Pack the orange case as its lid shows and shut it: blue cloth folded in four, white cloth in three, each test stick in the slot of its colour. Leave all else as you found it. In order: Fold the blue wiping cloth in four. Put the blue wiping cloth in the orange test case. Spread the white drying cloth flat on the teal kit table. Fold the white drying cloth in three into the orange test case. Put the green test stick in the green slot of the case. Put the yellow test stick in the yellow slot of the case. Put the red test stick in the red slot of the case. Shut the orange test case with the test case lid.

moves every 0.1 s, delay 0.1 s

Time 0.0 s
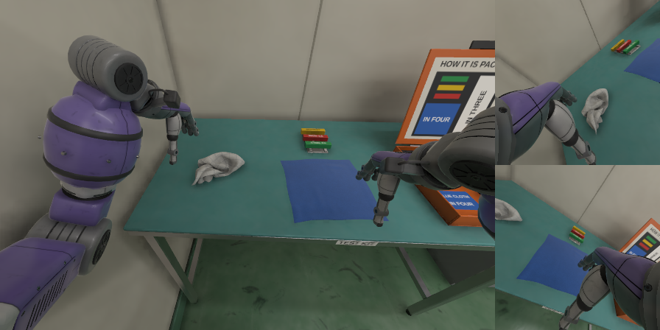C541 R565577315500600500519500598096t515488623i521606624m504606625r487607622e611564247 L463568348500600500481500402096t515512623i521394624m504394625r487393622e427578291 E511541

hold
R500497500e502494499 L500497500
R500491500e506481498 L500490500e498490500
R500483500501500500500e507469496 L500482500501500500500e497482499
R500476500e506464496 L500476500e498476498
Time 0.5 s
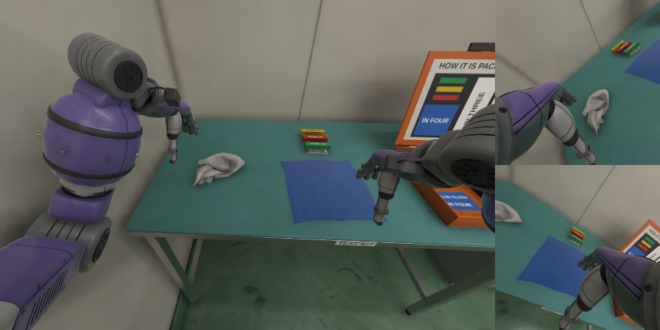C541 R565577316500600500519500598096t515488623i521606624m504606625r487607622e612563248 L463567348500600500481500402096t515512623i521394624m504394625r487393622e427578291 E511541

R500470500501500500500e504463497 L500471500e499472499
R500473500e502466497 L500473500500500500500e499473498
R500477500e501470495 L500477500e498475496
R500478500e500471495 L500478499e498476494
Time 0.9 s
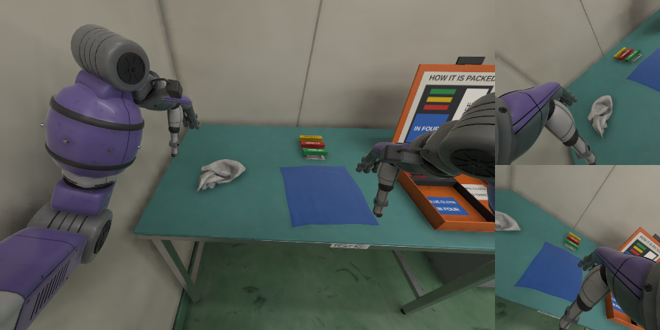C541 R565575319500600502519498598096t515488623i521606624m504606625r487607622e614558250 L464565352500600501481501402096t515512623i521394624m504394625r487393622e427577294 E511541

R500478500e500471494 L500478499501500500500e498475494
R500479500e500471493 L500479500e498475493
R500481500e499472492 L500481500e499476492
R500481500e498472492 L500481500e499475491
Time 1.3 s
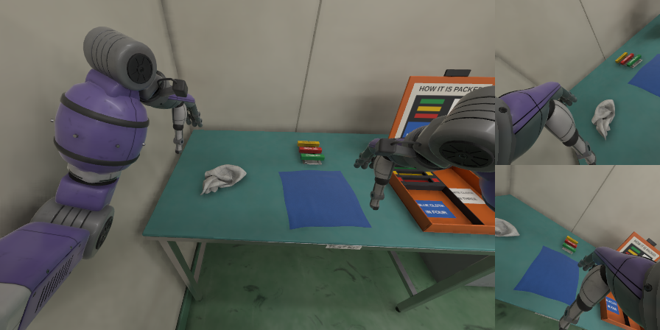C541 R566576324500600501519498598096t515488623i521606624m504606625r487607622e615555252 L465566356500600502481502402096t515512623i521394624m504394625r487393622e427576297 E511541

R500485500e497474491 L500486500499500500500e499476489
R500494500499500500500e497478490 L500495500498500500500e499482487
R500502500e499489494 L500503501
R500505500499500500500 L500505501499500500500
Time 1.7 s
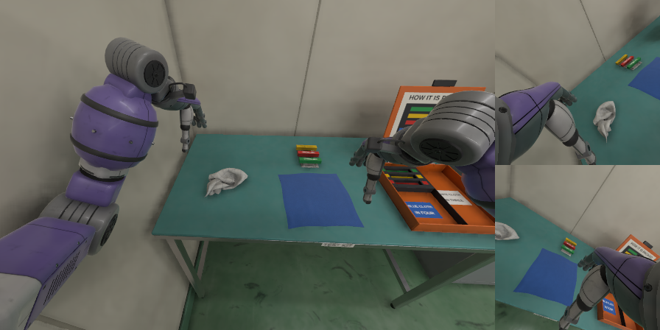C541 R568580330501600501519499598096t515488623i521606624m504606625r487607622e615554255 L466571363500600501481501402096t515512623i521394624m504394625r487393622e428576299 E511541

hold
R500495500
hold
hold
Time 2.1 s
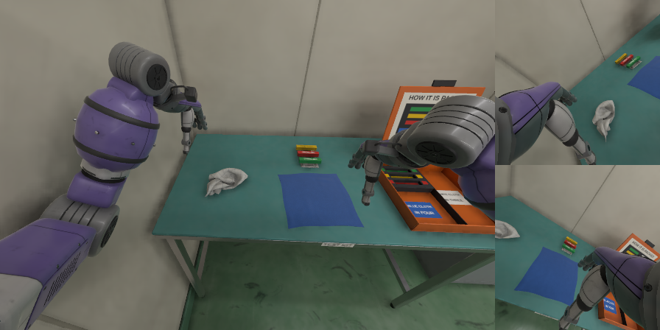C541 R567581330500600500519500598096t515488623i521606624m504606625r487607622e615553255 L466572363500600500481500402096t515512623i521394624m504394625r487393622e428576298 E511541

R498500500500500502500
R494503499499500505500
R487508496498501510500
R480511494496502515500
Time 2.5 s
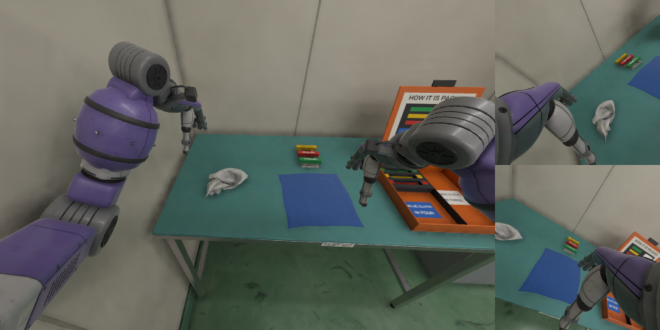C541 R565582330495600499519502598096t515488623i521606624m504606625r487607622e615554254 L466572363500600500481500402096t515512623i521394624m504394625r487393622e428576298 E511541

R474513492495503520500e500506495
R468513490493504525500e501507493
R463512487491506530500e500511491
R459508485488509535500e500513490
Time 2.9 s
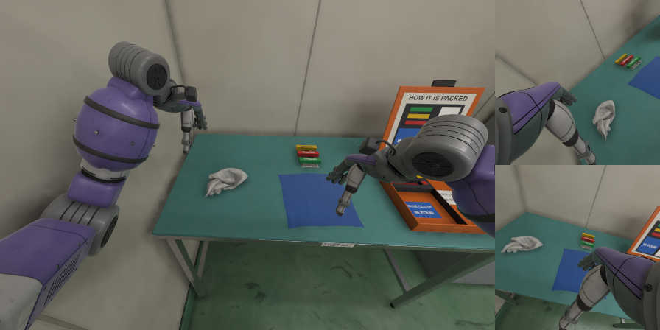C541 R551588325462592491521518596096t515488623i521606624m504606625r487607622e615557252 L466572363500600500481500402096t515512623i521394624m504394625r487393622e428576298 E511541

R457502485485511539500e500514488
R456495486481515544500e499516487
R458485489477519549500e498517485
R464476496474521551500e497517486
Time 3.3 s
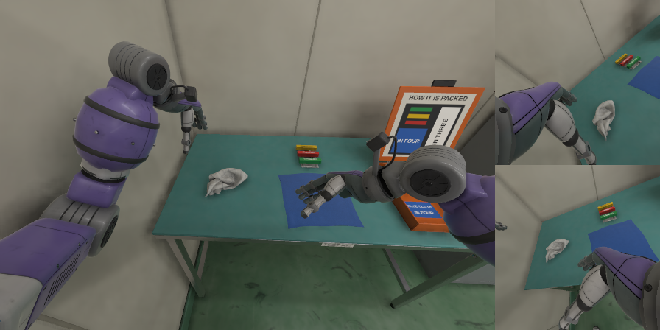C541 R531586319415550485517553583096t515488623i521606624m504606625r487607622e614563248 L466572363500600500481500402096t515512623i521394624m504394625r487393622e428576298 E511541

R472468504471523554500e496517487
R482462514468524556500e494518490
R493459524466525557500e491518493
R504459531465524557500e489518497
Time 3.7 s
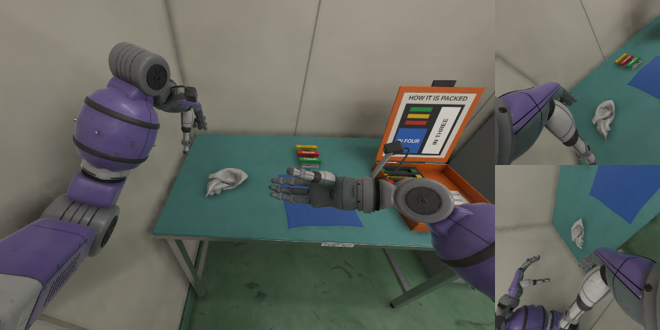C541 R520569323405471514482585549096t515488623i521606624m504606625r487607622e613571243 L466572363500600500481500402096t515512623i521394624m504394625r487393622e428576298 E511541

R513462536465522559500e487519502
R519471539466520559500e484519506
R524480539466518559500
R527491538466517559500 L500499500
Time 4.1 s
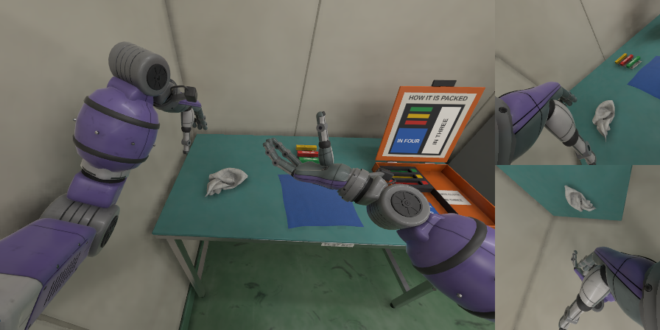C541 R528552341466432565424561523096t515488623i521606624m504606625r487607622e607578243 L466571363500600500481500402096t515512623i521394624m504394625r487393622e428576298 E511541

R526505534467516558500e479517513
R521515528468514557500e479515513
R516526522468514556500e477514513
R510535515469514553500e477512512
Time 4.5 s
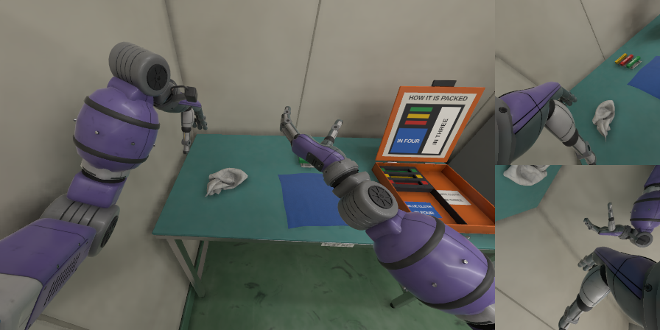C541 R541558356530473592405493529096t515488623i521606624m504606625r487607622e598585248 L466572363500600500481500402096t515512623i521394624m504394625r487393622e428576298 E511541

R503542508469514551500e477512512
R496544501471514547500e478511511
R489545494471514543500e478509511
R484544488472514539500e479507510
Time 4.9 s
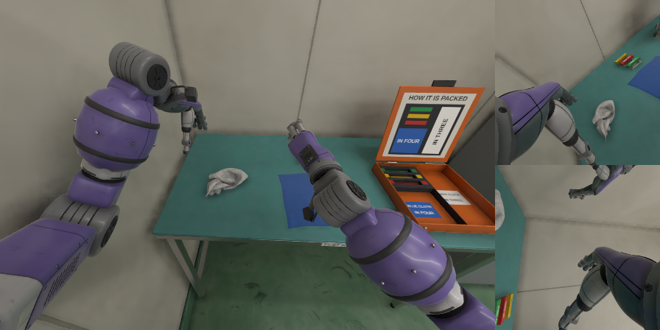C541 R542579358542544579437452561096t515488623i521606624m504606625r487607622e589590253 L466572363500600500481500402096t515512623i521394624m504394625r487393622e428576298 E511541

R481540484474514533500e480506509
R479535480475514529500e480506508
R478530478476513525500e482505507
R479525478479512521500e484503507
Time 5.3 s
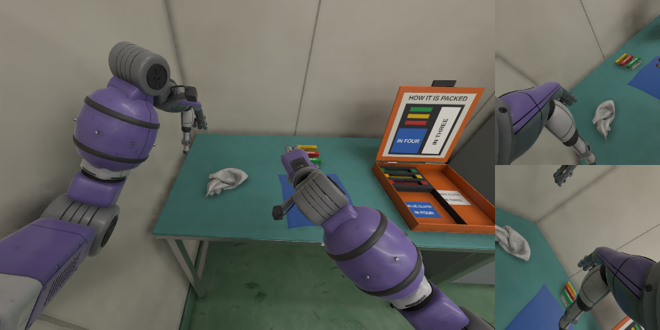C541 R533597349523585546475459588096t515488623i521606624m504606625r487607622e580594257 L466572363500600500481500402096t515512623i521394624m504394625r487393622e428576298 E511541

R481520478481511517500e486503506
R484516480483509513500e488502505
R486511483486507510500e490501504
R489508486489505507500e492501503
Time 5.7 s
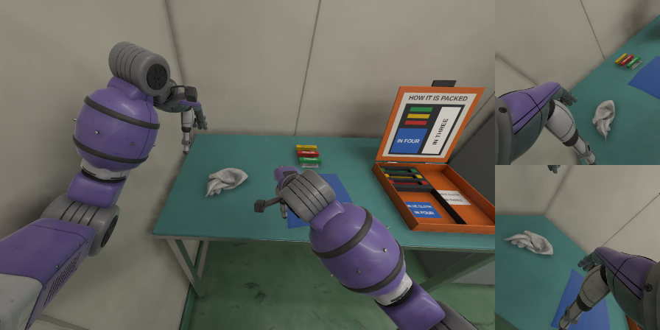C541 R525606339506598519497481598096t515488623i521606624m504606625r487607622e574595259 L466572363500600500481500402096t515512623i521394624m504394625r487393622e428576298 E511541

R492506489492504505500e495501502
R496503494496503503500
hold
hold
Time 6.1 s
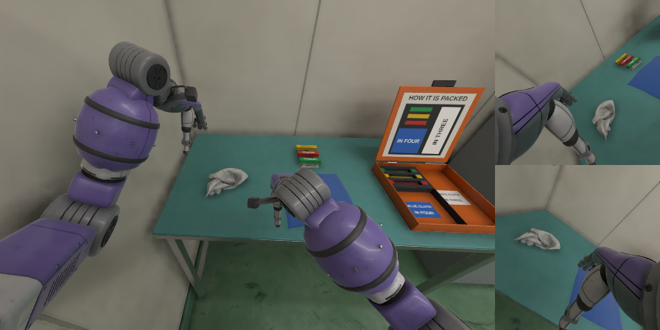C541 R521609334500600509504491600096t515488623i521606624m504606625r487607622e571596260 L466572363500600500481500402096t515512623i521394624m504394625r487393622e428576298 E511541

R500500500
B501499500
B502496500
B504492501
B506489501
B508486501
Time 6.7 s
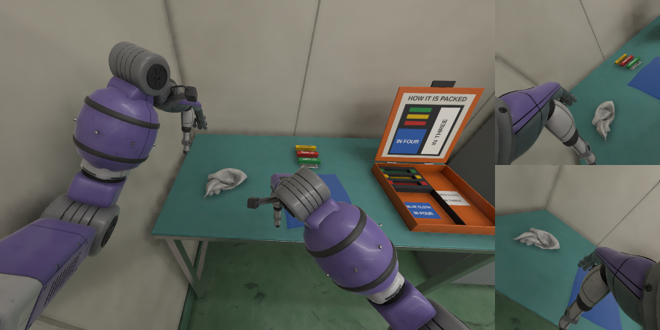C541 R521608334500600509504491600096t515488623i521606624m504606625r487607622e571596260 L466572363500600500481500402096t515512623i521394624m504394625r487393622e429576298 E511541

B509483501
B510480502
B512477502
B514475502
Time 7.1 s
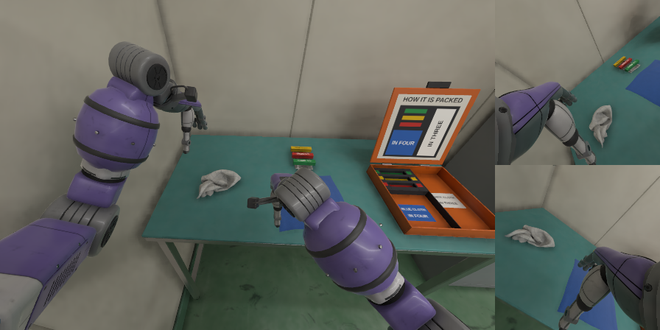C541 R521608334500600509504491600096t515488623i521606624m504606625r487607622e571596260 L466572363500600500481500402096t515512623i521394624m504394625r487393622e429576298 E511541

B515472502
B516470503
B517467503
B518466503
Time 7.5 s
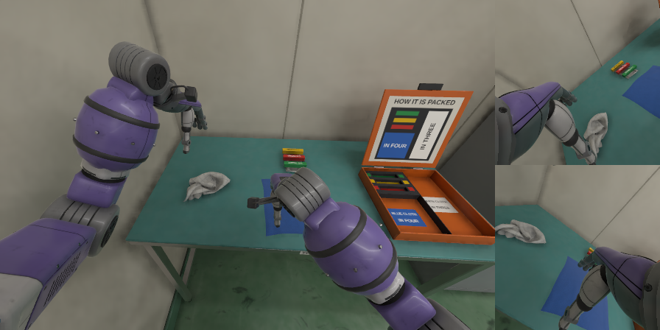C541 R521608334500600509504491600096t515488623i521606624m504606625r487607622e571596260 L466572363500600500481500402096t515512623i521394624m504394625r487393622e428576298 E511541

B519465503
B520463503
B520463503
B520462503
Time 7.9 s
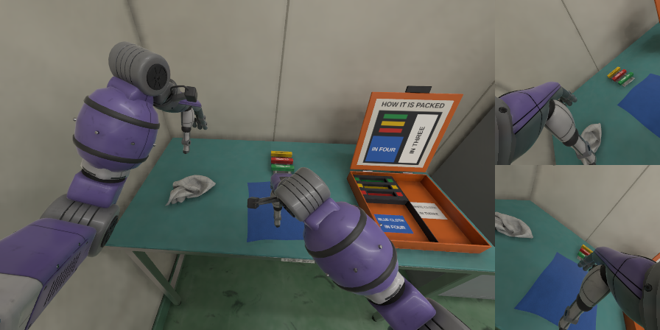C541 R521608334500600509504491600096t515488623i521606624m504606625r487607622e571596260 L466572363500600500481500402096t515512623i521394624m504394625r487393622e428576298 E511541

B520461503
B521461503
B521462503
B521462503
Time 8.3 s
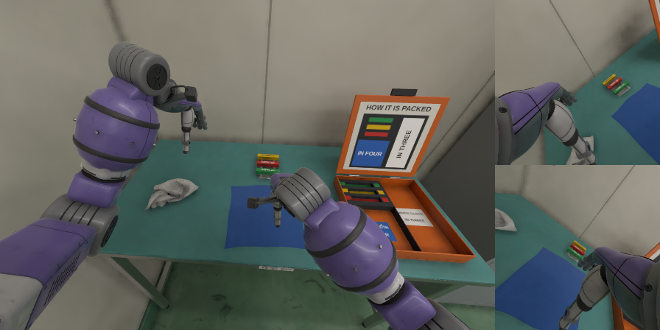C541 R521608334500600509504491600096t515488623i521606624m504606625r487607622e571596260 L466572363500600500481500402096t515512623i521394624m504394625r487393622e428576298 E511541

B520463503
B519464503
B518465503
B518466503
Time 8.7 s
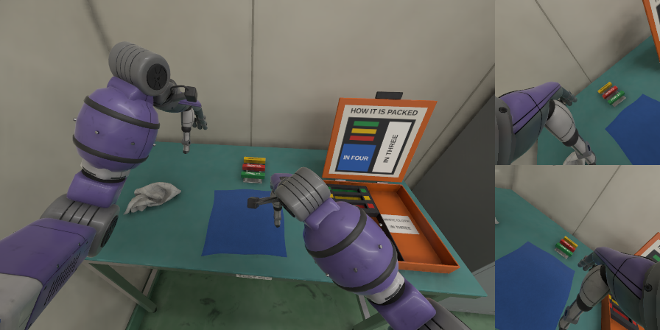C541 R521609334500600509504491600096t515488623i521606624m504606625r487607622e571596260 L466572363500600500481500402096t515512623i521394624m504394625r487393622e428576298 E511541

B517469502
B516471502
B515472502
B513475502
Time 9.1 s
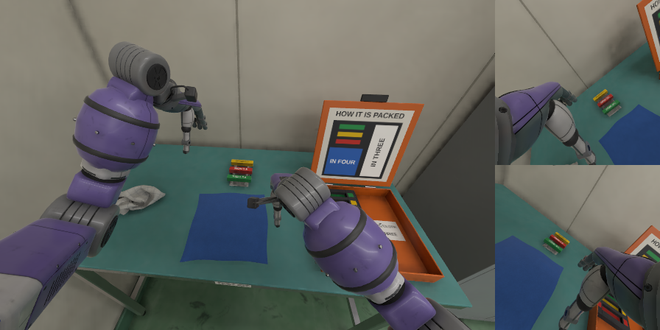C541 R521609334500600509504491600096t515488623i521606624m504606625r487607622e571596260 L466572363500600500481500402096t515512623i521394624m504394625r487393622e428576298 E511541

B511478502
B510481502
B508485501
B507488501
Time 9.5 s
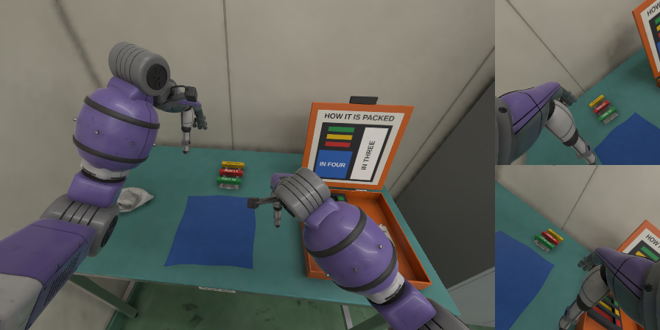C541 R521609334500600509504491600096t515488623i521606624m504606625r487607622e571596260 L466572363500600500481500402096t515512623i521394624m504394625r487393622e428576298 E511541

B505491501
B503494501
hold
hold
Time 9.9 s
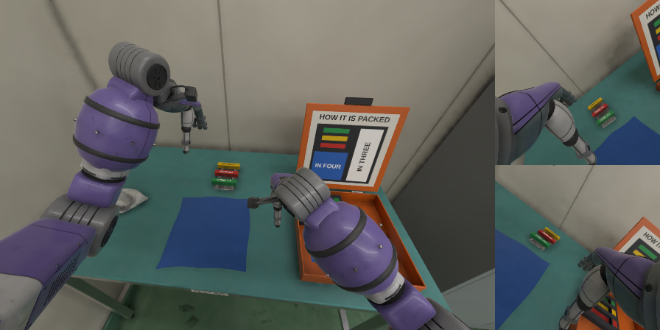C541 R521609334500600509504491600096t515488623i521606624m504606625r487607622e571596260 L466572363500600500481500402096t515512623i521394624m504394625r487393622e428576298 E511541

hold
hold
hold
hold
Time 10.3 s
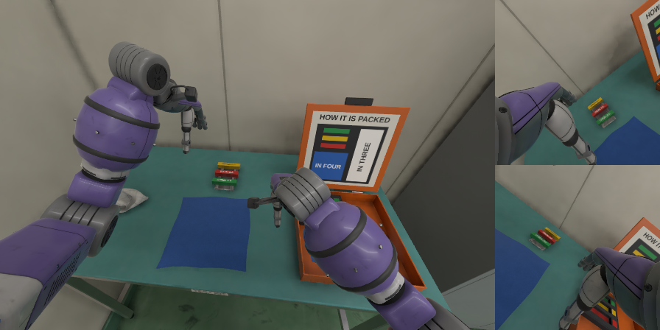C541 R521608334500600509504491600096t515488623i521606624m504606625r487607622e571596260 L466572363500600500481500402096t515512623i521394624m504394625r487393622e428576298 E511541

E495509
E487524
E482533
E485528
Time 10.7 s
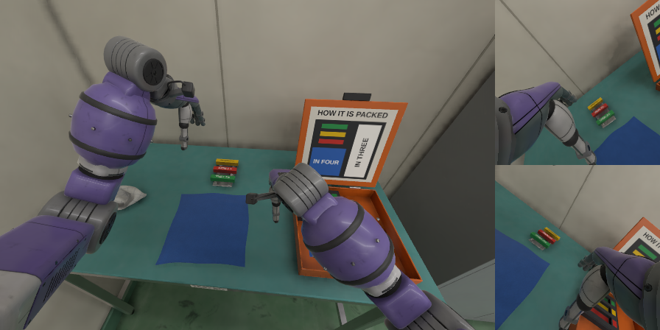C543 R519608335500600509502491600096t515488623i521606624m504606625r487607622e570595261 L463571362500600500483500402096t515512623i521394624m504394625r487393622e427575297 E510543

hold
hold
hold
hold
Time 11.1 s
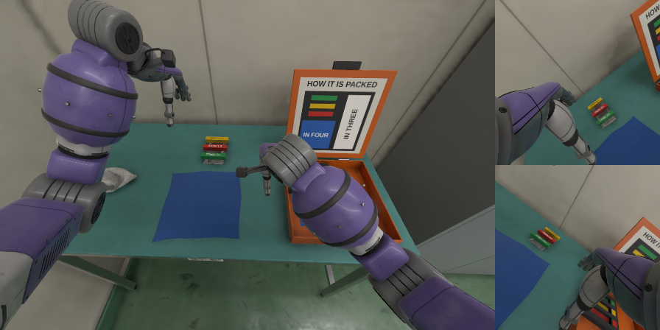C548 R514606337499600509497491600096t515488623i521606624m504606625r487607622e569593266 L457569361500600500488500401096t515512623i521394624m504394625r487393622e424573294 E507549

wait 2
R488506501499500500500t500502501i500498501m500498500r500498500 L493519492500499500500t500498501i500502501m500502500r500502500
R475512503t500507501i500493501m500492500r500492500 L486538483500497500500t500493501i500507501m500508500r500508500
R470514503499500500500t500511501i500489501m500488500r500488500 L482546479501496500500t500489501i500511501m500512500r500512500
R470512503499500500500t500513500i500487500m500488500r500488500 L483545479501497500500t500487500i500513500m500512500r500512500
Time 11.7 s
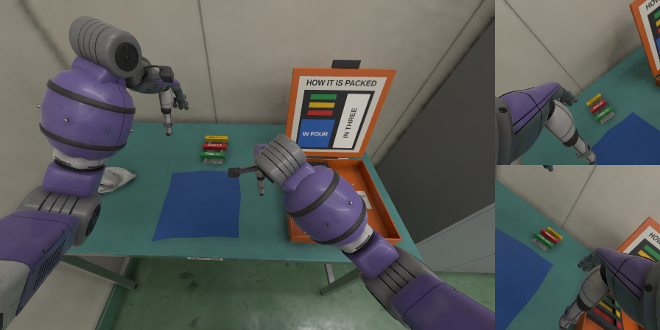C549 R509609338499600508497492600096t515491624i521602625m504603625r488603622e564594267 L454577358500600500490500401096t515509624i521398625m504397625r488397622e420579288 E507549

R472514503498501500500t500512500i500489500m500488500r500488500 L484545480501497500500t500488500i500511500m500512500r500512500
R473515503t500512500i500489500m500488500r500488500 L485545481500497500500t500488500i500511500m500512500r500512500
R474518503499500500500t500507500i500495500m500490500r500490500 L484546480500497500500t500493500i500505500m500510500r500510500
R476520502499500500500t500506500i500496500m500495500r500495500 L484545480501496500500t500494500i500504500m500505500r500505500
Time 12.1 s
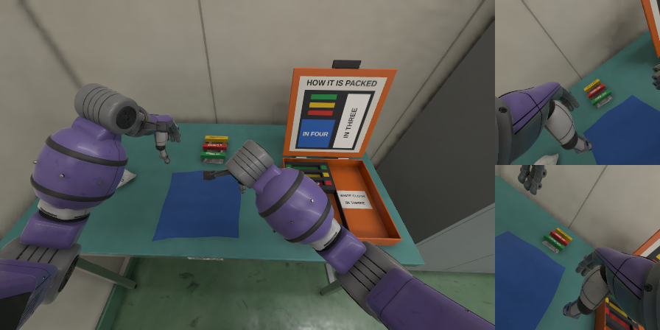C549 R496615339500600505498495600064t515507624i521586626m504587625r488587622e554594269 L447597349500600501495501400064t515493624i521414626m504413625r488413622e414589269 E507549

R480524502499500500500m500499500r500498500 L486547482500496500500m500501500r500502500
R484527501499500500500t500514499i500491500m500497500r500499500e489500499 L488548485500497500500t501486499i500508500m500503500r500501500
R489529501499500500500t500501500i500499500m500499500e493501498 L491549489501497500500t500499500i500501500m500501500
R494529501499500500500t501511498i500493499m500495499e498500500 L494549492i500501500
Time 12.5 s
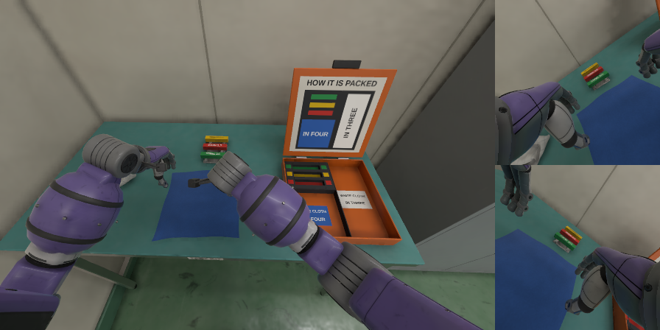C549 R487625340500600503498497600050t515515624i521580626m504581625r488581622e547594269 L440617342500600502500502400050t515484624i521419626m504419625r488419622e411594252 E507549

R497527500t500494501i500502500m500501500e503499503 L497544495500499500500
R499519500m500501500e504499502 L499532498
R500511500 L500518499
Rt500498500
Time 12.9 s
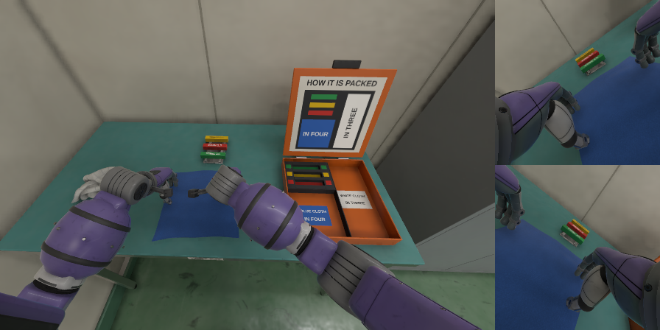C549 R486636340500600502498498600049t515516625i521579625m504580625r488581622e547594269 L439636339500600502502502400051t515486624i521420626m504419625r488419622e414597243 E507549

hold
R500500500
R500501500 L500501500
R500505500 L500505500
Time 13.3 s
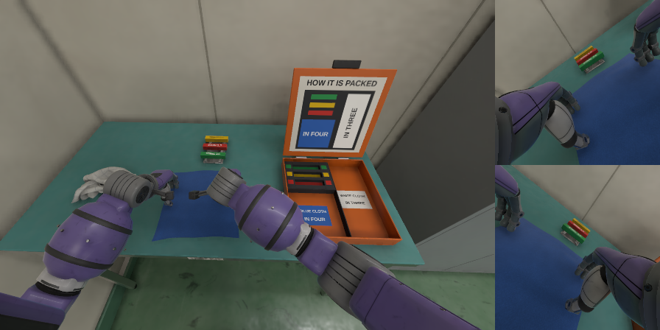C549 R486637340500600502498498600051t515514625i521580626m504580625r488581622e547594269 L439637339500600502502502400052t515486624i521420626m504419625r488419622e414597243 E507549

R500509500 L500509500
R500511500 L500511500
R501512500 L500511500
R500511500 L500511500
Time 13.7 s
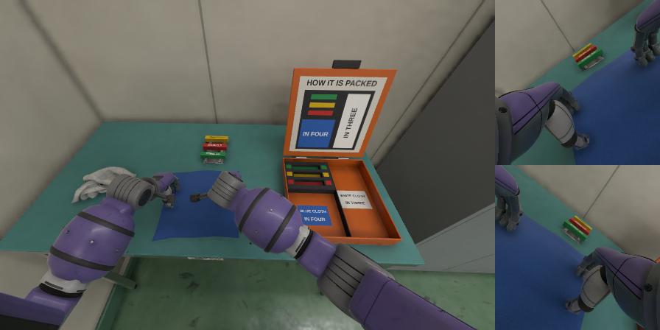C549 R486641340500600502498498600051t515514625i521580626m504580625r488581622e547595268 L439641339500600502502502400052t515486624i521420626m504419625r488419622e415598243 E507549

R500511500 L500511500
R501512499 L500511499
hold
R502511500500501499500
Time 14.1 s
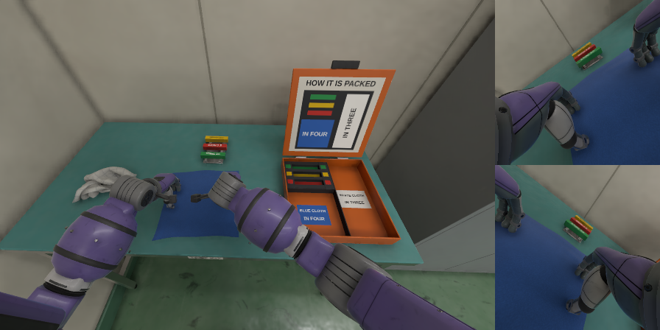C548 R485642341499600502498498600051t514514624i521580626m504580625r488581622e546595269 L439642340500600502502502400052t514487624i521420626m504419625r488419622e415598244 E507549

R502511500
Rt502500500 Li500499500
R502508500 L499507500t502499501
R502505500t502502501i500497500m500498501r500497500 L499505500t501497501i500503500m500503500r500503500
Rt502503500m500499500r500494500 Li500502500m500501500r500506500
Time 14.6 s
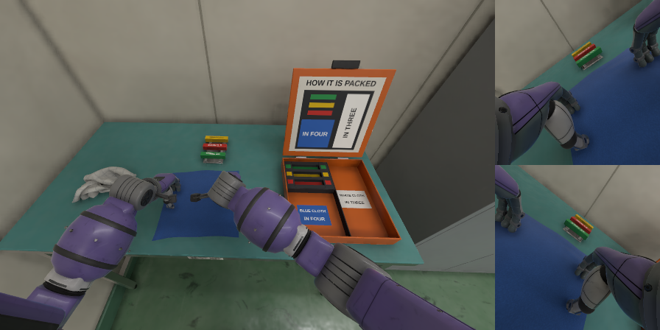C548 R485642341500600501498499600052t514514624i521580626m504580625r488581622e545595269 L439642340500600502502502400052t514487624i521420626m504419625r488419622e415598244 E507549

Rt502509500i500495500m500498500 Lt501491500i500505500m500502500
Rt502515498i500493499m500496499r500496500 L500505499t501485498i500507499m500503499r500504500
Rt502516498i500493499m500496499r500497500 L500505500t501484498i500507499m500504500
R501505501501500500500t501513498i500493499m500495499r500496500 Lt501486498i500507499m500505500r500504500
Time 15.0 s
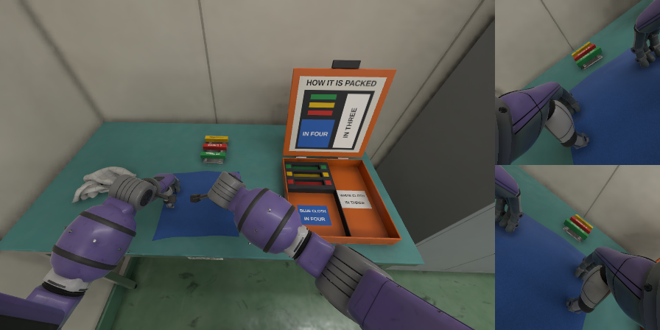C548 R485642340500600502498498600042t515519624i521575625m504578625r488575622e546595268 L439642339500600501502501400043t514482624i521425625m504422625r488425622e415598243 E507549

Rt500509499i500494499m500495500r500495500 Lt501490498i500506499m500505499r500505500
Rt500506499i500494499m500495500r500495500 L499504499501500501500t501493499i500506499m500505500r500505500
R501503499501500500500t500505499i500495499m500496500r500496500 Lt501495499i500505499m500505500r500504500
R501503499t500504500i500496500m500497500r500497500 L500503499501500500500i500504500r500504500
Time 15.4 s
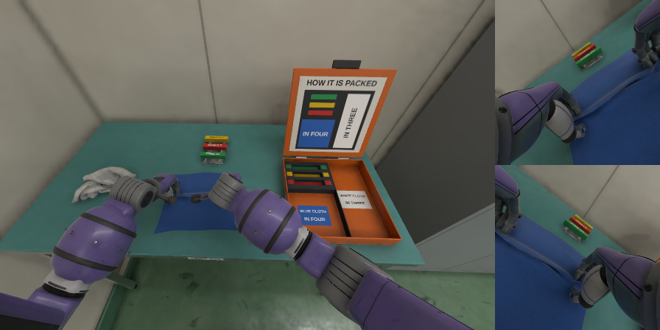C549 R485642340499600503498497600021t516533622i521567624m504571624r488569622e546595268 L439642340500600503502503400021t516467622i521433624m504429624r488430622e416598242 E507549

R501503499501500499500t500503500i500496500m500497500r500497500 Lt500497500i500504500m500503500r500504500
R500503499501500499500t500503500i500496500m500497500r500497500 L500503499501500500500t500497500i500504500m500503500r500503500
R500503499501500500500t500503499i500495499m500497500r500496500 Lt500496500m500503500r500503500
R501503499501500500500t500503499m500497500 L499503499501499500500t500496499i500504499m500503500r500503500
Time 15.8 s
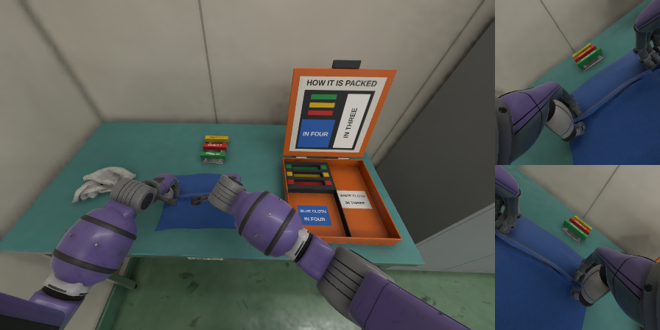C549 R485642340500600505498495600013t516537621i521563624m504567624r488565622e546595267 L439642340500600505502505400013t516464621i521437624m504433624r488435622e416599241 E507549

Rt500503500i500496499m500497500r500497500 L499503499t500496499i500504499m500503500r500503500
R501502500501501500500 L500503499501500500500t500496499i500504500r500503500
R501502499502501500500t500502500i500498500m500498500r500498500 L500502499502500500500m500502500
R501502499502500500500t500502500i500497500r500498500 Lt500498500i500502500r500502500
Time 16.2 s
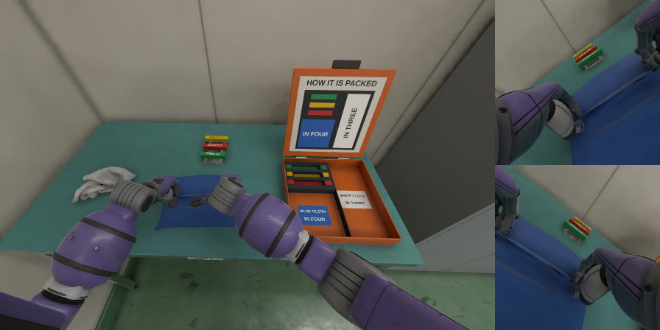C549 R485642340500600507498493600005t516541621i521559623m504563624r488562622e547596266 L439642339500600507502507400005t516459621i521441623m504437624r488439622e416599240 E507549

Rt500502500m500498500 L500502499501500500500t500497499i500503499m500502500r500502500
Ri499496499m500498500r500498500
Rt500503499m500498500r500498500 Lm500502500r500502500
Lt500497500
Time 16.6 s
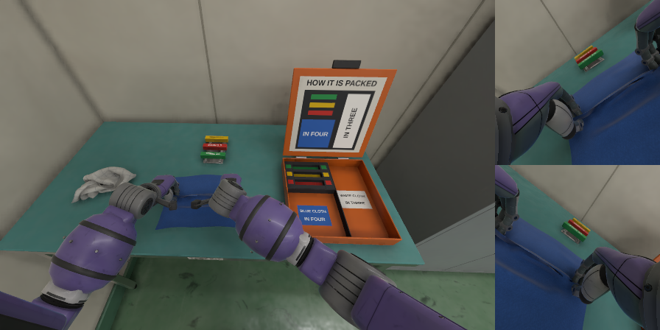C549 R486642340499600509498491600003t516542621i521559624m504561624r488559622e547596266 L439642339500600509502509400002t516458621i521442623m504439624r488441622e416599239 E507549

Ri500496499m500499500 L500501500i499503500
R500496500r500499500 L500495499
R500489500t501503499m500499500 L499489500t500496499i500505499m500502500r500501500
R500484500t501504499i500496499r500499500 L499485500m500502500r500502500
R501485500m500499500e504497505 L500485500i500505499m500502500
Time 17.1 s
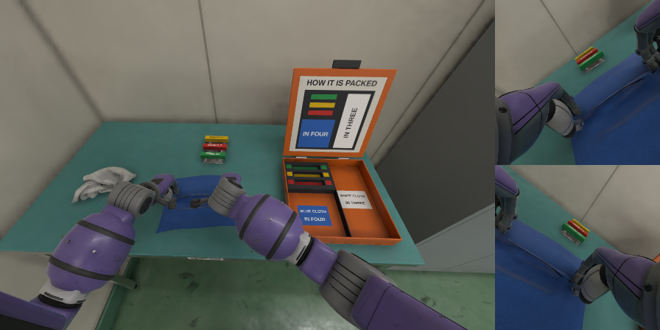C549 R486640340500600509498491600001t516542621i521557623m504559624r488558622e547596266 L439640339500600509502509400001t516458621i521443624m504441624r488443622e416599239 E507549

R501491500i500496499r500499500 L500491500t500495499
Rt500504499m500499500r500499500 Lr500501500
Rm500499500r500499500 L500500500t500494498i500506498m500502499r500501500
Lt500493498m500503500r500502500
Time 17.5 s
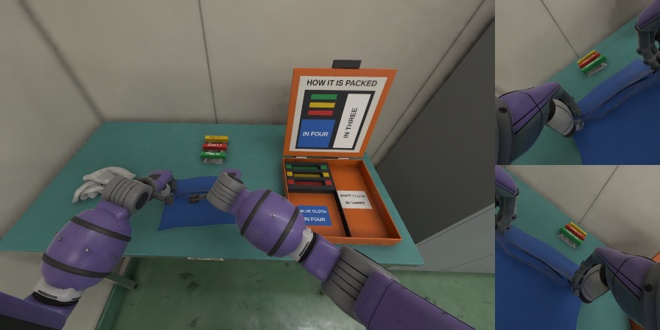C549 R486636340500600509498491600000t516543621i521557624m504558624r488556622e549595267 L439636339500600509502509400000t516457622i521443625m504442624r488445622e415598240 E507549

R500499500t501506498i500494499m500498500r500499500 L500499499t500492497i499508497m500503499
R499488496t502516493i499489496m500496498 L501488496t502482492i499513495m500506498
R498474491t503524488i499484493m500493497r500499500 L502475491t503474486i499518492m500509496r500501500
R498467487i499483493r500498500 L502467487i499519492
R499467485t504523488 L501467485r500501500
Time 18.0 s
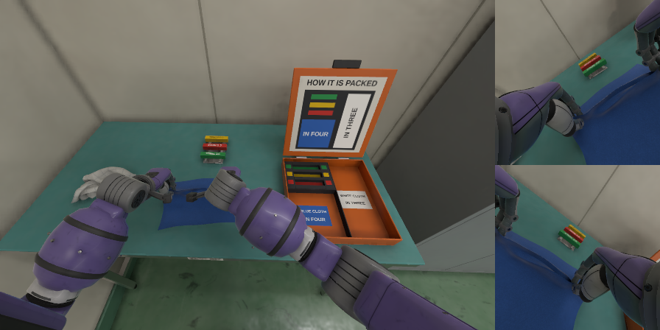C549 R485630338499600509498491600000t515545621i521557624m504555623r488555622e549595267 L439630337500600509502509400000t517456622i522443625m504444624r488447622e413597239 E507549

R500467484t504523488i498483493m500494498r500498500 L501466485t502475487i496520492m501505498r500501500
R500467484i497483493e501496505 L501466484r500501500
R500468485m500493498r500499500 L501467484t502475486i495520491r500501500
R500468485500500499500t504523488i498482492r500498500 L501468485t502474486i494521491m500506498r500502500
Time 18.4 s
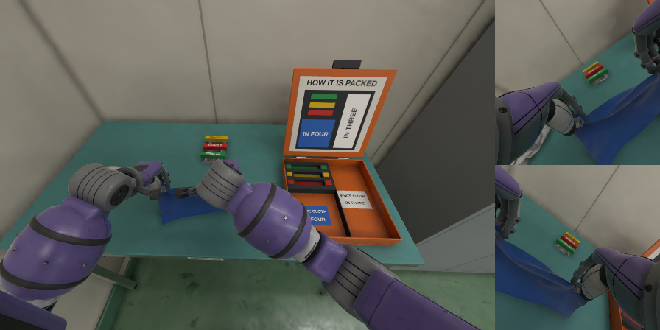C549 R485615331499600509498491600000t515547621i522555625m504554623r488553622e549595268 L440615331500600510502510400000t518455622i525443626m505447623r488448622e409595238 E507549

R500479489t505524487i499481491 L500480490
R500492496i496482492m501493497 L499493496m500506497
Rm501492497r500499500 Lt502474486m500507497r500501500
hold
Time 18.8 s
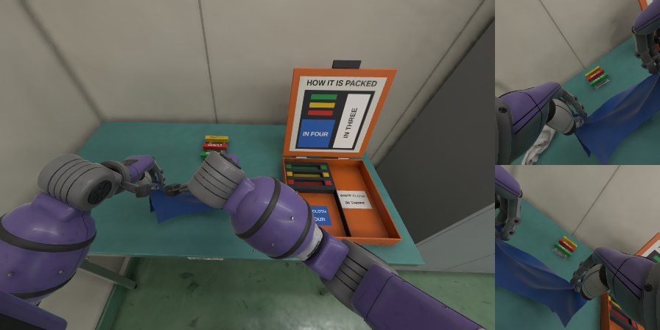C549 R485606327500600509498491600000t513548620i522553624m503555624r488551622e548594270 L440606326500600509502509400000t518454622i529445625m504448624r488450622e407593238 E507549

Ri497483492m501491496r500499500 Lr500501500
Rt505523487 Lt502474486
R500504502i497483492 L500504502r500501500
R500515505 L500515506
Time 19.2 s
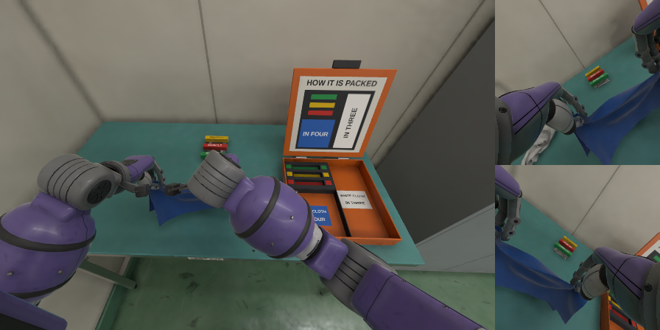C549 R485606327500600509498491600000t514548621i523553625m503554624r488550622e548593270 L440606326500600509502509400000t518454622i529445626m504448624r488451622e407593238 E507549

R500524510t506524487 L500523510
R499525515i499482491r500499500 L500524515
R499522520 L500521520
R500518523 L499518523
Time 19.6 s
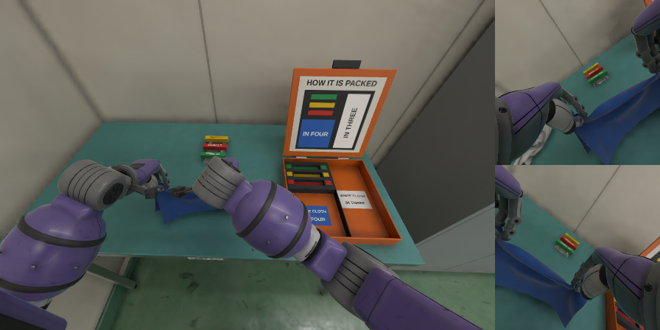C549 R485615331500600509498491600000t513548621i520553625m503554624r488550622e548594269 L440614330500600509502509400000t518453622i529445626m504448624r488451622e409595239 E507549

R500516524 L499517524
R500516525e498494509 L500516525
R499516524e497493509 L499516524
R499518523e498491511 L499518523
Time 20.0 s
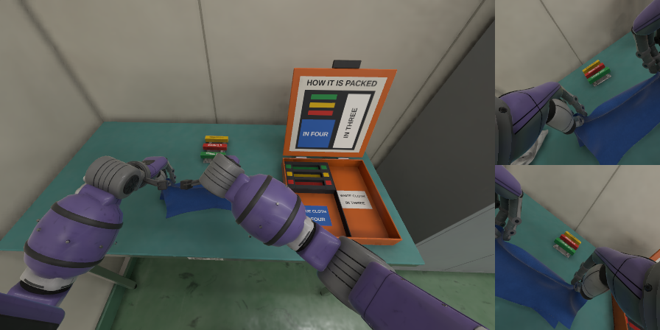C549 R485621340500600509498491600000t513548621i521553625m503554624r488549622e547592271 L439621339500600509502509400000t518453622i529445626m504448624r488451622e412596245 E507549

R499519521e502487515 L499519521
R500521520e503485517 L500521519
R500522519e501484516 L500522519
R500524518e498484515 L500524518
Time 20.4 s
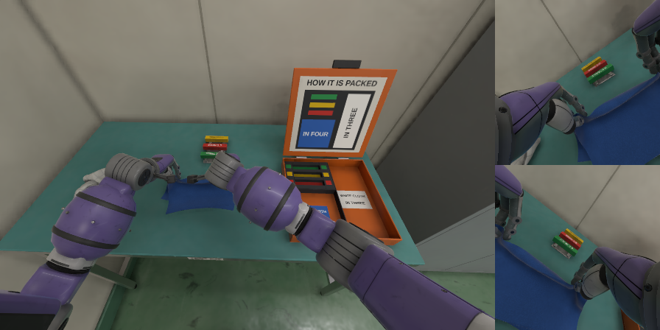C549 R485631351501600509498491600000t513548621i521553625m503554624r488549622e547587277 L439630350500600509502509400000t518453622i529445626m504448624r488451622e416597252 E507549

R500519514t505521488i499483492m502492496r500501500e496487512 L499520514t501476487i490518492m501506497r500499500
R500510508t504507496i499494496m501500498r499508500e498493506 L500511507t499490494i491509495m501498499r499492501
Rt502486503i501509500m501510501r500513500 Lt499512501i497497498m500488501r500487501
Rt502476504i501512500m501514501r500515500 Lt499523503i501490499m500483502r500485500
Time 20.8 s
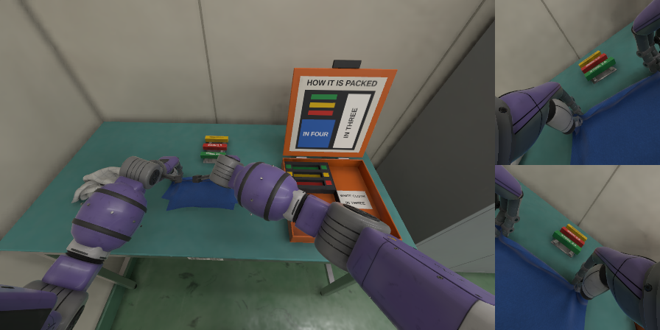C549 R485638357500600509498491600000t513548621i519554625m503555624r487551622e545582282 L439638356500600509502509400000t516453621i520441627m504447624r487449622e419598255 E507549

Rt503475504i501514501m501513501r501509499 Lt499525504i499489500m500484502
Rt501486501i501509501m500506500r500508500 Lt500514502i499491501m500493501r500491499
Rt500496500i501503500 Lt500504500i500498500m500499500
hold
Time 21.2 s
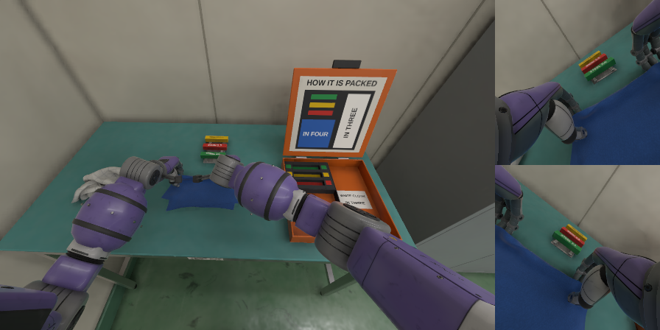C549 R485638357500600509498491600031t515524625i521569625m504570625r488566621e545582283 L439638356500600509502509400031t515476625i521431626m504430626r487433622e419598255 E507549

Rt500501500
Rt500501500
R500495499500499500500 L500497500500501500500
R499481497500496500500 L500489500500504500500
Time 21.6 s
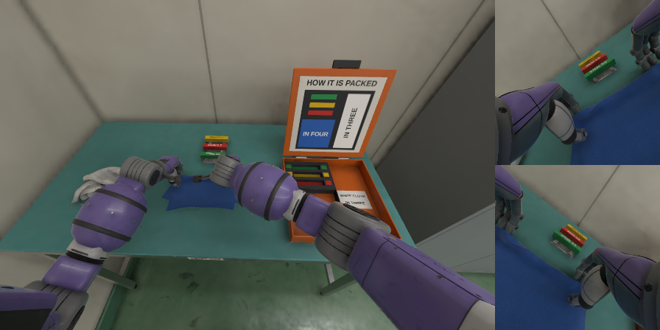C549 R485638357500600509498491600030t515524624i521569625m504570625r488569622e545582282 L439638356500600509502509400030t515476624i521431625m504431626r487430621e419598255 E507549

R499472496500491500500 L500483500500510501500
R498476493499482500500 L501485500499518501500
R498484492499476499500 L501489500499523501500
R497488490499474499500e523489507 L501491499499525500500
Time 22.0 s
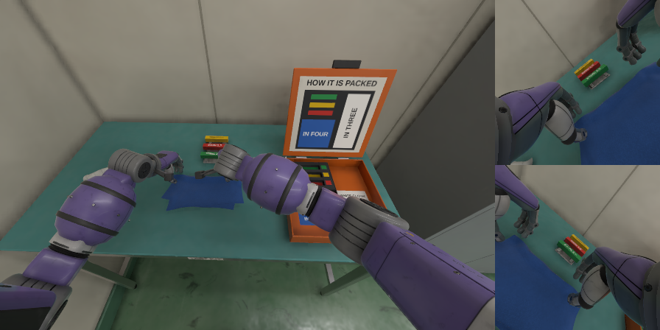C549 R484629355499600509483491598030t515524624i521569625m504570625r488569622e552580284 L439633356500600509487509401030t515476624i521431625m504431626r487430621e413594257 E507549

R496490488499474499500e521488507 L501491499498526500500
R496492486499474499500e519488506 L502490499498527500500
R495495485498474500500 L503491499499526500500
R495496485498474500500 L504491499499526500500
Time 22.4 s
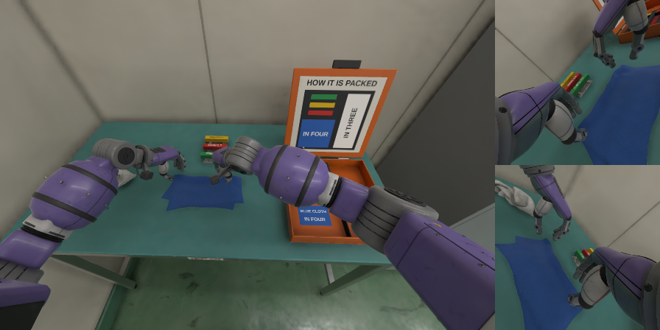C549 R482625349498600507443493582030t515524624i521569625m504570625r488569622e561576287 L440628355502600506446506416030t515476624i521431625m504431626r487430621e404585262 E507549

R495498485498474499500 L505492498499526501500
R495499484499474499500 L506493498499526501500
R495500484499475500500 L507494497498525500500
R495500484498474500500 L508495497498526500500
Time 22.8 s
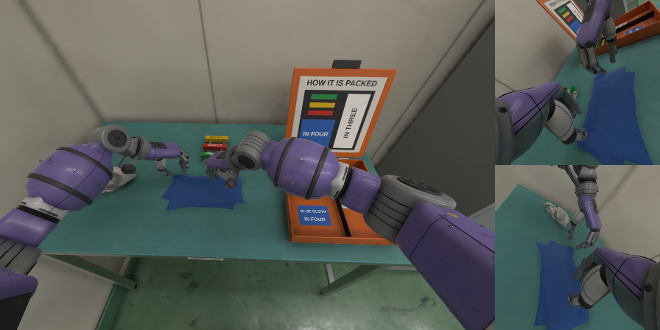C549 R480624342497600504416495554030t515524624i521569625m504570625r487569622e565571289 L443625355503600504418504443030t515476624i521431625m504431626r487430621e403580269 E507549

R495500485498474499500 L508497497499526501500
R494500485498474499500 L508499497499526501500
R495501486499478499500 L507499497499522501500
R498500493500489500500 L505500498499511500500
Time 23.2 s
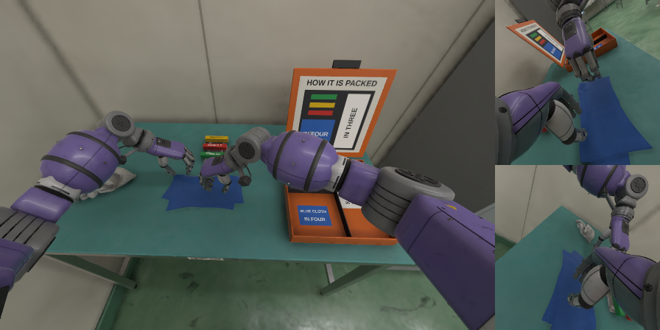C549 R478624335497600501402497518030t515524624i521569625m504570625r488569622e564568291 L446624353503600501402503478030t515476624i521431625m504431626r487430621e407577278 E507549

R500500498499497500500
L500500499
R499500500500500500500 L499499500500500501500
hold
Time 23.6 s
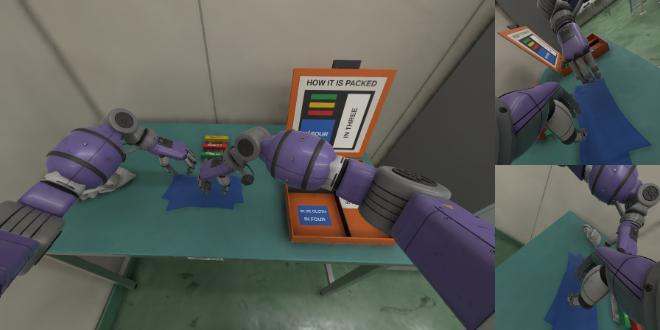C549 R477624334498600500401498512030t515524624i521569625m504570625r488569622e563568291 L447623352503600500401503484030t515476624i521431625m504431626r487430621e409577280 E507549

L500500500500500500500
R503501501500505500500t500499500i500501500m500501500r500501500 L500501497t500501500i500499500m500499500r500499500
R510502505500518500500 L497503490500501500500
R517504507500528500500r500501500 L495504484500502500500
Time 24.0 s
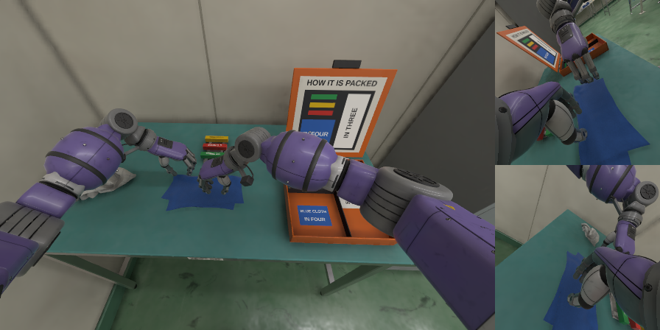C549 R478624334498600500402498519031t515524624i521570625m504570625r487570622e563568291 L447624351502600500401502484031t515476624i521430625m504430626r487429622e409577280 E507549

R518504507500532500500 L495504481500503499500
R517504508500532500500 L495504481500503499500
R517504509501533501500 L494504481
R518505509501533500500 L495505481500502500500
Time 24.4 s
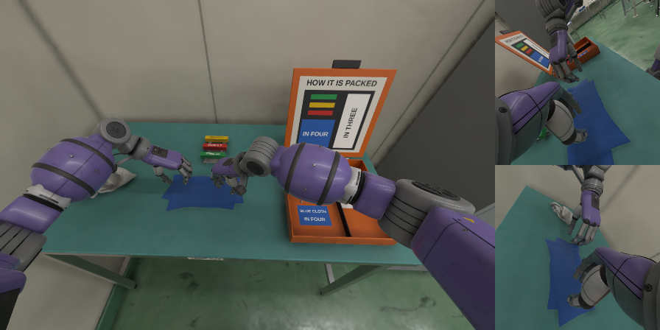C549 R485625337498600501417498556032t515523624i521570625m504570625r487571622e571571287 L445625345503600501401503488032t515477624i521430625m504430626r487429622e404578274 E507549

R517505508500532500500e500514489 L495506482500503500500
R516507507500532500500e495514490 L495508483499503499500
R514512506500533500500e489517489 L495511485499503499500
R511516505500531500500e484518490 L497516488
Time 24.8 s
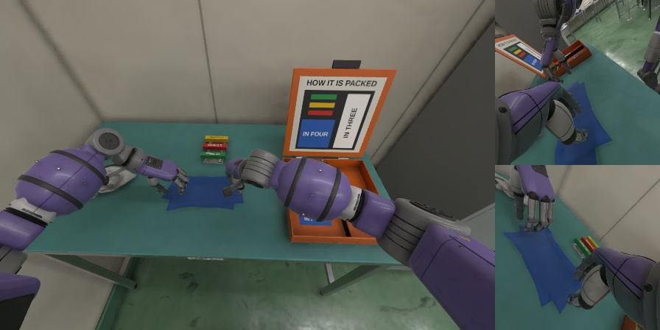C549 R493628341498600503460496591032t515523624i521570625m504570625r487571622e571578282 L442629336503600500400503492032t515477624i521430625m504430626r487429622e400578267 E507549

R507522503500527499500e481517491 L498521492500502500500
R504522502500521499500 L499521496
R502513501501510499500 L499511499
R501503500501503500500 L500503500
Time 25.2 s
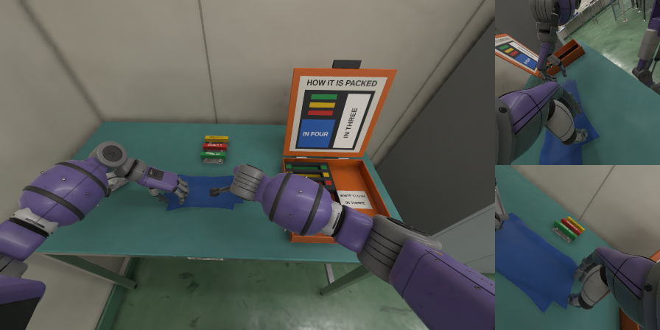C549 R496636343499600504494496600032t515523624i521570625m504570625r487571622e564585278 L441637333504600500400504494032t515477624i521430625m504430626r487429622e400580264 E507549

R500501499500500500500
hold
R499502500 L500501500
R499505500 L500505500
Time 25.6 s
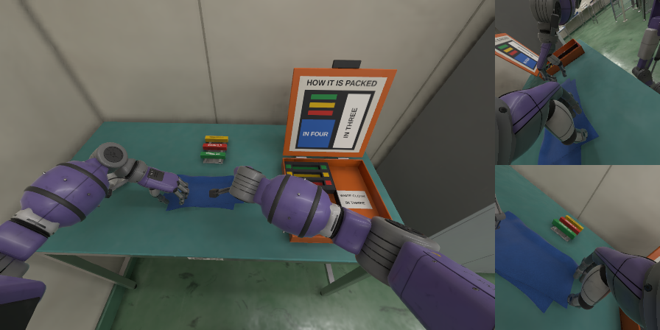C549 R496637342500600504495496600032t515523624i521570625m504570625r487571622e563586277 L441637333504600500400504494032t515477624i521430625m504430626r487429622e400580264 E507549

R499508499 L501509500
R500510499 L502510501
R500510500 L502509501
R500509500 L502509501
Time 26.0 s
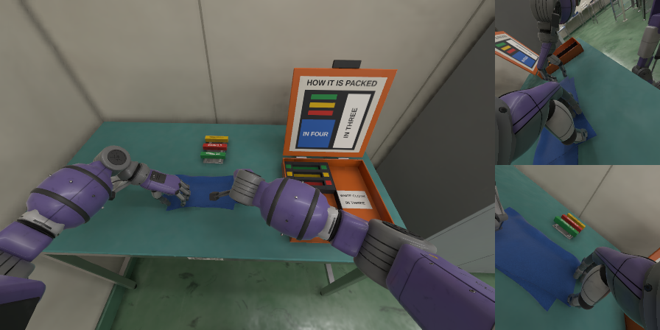C549 R496640342500600504495496600032t515523624i521570625m504570625r487571622e563587276 L442640333504600500400504494032t515477624i521430625m504430626r487429622e402582265 E507549

R500508500 L501508500
L501506500
hold
hold
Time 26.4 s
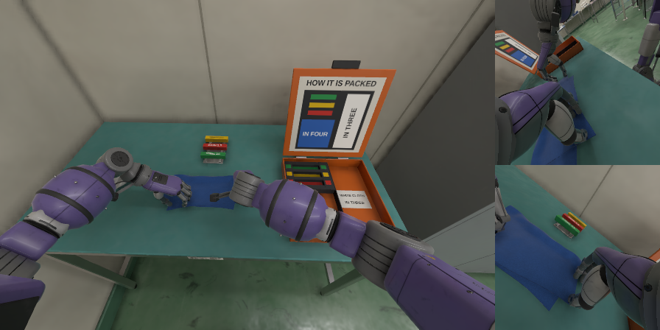C548 R496642343499600504494496600031t514524624i521570625m504570625r487571622e562587277 L442642334503600501400503494032t515477624i521430625m504430625r487429622e403582266 E507549

L500505499t500499501
Rt501502500i500498500m500498500r500498500 Lt500498501i500502500m500502500r500503500
R501505502t501503500i499499500m500499500r500495500 L501504500t500498500m500501500r500506500
R501505503500500499500t502509499i499496500m500498500 L503505500t501492498i499505499m500503499r500507500
R501505504t502514497i499493498m500497499r500497500 L504505500500500498500t501486497i499508498m500504499r500505500
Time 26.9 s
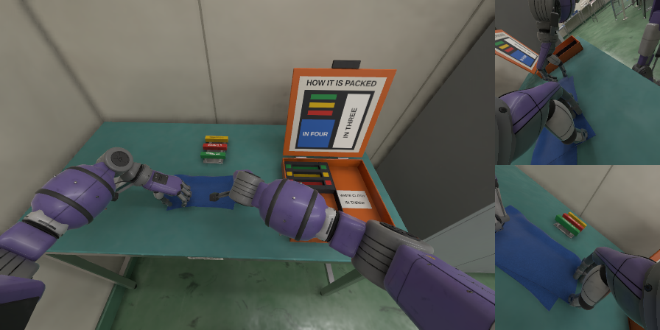C548 R495642343499600504494496600029t514525624i521569625m504569625r487567622e562587277 L442642334503600501400503494030t515477624i521432625m504431625r487433622e403582265 E507549

R501505504t502513497m500496499r500498500 L504504500t501486497i500508498m500504499
R501504504501501500500t501509498i500495499r500497500 L503503500500501498500r500502500
R501503503m500498500 L503503500t501495499i500504499m500502500r500502500
R501503503501500500500i500498501m500498500r500498500 L502502500499500499500i500504500m500502501r500503500
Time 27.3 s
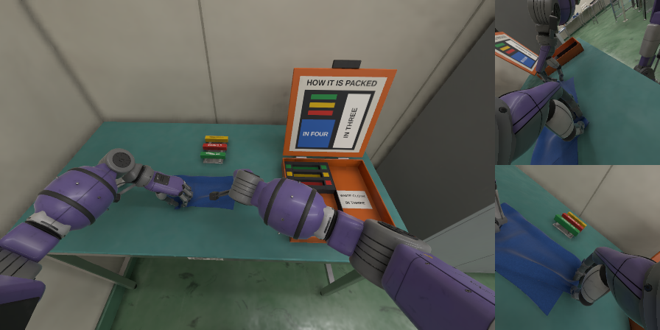C549 R495642344500600504495496600010t516538621i520561623m504565624r488564622e561587277 L444642333505600501400505495009t516462621i521439623m504437623r487437622e403583265 E507549

R501503503502500499500t500504499i500498500m500497500r500498500 L502502500499500499500t500498500
R501503503i500497500m500497500r500497500 L503502500500500499500t500497500i500503500m500501501r500503500
R501503503501500500500t500505499 L503502500500500499500i500503500m500501501r500503500
R501503503501500500500i500498500m500498500r500498500 L503502500500500499500t500497500i500503500m500501501r500503500
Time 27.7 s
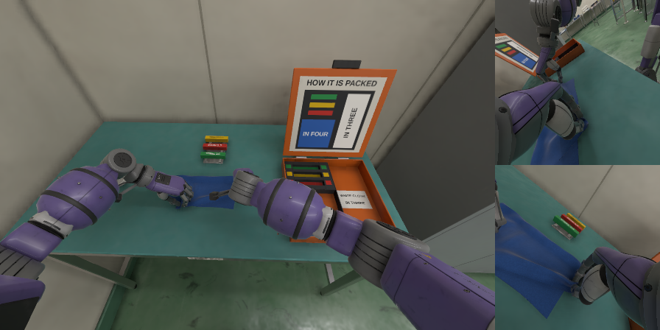C549 R495642346500600507495493600004t517541621i520558623m504562624r488561622e560587277 L445642334507600501400507494002t516460621i521443623m504441623r487441622e404583265 E507549

R501502503r500498500 L503502500500500498500t500496499i500503500m500501501r500503500
R501503502501500500500t500504499i500499500m500498500r500498500 Lt500495498i500504499m500501500
Ri500498500 Lt500494498m500502500r500503500
Rm500498500r500499500
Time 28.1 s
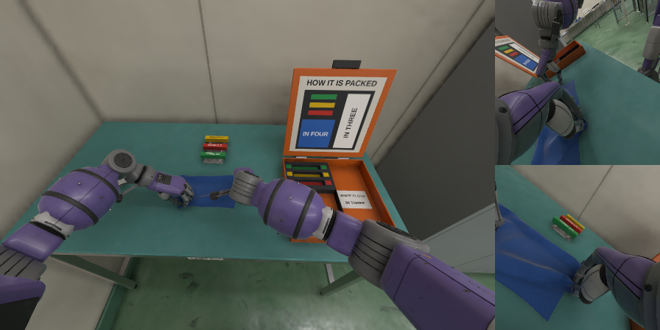C549 R495642347500600509494491599001t516542621i520557623m504560624r488558622e560587277 L446642334509600501401509494000t516459621i521444624m504443623r487444622e405584265 E507549

R501502500t500504499r500499500 L500501499i499504499
R501497500t500505499i500497500m500498500r500498500 L500497499
R501492500 L499492499
R500488500t500505499i500496499r500498500 L499488500500500499500i500505499m500502500r500501500
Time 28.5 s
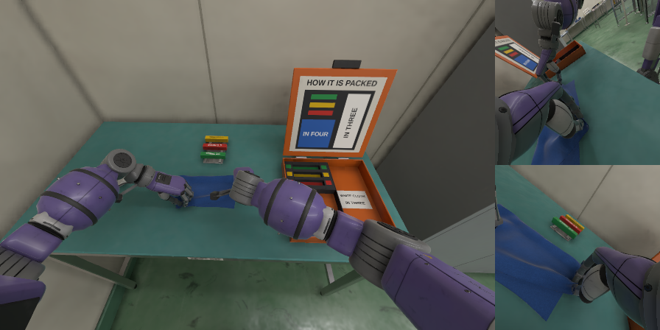C549 R496641346500600508495492599000t516543621i521557624m504558624r488557622e561587276 L446641333509600501401509494000t516458622i520445624m504444624r487446622e404584265 E507549

R500488499t501505498i500495498m500498499r500498500 L500488500
R500493500i500494498 L500493500t501494498i500505498
L500498500t501493498i500505498m500502500r500501500
R500500500
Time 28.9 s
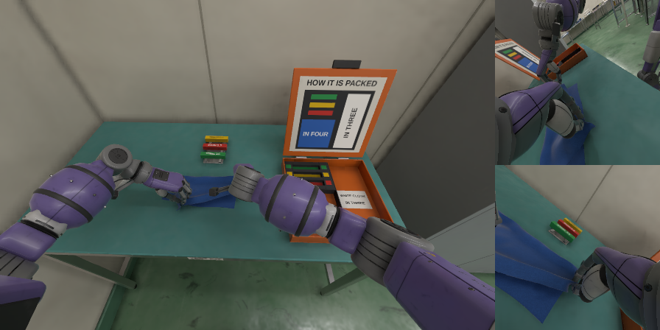C549 R496637346500600509495491599000t516544621i521557624m504556623r488555622e562586277 L446637333510600501401510494000t516458622i521445624m504445624r487447622e403582265 E507549

Li500506498
Lt501493498r500501500
Li499507498
Lm500502499r500501500
hold
L500500500t501492497r500501500
Rt501508497i499493497m500499500 L500498501t501489496i500509497m500503499
R499498502501502500500t502518492i499487495m500496499e498497503 L499486508500501501500t503479490i499515493m501506497
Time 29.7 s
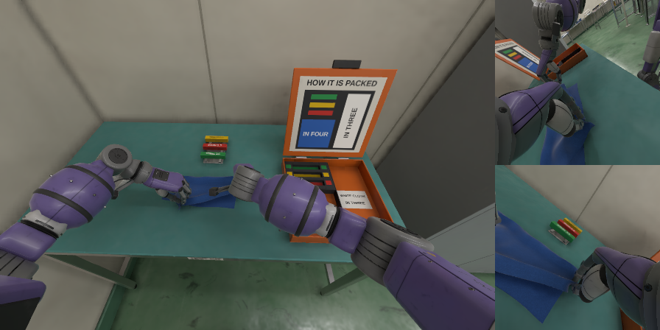C549 R496637346500600508495492599000t516544621i521557624m504556623r488554622e562586277 L446637333510600501401510494000t515458622i521445625m504446624r487449622e403582264 E507549

R498494505501504500500t503523488i499484493m500494498 L498474515499503501500t504473486i499519491m501508496
R497488507501505500500t504523488i499483493r500499500 L496470521499504500500r500501500
R497485507500505500500i499482492m501496498 L496473526499503500500
R497483509500505500500t504521489m501496498r500498500 L496476531500503500500i501520491
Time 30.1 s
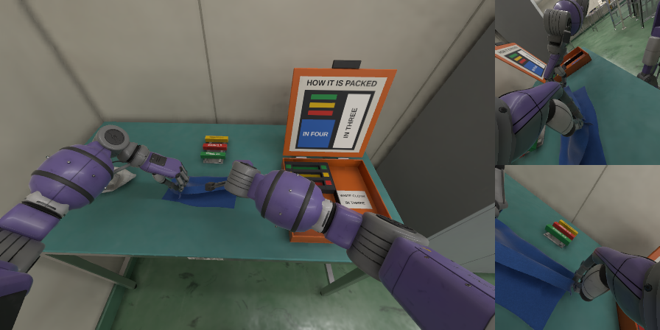C549 R495634349500600510500490600000t515548620i521557625m504553623r488554622e560585279 L445626341509600500400509498000t514457622i519445625m505448624r487450622e404579271 E507549

R497484511500505500500i498481492m500495498 L496480534500503500500t505473485
R497487513500505500500t504521489m500495498 L496485535500503501500
R498490514500505500500 L497490535500503501500m500508496
R499492515500505500500i501480492r500499500 L499494533500504500500
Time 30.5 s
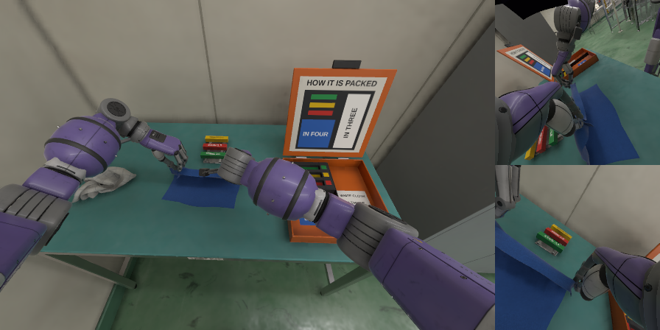C549 R494627354501600510508490599000t513549620i519558625m504553623r488552622e556582282 L444619355509600499400509503000t515457622i520445625m505447624r487450622e411573286 E507549

R501495514500504500500t506521488m501494497 L500497529501503500500r500501500
R501497512500504500500t504521488r500499500 L501499523501503501500
R501498510500504500500i492488494m500493497r500499500 L501501517
R501500507500504500500t504518490i492489495 L500501510500502501500
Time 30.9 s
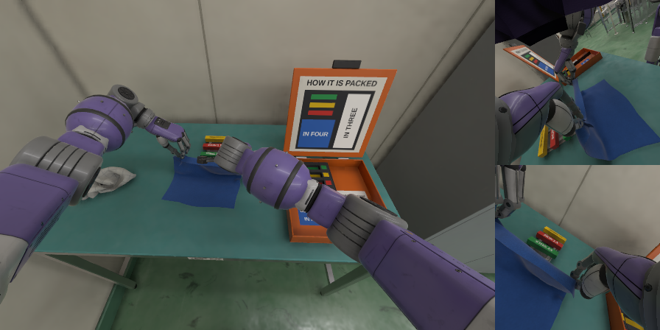C549 R494625359501600509514491599000t515553619i527550623m505553623r488551622e551580285 L444617367510600499401510509000t515457622i520445625m504448624r487451622e424561301 E507549

R501500504501504500500i493488494 L500500503500502501500e522474517
R500500499501504500500i496485493r500499500 L499500500e503496503
R499501495i498484492 L498502495e480525485
R498501492 L497501488
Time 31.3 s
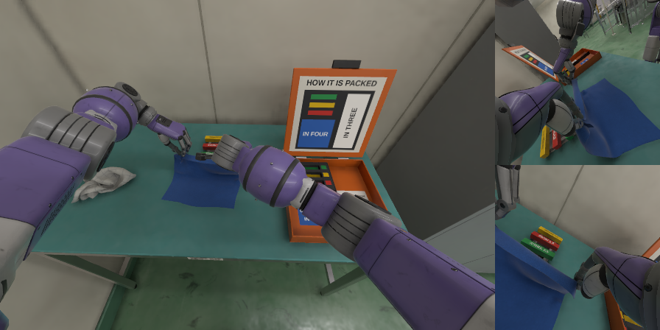C549 R494625360502600510520490597000t511553619i520553624m503555624r488550622e548579285 L444617368509600499401509511000t515457622i520445625m504448624r487451622e432552308 E507549

R499500492 L497499486
R499501489i493488494m501491497e505502498 L498501482
R498504483i493490495 L498506475
R497507479i495487494 L496510470
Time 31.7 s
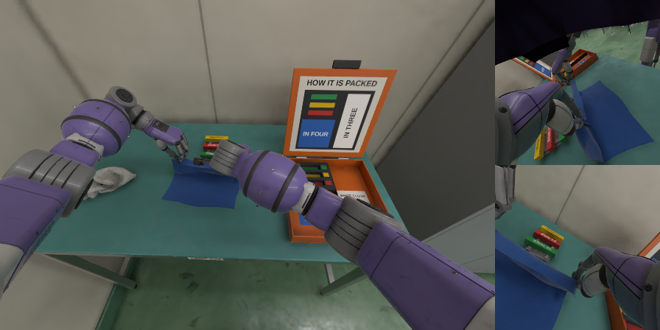C549 R493625357502599510520490597000t514555618i524550623m503554624r488550622e550580284 L443617363508600499401508510000t515457622i520445625m504448624r487451622e421565298 E507549

R497510478i499485493 L495514469
R497512481t507516490 L496517472
R498514484r500499500 L497520476t505473486m501508496
R498516487 L498521480i499520491
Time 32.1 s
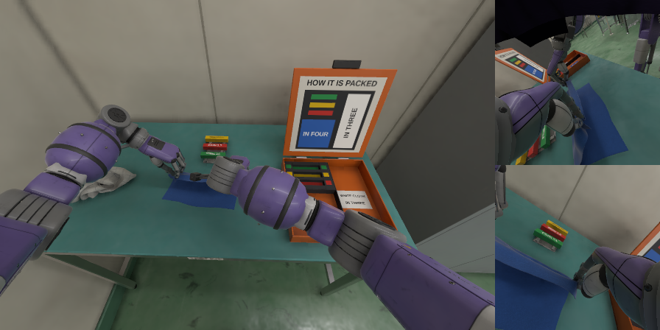C549 R492630347502599510520490597000t512555618i521551624m502555625r488550622e552585280 L441624349508600499401508510000t514455621i520445625m504448624r487451622e411574285 E507549

R498517489 L498523484
R499515491 L497523487
R500512493 L498521491t504475487m501510496r500501500
R500508496 L499517494
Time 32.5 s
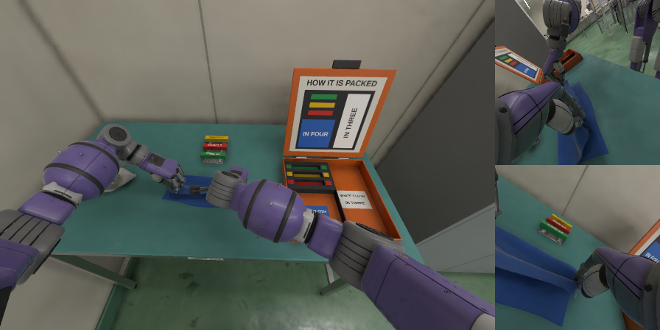C549 R491637342502599510520490597000t512555618i521551624m502555625r488549622e552588276 L441634342509600499401509510000t516453621i524446626m504447625r487451622e409579277 E507549

R500505498e501499501 L500511496i495520490m500510495
L500506497i495521490m500511494
Lt504475486
Lt504475486
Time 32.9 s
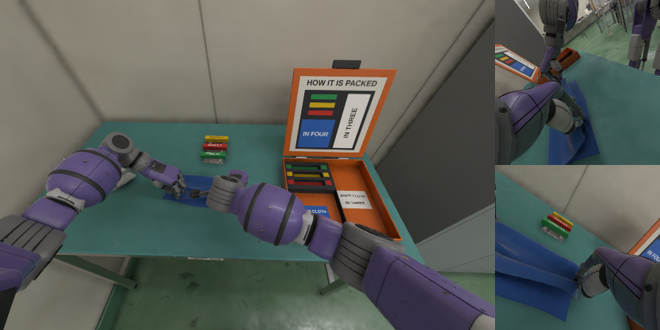C549 R491638342502599510520490597000t512555618i521551624m502555625r488549622e552588276 L441638340509600499401509510000t515453622i523445626m504447625r487452622e409581276 E507549

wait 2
R499501497 L498500498
R498501494 L497501496
R497502492 L497501494
R498502493t507516491 L498501495t504476486m500510495
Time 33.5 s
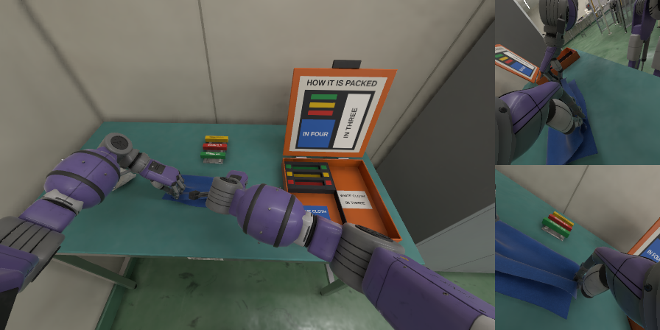C549 R491639341502600510520490597000t512555618i521551624m502555625r488549622e552589276 L440638340509600499401509510000t515453622i522445626m505447625r487452622e408581275 E507549

R499501495t506506496i499493496m502495497r500505500 L498500497t503486492i498513494m500504497r500495501
Rt504486504i500507500m501505499r500511500 L499500499t501506500i498498498m499492499r500490500
R500500500t503473506i500512501m501511500r500521501 Lt500521503i499486500m500488500r499480500
Rt503469507i501519502m501511501r500515500 Lt500524504i499486500m500485501r500484500
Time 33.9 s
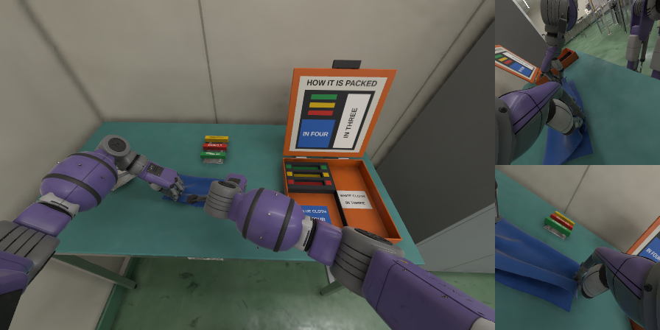C549 R490639338502599510520490597000t512554618i521551624m502555624r488552622e552590275 L439638338509600499401509510000t515453621i523445626m504446625r487449622e407581274 E507549

Rt506467506i499519502m502510502r500509499 Lt500519503i499489501m500490501r500489500
Rt502488501i500508501m501505501r500502499 Lt500507500i500497500
Rt500499500i499501500r500501500 Lt500501500m500499500
Ri500498500 Lt500499500
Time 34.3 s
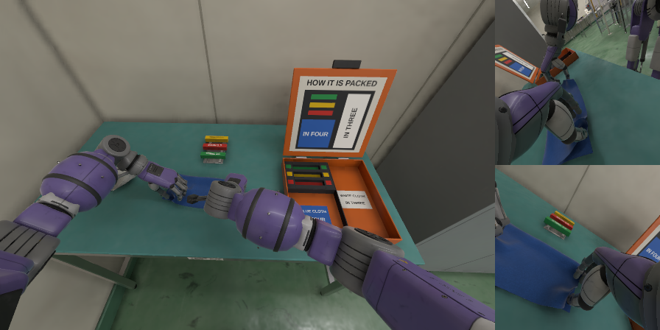C549 R490639338502599510520490597035t516520625i521572626m504569626r487569621e552590275 L439638338509600499401509510032t515477625i521430626m504430625r487431622e407581274 E507549

hold
R500498500500499500500 L500498501
R498488500499494500500t500501500 L501486503
R497479500499488500500 L502475505
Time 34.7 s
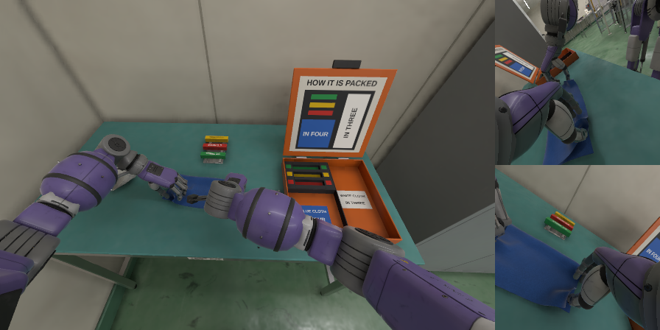C549 R490638338502600510518490598031t515524624i521570625m504569626r487570622e552590275 L439637338509600499401509510031t515476625i521431625m504430625r487430622e407581274 E507549

R496479499499480499500 L503476507500499501500
R495485499499473499500e524487510 L504483509500497501500
R493489498498470500500e524485511 L505489511500497501500
R491489498498469500500e521484511 L506491512500498501500
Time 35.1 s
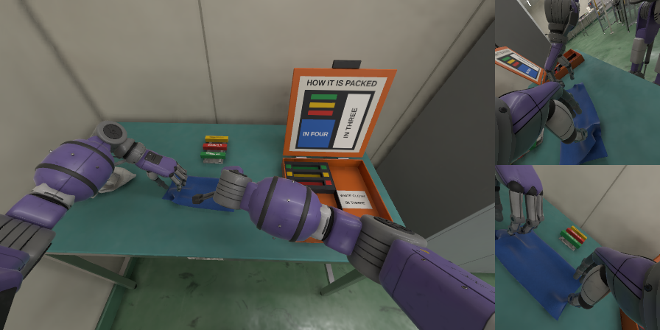C549 R488631338500600509491491599030t515524624i521570625m504569626r487570622e560586278 L440629341508600499401508508031t515476625i521431625m504430625r487430622e406578275 E507549

R490490498498468499500e517482511 L506493513500498502500
R489491497499469499500e513481512 L505494514500497502500
R489493498498469500500 L506495515500497501500
R488495497498469500500 L507497515500498501500
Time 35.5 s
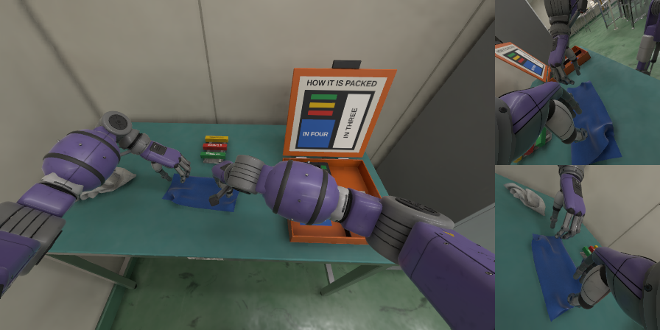C549 R483626336499600506442495581030t515524624i521570625m504569626r487570622e567578283 L443625348505600499400505504031t515476625i521431625m504430625r487430622e409577280 E507549

R488494498498469500500 L506497515500498502500
R487495497498469500500 L506497515500497502500
R486496497498469500500 L506498515501497501500
R487497497498471500500 L506498515501498501500
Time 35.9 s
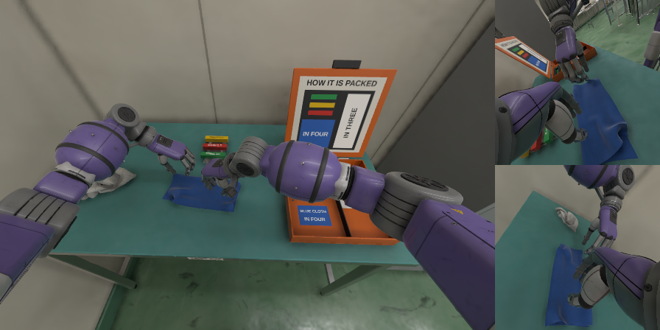C549 R478624335498600502411497546030t515524624i521570625m504569626r487570622e567569289 L446624354503600499400503500031t515476625i521431625m504430625r487430622e413575286 E507549

R492498499499482500500 L503499509
R497499500500493500500 L501500503
hold
hold
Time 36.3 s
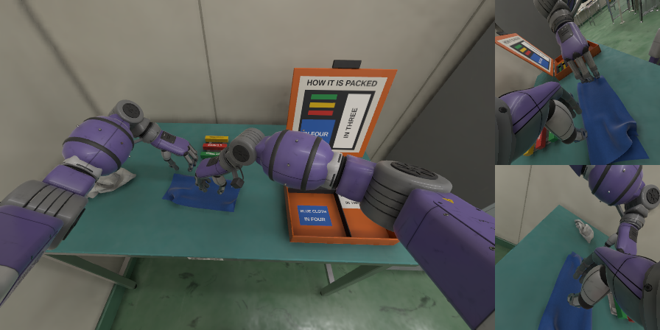C549 R475624334498600500403498525030t515524624i521570625m504569626r487570622e562566292 L447624357502600500400502499031t515476625i521431625m504430625r487430622e416574289 E507549

R480507499500501500500t500497500i500502500m500503500r500503500 L521506495t500502500i500497500m500498500r500498500
R461515499500502500500t500492500i500508500m500508500r500508500 L540514490500501500500t500508500i500492500m500492500r500492500
R462528498500502500500t500490500i500510500m500510500r500510500 L539528489500502500500t500510500i500490500m500490500r500489500
R475536499500502500500 L526536493
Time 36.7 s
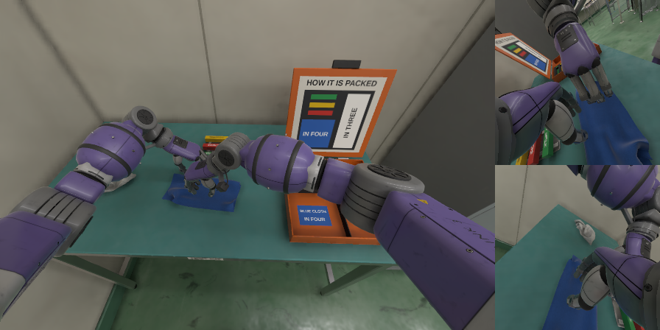C549 R467627334498600500404498527037t515521625i521573626m504573626r487574622e554567293 L456627355502600500400502500036t515479625i521427625m504427626r487427622e418577287 E507549

R489529500t500496500 L513529496500501500500
R496517500e491504497 L504516499
R500511500 L500510500
R500510500 L500510500
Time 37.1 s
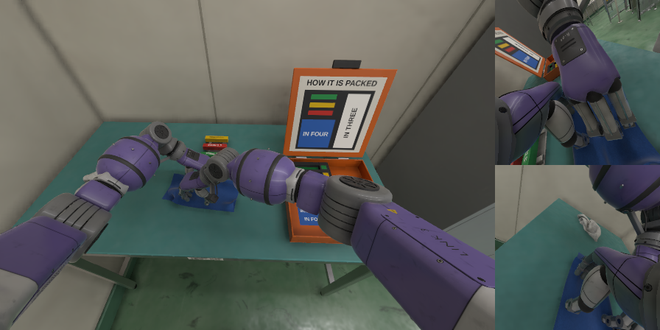C549 R460639334498600500404498528051t515514625i521580625m504580626r487580622e544572290 L463639353502600500400502501051t515486625i521420625m504420626r487419622e424582287 E507549

R500510500 L500509500
R500509500 L500508500
L500506500
hold
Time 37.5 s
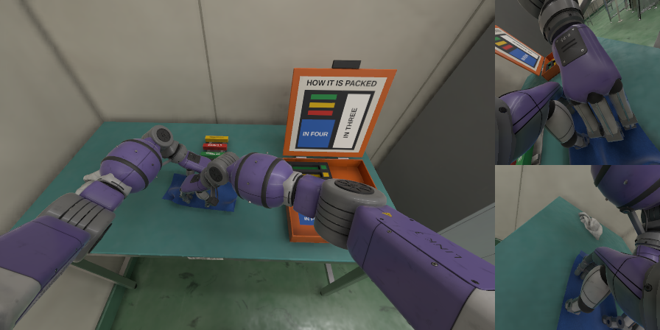C548 R460642334498600500404498528052t515513624i521580625m504580626r487580622e543573290 L463642354502600500400502501052t515487625i521420625m504420625r487419622e425582287 E507549

hold
hold
L499505500
Rt501504500i500497500m500497500r500497500 Lt500496500i500503500m500503500r500503500
Rt501505500i500498500m500498500r500494500 L499504500t500495500i500502500m500501500r500507500
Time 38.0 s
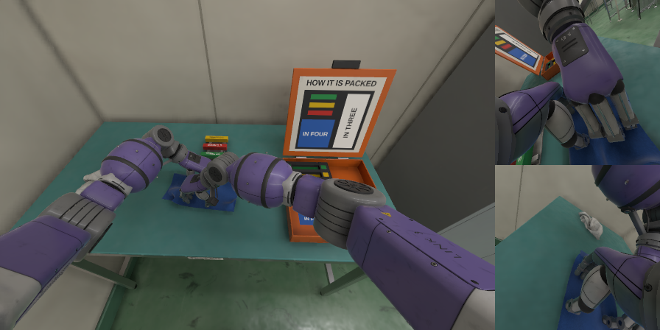C548 R460642334498600500404498528051t514513624i521580625m504580626r487580622e543573290 L463642354501600500400501501051t515487624i521420625m504420625r487419622e425582288 E507549

Rt501511499i500495499m500497499r500494500 Lt500489499i499505499m500503499
Rt501517498i500492499m500496499r500496500 Lt500484498i499508499m500504499r500504500
Rm500496499r500497500 Lt501484498m500504499r500502500
Rt501511498i500493499m500495499r500496500 Lt501488498i500506500m500504500r500503500
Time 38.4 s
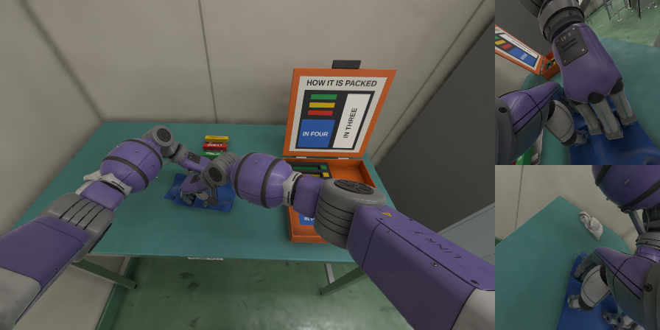C548 R460642334498600500404498528034t515525623i521573625m504575625r487574622e543573289 L462642354501600500400501501035t515476623i520427625m504424624r487426622e425582287 E507549

Rt501508499i500494500m500495500r500495500 Lt500492499i500506500m500505500r500505500
R501502500500500501500i500495499m500496500r500496500 L499503500500500499500t500494499i500506499m500505500r500505500
Rt500505499i500495499m500496500r500496500 L498503500500500499500t500495499i500506499m500505500r500505500
R501502500500500501500t500505499i500495499m500496500r500496500 L499503499500500499500t500495499i500505499m500504500r500505500
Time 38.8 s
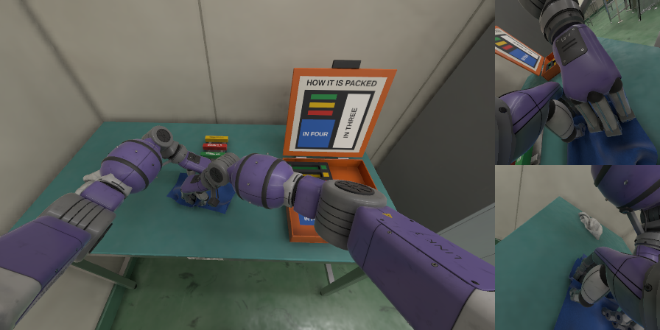C549 R460642334497600500404497528018t516535622i521566624m504569624r487568622e543573289 L463642354503600500400503502019t516466622i520433624m504430624r487431622e425582287 E507549

Rr500496500 L499503499499500499500i500505500m500504500
R500502500500500501500i500497500m500497500r500497500 L499502500499500499500t500496500r500503500
R500502500501500501500t500503500i500497500m500497500r500497500 L499502500500500499500t500496500i500504500m500503500r500503500
R501502499501500501500i500497500 L499502500500500499500t500496499i500504499m500503500r500503500
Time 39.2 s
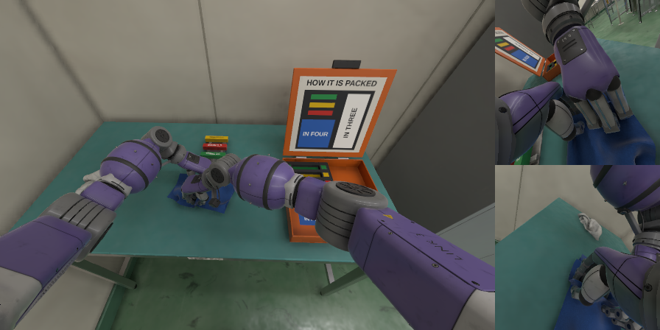C549 R460642334495600501404495528010t516539621i521562623m504565624r487564622e544574289 L463642354505600500400505502011t516462622i520438624m504435624r487436622e425582287 E507549

R501502499500500501500t500503500i500497500m500497500r500497500 L498502500500500499500t500496499i500504499m500504500r500503500
R501502500500500502500i500497500m500497500r500497500 L499502500500500499500t500496499i500504499r500503500
Rt501503500i500497500m500497500r500497500 L499502500500500498500
R500502499500500502500t501503499i500497499m500497499r500497500 Lt500497499i500503500m500502500r500502500
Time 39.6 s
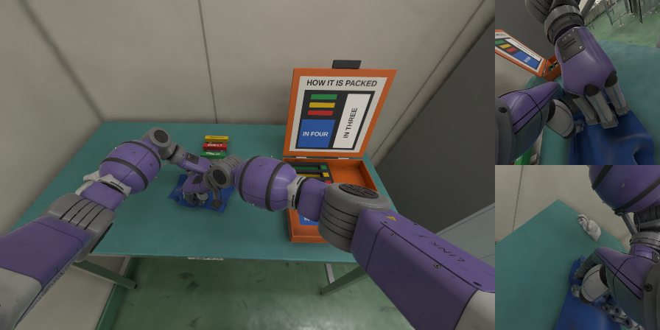C549 R460642334493600502404493528004t516542621i521559624m504562624r487561622e545575288 L463642354507600500400507502004t516459621i520442623m504438624r487440622e425582287 E507549

R500502499i500496499 L499502500500500499500t500496499m500502500r500502500
Rt500504499m500497500r500498500 Lm500502500
Li500503499m500502500r500502500
Lt500495499i500504499m500502500
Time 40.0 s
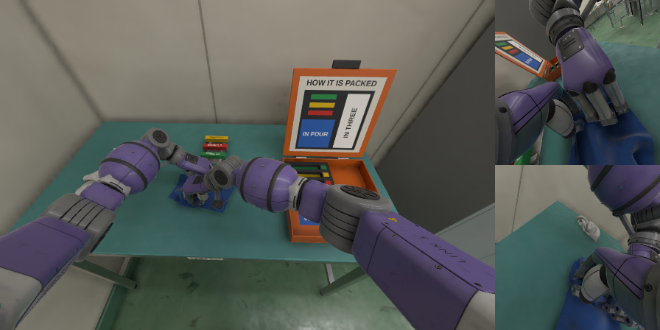C549 R460642334491600502404491528002t516542621i521558624m504560624r487558622e546575288 L463642354509600500400509502003t517459621i521442624m504440624r487442622e425582287 E507549

R501501500500500500500t501505499i500496499m501497499r500498500 L499501500
R501495500i500495499 L499495500m500502499r500502499
R500489500 L499489500t500494498i500505499m500503499e492496499
R500485500t500505498m500497499r500499500 L500485500
R500485500t500506498i499494498r500499500 L500485499
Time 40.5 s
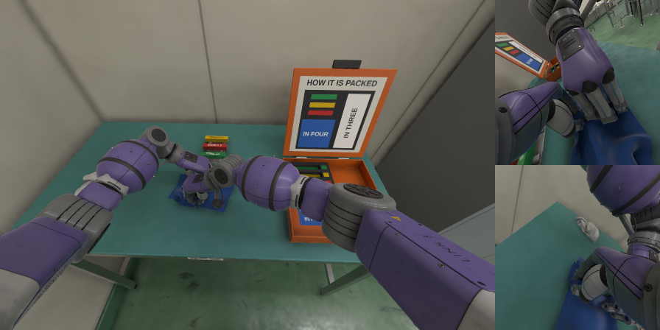C549 R460640334491600502404491528001t516542622i521558624m505559624r487556622e547574288 L462640353509600500400509502001t517458622i521443624m504441624r487444621e424582287 E507549

R500490500m500497499 L500491499499500499500t500494498m500502500r500501500
L500497500i500505498
Rr500499499 Lt500493498
Rm500497499 Lm500502499r500501500
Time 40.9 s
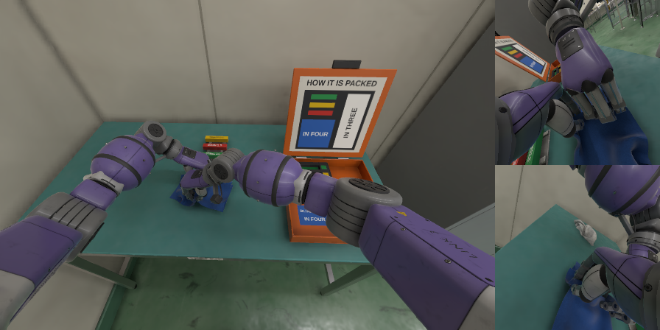C549 R460635334491600502404491528001t516542622i521558624m504559625r487556622e549573290 L462636353509600499400509502001t517458622i521443624m504442624r487445621e422581287 E507549

Rt501507497r500499500 Lt500492497i499506498m500503499
R500488500t502517493i500488496m500494498 L500488500t501483493i499512496m500506498
R500471500t503525487i499483493m500491496 L500471500t502474487i499517493m500509497
R500460500t503525487i499483493e511481511 L500461500t503474486i499518492m501508496r500501500
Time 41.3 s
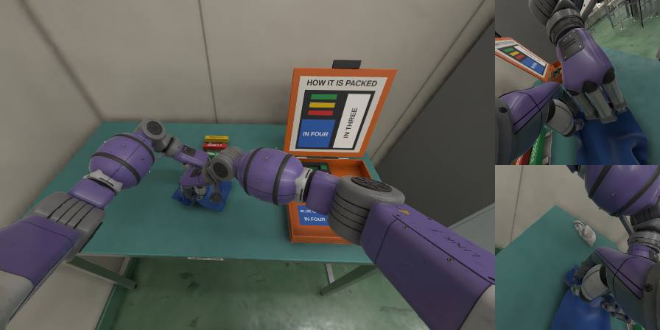C549 R460632334491600502404491528000t516543622i521557625m504558625r487555622e549572290 L463632353510600500400510502000t517457622i521443625m504443624r487446621e422581287 E507549

R500460499t503526487i499482493m501491496r500499500e510480511 L500460499t503473486i499519492m501509496r500502500
R500460500e508481510 L500459500
R499460500t504526486i500481492m501490496r500498500e506482508 L500461500
R500460500e505481508 L499461500t501473485m500509496r500501500
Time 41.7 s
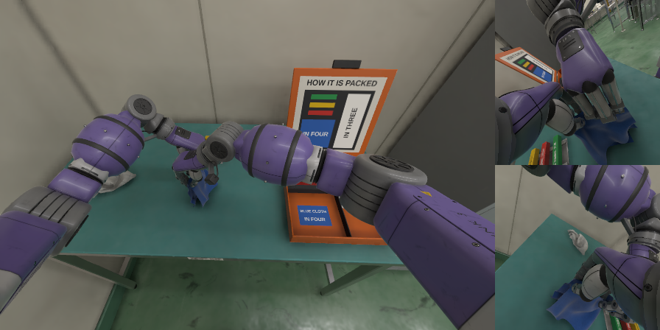C549 R460614334491600502404491528000t515543622i518558625m505558625r487554622e554564294 L463614353509600500400509502000t519457622i525443625m504445624r487447621e417577287 E507549

R500459500i502480492m500490496e504480507 L499460500t500472485i494519492
R500473500r500499499e502486505 L500472500r500501500
R500489500t504527486 L500489500i497521491
R500499500m500490495r500498499 Lr500501500
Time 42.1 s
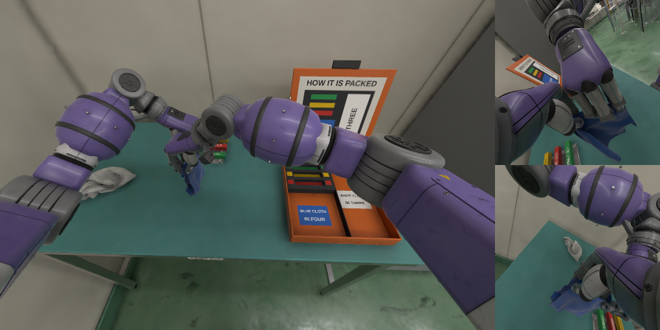C549 R460600334491600502405491528000t515544622i523556625m504557625r487553622e555556297 L462600353509600500400509502000t517455622i517441626m503447623r487448621e415572290 E507549

Rm500489495
Ri496482491 Lm501506497
Rr500498500
Ri499481492
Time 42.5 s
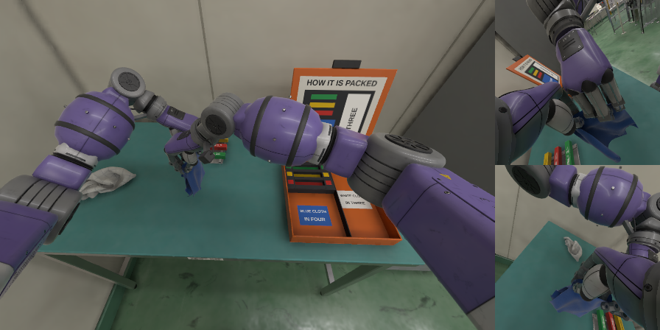C549 R460600334491600502404491528000t513546621i518556625m503557625r487552621e555556297 L462600353510600499400510502000t517455622i518441626m504447623r487449621e415572290 E507549

Rt507525487
hold
Rt508526486i503481491
Rm502488494
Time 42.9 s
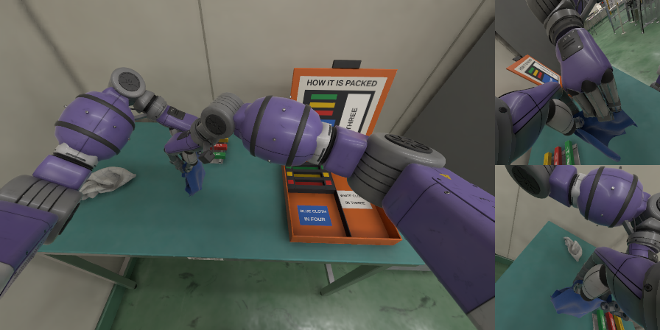C549 R460600334491600502404491528000t512545622i518556625m503557626r487551622e555556298 L462600353510600499400510502000t517455622i518441626m504447623r487449621e415572290 E507549

Rt506526486
Ri492487494
hold
Ri494485493
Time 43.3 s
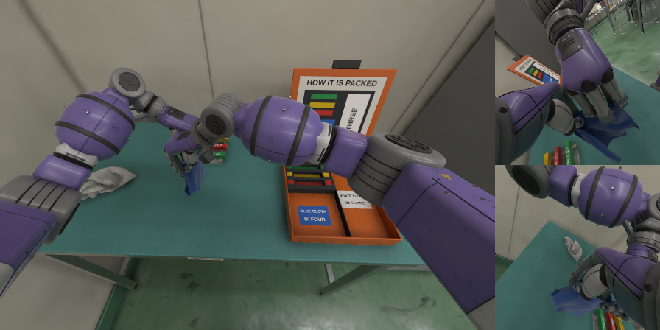C549 R460600334491600502404491528000t513547621i522553625m503557626r487551622e555556298 L462600353510600499400510502000t517455622i518441626m504447623r487449621e415572290 E507549

Ri499482492
Rt507524487
hold
Ri494484492m501487494r500499500
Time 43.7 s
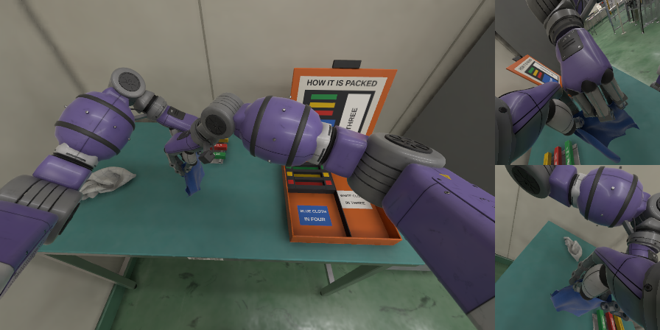C549 R460600334491600502404491528000t514548621i526552625m503558626r487551622e555556297 L462600353510600499400510502000t517455622i518441626m504447623r487449621e415572290 E507549

hold
Rt505524487
Ri492488494
hold
R511499497i494486493m502486494 L511498497
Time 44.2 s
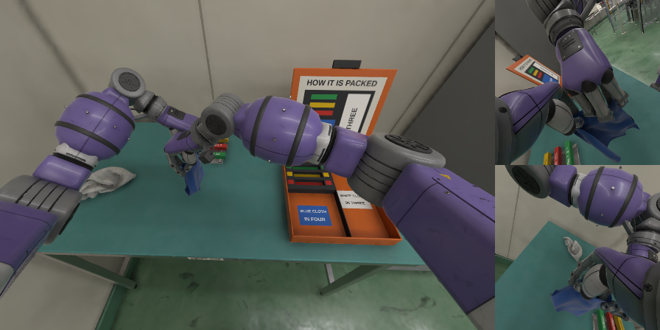C549 R460600334491600502404491528000t513549621i525551624m503558626r487550622e555556297 L462600353510600499400510502000t517455622i518441626m504447623r487449621e415572290 E507549

R530496492i499484492 L530496492
R546496488500499500500 L545496488500499501500
R551498486i502483492 L550498486500498501500
R550499486499498499500 L549500486500498501500
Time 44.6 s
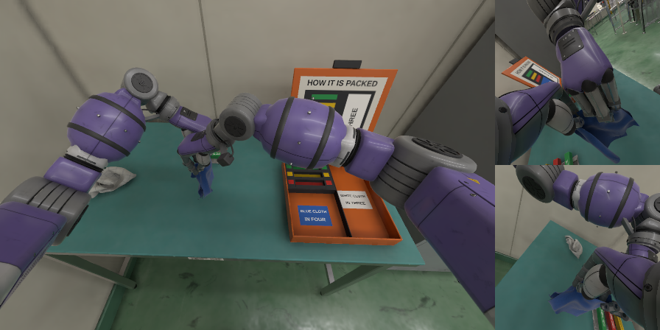C549 R472599331491600503404491528000t508549620i517552624m502561628r487551622e567557295 L474599350509600499400509501000t517455622i518441626m504447623r487449621e418574290 E507549

R549500486499497498500e544495483 L547500486500498501500
R550501486499497498500e543493480 L548499486500497501500
R552500486499498498500 L550499485
R550500486499498499500 L549500486500498501500
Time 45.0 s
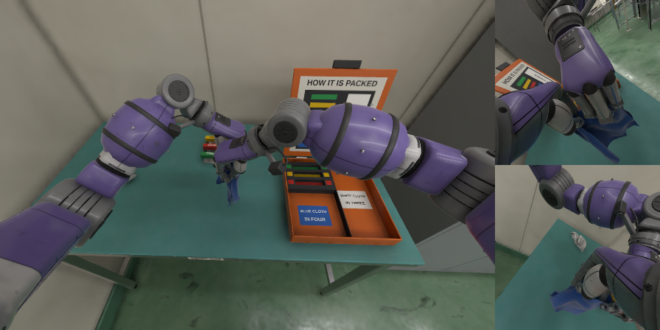C549 R494599325493600502403493525000t509549620i520552624m503561628r487551622e587556287 L495599344507600499400507497000t517455622i518441626m504447623r487449621e427578292 E507549

R550500486499498499500 L548500486500498501500
R550500487499497498500 L548499486501498501500
R551501486 L550500486501498501500
R550501487499498498500 L549501486500498501500
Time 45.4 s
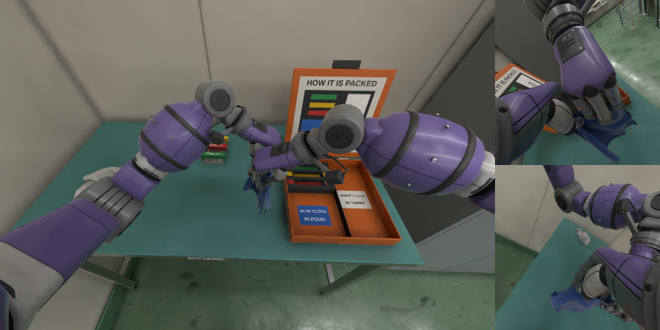C549 R515599319495600501403495522000t509549620i520552624m503561628r487551622e604554275 L516599338505600500400505494000t517455622i518441626m504447623r487449621e439580295 E507549

R549503487499497498500e527489468 L547503486500498501500
R543514488e521493471 L541514488500498501500
R531530492499498499500 L530530491500498501500
R520537495 L519537495500498500500
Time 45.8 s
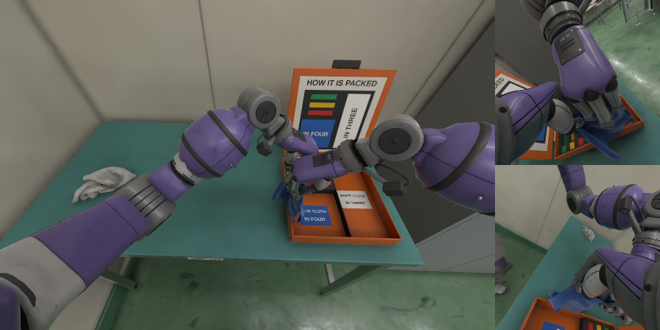C549 R536601313496600501402496519000t509549620i520552624m503561628r487551622e615550260 L536601332503600500400503491000t517456622i518441626m504447623r487449621e454581296 E507549

R513533498500499499500 L513533499
R515527500 L514527499
R520523500500500499500 L519523499
R524520499 L524519499
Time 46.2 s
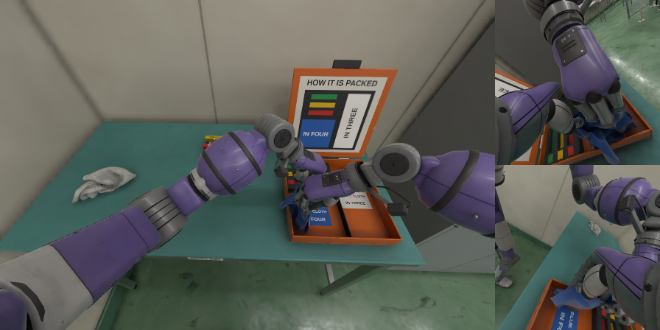C549 R544615311497600500401497517000t509549620i520552624m503561628r487551622e617554256 L544615330503600499401503490000t517456622i518441626m504447623r487449621e459585291 E507549

R525517499 L525517499
R526516500 L525517499e520495500
R525518499 L525518499e517490504
R523519499 L523518499e515487507
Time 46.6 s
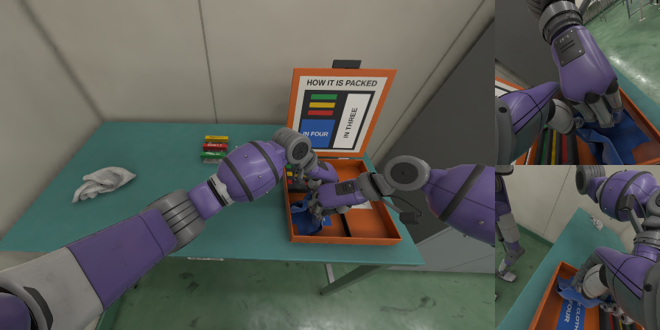C549 R555623311498600500401498517000t509549620i520552624m503561628r487551622e618555251 L555624330503600499401502490000t517456622i518441626m504447623r487449621e468584291 E507549

R523521499 L522520499e516487506
R523522499 L522521499e520487505
R522522500 L522522499e523487502
R516517500 L516516500e519490501
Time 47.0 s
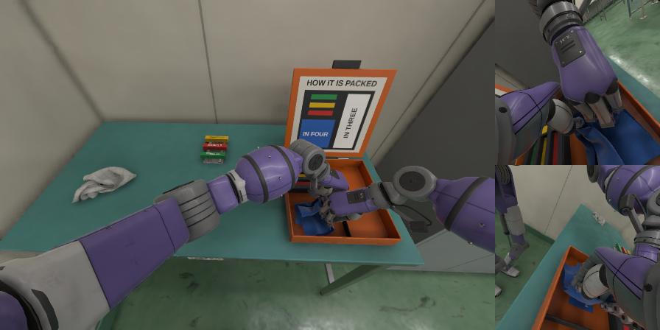C549 R565633311498600500401498517000t509549620i520552624m503561628r487551622e618557249 L565632330502600500401502490000t517456622i518441626m504447623r487449621e476578293 E507549

R507507500 L507507500
R501501500
hold
hold
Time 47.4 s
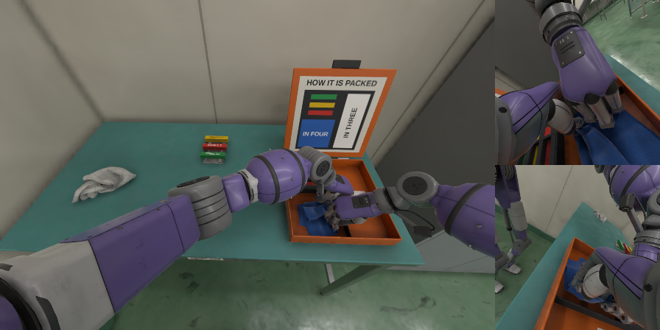C549 R569637311498600500401498517000t509549620i520552624m503561628r487551622e618558248 L569637329503600500401503490000t517455622i518441626m504447623r487449621e481575293 E507549

hold
R499498500 L499499501
R492489500 L493490503500502500500e489494510
R485479501 L485479504500504500500e478487518
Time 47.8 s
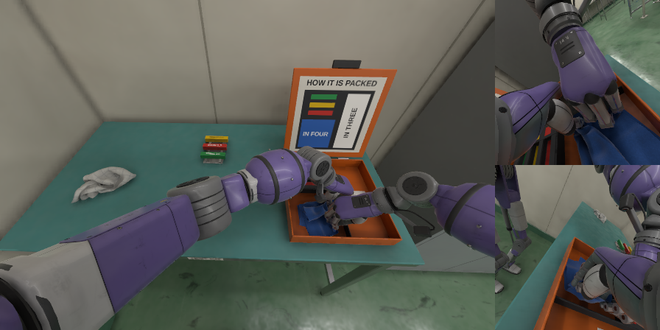C549 R569637311498600500401498517000t509549620i520552624m503561628r487551622e618558248 L569636330503600500401503490000t517455622i518441626m504447623r487449621e481576293 E507549

R482475502 L481475504500504500500e474482521
R480474502 L481474504500504500500e475480520
R481475501 L481476502500505501500e477484516
R482475501r501498499 L482475502499505501500
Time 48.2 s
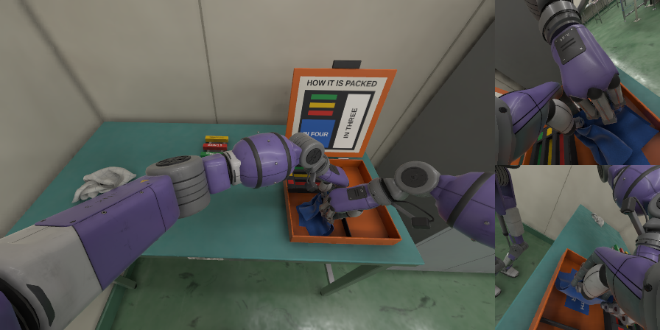C549 R563628312498600500401498517000t509549620i520552624m503561628r487551622e619555249 L563628331503600501400503495000t517455622i518441626m504447623r487449621e471569302 E507549

R482474501 L482474501499505500500
R482473501 L483472501500505500500
R485473500500500501500 L485473501500504500500
R488471500e502489504 L488472501500504501500
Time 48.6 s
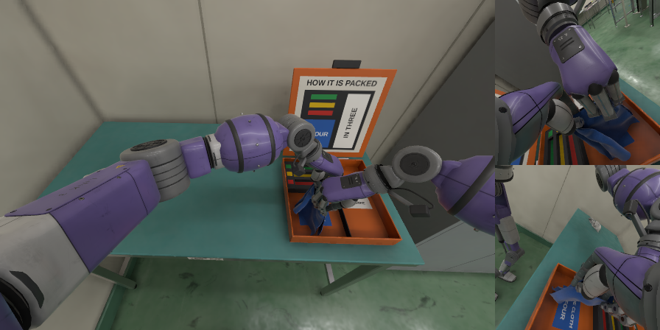C549 R554615312498600500401498517000t509549620i520552624m503561628r487552622e619552251 L554615332503600501400503503000t517455622i518441626m504448623r487449621e462564306 E507549

R492471500 L491471500500505501500
R494472500500500500500 L494471500500504500500
R497482500 L497482500499502500500
R499494500
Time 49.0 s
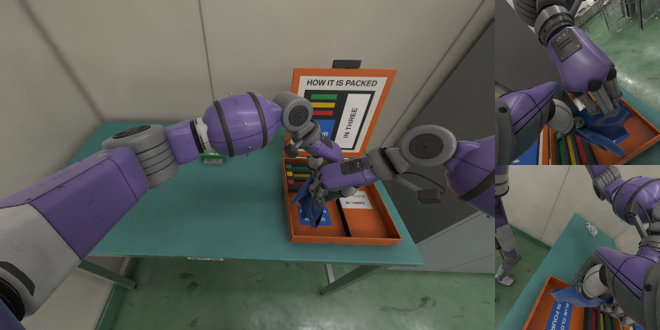C549 R550603312497600501401497517000t509549620i520552624m503561628r487552622e620548253 L550603332502600501400502509000t518455622i518441626m504448623r487449621e457559308 E507549

Lm501506497
hold
hold
hold
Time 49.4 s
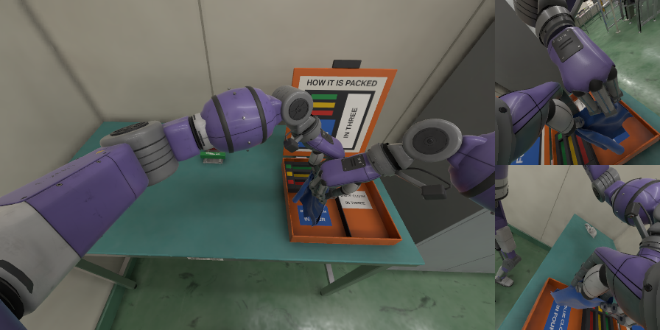C549 R549601312497600500401497517000t509549620i520552624m503561628r487552622e620547253 L550601332502600500400502510000t518455622i518441626m504448623r487449621e457558309 E507549

hold
hold
hold
hold
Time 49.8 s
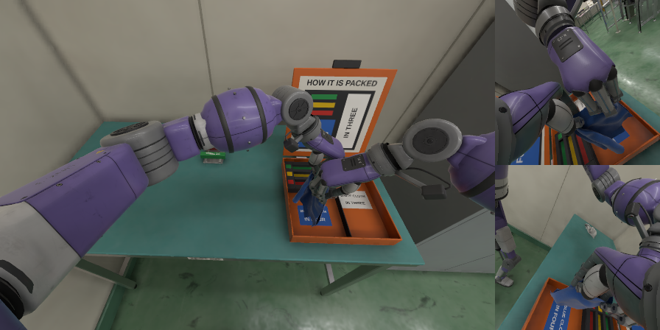C549 R549601312497600500401497517000t509549620i520552624m503561628r487552622e620547253 L550601332502600500400502510000t518455622i518441626m504448623r487449621e457558309 E507549

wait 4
R500501498507500499500 L500496498507500500500
R500501497513500499500 L499493496513500500500
R500501496515500500500 L499491494516500499500e488492503
R500502496516500500500 L499492494516500499500
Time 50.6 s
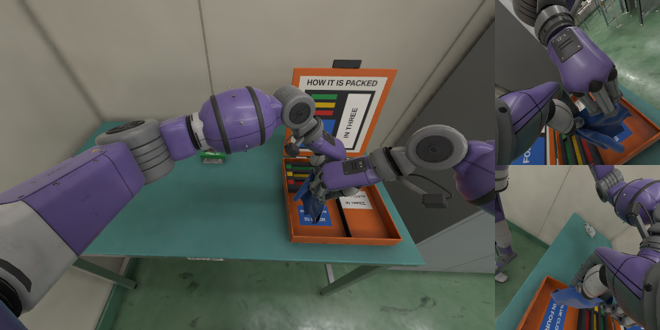C549 R549601312498600507401497517000t509549620i520552624m503561628r487552622e621547249 L550600331502600507400502510000t518455622i518441626m504448623r487449621e455557309 E507549

R500503497516500499500 L500492494515501500500
R500503497515500499500 L500492494515501500500
R500502496515500500500 L500492494515500500500
R500502496515500500500 L500493494514500499500
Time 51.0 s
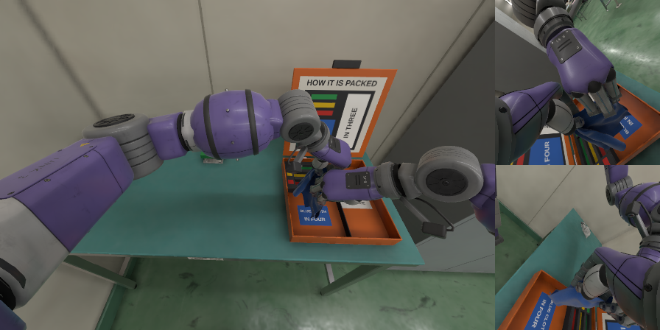C549 R549602311499594533401494516000t509549620i520552624m503561628r487552622e624546241 L550596330503594533401500511000t518455622i518441626m504448623r487449621e451555310 E507549

R500501498509500500500 L500496496509500499500
R500501499 L500499499
hold
R500501500500500500500
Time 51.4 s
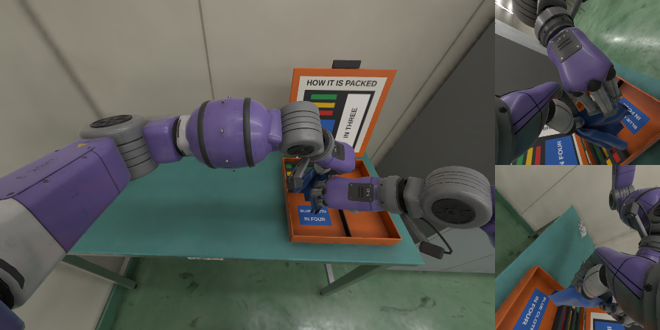C549 R549603311499589546401491515000t509549620i520552624m503561628r487552622e625545237 L550594329504589546401499510000t518455622i518441626m504448623r487449621e450556310 E507549

R500500500
hold
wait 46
Rt509515492i500489494m501488493r500502500
Rt507495500i501504499m501499496r500511500
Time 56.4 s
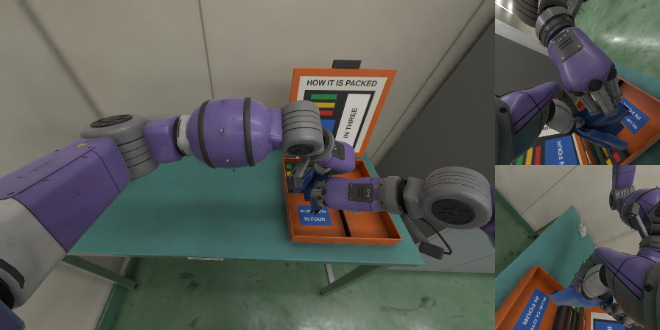C549 R549603311499589546401491515000t509549620i520552624m503561628r487552622e625545237 L550594329504589545401499510000t518455622i518441626m504448623r487449621e450555310 E507549

Rt506477504i501517501m501510498r500516500
Rt506472505i501520502m501511499r500518500
Rt503477503i500516501m501510500r500511499
Rt501491501i500505500m500503500
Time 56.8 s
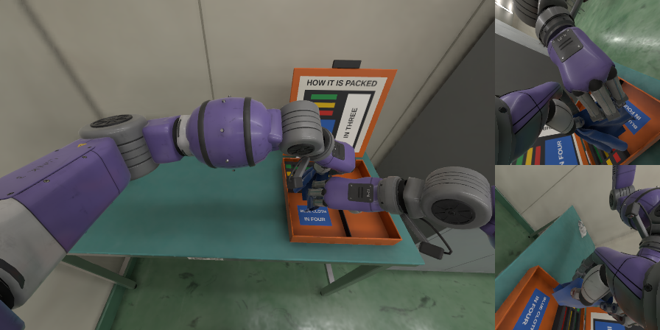C549 R549603311499589546401491515023t514530624i521567625m504569626r487568622e625545237 L550594329504589545401499510000t518455622i518441626m504448623r487449621e450555310 E507549

hold
Rt500501500 L500499500
R500496495 L500494505
R500490489 L500487511
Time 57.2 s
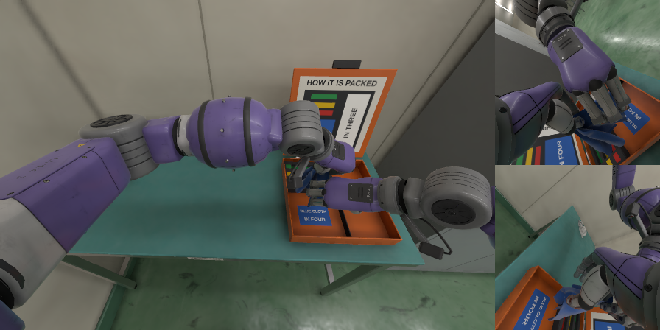C549 R549603311499589546401491515036t515521625i521572625m504572626r487573621e625545237 L550594329504589545401499510000t518455622i518441626m504448623r487449621e450555310 E507549

R500487485 L500483514
R501488485t500499500i500502500m500502500r500502500 L500483513
R513488496498501502500t500498500 L498487509
R527487512494503504500 L495493504499499501500
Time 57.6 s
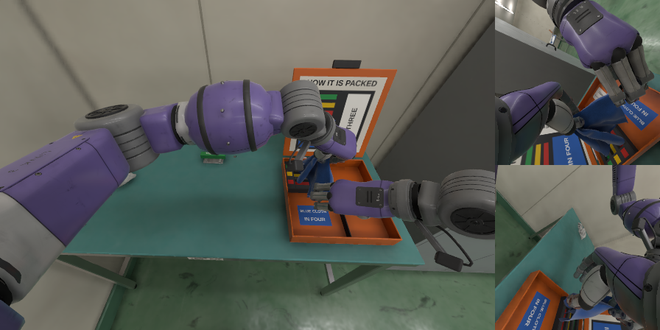C549 R549598305499589546401492515036t515521624i521573625m504572626r487573621e626541232 L550587334504589545401499510000t518455622i518441626m504448623r487449621e451551311 E507549

R530488524489507508500 L491495502498497501500
R524491529483511513500 L489494501496495501500
R515494533480513516500 L486492502494493502500
R508496536480514516500 L483490503493491502500
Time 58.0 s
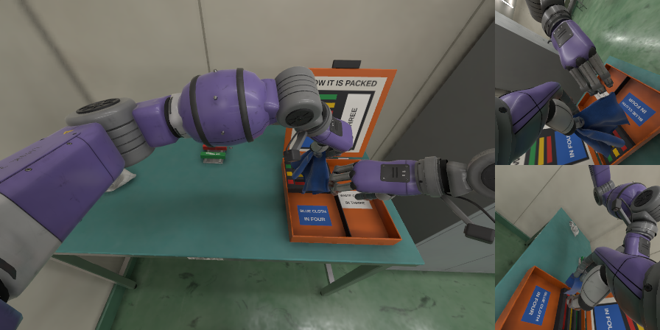C549 R560593313492595531405483527039t515520624i521574625m504574626r487575621e626539233 L546584335501591542400498506000t518455622i518441626m504448623r487449621e449549312 E507549

R500499536479514515500e490513535 L480489502492489503500
R494500536479514516500e487512538 L477487502490486503500
R488502533480514516500 L474486504488484503500
R482504531480514516500 L471485504487481503500
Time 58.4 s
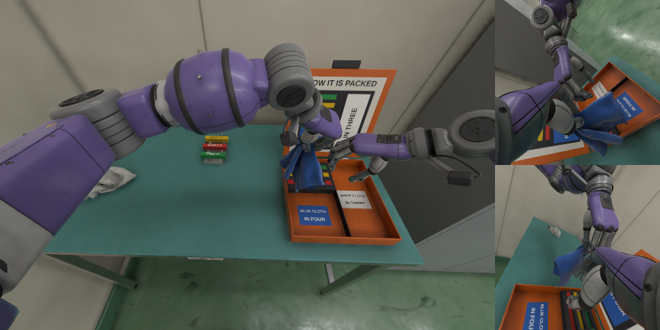C549 R560593328472596504419474552039t515520624i521574625m504574626r487575621e622545247 L537580336492595531401495490000t518455622i518442626m504447623r487449621e445546312 E507549

R478503527480513515500 L470483504487479502500e486486501
R476504523480513515500 L471484504487478501500
R475505520480514515500 L471485505488477500500
R473504520480514515500 L470484505489475499500
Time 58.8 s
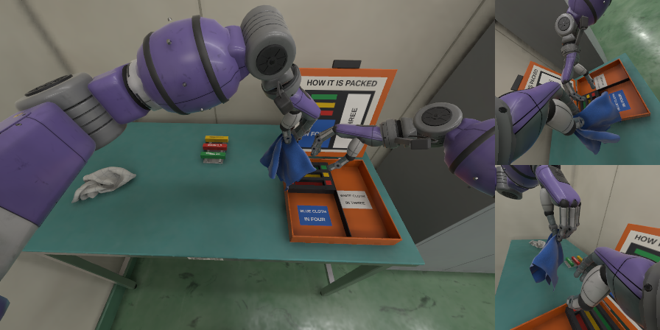C549 R551593339449584484438477574039t515520624i521574625m504574626r487575621e615551261 L524573336484598507408487462000t518455622i518442626m504447623r487449621e439541312 E507549

R473504519480514515500 L470484504490475499500
R472505519480514516500 L470484504491475498500
R471505519482512514500e482509517 L470485504493475497500
R471504519486510511500e481506518 L470485504494475496500
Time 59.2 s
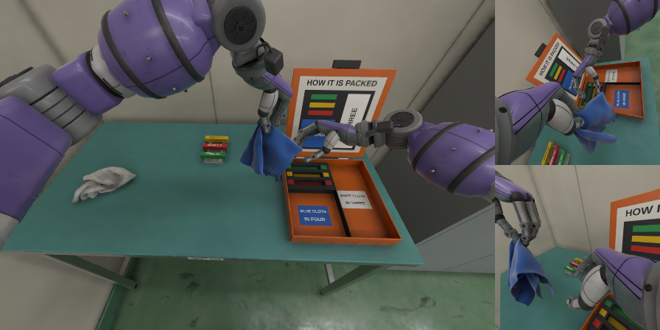C549 R538594347426562473459491591039t515520624i521574625m504574626r487575621e607557269 L511566338488598486428481433000t518455622i518442626m504447623r487449621e431538310 E507549

R480503513492506506500e487504511 L471485504495477496500
L473487503495479497500
L477489502496483498500
R501499500 L481489502497486498500
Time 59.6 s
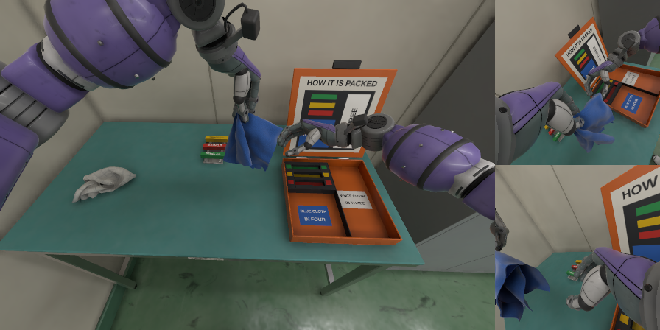C549 R529596352418550472468500595039t515520624i521574625m504574626r487575621e601559274 L499560339500597476454479414000t518455622i518442626m504447623r487449621e421536307 E507549

L483491502497487498500
L486493502498490499500
L489495501499493500500
L492496501499496500500
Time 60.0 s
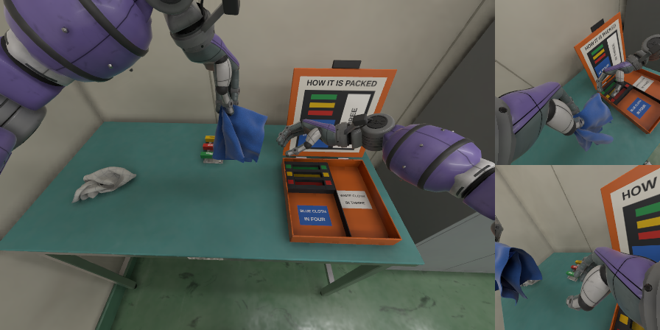C549 R529595353418550473468500595039t515520624i521574625m504574626r487575621e601559274 L492556339508596473469476408000t517455622i518442626m504447624r487449621e416535305 E507549

L496498501499498500500
L498499500
hold
L500500500
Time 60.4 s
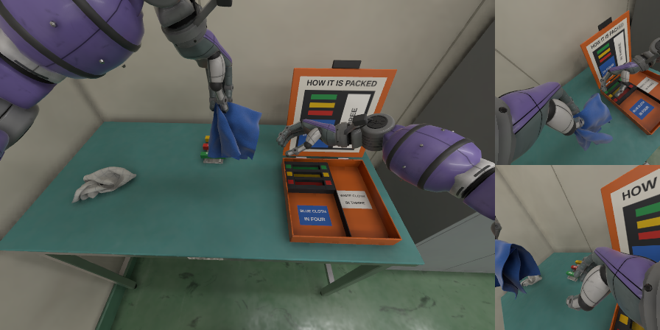C549 R529595352418550473468500595039t515520624i521574625m504574626r487575621e601559274 L490555340510596472475475407000t517455622i518442626m504447624r487449621e415534304 E507549

hold
hold
hold
hold
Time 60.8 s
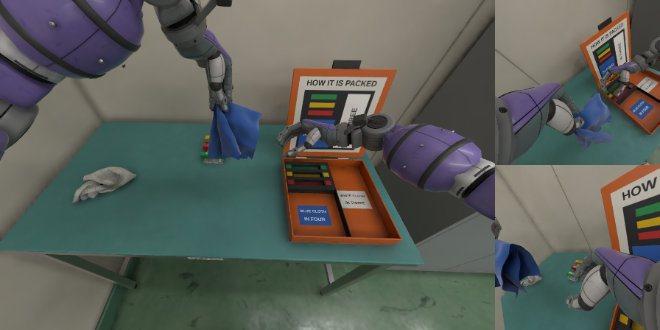C549 R529595352418550473468500595039t515520624i521574625m504574626r487575621e601559274 L489555340509596472475475407000t517455622i518442626m504447624r487449621e415534304 E507549

hold
hold
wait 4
R498499500500501501500t500501500m500499500
R488491499499504504500t500503500i500499500r500497500
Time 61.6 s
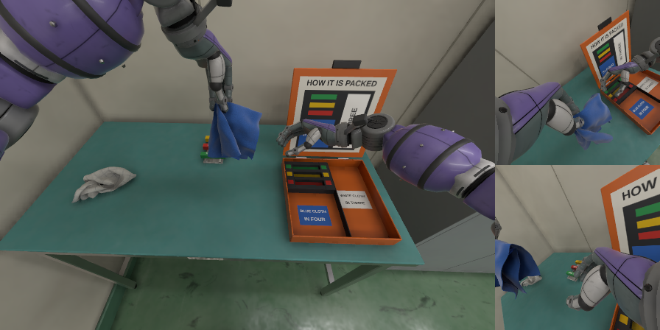C549 R529595352418550473468500595039t515520624i521574625m504574626r487575621e601559274 L489555340509596472475475407000t517455622i518442626m504447624r487449621e415534304 E507549

R477483498498506506500t500510498i500495499m500497499
R471479497498507507500t500502500i500499500m500499500
R470479497498508508500t500508498i500496499m500497499
R471480497498508508500t500496501i500500501m500499500
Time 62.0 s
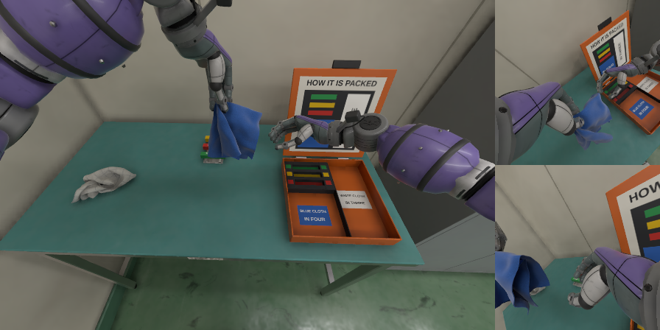C549 R520589352413543478476500597030t515526624i521571625m504572625r487572621e602559274 L489555340509596472475475407000t517455622i518442626m504447624r487449621e415534304 E507549

R473481497498507508500
R483488498499505505500t500495501
Rm500501500
R500500500
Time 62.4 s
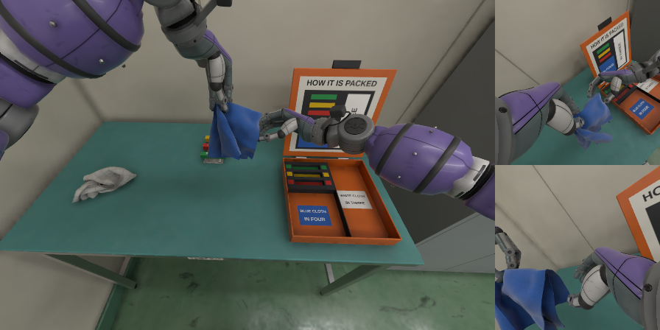C549 R510581351407534487486500599033t515523624i521571626m504571625r487572621e602557275 L489555340509596472475475407000t517455622i518442626m504447624r487449621e415534304 E507549

hold
hold
hold
R493502499
R486505498
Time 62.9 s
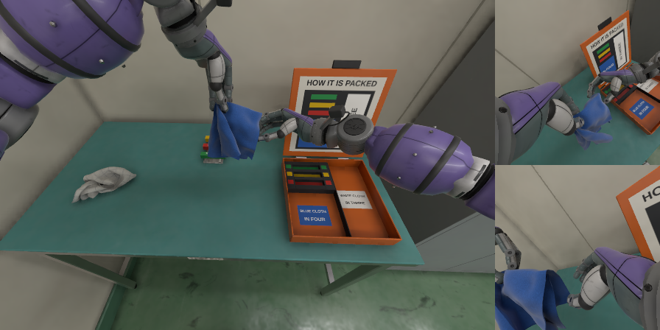C549 R509581351407534487486500599034t515522624i521571626m504572625r487572621e602557275 L489555340509596472475475407000t517455622i518442626m504447624r487449621e415534304 E507549

R482506498
R483506498e493497509 L500500500500500499500
R484505498500499499500 Le498497499
R485505498
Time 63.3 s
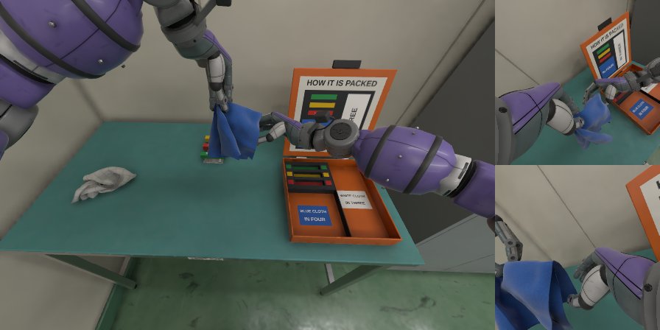C549 R502584350407534487486500599034t515522624i521571626m504572625r487572621e600557277 L490555340510595472474475407000t517455622i518442626m504447624r487449621e415534304 E507549

R491503499
hold
hold
Rt500503500i500496500m500498500r500498500
Rt500505500i500494500m500496500r500495500
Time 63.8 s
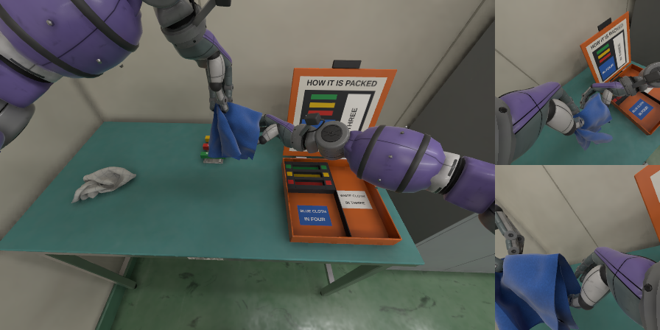C549 R499585350407534486485500599034t515522624i521571626m504572625r487572621e597556280 L490555340510595472474475407000t517455622i518442626m504447624r487449621e414533304 E507549

R500499500t500505500i500493499m500496500
Rt500504500i500493499m500496500r500495500
Rt500504500i500494500m500496500r500495500
Rt500504500m500496500r500495500
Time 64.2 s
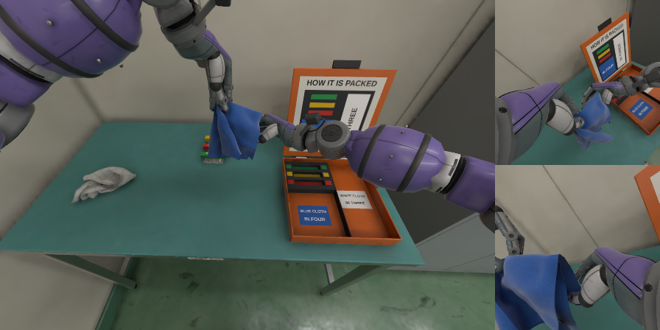C549 R499585350407534486485500599024t515527624i521564625m504568625r487567621e598556280 L490555340510595472474475407000t517455622i518442626m504447624r487449621e414533304 E507549

Rt500504500i500496500m500495500r500495500
Rt500504500i500495500m500495500r500495500
Rt500504500i500495500m500495500r500495500
Rt500504500i500495500m500495500r500495500
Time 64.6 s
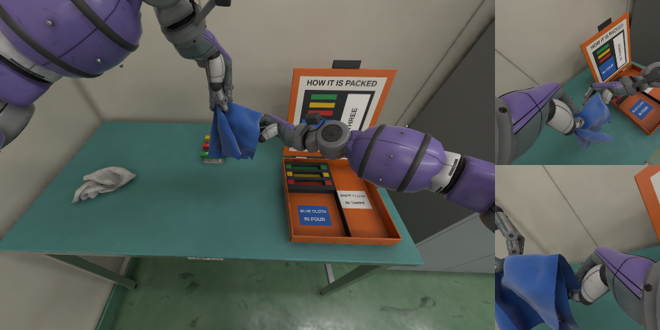C549 R499585350407534486485500599012t515533624i521557625m504561625r487560621e598556280 L490555340510595472474475407000t517455622i518442626m504447624r487449621e414533304 E507549

Rt499504500i500494500m500495500r500495500
Rt499504500i500494499m500495500r501495500
Rt500505500i500494498m500495500r501495500
Rt500505500m500495500r500495500
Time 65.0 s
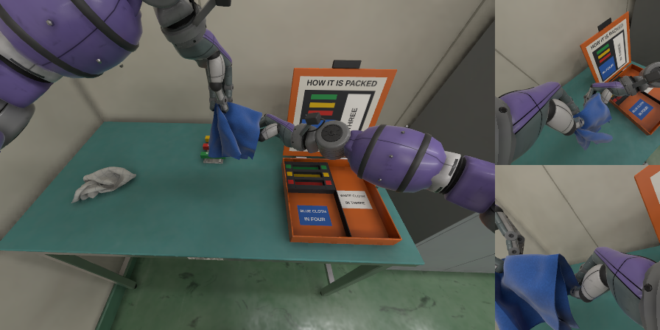C549 R499585350407534486485500599001t515537625i521551626m504555625r487553622e598556280 L490555340510595472474475407000t517455622i518442626m504447624r487449621e414533304 E507549

Rt500507500m500495500r500495500
Rt500508499m500495500
Rt501507499i499498500m500499500
Rt502518493i499491497m501495497
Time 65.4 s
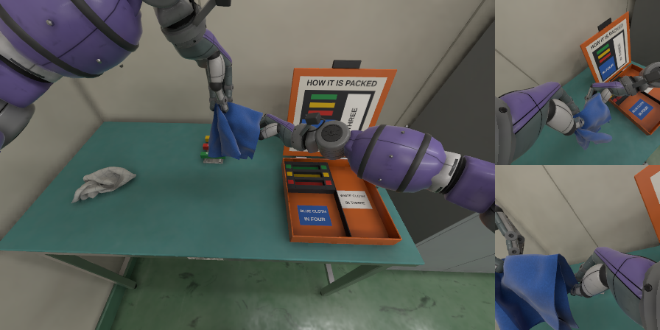C549 R499585350407534486485500599000t514539626i522551626m504550626r488547622e598556280 L490555340510595472474475407000t517455622i518442626m504447624r487449621e414533304 E507549

Rt504530486i498483493m501491495
Rt506538479i497478489m501488493
Rt506537480i498478489
hold
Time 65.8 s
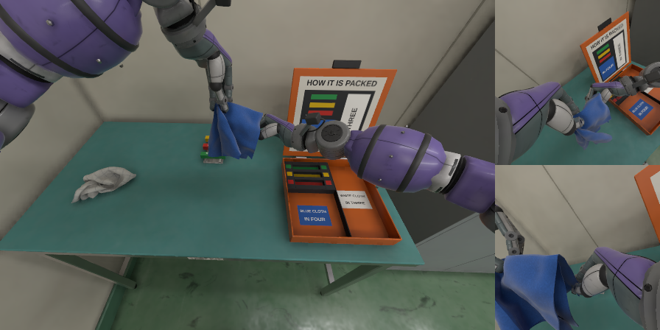C549 R499585350407534486485500599000t514542625i520550626m505549626r488547622e598556280 L490555340510595472474475407000t517455622i518442626m504447624r487449621e414533304 E507549

R500500499
hold
hold
R500499500
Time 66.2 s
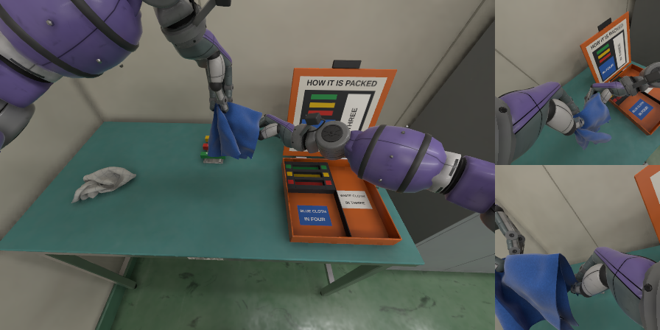C549 R499585350407534486485500599000t515542625i521550626m508550626r488547622e598556280 L490555340510595472474475407000t517455622i518442626m504447624r487449621e414533304 E507549

hold
R499499500
hold
R500499499
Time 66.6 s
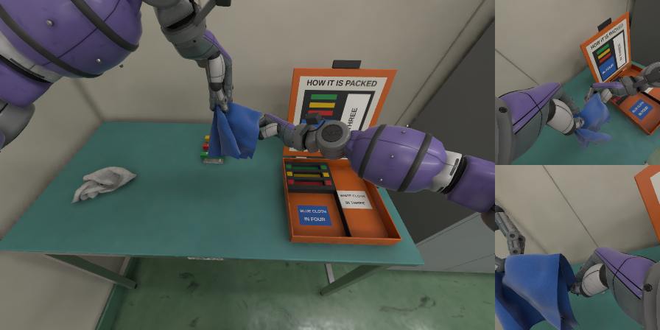C549 R499584350407534486485500599000t515542625i521550626m508550626r488547622e598555280 L490555340510595472474475407000t517455622i518442626m504447624r487449621e414533304 E507549

hold
hold
hold
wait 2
R504490497500499493500 L492497502499501494500
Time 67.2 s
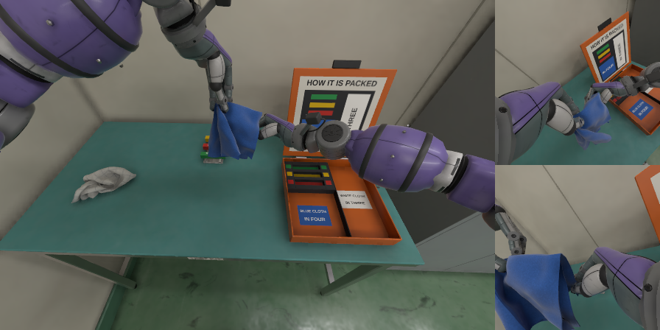C549 R499584349407535486485500599000t515542625i521550626m508550626r488547622e598555280 L490555340510595472474475407000t517455622i518442626m504447624r487449621e414533304 E507549

R509481494500497485500 L483495504498502488500
R512475493500497482500 L479495504498502485500
R512474493500498481500 L481497504498502485500
R511472494500497481500 L484499503498503485500
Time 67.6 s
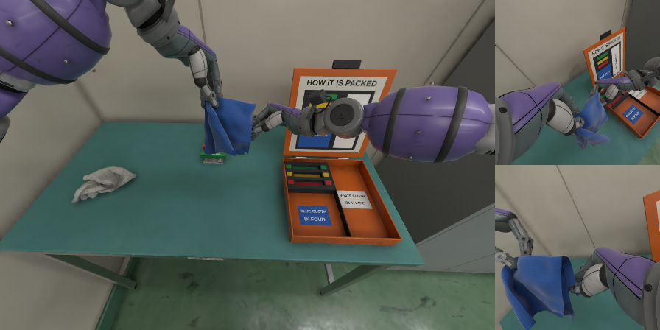C549 R503577347417553484483503598000t515542625i521550626m508550626r488547622e600533283 L484553341525592469468478408000t517455622i518441626m504447623r487449621e407536299 E507549

R509471495499497481500 L486501503498503485500
R506471495499497481500 L487503503497502486500
R504468495500497481500 L488504503497502486500
R501467494499497481500 L492505502498503485500
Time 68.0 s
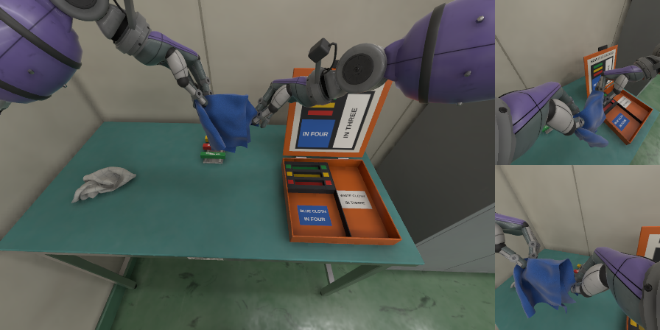C549 R507565345435573481481509598000t516542625i522551626m508550626r488547622e595504282 L478553342543583465460483410000t518455622i518441626m504447623r487449621e399541291 E507549

R498467495499497481500 L494506502498503485500
R495467496500497482500e478470494 L496507502498502485500
R493467496500497482500e480478496 L499507502498502485500
R490467496499497481500 L502506502498502485500
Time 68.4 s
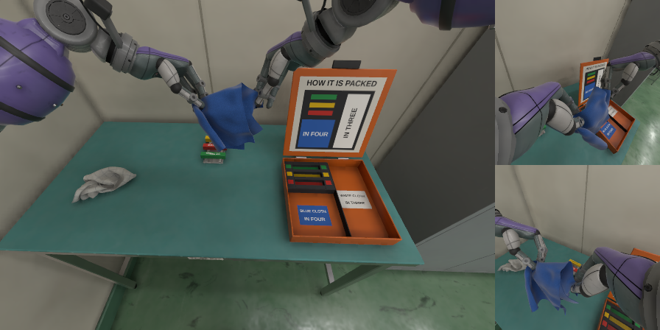C549 R508551343458588478481515597000t516542625i521551626m508549625r488547622e586487278 L477555343559570460453490412000t518455622i518441626m504447623r487449621e395547285 E507549

R488469496499497481500 L504506501497502486500i502523490
R485469496500497482500e468484502 L506504501498503486500
R485473497500497483500e469490504 L507504501498502486500t502474486
R490484499500498489500 L505503501498501491500t500484492i503516494m500500499r500495501
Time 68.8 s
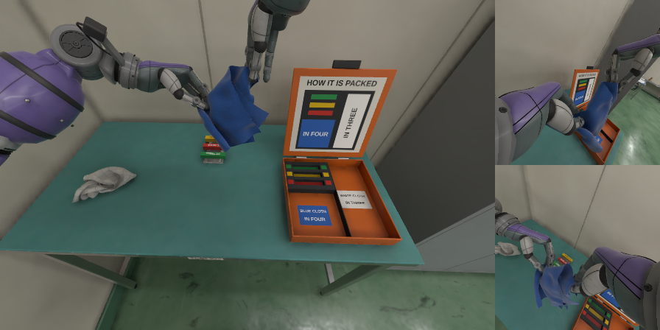C549 R505539341481595477482520596000t516542625i521551626m508549625r488547622e574479278 L479557343570557456449497414000t518455622i517441626m504448623r487449621e396553283 E507549

Lt498506500i504499499m500491501r500488501
Lt497521502i503488499m500486501r500485500
L501499499t497524503i502486500m500484502r501484500
Lm500488501r501491500
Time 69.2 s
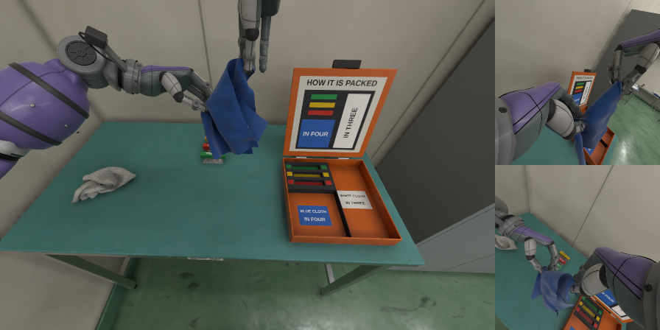C549 R502535340491597477483522596000t516542625i521551626m507548625r488547622e567477278 L480557343574550455448500415017t516468623i521435625m504436624r487436622e396556283 E507549

Lt500507500i500496500r500495500
R500500500 Lt500501500m500498500
hold
hold
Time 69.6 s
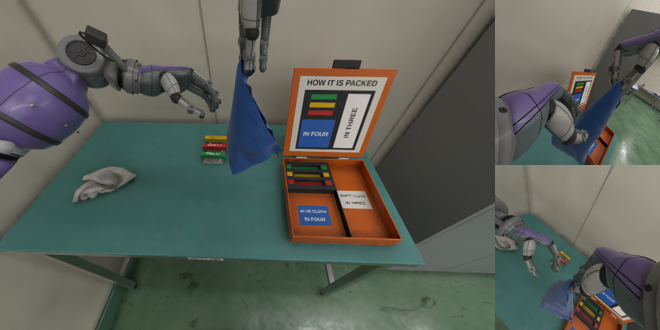C549 R502535340491597476482522596000t516542625i521550626m508548625r488547622e568477278 L480557343574550455448500415036t515479624i521428625m504428625r487428622e396556283 E507549

L497500500t500502500i500498500m500498500r500497500
L480502503
L462504507e491494491
L457512513e494496494
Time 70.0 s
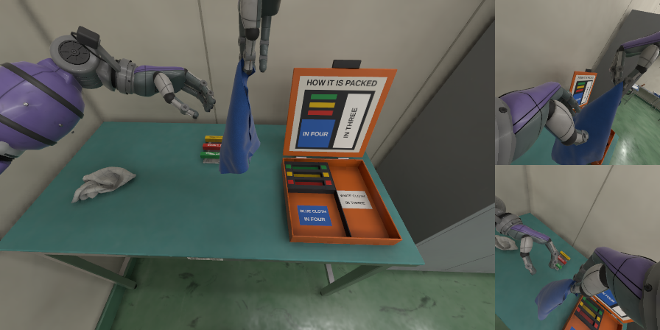C549 R502535340491597476482522596000t516542625i521550626m508548625r488547622e568477278 L474557344574550455448500415039t515480624i521426625m504426625r487426622e395556282 E507549

L465522517
L477533522500501500500
L489538525
L498541525
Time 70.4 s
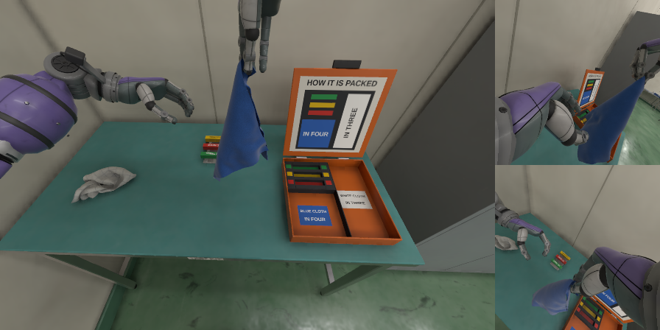C549 R502535340491597476482522596000t516542625i521550626m508548625r488547622e568477278 L461568352574550454447500415040t515481624i521426625m504426625r487425622e396557282 E507549

L501541525
L501541526
L501538524
L502524514
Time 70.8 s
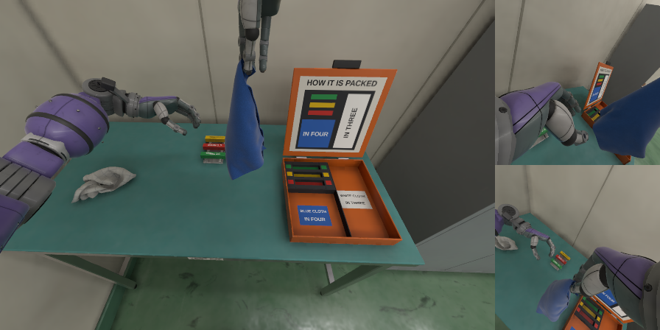C549 R502535340491597476482522596000t516542625i521550626m508548625r488547622e568477278 L461586363574549454447500415040t515481624i521426625m504426625r487425622e408562291 E507549

L501509505
hold
hold
hold
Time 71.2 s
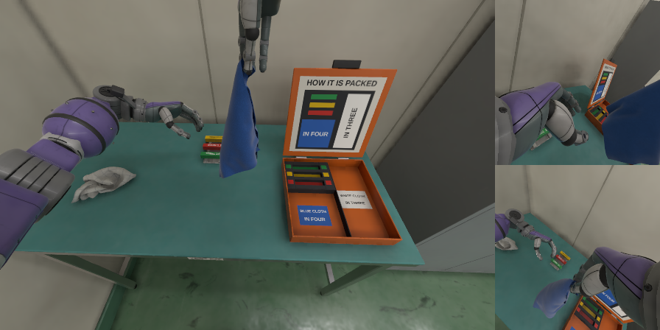C549 R502535340491597476482522596000t516542625i521550626m507548625r488547622e568477278 L461590366574550454447500415040t515481624i521426625m504426625r487425622e414563295 E507549

hold
hold
hold
Rm498491495
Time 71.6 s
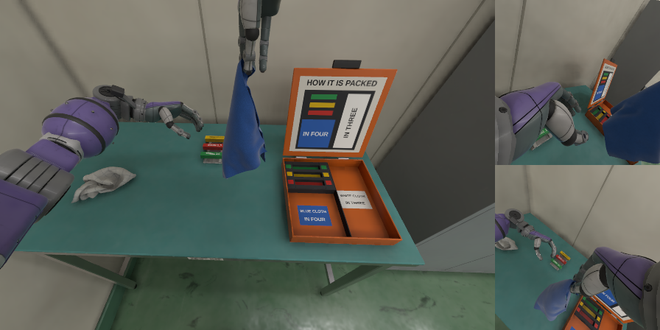C549 R502535340491597476482522596000t516542625i521550626m507548625r488547622e568477278 L461590366574550454447500415040t515481624i521426625m504426625r487425622e414563295 E507549

hold
hold
hold
hold
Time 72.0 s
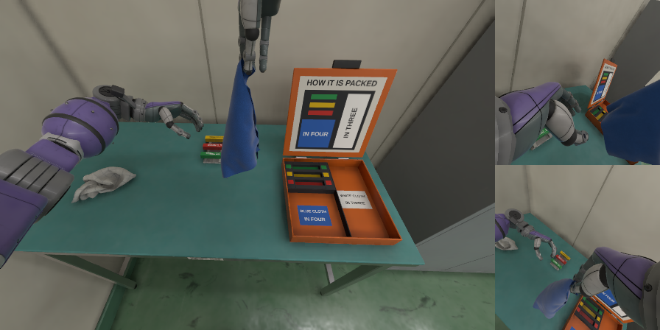C549 R502535340491597476482522596000t516542625i521550626m508548625r488547622e568477278 L461590366574550454447500415040t515481624i521426625m504426625r487425622e414563295 E507549

hold
hold
hold
hold
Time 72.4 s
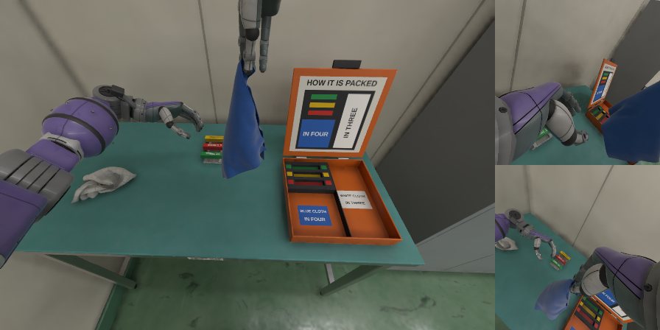C549 R502535340491597476482522596000t516542625i521550626m508548625r488547622e568477278 L461590366574550454447500415040t515481624i521426625m504426625r487425622e414563295 E507549

hold
hold
hold
hold
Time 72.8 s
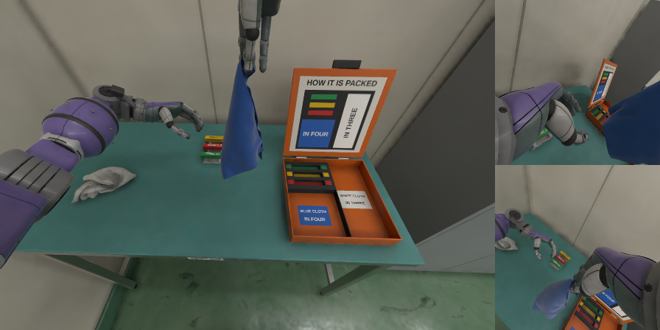C549 R502535340491597476482522596000t516542625i521550626m508548625r488547622e568477278 L461590366574550454447500415040t515481624i521426625m504426625r487425622e414563295 E507549

hold
hold
hold
hold
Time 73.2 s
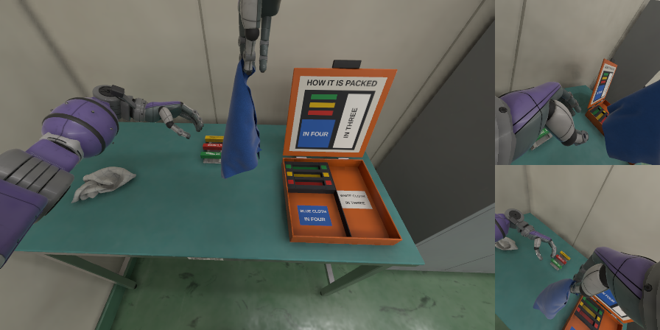C549 R502535340491597476482522596000t516542625i521550626m508548625r488547622e568477278 L461590366574550454447500415040t515481624i521426625m504426625r487425622e414563295 E507549

hold
hold
hold
hold
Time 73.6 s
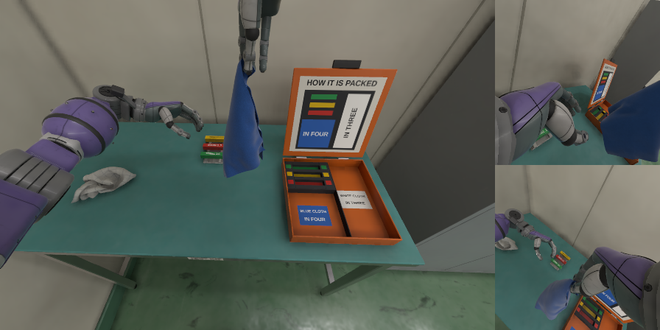C549 R502535340491597476482522596000t516542625i521550626m508548625r488547622e568477278 L461590366574550454447500415040t515481624i521426625m504426625r487425622e414563295 E507549

hold
hold
hold
hold
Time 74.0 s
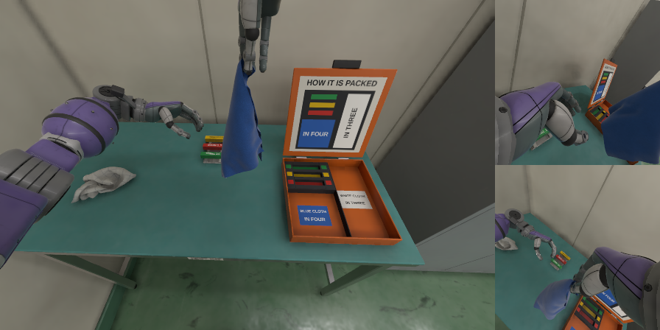C549 R502535340491597476482522596000t516542625i521550626m508548625r488547622e568477278 L461590366574550454447500415040t515481624i521426625m504426625r487425622e414563295 E507549

hold
hold
hold
hold
hold
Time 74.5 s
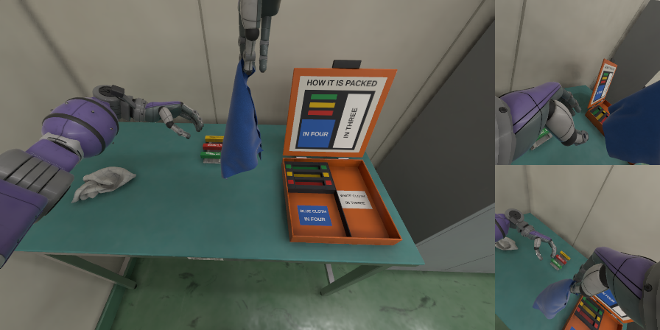C549 R502535340491597476482522596000t516542625i521550626m508548625r488547622e568477278 L461590366574550454447500415040t515481624i521426625m504426625r487425622e414563295 E507549

hold
hold
hold
hold
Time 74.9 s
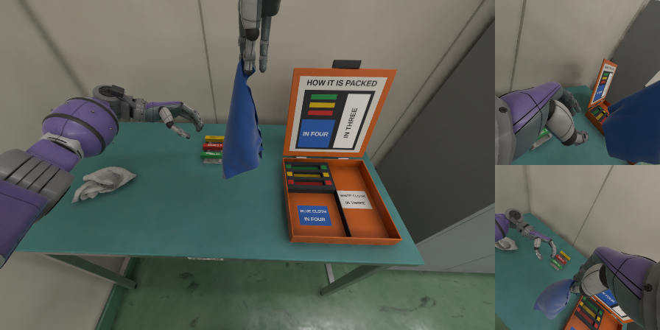C549 R502535340491597476482522596000t516542625i521550626m508548625r488547622e568477278 L461590366574550454447500415040t515481624i521426625m504426625r487425622e414563295 E507549

hold
hold
hold
hold
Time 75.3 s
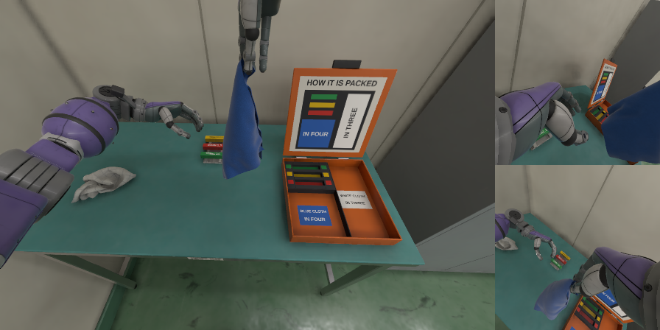C549 R502535340491597476482522596000t516542625i521550626m508548625r488547622e568477278 L461590366574550454447500415040t515481624i521426625m504426625r487425622e414563295 E507549

hold
hold
R500500500500496499500
R499500500501491498500
R499500500502487498500
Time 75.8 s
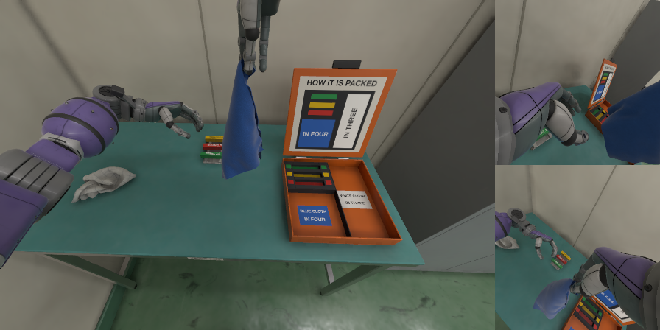C549 R502535340493597476478522595000t516542625i521550626m508548625r488547622e568478279 L461590366574550454447500415040t515481624i521426625m504426625r487425622e414563295 E507549

R499500500503483497500
R499500499504477495500
R498500499505473494500e501508507
R498500499505468493500
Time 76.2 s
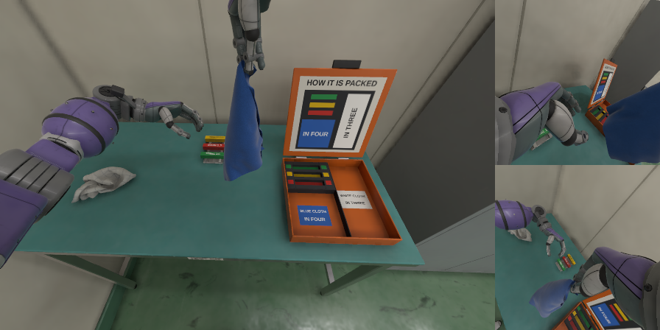C549 R502535340505598481453519586000t516542625i521550626m507547624r488547622e570481281 L461590366574550454447500415040t515481624i521426625m504426625r487425622e413563295 E507549

R498500498506463492500
R498501498507458492500e500514511
R498500497507454491500
R499500497508454490500
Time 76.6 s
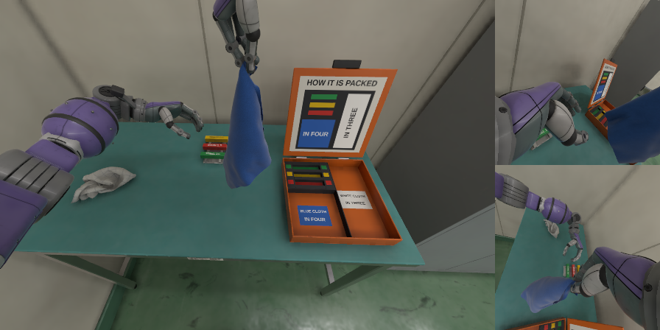C549 R502535340524597499415521547000t516542625i521551626m507547624r488547622e570486285 L461590366573550454447500415040t515481624i521426625m504426625r487425622e413563295 E507549

R500500497508453490500e496512509
R500502497508451490500
R500501497508453490500e494509507
R501502497508453490500
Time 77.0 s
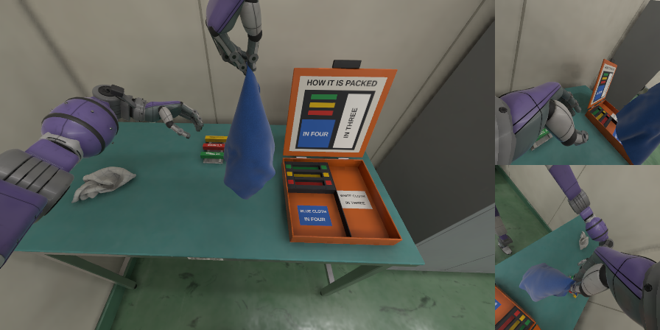C549 R502535340527591530407533484000t517543625i521551626m507547624r488547622e569492289 L461590366574550455447500415040t515481624i521426625m504426625r487425622e413563295 E507549

R501501497508453490500e495507505
R502502498507457491500t503535481
R502500498507460491500e497503502
R502500499506466492500
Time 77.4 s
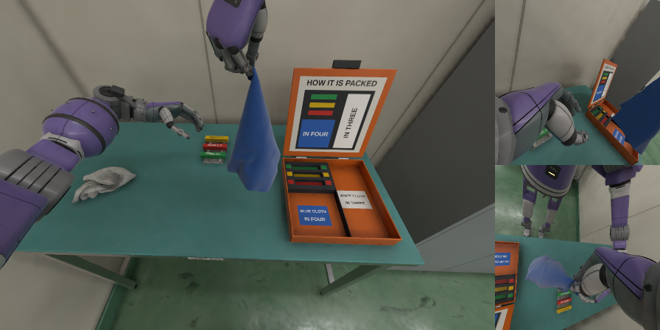C549 R502535340510584554441549435000t517543625i522552626m507547624r488547622e568496292 L461590366574550454447500415040t515481624i521426625m504426625r487425622e414563295 E507549

R502500499505471494500
R502501500504475495500
R501501500503480496500e499499500
R501500500502486496500
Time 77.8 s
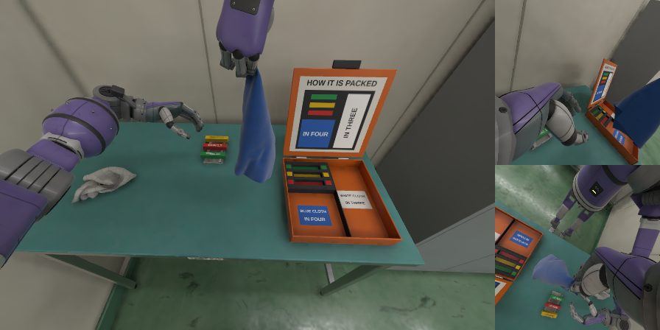C549 R502535340493579560477557422000t517544625i522552626m507547625r488547622e567497293 L461590366574550454447500415040t515481624i521426625m504426625r487425622e414563295 E507549

R501500500502490497500
L500499500
hold
R500500500500500500500
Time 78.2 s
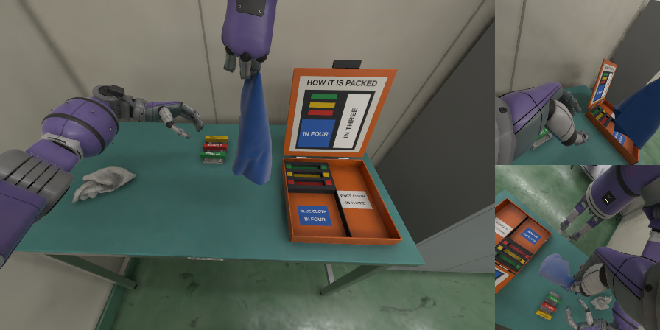C549 R502535340488578561489560421000t517544624i522552626m507548625r488547622e567496292 L461590366574550454447500415040t515481624i521426625m504426625r487425622e413563295 E507549

hold
hold
hold
hold
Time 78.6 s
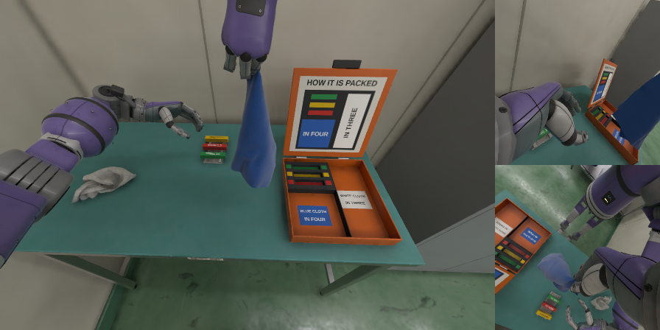C549 R502535340488578561489560421000t517544625i522552626m507548625r488547622e567496292 L461590366574550454447500415040t515481624i521426625m504426625r487425622e413563295 E507549

hold
hold
hold
hold
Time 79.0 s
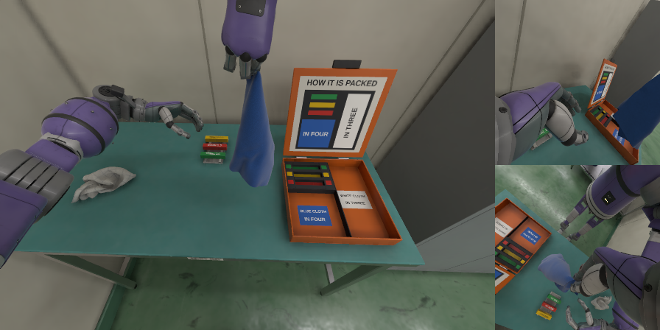C549 R502535340488578561489560421000t517544625i522552626m507548625r488547622e567496292 L461590366574550454447500415040t515481624i521426625m504426625r487425622e413563295 E507549

hold
hold
hold
hold
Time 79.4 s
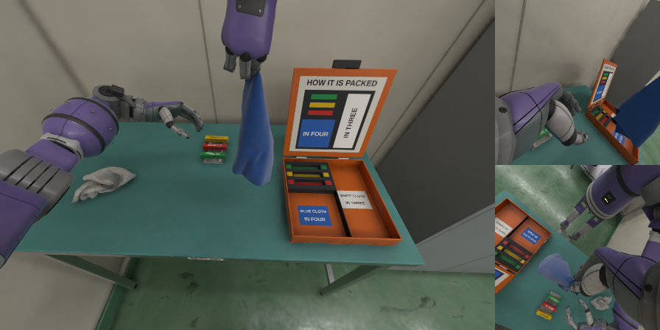C549 R502535340488578561489560421000t517544625i522552626m507548625r488547622e567496292 L461590366574550454447500415040t515481624i521426625m504426625r487425622e413563295 E507549

hold
hold
hold
hold
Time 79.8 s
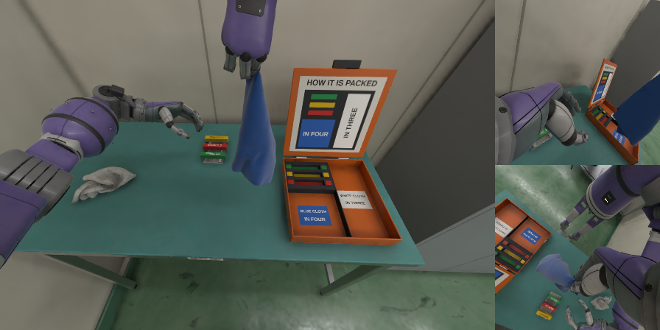C549 R502535340488578561489560421000t517544625i522552626m507548625r488547622e567496292 L461590366574550454447500415040t515481624i521426625m504426625r487425622e413563295 E507549

hold
hold
hold
hold
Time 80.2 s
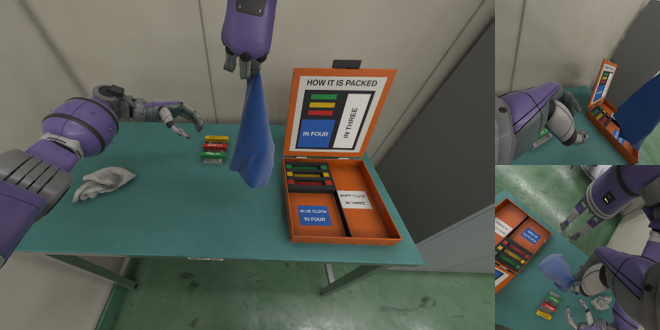C549 R502535340488578561489560421000t517544625i522552626m507548625r488547622e567496292 L461590366574550454447500415040t515481624i521426625m504426625r487425622e413563295 E507549

hold
hold
hold
hold
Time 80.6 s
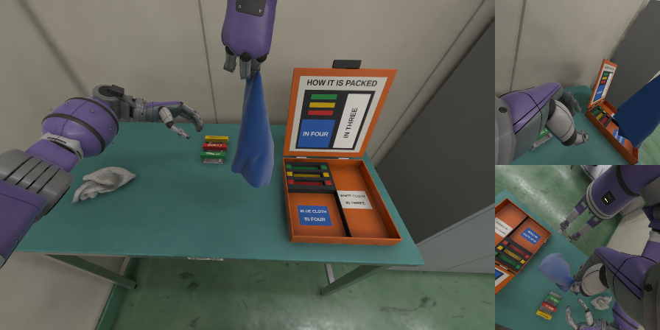C549 R502535340488578561489560421000t517544625i522552626m507548625r488547622e567496292 L461590366574550454447500415040t515481624i521426625m504426625r487425622e413563295 E507549

hold
hold
hold
hold
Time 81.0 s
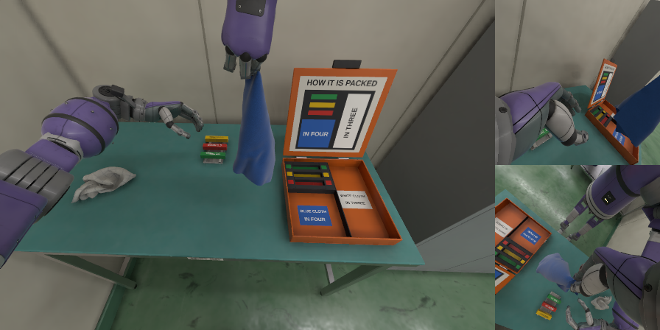C549 R502535340488578561489560421000t517544625i522552626m507548625r488547622e567496292 L461590366574550454447500415040t515481624i521426625m504426625r487425622e413563295 E507549

hold
hold
hold
hold
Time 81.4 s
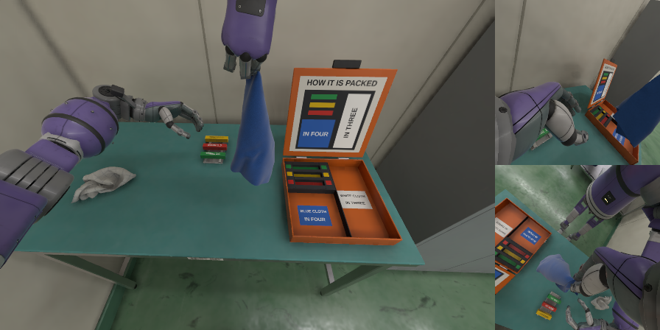C549 R502535340488578561489560421000t517544625i522552626m507548625r488547622e567496292 L461590366574550454447500415040t515481624i521426625m504426625r487425622e413563295 E507549

hold
hold
hold
hold
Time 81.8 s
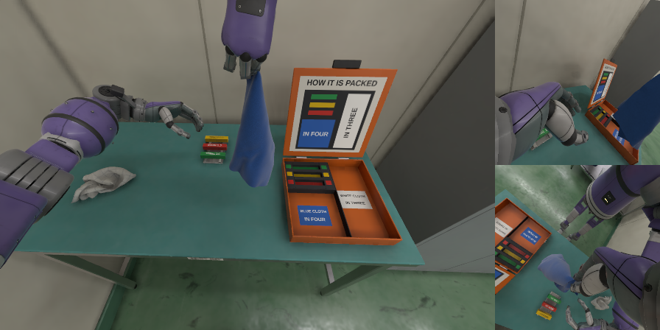C549 R502535340488578561489560421000t517544625i522552626m507548625r488547622e567496292 L461590366574550454447500415040t515481624i521426625m504426625r487425622e413563295 E507549

hold
hold
hold
hold
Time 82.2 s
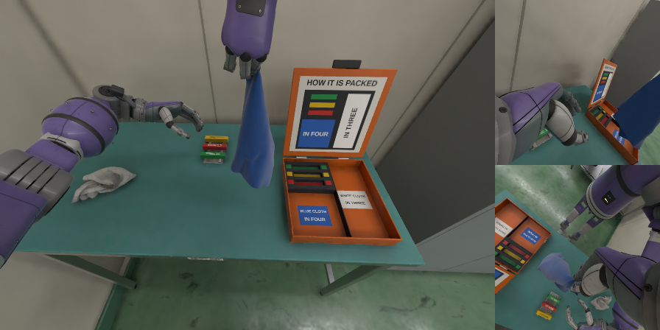C549 R502535340488578561489560421000t517544625i522552626m507548625r488547622e567496292 L461590366574550454447500415040t515481624i521426625m504426625r487425622e413563295 E507549

hold
hold
hold
hold
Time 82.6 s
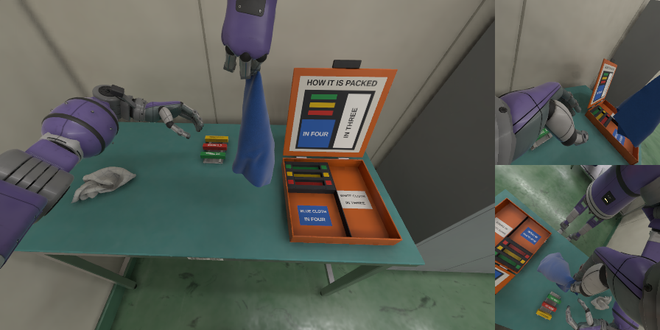C549 R502535340488578561489560421000t517544625i522552626m507548625r488547622e567496292 L461590366574550454447500415040t515481624i521426625m504426625r487425622e413563295 E507549

hold
hold
hold
hold
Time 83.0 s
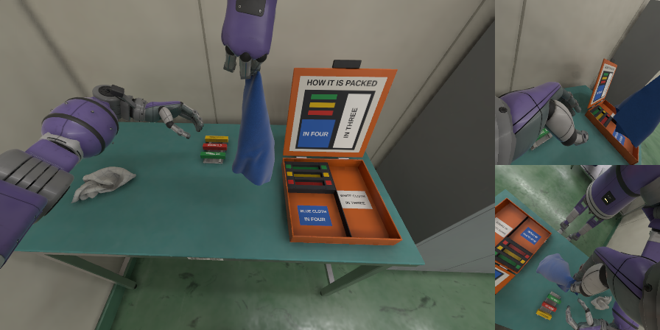C549 R502535340488578561489560421000t517544625i522552626m507548625r488547622e567496292 L461590366574550454447500415040t515481624i521426625m504426625r487425622e413563295 E507549

hold
hold
hold
hold
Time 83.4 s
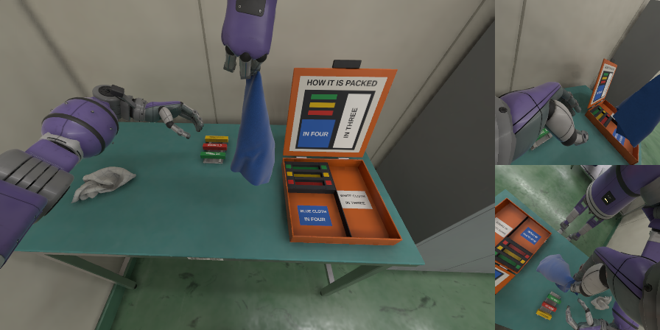C549 R502535340488578561489560421000t517544625i522552626m507548625r488547622e567496292 L461590366574550454447500415040t515481624i521426625m504426625r487425622e413563295 E507549

hold
hold
hold
hold
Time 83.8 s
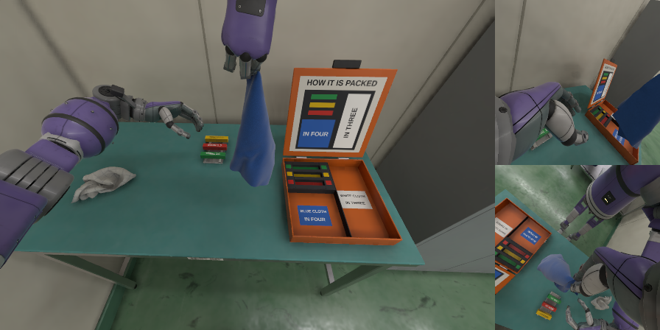C549 R502535340488578561489560421000t517544625i522552626m507548625r488547622e567496292 L461590366574550454447500415040t515481624i521426625m504426625r487425622e413563295 E507549

hold
hold
hold
hold
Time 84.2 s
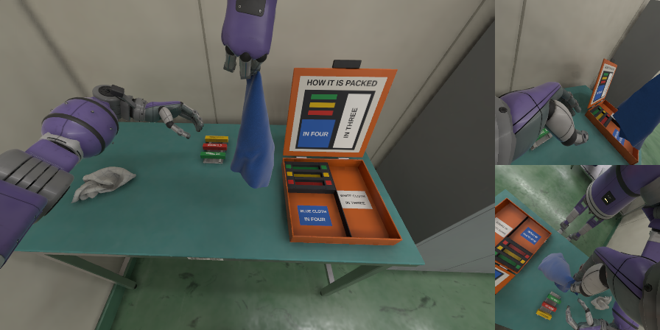C549 R502535340488578561489560421000t517544625i522552626m507548625r488547622e567496292 L461590366574550454447500415040t515481624i521426625m504426625r487425622e413563295 E507549

hold
hold
hold
hold
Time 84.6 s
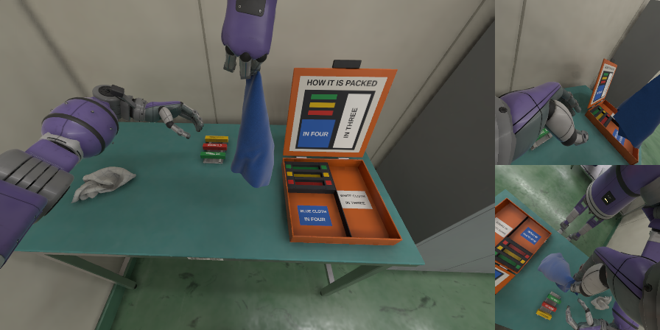C549 R502535340488578561489560421000t517544625i522552626m507548625r488547622e567496292 L461590366574550454447500415040t515481624i521426625m504426625r487425622e413563295 E507549

hold
hold
hold
hold
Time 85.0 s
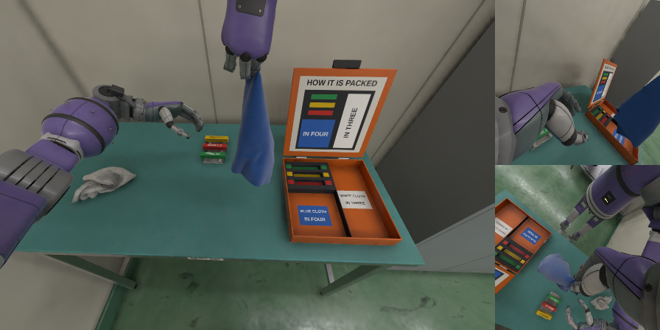C549 R502535340488578561489560421000t517544625i522552626m507548625r488547622e567496292 L461590366574550454447500415040t515481624i521426625m504426625r487425622e413563295 E507549

hold
hold
L500500499
R500500500500504502500 L499500496500498500500
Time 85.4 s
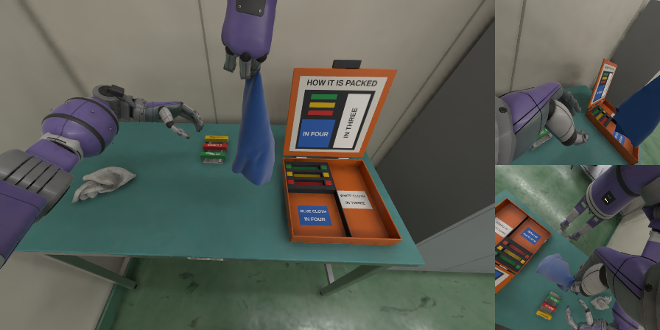C549 R502535340488578561489560421000t517544625i522552626m507548625r488547622e567496292 L461590366574550454447500415040t515481624i521426625m504426625r487425622e413563295 E507549

R499500500500508504500 L499500493500496499500
R499500500500513505500 L499501491500495499500
R499500501499518506500 L499501490499495499500
R499500502497523508500e506499497 L499500490499495499500e484502483
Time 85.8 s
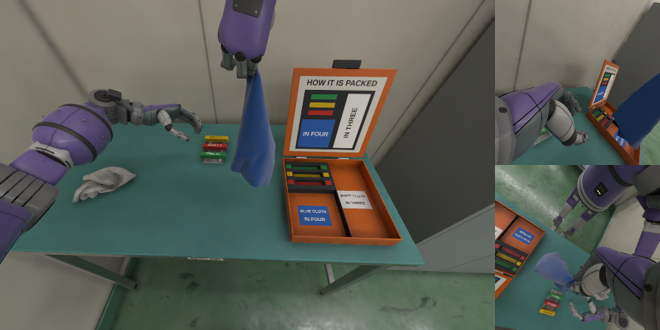C549 R502535340491578562477559423000t517544625i522552626m507548625r488547622e568497292 L461590363576550458452500413040t515481624i521426625m504426625r487425622e408565290 E507549

R498500502496527510500 L499500491500495499500e485500484
R498500503495532511500 L499500491500495499500e486501484
R498501504494538512500 L499501490499495498500
R498499504493543514500e509494494 L499501491499495498500
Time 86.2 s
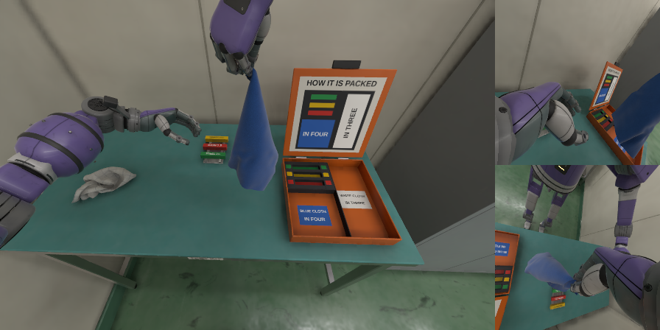C549 R502536341505581559440549437000t517543625i522552626m507548625r488547622e571496291 L461590360580549464458500409040t515481624i521426625m504426625r487425622e402566283 E507549

R497499505492547516500e510492492 L499500491500496499500
R498499505490548516500e507492493 L499500491500496499500
R499499506488549516500e506492493 L499500491500495499500
R499500506488549516500e504489492 L499500491500495499500
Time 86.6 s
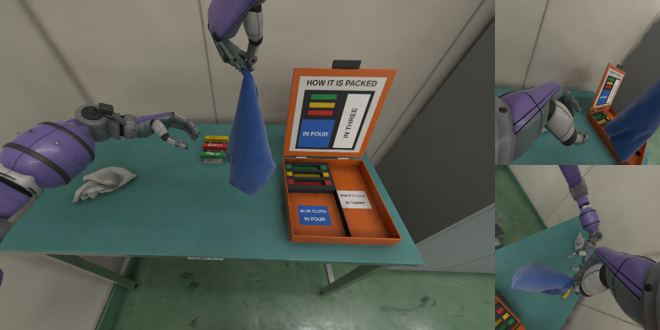C549 R502536343521591534403524496000t517543625i522552626m508548625r488547622e574494289 L460590356583547470466501406040t515481624i521426625m504426625r487425622e397567276 E507549

R500501506488549515500e503488492 L499501490499495499500
R501498506488549516500e501485491 L499499491500495499500
R501502506488548516500e500486491 L499502490499496499500
R502499505488548516500 L499499491500496499500
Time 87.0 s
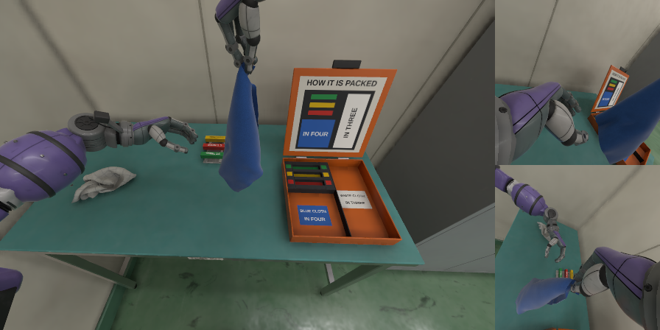C549 R501536344512599503421508561000t516543625i522552626m508548625r488547622e575489286 L460591352586546476473501404040t515481624i521426625m504426625r487425622e392566270 E507549

R502502505487548516500 L499502490500495499500
R502502505487549516500e491482489 L499501490499495499500
R502500503488548515500e487479487 L499499491499496498500
R503501502488548515500e491487492 L499500491500496498500
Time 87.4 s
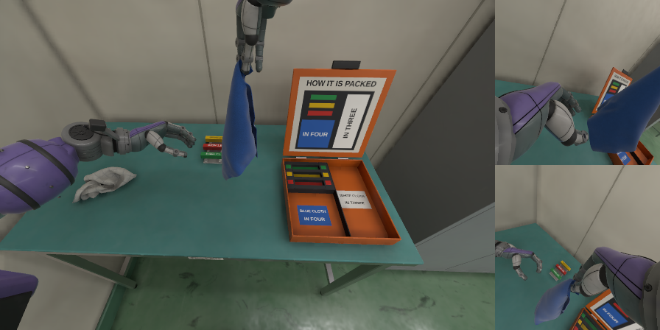C549 R501537346484597485479512597000t516543625i522552626m508548625r488547622e573482281 L460591348588544482480500402040t515481624i521426625m504426625r487425622e388563264 E507549

R503500503488549515500 L499499491500495499500
R503501503488549515500e494497500 L500499491500495499500
R502504501487548515500 L500502491500496499500
R501503500488545514500e494502504 L500501495
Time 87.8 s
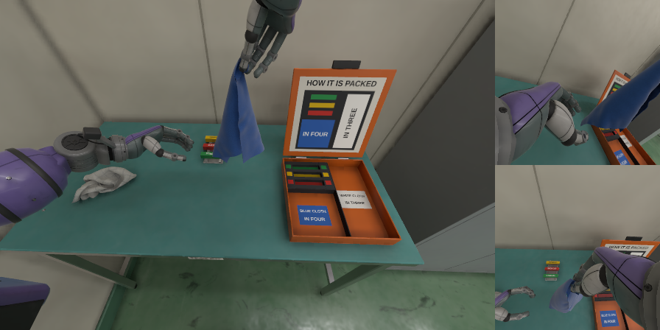C549 R501537347452587492544532584000t516543625i522552626m508549626r488547622e569478279 L459591344590542488487500401040t515481624i521426625m504426625r487425622e385561259 E507549

R500501500490540512500 L499500498500499500500
R501502501491536511500e496504505 L500500500
R501500501492531510500
R501502500493525508500
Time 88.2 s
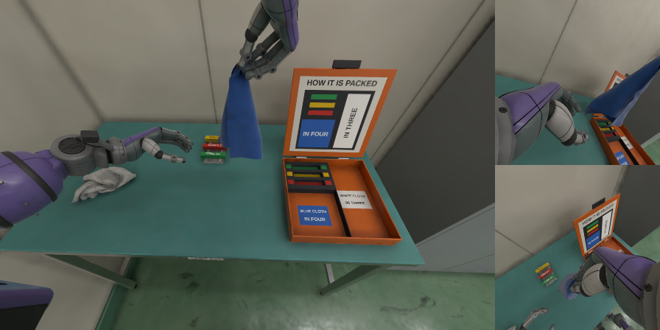C549 R501537347438577512574553542000t516543625i522551626m508549626r488547622e567478280 L459590343590542490489501401040t515481624i521426625m504426625r487425622e384559257 E507549

R499501500495520506500
R499500500496515504500
R500500500497511503500
R500500500499505502500
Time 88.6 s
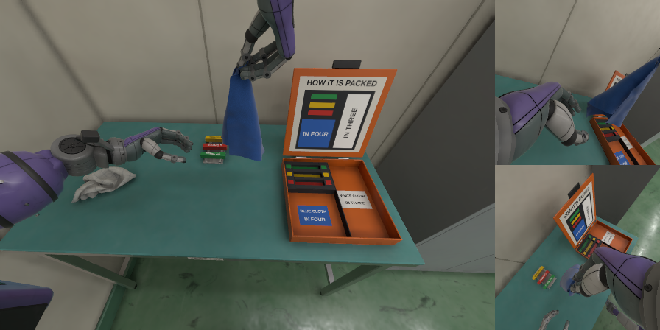C549 R501537348437573525577561516000t516543625i522551626m508550626r488547622e565478280 L459590343590542490488500401040t515481624i521426625m504426625r487425622e384559257 E507549

hold
hold
hold
hold
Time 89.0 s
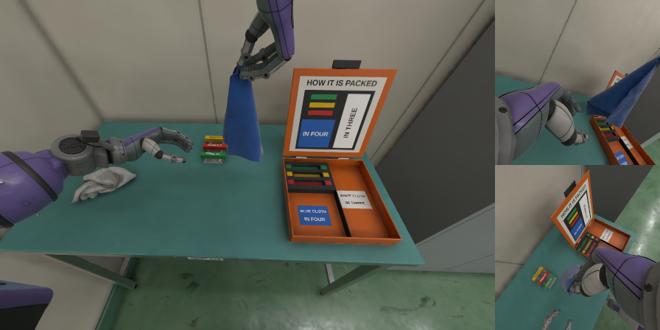C549 R501537348436573526577562514000t516543625i522551626m508550626r488547622e565478280 L459590343590542490488500401040t515481624i521426625m504426625r487425622e384559257 E507549

R500500500500501500500
hold
hold
hold
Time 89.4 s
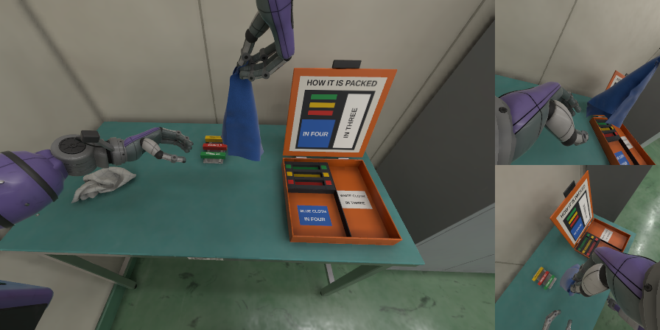C549 R501537348437573527577562514000t516543625i522551626m508550626r488547622e565478280 L459590343590542490488500401040t515481624i521426625m504426625r487425622e384559257 E507549

hold
hold
hold
hold
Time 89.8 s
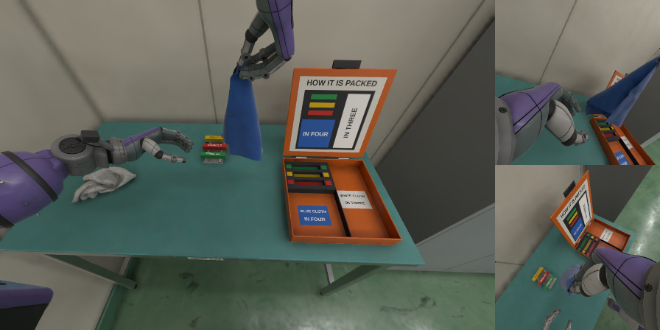C549 R501537348437573526577562514000t516543625i522551626m508550626r488547622e565478280 L459590343590542490488500401040t515481624i521426625m504426625r487425622e384559257 E507549

hold
hold
hold
hold
hold
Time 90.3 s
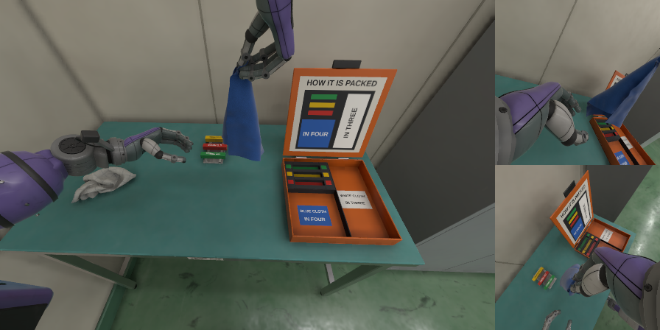C549 R501537348437573526577562514000t516543625i522551626m508550626r488547622e565478280 L459590343590542490488500401040t515481624i521426625m504426625r487425622e384559257 E507549

hold
L518497503496504498500t500497500i500501500m500501500r500502500
L537494506493508496500t500496499r500504500
L545493508492509496500t501485497i500507499m500504499
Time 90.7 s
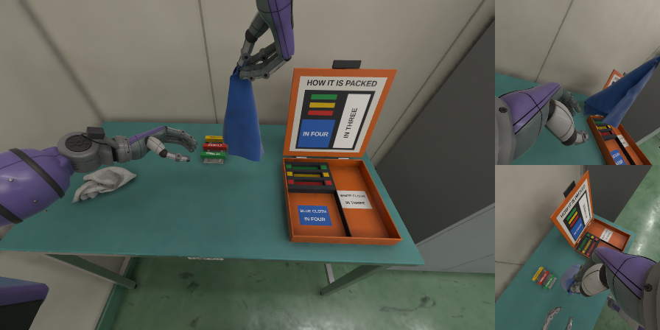C548 R501537348437573527577562514000t516543625i522551626m508550626r488547622e565478280 L465589344590540484484497401038t515479624i521426625m504426625r487426622e385561259 E507549

L544495506493508496500t500498500i500503500m500503500
L540500501496505497500t500491498i500505499m500503499
L536504496t499506502i500499501m500501501
L529505495e507503509
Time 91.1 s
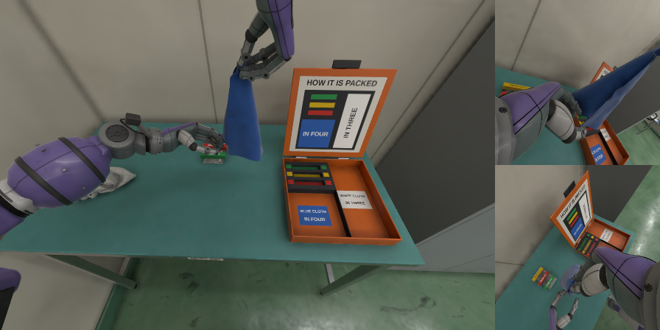C549 R501537348437573526577562514000t516543625i522551626m508550626r488547622e565478280 L483588345590533472474490404024t515470623i521432624m504430624r487429622e394567270 E507549

L521506495
L511504497t500502500
hold
R500500500
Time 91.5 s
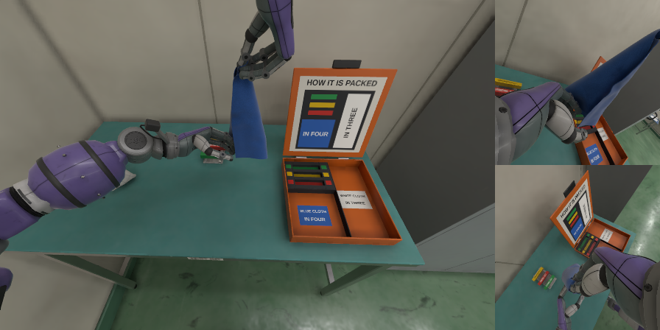C549 R501537348437573526577562514000t516543625i522551626m508550626r488547622e565478280 L491590343590533473474490404032t515476625i521430626m504430626r487429622e396569273 E507549

hold
hold
hold
hold
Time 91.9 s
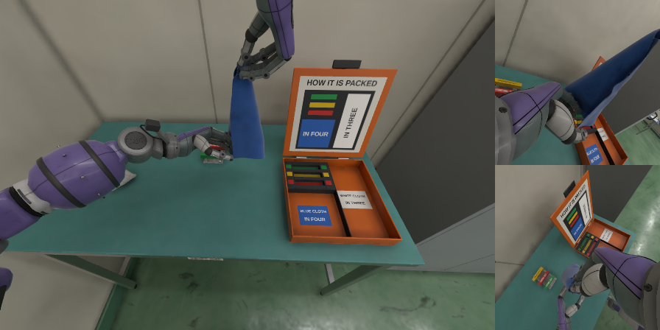C549 R501537348437573526577562514000t516543625i522551626m508550626r488547622e565478280 L491590343590533473475490404032t515476624i521430626m504430626r487429622e396569273 E507549

hold
hold
hold
hold
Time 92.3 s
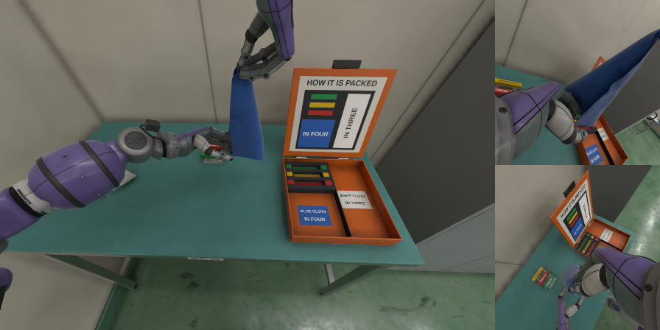C549 R501537348437573526577562514000t516543625i522551626m508550626r488547622e565478280 L491590343590534473475490404032t515476624i521430626m504430626r487429622e396569273 E507549

L502500499t500496500i500505500m500504500r500505500
L503500497t500495500i500506500m500506500r500506500
L504499497t500495500i500506500m500506500r500506500
L504499497t500495500i500504500m500504500r500504500
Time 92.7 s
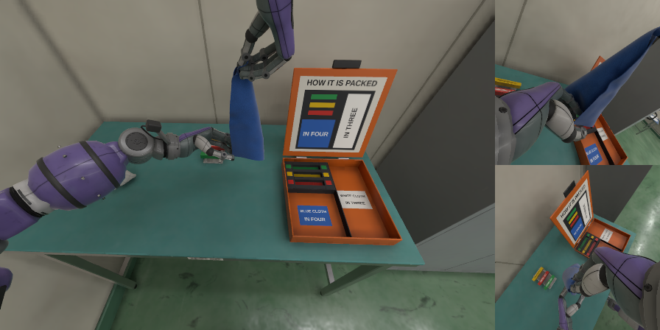C549 R501537348437573526577562514000t516543625i522551626m508550626r488547622e565478280 L491590342590534473475490404023t515473624i521434626m504434626r487434622e396569273 E507549

L504499497t501492498i500506499m500502499r500506500
L504499497t500499500i500501500m500501500r500501500
Lt500501500
hold
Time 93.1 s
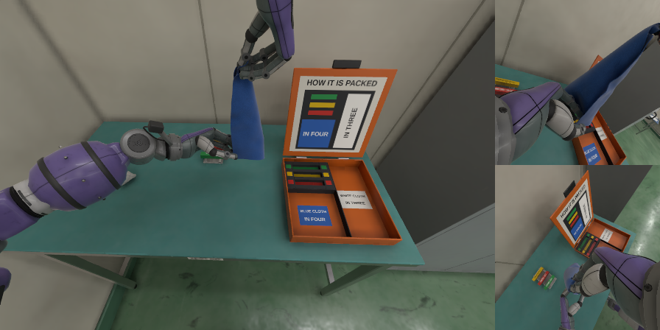C549 R501537348437573526577562514000t516543625i522551626m508550626r488547622e565478280 L493589341590534473474490404015t515468624i521439625m504437625r487438622e396568273 E507549

hold
hold
hold
hold
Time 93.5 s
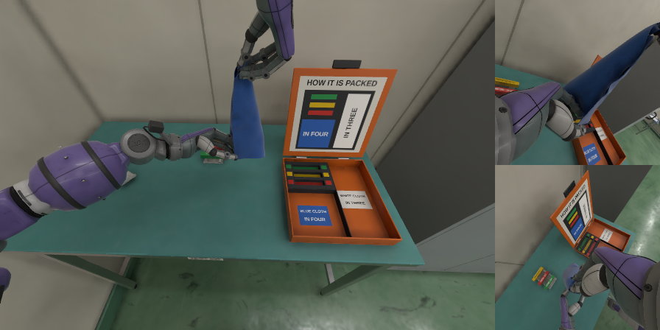C549 R501537348437573526577562514000t516543625i522551626m508550626r488547622e565478280 L493589341590534473475490404017t515469624i521438626m504437626r487437622e396568273 E507549

hold
hold
L503500499
L506499497
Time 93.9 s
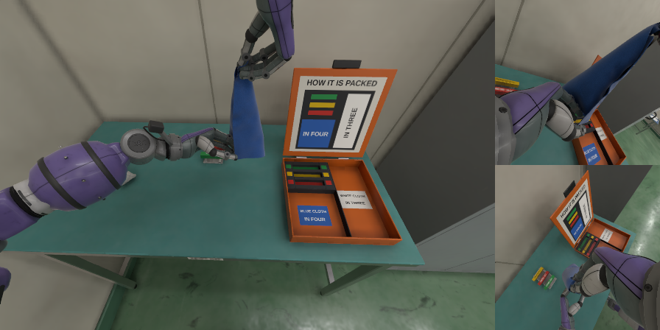C549 R501537348437573526577562514000t516543625i522551626m508550626r488547622e565478280 L493590341590534473475490404017t515469624i521438626m504437626r487437622e396568273 E507549

L508499496
L507499497
L505500498
hold
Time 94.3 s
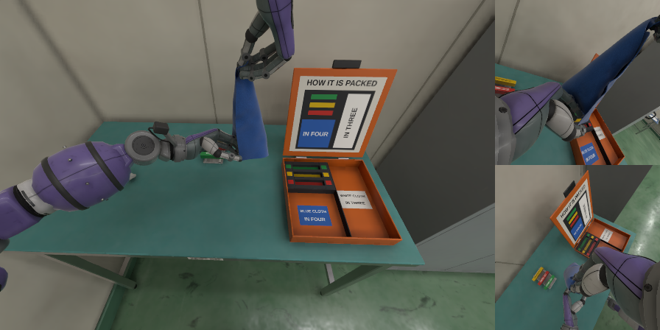C549 R501537348437573526577562514000t516543625i522551626m508550626r488547622e565478280 L496589340590534473474490404017t515469624i521438626m504437626r487437622e396568274 E507549

hold
Lt500498501i500504500m500503500r500504500
Lt500496501i500506500m500506500r500506500
L500499500t500495500i500507500r500506500
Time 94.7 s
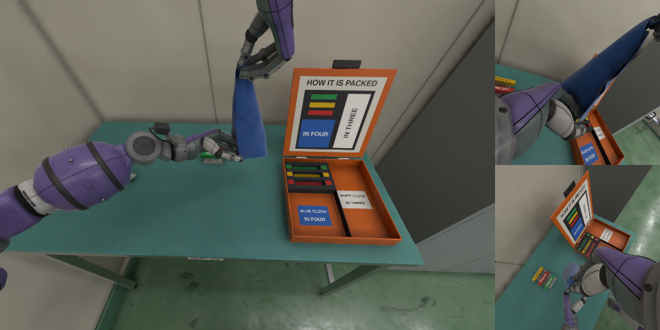C549 R501537348437573526577562514000t516543625i522551626m508550626r488547622e565478280 L497589340590533473475490404014t515468625i521440626m504439626r487439622e397568274 E507549

Lt500494500i500507500m500506500r500506499
Lt500494500i500507500m500506500r500506499
Lt500495500i500507499m500506500r500506500
Lt500494499i500506498m500506499r500505500
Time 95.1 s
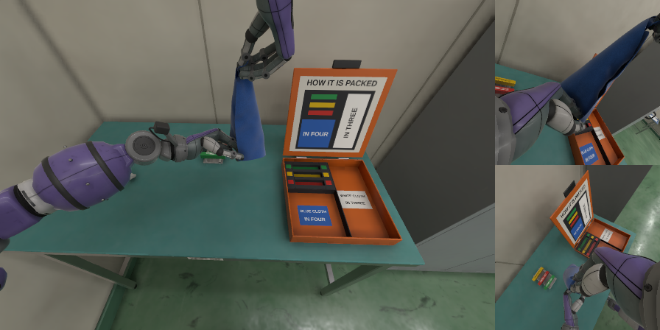C549 R501537348437573526577562514000t516543625i522551626m508550626r488547622e565478280 L497589339590534473475490404000t515462625i521447626m504447626r487447621e396568274 E507549

Lt500491499i500506498m500507499r500505500
Lt500489497i499507498m500504498
Lt502475490i498514494m501507495
Lt504463481i497523489m501511493
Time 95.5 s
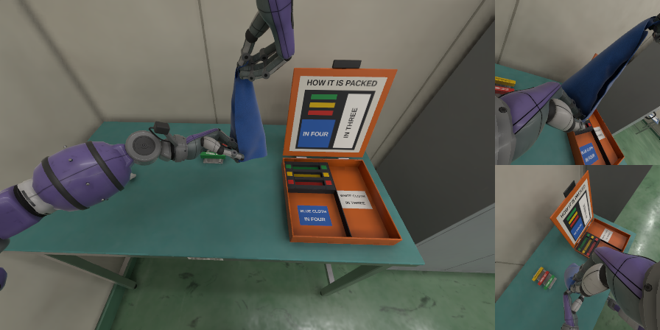C549 R501537348437573526577562514000t516543625i522551626m508550626r488547622e565478280 L497589340590534473475490404000t515462626i522448626m504449627r487453622e396568274 E507549

Lt505460479i498523488m501512493
Li498523489
Lm502511494
hold
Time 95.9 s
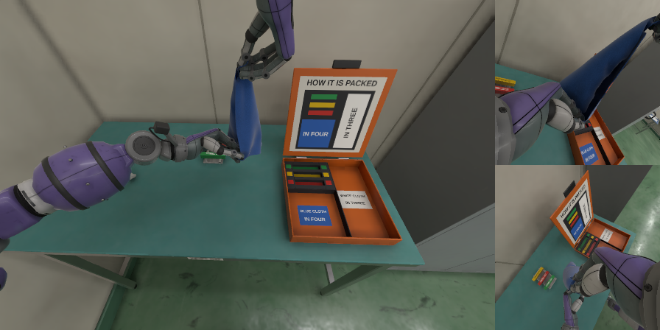C549 R501537348437573526577562514000t516543625i522551626m508550626r488547622e565478280 L497589340590533473475490404000t515460625i521449626m503453624r487453622e396568274 E507549

L500499500m502508496
hold
hold
Lm499508495
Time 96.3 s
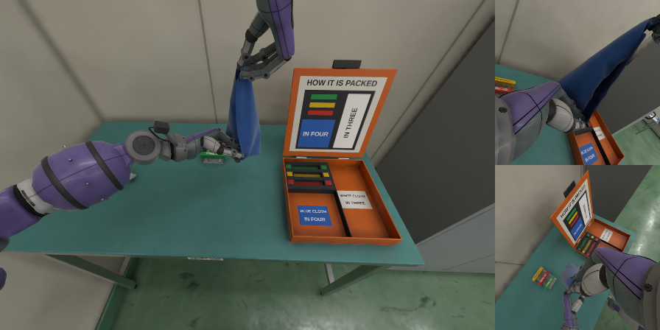C549 R501537348437573526577562514000t516543625i522551626m508550626r488547622e565478280 L497589340590534473475490404000t516460625i521449626m506453625r487453622e396568274 E507549

hold
hold
hold
hold
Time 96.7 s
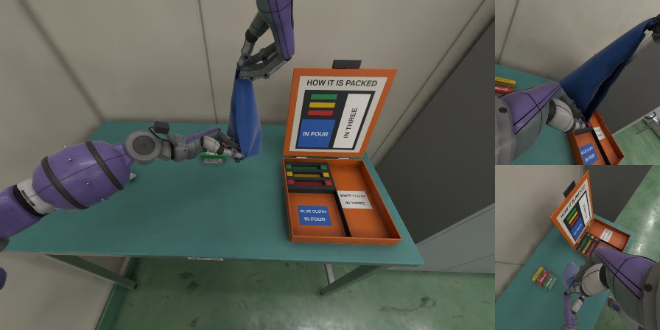C549 R501537348437573526577562514000t516543625i522551626m508550626r488547622e565478280 L497589340590534473475490404000t516460625i521449626m506453624r487453622e396568274 E507549

hold
hold
hold
R501501499499500501500 L496500499500501502500
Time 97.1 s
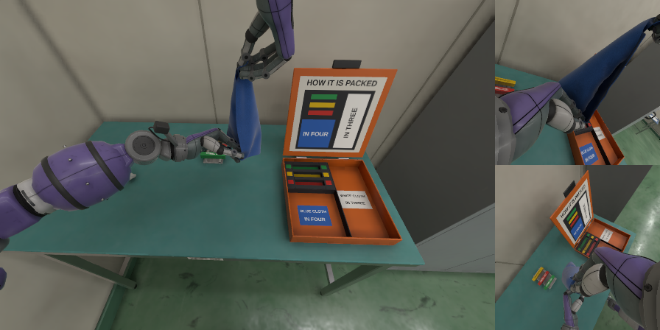C549 R501537348437573526577562514000t516543625i522551626m508550626r488547622e565478280 L497589340590534473475490404000t516460625i521449626m506453624r487453622e396568274 E507549

R501502498 L492499499501501504500
R501504497498499502500 L487499498502501507500
R502505496498499503500 L483499497502501509500
R502507494497499503500 L479497496503501511500
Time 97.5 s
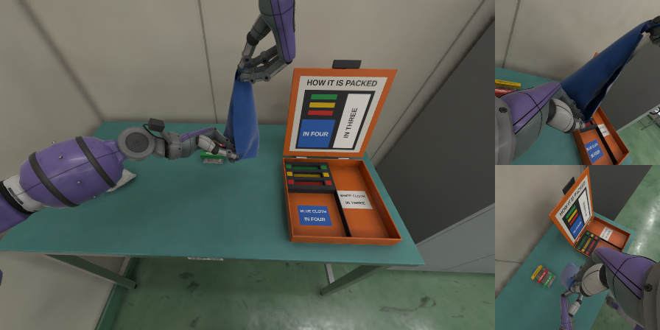C549 R501539347435572524575564513000t516543625i522551626m508550626r488547622e567479280 L492589339587541472474490404000t516460625i521449626m506453624r487453622e394565274 E507549

R502509493497498503500 L476496495503502513500
R502512492496498504500 L473495495504503515500
R502515491495498505500 L469493495505503517500
R501517490495498506500 L466491494505503519500
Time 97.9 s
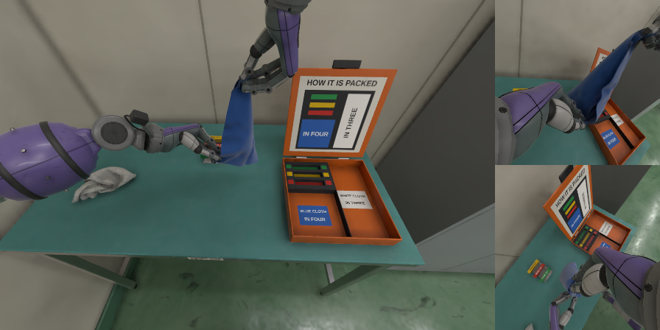C549 R502543343430569519571569512000t516543625i522551626m508550626r488547622e571481281 L481588337576559473473490404000t516460625i521449626m506453624r487453622e388556271 E507549

R500520489495498507500 L464490493505503521500
R498521488495497507500 L465488493506503522500
R497523488494497506500 L466487493506503522500
R495525488494497506500 L469486494505504522500
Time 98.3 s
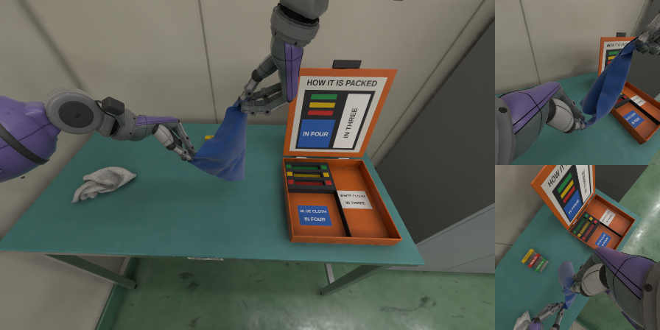C549 R501552338423563511564577509000t516543625i522551626m508550626r488547622e577487283 L464584334552582477473490404000t516460625i521449626m506453624r487453622e383545266 E507549

R493527487495498507500 L471485494505504522500
R493526488495498506500e504513506 L474485495505503521500
R493522490495498505500e502512506 L478486495505503518500
R492521490496498505500 L481487495504503516500
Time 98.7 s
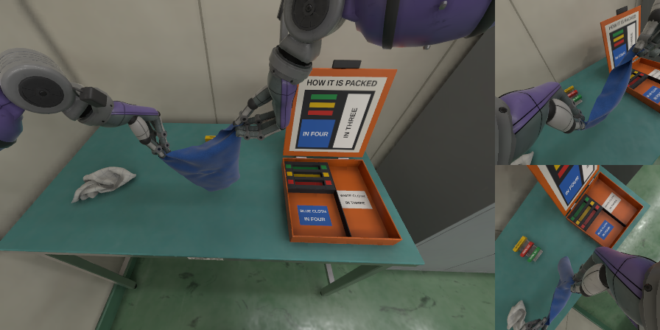C549 R498561333418557505557582505000t516543625i522551626m508550626r488547622e580493286 L452579332526595481472489405000t516460625i521449626m506453624r487453622e380539263 E507549

R493519492497498504500 L485490496503502514500
R494515494497499503500 L488490497503502512500
R494513494497499503500 L491493498503502510500
R495510495498499502500 L493494498502501508500
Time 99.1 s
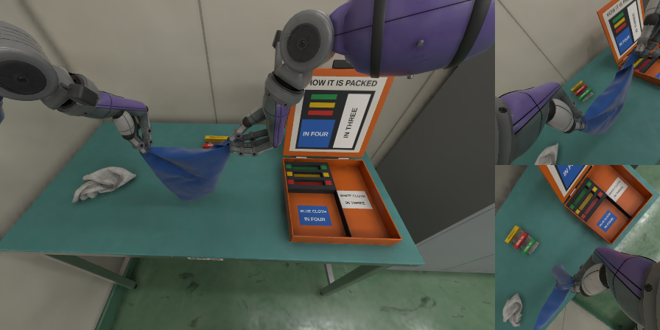C549 R495570329414551499551586501000t516543625i522551626m508550626r488547622e581499288 L443574330503599487471489405000t516460625i521449626m506453624r487453622e380536263 E507549

R496507497499499501500 L496496498501500505500
hold
L500500500
hold
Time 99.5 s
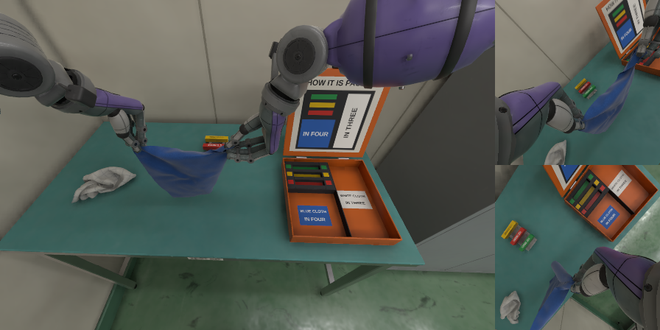C549 R493573328414550498550587501000t516543625i522551626m508550626r488547622e581501290 L442572330496599489472489405000t516460625i521449626m506453624r487453622e380536263 E507549

hold
hold
hold
hold
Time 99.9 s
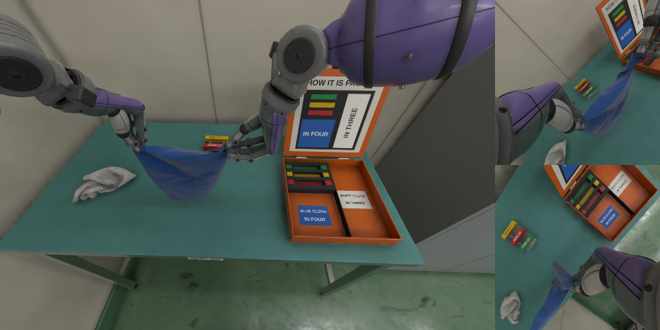C549 R493573328414550498550587501000t516543625i522551626m508550626r488547622e581501290 L442572330497599489472488405000t516460625i521449626m506453624r487453622e380536264 E507549

hold
hold
hold
hold
hold
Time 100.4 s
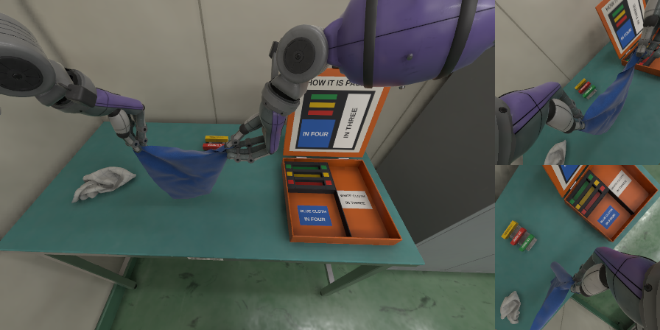C549 R493573328414550498550586501000t516543625i522551626m508550626r488547622e581501290 L442572330497599489472488405000t516460625i521449626m506453624r487453622e380536264 E507549

hold
hold
hold
hold
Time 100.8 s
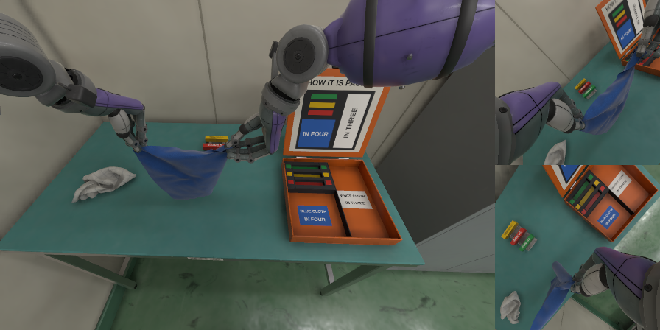C549 R493573328414550498550586501000t516543625i522551626m508550626r488547622e581501290 L442572330497599489472488405000t516460625i521449626m506453624r487453622e380536264 E507549

hold
hold
hold
hold
hold
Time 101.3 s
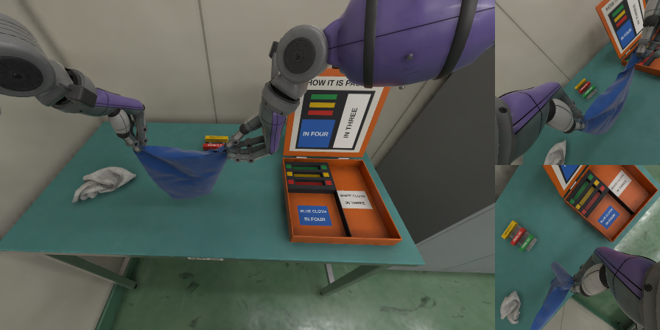C549 R493573328414550498550586501000t516543625i522551626m508550626r488547622e581501290 L442572330497599489472488405000t516460625i521449626m506453624r487453622e380536264 E507549

hold
hold
R504501501488500501500 L498500500
R507501502476500501500 L495500500
R508501503471500501500 L495500501
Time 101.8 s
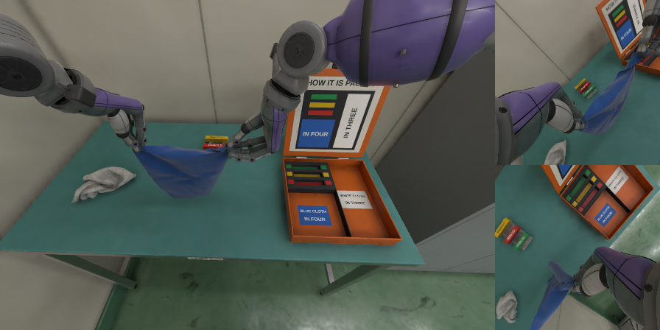C548 R495573328413549492550586490000t516543625i522551626m508550626r488547622e581503291 L441572330497599489472488405000t516460625i521449626m506453624r487453622e380536264 E507549

R506501502472499501500 L495500501
R503501500483499501500
R501500499494500501500
hold
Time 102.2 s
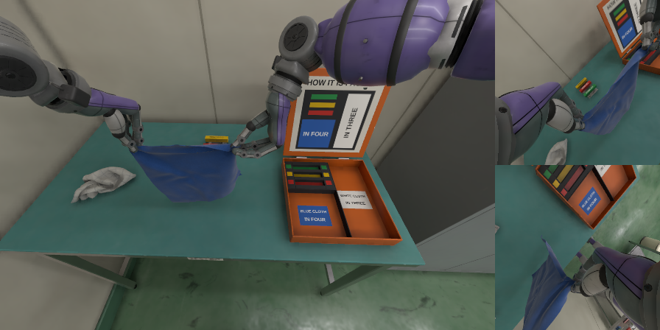C549 R497573328413543477549580464000t516543625i522551626m508550626r488547622e577513295 L440572330497599489472488405000t516460625i521449626m506453624r487453622e380535262 E507549

hold
hold
L499500500
R500500501
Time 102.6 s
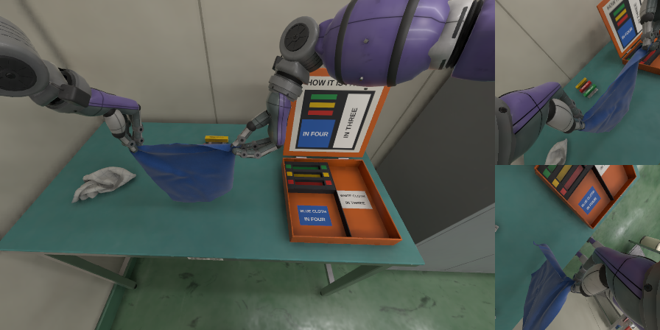C549 R497573328413543477548580464000t516543625i522551626m508550626r488547622e577514295 L440572330497599489472488405000t516460625i521449626m506453624r487453622e380535262 E507549

R500501501
hold
hold
hold
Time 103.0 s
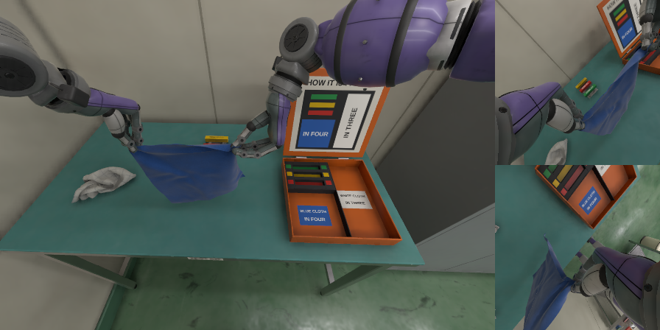C549 R497573328413543477548580464000t516543625i522551626m508550626r488547622e577514295 L439572330497599489472488405000t516460625i521449626m506453624r487453622e380535262 E507549

hold
hold
hold
hold
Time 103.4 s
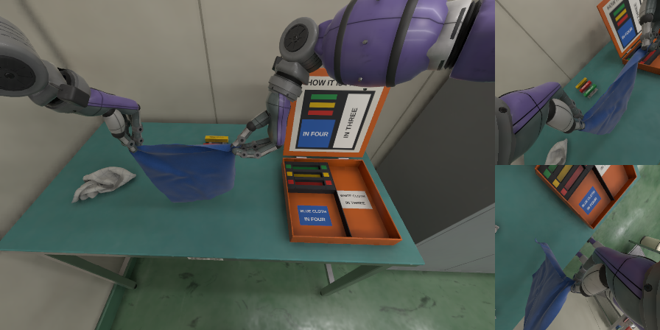C549 R497573328413543477548580464000t516543625i522551626m508550626r488547622e577514295 L439572330497599489472488405000t516460625i521449626m506453624r487453622e380535262 E507549

hold
hold
hold
hold
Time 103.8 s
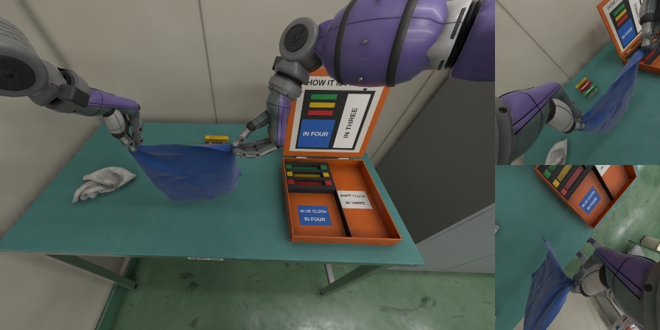C549 R497573328413543477548580464000t516543625i522551626m508550626r488547622e577514295 L439572330497599489472488405000t516460625i521449626m506453624r487453622e380535262 E507549

hold
hold
hold
hold
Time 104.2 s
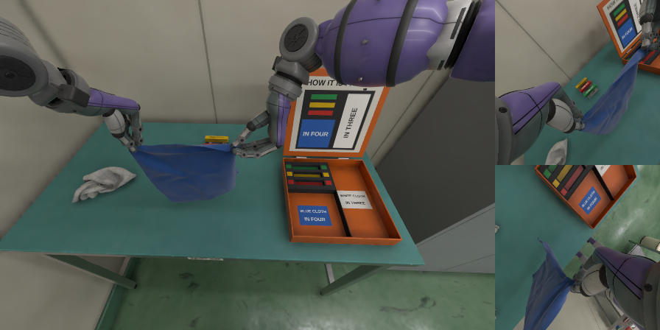C549 R497573328413543477548580464000t516543625i522551626m508550626r488547622e577514295 L439572330497599489472488405000t516460625i521449626m506453624r487453622e380535262 E507549

hold
hold
hold
hold
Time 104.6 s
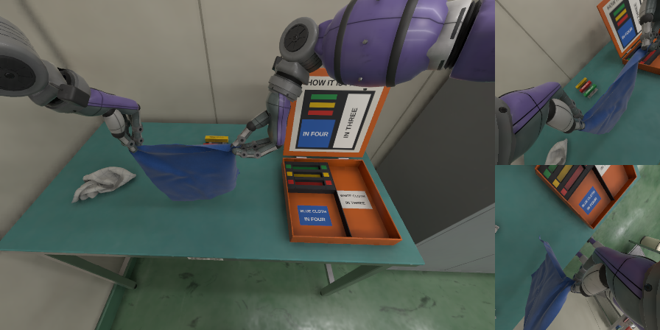C549 R497573328413543477548580464000t516543625i522551626m508550626r488547622e577514295 L439572330497599489472488405000t516460625i521449626m506453624r487453622e380535262 E507549

hold
hold
hold
hold
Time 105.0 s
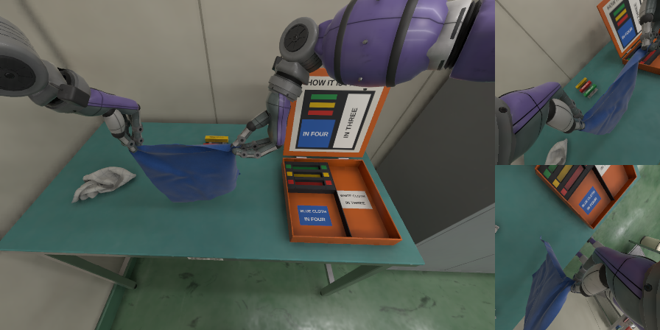C549 R497573328413543477548580464000t516543625i522551626m508550626r488547622e577514295 L439572330497599489472488405000t516460625i521449626m506453624r487453622e380535262 E507549

hold
hold
hold
hold
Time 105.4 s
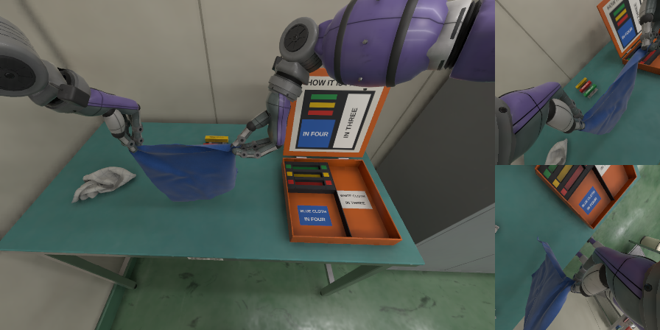C549 R497573328413543477548580464000t516543625i522551626m508550626r488547622e577514295 L439572330497599489472488405000t516460625i521449626m506453624r487453622e380535262 E507549

hold
hold
hold
hold
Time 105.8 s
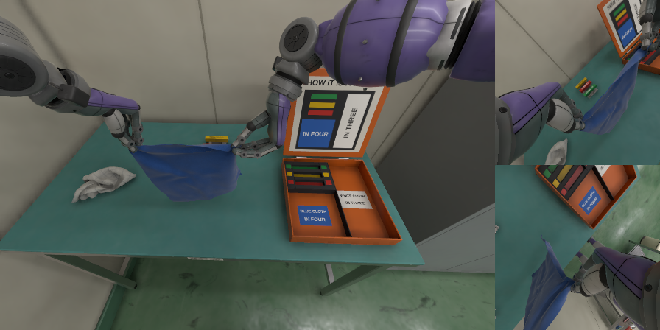C549 R497573328413543477548580464000t516543625i522551626m508550626r488547622e577514295 L439572330497599489472488405000t516460625i521449626m506453624r487453622e380535262 E507549

hold
hold
hold
hold
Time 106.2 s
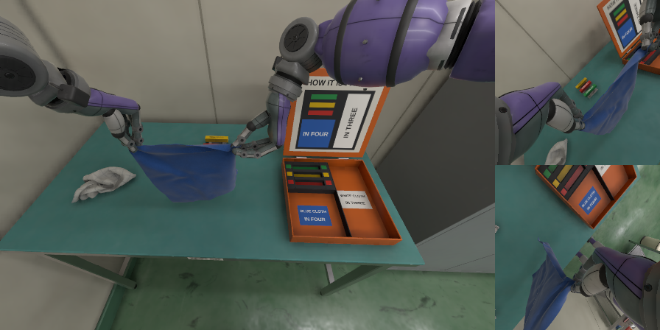C549 R497573328413543477548580464000t516543625i522551626m508550626r488547622e577514295 L439572330497599489472488405000t516460625i521449626m506453624r487453622e380535262 E507549

hold
hold
hold
hold
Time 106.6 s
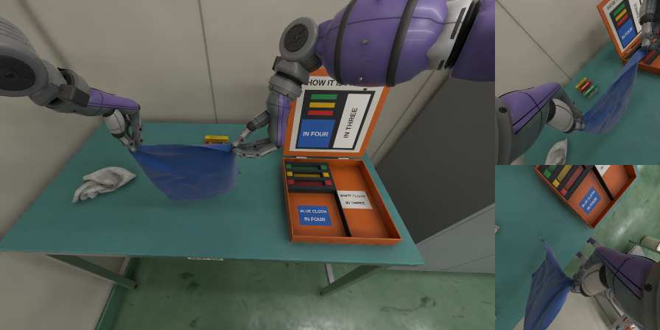C549 R497573328413543477548580464000t516543625i522551626m508550626r488547622e577514295 L439572330497599489472488405000t516460625i521449626m506453624r487453622e380535262 E507549

hold
R500500500493506499500
R500500499487512498500e500509502
R500500499485514497500
R500499500485513498500
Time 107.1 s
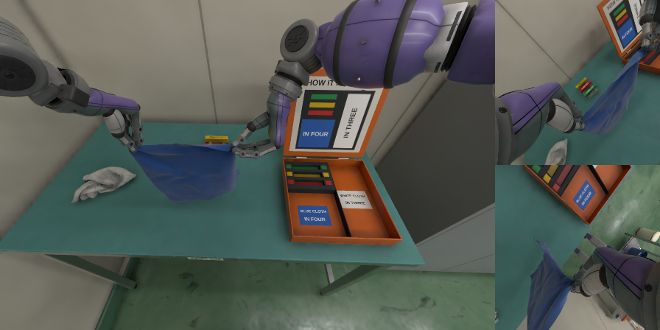C549 R496573328411542481546575452000t516543625i522551626m508550626r488547622e577516296 L439572330497599489472488405000t516460625i521449626m506453624r487453622e380535262 E507549

R500500499484513498500
R500500499484513498500 L500501500
R500500499484514498500m497488493
R500500499486513498500
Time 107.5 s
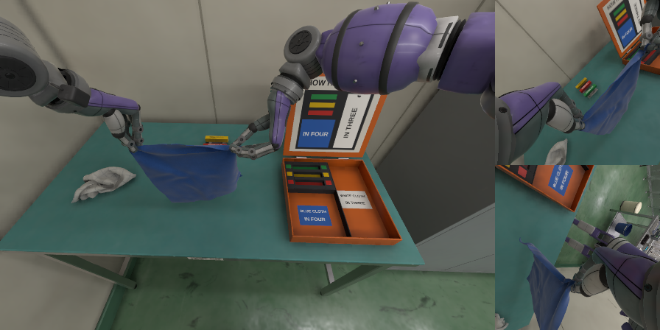C549 R496573328410542489536559428000t516543625i522551626m508551626r488547622e576519296 L439572330497599489472488405000t516460625i521449626m506453624r487453622e380535262 E507549

R500499500491508499500
hold
R500500500
hold
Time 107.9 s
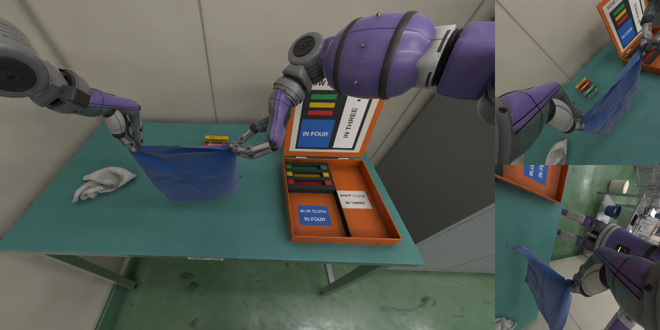C549 R496573328409542495527548417000t516543625i522551626m508551626r488547622e577520296 L439572330497599489472488405000t516460625i521449626m506453624r487453622e380535262 E507549

hold
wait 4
R500508498 L500502498
R499516496 L500504497
R499520496 L500505496
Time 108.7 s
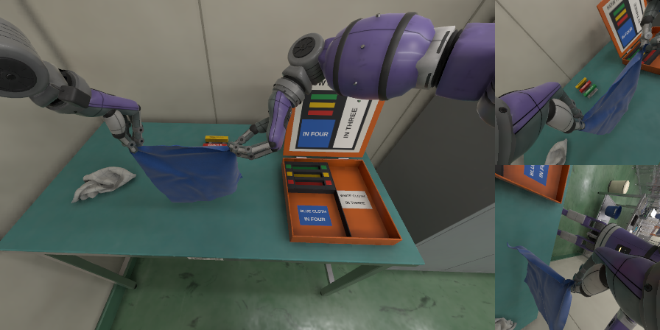C549 R496574328409542495528548417000t516543625i522551626m508551626r488547622e577521296 L440573330497599489472488405000t516460625i521449626m506453624r487453622e379535261 E507549

R499520496 L500505496
R499520496e499506501 L500505496
R500518497500500499500e498505501 L500504496
R500511498
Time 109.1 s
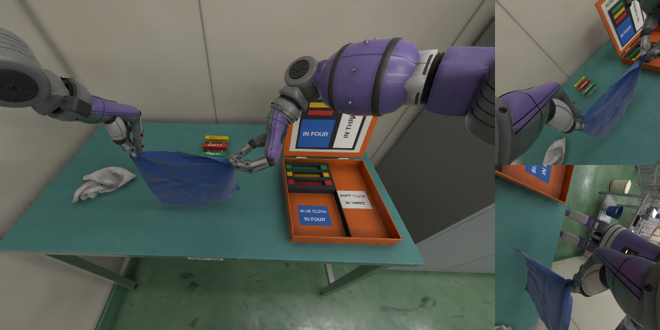C549 R496583326409542494528548417000t516543625i522551626m508551626r488547622e577525297 L440575328497599489472488405000t516460625i521449626m506453624r487453622e379534260 E507549

R500504499 L500501499
hold
hold
hold
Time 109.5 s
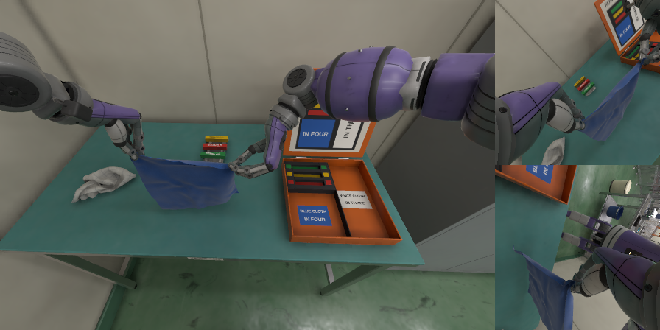C549 R496586325410543494528548417000t516543625i522551626m508551626r488547622e577526297 L440576327497599489472488405000t516460625i521449626m506453624r487453622e379534259 E507549

hold
hold
hold
hold
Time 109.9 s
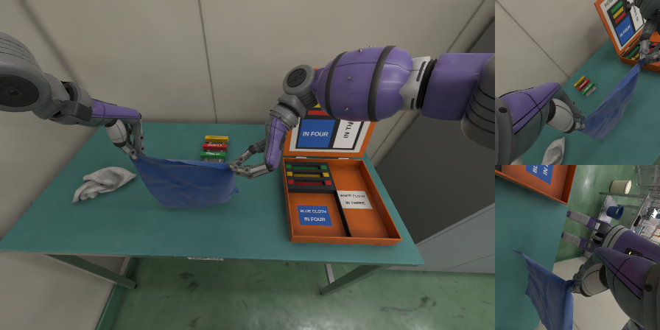C549 R496586325410543494528548417000t516543625i522551626m508551626r488547622e577526297 L440576327497599489472488405000t516460625i521449626m506453624r487453622e379534259 E507549

hold
hold
hold
hold
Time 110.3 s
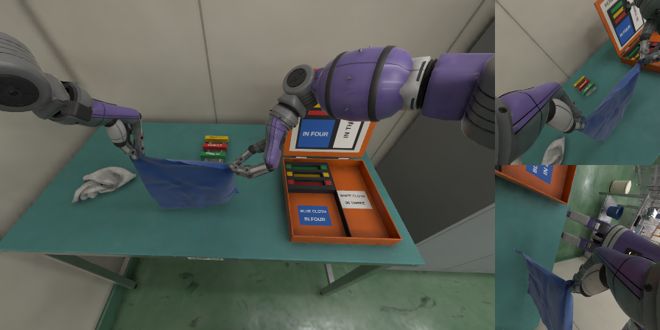C549 R496586325410543494528548417000t516543625i522551626m508551626r488547622e577526297 L440576327497599489472488405000t516460625i521449626m506453624r487453622e379534259 E507549

R499510508 L499511506
R498520516503499500500e488521505 L498522513
R496523521511496500500 L498526519502500500500
R497519523520492499500 L498522521505499499500
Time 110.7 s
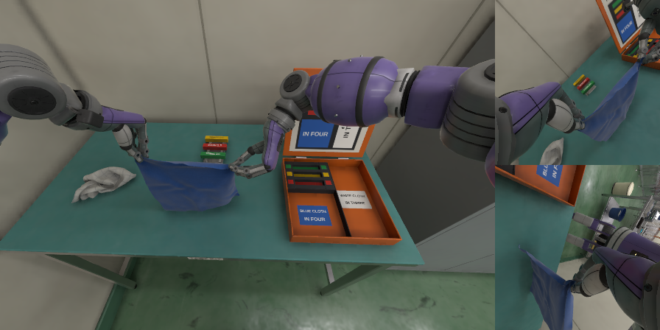C548 R495590329410543494529550418000t516543625i522551626m508551626r488547622e574530298 L439580330497599489472488405000t516460625i521449626m506453624r487453622e379536261 E507549

R497517524525490499500 L497519522507499498500
R497516524526490499500 L497518524507499498500
R497516525526490499500 L497517526507499498500
R498517525527491499500 L498517525506498498500e504508508
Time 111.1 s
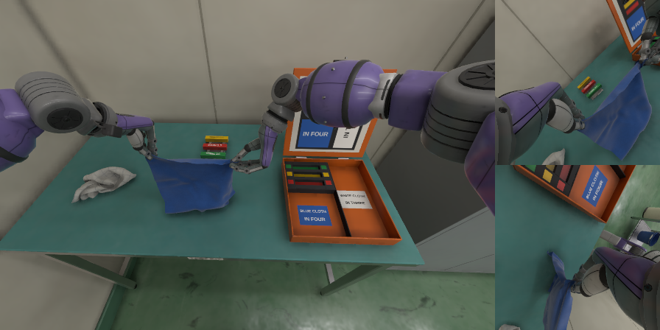C549 R494599341411545497540575448000t516543625i522551626m508550626r488547622e570532300 L438590342499600498473498404000t516460625i521449626m506453624r487453622e381540263 E507549

R499518524527490499500 L498518524506498499500
R500518523525490499500 L499519523507499499500
R500520523522492499500e495506500 L500521523506499499500
R500521522517495499500 L500521522505499499500
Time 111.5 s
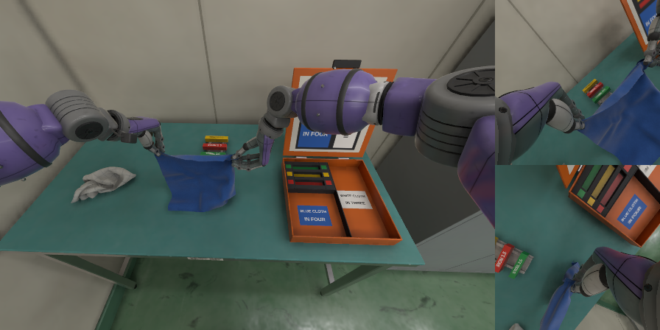C549 R493607351412547501546588486000t516543625i522551626m508550626r488547622e569534300 L437598352501600507475507403000t516460625i521449626m506453624r487453622e383545267 E507549

R501522521510497500500 L501522522
R501524520 L501524520
R501525517 L501525518
R500524512 L500525513
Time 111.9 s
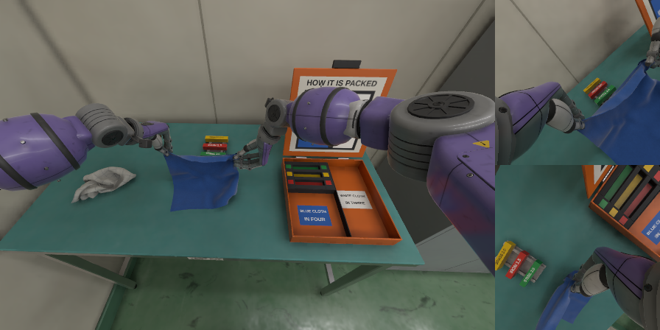C549 R494617360412547502547589498000t516543625i522552626m508550626r488547622e563542300 L438608361502600509476510404000t516460625i521449626m506453624r487453622e387552272 E507549

R500517507 L500517506
hold
L500499500
L500500500
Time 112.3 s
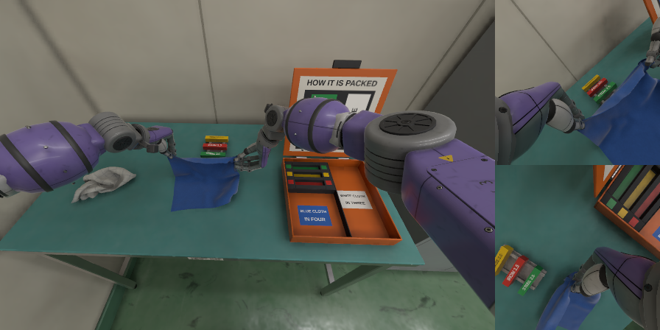C549 R494622363412547503547588498000t516543625i522552626m508549625r488547622e557549300 L438614364502599510476510404000t516460625i521449626m506453624r487453622e390555274 E507549

hold
hold
hold
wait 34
R500495497 L500494497
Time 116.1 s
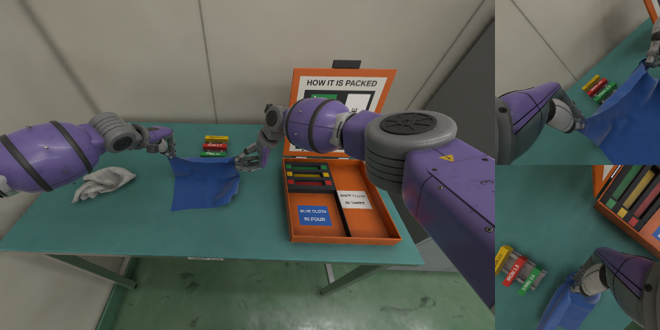C549 R494622363412547503547588498000t516543625i522552626m507549625r488547622e557548300 L438614364502599510476510404000t516460625i521449626m506453624r487453622e390555274 E507549

R501488494 L500488494
R502480490 L501480490
R501476486498501500500e518475501 L502475487499500500500
R502469482494502500500 L503468483498501500500
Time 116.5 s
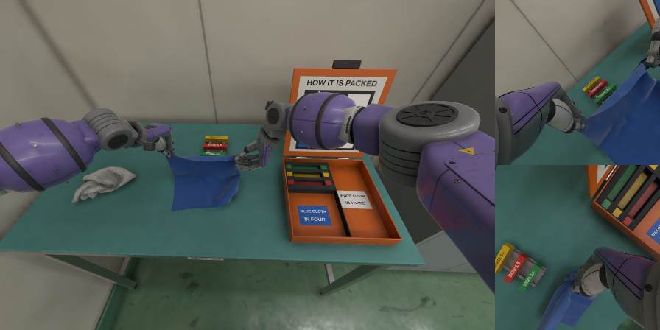C549 R494617360412547503547588498000t516543625i522552626m507549625r488547622e562544300 L438609362502599510476510404000t516460625i521449626m506453624r487453622e388553272 E507549

R503465480490503500500 L504464480497502501500
R506464477484506501500 L505462478495503501500
R507466475480508501500 L507464476493504502500
R509468473476509501500 L510465474492505502500
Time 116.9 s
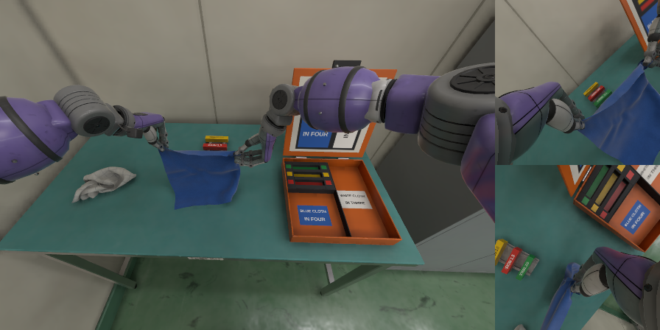C549 R496603352412547502546587483000t516543625i522552626m508549625r488547622e570532299 L440594353501600506473506404000t516460625i521449626m506453624r487453622e384546269 E507549

R511472471473510501500e512488496 L512469473492505502500
R514477467470511501500e515492495 L514475470491505503500
R516482465471510502500e518497493 L516479467491505503500
R514489469475509502500 L515486470492505502500
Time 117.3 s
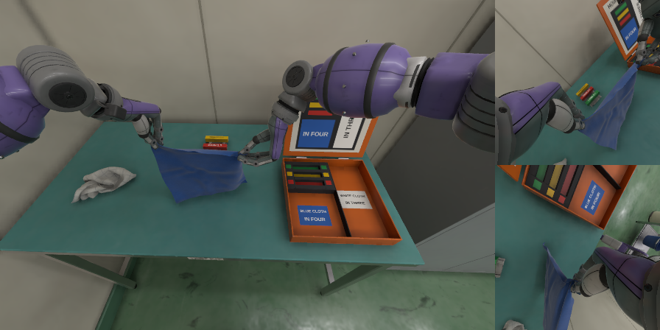C549 R500591338411546499539573444000t516543625i522552626m508549625r488547622e577527297 L445581340497600495467494406000t516460625i521449626m506453624r487453622e383541269 E507549

R512492473478508501500 L513489474494505502500
R509498479484505501500 L510495480495503502500
R507499486489504501500 L507497486496502501500
R504500492494502500500 L504499493
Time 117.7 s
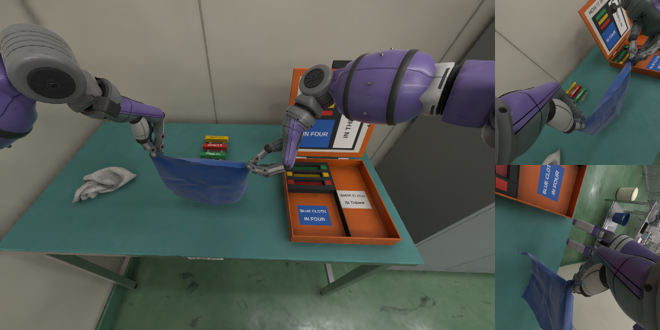C549 R506587327410543496529553420000t516543625i522552626m508550625r488547622e584528294 L450576329494599486461485409000t516460625i521449626m506453624r487453622e384540270 E507549

hold
R500500500499500500500
L500500500
hold
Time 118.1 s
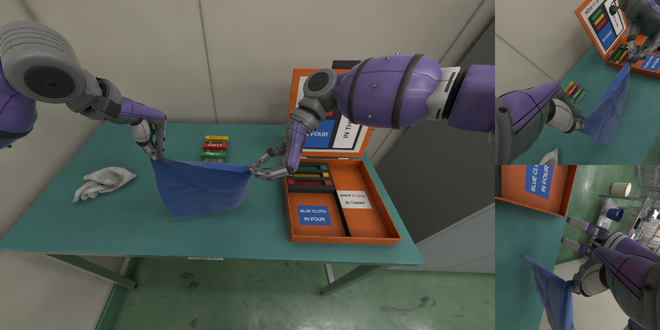C549 R507587325410543495528548417000t516543625i522552626m508550625r488547622e585528293 L451576327493599485461483410000t516460625i521449626m506453624r487453622e384540271 E507549

hold
hold
hold
hold
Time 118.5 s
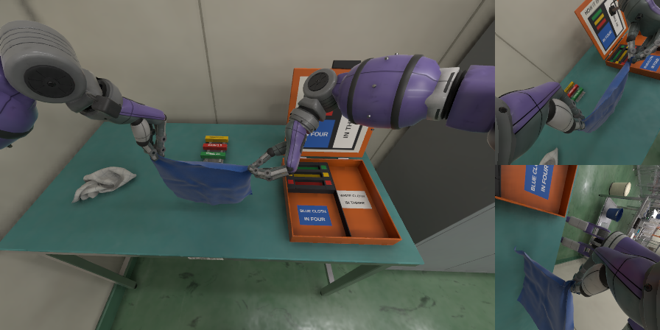C549 R507587325410543495528548417000t516543625i522552626m508550626r488547622e585528293 L451576327493599484461483410000t516460625i521449626m506453624r487453622e384540271 E507549

hold
hold
hold
hold
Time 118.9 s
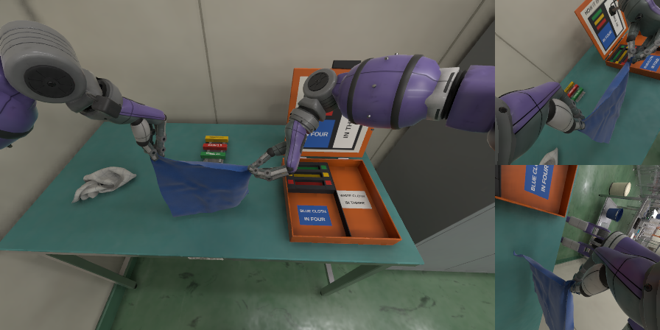C549 R507587325410543495528548417000t516543625i522552626m508550626r488547622e585528293 L451576327493599484461483410000t516460625i521449626m506453624r487453622e384540271 E507549

hold
hold
hold
hold
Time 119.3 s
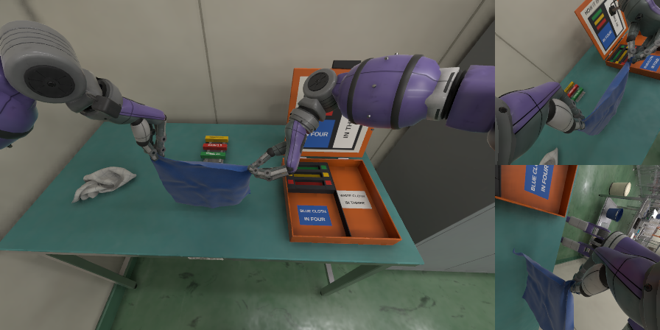C549 R507587325410543495528548417000t516543625i522552626m508550626r488547622e585528293 L451576327493599484461483410000t516460625i521449626m506453624r487453622e384540271 E507549

hold
hold
hold
hold
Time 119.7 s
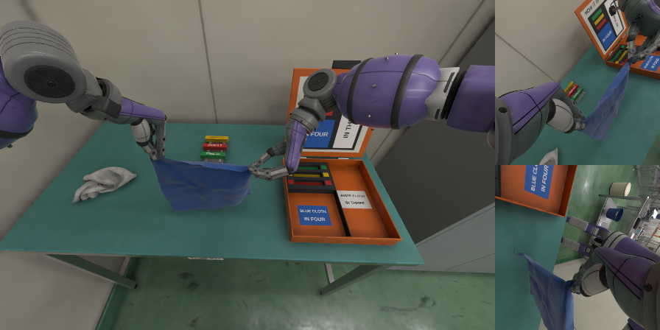C549 R507587325410543495528548417000t516543625i522552626m508550626r488547622e585528293 L451576327493599484461483410000t516460625i521449626m506453624r487453622e384540271 E507549

hold
hold
hold
hold
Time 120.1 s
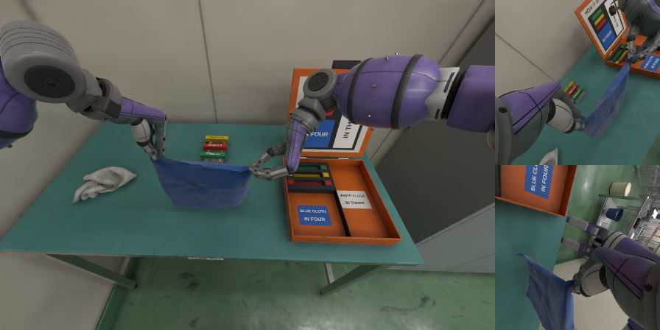C549 R507587325410543495528548417000t516543625i522552626m508550626r488547622e585528293 L451576327493599484461483410000t516460625i521449626m506453624r487453622e384540271 E507549

hold
hold
hold
hold
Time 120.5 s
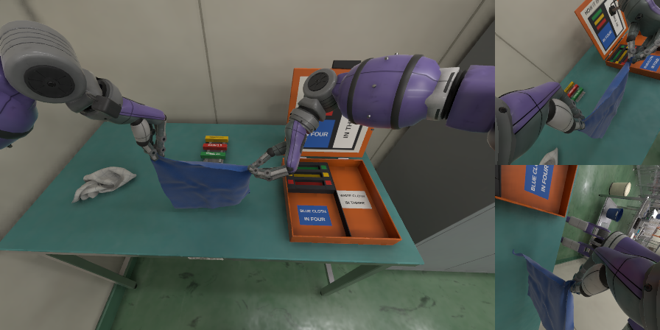C549 R507587325410543495528548417000t516543625i522552626m508550626r488547622e585528293 L451576327493599484461483410000t516460625i521449626m506453624r487453622e384540271 E507549

hold
hold
hold
hold
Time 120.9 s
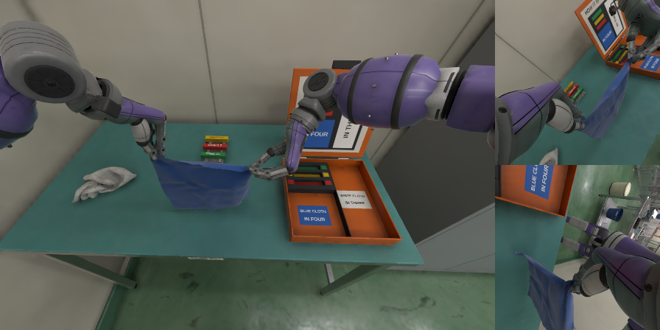C549 R507587325410543495528548417000t516543625i522552626m508550626r488547622e585528293 L451576327493599484461483410000t516460625i521449626m506453624r487453622e384540271 E507549

hold
hold
hold
hold
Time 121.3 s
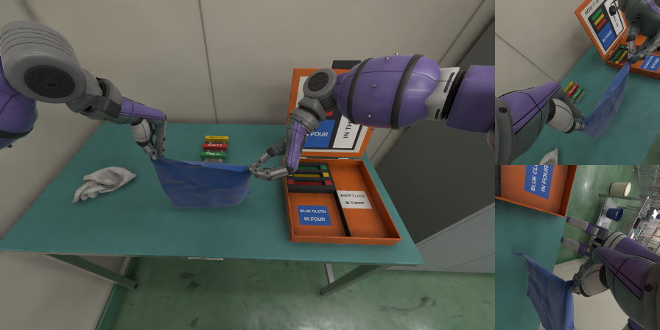C549 R507587325410543495528548417000t516543625i522552626m508550626r488547622e585528293 L451576327493599484461483410000t516460625i521449626m506453624r487453622e384540271 E507549

R500501499 L500502499
R499509496 L499509495
R497516495 L497515493
R493517501 L493516500
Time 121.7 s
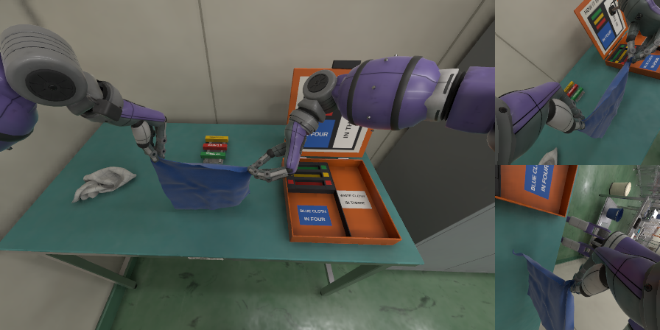C549 R506589324410543495528548417000t516543625i522552626m508550626r488547622e585529293 L451578326493599484461483410000t516460625i521449626m506453624r487453622e383540269 E507549

R489514510 L488514509
R486509515502499500500 L486511514501499499500
R485506517505498500500 L484506517502499499500
R485503517508497500500 L484503517503498499500
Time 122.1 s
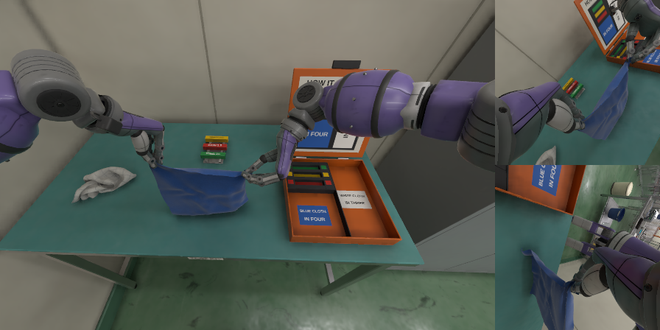C549 R502595327410543495528549418000t516543625i522552626m508550626r488547622e580534296 L447584329494599485461484409000t516460625i521449626m506453624r487453622e382540266 E507549

R486503518509496500500e480498508 L485503517504498499500
R487503519510496499500e480498507 L487503518504498499500
R488503520510496499500e482504505 L488503520504498499500
R490502521510497500500e483507503 L490503521504497498500
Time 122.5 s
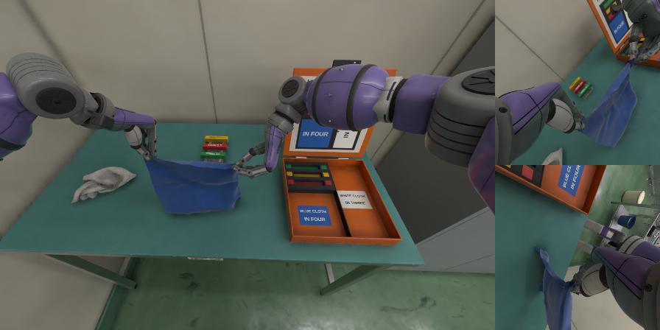C549 R496596335410544495533559426000t516543625i522552626m508550626r488547622e571534299 L440585336496599489463488408000t516460625i521449626m506453624r487453622e381540265 E507549

R493505519509497500500e484507503 L492504519504497498500
R496502512506498500500 L495502512
R498502504
hold
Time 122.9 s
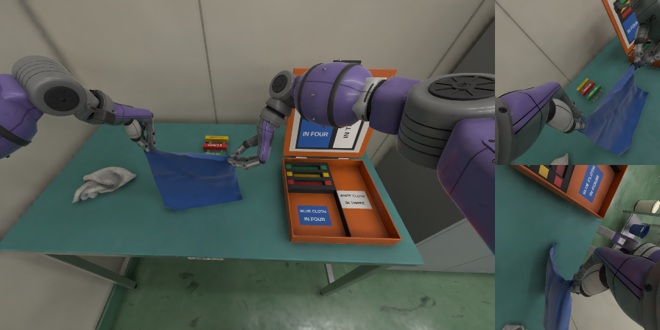C549 R493598343411545496537567436000t516543625i522552626m508550626r488547622e564537300 L437587344498600494466494406000t516460625i521449626m506453624r487453622e382541266 E507549

hold
hold
hold
hold
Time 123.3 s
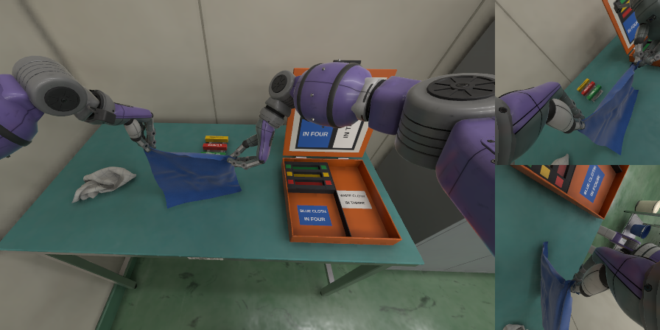C549 R492598343411545496536567436000t516543625i522552626m508550626r488547622e564537301 L437586344498600494466494406000t516460625i521449626m506453624r487453622e382541266 E507549

hold
hold
R498505510509497500500 L497508506502496500500
R496511520518493501500 L495516512504492500500
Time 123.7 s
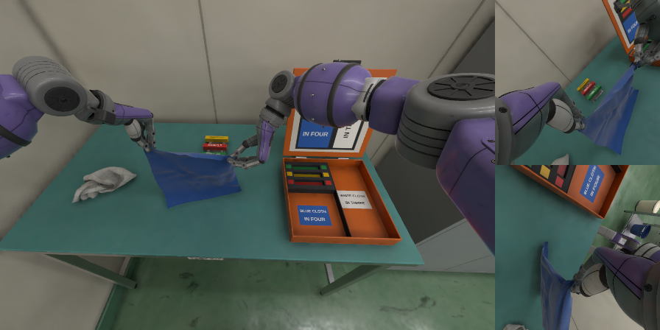C549 R492598343411545496536567436000t516543625i522552626m508550626r488547622e564536301 L437586344498600494466494406000t516460625i521449626m506453624r487453622e382541266 E507549

R494514524521492501500 L494519514504490499500e502504503
R494514525522493501500 L494519514504490499500
R495513524522493501500 L495518513504490500500
R496514523522493501500 L495520512504490500500
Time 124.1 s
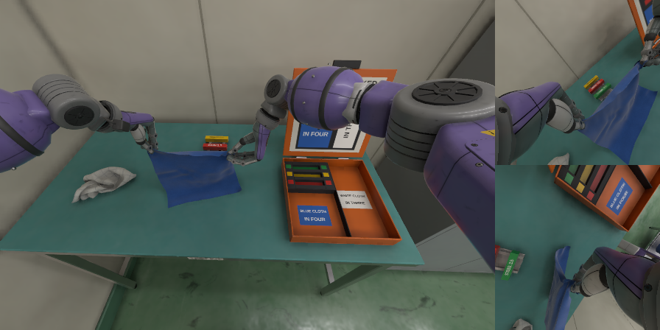C549 R490603352410544499541583462000t516543625i522552626m508549625r488547622e560539301 L434594350500600500479500402000t516460625i521449626m506454624r487453622e383543267 E507549

R495516522522493501500 L495520513505491500500
R495517521522493500500 L496521512505491500500
R496520519522493500500 L496521511504490499500
R496522518522493501500e497513498 L497522510504490499500
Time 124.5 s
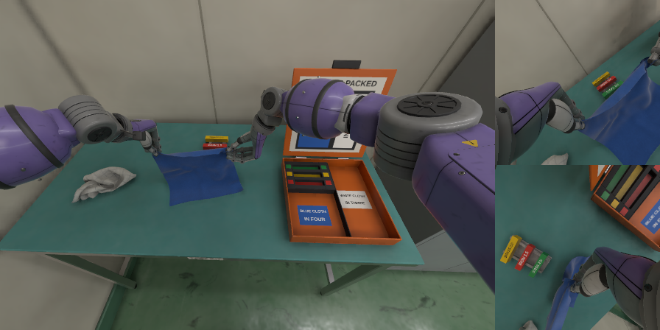C549 R488610362410543503542590495000t517543625i522552626m508549625r488547622e558543301 L432603356499600506494506400000t516460625i521449626m506454624r487453622e385548269 E507549

R496525518518495501500 L496523511504492500500
R497525517513496500500 L497524509503494500500
R499521505506497498500 L501524497505496500500
R502516493500498495500 L504522484507497501500
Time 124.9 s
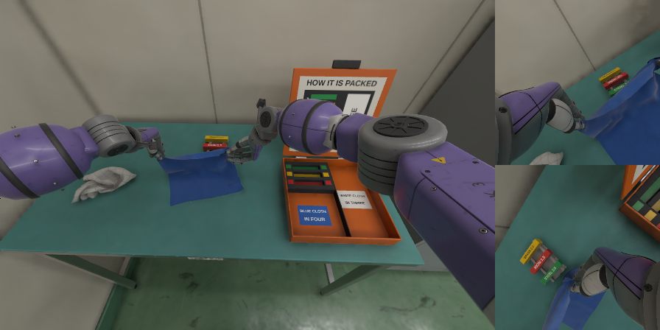C549 R486620370409541505541588523000t517543625i522552626m508549625r488547622e553551299 L431613360499599511506511401000t516460625i521449626m506454624r487453622e388554271 E507549

R504514487498498494500 L507521476508498501500
R504513486497498494500 L507520475509498501500
R504512486497497493500 L507520474509498501500
R504511485497497493500 L507519474508498501500
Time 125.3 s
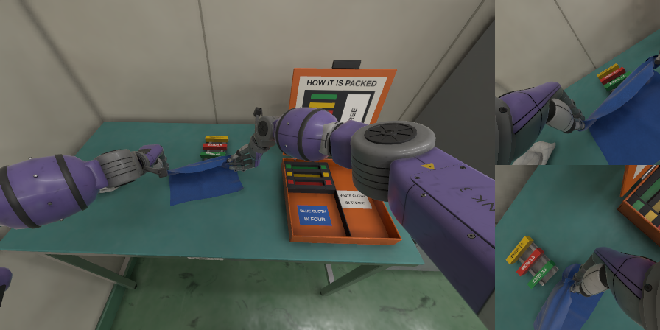C549 R488627365412548501547585523000t517543625i522552626m508549625r488547622e553552299 L433622352498598522509522403000t516460625i521449626m506454623r487453622e386558265 E507549

R504509484497497494500 L508517474508498501500e499508489
R504509483496497494500 L509517473508499501500
R505508484496497493500 L508516473508499501500
R504507485497497494500 L507515475508498501500
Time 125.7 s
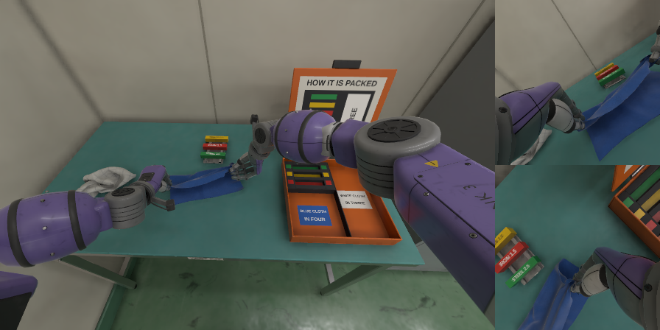C549 R490631358417556495554582521000t517543625i522552626m508549625r488547622e554551299 L436630341496594534511534407000t516460625i521449626m506454623r487453622e386562260 E507549

R502504490 L504509484
R501501496499500499500 L502504494502500500500
hold
hold
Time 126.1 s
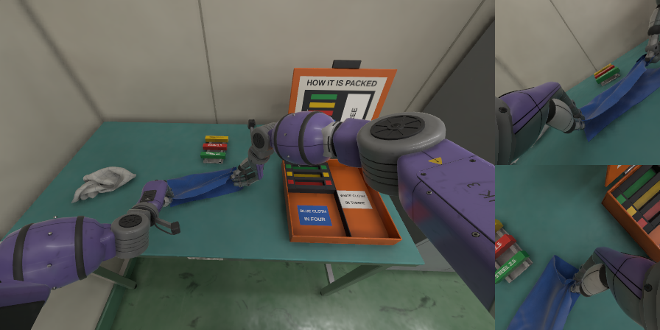C549 R491633354421560491558579520000t517543625i522552626m508549625r488547622e555549300 L438633334495591541512541410000t516460625i521449626m506454623r487453622e387566256 E507549

hold
hold
R499500500 L499500501
hold
L499501500
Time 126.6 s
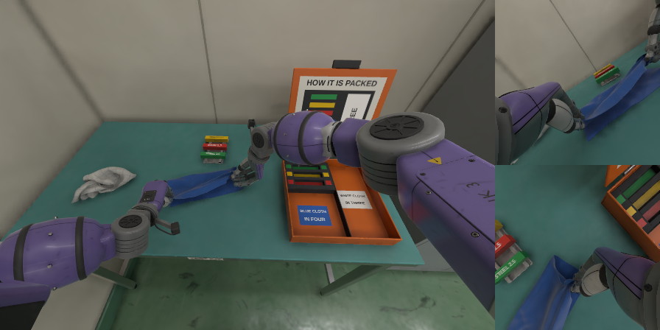C549 R491633354421560491558579520000t517543625i522552626m508549625r488547622e555549300 L438634334495591541512541410000t516460625i521449626m506454623r487453622e387566256 E507549

hold
L500500500
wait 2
R498493506502504500500 L498491507
R495484515503509500500e495485504 L495478516
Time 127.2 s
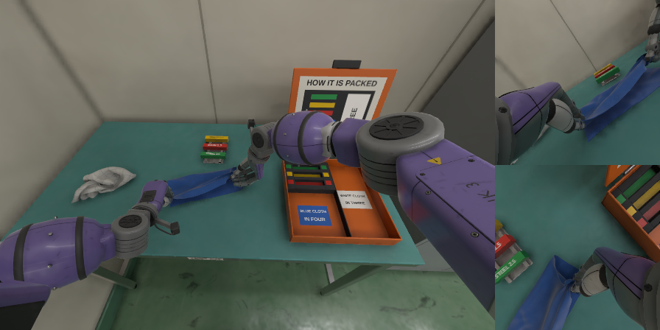C549 R491633354421560491558579520000t517543625i522552626m508549625r488547622e555549300 L438634334495591541512541410000t516460625i521449626m506454623r487453622e387566256 E507549

R493479523504513500500e489484504 L493472523
R492482525504514500500e486490502 L492474526
R491484527505514501500e484497501 L491477530
R491487527505513501500e482505499 L492481531
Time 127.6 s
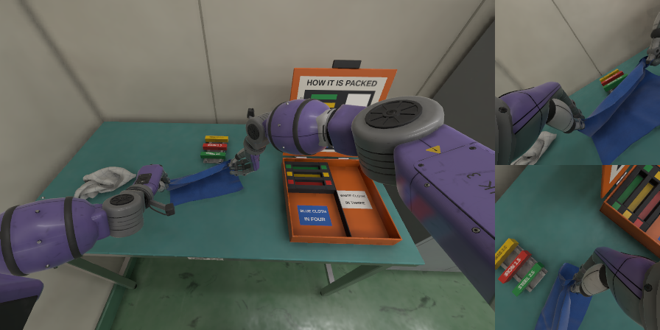C549 R488626363421560508561578514000t517543625i522552626m508549625r488547622e551544301 L435624343495591541512541410000t516460625i521449626m506454623r487453622e385561259 E507549

R495496517503508500500e488511498 L495493518
R501507502500500500500e499514497 L500508499
R503514491498495500500e505515497 L504518487
R504513490498493500500e506514497 L505518485
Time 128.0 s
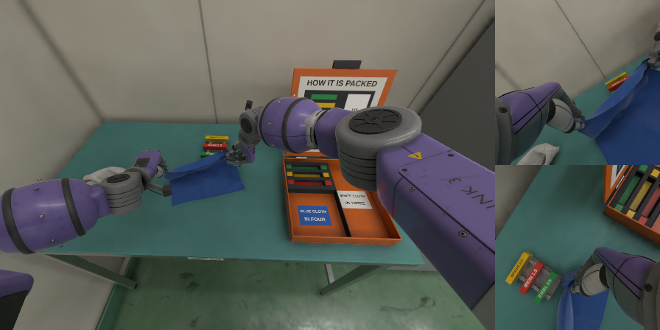C549 R486624370422559518561578510000t517543625i522552626m508549625r488547622e547548300 L433621350495591541512541410000t516460625i521449626m506454623r487453622e386561261 E507549

R504513490498493500500e506515496 L504519485
R504513491498493500500 L503518485
R504513490498493500500 L504518485
R504514489498493500500 L504519484
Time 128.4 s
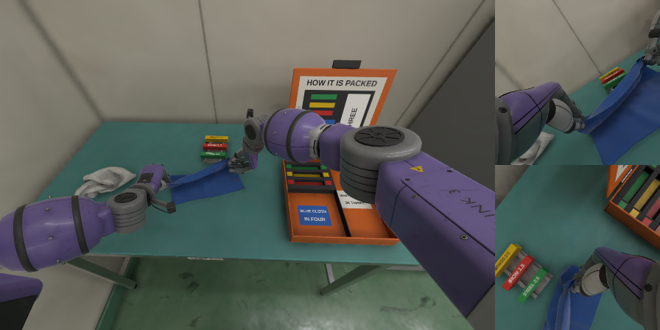C549 R488630365420560508560579514000t517543625i522552626m508549625r488547622e549554298 L435629344495591541512541410000t516460625i521449626m506454623r487453622e387564259 E507549

R503509492498495500500 L503513488
L501505495
R500500500
hold
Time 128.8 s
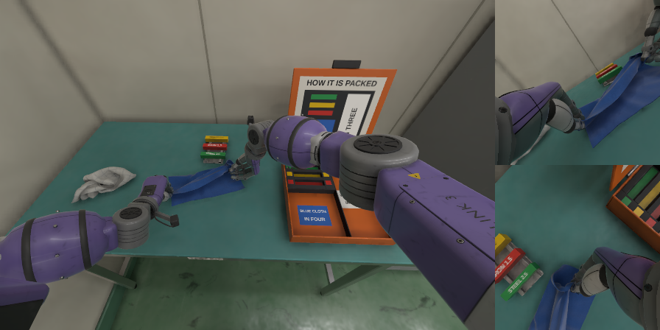C549 R489634362420560501559579516000t517543625i522552626m508549625r488547622e549557298 L436634339495591541512542410000t516460625i521449626m506454623r487453622e387567257 E507549

hold
hold
hold
hold
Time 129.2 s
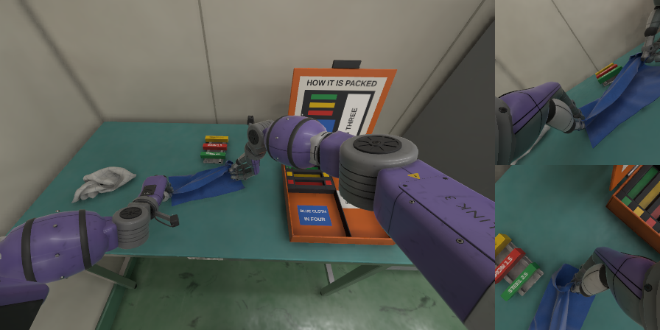C549 R489634362420560501559579516000t517543625i522552626m508549625r488547622e549557298 L436634339495591541512541410000t516460625i521449626m506454623r487453622e387567257 E507549

hold
R500500499 L500501500
R502502495 L501504497
R505504491 L502507494
R506505489499500500500 L502507492
R506504488498500499500 L502507492
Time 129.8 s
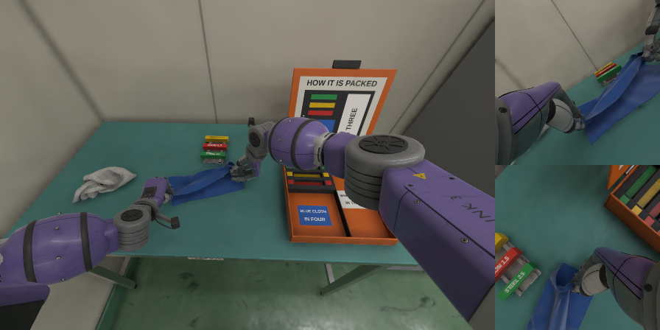C549 R490635360420560501559579516000t517543625i522552626m508549625r488547622e552557298 L437636338495591541512541410000t516460625i521449626m506454623r487453622e388568256 E507549

R505503488 L502507491
R505502488499500500500 L502506491
R505502487 L503506491
R506501488499500500500 L503505491
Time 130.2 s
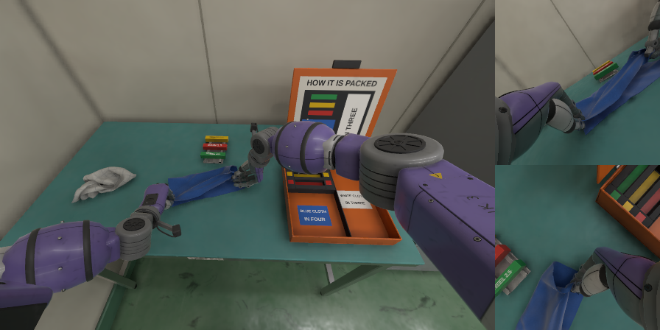C549 R492636354420561500560579515000t517543625i522552626m508549625r488547622e558556297 L438639334495591541512541410000t516460625i521449626m506454623r487453622e388569255 E507549

R504501493
R501500498 L500501498
hold
hold
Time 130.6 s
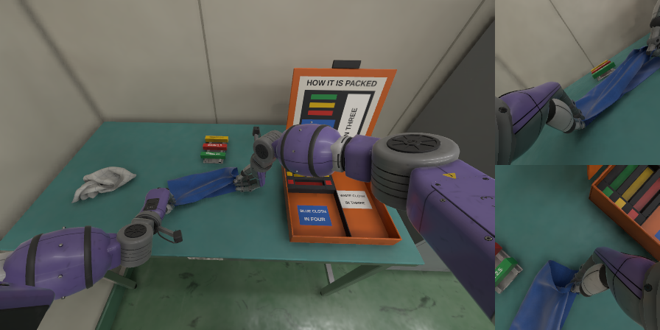C549 R493637351420561500560579514000t517543625i522552626m508549625r488547622e562556297 L439640332495591541512541410000t516460625i521449626m506454623r487453622e388570254 E507549

Ri497478489 Lt504463481i497523489
Rt501523488i498486493m497496496r499506501 Lt502474488i498514494m499500499r500495501
Rt499499498i500505500m497508500r499513501 Lt500496496i499495500m499488501r500490500
Rt499483500i499514499m498515500r499521500 Lt499513499i500486500m499480502r499481500
Rt499480500i500517500m499514500r500516499 Lt499517500i501484500m499482502r500487500
Rt500483500i499513499m499514500r501509499 Lt499516501i501487499m499487501r501491500
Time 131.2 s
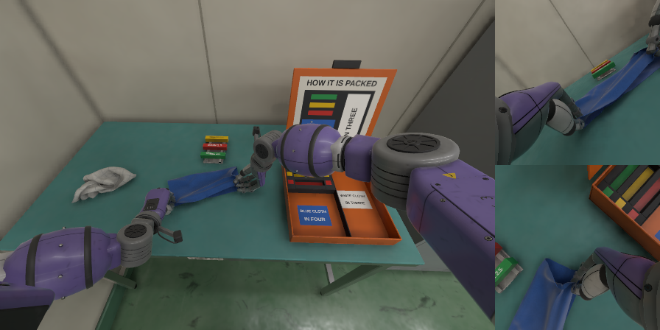C549 R493637351420561500560579514003t515539624i521558626m505557625r487560622e562556297 L438640332495591541512541410003t516461623i520443626m505443624r487442622e388570254 E507549

Rt500493500i500505500m499508501r501504500 Lt500506500i500495499m500495500r501495500
Rt500499501m500504501 Lt500504500
R502499500r500501500 L500498500t500503501
R516493500t500501500i500499500 L502484498
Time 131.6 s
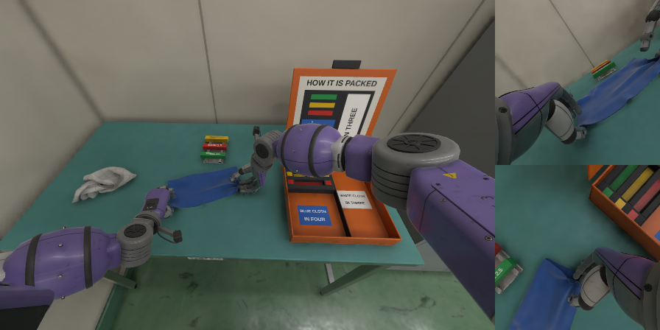C549 R493637351420561500560579514031t515523624i521570626m504569625r488570622e562556297 L438640332495591541512541410027t515473624i521431625m504431625r488432622e388570254 E507549

R529486500500498500500e527487498 L503471498e491483504
R525486500505490500500e524488498 L503474500499504501500t500499500
R511491500509481500500e515494498 L502487503497509502500
R502492501512476500500e509498498 L501493504496511502500
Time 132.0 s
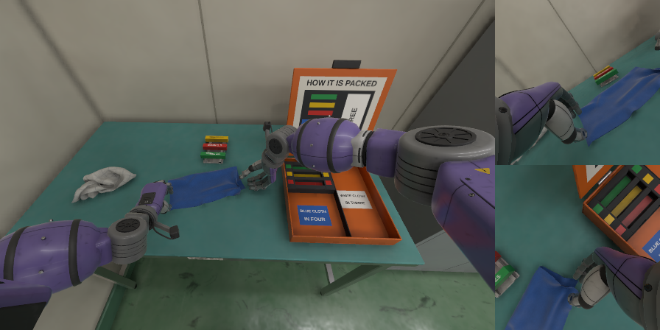C549 R502632351421561497559578520030t515524624i521569626m504569625r488570622e570552296 L439631331495591541510541409029t515476625i521431625m504431625r488432622e385564255 E507549

R500491502513475500500e507498498 L502494505497511502500
R499490502512476500500e506498498 L503495507497511501500
R498492501512476501500e505500499 L502497507496511502500
R497492501512476501500 L502496508497511502500
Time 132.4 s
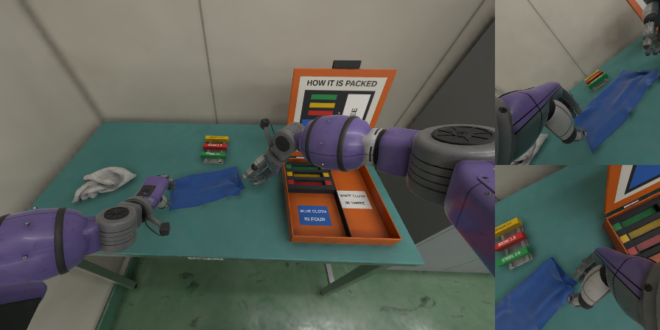C549 R503628351425563479545571554030t515524624i521569626m504569625r488570622e574551295 L441629333499593536493536407029t515475624i521431625m504431625r488432622e383558256 E507549

R496491501513475500500 L502496508497511502500
R494493499513476500500 L502498507497511501500
R493493499513476500500 L502499508497511501500
R492494499512475500500 L502499508496511502500
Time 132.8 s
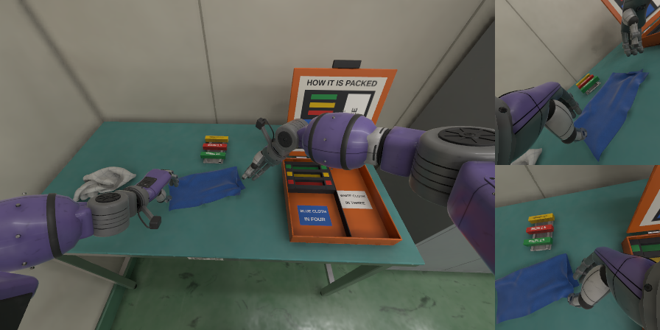C549 R501625350435568466520559578030t515524624i521569626m504569625r488570622e575551295 L442627337502595532477531408029t515475624i521431625m504431625r488432622e382554258 E507549

R491496498512476500500 L502498508496511502500
R490497498512476501500 L502498508497512502500
R490497498513475501500e494504501 L502498508497511502500
R491498497513475500500 L502498508497511501500
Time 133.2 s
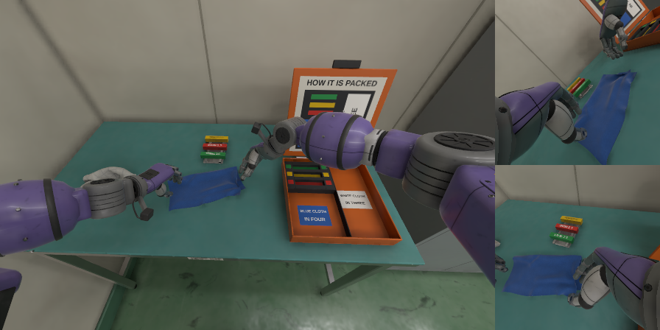C549 R498623349450575457488543590030t515524624i521569626m504569625r488570622e573553295 L443627340504596526460525412029t515475624i521431625m504431625r488432622e382552260 E507549

R490498497513476500500 L503498508496511501500
R490500497512476500500 L502498508496511502500
R490500497512475500500 L502498508497511502500
R490500496513475500500 L502499508497511502500
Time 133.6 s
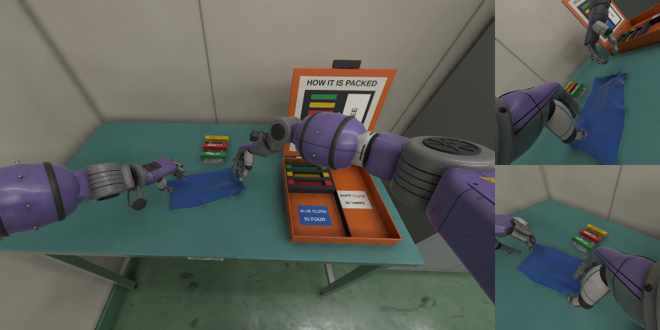C549 R494623348466583457455526586030t515524624i521569626m504569625r488570622e570556295 L444626343505598520446520418029t515475624i521431625m504431625r488432622e383549265 E507549

R490500496513475500500 L503499508496512502500
R490500496513476500500 L503498508496512502500
R490500496513476501500 L502498508497511502500
R491500496512475500500e487501502 L503498508497511502500e508493516
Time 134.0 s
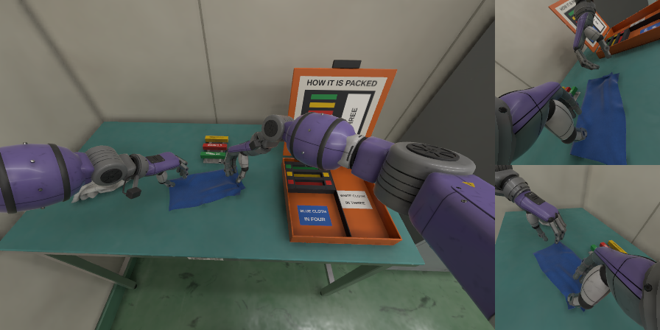C549 R490623347481591464426511567030t515524624i521569626m504569625r488570622e565558295 L445625347505599515432514428029t515475624i521431625m504431625r488432622e385544272 E507549

R491500496512475500500e486499503 L503498508496511502500
R491499496513475500500 L503498509496511502500
R491501495513476500500 L503499508497512501500
R491500496513476500500 L503498508497512501500
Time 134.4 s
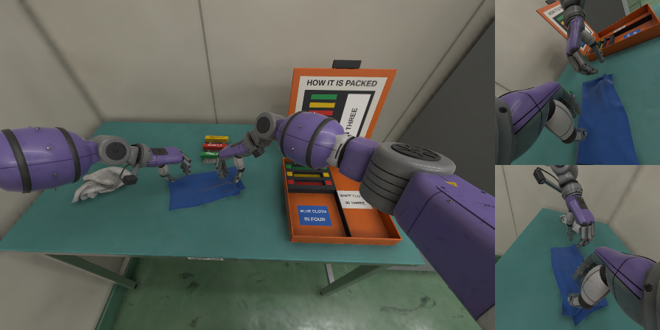C549 R487623346491596475408502540030t515524624i521569626m504569625r488570622e560559296 L446625350504599509422509438029t515475624i521431625m504431625r488432622e389543278 E507549

R491500495512475500500 L503498507497511502500
R491500495512475500500 L503498508497511502500
R492501496512478500500 L502499508497510502500
R495501498507486500500 L502500504498506501500
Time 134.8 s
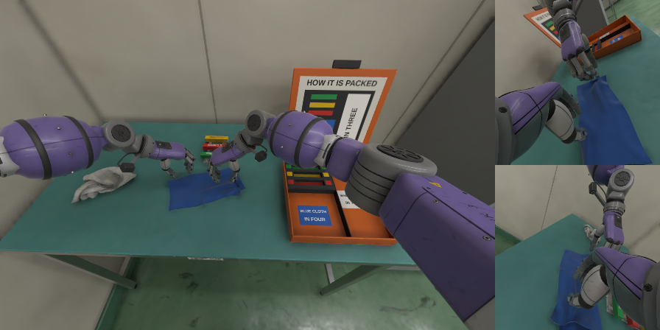C549 R483623344497600493400497499030t515524624i521569626m504569625r488570622e554560296 L447624353503600504411504454029t515475624i521431625m504431625r488432622e393546283 E507549

hold
L500500500
hold
B501501500
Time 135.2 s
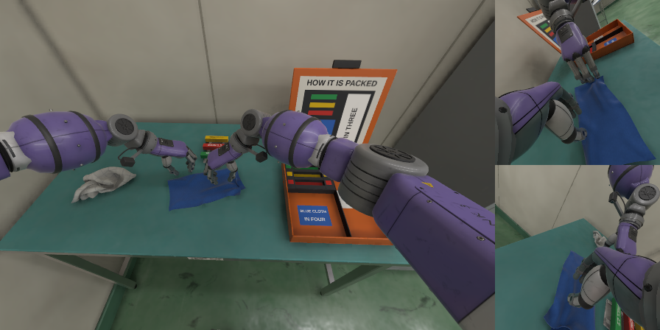C549 R482623344498600499401498486030t515524624i521569626m504569625r488570622e552560296 L448624354502600502409503459029t515475624i521431625m504431625r488432622e395547285 E507549

B508505500
R500500500 B518510500
R499501502500500500500 B524514501
B519511501
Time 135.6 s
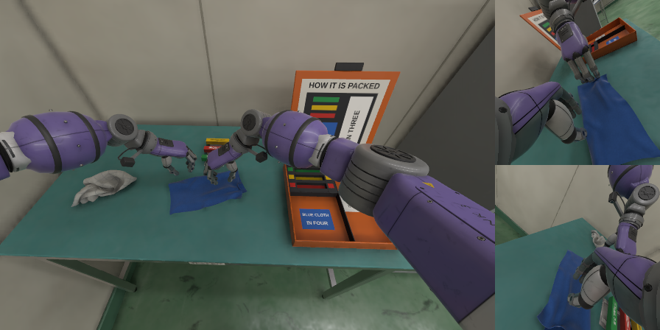C548 R482623344498600500401497486030t515524624i521569626m504569625r488570622e552560298 L447623355502600502409503459029t515475624i521431625m504431625r488432622e395547287 E507549

hold
hold
hold
hold
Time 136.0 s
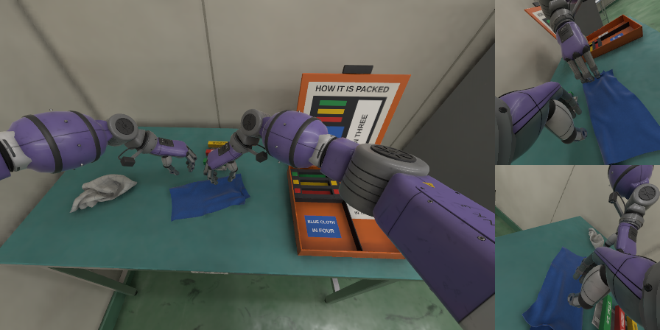C548 R482623344498600500401497486030t515524624i521569626m504569625r488570622e552560297 L448623355502600502409503459029t515475624i521431625m504431625r488432622e395547286 E507549

hold
hold
hold
hold
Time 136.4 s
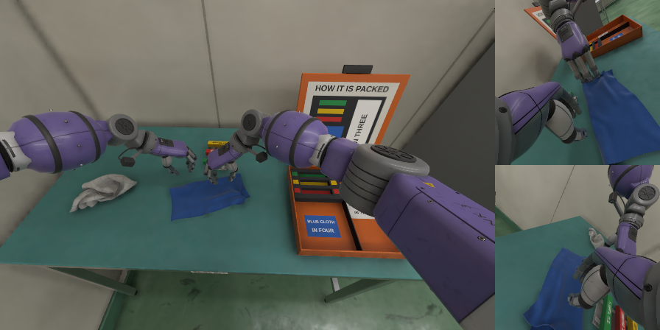C549 R482624344498600499401498486030t515524624i521569626m504569625r488570622e553560296 L448624354502600502409503459029t515475624i521431625m504431625r488432622e395547285 E507549

hold
hold
R489504492t500495500i500505500m500505500r500504500 L515504500t500505500i500495500m500495500r500494500
R478508484t500490500i500510500m500510500r500510500 L530508499t500510500i500490500m500490500r500489500
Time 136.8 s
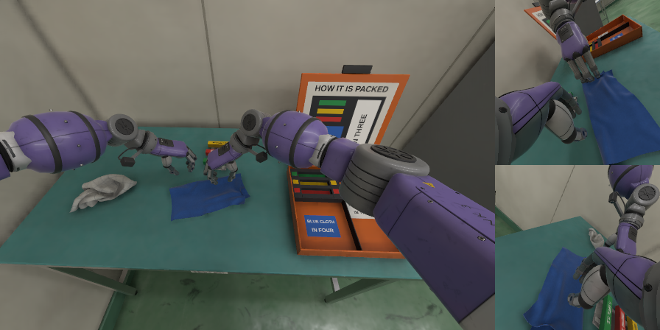C549 R482623344498600499401498486030t515524624i521569626m504569625r488570622e553560296 L448624354502600502409503459029t515475624i521431625m504431625r488432622e395547285 E507549

R475514481t500489500i500511500m500511500r500511500 L536512498t500512500i500489500m500489500r500488500
R479517484 L531515499
R484524488 L522524500
R491528494 L513530500499501500500e516515509
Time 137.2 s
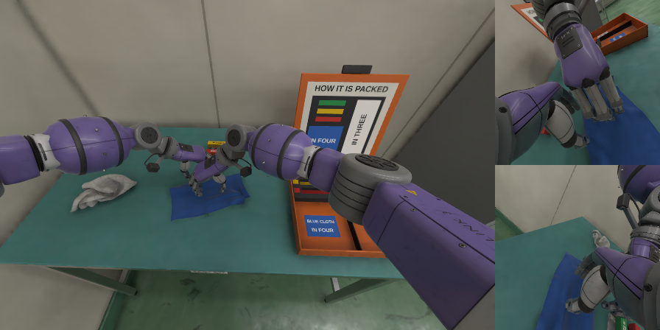C549 R471630336498600499401497486053t515513624i521581626m504581625r487582622e548564295 L462630354502600502409503459052t515487624i521420625m504420625r488419622e400550290 E507549

R497522498 L506523500i500499500
R499514499 L502513500
R500510500 L500510500
R500509500 L500510500
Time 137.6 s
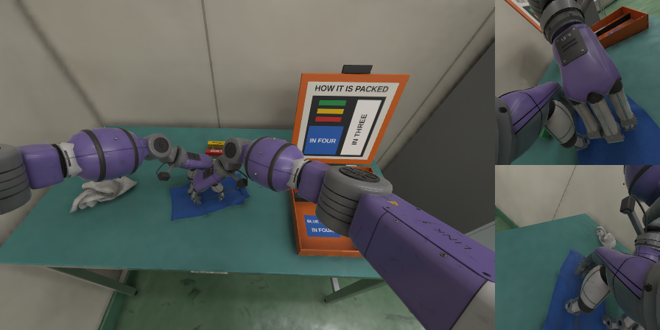C549 R470639335498600499401497486054t515512624i521581626m504581625r487582622e543568292 L465639354502600500408502460054t515488624i521419625m504419625r488418622e405555293 E507549

R500509500 L500509500
R500509500 L500509499
R500506500 L500506499
L499506499500500500500t501499500
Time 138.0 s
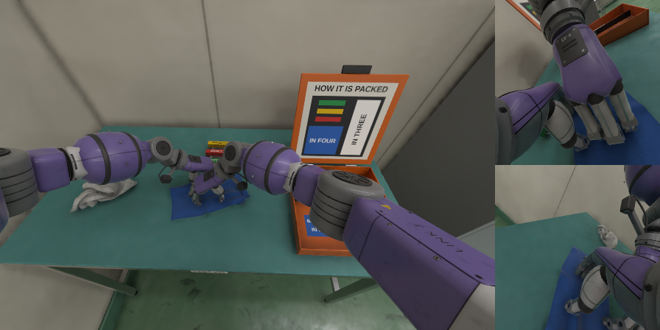C548 R470642336497600500401497486055t515512624i521581626m504581625r487582622e541570292 L465642354502600501409502460055t514489624i521419625m504419625r488418622e407557293 E507549

hold
Lt502498500
hold
Rt500502501
Rt500503501i500498500m500498500r500498500 Lt501497500i500502500m500501500r500502500
Rt500504500m500499500r500494500 Lm500500501r500506500
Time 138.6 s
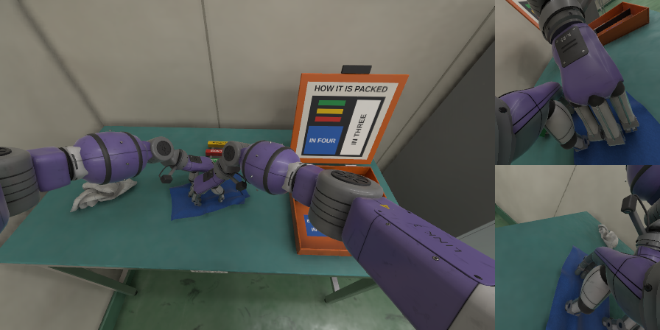C548 R469642335498600500401498486055t515511624i521581626m504581625r487582622e540569292 L465642355501600501409502460055t514489624i521419625m504419625r488418622e407557293 E507549

Rt501510499i500496499m500498499 Lt501491500i500504500m500502500
Rt501515498i500493499m500497499 Lt501485499i500507500m500504500
Rt501517498i500493499m500496499r500498500 Lt501484499i500508500r500502500
Rt501514499i500494500m500496500r500497500 Lt502486498i500508499m500505499r500503500
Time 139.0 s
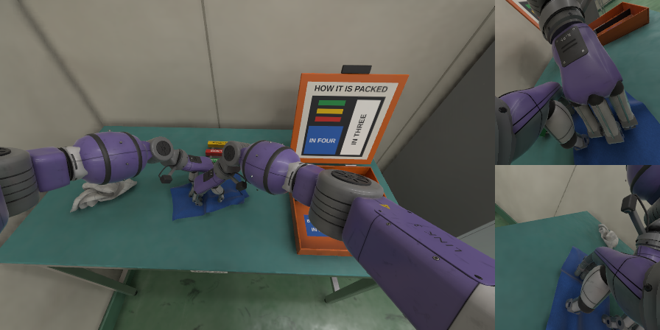C548 R470642336499600500401499486046t515517624i521576625m504579625r487576622e540569292 L465642354501600501409502459047t514484624i521422625m504421625r488424622e407557293 E507549

Rt501510499i500494500m500495500r500496500 L499504499t501490499i500508499m500505500r500505500
Rt500507499i500494499m500495500r500495500 Lt500492499i500507499m500505500r500505500
R501504500500500501500t500506499i500494499m500495500r500495500 L499504500500500499500i500506500m500505500r500505500
Rt500505499i500494499m500495500r500495500 Lt500494499i500505500m500505500r500505500
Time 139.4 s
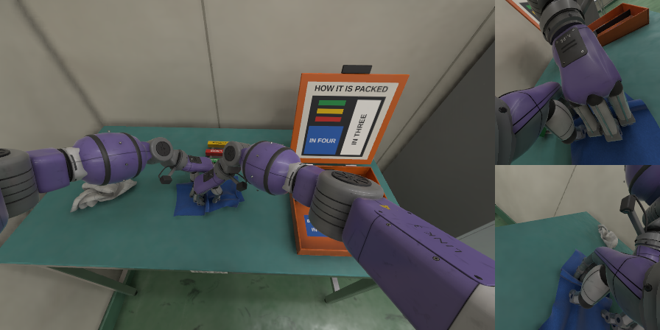C548 R470642335498600500401498486025t516531622i521570624m504573624r488572622e540570291 L465642354502600501409503460025t516470622i521431624m504428624r488429622e407557293 E507549

R501503500499500501500t500504500r500496500 L498504499i500505499m500504500r500504500
R501503500499500501500t500503500i500496500m500497500r500496500 L498504499501500500500t500495499i500505499m500504500r500504500
R501503499500500501500t500503500i500496500m500497500r500497500 L498503499501500499500t500495499r500503500
R501503499500500501500t500503500i500496500m500497500r500497500 Li500504500m500503500r500503500
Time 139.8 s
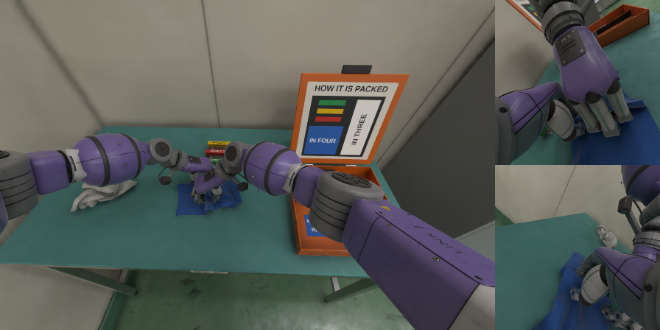C549 R470642335496600499401496486014t516537621i521564624m504567624r488566622e540570291 L465642354504600502409504459015t517464622i521436624m505433624r488434622e406558292 E507549

Rt500503500i500496500m500497500r500497500 L499503500500500499500t499496500i500504500r500503500
R501503500499500501500t500503500i500496500m500497500r500497500 Lm500502500
Rt500503500m500497500r500497500 L499503500500500499500t499496499i500504499m500503500r500503500
R502503499500500501500t500504499i500496499m500497500r500497500 Lt499496499
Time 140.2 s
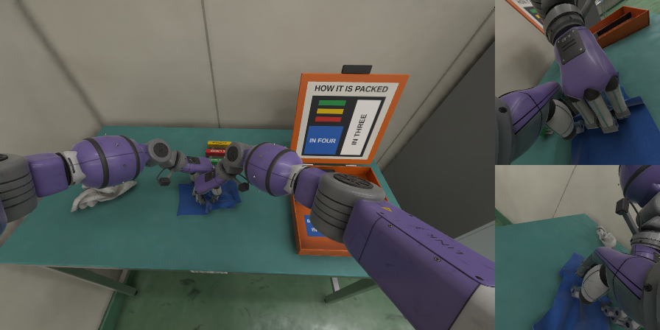C548 R470642335494600499401494486006t516540621i521560624m504564624r488562622e541571291 L465642354506600503409506459008t517461622i521440624m505436624r488438622e406559291 E507549

R502503499500500502500i500496499m500497500r500497500 L499503499501500499500i500504500m500503500r500502500
Rt501504499i500495499r500497500 L499503499501500499500t499496499i500503500r500502500
R501503500499500501500m500498500 L499503500500500499500i500504499m500502500
L499503500500500499500t499495499i500504499m500503500r500502500
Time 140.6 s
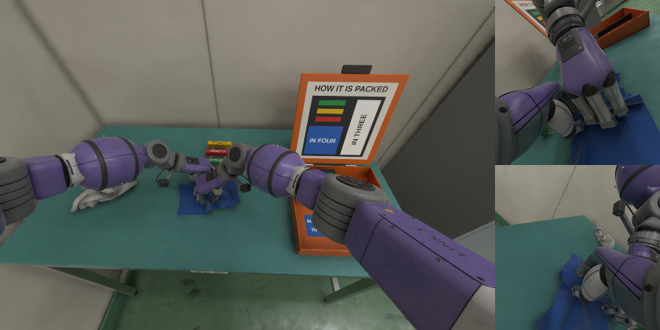C548 R470642335492600499401492487003t516542621i521559624m504561624r488559622e542571290 L465642354508600504409508459004t517460621i521442624m505439624r488441622e405560290 E507549

Rt500505499i500495499m500497500r500498500
R501503499m500497499 Lr500502500
Ri500494498 Lt499494498i500505499m500503499
R501498499t501506498m500497499r500498500 L499498500r500502500
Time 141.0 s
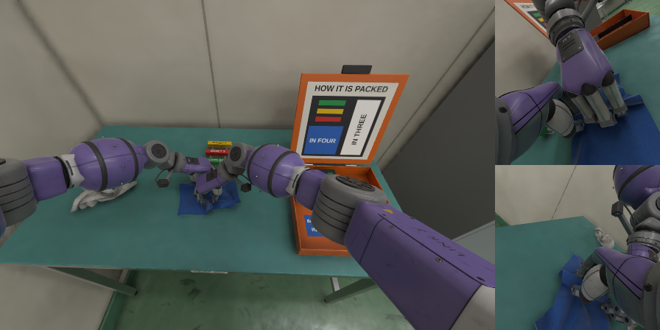C548 R470642335491600499401491487002t516542622i521559625m504559625r487557622e542572290 L465642354509600504409510459003t517459622i521442624m505440625r488443622e405560290 E507549

R501491500 L499491500
R500485500 L499485500i499505498m500503499
R500484499i500494498e509491505 L499484500t500494498
R500490499e506493504 L500490500
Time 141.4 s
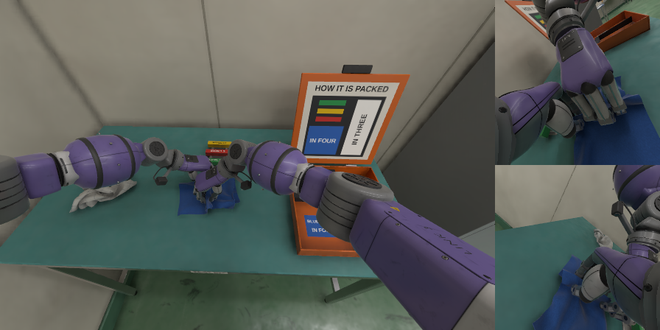C549 R470638335491600499401491487002t516541622i521558624m504558624r487556622e545570291 L465638354508600504409509459001t517459622i521443624m505442624r488445622e404558289 E507549

hold
hold
Li500506498r500501500
hold
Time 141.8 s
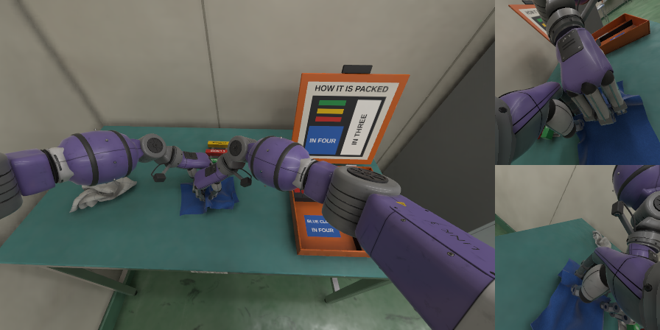C549 R470636335491600499401491487002t516541622i521558624m504558624r487556622e546569292 L465636354508600504409509459001t517458622i521442624m504443624r488445622e403556289 E507549

R500497499 L500497500
R500485499 L500485500
R501472499 L500472499e492481500
R502466498 L502466498e490477499
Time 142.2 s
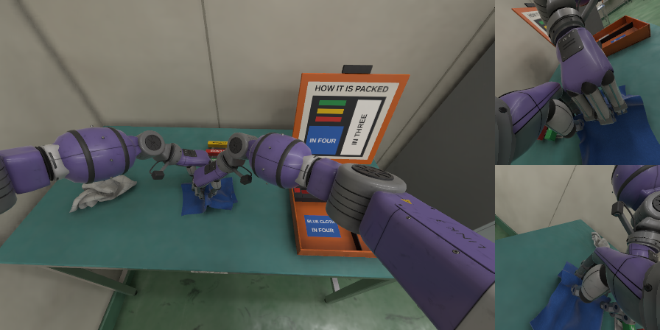C549 R470631335491600499401491487002t516541622i521558624m504558624r487556622e548567293 L465631354509600504409509459001t517458622i521442624m504443624r488446622e402554289 E507549

R504467497 L503466497
R505468496 L504468496
R506466495 L506466495
R508468493e519483504 L508468493
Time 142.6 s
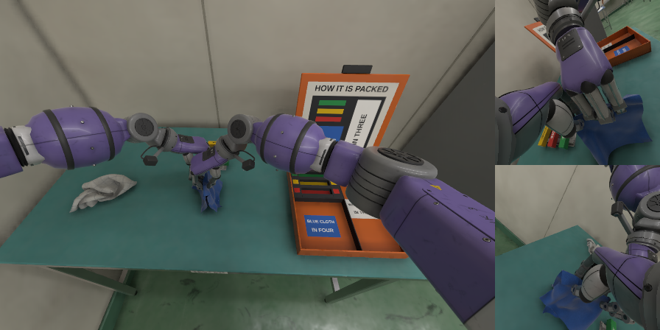C549 R472616334491600499401491487002t516541622i521558624m504558624r487556622e556561296 L466616352508600504409509459001t517458622i521442624m504443624r488446622e398546288 E507549

R509469492e519482504 L510468492
R510469491e519484502 L510469491
R510473491e518487501 L510472491
R506483495e511492500 L506483495
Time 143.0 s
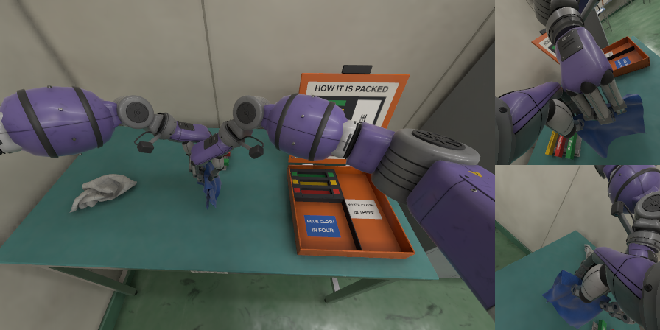C549 R476602330491600499401491487002t516541622i521558624m504558624r487556622e564554297 L470603349508600504409509459001t517458622i521442624m504443624r488446622e395539287 E507549

R502495498e503498500
Re500500499
hold
L501500500
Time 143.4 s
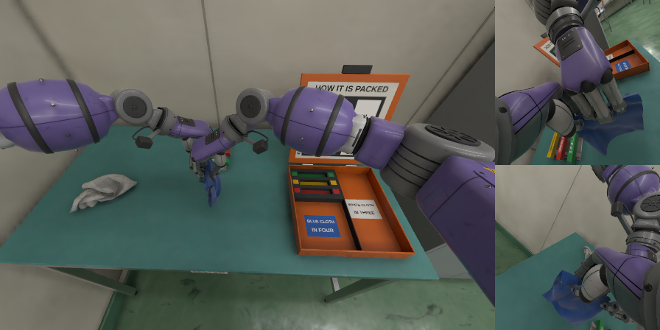C549 R477600329491600499401491487002t516541622i521558624m504558624r487556622e567552297 L471600348508600504409509459001t517458622i521442624m504443624r488446622e394537287 E507549

hold
hold
hold
hold
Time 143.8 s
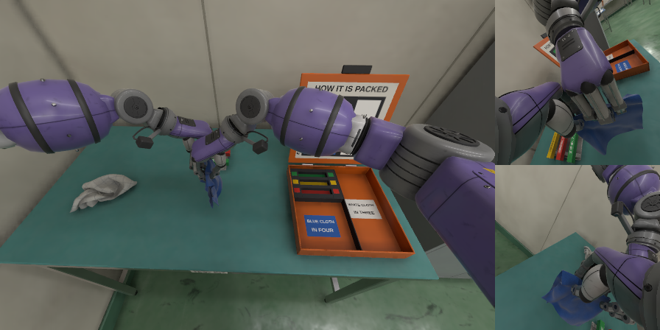C549 R477600329491600498401491487002t516541622i521558624m504558624r487556622e567552297 L471600348508600504409509459001t517458622i521442624m504443624r488446622e395537287 E507549

hold
hold
hold
hold
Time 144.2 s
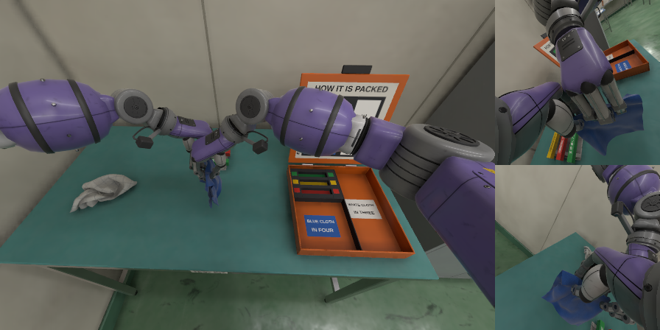C549 R477600329491600499401491487002t516541622i521558624m504558624r487556622e567552297 L471600348508600504409509460001t517458622i521442624m504443624r488446622e395537287 E507549

hold
hold
hold
hold
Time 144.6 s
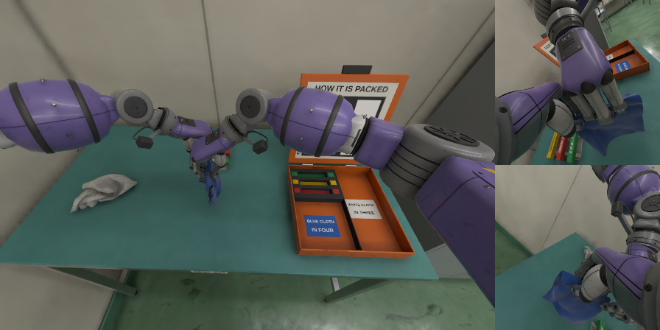C549 R477600329491600499401491487002t516541622i521558624m504558624r487556622e567552297 L471600348508600504409509460001t517458622i521442624m504443624r488446622e395537287 E507549

hold
hold
hold
hold
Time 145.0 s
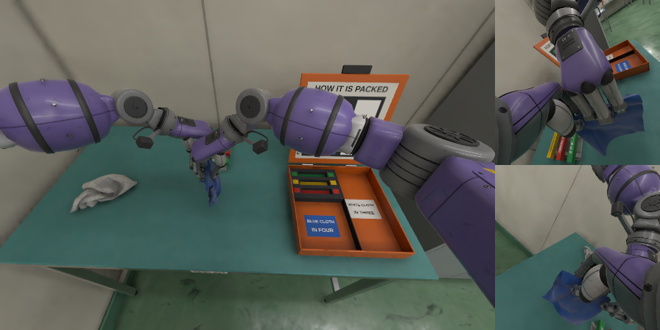C549 R477600329491600499401491487002t516541622i521558624m504558624r487556622e567552297 L471600348508600504409509460001t517458622i521442624m504443624r488446622e395537287 E507549

R518500494 L520500495500501500500
R537500488500501500500 L540499489e515496517
R546499486500503500500 L548499486500503501500e520495521
R545499485500505499500r500499499 L548499486500505501500e524497522
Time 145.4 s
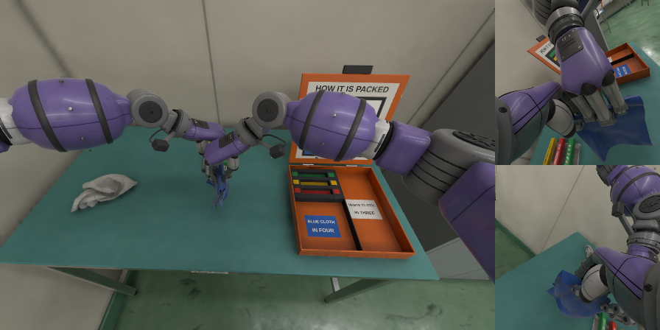C549 R485600327491600499401491487002t516541622i521558624m504558624r487556622e575552294 L480600346509600504409509460001t517458622i521442624m504443624r488446622e398537290 E507549

R543499485499506499500 L548499486500506501500
R541500486499505499500e538494478 L545499487500505501500
R544500486499505498500 L547499486499506501500
R544499486500505498500 L548499486499506501500
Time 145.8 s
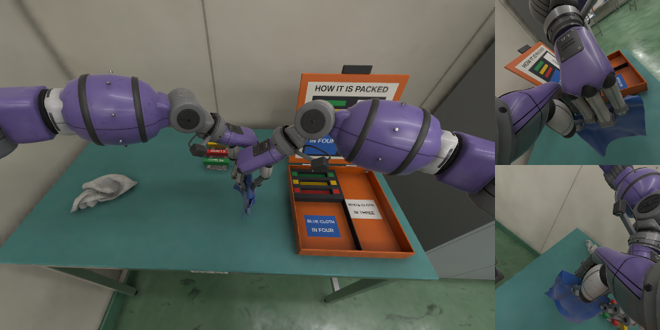C549 R506600320493600500400493496002t516541622i521558624m504558624r487556622e593551285 L503600339507600503405507469001t517458622i521442624m504443624r488446622e409536300 E507549

R544499485500506499500 L548499487500506501500
R543499486499506499500 L546499487500505501500e538498518
R543500486499505498500 L547499486500505501500e541497516
R542500486499505498500 L546500487500506501500
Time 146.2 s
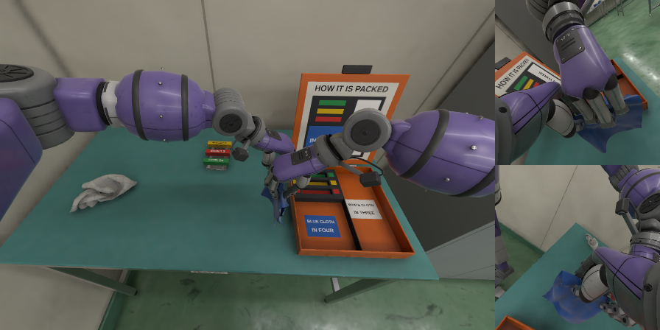C549 R525599313494600500400494505002t516541622i521558624m504558624r487556622e608548271 L524599333505600501403505477001t517458622i521442624m504443624r488446622e425536309 E507549

R542503486499505498500 L546503487500506501500
R540511486499506499500 L543510487500505501500
R528524491500506499500e512499476 L532522491500505501500
R516535495500505498500e504504488 L519535495500505501500
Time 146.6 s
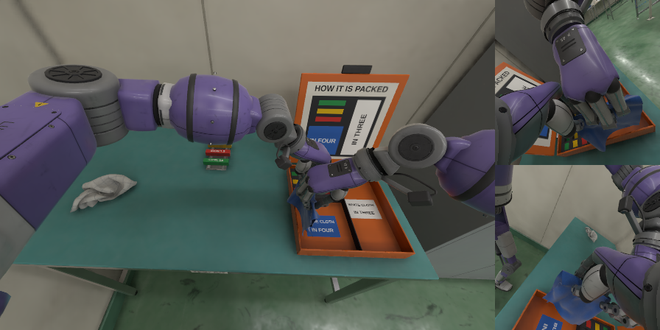C549 R543602308496600500401496514002t515541622i521558624m504558624r487556622e618546256 L543602327503600500401503485001t517459622i521442624m504443624r488446622e444538313 E507549

R512535498 L513536499500504500500
R513529499 L513529500
R517524499 L517524499
R522520499 L521520499e524510497
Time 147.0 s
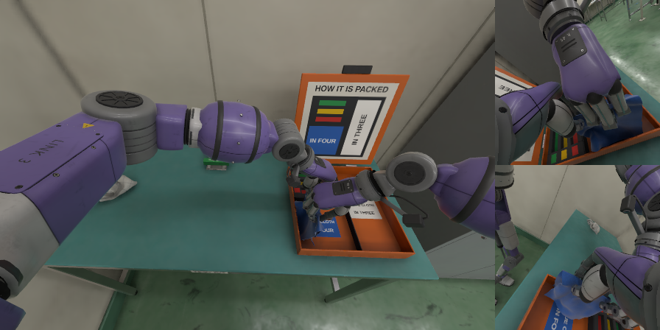C549 R549617306498600500401498517002t515541622i521558624m504558624r487556622e620548252 L550617326502600500401502490001t517459622i521442624m504443624r488446622e453547312 E507549

R524517499 L523517500
R524516499 L524516500
R524517499 L524516500
R523518499 L524517500
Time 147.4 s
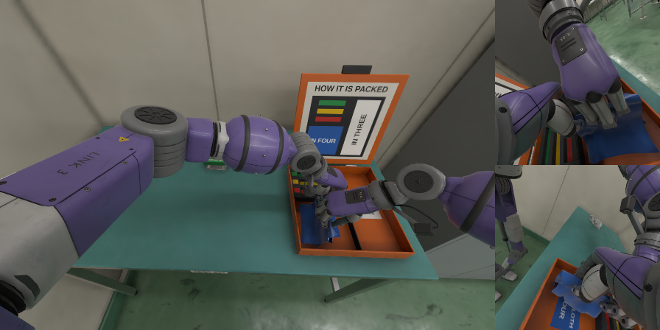C549 R559624306498600500401498517002t515541622i521558624m504558624r487556622e621550248 L560624326502600500401502490001t517459622i521442624m504443624r488446622e465552310 E507549

R522520499 L523519499e525520487
R521520499 L521520500e523525484
R521521499 L521521500e525527480
R519519499 L519519500e525523479
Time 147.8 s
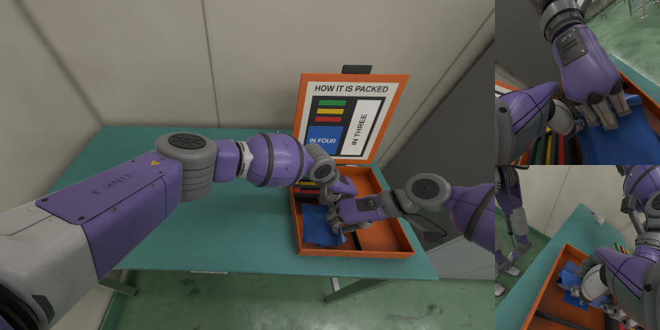C549 R569633306498600500401498517002t515541622i521558624m504558624r487556622e621552245 L569633325502600499401502490001t517459622i521442624m504443624r488446622e476561304 E507549

R512512499 L511513500e516513485
R504504500 L504505500
hold
hold
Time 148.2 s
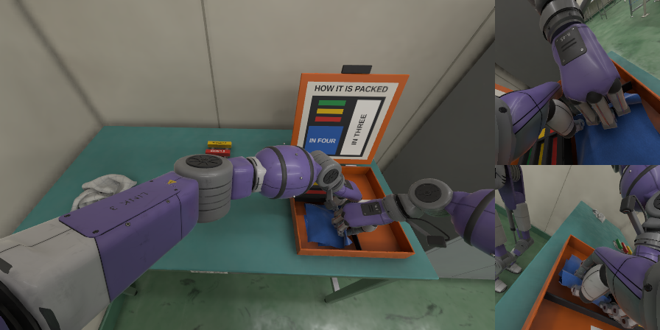C549 R573637306498600500401498517002t515541622i521558624m504558624r487556622e621553245 L574637325502600500401502490001t517459622i521442624m504443624r488446622e483567298 E507549

hold
hold
R501500500 L500499501
L501499501
hold
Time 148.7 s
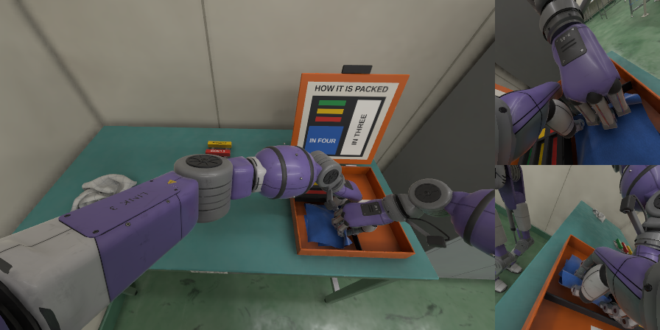C549 R573637306498600500401498517002t515541622i521558624m504558624r487556622e621553245 L574637325502600500401502490001t517459622i521442624m504443624r488446622e483567298 E507549

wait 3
Rt501505499i499496499m500499500r500501500 Lt499496499i500504499m499500500r500498500
Rt500496501i500502500m500504500r500506500 Lt499505501i500498500m500495501r500493500
Rt500487502i500509501m500508501r500509500 Lt498513502i500491500m500490501r500489500
Rt500485502i500510501m500509501r501509500 Lt498515502i500490501m500490501r500492499
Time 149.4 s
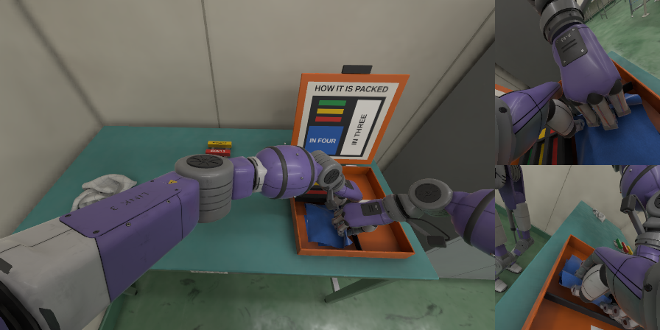C549 R573637306498600500401498517003t515541623i521558624m504559625r487558622e621553245 L574637325502600500401502490002t517459622i521442625m504442624r488443622e484567298 E507549

Rr500507500 Li500492501r500492500
Rr500504500 Lm500496501
Rt500498500 Lm500496501
Lt500501500m500496501
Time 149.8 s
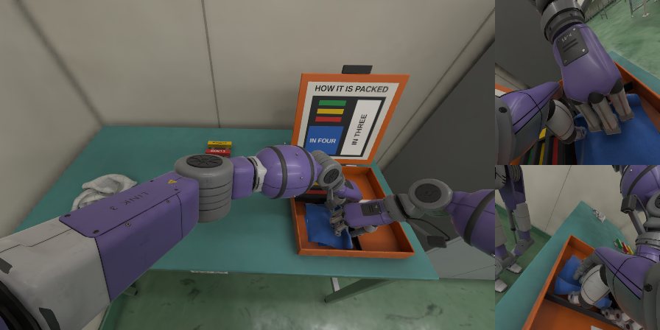C549 R573637306498600500401498517026t515527624i521568625m504568626r487568622e621553245 L574637325502600500401502489025t515474624i521433625m504434624r488432622e484567298 E507549

Rt500498500 Lm500495501
hold
R502497500 L503486500
R503491500t499497501 L506464500i500499500m500495502
R503486500 L502450500m500500501
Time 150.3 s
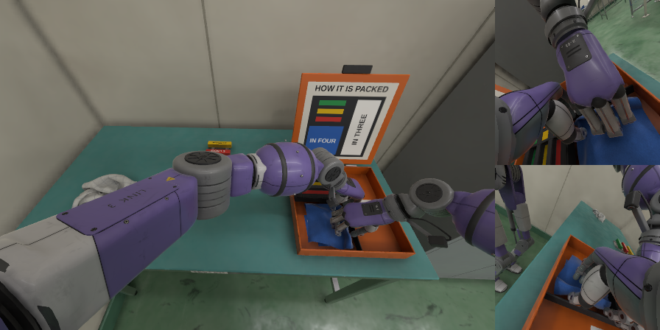C549 R573636305498600500401498517027t515526624i521568625m504568626r487569622e621553245 L575632325503600500401503489029t515474624i521432625m504430625r488431622e483566299 E507549

R503485500t500499500 L494449500m500502500
R502485500500503500500 L478461502500497500500e469479519
R501485500500506501500 L460476505500493500500e453485518
R501485500501509501500t500501500 L448489506500489500500
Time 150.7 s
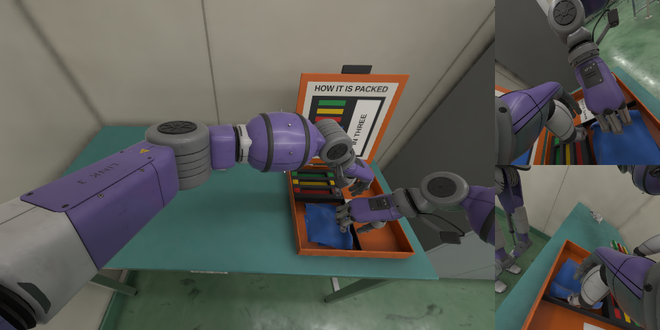C549 R574629305498600500402498520028t515525624i521568625m504568626r487569622e622550243 L569613326503600501401503486028t515475624i521431625m504431626r488431622e474556307 E507549

R500485500501512501500 L445496505500487500500
R501485500500513501500 L445498505500485499500
R501485500500513501500 L447499506500484499500
R500485501501514500500 L445499506500484500500
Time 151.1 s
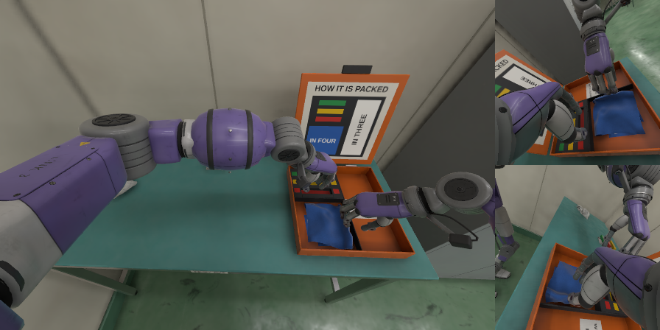C549 R575623306497600501407496537028t515525625i521568625m504568626r487569622e624546238 L545610329504600503406505466028t515475624i521431625m504431626r488431622e450555310 E507549

R499485501501514501500 L445499505499484500500e450499489
R499486501501513501500 L446498506500484500500e452497487
R499486502500513501500 L446499506500485500500e454498483
R497486503500513501500 L445499506500485500500e455498480
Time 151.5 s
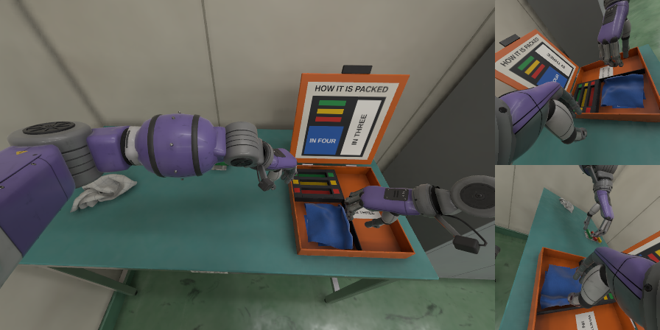C549 R575616306496600503417495555028t515525625i521568625m504568626r487569622e626541232 L521610331504600504417505444028t515475624i521431625m504431626r488431622e428555305 E507549

R496486504501514501500 L445498506500484500500e457496477
R495488505501514501500 L445499506500484500500e460495475
R495488506501513501500 L447498506501484499500e463493474
R494488506500513501500 L447499506501484499500
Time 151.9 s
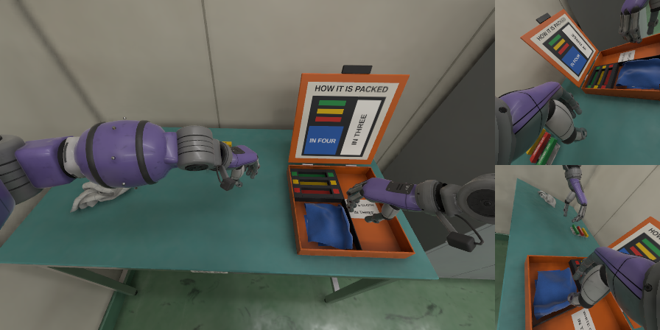C549 R573611308496600505430493571028t515525625i521568625m504568626r487569622e627539230 L497609334504600506433507426028t515475624i521431625m504431626r488431622e409554295 E507549

R493489507500514500500 L446499506500484500500
R492490508500514500500 L445498506500484500500
R492491508501514501500 L446498506500485500500
R493491508501514501500 L446498506500484500500
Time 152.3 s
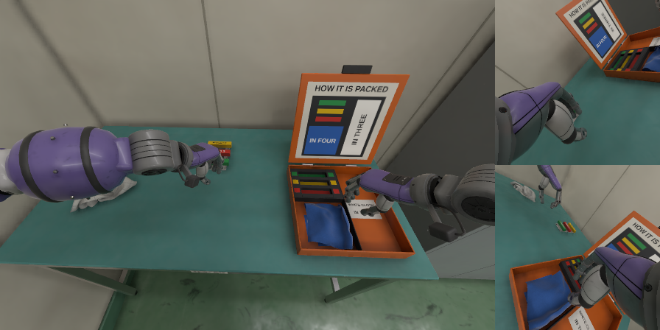C549 R570606311497600506444493582028t515525625i521568625m504568626r487569622e627539230 L476608337504600507450508414028t515475624i521431625m504431626r488431622e394550282 E507549

R492491508500514501500 L447498506501484500500
R494493507500510501500 L460499504501488500500
R497497503 L482500502
R500500501500501500500
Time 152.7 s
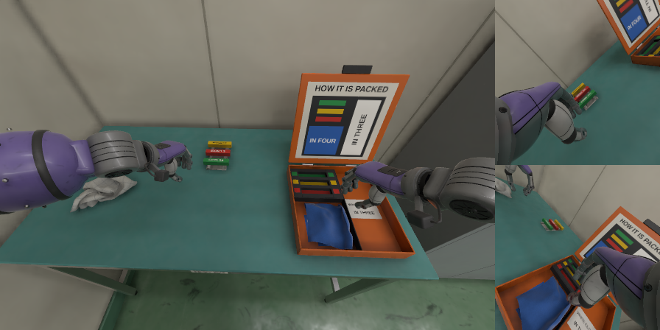C549 R567602315497600508461492592028t515525625i521568625m504568626r487569622e626540233 L455607339503600509470509405028t515475624i521431625m504431626r488431622e385545271 E507549

hold
R500500500
hold
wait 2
B499503501
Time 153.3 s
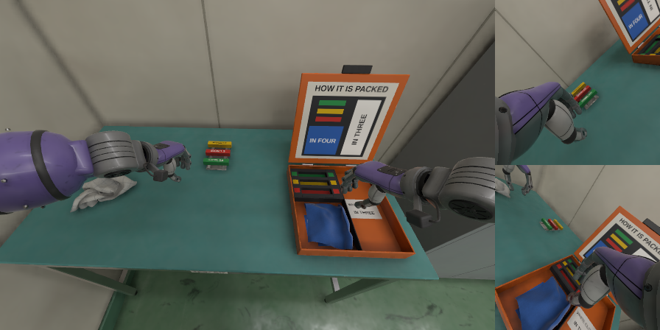C549 R567603315497600507461492592028t515525625i521568625m504568626r487569622e626540233 L454607339502600509470509405028t515475624i521431625m504431626r488431622e385545270 E507549

B497509503
B495516505
B493522507
B492527509
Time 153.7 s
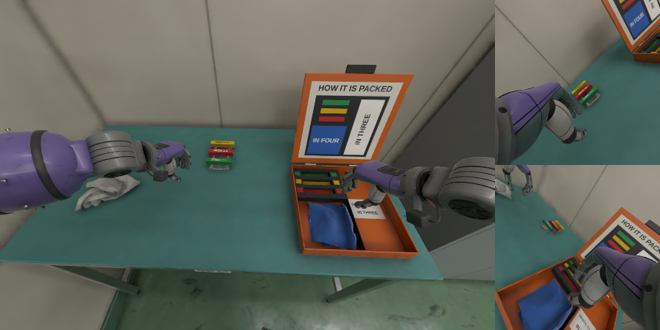C549 R567603315496600507461492592028t515525625i521568625m504568626r487569622e625540233 L454607339502600509470509405028t515475624i521431625m504431626r488431622e384545270 E507549

B491530510
B490532510
B490534511
B489535511
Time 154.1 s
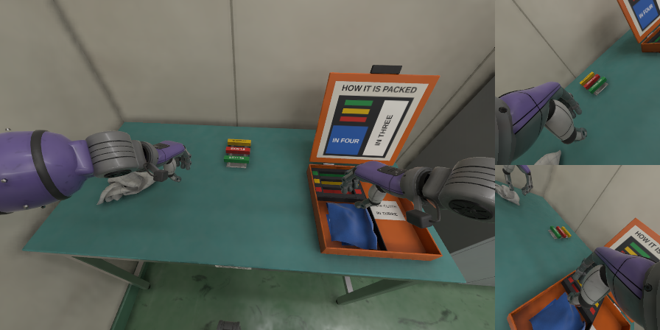C549 R567603315497600507461492592028t515525625i521568625m504568626r487569622e624540233 L454607339502600509470509405028t515475624i521431625m504431626r488431622e382545269 E507549

B489534511
B490533510
B491529509
B493525508
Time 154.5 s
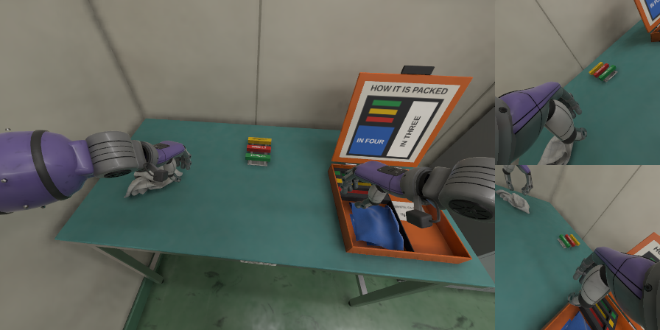C549 R567602315497600507461492592028t515525625i521568625m504568626r487569622e626540233 L454607339502600509470509405028t515475624i521431625m504431626r488431622e385545270 E507549

B494521507
B495515505
B497509503
hold
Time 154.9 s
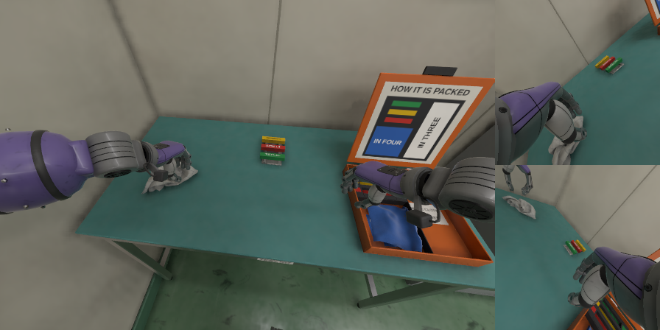C549 R567602315497600507461492592028t515525625i521568625m504568626r487569622e626540233 L454607339502600509470509405028t515475624i521431625m504431626r488431622e385545270 E507549

hold
hold
hold
hold
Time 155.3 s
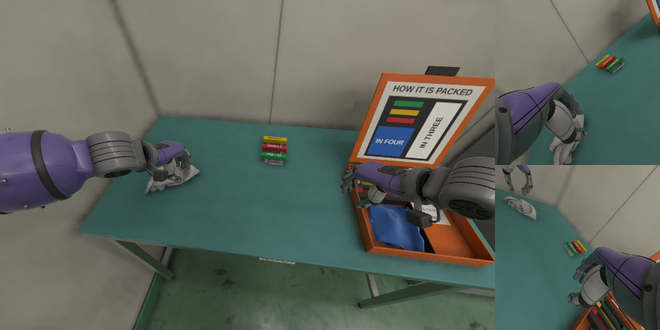C549 R567603315496600507461492592028t515525625i521568625m504568626r487569622e626540233 L454607339502600509470509405028t515475624i521431625m504431626r488431622e384545270 E507549

L482504503500487500500t500503500i500497500m500498499r500497500
L466508506500473500500
L459510506500468500500i500498500m500498500
L459510506500468500500
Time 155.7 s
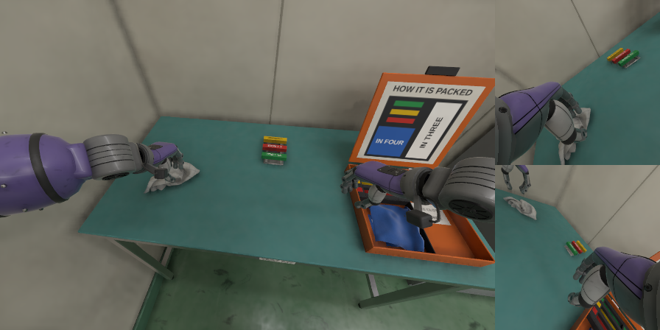C549 R567603315497600507461492592028t515525625i521568625m504568626r487569622e626540233 L447609340501600509490509401032t515477624i521429625m504430625r488429622e384545269 E507549

L459510507500468500500
L460510507500468500500
L461512507499469500500
L463516506498469499500
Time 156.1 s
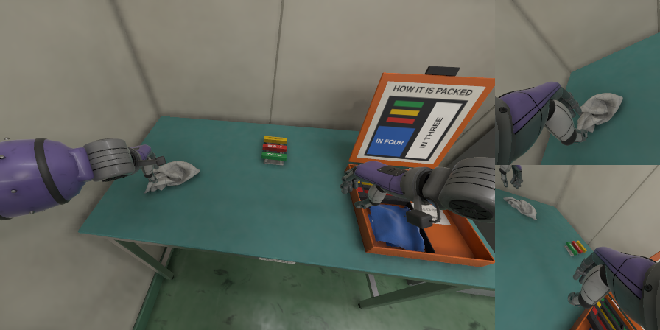C549 R567603315497600507461492592028t515525625i521568625m504568626r487569622e626540233 L429613343498600508537508408034t515477624i521429625m504429625r488428622e384547268 E507549

L467524506497468498500e509510513
L474530505497470498500
L484532504498479499500
L493532501499489500500
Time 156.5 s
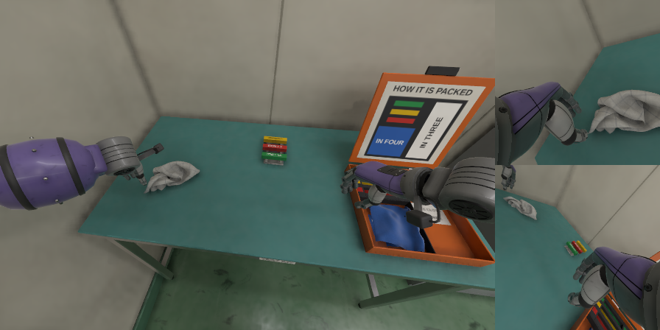C549 R567602315497600507461492592028t515525625i521568625m504568626r487569622e626540233 L415623345498600503575503434034t515477624i521429625m504429625r488428622e388551273 E507549

L497519500500495500500
L499506500
L500500500
hold
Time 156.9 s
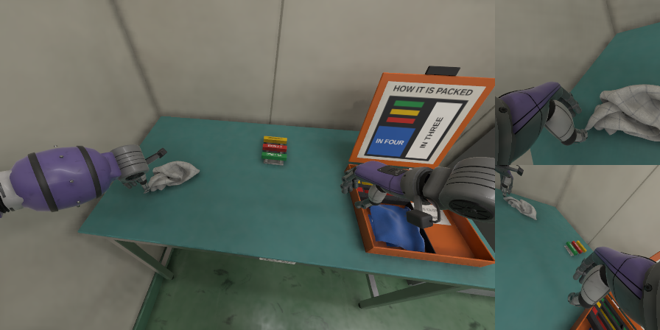C549 R567602315497600508461492592028t515525625i521568625m504568626r487569622e626540233 L412632346499600502582502443034t515477624i521429625m504429625r488428622e391556275 E507549

hold
hold
L500506501
L501513501
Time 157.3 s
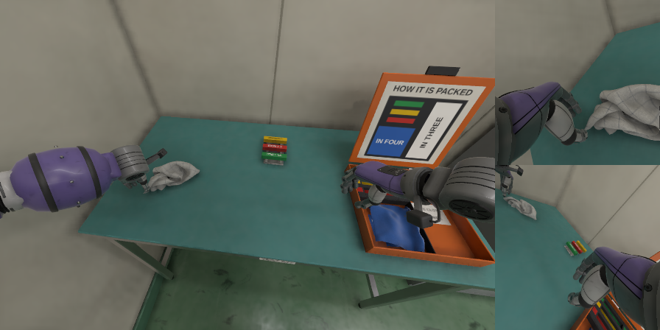C549 R567602315497600507461492592028t515525625i521568625m504568626r487569622e626540233 L412632346498600502582502443034t515477624i521429625m504429625r488428622e391556275 E507549

L501516500
L501515500500501501500
L501515501
L501514501
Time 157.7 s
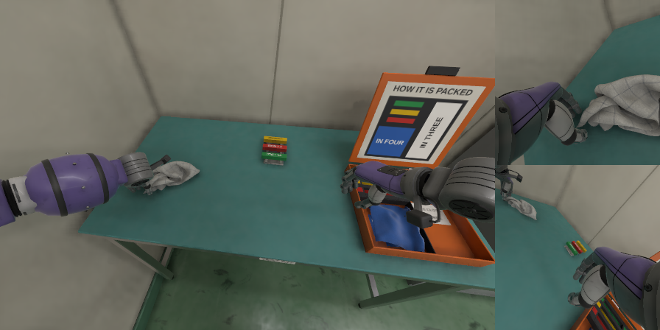C549 R567602315497600507461492592028t515525625i521568625m504568626r487569622e626540233 L413639346498600501581503442034t515477624i521429625m504429625r488428622e392559276 E507549

L501509500
hold
hold
Lt501498500i500503500m500503500r500503500
Lt501496500i500502500m500501500
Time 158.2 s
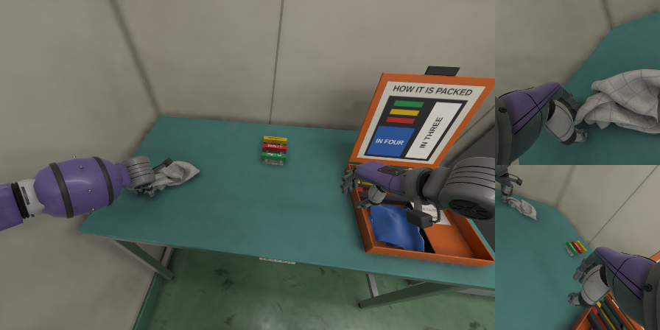C549 R567602315497600508461492592028t515525625i521568625m504568626r487569622e626540233 L413642346498600502581503442033t514477624i521429625m504429625r488428622e394561276 E507549

Lt502485497i500508498m500504498
L499502500t503474492i499514496m500507497
Lt503474491i499514496m500508498
Lt499512503i500494502m500498502
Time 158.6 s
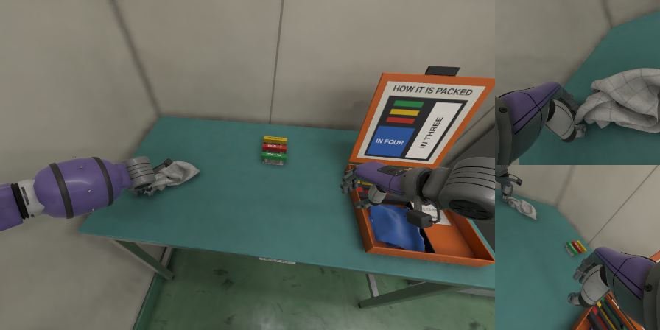C549 R567603315497600507461492592028t515525625i521568625m504568626r487569622e626540233 L413642346498600501581502442012t516463621i521438623m504434624r488431622e394561276 E507549

Lt498518506i501491503m500498502r500503500
Lt499510504i500496502r500508500
Lt500492498i500505499m500503499
Lt502481494i500512497m500506498
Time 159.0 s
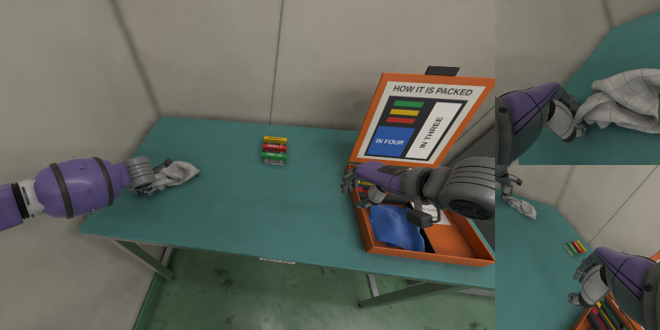C549 R567602315497600508461492592028t515525625i521568625m504568626r487569622e626540233 L413642346498600502581503442019t516468623i521434625m504434625r488435622e394561276 E507549

Lt503472488i500517494m500509497
Lt503478490i499513495r500501500
Li499512495m500505498r500503500
Lt503485492i499514495m500504499r500503500
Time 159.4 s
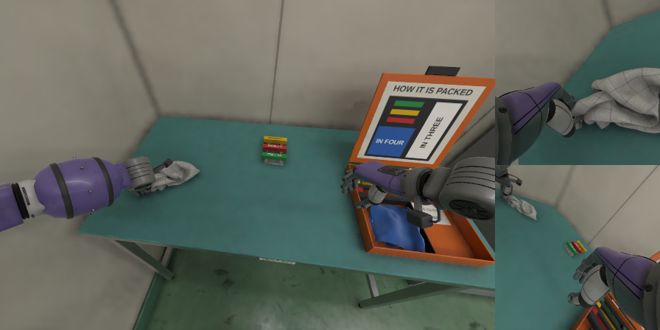C549 R567602315497600507461492592028t515525625i521568625m504568626r487569622e626540233 L413642346498600501581503442000t516451618i521443623m504443622r488439622e394561276 E507549

Lt503484492r500503500
Li499516494m500503500r500503500
Lt503483491m500503500r500503500
Lt503482491i499517494m500503500
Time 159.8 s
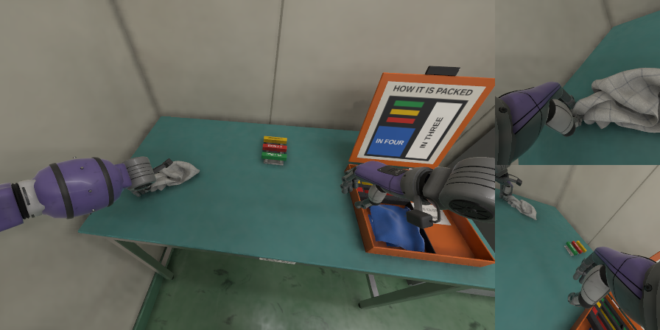C549 R567602315497600507461492592028t515525625i521568625m504568626r487569622e626540233 L413642346498600501581503442000t516451619i521443624m504446622r488443622e394561276 E507549

Li499517493m501503499r500502500
Lt503481490i498518493m501503499r500502500
Lm500503499r500502500
Lt503482490i498519492
R499500502t500497500i500503500m500503500r500503500 L501500499499500500500m500504499r500501500
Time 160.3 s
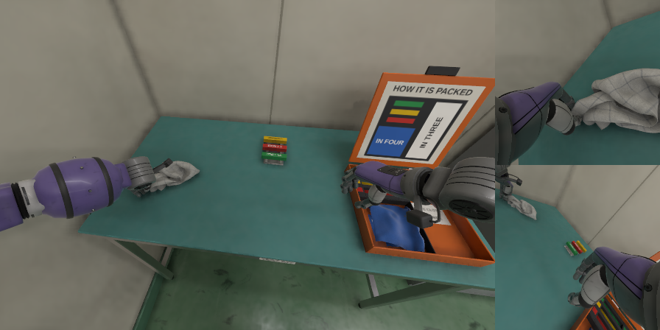C549 R567602315497600507461492592028t515525625i521568625m504568626r487569622e626540233 L413642346498600502581503442000t515449619i520443625m504448622r488447622e394561276 E507549

R495498507499500503500t500494500i500506500m500506500r500506500 L503497499499500499500
R492497512497500506500 L507493500500501498500t504481490r500501500
R491497515496500509500 L510488500499502497500i498520492m500504498
R492498515495501511500 L514484499498503496500t503481489r500501500
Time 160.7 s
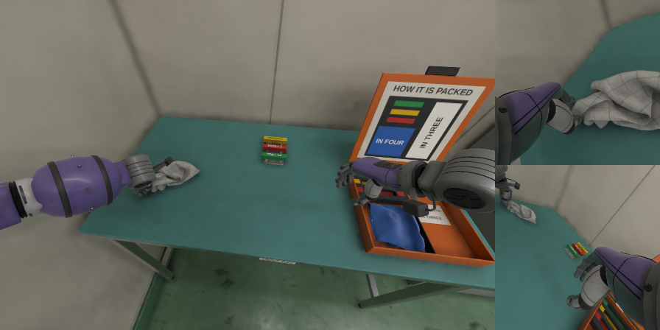C549 R565602317492600505462492592038t515521625i521573625m504573626r487574622e626541236 L415640346499600501581501441000t516449619i522443625m504449623r488448622e393560276 E507549

R493498514494501513500 L518480499498505495500t503481489m501505498r500501500
R492498514494500513500 L521477499498507493500t503481489i496519491r500502500e495487500
R492497515494500513500 L524474498498508492500e494485500
R492497515494501513500 L528471498497508490500i498520491
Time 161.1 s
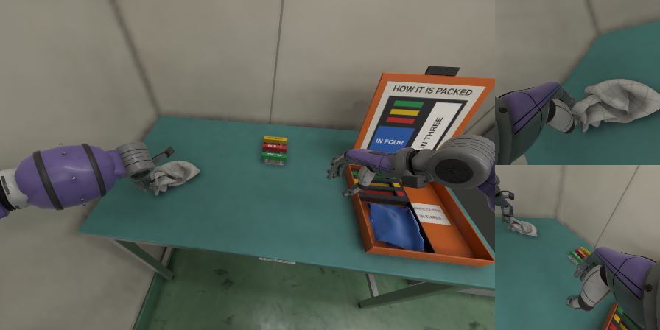C549 R560601324472596496463493593039t515520625i521574625m504574626r487575622e624544242 L424631345508600498575492435000t514448619i520444625m504449623r488449622e391556276 E507549

R492499515494501513500 L532466497496510488500t506480489
R492498514495501513500 L534463498496511487500
R492498514495501513500 L536463498496513488500
R492499514494501513500 L537462498496514489500
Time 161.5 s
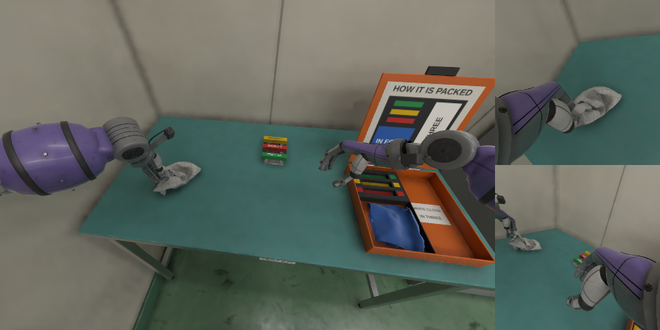C549 R556599330453588488466495594039t515520625i521574625m504574626r487575622e622547248 L439616344525596490561477425000t513448619i519443626m504448623r488450622e389551276 E507549

R492498514494501513500 L537463498497515490500
R492499514494500513500 L538464498498515492500
R491499514494500513500 L540464498498516494500
R492499514495501513500 L540465498499517496500e513493520
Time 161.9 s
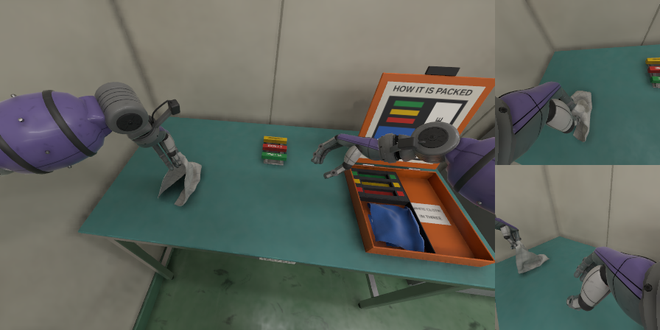C549 R552598336437575481467497594039t515520625i521574625m504574626r487575622e618552254 L456599342533592480540467414000t513448620i519443626m504448623r488450622e391548280 E507549

R492499514494501513500 L541464498500518497500
R491499514494501513500 L541465497501518499500
R491499514494501513500 L540464497502519501500
R491499514495501512500 L540463497503519502500
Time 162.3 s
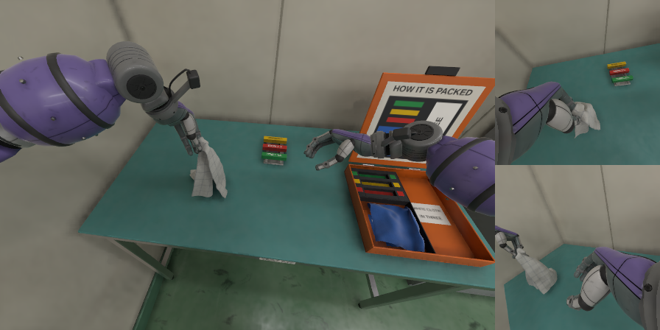C549 R547597342423559475469499595039t515520625i521574625m504574626r487575622e612559260 L473584340529592472514467407000t513448620i518443626m504448623r488450622e398545289 E507549

R491499514497500507500 L538462498504517502500
R490499514498500504500e489501515 L535460498503516502500
R490497514 L532459497503515502500
R491497512 L528459497503513502500e526476518
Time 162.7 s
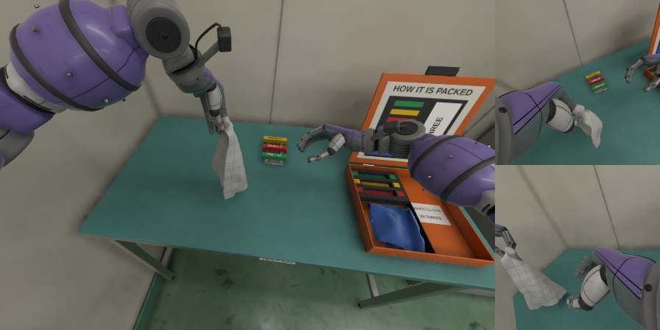C549 R543596348417550473469500595039t515520625i521574625m504574626r487575622e606562266 L489567339518594470491472405000t513448620i518442626m504448623r488450622e410540300 E507549

L524460498502511502500
R499500501 L519464498501508501500
R500501500 L515468499501506501500
L511471499501504501500
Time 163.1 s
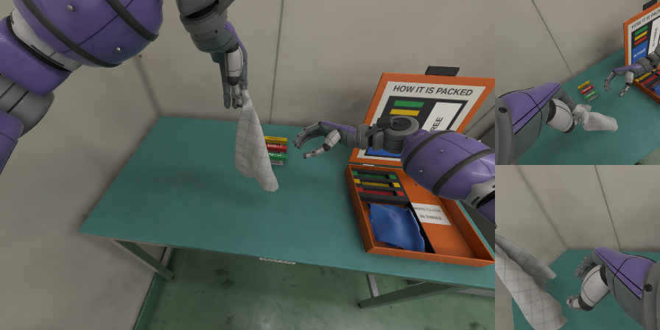C549 R541595351418550473469500595039t515520625i521574625m504574626r487575622e604562269 L498550338511595471477474406000t514448620i518442626m504448623r488450622e421531307 E507549

L508475499501503500500
L506479500
L503485500
L501489500
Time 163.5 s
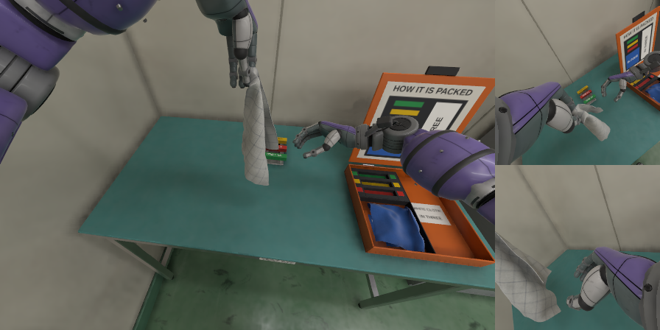C549 R541595351418550473469500595039t515520625i521574625m504574626r487575622e604562270 L502540338510595472474475407000t514448620i518442626m504448623r488450622e426524309 E507549

L500495500
L500498500
hold
hold
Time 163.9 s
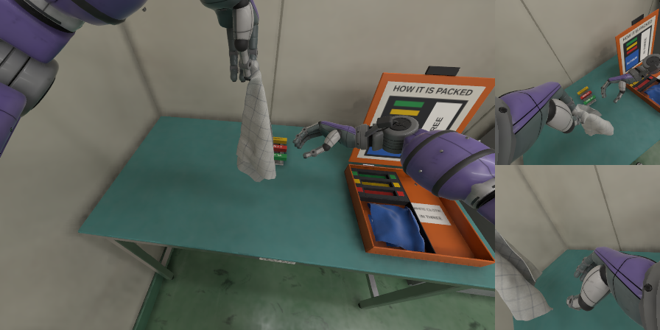C549 R541595351418550473469500595039t515520625i521574625m504574626r487575622e604562269 L502538338510595472474475407000t514448620i518442626m504448623r488450622e427523309 E507549

hold
hold
hold
hold
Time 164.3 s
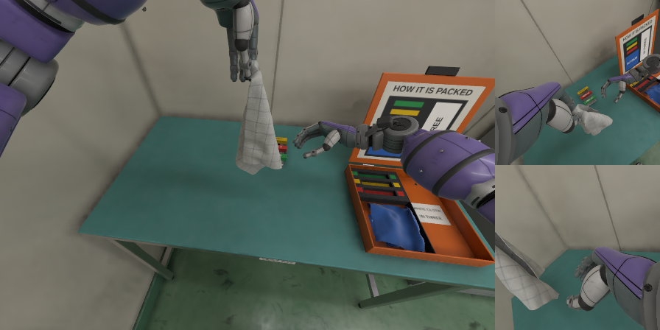C549 R541595351418550473469500595039t515520625i521574625m504574626r487575622e604562269 L502538338510595472474475407000t514448620i518442626m504448623r488450622e427523309 E507549

hold
hold
hold
hold
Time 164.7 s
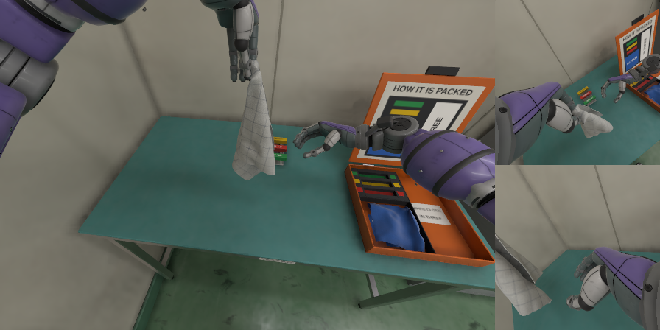C549 R541595351418550473469500595039t515520625i521574625m504574626r487575622e604562269 L502538338510595472474475407000t514448620i518442626m504448623r488450622e427523309 E507549

hold
hold
hold
hold
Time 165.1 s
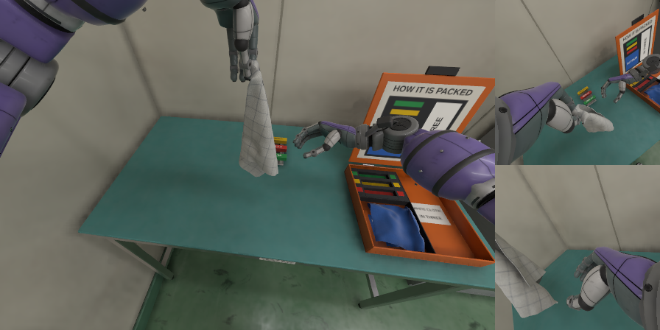C549 R541595351418550473469500595039t515520625i521574625m504574626r487575622e604562269 L502538338510595472474475407000t514448620i518442626m504448623r488450622e427523309 E507549

hold
hold
hold
hold
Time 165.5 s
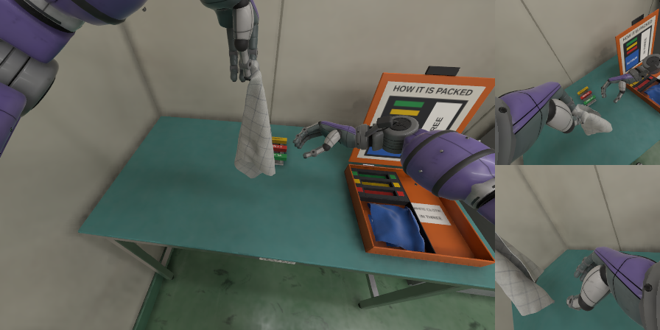C549 R541595351418550473469500595039t515520625i521574625m504574626r487575622e604562269 L502538338510595472474475407000t514448620i518442626m504448623r488450622e427523309 E507549

hold
hold
hold
hold
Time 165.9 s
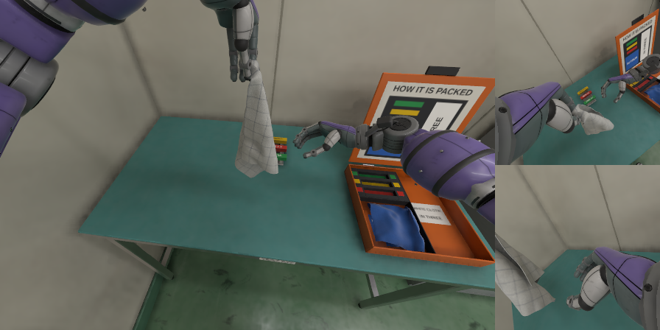C549 R541595351418550473469500595039t515520625i521574625m504574626r487575622e604562269 L502538338510595472474475407000t514448620i518442626m504448623r488450622e427523309 E507549

hold
hold
hold
hold
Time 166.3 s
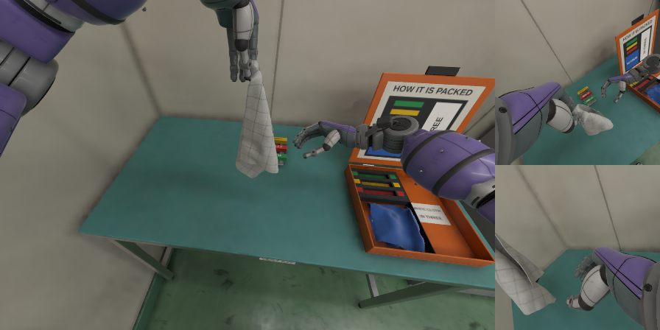C549 R541595351418550473469500595039t515520625i521574625m504574626r487575622e604562269 L502538338510595472474475407000t514448620i518442626m504448623r488450622e427523309 E507549

hold
hold
hold
hold
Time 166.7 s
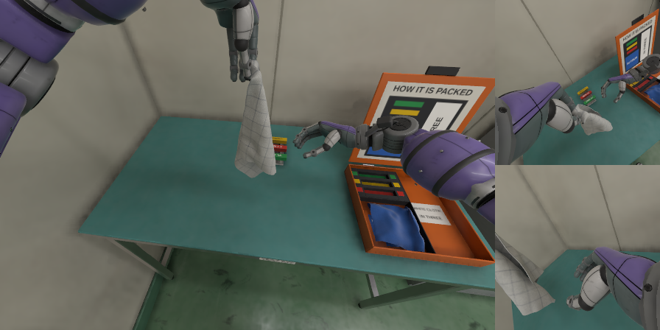C549 R541595351418550473469500595039t515520625i521574625m504574626r487575622e604562269 L502538338510595472474475407000t514448620i518442626m504448623r488450622e427523309 E507549

hold
hold
hold
hold
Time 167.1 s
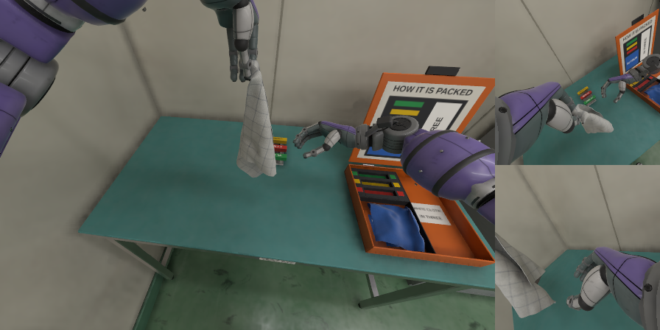C549 R541595351418550473469500595039t515520625i521574625m504574626r487575622e604562269 L502538338510595472474475407000t514448620i518442626m504448623r488450622e427523309 E507549

hold
hold
hold
hold
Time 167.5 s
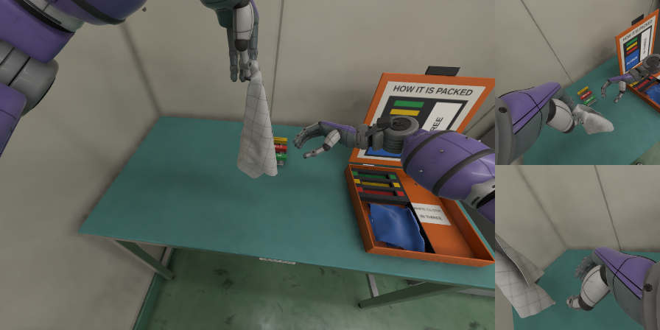C549 R541595351418550473469500595039t515520625i521574625m504574626r487575622e604562269 L502538338510595472474475407000t514448620i518442626m504448623r488450622e427523309 E507549

hold
hold
hold
hold
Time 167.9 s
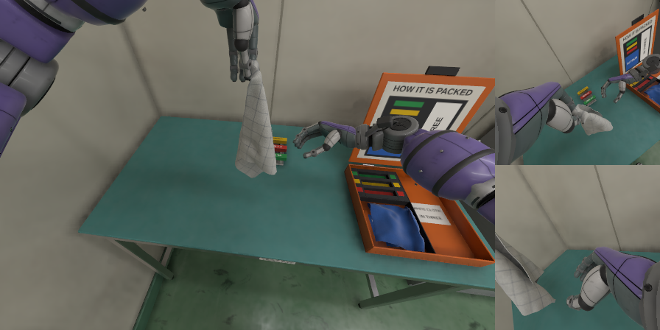C549 R541595351418550473469500595039t515520625i521574625m504574626r487575622e604562269 L502538338510595472474475407000t514448620i518442626m504448623r488450622e427523309 E507549

hold
hold
hold
hold
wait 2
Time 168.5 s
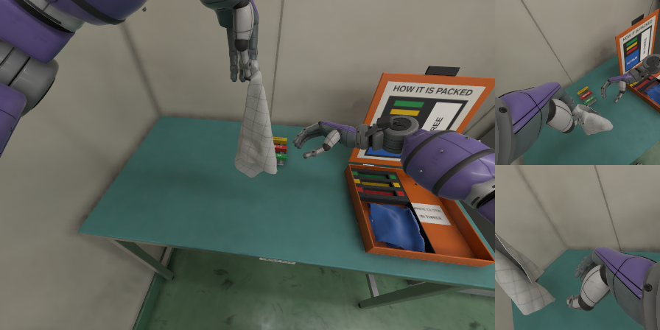C549 R541595351418550473469500595039t515520625i521574625m504574626r487575622e604562269 L502538338510595472474475407000t514448620i518442626m504448623r488450622e427523309 E507549

hold
hold
hold
hold
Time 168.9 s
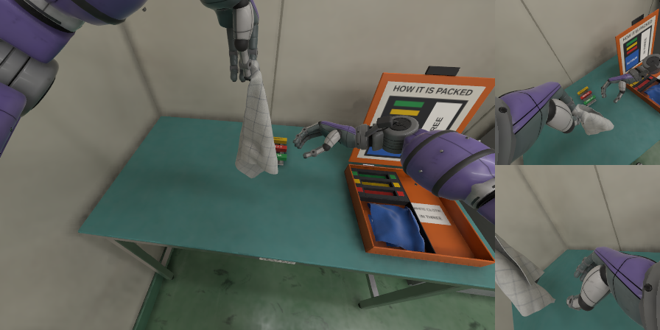C549 R541595351418550473469500595039t515520625i521574625m504574626r487575622e604562269 L502538338510595472474475407000t514448620i518442626m504448623r488450622e427523309 E507549

hold
R495495493496509502500t500505500i500495500m500495500r500495500
R489491486493518505500t500506499i500497499m500498499
R487489482492522506500t500503500i500498500m500498500r500498500
R487489483492521506500t500502500i500499500m500499500r500499500
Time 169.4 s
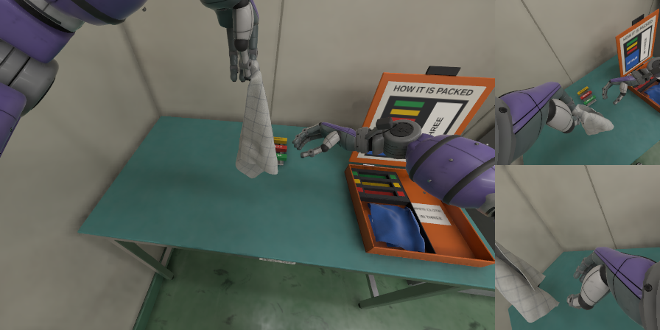C549 R539593348413546482482504598032t515523624i521571625m504571625r487571622e609561263 L502538338510595472474475407000t514448620i518442626m504448623r488450622e427523309 E507549

R490491488494515505500t501507499i500496500m500497500
R494495494497508504500t500501500i500499500m500499500
R497497497498505502500t500498500m500499500
R497498497498505501500
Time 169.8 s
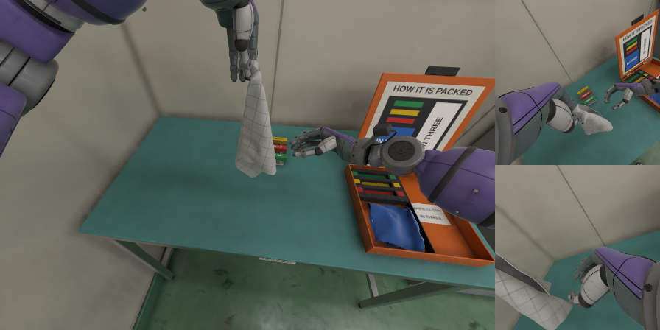C549 R534589344408539499504512599026t516528624i521568625m504570625r487570622e616554257 L502538338510595472474475407000t514448620i518442626m504448623r488450622e427523309 E507549

R497497497498505501500
R495497496498504502500
R489497496498503503500
R490498496498504502500
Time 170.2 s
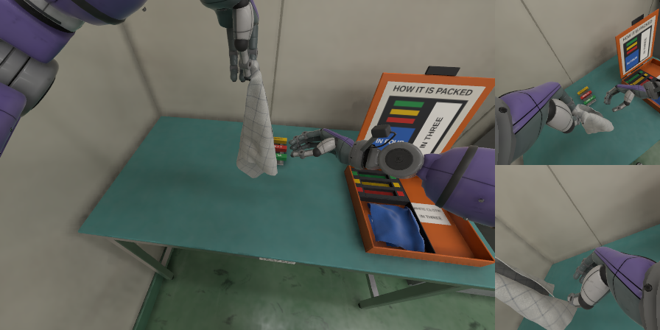C549 R533588342407537504511515598030t515524624i521569625m504569625r487570622e617548258 L502538338510595472474475407000t514448620i518442626m504448623r488450622e427523309 E507549

R497495494498505502500
R499492491497507501500
R495493488497508501500
R496496492498505500500
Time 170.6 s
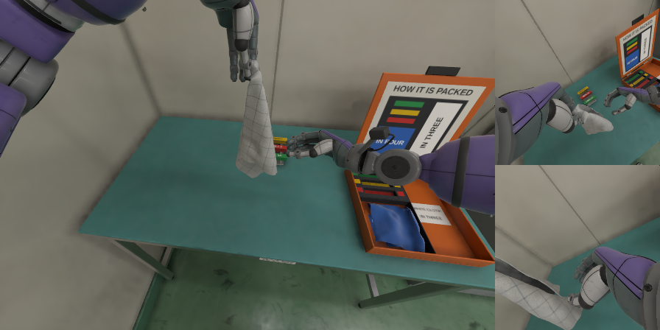C549 R530586340406533510517519597030t515524624i521569625m504569625r487570622e615529265 L502538338510595472474475407000t514448620i518442626m504448623r488450622e427523309 E507549

hold
hold
hold
hold
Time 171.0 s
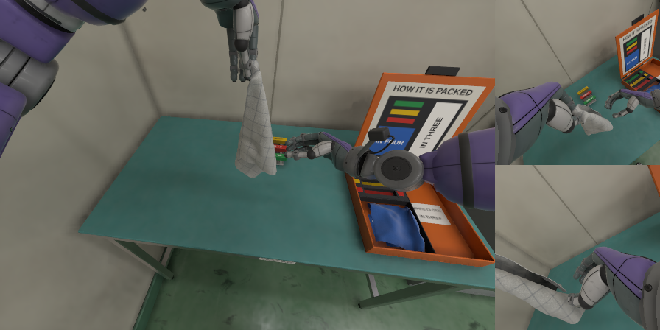C549 R529585338407533514522521595030t515524624i521569625m504569625r487570622e614523267 L502538338510595472474475407000t514448620i518442626m504448623r488450622e427523309 E507549

hold
hold
hold
R495492503
R490484507e493488507
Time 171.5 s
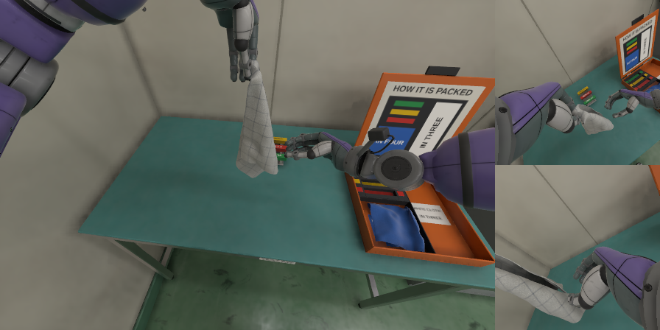C549 R529585338407533514522521595030t515524624i521569625m504569625r487570622e614523267 L502538338510595472474475407000t514448620i518442626m504448623r488450622e427523309 E507549

R484484510e489487512
R482489513e485489517
R481495514e483492519
R482498513e483496518
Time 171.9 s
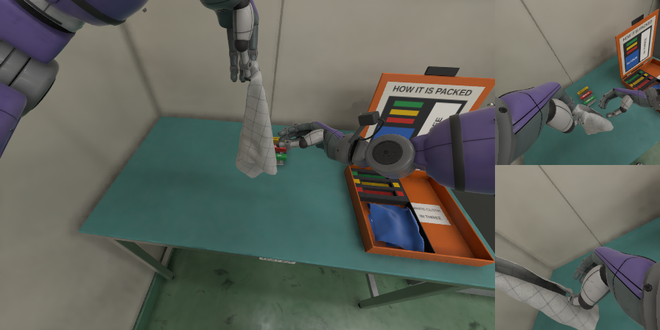C549 R523579342407533514522521595030t515524624i521569625m504569625r487570622e609519273 L502538338510595472474475407000t514448620i518442626m504448623r488450622e427523309 E507549

R486502511e486500515
R490508508e491505511
R496514505e496511507
R501518501e500515503
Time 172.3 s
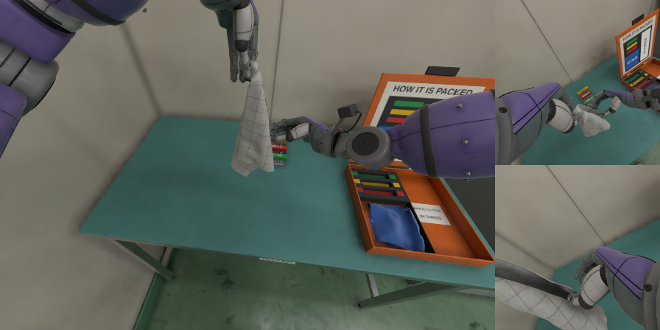C549 R517580347407533514521521595030t515524624i521569625m504569625r487570622e603519279 L502538338510595472474475407000t514448620i518442626m504448623r488450622e427523309 E507549

R503513500e501511500
R502504500500501500500e501504499
hold
hold
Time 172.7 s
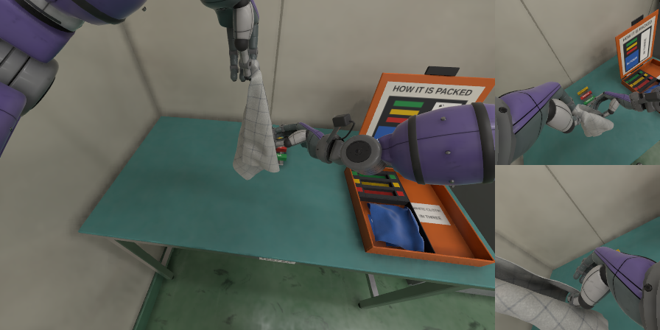C549 R517585348407533514522520595030t515524624i521569625m504569625r487570622e603523280 L502538338510596472474476407000t514448620i518442626m504448623r488450622e427523309 E507549

hold
hold
hold
hold
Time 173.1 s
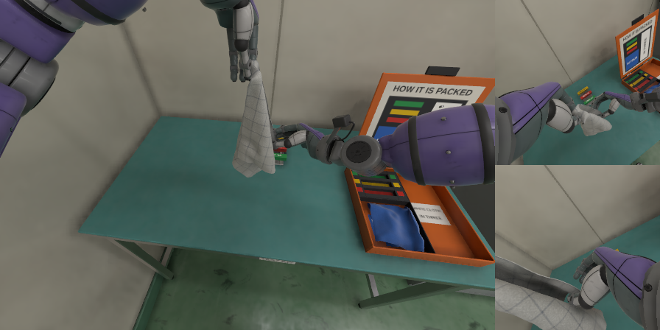C549 R517585347407534514522521595030t515524624i521569625m504569625r487570622e603523280 L502538338510595472474475407000t514448620i518442626m504448623r488450622e427523309 E507549

R499500499t500502500i500498500m500497500r500497500
R500499498t500504500i500496500m500495500r500495500
Ri500495500m500495500r500495500
R500499499t500504500i500495500m500495500r500495500
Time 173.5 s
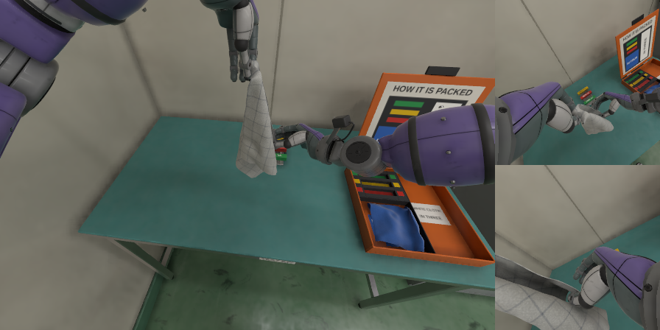C549 R517585347407534514522521595026t515526624i521568625m504566625r487567622e603523280 L502538338510595472474475407000t514448620i518442626m504448623r488450622e427523309 E507549

R500499498t500503500i500495500m500495500r500495500
R500499498t500503500i500495500m500495500r500494500
R500499499t500503500i500495500m500494500r500494500
R500499499t500504500i500495500m500494500r500494500
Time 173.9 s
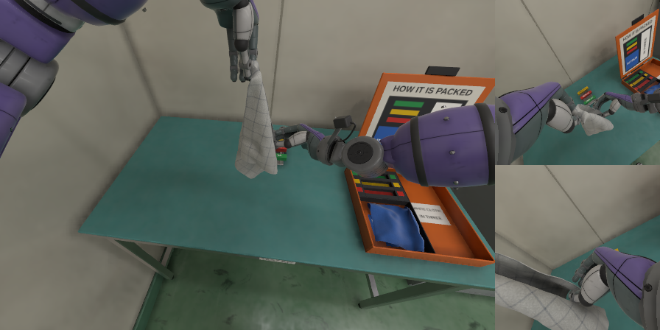C549 R517585346407534514522521595015t515530624i521561625m504560626r487560622e604522279 L502538338510595472474475407000t514448620i518442626m504448623r488450622e427523309 E507549

R500499498t500504500i500495500m500494500r500494500
R501499498t500504500i500495500m500494500r500494500
R500499498t499504500i500495500
Rt499504500i500494499m500497499r500497500
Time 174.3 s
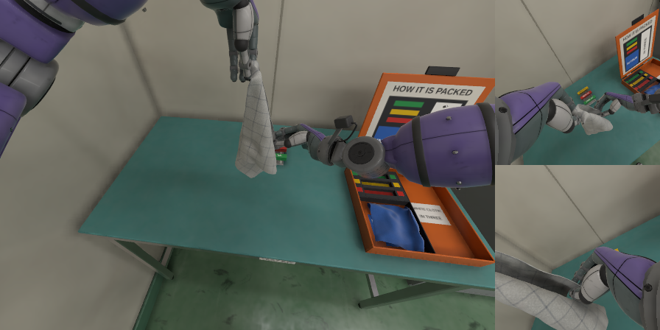C549 R517584346407534514522521595004t516535624i521555626m504552626r487553622e604522279 L502538338510595472474475407000t514448620i518442626m504448623r488450622e427523309 E507549

R500500499t500504500i500494499m500495499r500496500
Rt500505500i500495499
Rt500506500
Rt500506499
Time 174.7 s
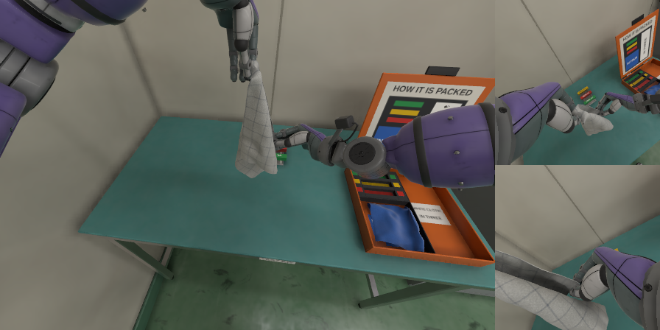C549 R517584345407534514522521595000t515536625i521551626m504549626r487548622e604522279 L502538338510595472474475407000t514448620i518442626m504448623r488450622e427523309 E507549

Rt501512496i499493497m501495498
Rt501518494i499489496m501494497
Rt501519493m501494497
hold
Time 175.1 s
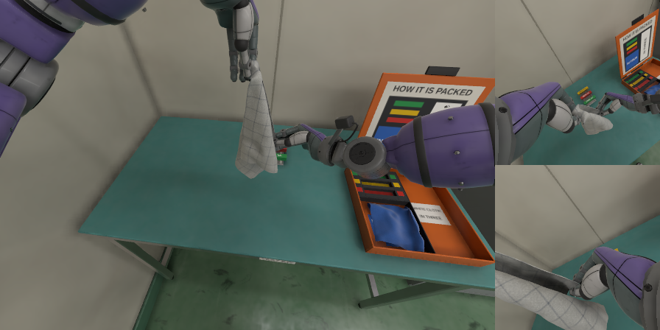C549 R517584345407534514522521595000t515537625i521550626m504548626r487547622e604522279 L502538338510595472474475407000t514448620i518442626m504448623r488450622e427523309 E507549

Ri498489496
hold
R500500500500499500500
R501499502500495499500 L499501502
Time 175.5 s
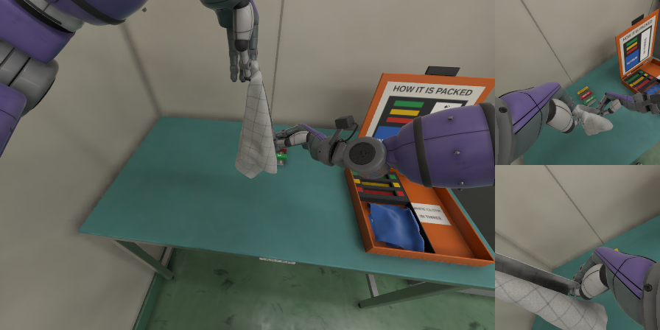C549 R517584345407534514522521595000t515538625i522550625m504548626r487547622e604522279 L502538338510595472474475407000t514448620i518442626m504448623r488450622e427523309 E507549

R503499504501490497500 L499502504501500500500
R505499505502486495500 L498504506502500501500
R507499507503485493500 L497505507503500501500
R512499509504484491500e509544487 L496506510503500500500
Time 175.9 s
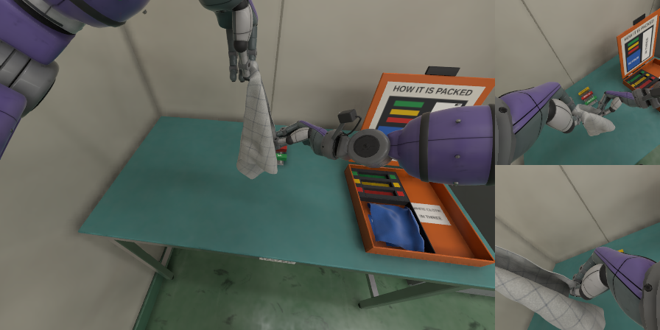C549 R518584346407537502510519598000t515538625i522550626m504548626r487547622e608528276 L501539340509596473474477406000t514448620i518442626m504448623r488450622e427523309 E507549

R514498510505483489500e501533494 L496508513504499500500
R513496510506482487500 L495511515504499501500
R514494512507482485500 L495512517506500501500
R514495512507484484500 L494515519506500501500
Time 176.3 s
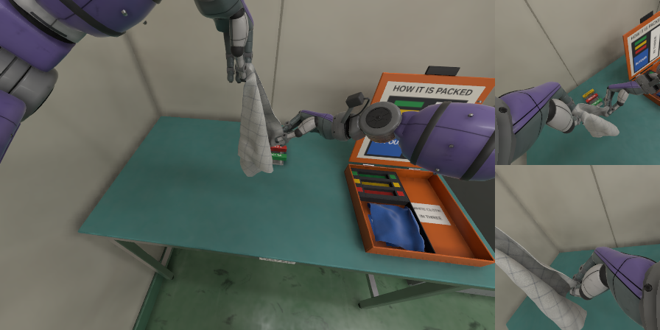C549 R524583350417553483487512598000t515538625i522550626m504548626r487547622e609541273 L499542345509597479475482405000t514448620i518442626m504448623r488450622e425525309 E507549

R515493514508486483500 L494516521507499501500
R517492514509490481500 L495518523508499501500
R516492513510496481500 L496519523508499501500
R514491512511503481500 L497520522507499501500
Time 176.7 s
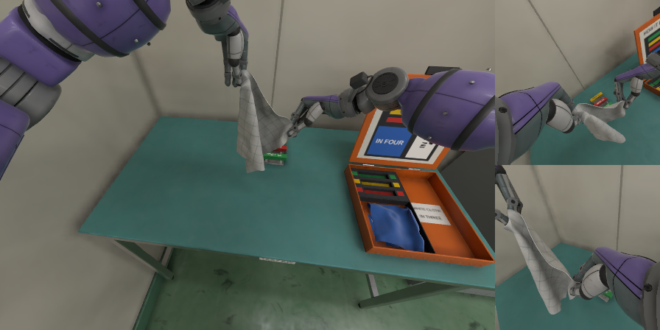C549 R532582355438574475469507595000t515538625i522550626m504548626r487547622e604537279 L497549355507599489476491403000t514448620i518442626m504449623r488450622e424529308 E507549

R513491511512507481500 L498522522507499501500e497509499
R512491511511509482500 L499521521508499501500
R511490511510510481500e495467502 L500522522508499501500
R509489511509511482500 L502521521507499500500
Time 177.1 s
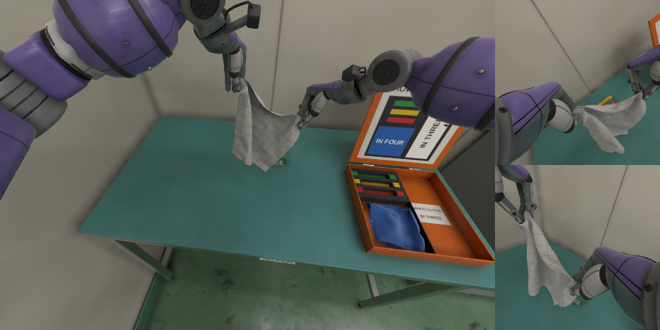C549 R538579361460591493478498598000t515538625i522550626m504548626r487547622e605526279 L496558365505600500477501403000t514448620i518442626m504449623r488450622e423533308 E507549

R507491510508511483500 L502520519507499500500
R506493509507511485500 L502518516506499501500
R504493509506510487500 L502516514505500501500
R504494508504508489500 L502513512504500501500
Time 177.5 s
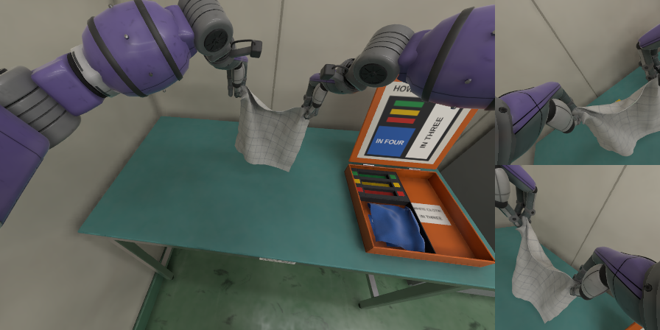C549 R543575366485598509493490599000t515538625i522550626m504548626r487547622e601516281 L497567373504599509479510403000t514448620i518442626m504449623r488450622e425538308 E507549

R503495506503507491500 L502511510504500500500
R501496504503505493500 L502508508503499500500
R500497503502504495500 L502506505502499500500
R500498502501502497500 L502503503
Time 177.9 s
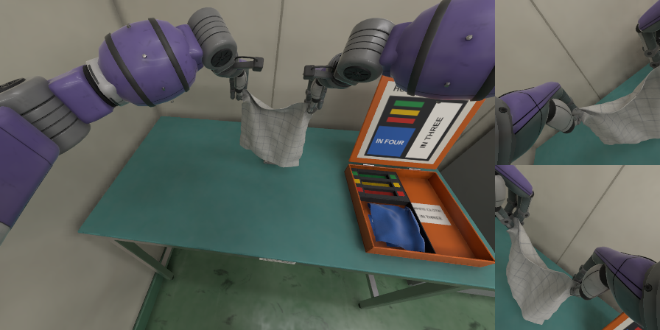C549 R545573369500599515502485599000t515538625i522550625m504548626r487547622e597513284 L497572378503599514479515403000t514448620i518442626m504449623r488450622e427541309 E507549

L500501501501500500500
R501500500500500499500
L500500500
hold
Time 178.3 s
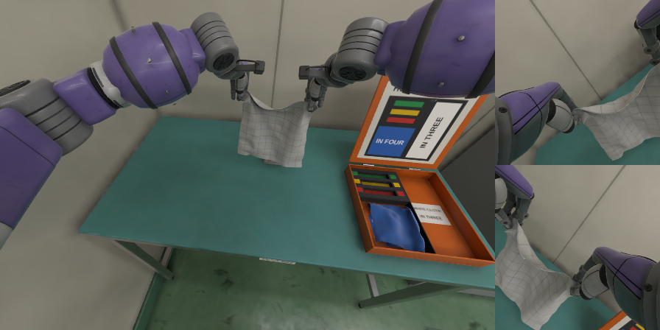C549 R545572369503599516503484599000t515538625i522550625m504548626r487547622e595512284 L498573379503599516479516404000t514448620i518442626m504449623r488450622e427541309 E507549

hold
hold
hold
hold
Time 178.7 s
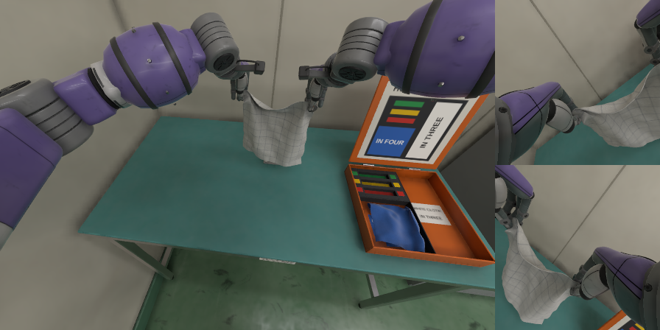C549 R545572369503599516503484599000t515538625i522550625m504548626r487547622e595512284 L498573379503599516479516404000t514448620i518442626m504449623r488450622e427542309 E507549

R499516490501500500500 L496516492501500500500
R499531480502500500500e509512496 L493533484503500500500
R499536474503500500500e511515495 L492539479503500499500
R497531472504500499500 L492534477503500499500
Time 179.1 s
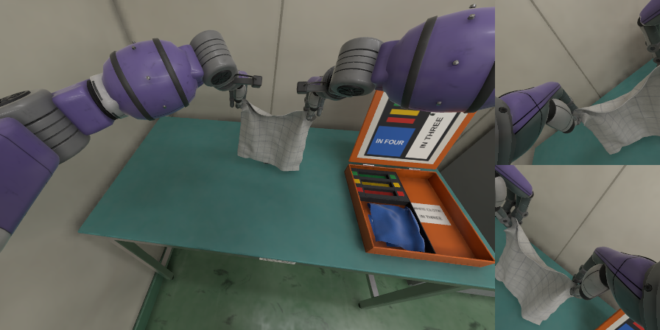C549 R545577366503598517503483598000t515538625i522550625m504548626r487547622e597515284 L497578377503599517479517404000t514448620i518442626m504449623r488450622e424546306 E507549

R496531469503500499500 L492533472503500499500e481516485
R494527468503500499500 L492528469503500499500
R493527466503500499500 L492527466503500499500m500506497
R493527465502500500500 L492527465502500500500
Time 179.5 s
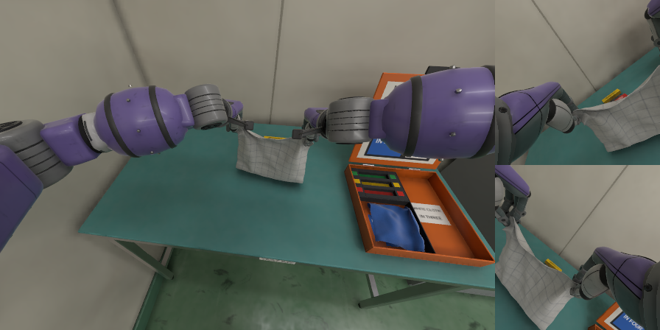C549 R543592352505597523503477597000t515538625i522550625m504548626r487547622e601523281 L493594365505597523479523405000t514448620i518442626m504449623r488450622e415553300 E507549

R493526466502500500500e503520498 L493526466503500500500i502523490
R493527467503500499500e500520501 L493526466503500499500
R493528468503500499500e497522502 L493527467503500499500
R493529470503500499500e496525501 L493528469503500500500
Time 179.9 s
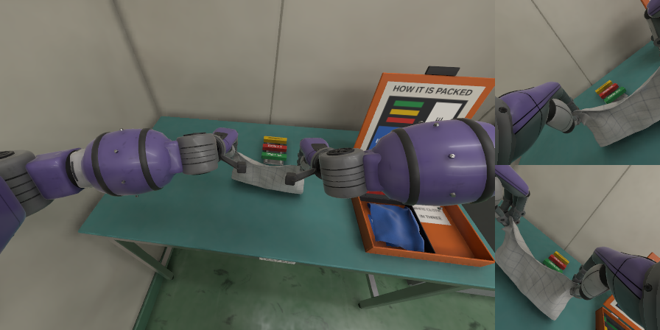C549 R540603337505596527502473596000t515538625i522550625m504548626r487547622e603532281 L490605349506596527480528406000t514448620i518442626m503449623r488450622e408561292 E507549

R494530471503500499500e494528501 L493530469503500500500
R494532471503500500500e494530500 L493531470502500499500
R493533470503500500500e495538494 L494532470502500499500
R494532471503500499500e495540491 L494530470503500499500
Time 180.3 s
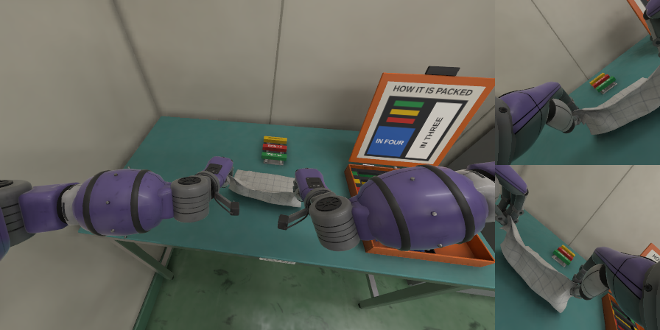C549 R538615326506595531502469595000t515538625i522550625m504548626r487547622e601544281 L487616338506595531480532407000t514448620i519442626m503449623r488450622e404568284 E507549

R495532471503500499500e494539490 L493531469503500499500
R494532471503500499500e494539486 L493530469503500500500
R494531471503500499500e493539482 L493529469504500500500
R495528473503500500500e494535480 L494527472503500499500
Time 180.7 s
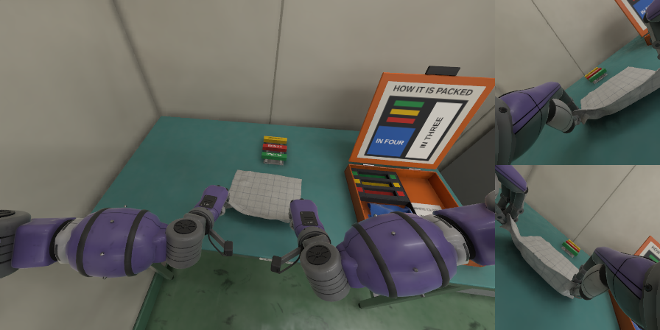C549 R535630312507593536502464593000t515538625i522550625m504548626r487547622e598561276 L484631323508593536480536409000t514448620i519442626m503449623r488450622e402574275 E507549

R497519482502500500500e497524485 L496518481
R499506494 L499506494
hold
hold
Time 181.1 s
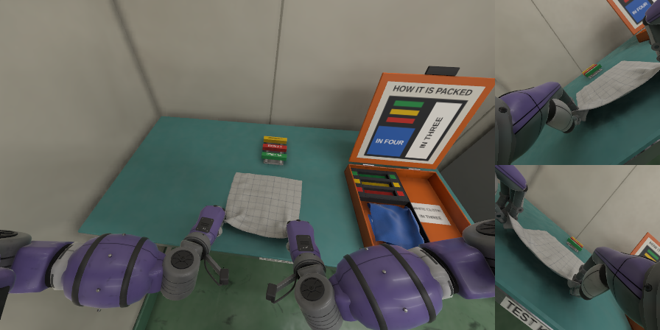C548 R533638304508592539502461592000t515538625i522550625m504548626r487547622e597571270 L482638315508592538480539410000t514448620i519442626m503449623r488450622e402578270 E507549

hold
hold
Rt501515495i498492497m500497498r500502500 Lt504483490i501521491m501503498r500499500
Rt500504497i499502499m500506499r500508500 Lt503500499i501509496m500495501r499492500
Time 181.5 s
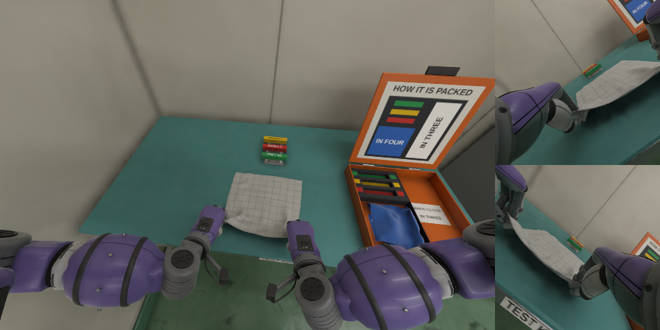C549 R533638304508592539502461592000t515538625i522550625m504548626r487547622e597571270 L482638315508592538480539410000t514448620i519442626m503449623r488450622e402578270 E507549

Rt500492499i499514501m500514500r499517500 Lt501519504i502495499m499486502r500487500
Rt500488499i499515500m500516500r500519500 Lt501526505i502489500m500488502r500483500
Rt500487500i500516500m500513500 Lt501528505i502489500m500490501r500489500
Rt500493500i500509499m500508500 Lt500513501i501494500m501494500r500494500
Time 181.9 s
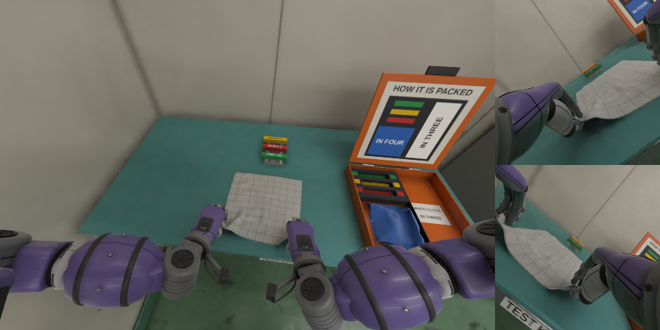C549 R533638304508592539502461592013t515532624i521559626m504560625r487563622e597571270 L482638315508592538480539410011t515463623i520437625m503438625r487437622e402578270 E507549

Lt500503500
hold
hold
hold
R497494495 L501494494
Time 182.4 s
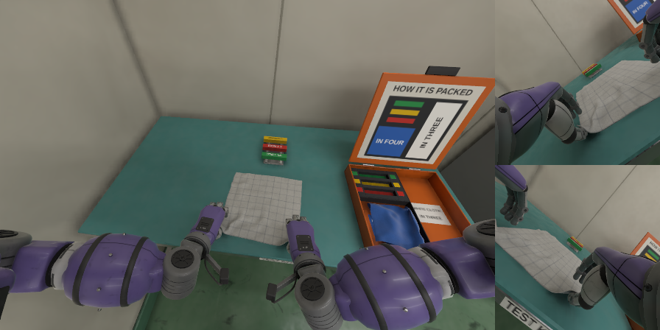C549 R533638304508592539502461592028t515525624i521568625m504568625r487569622e597571270 L482638315508592538480539410028t515475624i521431625m504432625r487431622e402578270 E507549

R491484487e500506494 L503484484
R490475488499500500500e503504493 L504475486
R496470499497500500500 L504469498498500501500
R502475516496500501500 L504474515496500501500e501488516
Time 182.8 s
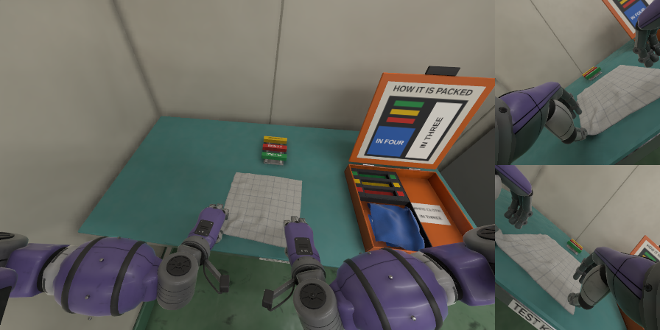C549 R530632301508592538502462592028t515525624i521568625m504568625r487569622e597573269 L483632310509592538480539410028t515475624i521431625m504432625r487431622e401577270 E507549

R505485529494500502500 L506485528494500501500
R507495535493500502500 L508495535493500502500
R508500537493500501500e506480509 L508500537493500502500
R508502537494500501500e503481510 L508502537493500501500
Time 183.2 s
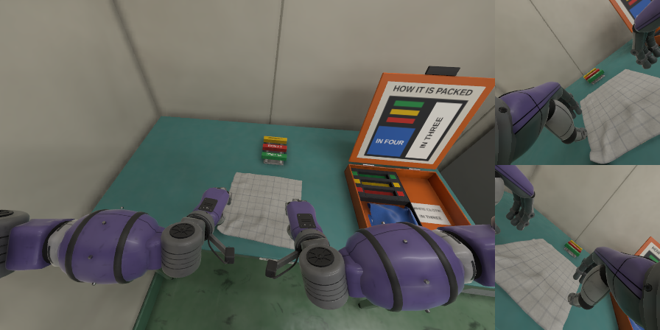C549 R532625311506595530502470595028t515525624i521568625m504568625r487569622e601565271 L486625320506595530480531407028t515475624i521431625m504432625r487431622e403573277 E507549

R507502537494500502500e501483508 L508503537493500501500
R508502537493500502500e500485508 L508503537493500502500
R508503536493500502500e498487509 L508503536494500502500
R508502537494500501500e496489510 L508503537494500501500
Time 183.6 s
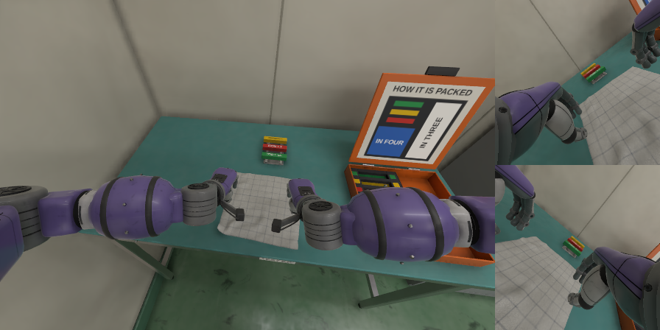C549 R536626327504598520503480598028t515525624i521568625m504568625r487569622e602557275 L489627336504598520479520404028t515475624i521431625m504432625r487431622e409570286 E507549

R508502537494500501500e493489511 L507501538494500501500
R506502528495500501500 L506502529495500501500
R502500514498500501500 L503500513
hold
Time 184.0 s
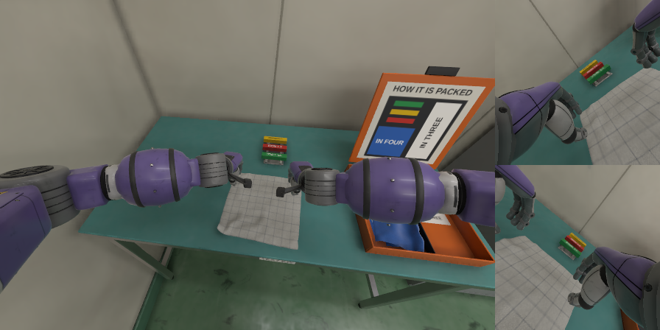C549 R538628341502599511503489599028t515525624i521568625m504568625r487569622e599553279 L492628351502599511479511403028t515475624i521431625m504432625r487431622e417568294 E507549

L499499499
L500500500500500500500
hold
hold
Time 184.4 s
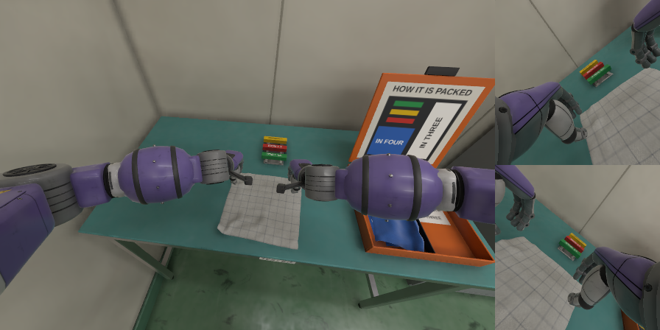C549 R539627342502599511503489599028t515525624i521568625m504568625r487569622e599553280 L492628352502599510479511403028t515475624i521431625m504432625r487431622e417568294 E507549

R502509500497499501500t500494500i500506500m500506500r500506500 L504510498498499500500t500505500i500495500m500494500r500494500
R504518500495498501500t500489500i500511500m500511500r500511500 L509519496495499501500t500511500i500489500m500488500r500489500
R505522500494498501500 L511522496494498501500
R505519501495499501500 L510519497495498501500t500506500i500495500
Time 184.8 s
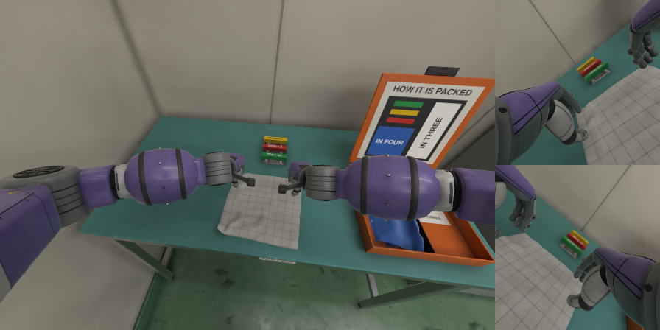C549 R539631342501600507502493600040t515520624i521574625m504574625r487575622e599554280 L494632351501600507480507402039t515480624i521426625m504426625r487425622e420570295 E507549

R503515500 L506516498497499501500e510504503
R500512499 L502512499
R499510499 L500509500
R500509500 L500510499
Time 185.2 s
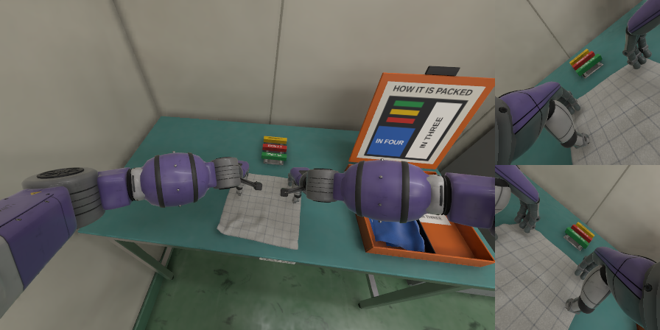C549 R541638341500600502501498600050t515514624i521579625m504579625r487580622e598556279 L497639350500600502481502402050t515486624i521421625m504420625r487420622e424572295 E507549

R501509501e497502502 L500510500
R500509500 L500508500
L499507500
R500504500 Lt501499500
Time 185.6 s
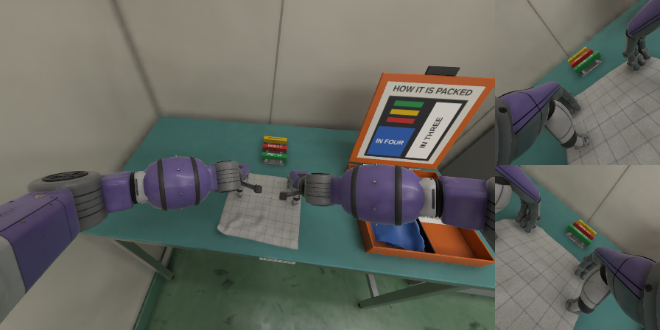C548 R540642342500600503501497600051t514513624i521579625m504579625r487580622e596558280 L497642350500600502481502402051t514487624i521421625m504420625r487420622e425573295 E507549

Rt501500501
R501504500
Lt502498500
R501505500500500500500t502501501
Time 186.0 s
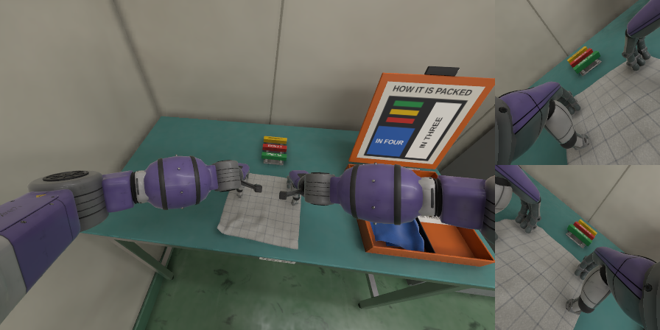C548 R540642342500600502501498600050t514514624i521579625m504579625r487580622e596558280 L497642350500600501481501402051t514487624i521421625m504420625r487420622e426573295 E507549

Rt501503500i500497500m500497500r500497500 Lt501497500i500503500m500502500r500503500
Ri500498500m500499500r500494500 L499505500i500502500m500501500r500505500
Rt501508499i500496500m500498500 Lt501491500i500505500m500502500r500505500
Rt501500500i501500500r500499500 Lt502485499i500507499m500503500
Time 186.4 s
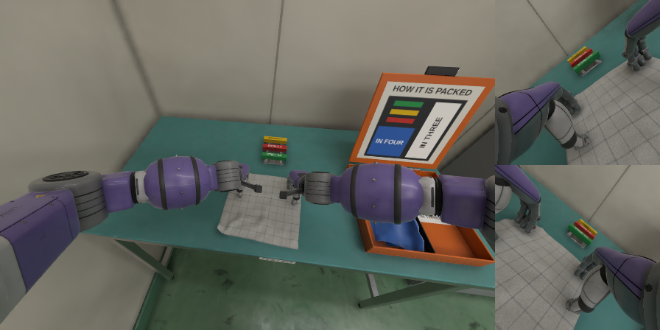C548 R540642342500600501501499600048t514515624i521577625m504578625r487576622e596558280 L497642350500600501481501402049t514486624i521422625m504421625r487424622e425573295 E507549

Rt501506500i500497500m500498500r500497500 Lt502484499i500508499m500504500r500502500
Rt502511499i500494499m500496499 Lt502486498i500507499m500505499r500503500
Rt502516498i499492499m500495499r500497500 Li500506499m500505499r500505500
Rt502515498i500493499m500495499r500497500 L499505500t501494499i500505500m500505500r500505500
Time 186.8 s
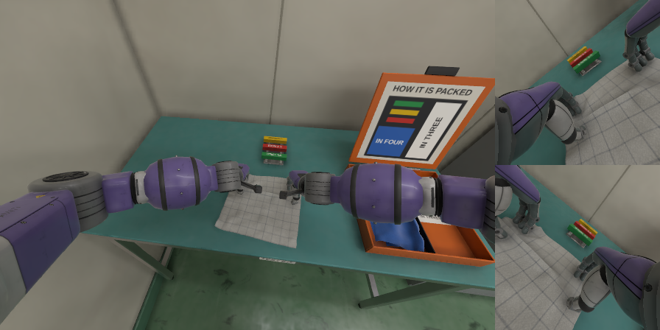C548 R540642342500600502501499600038t515520624i521572625m504574625r487572622e596558280 L497642350500600502481502402026t516470622i521431624m504427624r487428622e425573295 E507549

Rt501510498i500494499m500495499r500496500 Lt500496500i500504500m500504500r500505500
R500503500501500500500t500507499i500495499m500495500r500495500 L499504499500500500500t500496500i500504500m500504500r500504500
R500503499501500500500i500496499m500496500r500495500 L499504499500500500500t500495499i500505499m500504500r500504500
R500502499501500500500t500504500i500497500m500497500 L499504499501500500500m500504500r500503500
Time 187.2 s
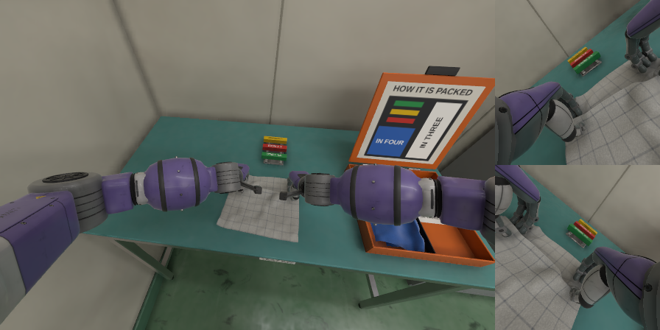C549 R540642342500600502501498600019t516533622i521565624m504569624r487568622e596558280 L497642350501600503481503402017t516465622i521436624m504431624r487433622e425574295 E507549

R501502499502500500500t500503500i500497500m500497500r500497500 Lt500496499i500504500m500503500r500503500
Rt500503500i500497500m500497500r500497500 L499503499501500501500m500502500r500503500
R501502500501500500500t500503500i500496500m500496500r500497500 Lt500497500i500503500m500502500
R500502500501500499500t500503499r500497500 L499504498501500500500t500497500i499503500m500502500r500503500
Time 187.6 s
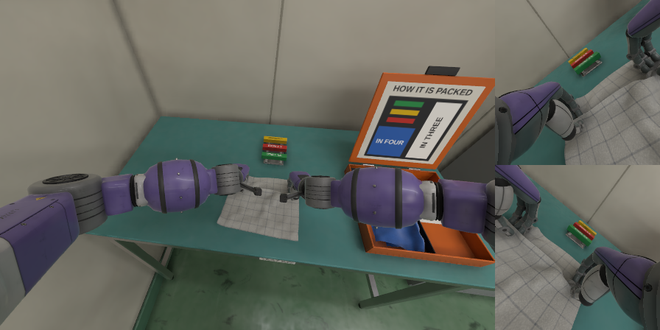C549 R540642342500600505501495600010t516538621i521561623m504565624r487563622e597559279 L497642350501600505481505402007t516461621i521440624m504436624r487437622e425574294 E507549

R500502499502500499500t500503499i500497500m500497500r500497500 Lm500502500
R500502499502500500500t500503500i500497500m500497500r500497500 L498503498501500500500t500498500i500502500m500502501r500503500
L498503499501500500500t500497499i500503499m500503500
R500502499501500500500t500503500i500497500m500497500r500498500 L499503499501500500500r500502500
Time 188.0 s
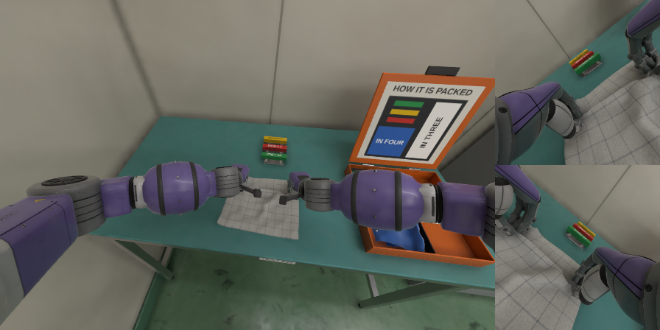C549 R540642342500600507501493600004t516540621i521558624m504561624r487560622e597560279 L497642350501600507481507402003t516459621i520443624m504438624r487441622e425575293 E507549

R500502499502500500500t500504499i500496499m500497500r500497500 L499503499501500500500t500496499i500504499m500502500r500502500
Rt500504499m500497500 L499503499
Rt500504499i500495499m500497500r500497500
Lt500496499m500502500r500501500
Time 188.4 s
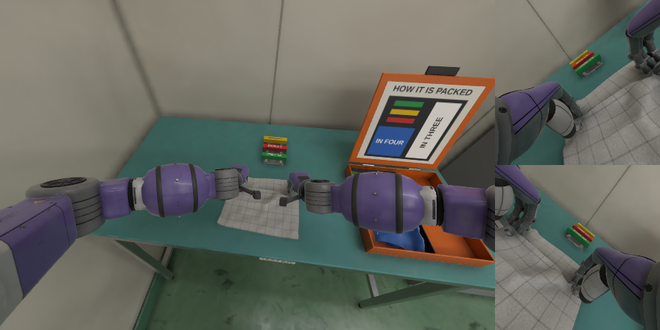C548 R540642342500600510501490600001t516542621i521557624m504557624r487556622e597560278 L497642350502600509481509402001t516458621i521443624m504441624r487443622e424575293 E507549

R501501500t500505498i499494498m500498499r500498500 L499502499i500505499
R501496500t500506498m500498499 L499497499r500501500
R501489500 L499490500t500495499r500501500
R500484500 L500484501i499505498m500501499r500502500
R499485500i500494498 L500484500t500494498i499506498m500502499
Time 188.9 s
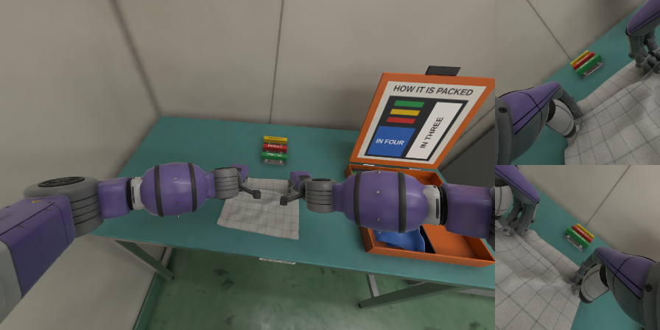C549 R541640341500600509501491600000t516542622i520557624m504556624r487554622e598559277 L497640349501600508481509402000t516458622i521443624m504442624r487444622e423574293 E507549

R500492500 L500491500m500502500
hold
R501500500r500499500 Lr500501500
Lt501493498i500507498
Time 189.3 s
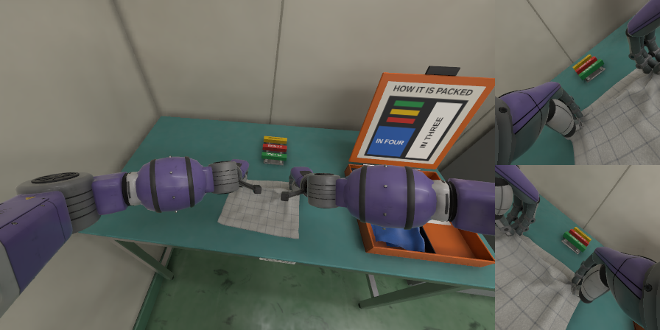C549 R541636342500600509501491600000t516542622i521557625m504556624r487554622e599557277 L497636349501600508481509402000t516458622i520443624m504444624r487446622e422573294 E507549

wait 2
Lm500502499r500501500
L500502499i500508497
Lt500492497
Rm500498500 Li499508498
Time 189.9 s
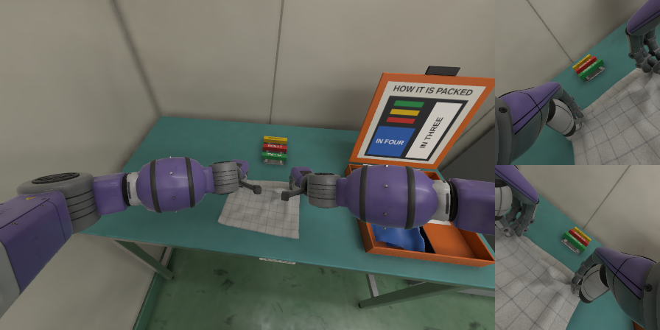C549 R541636342500600509501491600000t516542622i521557625m504556624r487553622e599557277 L497636349501600508481509402000t516458622i521443625m504445624r487447622e422573294 E507549

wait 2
Ri500493498 Li500508497m500502500r500501500
hold
R499497499t500507498 L500497500e499496502
R499491498m500498499r500499500 L500491498t501491497e497494503
R499483496e504489501 L500484496i499508497e495493502
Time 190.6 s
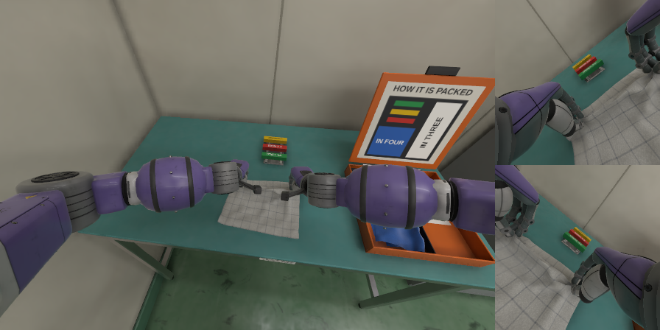C549 R540635341500600509501491600000t516542622i521556625m504555624r487553622e599557277 L497635349501600508481509402000t516458623i521444625m504445624r487448622e422572294 E507549

R497477494i499493498e506486500 L500479494e494492502
R496469492e507483499 L499471493e493489503
R496463489m501497499e509481499 L499465491r500501500e492487504
R494460488t501508497i500492497e507480500 L498462491m500502499e491485504
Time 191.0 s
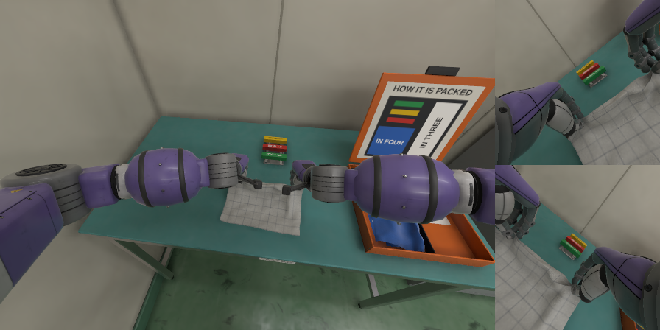C549 R539623338500600510501490600000t516542622i520556625m504555624r487552622e602551277 L497624346502600509481509402000t516458623i521444625m504445624r487449622e420569295 E507549

R491461488499501500500r500499500 L496463492500501500500e490484504
R487463489499503500500 L495464496500504500500e489482503
R483468490499505500500 L492468501499507501500e487481502
R479471493499507500500 L490470506499509501500e485479500
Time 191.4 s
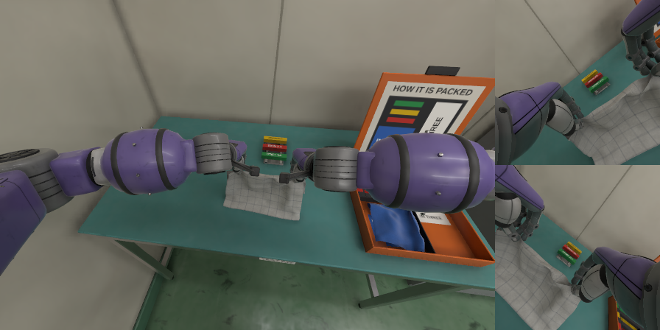C549 R535606333500600509504491599000t516542622i521556625m505555624r487551622e604543278 L495608343502600509477509403000t516458623i521444625m504445624r487449622e415562296 E507549

R477477494498510500500 L488475510498512501500
R475481496498512500500 L487479514498515501500
R474484497498513500500 L487482517498518501500
R473485498498514500500 L486484518498519500500
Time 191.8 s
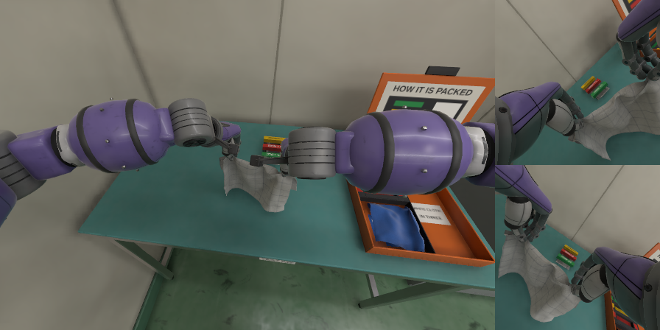C549 R525597331501600507519493598000t516541622i521556625m505555624r487551622e595540286 L490598348501600506459506409000t516458623i521444625m504445624r487449622e409553296 E507549

R472487498498515501500 L485485520498519500500
R472488498498515501500e461497519 L485486520498519501500
R473488498498515500500e460488518 L486487520499519501500
R474487498499514500500e461481515 L487488520499518500500
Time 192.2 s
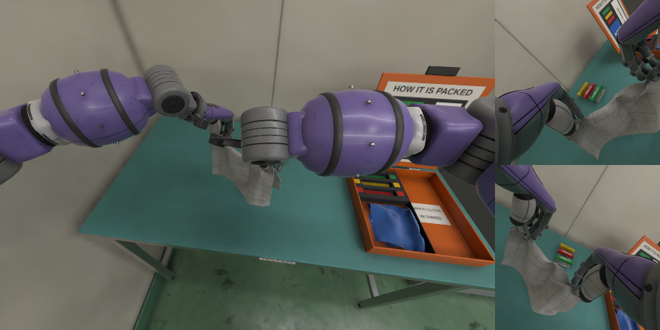C549 R515592330501600504538496592000t516542622i521556625m505555624r487551622e580540295 L484592355502600503437504422000t516458623i521444625m504446624r487449622e405546295 E507549

R477490498499511500500e467480511 L489490517499516500500
R483492499499509500500e475483507 L492491513499512501500
R488495499499507500500e481488505 L494495508499509501500
R493496500499504500500e489493502 L496496505500505500500
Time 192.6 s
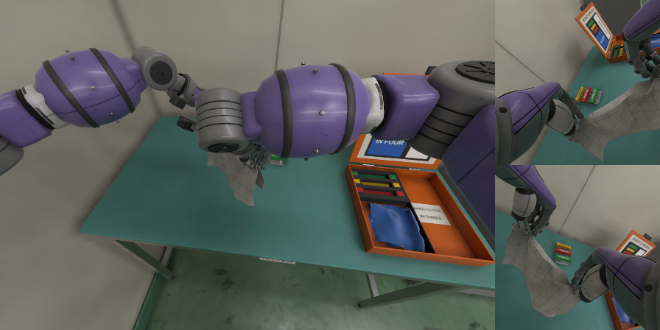C549 R504587329501600502555497583000t516542622i521556625m505555624r487551622e565533300 L479587363502600501420502440000t516458623i521444625m504446624r487449622e406543297 E507549

R497498500e496497501 L498498502500502500500
hold
hold
R500500500
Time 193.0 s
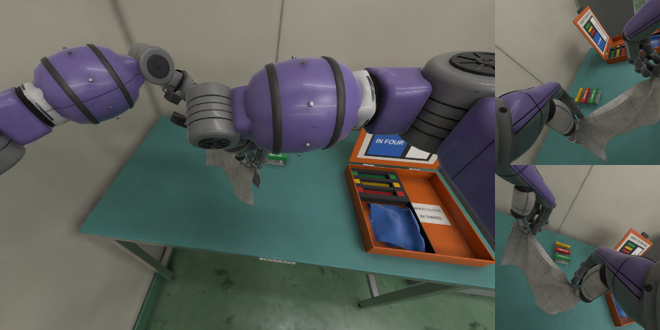C549 R503586329502600502557498582000t516542622i521556625m505555624r487551622e562531301 L478587364502600501418502443000t516458623i521444625m504446624r487449622e407543297 E507549

hold
hold
R500501501
hold
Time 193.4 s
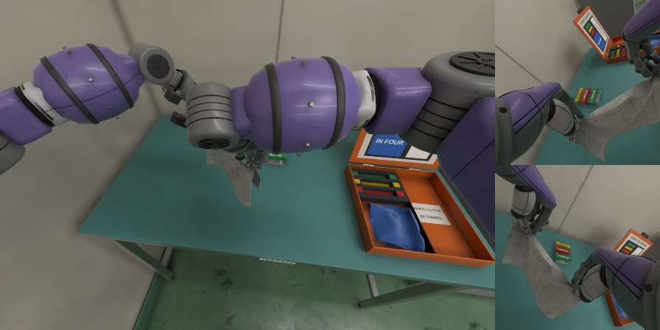C549 R503586329502600502557498582000t516542622i521556625m505555624r487551622e562531301 L478586364502600501418502443000t516458623i521444625m504446624r487449622e407543297 E507549

hold
hold
hold
hold
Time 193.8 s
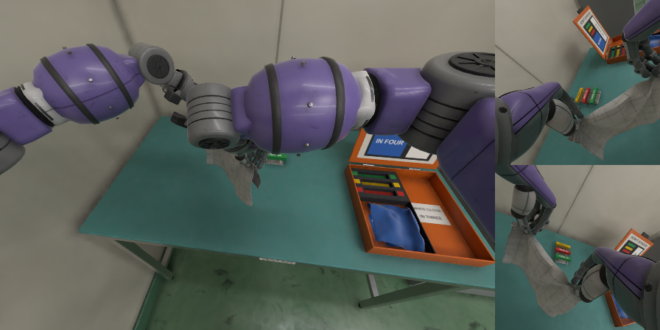C549 R503586329502600502557498582000t516542622i521556625m505555624r487551622e562531301 L478587364502600501418502443000t516458623i521444625m504446624r487449622e407543297 E507549

hold
hold
B501499498
B503495492
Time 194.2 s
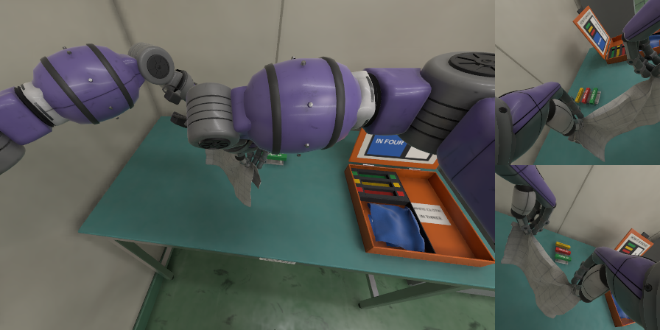C549 R503586329502600502557498582000t516542622i521556625m505555624r487551622e562531301 L478587364502600501418502443000t516458623i521444625m504446624r487449622e407543297 E507549

B506490482
B509485472
B511480463
B514476455
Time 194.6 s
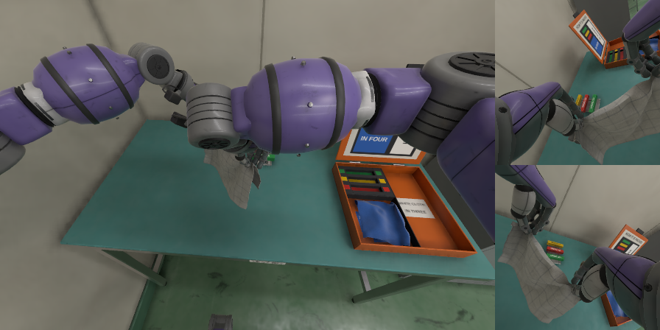C549 R503586329502600502557498582000t516542622i521556625m505555624r487551622e560531301 L479587364502600501418502443000t516458623i521444625m504446624r487449622e405543296 E507549

B516471446
B518468440
B519465436
B519464434
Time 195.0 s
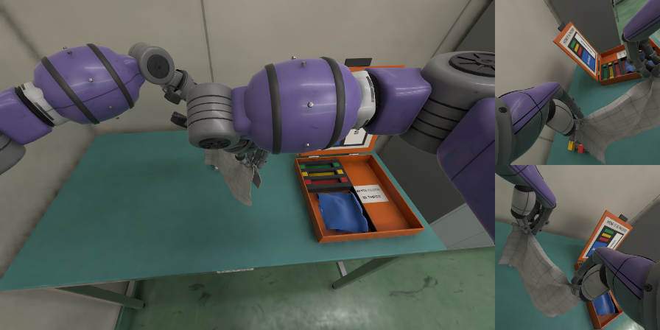C549 R503586329502600502557498582000t516542622i521556625m505555624r487551622e558531301 L478587364502600501418502443000t516458623i521444625m504446624r487449622e403543294 E507549

B520462430
B520463431
B520463432
B519464434
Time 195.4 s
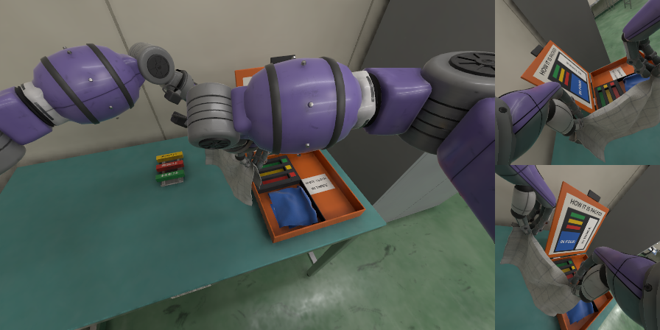C549 R503586329501600502557498582000t515542622i521556625m505555624r487551622e558531301 L478587364502600500418502443000t516457623i521444625m504446624r487449622e403543294 E507549

B519466436
B517469442
L500500500 B515473450
B513477458
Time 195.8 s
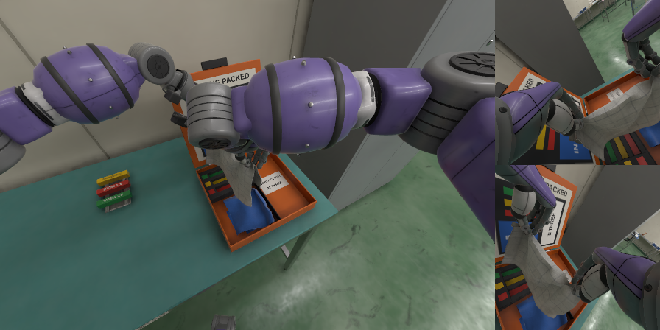C549 R503586329501600501557498582000t515542622i521556625m505555624r487551622e559531301 L478587364501600500418501443000t516457623i521444625m504446624r487449622e403543294 E507549

B511482465
B508487475
B504492485
hold
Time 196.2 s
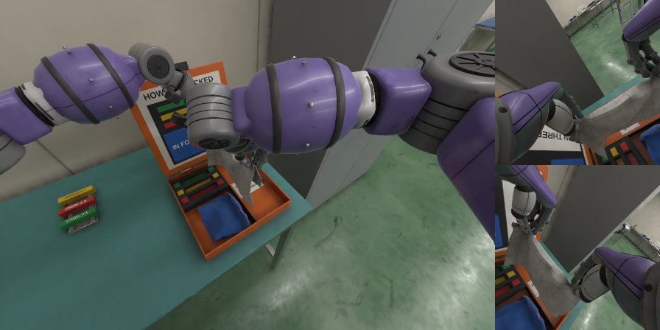C549 R503586329501600501557498582000t515542622i521556625m505555624r487551622e561531301 L478587364501600501418501443000t516458623i521444625m504446624r487449622e405543296 E507549

hold
hold
hold
hold
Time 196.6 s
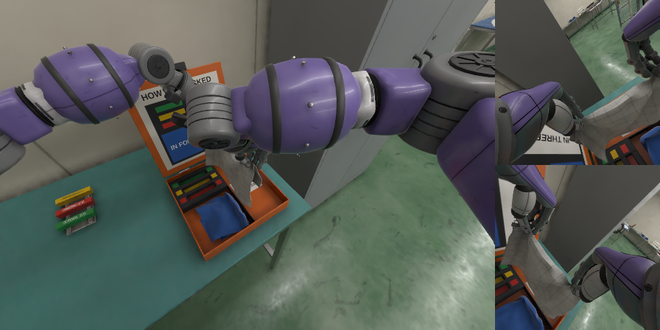C549 R503586329502600502557498582000t515542622i521556625m505555624r487551622e562531301 L479587364502600501418502443000t516458623i521444625m504446624r487449622e407543298 E507549

hold
hold
hold
hold
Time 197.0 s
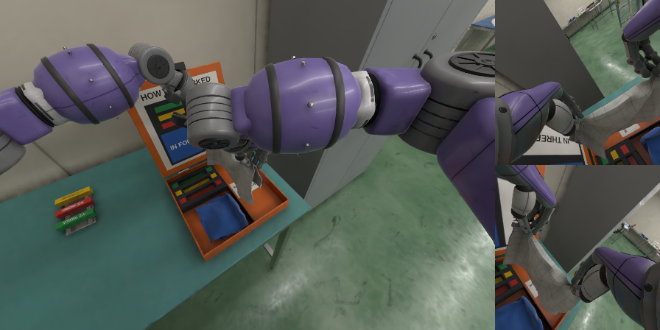C549 R503586329502600502557498582000t515542622i521556625m505555624r487551622e562531301 L478587364502600501418502443000t516458623i521444625m504446624r487449622e407543297 E507549

hold
hold
hold
hold
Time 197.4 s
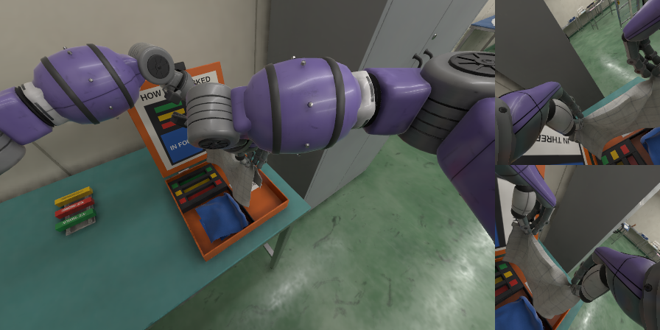C549 R503586329502600502557498582000t515542622i521556625m505555624r487551622e562531301 L478587364502600501418502443000t516458623i521444625m504446624r487449622e407543297 E507549

hold
hold
R501502500 L501502500
R504513498500502500500e500497500 L504513499
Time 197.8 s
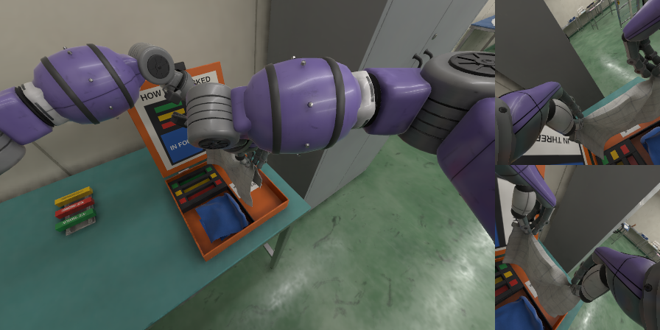C549 R503586329502600502557498582000t515542622i521556625m505555624r487551622e562531301 L478587364502600501418502443000t516458623i521444625m504446624r487449622e407543297 E507549

R507526498500503500500e500501500 L507526499
R507531500500504500500e500511500 L508532501
R508531502500504500500e501516499 L508531504
R512529507500504500500e505515498 L513528508
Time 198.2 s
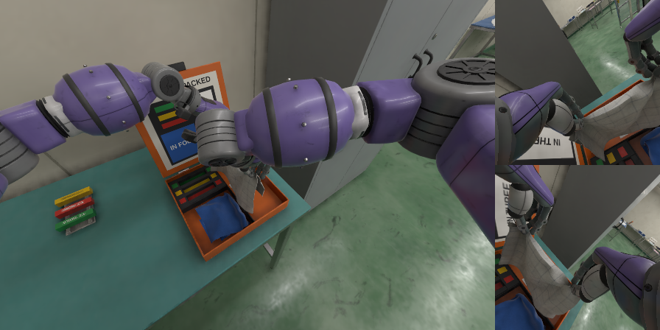C549 R505596329502600501560498580000t515542622i521556625m505555624r487551622e562532301 L481596364502600501418502443000t516458623i521444625m504446624r487449622e409547298 E507549

R518525511500504500500e510512497 L517524512
R521522514500504500500e512510497 L520522513501501500500
R522521515501504500500 L522521514
R521520514501504500500 L521521514
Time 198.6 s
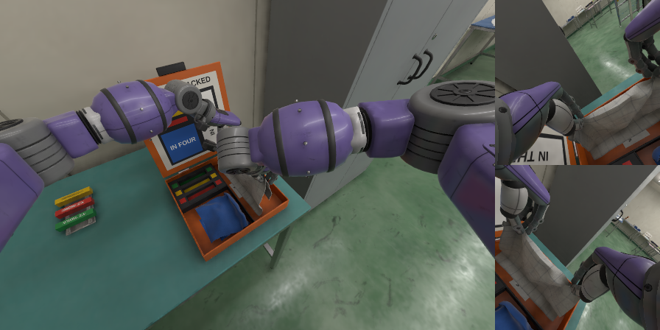C549 R513608334502600501566498575000t515542622i521556625m505555624r487551622e565538300 L489608369502600501417502444000t516458623i521444625m504446624r487449622e417552302 E507549

R520521514500505501500 L520521514
R520523514500505501500 L520522514
R518521512501503500500 L518521513
R512514507500502500500 L512514507
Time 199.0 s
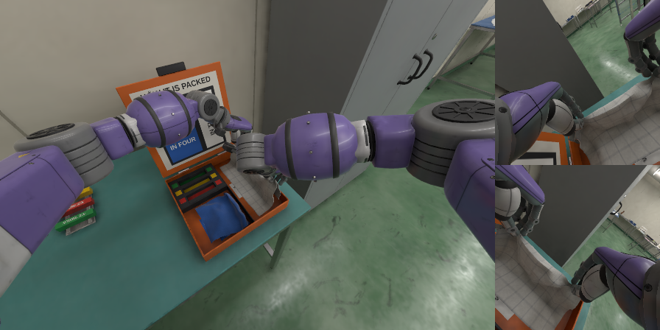C549 R521616339501600501570498571000t515542622i521556625m505555624r487551622e570543298 L497616375502600501417502444000t516458623i521444625m504446624r487449622e430557305 E507549

R504504503500501500500 L504504502
hold
hold
hold
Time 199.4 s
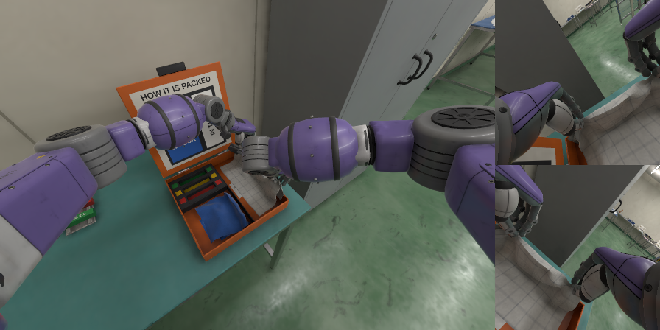C549 R524620341502600501572498570000t515542622i521556625m505555624r487551622e571545298 L500620377502600501418502443000t516458623i521444625m504446624r487449622e435558306 E507549

hold
hold
L499499501
hold
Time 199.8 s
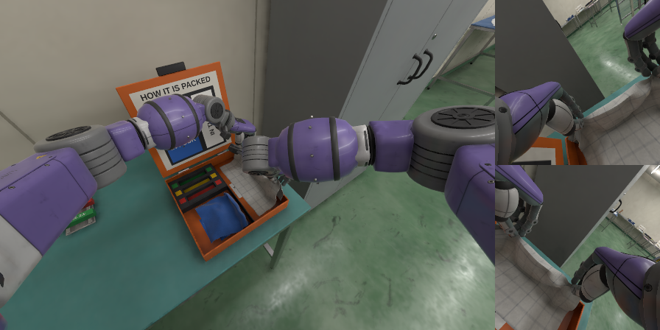C549 R524620341502600501572498570000t515542622i521556625m505555624r487551622e571545298 L500620377502600501418502443000t516458623i521444625m504446624r487449622e434558306 E507549

hold
hold
hold
R491507494e492502502 L491506494
R482514488 L482513488
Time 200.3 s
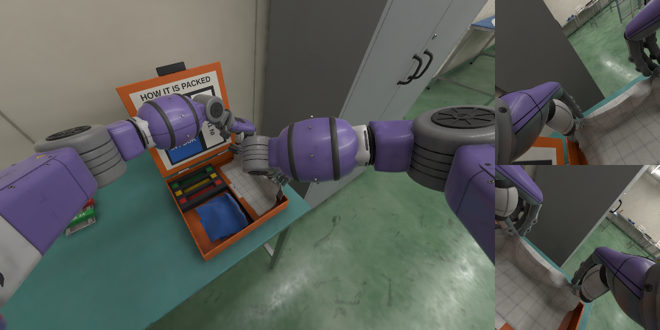C549 R524620341502600501572498570000t515542622i521556625m505555624r487551622e571545298 L500620377502600501418502443000t516458623i521444625m504446624r487449622e434558306 E507549

R479517486 L478518486
R481517487500499500500 L480518486
R483520488 L482520487500499500500
R484522489 L483522488
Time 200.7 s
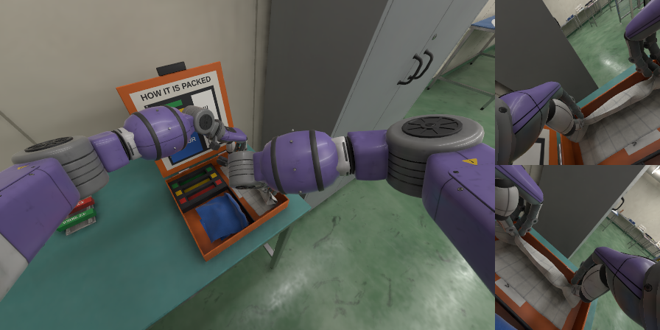C549 R516627336502600501571498570000t515542622i521556625m505555624r487551622e564550298 L492626371502600502418502443000t516458623i521444625m504446624r487449622e426562302 E507549

R485522489500499500500 L484523488e489506491
R486521490 L485521489
R491514493 L490513494
L497506498499499500500
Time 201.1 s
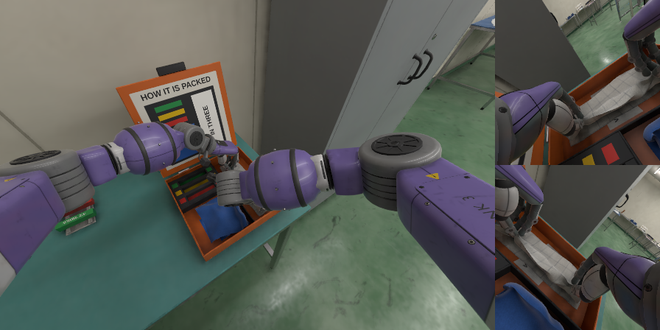C549 R509636331502600501570498571000t515542622i521556625m505555624r487551622e557557297 L484636366502600502418502443000t516458623i521444625m504446624r487449622e420565298 E507549

hold
L501500500500500500500
hold
hold
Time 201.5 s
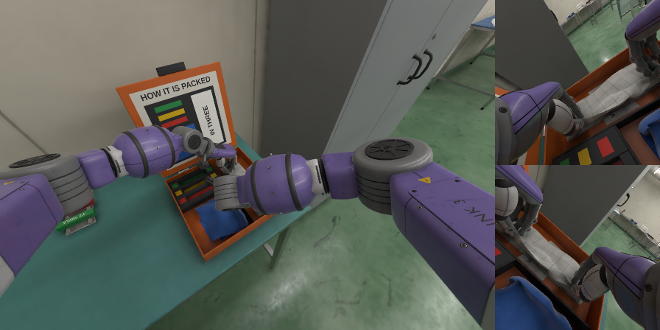C549 R508637331502600501570498571000t515542622i521556625m505555624r487551622e556558297 L484637366502600501419502442000t516458623i521444625m504446624r487449622e420565297 E507549

hold
R500499500
hold
hold
hold
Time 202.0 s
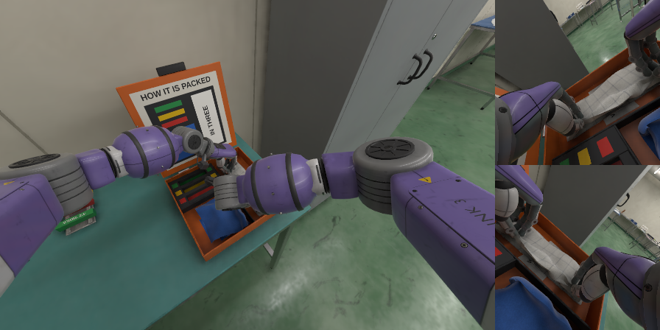C549 R508637331502600501570498571000t515542622i521556625m505555624r487551622e556558297 L484637366502600501418502442000t516458623i521444625m504446624r487449622e420565297 E507549

Rt501506498i499494498m500499499r500502500 Lt501493498i500507498m501500500r500498500
Rt501498500i500501499m499504500r500508500 Lt500502500i500500499m500495501r500492500
Rt500488502i500509500m499510501r500510500 Lt499513501i500492500m500489501r500486500
Rt500485502i500511500m500511501r500513500 Lt499516502i500489500m500488501r500485500
Ri500509501 Lr500491500
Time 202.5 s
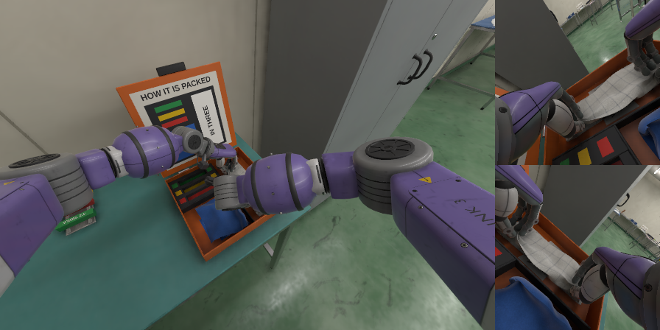C549 R508637331502600501570498571006t515538623i521558624m504559625r487558622e556558297 L484637366502600501418502442005t515461623i521442625m504440625r487442622e420565297 E507549

Rr500506500 Lm500497500r500496500
Lt500502500
hold
R499488500e500491503 L500495500
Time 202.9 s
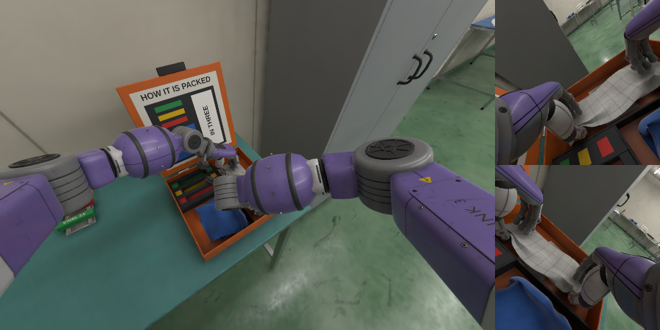C549 R508637331502600501570498571025t515527624i521567625m504567625r487568622e556558297 L484637366502600501418502442026t515474625i521433625m504433625r487432622e420565297 E507549

R497468499e504480507 L499487499
R499454496e509474507 L498481499
R506453493e515474505 L498482498
R519462491e524478501 L499480499
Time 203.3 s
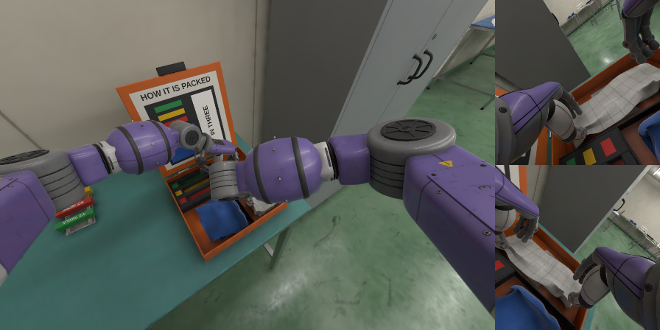C549 R508623329501600502570498571026t515526624i521567625m504567625r487568622e558551299 L483631365502600501418502442026t515474625i521433625m504433625r487432622e418563297 E507549

R534479487e536485496 L499480499
R544492484501497499500e545489490 L499480499500498499500
R549497483502491499500e551488485 L497480499500493498500
R549498483503487499500e553486480 L495481497499490498500
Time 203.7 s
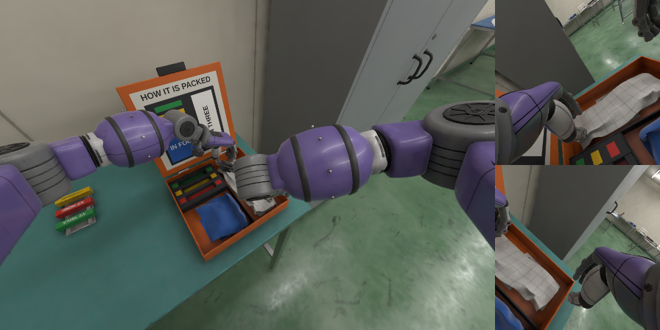C549 R523614324502600503567496574026t515526624i521567625m504567625r487568622e573543297 L482623365503600502420503440026t515474625i521433625m504433625r487432622e414559297 E507549

R548500482503486499500e553487474 L493484495499490497500
R549499482503485499500e553486467 L490485494499489497500
R549499482503485498500 L487489491499489497500
R548499481503486499500e555498446 L485493489499490497500
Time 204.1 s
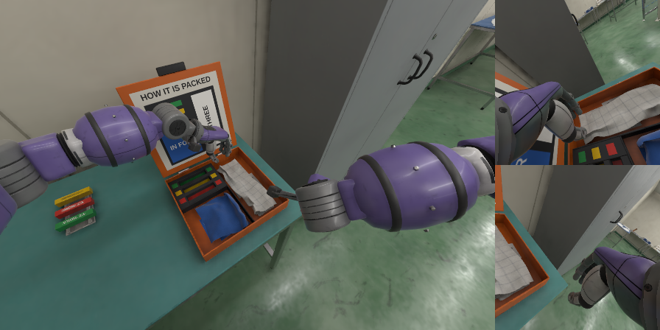C549 R545614316502600508550492586026t515526624i521567625m504567625r487568622e596537286 L479616363506600501431505428026t515474625i521433625m504433625r487432622e408556294 E507549

R548499481503486499500e557507429 L484495489499490497500
R549500482503486499500e550507417 L484497489499489497500
R550500482504485499500e540502409 L484498488499489498500
R548498482504486499500e527496410 L484498488500490498500
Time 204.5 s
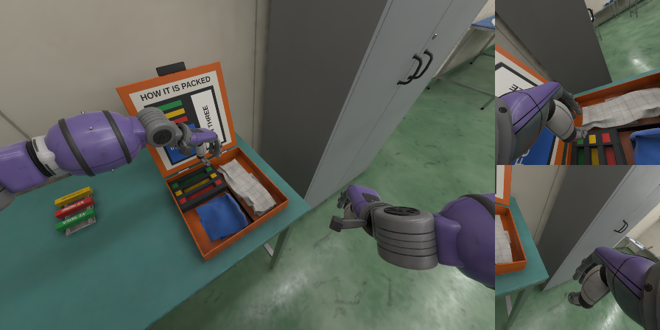C549 R565613309501599513530487595026t515526624i521567625m504567625r487568622e619538257 L472614358511599502444507418026t515474625i521433625m504433625r487432622e400555288 E507549

R550499482504486499500 L482500488499490497500
R550499483504486499500 L483498489499490497500
R549500482504486499500 L484499489499489498500
R550500482503485499500 L483499489499489498500
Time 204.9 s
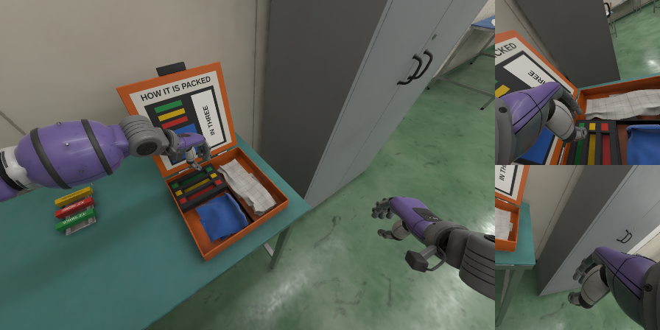C549 R586613301499598519508481598026t515526624i521567625m504567625r487568622e627535220 L465613353514599502458508410026t515474625i521433625m504433625r487432622e394554281 E507549

R549499482503485500500 L483499489499490497500
R548498483504486500500 L484499489499490497500
R548498483504486499500 L484499489500489497500
R538499487503489499500 L487500491500492498500
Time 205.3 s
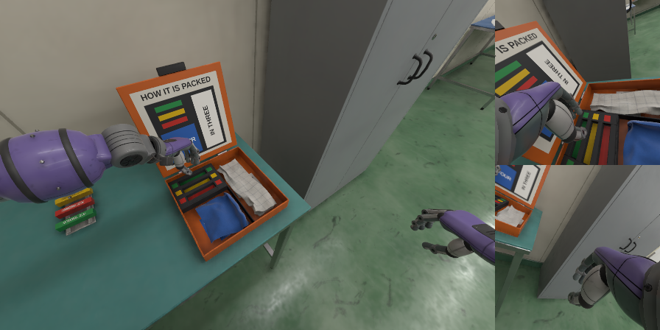C549 R608612293496597524486476596026t515526624i521567625m504567625r487568622e624528201 L458612348518598504473509404026t515474625i521433625m504433625r487432622e389552274 E507549

R518499494 L494500496
L499500500499499500500
R499500501500500500500
L500500500
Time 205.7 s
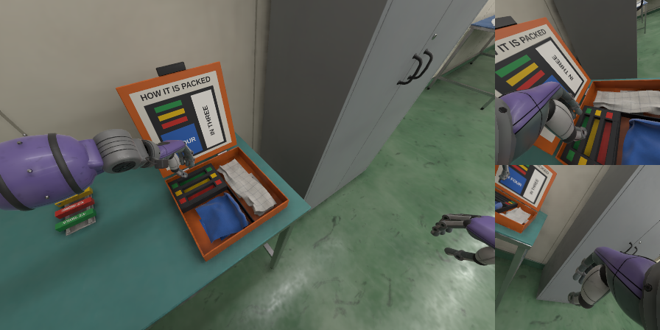C549 R615612290495597525479474594026t515526624i521567625m504567625r487568622e623523201 L455612346519598505479509403026t515474625i521433625m504433625r487432622e386551271 E507549

hold
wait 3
L499500499
hold
L500501500
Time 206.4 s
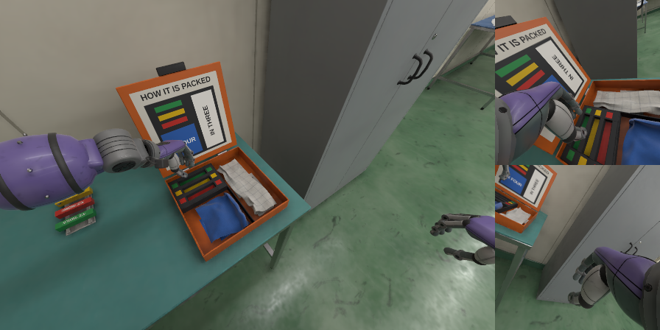C549 R615612290495597525479474594026t515526624i521567625m504567625r487568622e623523201 L455612346519598505479509403026t515474625i521433625m504433625r487432622e386551271 E507549

hold
L502501498500502501500t500496500i500503500m500502500r500503500
L513507488501509502500t500494500i500505500m500504500r500506500
L524513478502518504500t500494500i500505500m500504500
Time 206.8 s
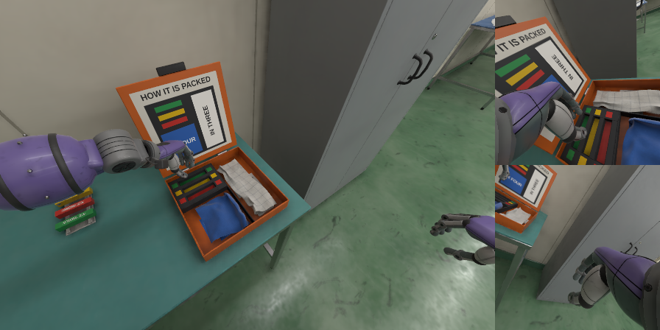C549 R615612290495597525479474594026t515526624i521567625m504567625r487568622e623523201 L455612346518598504478508403025t515473625i521433625m504433625r487433622e386551271 E507549

L530517472503522505500t500495500i500505500m500505500r500506500
L530517472503522505500t500495500i500505500m500505500r500506500
L531517473503522505500t500496500i500505500m500505500e508507509
L530519474503523505500t500499500i500502500m500502500e510508511
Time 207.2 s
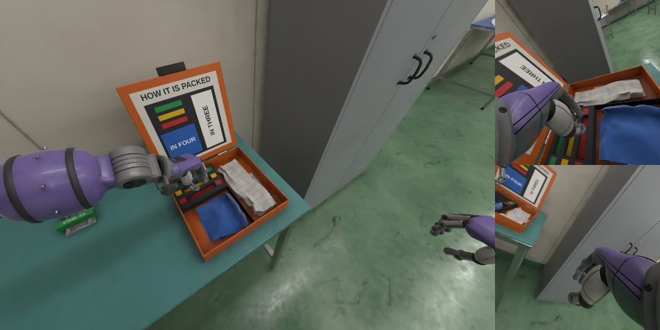C549 R615612290495597525479474594026t515526624i521567625m504567625r487568622e623523201 L465618337514599504454510412013t515466625i521439626m504438625r487440622e388554272 E507549

L530524479502523505500t501492497i499505498m500502499
L527529486502520505500t500499500i500501500m500502500
L521527495501512503500t500495499i500503500m500501500
L515524501t501491497i500505498m500502499
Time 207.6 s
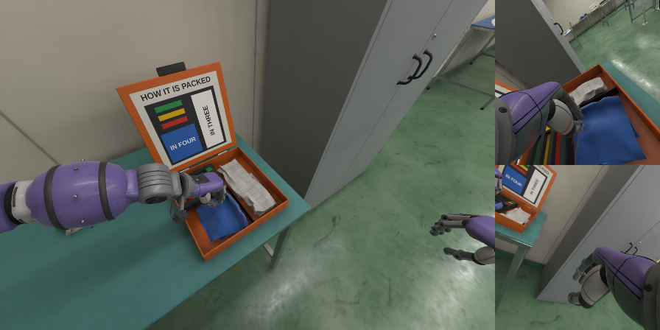C549 R615612291495597525479474594026t515526624i521567625m504567625r487568622e623523201 L479630326506600505424508435001t516460623i521445625m504443625r487443622e394560277 E507549

L511517504t500502500i500499500m500501500
L509508506
L508503507i500498501
L508502506t500502501
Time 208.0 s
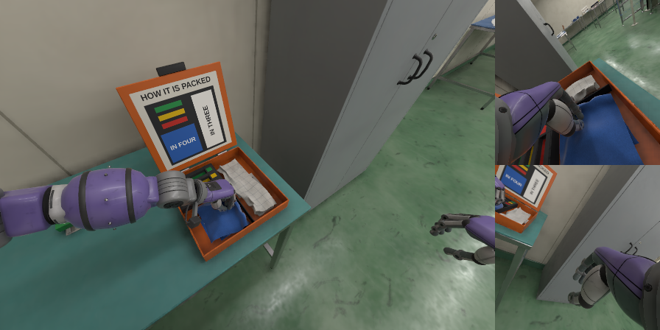C549 R615612290495597525479474594026t515526624i521567625m504567625r487568622e623523201 L485637327505600504422507438001t515460623i521444625m504444625r487443622e399565281 E507549

L508503506
L508503506
L505502503
L501498501m500496502
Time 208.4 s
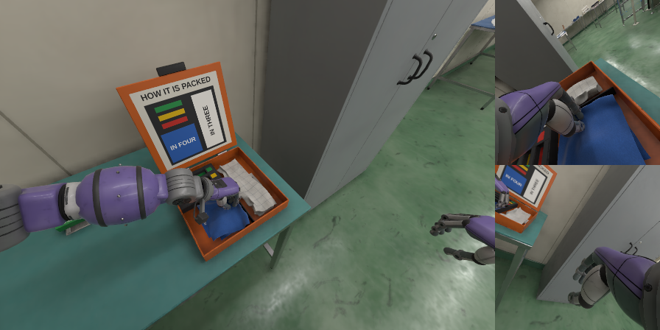C549 R615612290495597525479474594026t515526624i521567625m504567625r487568622e623523201 L488638330505600504422507438002t515462624i521444625m504447624r487443622e403567283 E507549

L499482499
L495466499m500494502
L483463496499496499500m500499500
L472469492498491497500
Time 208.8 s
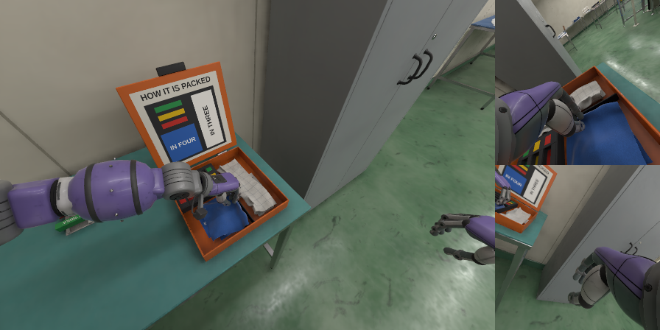C549 R615612290495597525479474594026t515526624i521567625m504567625r487568622e623523201 L488633330506600504422507438004t515462624i521444625m504444625r487443622e400563283 E507549

L464475490498486496500
L460482489497482495500m500501500
L458485489496480494500
L458486489496480494500
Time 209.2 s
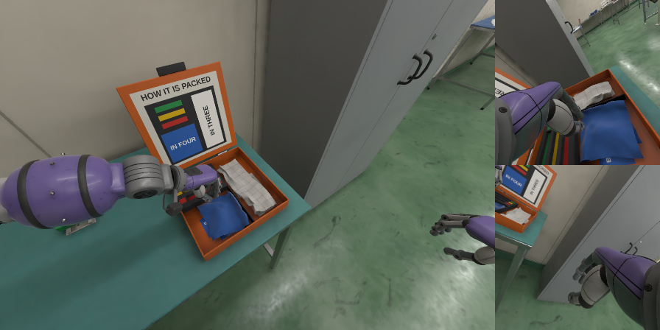C549 R615612290495597525479474594026t515526624i521567625m504567625r487568622e624523201 L473619326510599503436509424004t515462624i521444625m504443625r487443622e388554272 E507549

L458486489497481494500
L462487490497483495500
L477492494498489497500
L492498498499496499500
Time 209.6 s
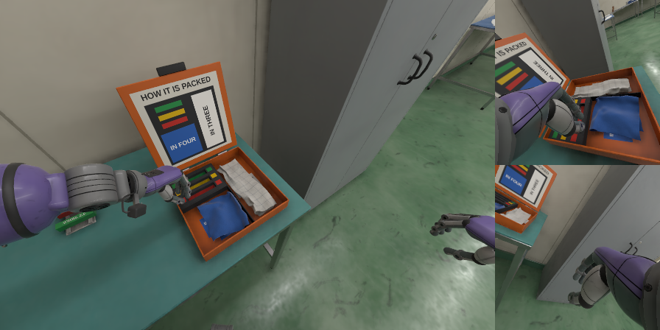C549 R615612291495597525479474594026t515526624i521567625m504567625r487568622e624523201 L457614322518598502459510409004t515462624i521444625m504444625r487443622e379542258 E507549

hold
hold
B499501501
B496505507
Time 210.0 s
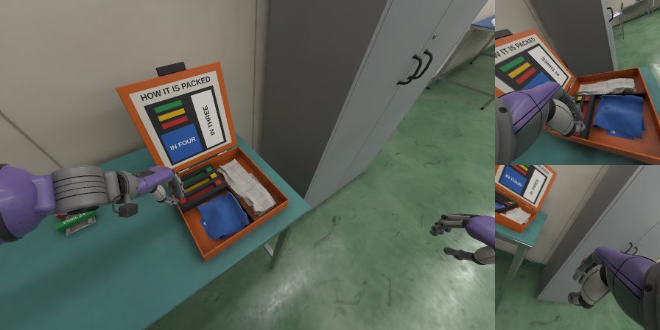C549 R615612290495597525479474594026t515526624i521567625m504567625r487568622e623523201 L453612321520598502465509407004t515462624i521444625m504444625r487443622e378540256 E507549

L500500500 B489512519
B482519531
B476525540
B473528545
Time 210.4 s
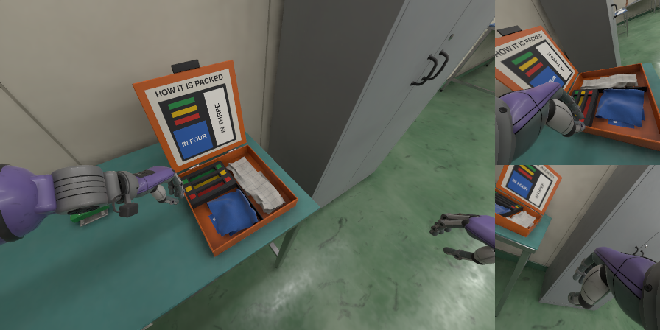C549 R614612290494597525479474594026t515526624i521567625m504567625r487568622e623523200 L453612321519598502465509407004t515462624i521444625m504444625r487443622e378540256 E507549

B475527543
B479523537
B485517527
B492509515
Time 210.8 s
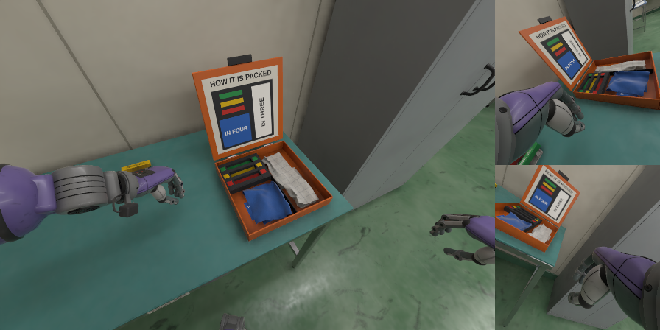C548 R615612290495597525479474594026t515526624i521567625m504567625r487568622e624523201 L454612321520598502465509407004t515462624i521444625m504444625r487443622e379540257 E507549

hold
hold
hold
hold
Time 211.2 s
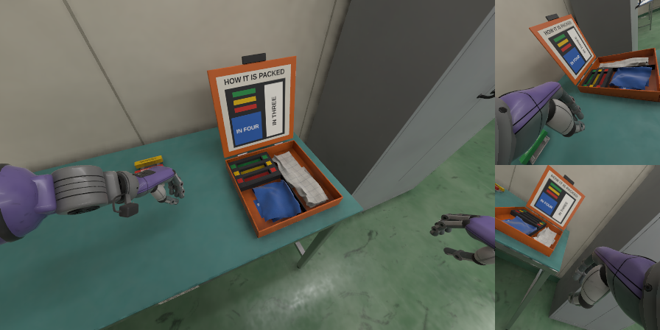C549 R615612290495597525479474594026t515526624i521567625m504567625r487568622e623523201 L454612321519598502465509407004t515462624i521444625m504444625r487443622e378540256 E507549

hold
hold
hold
hold
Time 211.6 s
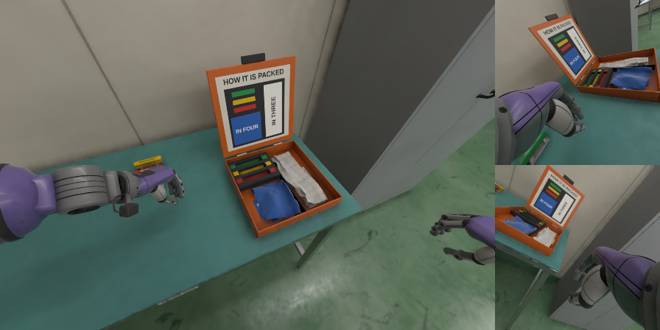C549 R615612290495597525479474594026t515526624i521567625m504567625r487568622e624523201 L454612321519598502465509407004t515462624i521444625m504444625r487443622e379540256 E507549

Lt500502501i500497501m500501499
Lt499513502i499484503m500508492r501505496
Lt499531502i497467502m501516473r502517481
Lt500541499i496459498m502512459r502518462
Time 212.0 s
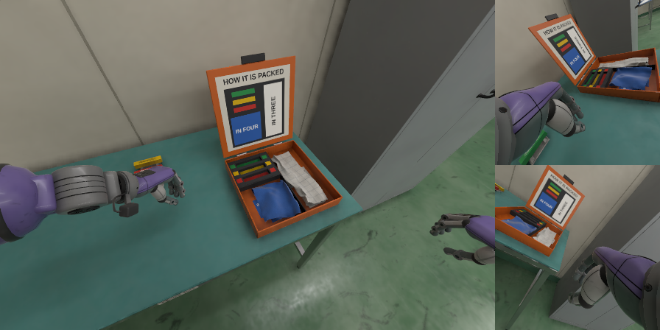C549 R615612290495597525479474594026t515526624i521567625m504567625r487568622e624523201 L454612321519598502465509407009t515466625i521438627m504447623r488445621e378540256 E507549

Lt501536496i495469495m501504465r501509459
Lm501497478r501500469
hold
Lr500500494
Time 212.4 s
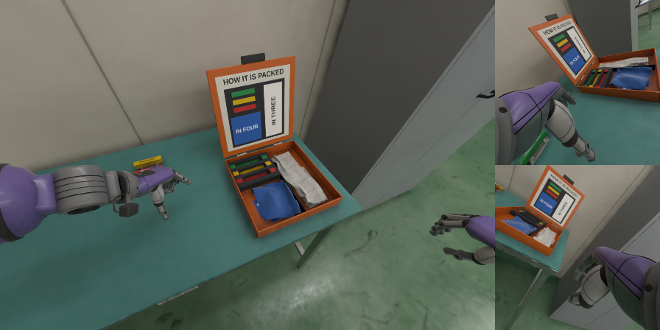C549 R615612290495597525479474594026t515526624i521567625m504567625r487568622e623523201 L454612321519598502465509407067t515510624i516398625m506458578r490461574e378540256 E507549

Lr500499497
hold
hold
Lr500500499
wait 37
L489503509499496499500t500492502i500503501
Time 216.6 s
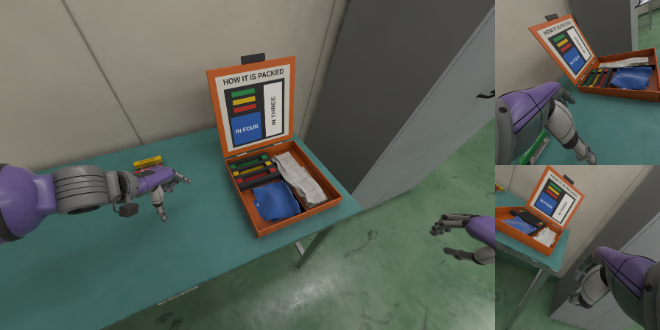C549 R615612290495597525479474594026t515526624i521567625m504567625r487568622e623523201 L454612321519598502465509407071t515512623i515396624m506457574r490460566e378540256 E507549

L478505517499492497500t500486502i500508501
L474506520499489496500t500484501i500512501
L476506519499487495500t500488500i500509500
L477505519498486495500t500490500i500505499
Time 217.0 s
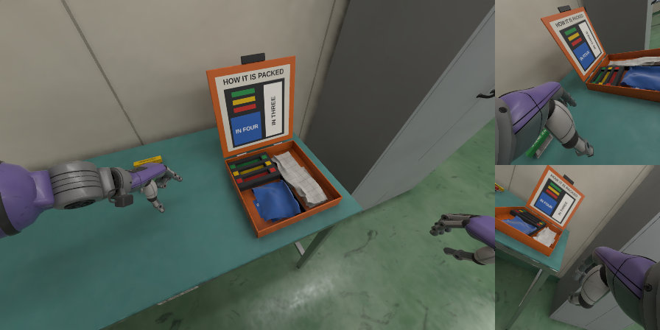C549 R615612290495597525479474594026t515526624i521567625m504567625r487568622e623523201 L448614326522598503473509404057t515502625i515404626m506457574r490460566e378539255 E507549

L476505519498486495500t500488500i500507499
L476506519499486495500t500487500i500509500
L476506519499485495500t500490500i500510500
L476506519498485495500t500498500i500511500
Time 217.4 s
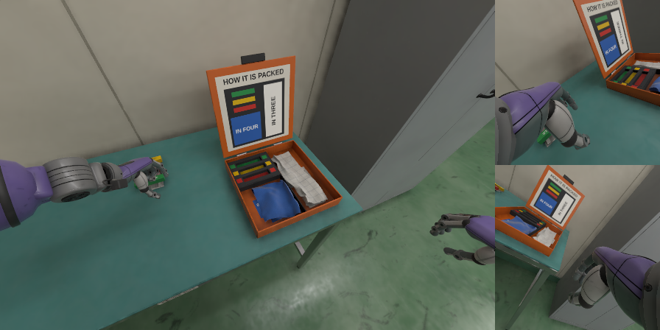C549 R615612290495597525479474594026t515526624i521567625m504567625r487568622e623523201 L436617335530595506496507400033t515485625i515416626m506457574r490460566e378540255 E507549

L476506519498486495500t500499500i500505500
L476508519499486495500t500502500i500502500
L476509519499486495500t500492498i501509498m500500499r500500499
L477510518499486495500t500498500i500503500m499500500r500499500
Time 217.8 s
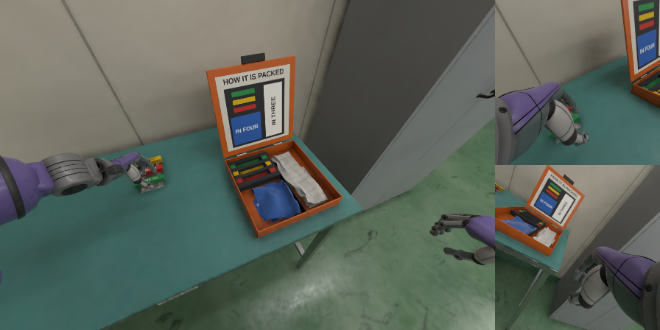C549 R615612290495597525479474594026t515526624i521567625m504567625r487568622e623523201 L426619344536593510518504402026t515481625i515425626m506457574r490460566e379542257 E507549

L477511518498487496500t500494499i500507499
L480512517499491497500t499502501i499498501m500500501r500500501
L481512515
L488508509t500502500i500497500
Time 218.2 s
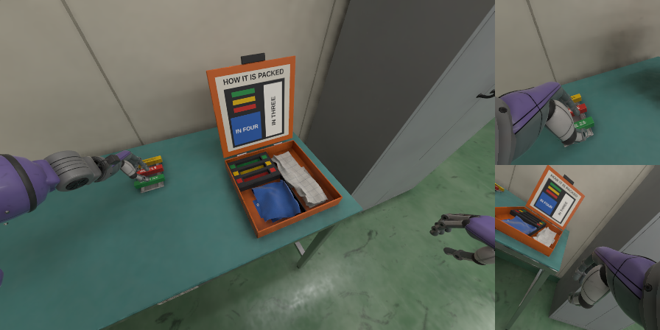C549 R615612290495597525479474594026t515526624i521567625m504567625r487568622e623523201 L417624352540591515536500407018t515476624i515431625m506457574r490459566e381546260 E507549

hold
hold
hold
hold
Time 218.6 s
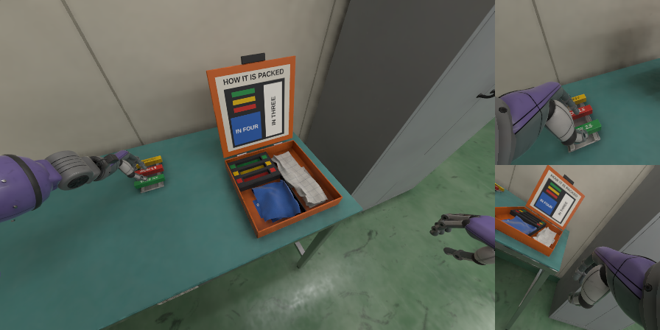C549 R615612290495597525479474594026t515526624i521567625m504567625r487568622e623523201 L413626354540590515536500407021t515478624i515428625m506457574r490460566e381548261 E507549

hold
L500508500500499500500
L500515500
L500517500
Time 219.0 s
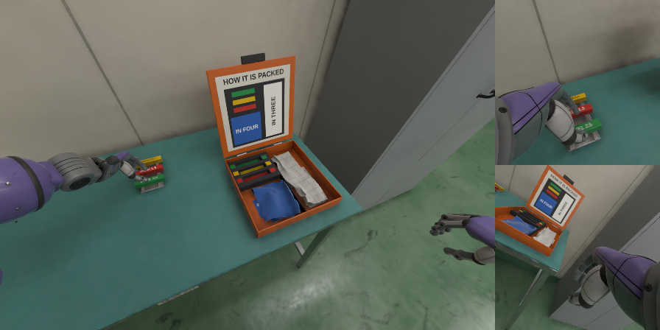C549 R615612291495597525479474594026t515526624i521567625m504567625r487568622e623523201 L414628354540590516537500407021t515478624i515428625m506457574r490460566e382548261 E507549

L500517501
L500517501
L500516500499499501500
L500510500
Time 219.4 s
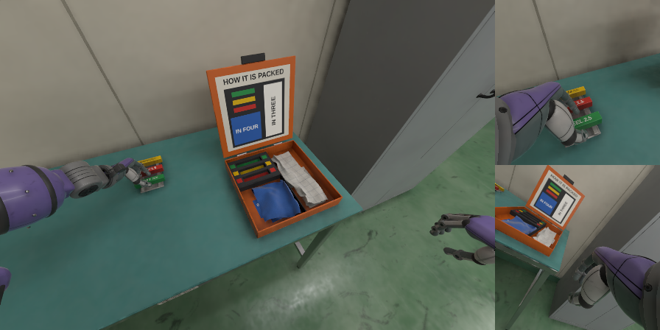C549 R615612290495597525479474594026t515526624i521567625m504567625r487568622e623523201 L414636354539591516537500407021t515478624i515428625m506457574r490460566e383553263 E507549

hold
hold
Lt500498500i500502500
Lt500492500i500508500
Lt500489500i500511500
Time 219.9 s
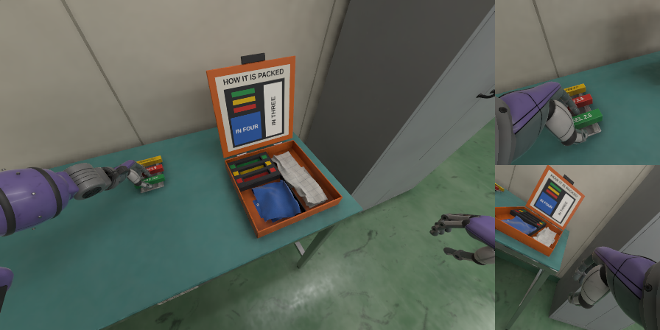C549 R615612290495597525479474594026t515526624i521567625m504567625r487568622e623523201 L414637354539591515538500407019t515477624i515429625m506457574r490460566e384555263 E507549

Lt500489500i500511500
Lt500497499i500504499r500500499
Lt501487496i502514495m500500497r500500497
Lt503474489i505526488
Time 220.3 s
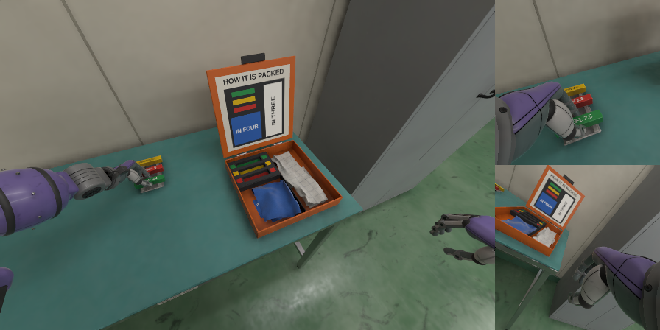C549 R615612290495597525479474594026t515526624i521567625m504567625r487568622e623523201 L414637354539591515538500407007t515469624i515438625m506457574r490460566e384555263 E507549

Lt504468486i506530485m500500497r500500497
Lm500500497r500500497
Lt504469486i506531485m500500497r500500497
Lm500500497r500500497
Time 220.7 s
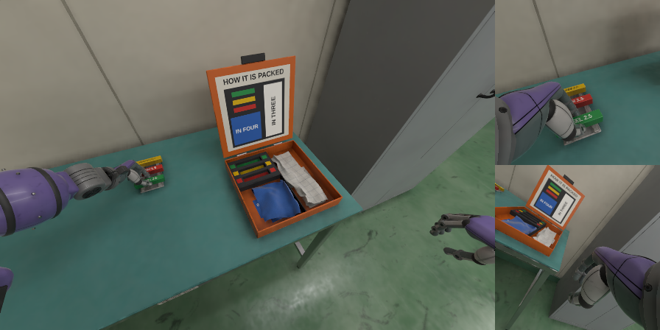C549 R615612290495597525479474594026t515526624i521567625m504567625r487568622e623523201 L414637354539591515538500407005t515467623i516439625m506456570r490460562e384555263 E507549

Lm500500497r500500497
hold
Lm500500497r500499498
hold
Lm500500497r500499498
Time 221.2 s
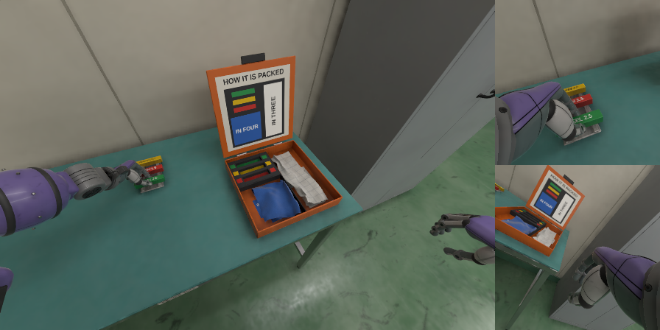C549 R615612290495597525479474594026t515526624i521567625m504567625r487568622e623523201 L414637354539591515538500407005t515467623i516439625m507456566r490459558e384555263 E507549

hold
hold
L502477500m500499499r499498499
L506456500501500500500
L518455499503500500500e492478494
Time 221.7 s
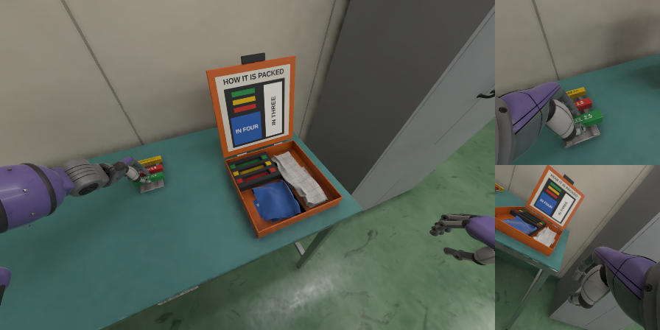C549 R615612290495597525479474594026t515526624i521567625m504567625r487568622e624523201 L414634354539591515538499407005t515467623i516439625m507456563r490458556e383553262 E507549

L534467497504500500500e497490498
L545481498505500500500e502504503
L551494497506500500500
L552499497506500500500
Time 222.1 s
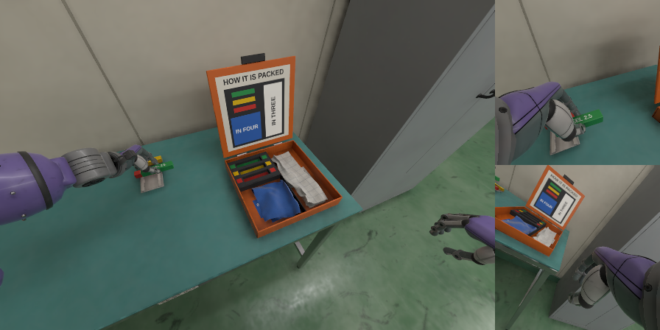C549 R615612291495597525479474594026t515526624i521567625m504567625r487568622e623523201 L430619353538590522538506408005t515467623i516439625m507455563r489456555e382548261 E507549

L554500497506500500500
L553501498505500501500
L553500501505500501500e523531518
L552500506506500500500e528531520
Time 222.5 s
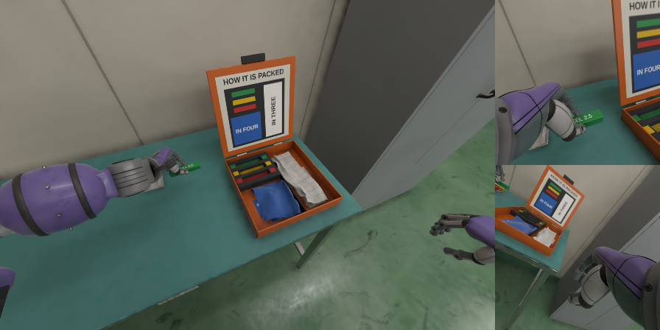C549 R615612291495597525479474594026t515526624i521567625m504567625r487568622e624523201 L453619353537588529538514409005t515467623i516439625m507455563r489456555e388560267 E507549

L551500511506500500500e533531522
L550501518506499501500e538529524
L547501522505499501500
L546499525506500500500
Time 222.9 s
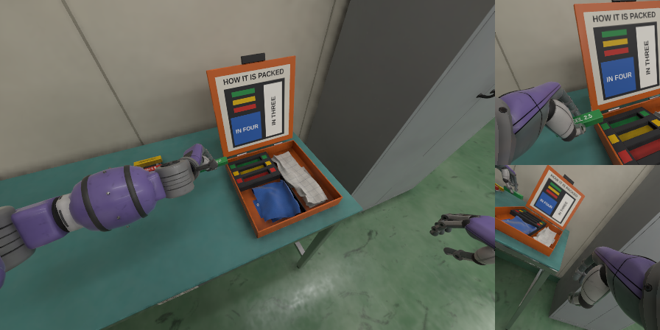C549 R615612290495597525479474594026t515526624i521567625m504567625r487568622e623523201 L475619359536585537539522411005t515467623i516439625m507455563r489456555e402574276 E507549

L545501525506500500500
L545502526504500501500e546512522
L544506525502500501500e546508522
L535514520e539507514
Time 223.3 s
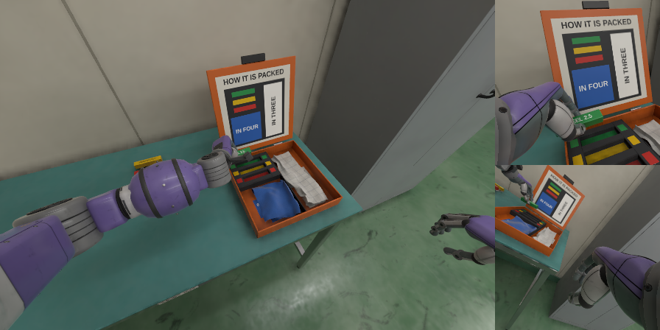C549 R615612291495597525479474594026t515526624i521567625m504567625r487568622e624523201 L492619369536583542539528412005t515467623i516439625m507455563r489456555e421581286 E507549

L522522512e528507505
L510515507
L502506502
hold
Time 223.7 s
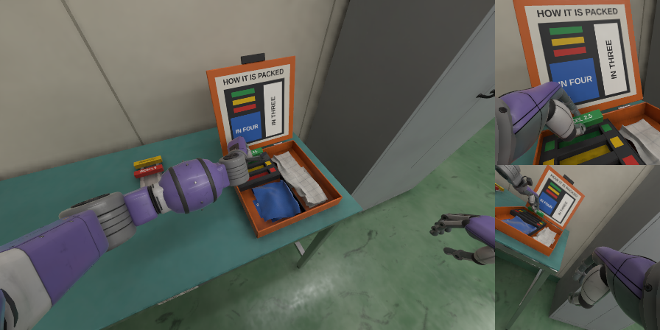C549 R615612291495597525479474594026t515526624i521567625m504567625r487568622e623523201 L503626375535583543539529412005t515467623i516439625m507455563r489456555e434584289 E507549

hold
L500506500
L501513501
L501516502
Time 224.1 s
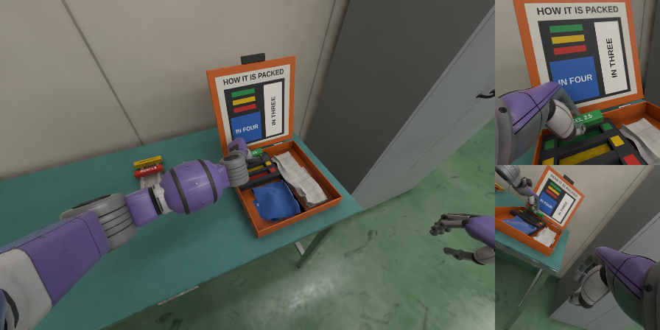C549 R615612291495597525479474594026t515526624i521567625m504567625r487568622e623523201 L503628375535583543539529412005t515467623i516439625m507455563r489456555e435584289 E507549

L500514501
L499508499499500500500
L498503498498499501500
L498501497497499501500
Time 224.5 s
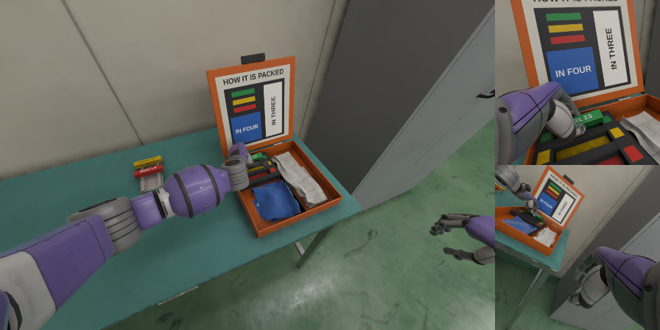C549 R615612291495597525479474594026t515526624i521567625m504567625r487568622e623523201 L503633375535584542539528412005t515467623i516439625m507455563r489456555e437586288 E507549

L498501497496499501500
L498502501492500500500
L499502504487500498500
L499503505485499497500
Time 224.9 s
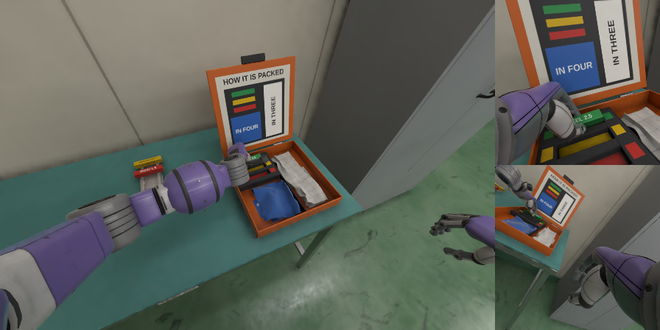C549 R615612291495597525479474594026t515526624i521567625m504567625r487568622e623523201 L503634375535587534539519410005t515467623i516439625m507455563r489456555e437585289 E507549

L500502505486499498500e505488513
L500501504490500498500e503490510
L500501503e502495505
L500501503498500499500
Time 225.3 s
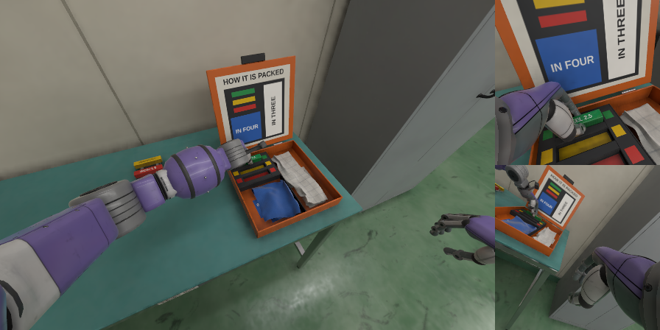C549 R615612291495597525479474594026t515526624i521567625m504567625r487568622e623523201 L503634376538591519541502409005t515467623i516439625m507455563r489456555e439580294 E507549

L500502502498500499500t503476491i504524490
L500502502t501491498i501508498
L500502502499500500500t500501500i500499500
Li500498500
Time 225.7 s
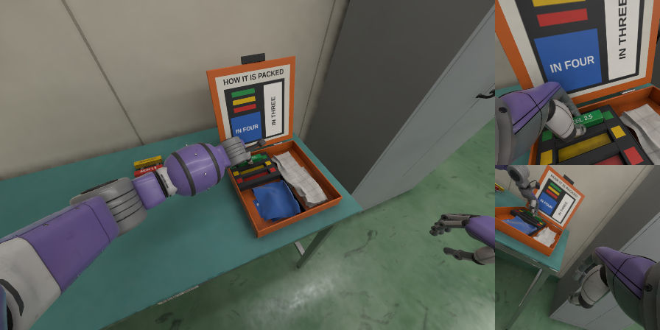C548 R615612291495597525479474594026t515526624i521567625m504567625r487568622e624523201 L503634377539591517541500409007t515469624i516439625m507455563r489456555e439580295 E507549

Lt500500499i500497500
Lt500500499i500496500
Lt500504499i499491500m500500502r500501502
Lt500507500i499486501r501502506
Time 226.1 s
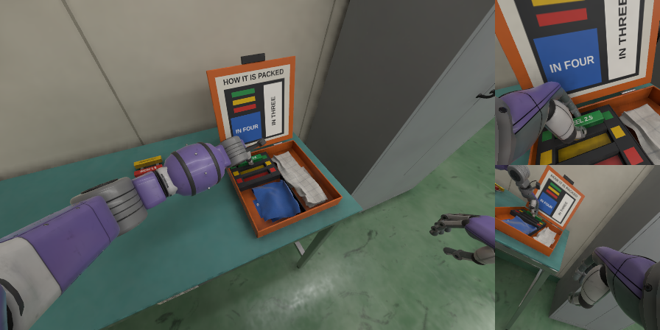C548 R615612291495597525479474594026t515526624i521567625m504567625r487568622e623523201 L503634377539591517541500409010t515472624i516440624m507455563r489456555e439580295 E507549

Li499484502m500501507r501503506
Lt500503501i499482502m500501504r500502506
Li498481502m500502505r500501505
Li498480502m500501504
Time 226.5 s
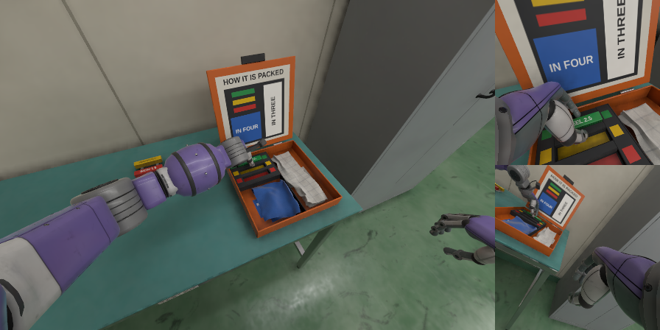C548 R615612291495597526479474594026t515526624i521567625m504567625r487568622e623523201 L503634376539591517540500409017t515479624i516436624m507457568r490460563e439580295 E507549

Lt500499500i498479502r500500502
Li498478501m500500502
Li498479501m500499502
Li499478500
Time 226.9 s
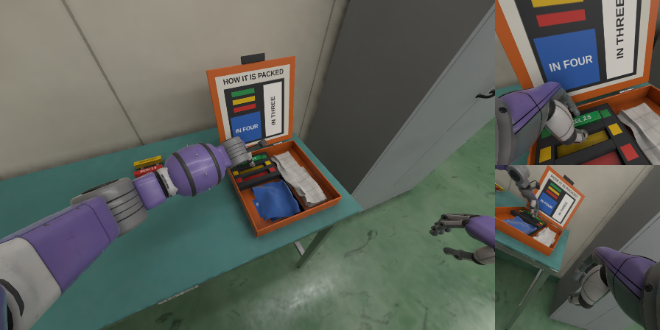C548 R615612291495597526479474594026t515526624i521567625m504567625r487568622e623523201 L504634376539591517540500408018t515478624i515432625m507458572r490460566e439580295 E507549

L493490503i499478500
L488470500
L478463494
L469471483t500501500i499493500
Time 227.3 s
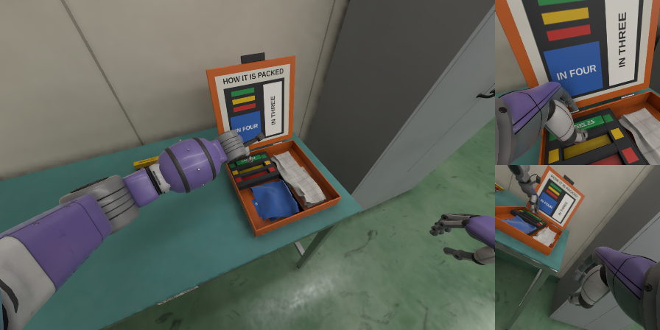C549 R615612291495597525479474594026t515526624i521567625m504567625r487568622e623523201 L501626375539591517541500409027t515478624i515415625m507457574r490460566e436578295 E507549

L461483476t501492498i501511500r500500499e454492486
L458491474t502479495i503528498m500500497r500500497
L457497474t500502500i501500500m499500501r500500501
L457498474500501500500t499510502i499495500
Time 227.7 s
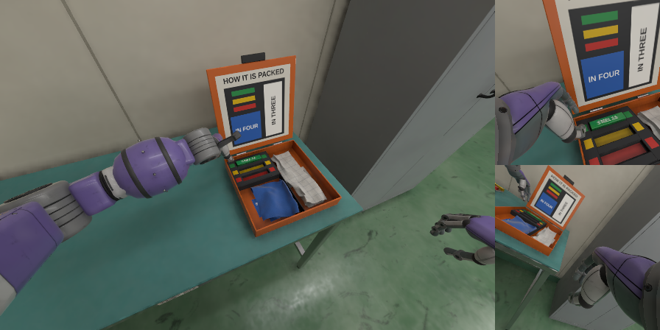C549 R615612290495597525479474594026t515526624i521567625m504567625r487568622e623523201 L484619365539591517541500409007t516465622i516430625m507457572r490460564e417575289 E507549

L454499477i499498501m500500502r500500502
L453500483t500497500i500510499e462479475
L452500494499501500500t502481495i502522496m500500497r500500497
L450500504t500502500i500502500m500499500r501500500
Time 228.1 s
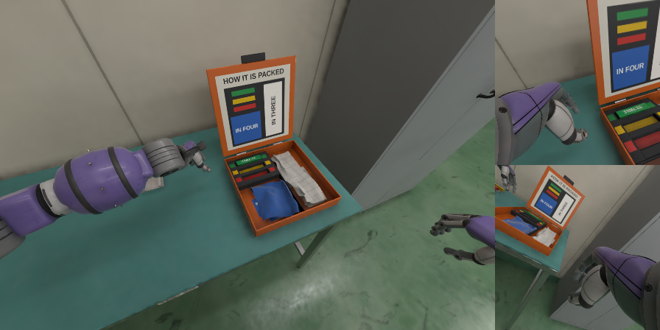C549 R615612291495597526479474594026t515526624i521567625m504567625r487568622e623523201 L464619357538591517540500408016t515474624i515429625m506457574r490460566e400569278 E507549

L451501513m500500501r500500501
L454501518
L455501521
L455501523500501500500
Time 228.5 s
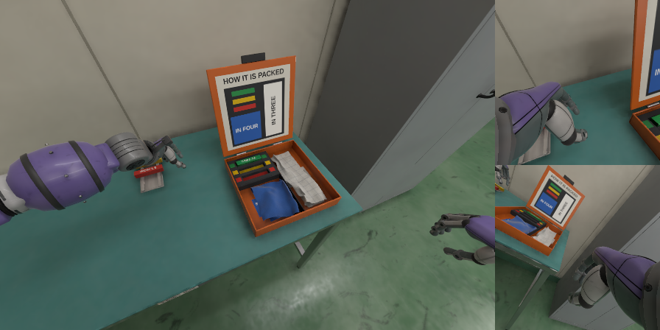C549 R615612291495597525479474594026t515526624i521567625m504567625r487568622e623523201 L443619363539591516539500408020t515478624i515428625m506457574r490460566e391561272 E507549

L456501523
L453502523e499490506
L453505520
L454507517
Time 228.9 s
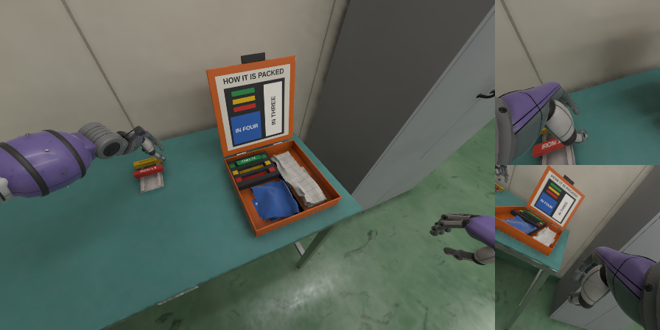C549 R615612290495597525479474594026t515526624i521567625m504567625r487568622e623523201 L423620373539591516538499408021t515478624i515428625m506457574r490460566e390557273 E507549

L457512513
L462515508
L474512503
L489505500
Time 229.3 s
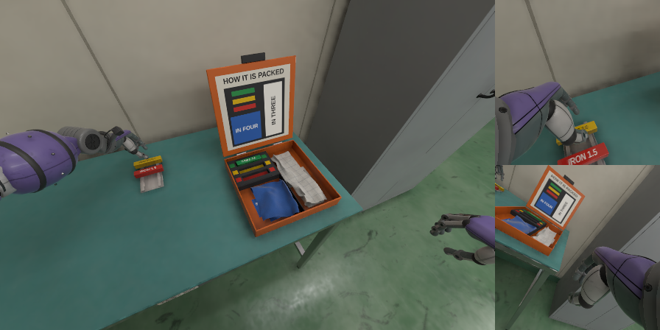C549 R615612290495597525479474594026t515526624i521567625m504567625r487568622e623523201 L407625377539591516538499408021t515478624i515428625m506457574r490460566e392557276 E507549

hold
hold
hold
hold
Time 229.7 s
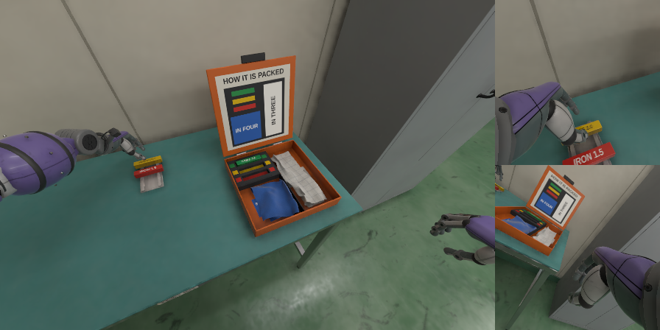C549 R615612290495597525479474594026t515526624i521567625m504567625r487568622e623523201 L404626377539591516538500408021t515478624i515428625m506457574r490460566e393558277 E507549

L500508501
L500515501500501500500
L500518500
L500517500
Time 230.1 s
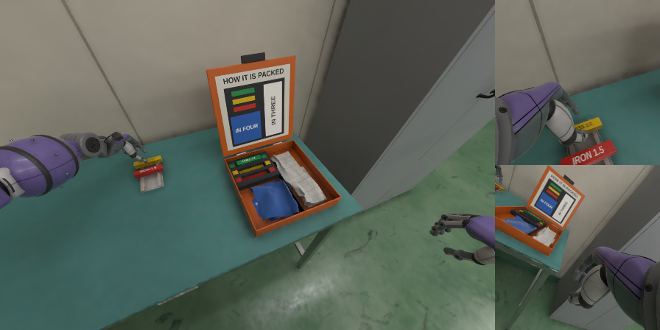C549 R615612290495597525479474594026t515526624i521567625m504567625r487568622e623523201 L404629378539591515538500407021t515478624i515428625m506457574r490460566e394560278 E507549

L500517500
L500516500
L500510500
L500503500
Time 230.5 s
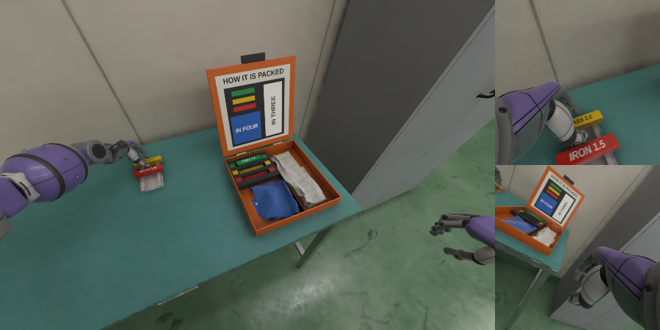C549 R615612290495597525479474594026t515526624i521567625m504567625r487568622e623523201 L404637377539591515537499407021t515478624i515428625m506457574r490460566e398564279 E507549

hold
Lt500497500i499502500
Lt500491500i500508500
Lt500488500i500512500
Lt500494500i500507500
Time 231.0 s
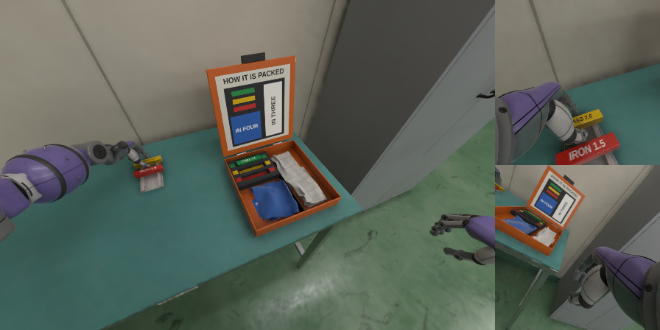C549 R615612290495597525479474594026t515526624i521567625m504567625r487568622e623523201 L404637378539591515538500407016t515475624i515431626m506457574r490460566e398565279 E507549

Lt501492498i501509497m500500499r500500499
Lt502480493i504520492m500500497r500500497
Lt504468486i506530485
Lt504468485i506530485m500500497r500500497
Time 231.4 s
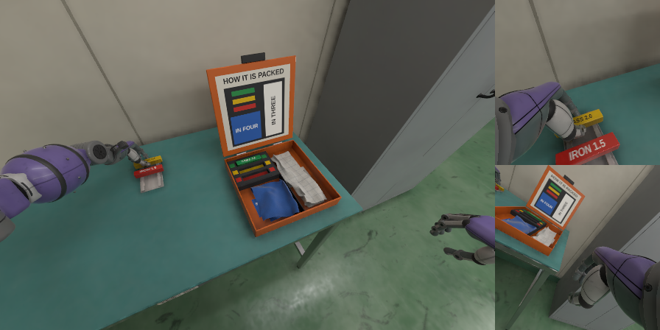C549 R615612290495597525479474594026t515526624i521567625m504567625r487568622e623523201 L404637378539591515538500407006t515468624i516439625m506457573r490460565e398565279 E507549

Lt504468485i505531485m500500497r500500497
Lm500500497r500500497
Lt504469486m500500497r500500497
Lm500500497r500499497
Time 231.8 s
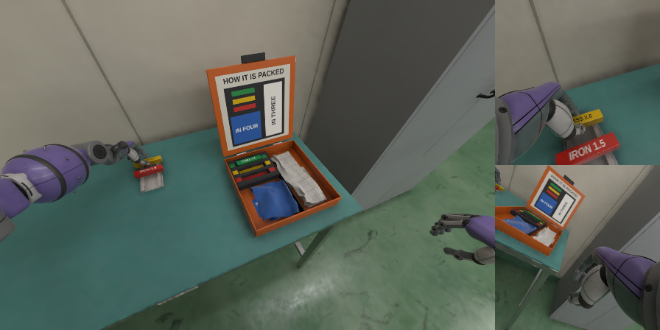C549 R615612290495597525479474594026t515526624i521567625m504567625r487568622e623523201 L404637378539591515538500407004t515467623i516438625m507456569r490460561e398565279 E507549

hold
L500496500m500500497r500499498
L502478500
L505459498501500500500
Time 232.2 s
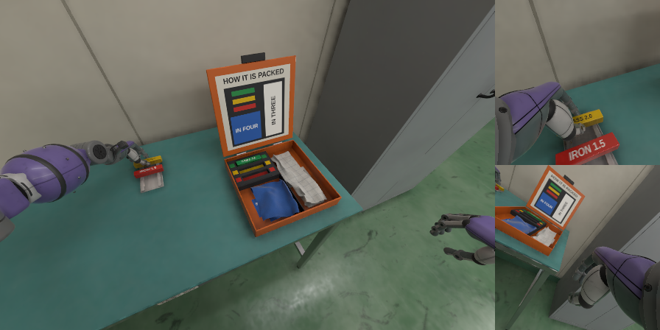C549 R615612290495597525479474594026t515526624i521567625m504567625r487568622e623523201 L404637378539591516538500407004t515467624i516438625m507456566r490459558e398564279 E507549

L518456492502500500500m500499498r500499499
L532467485503500500500
L542482482504500500500
L548494480505500500500
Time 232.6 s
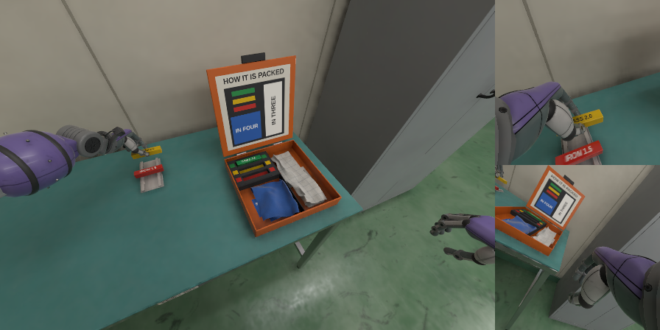C549 R615612290495597525479474594026t515526624i521567625m504567625r487568622e624523201 L410622375538591518538502407005t515467624i516438625m507456563r490458557e389555273 E507549

L551500479505500500500e498507490
L550500479505500500500
L550500479505500500500
L550500479505500499500
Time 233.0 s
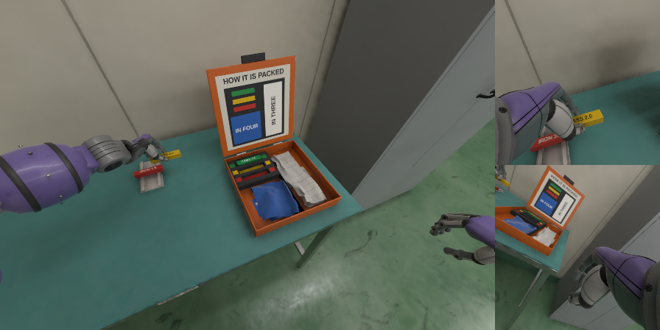C549 R615612291495597525479474594026t515526624i521567625m504567625r487568622e624523201 L433619366537589525538510408005t515467624i516438625m507455563r490458556e388558268 E507549

L549499481506500500500
L551500482505500500500
L552501489505500500500e522527508
L554501496505500500500t506469486r500499499e529529514
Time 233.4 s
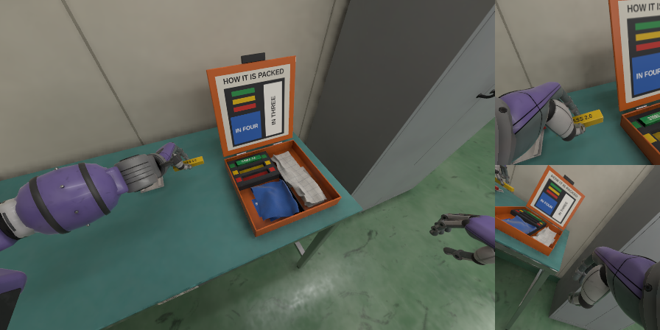C549 R615612291495597525479474594026t515526624i521567625m504567625r487568622e624523201 L452619358537587532538517409005t515467624i516438625m507455563r490458556e393568267 E507549

L553500504505500500500e535529517
L552500510505500500500e540528519
L551500514505500501500e543524519
L551501515505500501500e546520519
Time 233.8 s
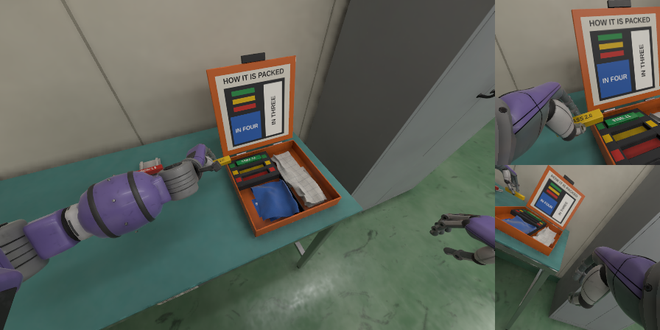C549 R615612290495597525479474594026t515526624i521567625m504567625r487568622e623523201 L478619358537584539539524411005t516467624i516438625m507455563r490457555e407581274 E507549

L552502516e548515519
L549505516502500500500e547511517
L538514512e538509511
L524521507
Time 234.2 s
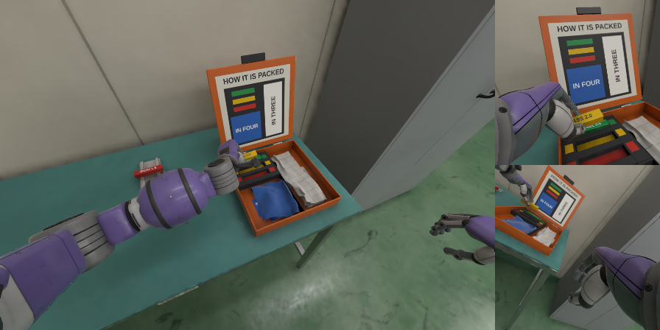C549 R615612291495597525479474594026t515526624i521567625m504567625r487568622e623523201 L500620366536583543538529412005t516467624i516438625m507455563r490457555e428588282 E507549

L512516503
hold
hold
hold
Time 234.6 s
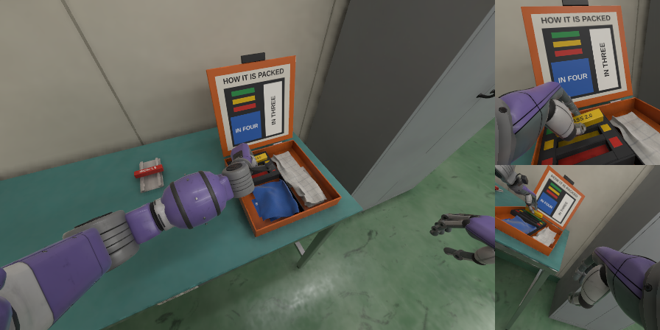C549 R615612290495597525479474594026t515526624i521567625m504567625r487568622e623523201 L507626367536582544538529412005t516467624i516438625m507455563r490457555e436590283 E507549

L499507500
L499513500
L500515500
L500513499
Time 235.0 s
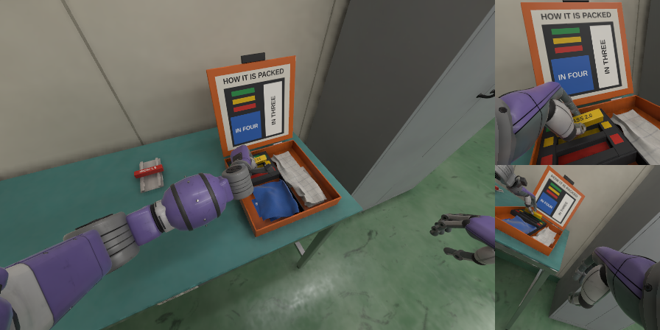C549 R615612290495597525479474594026t515526624i521567625m504567625r487568622e623523201 L506629367536582544538529412005t516467624i516438625m507455563r490457555e436591282 E507549

L499509498498500500500
L498503497497499501500
L497500498497499501500
L497501498496499501500
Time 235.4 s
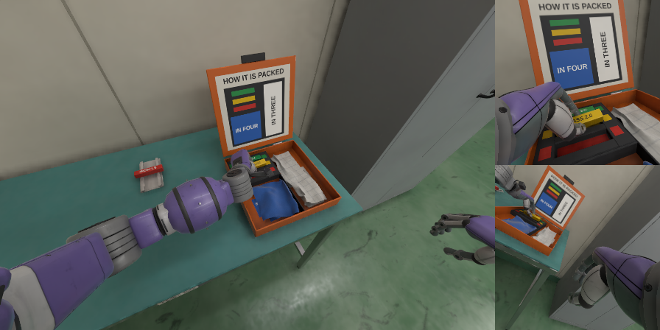C549 R615612290495597525479474594026t515526624i521567625m504567625r487568622e623523201 L506633367536583542539528412005t516467624i516438625m507455563r490457555e437592281 E507549

L498502500492499500500
L499504503487499499500
L498504504485500498500e502489514
L499504504485500498500e502488514
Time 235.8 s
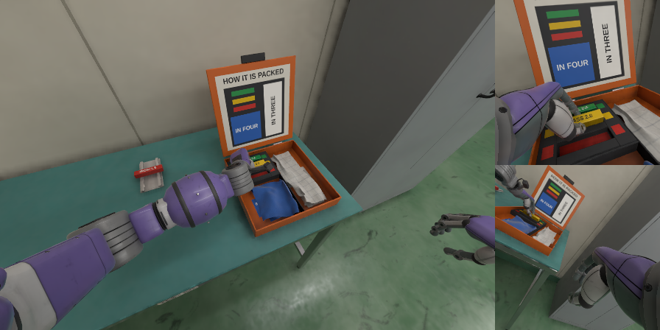C549 R615612290495597525479474594026t515526624i521567625m504567625r487568622e623523201 L505633367536588533540517410004t516466624i516438625m507455563r490457555e437590284 E507549

L499504503490500498500
L500502502494500499500
L500501501497500499500
L501501502498500499500t503477490i504525489
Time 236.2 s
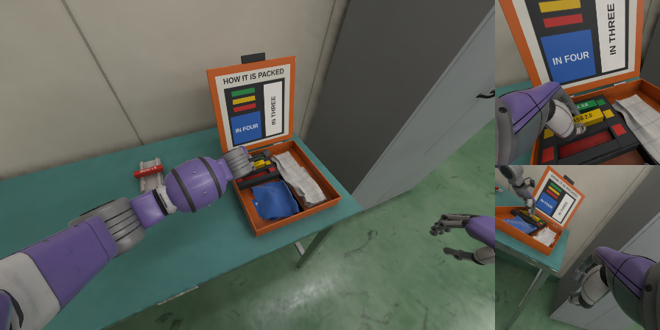C549 R615612291495597525479474594026t515526624i521567625m504567625r487568622e624523201 L505634368538591519540502408005t516466624i516438625m507455563r490457555e438586288 E507549

Lt501492498i501509498
Lt501500500i501499500
Lt501501500i501498500
Lt501501500
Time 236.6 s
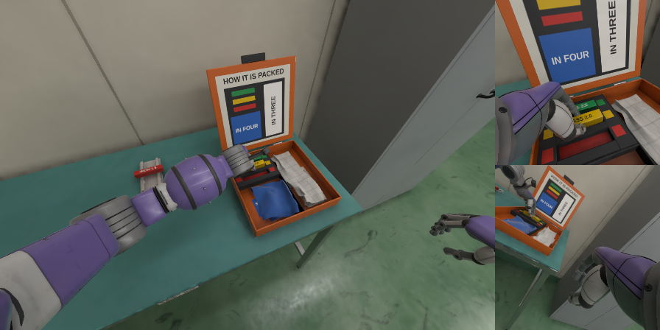C549 R615612291495597525479474594026t515526624i521567625m504567625r487568622e624523201 L505634369539590517540500408007t516468624i516437625m507455563r490457555e439586289 E507549

Lt500502500i500498500
Lt500507500i500495500m500500502r500501502
Lt499511500i499491500m500501506r500501505
Lt499512500i499490500r500501505
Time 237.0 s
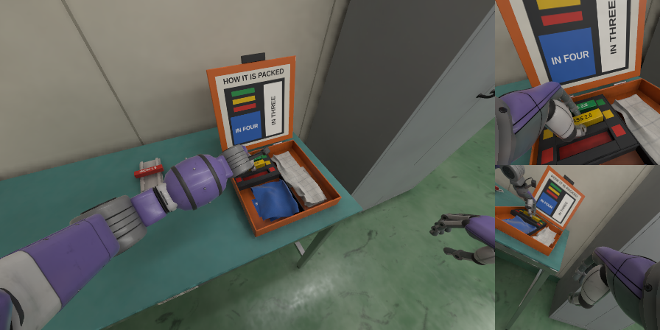C549 R615612291495597525479474594026t515526624i521567625m504567625r487568622e624523201 L506634369539590517540500408010t516470624i516434625m507455563r490457556e439586289 E507549

L500501500i499492500m500500506r500501505
Lt500501501i499492501m500500506r500501505
Lt500498501i499492501r500501504
Li498492501r500501503
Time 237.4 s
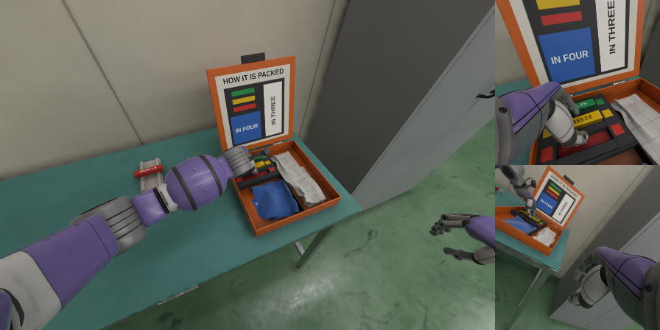C548 R615612291495597525479474594026t515526624i521567625m504567625r487568622e623523201 L506635368539590517540500408023t515481624i516430625m507456570r490458562e439586289 E507549

Lt500498500i498491501
hold
L497498502
L492481500i499491501
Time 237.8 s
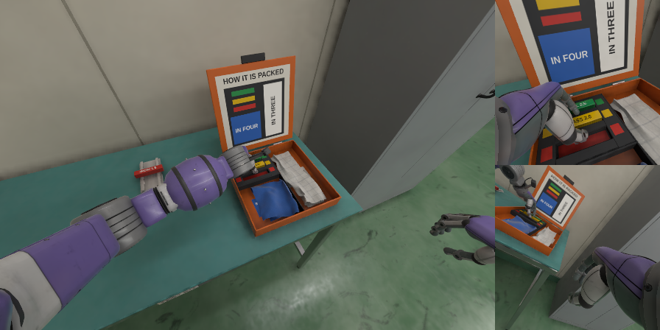C548 R615612291495597525479474594026t515526624i521567625m504567625r487568622e623523201 L506634368539590517539500408021t515478624i515429625m507456574r490460566e439586289 E507549

L485464498
L474464492i499500500
L462475487t500499500i501503500e460490492
L454487484t500491498i502511498m500500499r500500499e454489486
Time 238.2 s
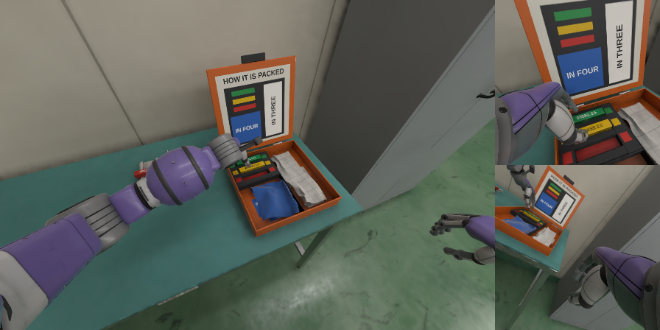C549 R615612291495597525479474594026t515526624i521567625m504567625r487568622e623523201 L497622365539590517540500408024t515478624i514421626m507456574r490460566e431584288 E507549

L451494484t500501500i501505500m500500501r500500501
L450498484499501500500i500502500r500500501
L451499485
L450499488
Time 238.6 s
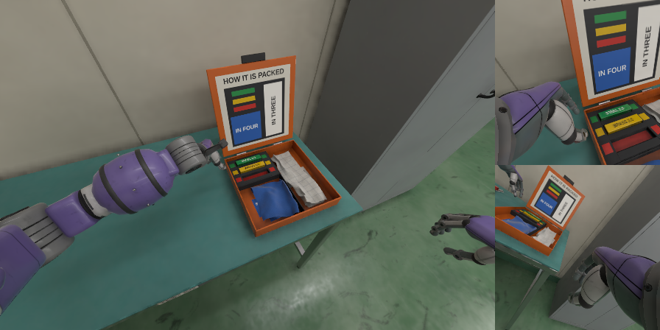C549 R615612290495597525479474594026t515526624i521567625m504567625r487568622e624523201 L476619359539591517539500408020t515477624i515427625m507457575r490460566e411579280 E507549

L449499493500501500500e463476479
L449500500e468473483
L449501505
L450501509
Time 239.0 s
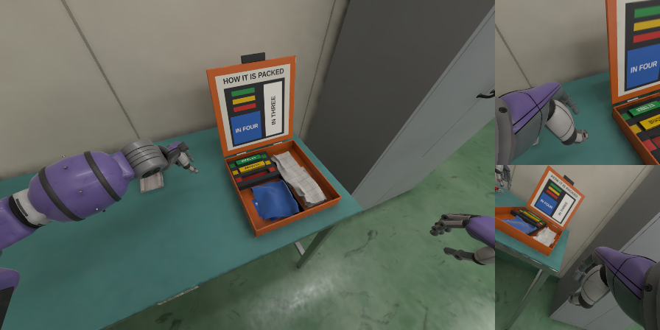C549 R615612290495597526479474594026t515526624i521567625m504567625r487568622e623523201 L454619357539591517539500408021t515478624i515427625m507456575r490460566e395569271 E507549

L451502512
L451502514500501500500
L451503514
L450506512
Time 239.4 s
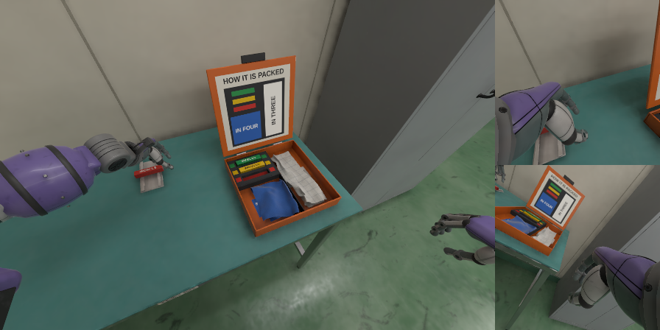C549 R615612290495597525479474594026t515526624i521567625m504567625r487568622e623523201 L432620362539591516538500407021t515478624i515427625m507456575r490460566e388561266 E507549

L451510509
L457513505
L463514503
L479509501
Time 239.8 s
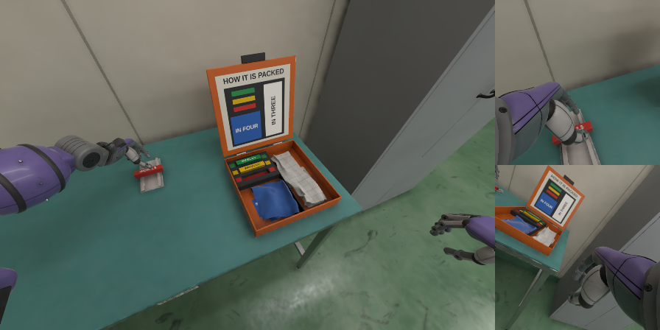C549 R615612290495597525479474594026t515526624i521567625m504567625r487568622e624523201 L412625365540590516538500407021t515478624i515427625m507456575r490460566e386557266 E507549

L493503501
L499501500
hold
L500500500
hold
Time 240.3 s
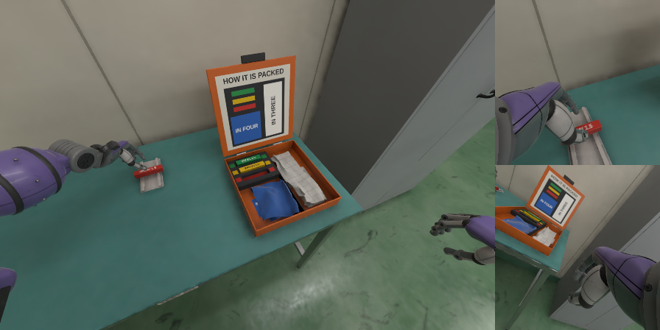C549 R615612290495597525479474594026t515526624i521567625m504567625r487568622e623523201 L409626366539591516538500407021t515478624i515427625m507456575r490460566e386557266 E507549

L500504500
L501511500
L501516500
L500517500e505506505
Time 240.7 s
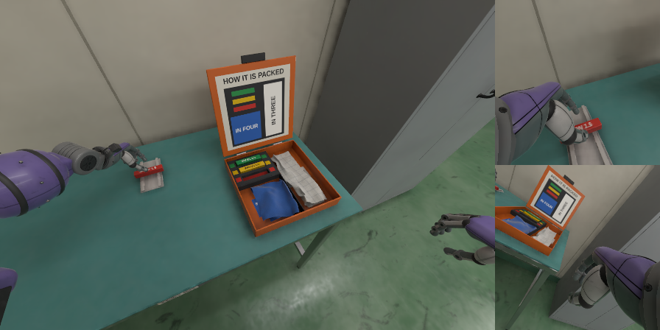C549 R615612290495597525479474594026t515526624i521567625m504567625r487568622e623523201 L409629366539591516538500407021t515478624i515427625m507456575r490460566e387559266 E507549

L500517500
L500516500500499500500
L501514499
L500506500
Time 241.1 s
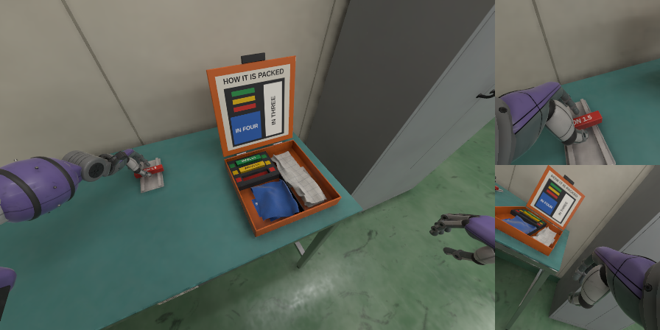C549 R615612291495597525479474594026t515526624i521567625m504567625r487568622e624523201 L409637366539590516538500408021t515478624i515427625m507456575r490460566e389562268 E507549

hold
hold
Lt500494500i500506500
Lt499489500i500511500
Lt500488500i501512500
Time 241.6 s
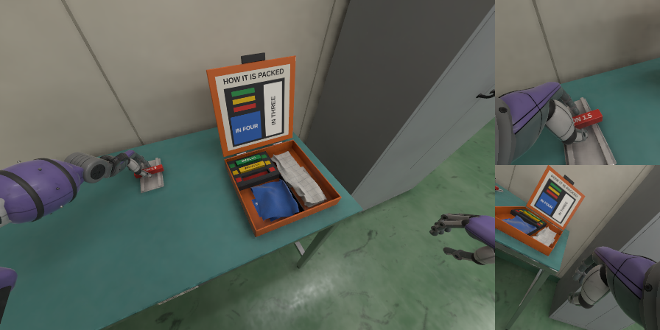C549 R615612291495597525479474594026t515526624i521567625m504567625r487568622e624523201 L409637366539591516538500408017t515475624i515431626m507456575r490460566e390563268 E507549

Lt500496499i500505499m499500499r500500499
Lt501486495i502515495m500500497r500500497
Lt503474489i505526488
Lt504467485i506531484m500500497r500500497
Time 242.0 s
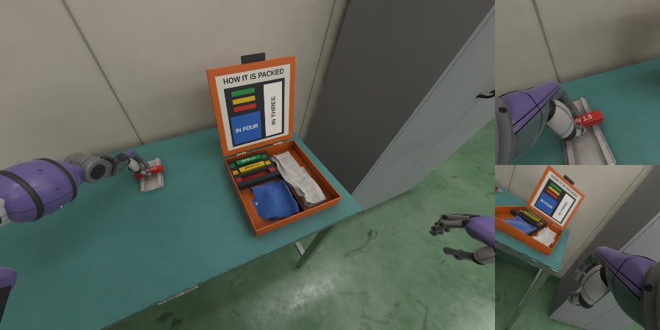C549 R615612291495597525479474594026t515526624i521567625m504567625r487568622e624523201 L409637366539591516538500408006t515468624i515438625m506456573r490460564e390563268 E507549

Lm500500497r500500497
Lm500500497r500500497
Li506531485m500500497r500500497
Lm500500497r500499497
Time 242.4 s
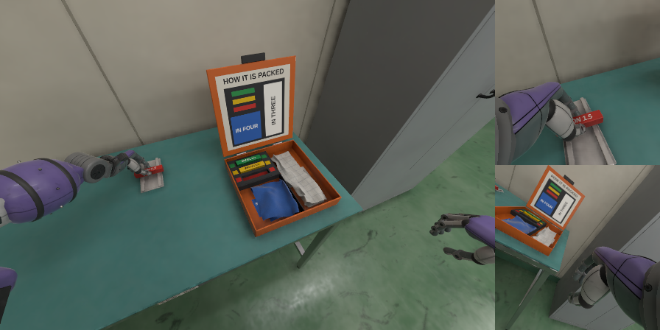C549 R615612291495597525479474594026t515526624i521567625m504567625r487568622e624523201 L409637366539591516538500408004t515467623i516439625m507456569r490460561e390563268 E507549

hold
Lm500500497r500499497
L501489500
L502468500t504469486m500500497r500499498
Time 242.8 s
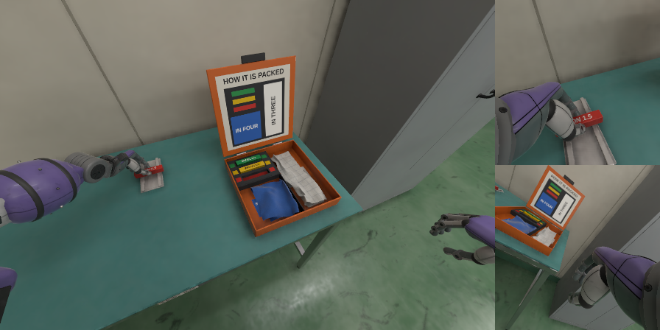C549 R615612291495597525479474594026t515526624i521567625m504567625r487568622e624523201 L409637366539591516538500408004t515467623i515439625m507456566r490458557e390563268 E507549

L510457498
L523462493502500501500
L536473490504500501500m500499499r500499500
L545487489505501500500
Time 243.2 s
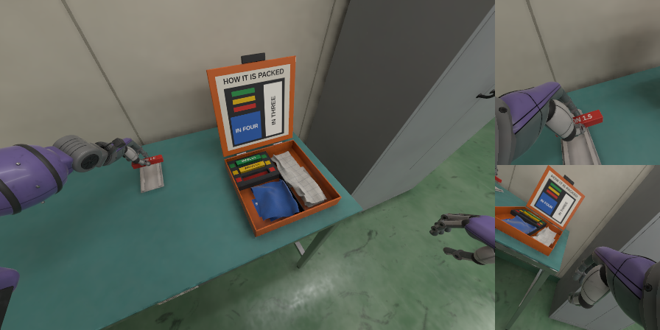C549 R615612291495597525479474594026t515526624i521567625m504567625r487568622e624523201 L416621364538591519539503408005t515467623i515439625m507456563r490457556e385556265 E507549

L550496489505501500500
L551500488505501500500
L551500488505500500500e510522501
L550500488505500500500e513524503
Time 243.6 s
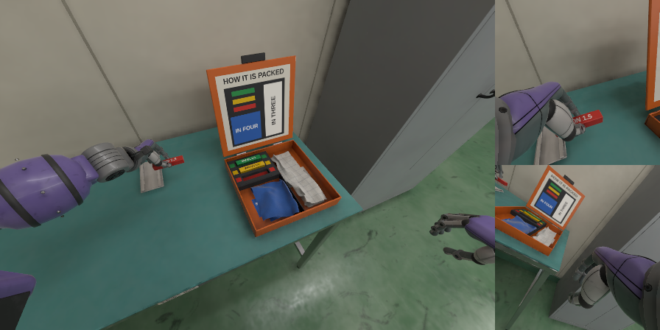C549 R615612291495597525479474594026t515526624i521567625m504567625r487568622e624523201 L435619360538589524538509408005t515467623i515439625m507455563r490457556e387562263 E507549

L551500489506501500500e518528504
L551500490505501500500e522529505
L551501493505500500500e527530507
L551501497505500501500e531531510
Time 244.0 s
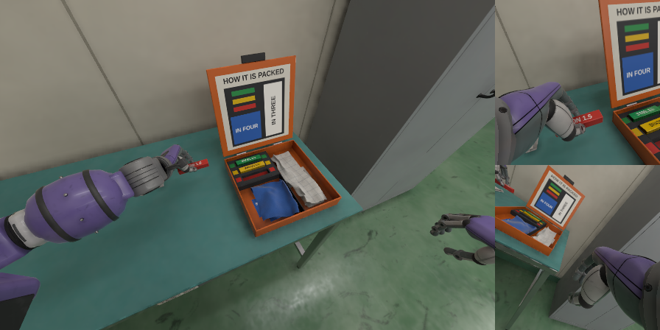C549 R615612290495597525479474594026t515526624i521567625m504567625r487568622e623523201 L459619355538587532537517409005t515467623i515439625m507455563r490457556e394573264 E507549

L551501501505501501500e535529512
L551501503505501500500e538527513
L552499505505501500500e541524513
L550501505505500501500e542521512
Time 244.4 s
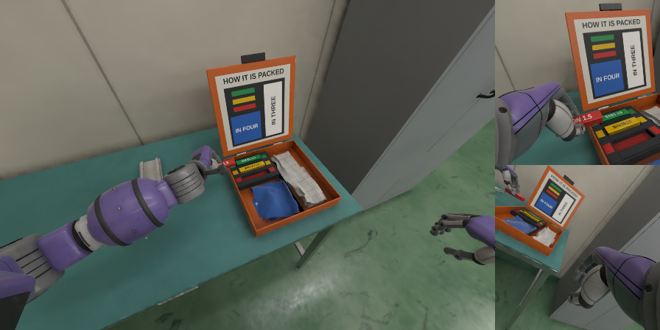C549 R615612290495597525479474594026t515526624i521567625m504567625r487568622e623523201 L482619355537585538537524410005t515467623i515439625m507455563r490457556e409586269 E507549

L551501506504500500500e544517513
L550504506502500500500e545513513
L543509505e539510509
L532518503e531508504
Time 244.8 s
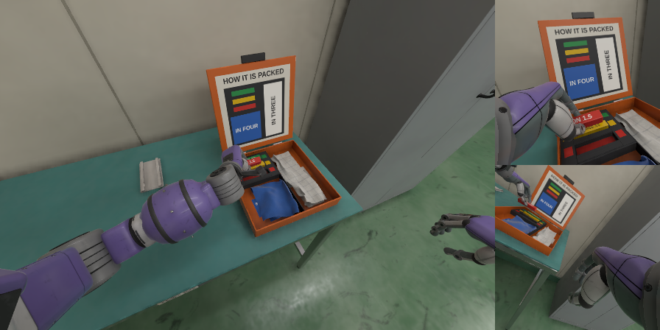C549 R615612290495597525479474594026t515526624i521567625m504567625r487568622e623523201 L504620358537583542536529411005t515467623i515439625m507455563r490457556e428593275 E507549

L517519502
L506509501
L501502500
hold
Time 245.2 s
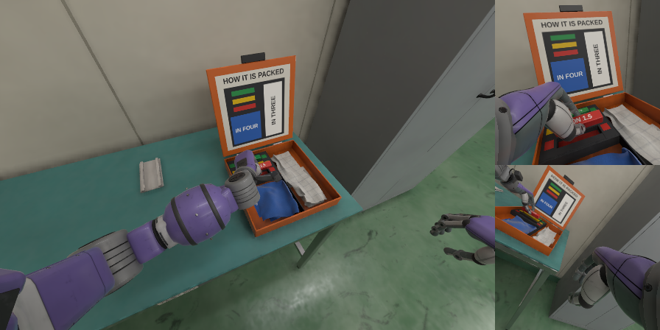C549 R615612290495597525479474594026t515526624i521567625m504567625r487568622e623523201 L510626359537583542536529411005t515467623i515439625m507455563r490457556e438596276 E507549

hold
L499506500
L499513500
L500516499
L500514499
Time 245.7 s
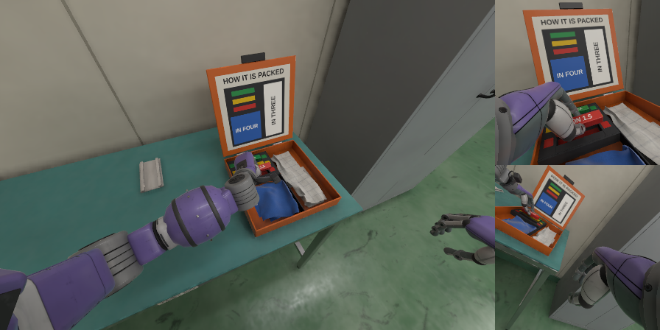C549 R615612290495597525479474594026t515526624i521567625m504567625r487568622e623523201 L510629359537583542536529411005t515467623i515439625m507455563r490457556e438596275 E507549

L499508498499500501500
L498503497498500501500
L497501497497499501500
L497501498496499501500
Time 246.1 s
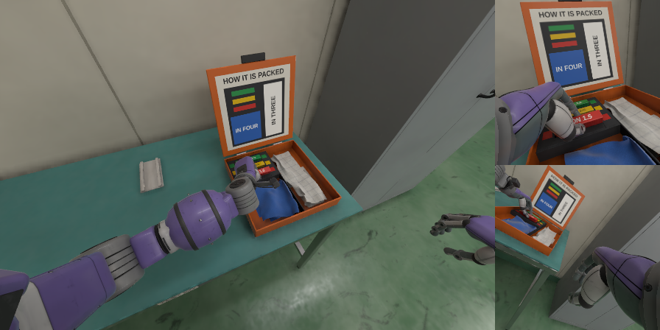C549 R615612290495597525479474594026t515526624i521567625m504567625r487568622e623523201 L510632358536584541536528411005t515467623i515438625m507455563r490457556e438597274 E507549

L498503500492499500500
L498504502487499499500e501493512
L498505503484499498500e502491515
L498506503484500498500
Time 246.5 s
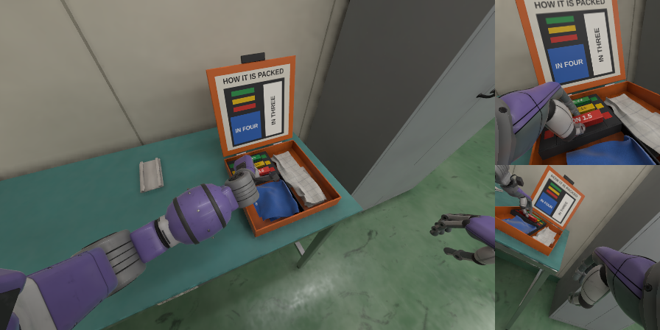C549 R615612290495597525479474594026t515526624i521567625m504567625r487568622e623523201 L509633358536588532537518409005t515466623i515438625m507455563r490457556e439595277 E507549

L499505502489500499500
L500503501494500499500
L500501501497500499500
L500501501498500499500t503477491i505525489
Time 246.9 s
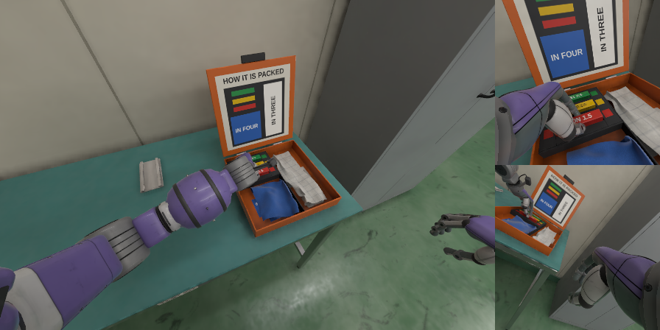C549 R615612290495597525479474594026t515526624i521567625m504567625r487568622e623523201 L509634359538591518538502407005t515466623i515438625m507455563r490457556e440593281 E507549

Lt501492498i502509498
L501501500t500501500i500499500
Lt500501500i500499500
Lt500501500i500498500
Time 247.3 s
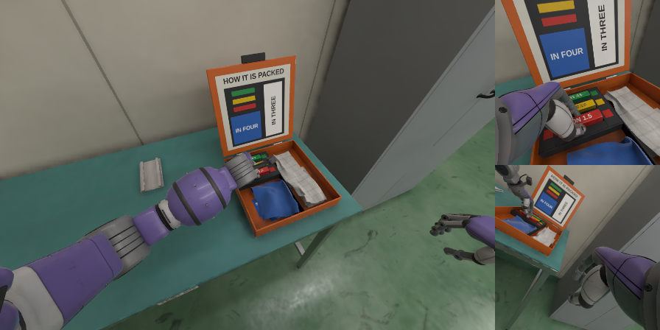C549 R615612290495597525479474594026t515526624i521567625m504567625r487568622e623523201 L509634360539591516538500407007t515468624i515437625m507455563r490457556e440593281 E507549

Lt500502500i500498500
Lt500507500i500495500m500500502r500501502
Lt500511500i500491500m500501506r500501505
Lt500511500i500491500m500502507r500503506
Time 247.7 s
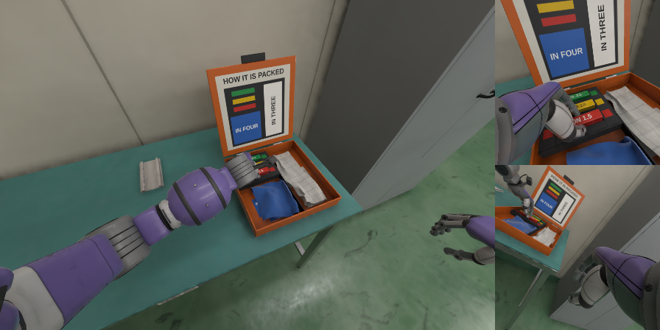C549 R615612290495597525479474594026t515526624i521567625m504567625r487568622e623523201 L509634360539591516538500407010t515470624i515434625m507455563r490457556e440593281 E507549

Li499492500m499501507r500502506
Lt499505501i499493500m499500505r500501505
Lt499499501
L499501501i499494501m500500502
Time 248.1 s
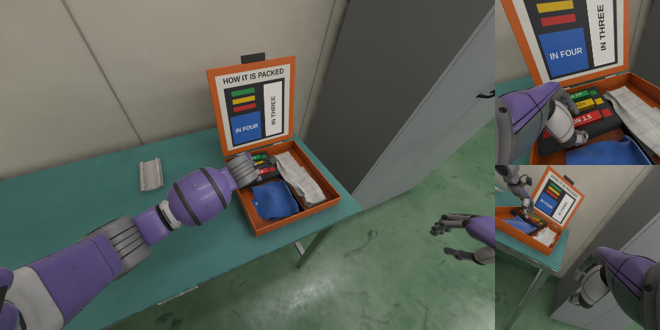C549 R615612290495597525479474594026t515526624i521567625m504567625r487568622e623523201 L509634360539591516538500407023t515481624i515429625m506457572r490460564e440593281 E507549

Lt500497500i499494501r500500501
Li499494501
L499498502
L498479502i499494501
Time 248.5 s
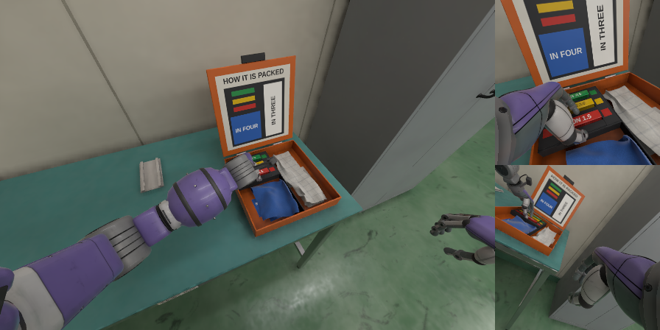C549 R615612291495597525479474594026t515526624i521567625m504567625r487568622e623523201 L509634359539591516538500407021t515478624i515428625m506457574r490460566e440593281 E507549

L496458502
L493449499500500498500i500501500e488488511
L488449497500499496500t500503500e483487509
L481452497500499494500i500503500
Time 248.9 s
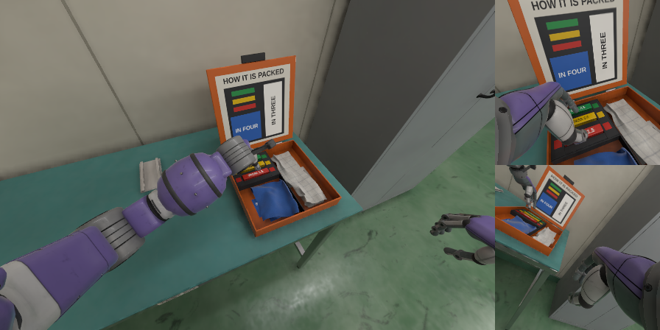C549 R615612290495597525479474594026t515526624i521567625m504567625r487568622e623523201 L507617359541590517538500408023t515478624i515423626m506457574r490460566e437590284 E507549

L475455497500499492500t500502500
L471458496500498491500
L468458495500498491500
L468459494500499491500e470488496
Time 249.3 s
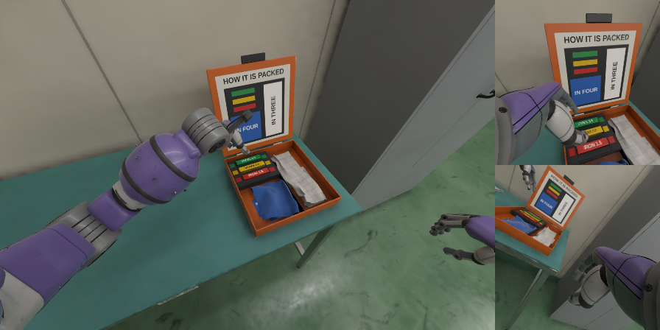C549 R615612291495597525479474594026t515526624i521567625m504567625r487568622e623523201 L498600358549585518540496408025t515481624i515425626m506457574r490460566e427586284 E507549

L469459495501499491500e471486496
L469458497501498491500e475486496
L470457500500498491500e479485498
L476459510500498491500e487484505
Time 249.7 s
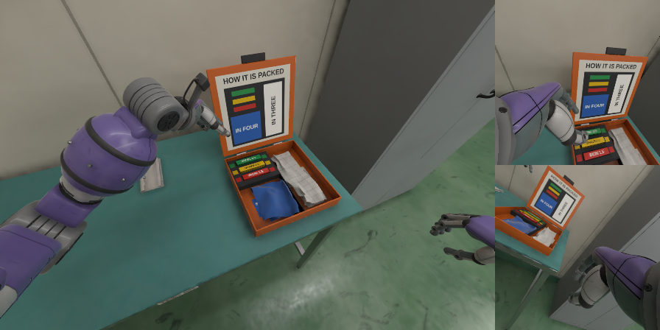C549 R615612291495597525479474594026t515526624i521567625m504567625r487568622e623523201 L483579356561576521542491410025t515481624i515425626m506457574r490460566e415580282 E507549

L482461523501498491500
L492468534501498492500
L500473542500498491500
L504477546501498491500
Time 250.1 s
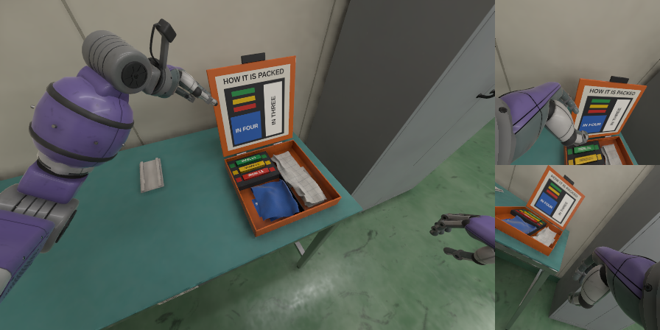C549 R615612291495597525479474594026t515526624i521567625m504567625r487568622e624523201 L477563367570567523543486411025t515481624i515425626m506457574r490460566e413574287 E507549

L505479547501498491500
L506480547501498491500
L508480547502498491500
L514485546502498493500
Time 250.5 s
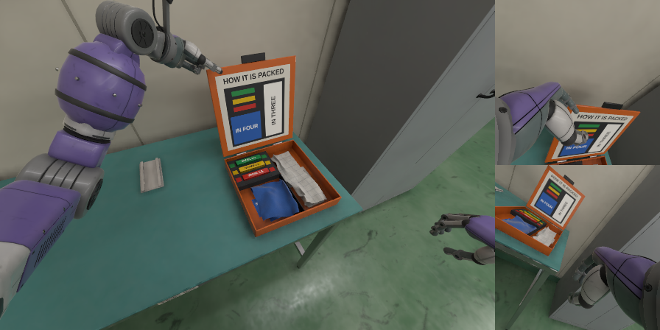C549 R615612291495597525479474594026t515526624i521567625m504567625r487568622e624523201 L480553388579557525542480411024t515481624i515425626m506457574r490460566e424567298 E507549

L521492544501498494500
L532504535
L539514526501498499500
L536518516
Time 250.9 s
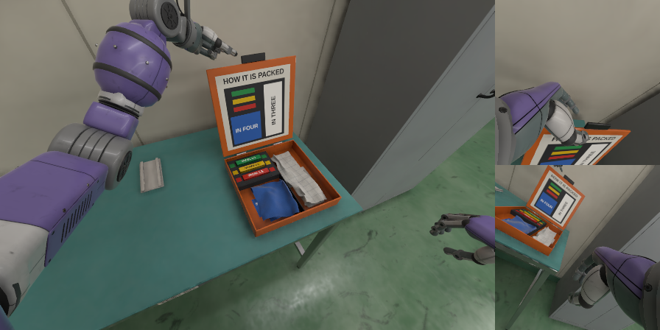C549 R615612291495597525479474594026t515526624i521567625m504567625r487568622e624523201 L491551404582551526541478412024t515481624i515425626m506457574r490460566e438559307 E507549

L528516508
L515510503
L506505501
hold
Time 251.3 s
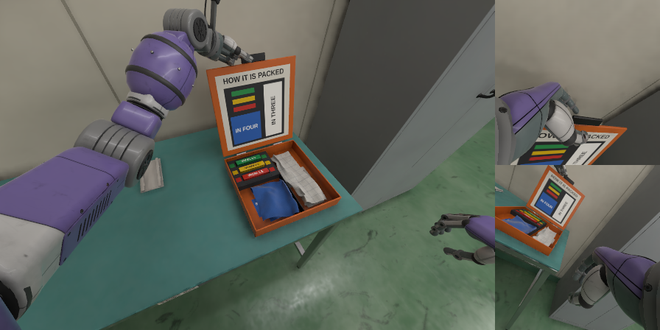C549 R615612291495597525479474594026t515526624i521567625m504567625r487568622e623523201 L500556408582550527543478412025t515481624i515425626m506457574r490460566e447558308 E507549

hold
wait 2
Lt500495500i500507500
hold
Lt500495500i500507499
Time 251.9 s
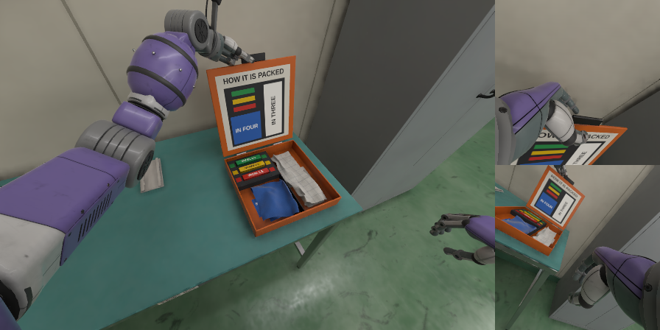C549 R615612291495597525479474594026t515526624i521567625m504567625r487568622e623523201 L501556408582550527543478412023t515479624i515427626m506457574r490460566e447559308 E507549

Lt500496500i500508499
Lt500496500
Lt500496500
Lt500496500i500504500
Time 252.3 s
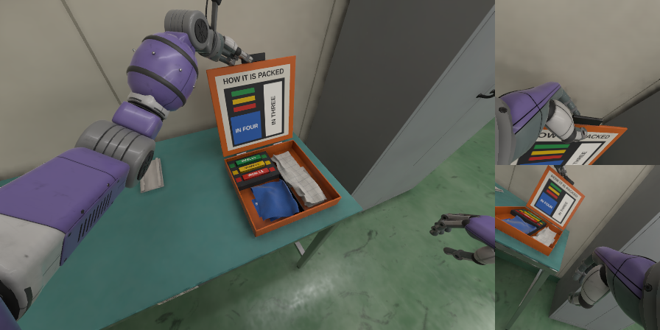C549 R615612291495597525479474594026t515526624i521567625m504567625r487568622e623523201 L501556408582551527543478412012t515473624i515437625m506457574r490460566e447559308 E507549

Lt500495500i500504500
Lt500495500i500504500
Lt500495500i500499500
Lt500495500i500499500
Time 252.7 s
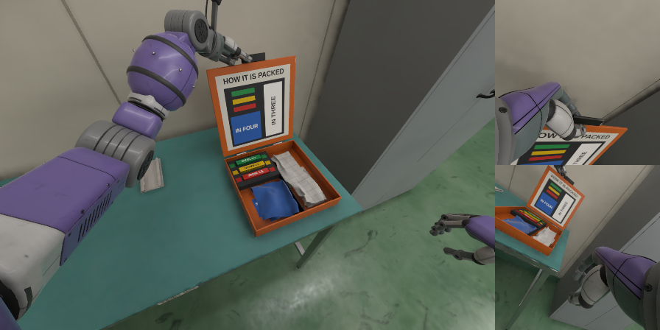C549 R615612291495597525479474594026t515526624i521567625m504567625r487568622e623523201 L501556408582551528543478412004t515468624i516440625m506457574r490460566e447559308 E507549

Lt500499500i500502500
Lt501492497i502511497m500500499r500500499
Lt502481492i504522491m500500497r500500497
Lt504472486i506529485m500500497
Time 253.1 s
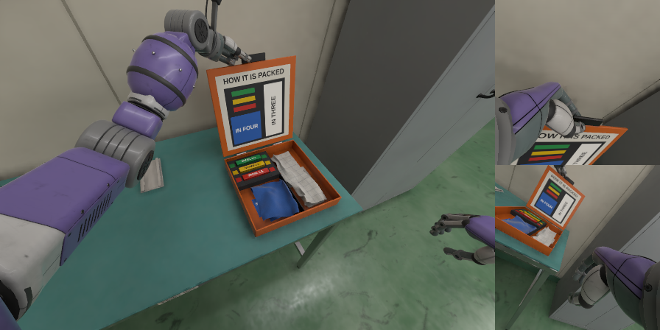C549 R615612291495597525479474594026t515526624i521567625m504567625r487568622e623523201 L500556408582551528543478412000t515463624i516443625m506457574r490460566e447559308 E507549

Lt503474487m500500497r500500497
L501498496501501500500t503473486i505528484m500500497r500500497
L504497489503502501500i506527485m500500497
L507495480506503501500t503475488i505526486m500500497r500500497e488516492
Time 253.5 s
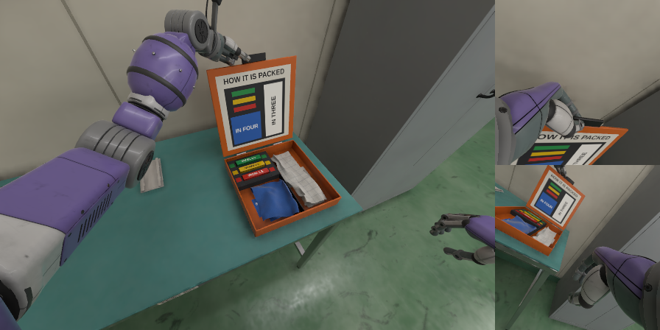C549 R615612291495597525479474594026t515526624i521567625m504567625r487568622e623523201 L501556408582551527543479412000t516460623i516445624m506456570r490459562e447559308 E507549

L511494470509504501500t503477489i505525487m500500497e485522488
L514494462511505502500t503479490i505523489m500500497r500499497e485526484
L517496456513506503500t502480491i504521490m500500497e486528481
L518499452514508503500t502481492i504520491m500500497r500499498
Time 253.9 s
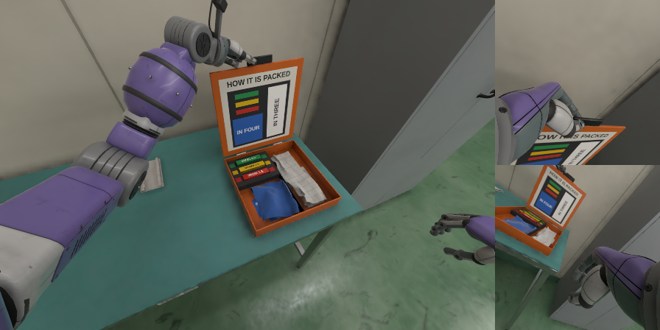C549 R615612290495597525479474594026t515526624i521567625m504567625r487568622e623523201 L505554395582549529538491408000t516460623i516445624m506456566r490459558e441568303 E507549

L518502452514508504500t502482492i503519491m500499498r500499498
L518505453514508504500t502483493i503517492r500499499
L518508452514508504500t502484494i502516493m500499499r500499499
L518510453514508505500t500483493
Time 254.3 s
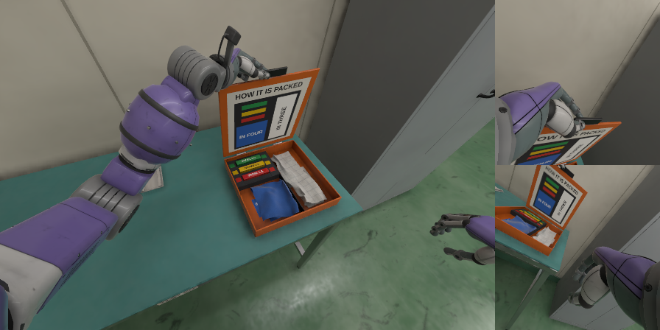C549 R615612290495597525479474594026t515526624i521567625m504567625r487568622e623523201 L513555375582548531528513405000t517461623i521446624m506455563r490458556e436580293 E507549

L518513453514509506500t501482493e489518476
L517517455513509506500e489516476
L517520456513508506500t503483493i499514494e491517474
L516523457513508507500
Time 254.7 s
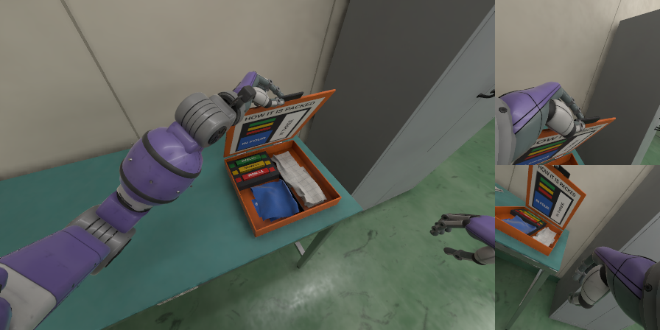C549 R615612290495597525479474594026t515526624i521567625m504567625r487568622e623523200 L521562355581549532515535407000t516462624i520446624m506455563r490457555e433589282 E507549

L516526458513508508500i499513494
L515530459513508508500
L514533461513508509500
L513536465512507510500t505483493i502512495
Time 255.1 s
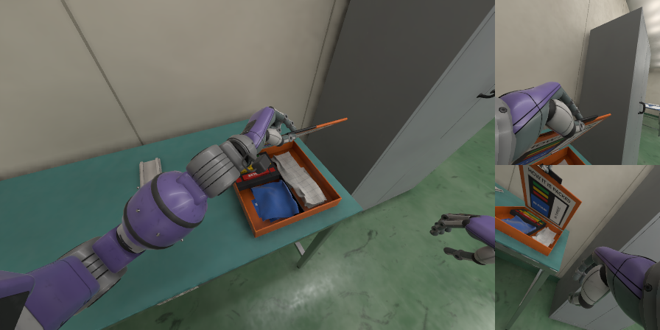C549 R615612290495597525479474594026t515526624i521567625m504567625r487568622e623523200 L528574338579552533501553415000t515463624i517446624m506455563r490457555e430597270 E507549

L513538468512506510500e496509473
L512542469512506510500t505482492i502514494
L511544472511507511500t505480491i502515493
L511546475511506511500t504479491i502517492
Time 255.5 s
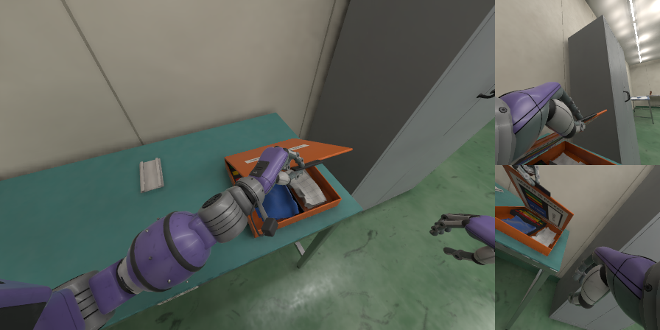C549 R615612290495597525479474594026t515526624i521567625m504567625r487568622e624523201 L533590325574556538485568428000t516463624i518445624m506455563r490457555e429602256 E507549

L510547478511505512500t504475489i502519491
L508546481510505512500t504471486i503524488
L507543485509504511500t504469485i504525487
L505539489507503510500i505526486
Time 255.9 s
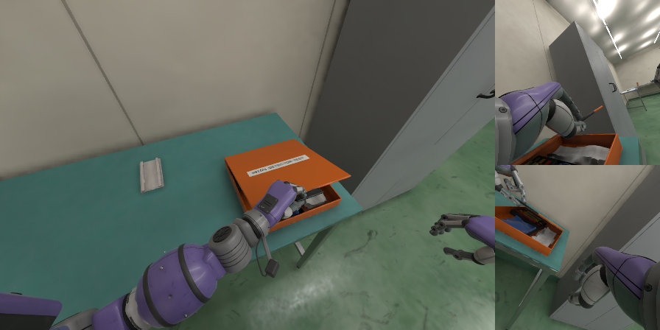C549 R615612291495597525479474594026t515526624i521567625m504567625r487568622e624523201 L536610316567560543469576443000t517464624i517445624m506455563r490457555e433605243 E507549

L504535492505503509500i505526487
L503531494504502508500
L503525495503501507500
L503520497501501507500t501470486i505525488
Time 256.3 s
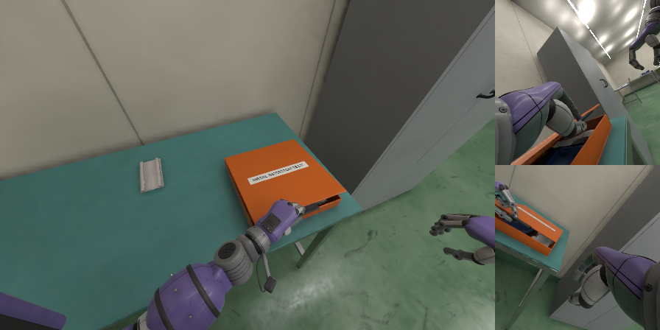C549 R615612291495597525479474594026t515526624i521567625m504567625r487568622e624523201 L538624313562561549459578453000t519464624i516445624m506455562r490457555e440607232 E507549

L502515498500501505500
L502511498500501504500t500471487i505523489
L502507499
Lt499473488
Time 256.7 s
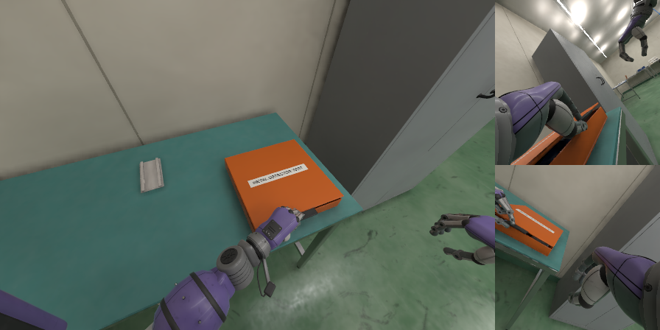C549 R615612291495597525479474594026t515526624i521567625m504567625r487568622e624523201 L538630313559562551455578457000t520465624i516444625m506455562r490457555e444608229 E507549

Lt498473488i504522490
hold
L502503499t499486495i502511496
Lt500499500i499500500
Lt500501500i500499500
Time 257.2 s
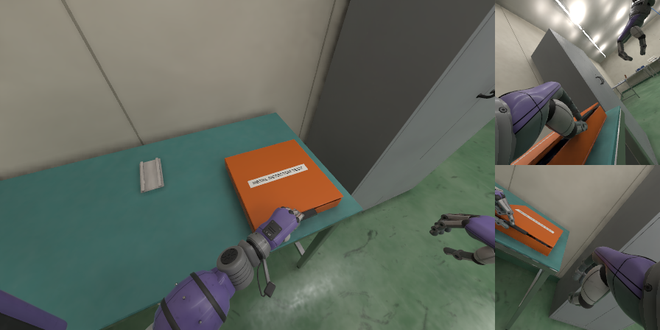C549 R615612291495597525479474594026t515526624i521567625m504567625r487568622e624523201 L538630313559563551454578457000t520465624i516444625m506455562r490457555e444608229 E507549

L501502500t500501500i500498500
Lt500501499i500497500
Lt500500499i499496500
Lt498505499i499491500m500501504r500501504
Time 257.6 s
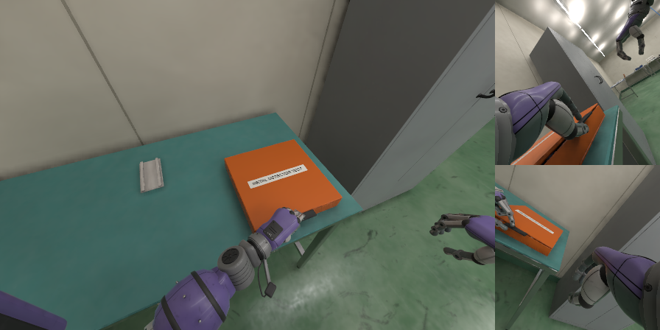C549 R615612291495597525479474594026t515526624i521567625m504567625r487568622e623523201 L538631312558564550453577457006t520470625i516443624m506455562r490457555e443608230 E507549

Lt495506500i499491501r500501505
Lt494505500m500501508r500501506
Lt494503499m500500505r500501505
Lt495501499i500499500m500499504r500501505
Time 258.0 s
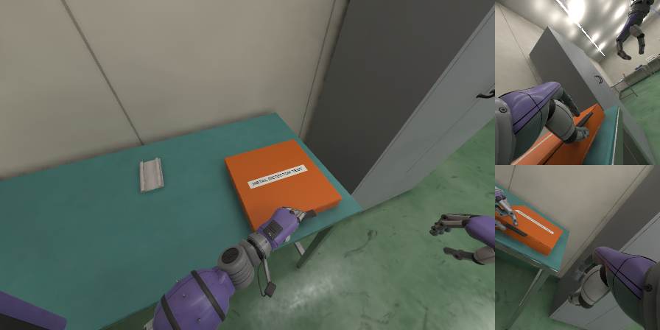C549 R615612291495597525479474594026t515526624i521567625m504567625r487568622e623523201 L538631312558564550453577456017t517476625i515433625m506456568r490458561e443608231 E507549

Lt497499499m500500502
L495499492m500500502
L485498478t500498500m500500502
L480490471t501498501m500500502
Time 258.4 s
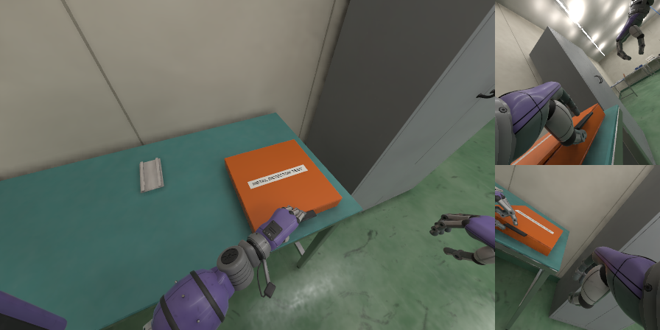C549 R615612291495597525479474594026t515526624i521567625m504567625r487568622e623523201 L537631311558564550453577456018t512477624i515432625m507456572r490459565e442607229 E507549

L480478474t502498501
L483468482
L485464486e460489515
L486462488t501500500
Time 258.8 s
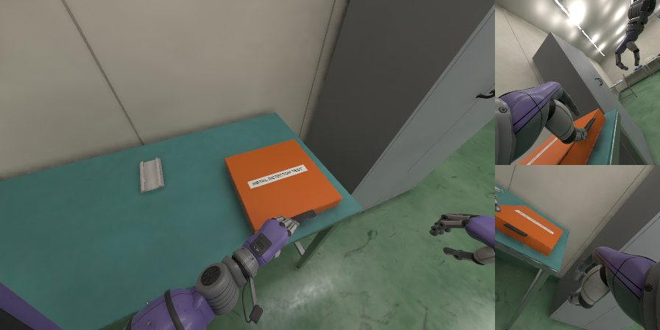C549 R615612291495597525479474594026t515526624i521567625m504567625r487568622e624523201 L529622301558564550453577456016t514475624i515432625m507456574r490459565e429603224 E507549

L486461488
L490470490
L495486495
L499497499
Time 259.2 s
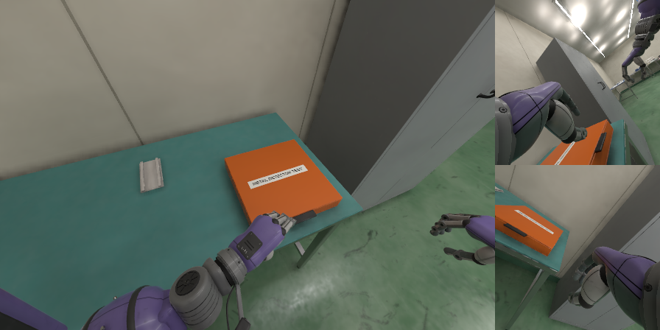C549 R615612290495597525479474594026t515526624i521567625m504567625r487568622e624523201 L523606295558564550453576456016t515475624i515432625m507456574r490459565e415598231 E507549

hold
hold
hold
hold
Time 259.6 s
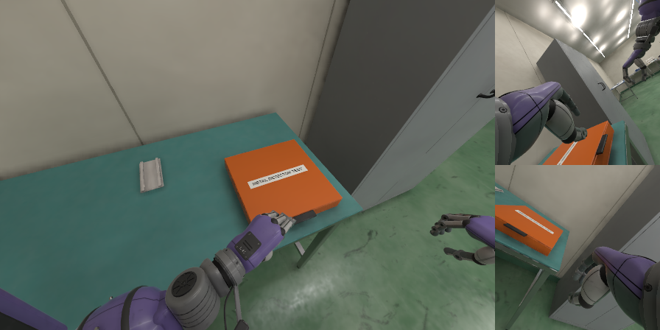C549 R615612290495597525479474594026t515526624i521567625m504567625r487568622e623523201 L523605295558564550453577456016t515475624i515432625m507456574r490459565e415598230 E507549

hold
hold
hold
hold
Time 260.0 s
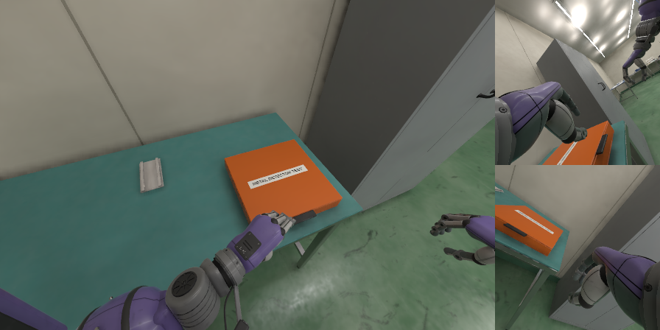C549 R615612290495597525479474594026t515526624i521567625m504567625r487568622e623523201 L523606295558564550453577456016t515475624i515432625m507456574r490459565e415598230 E507549

done
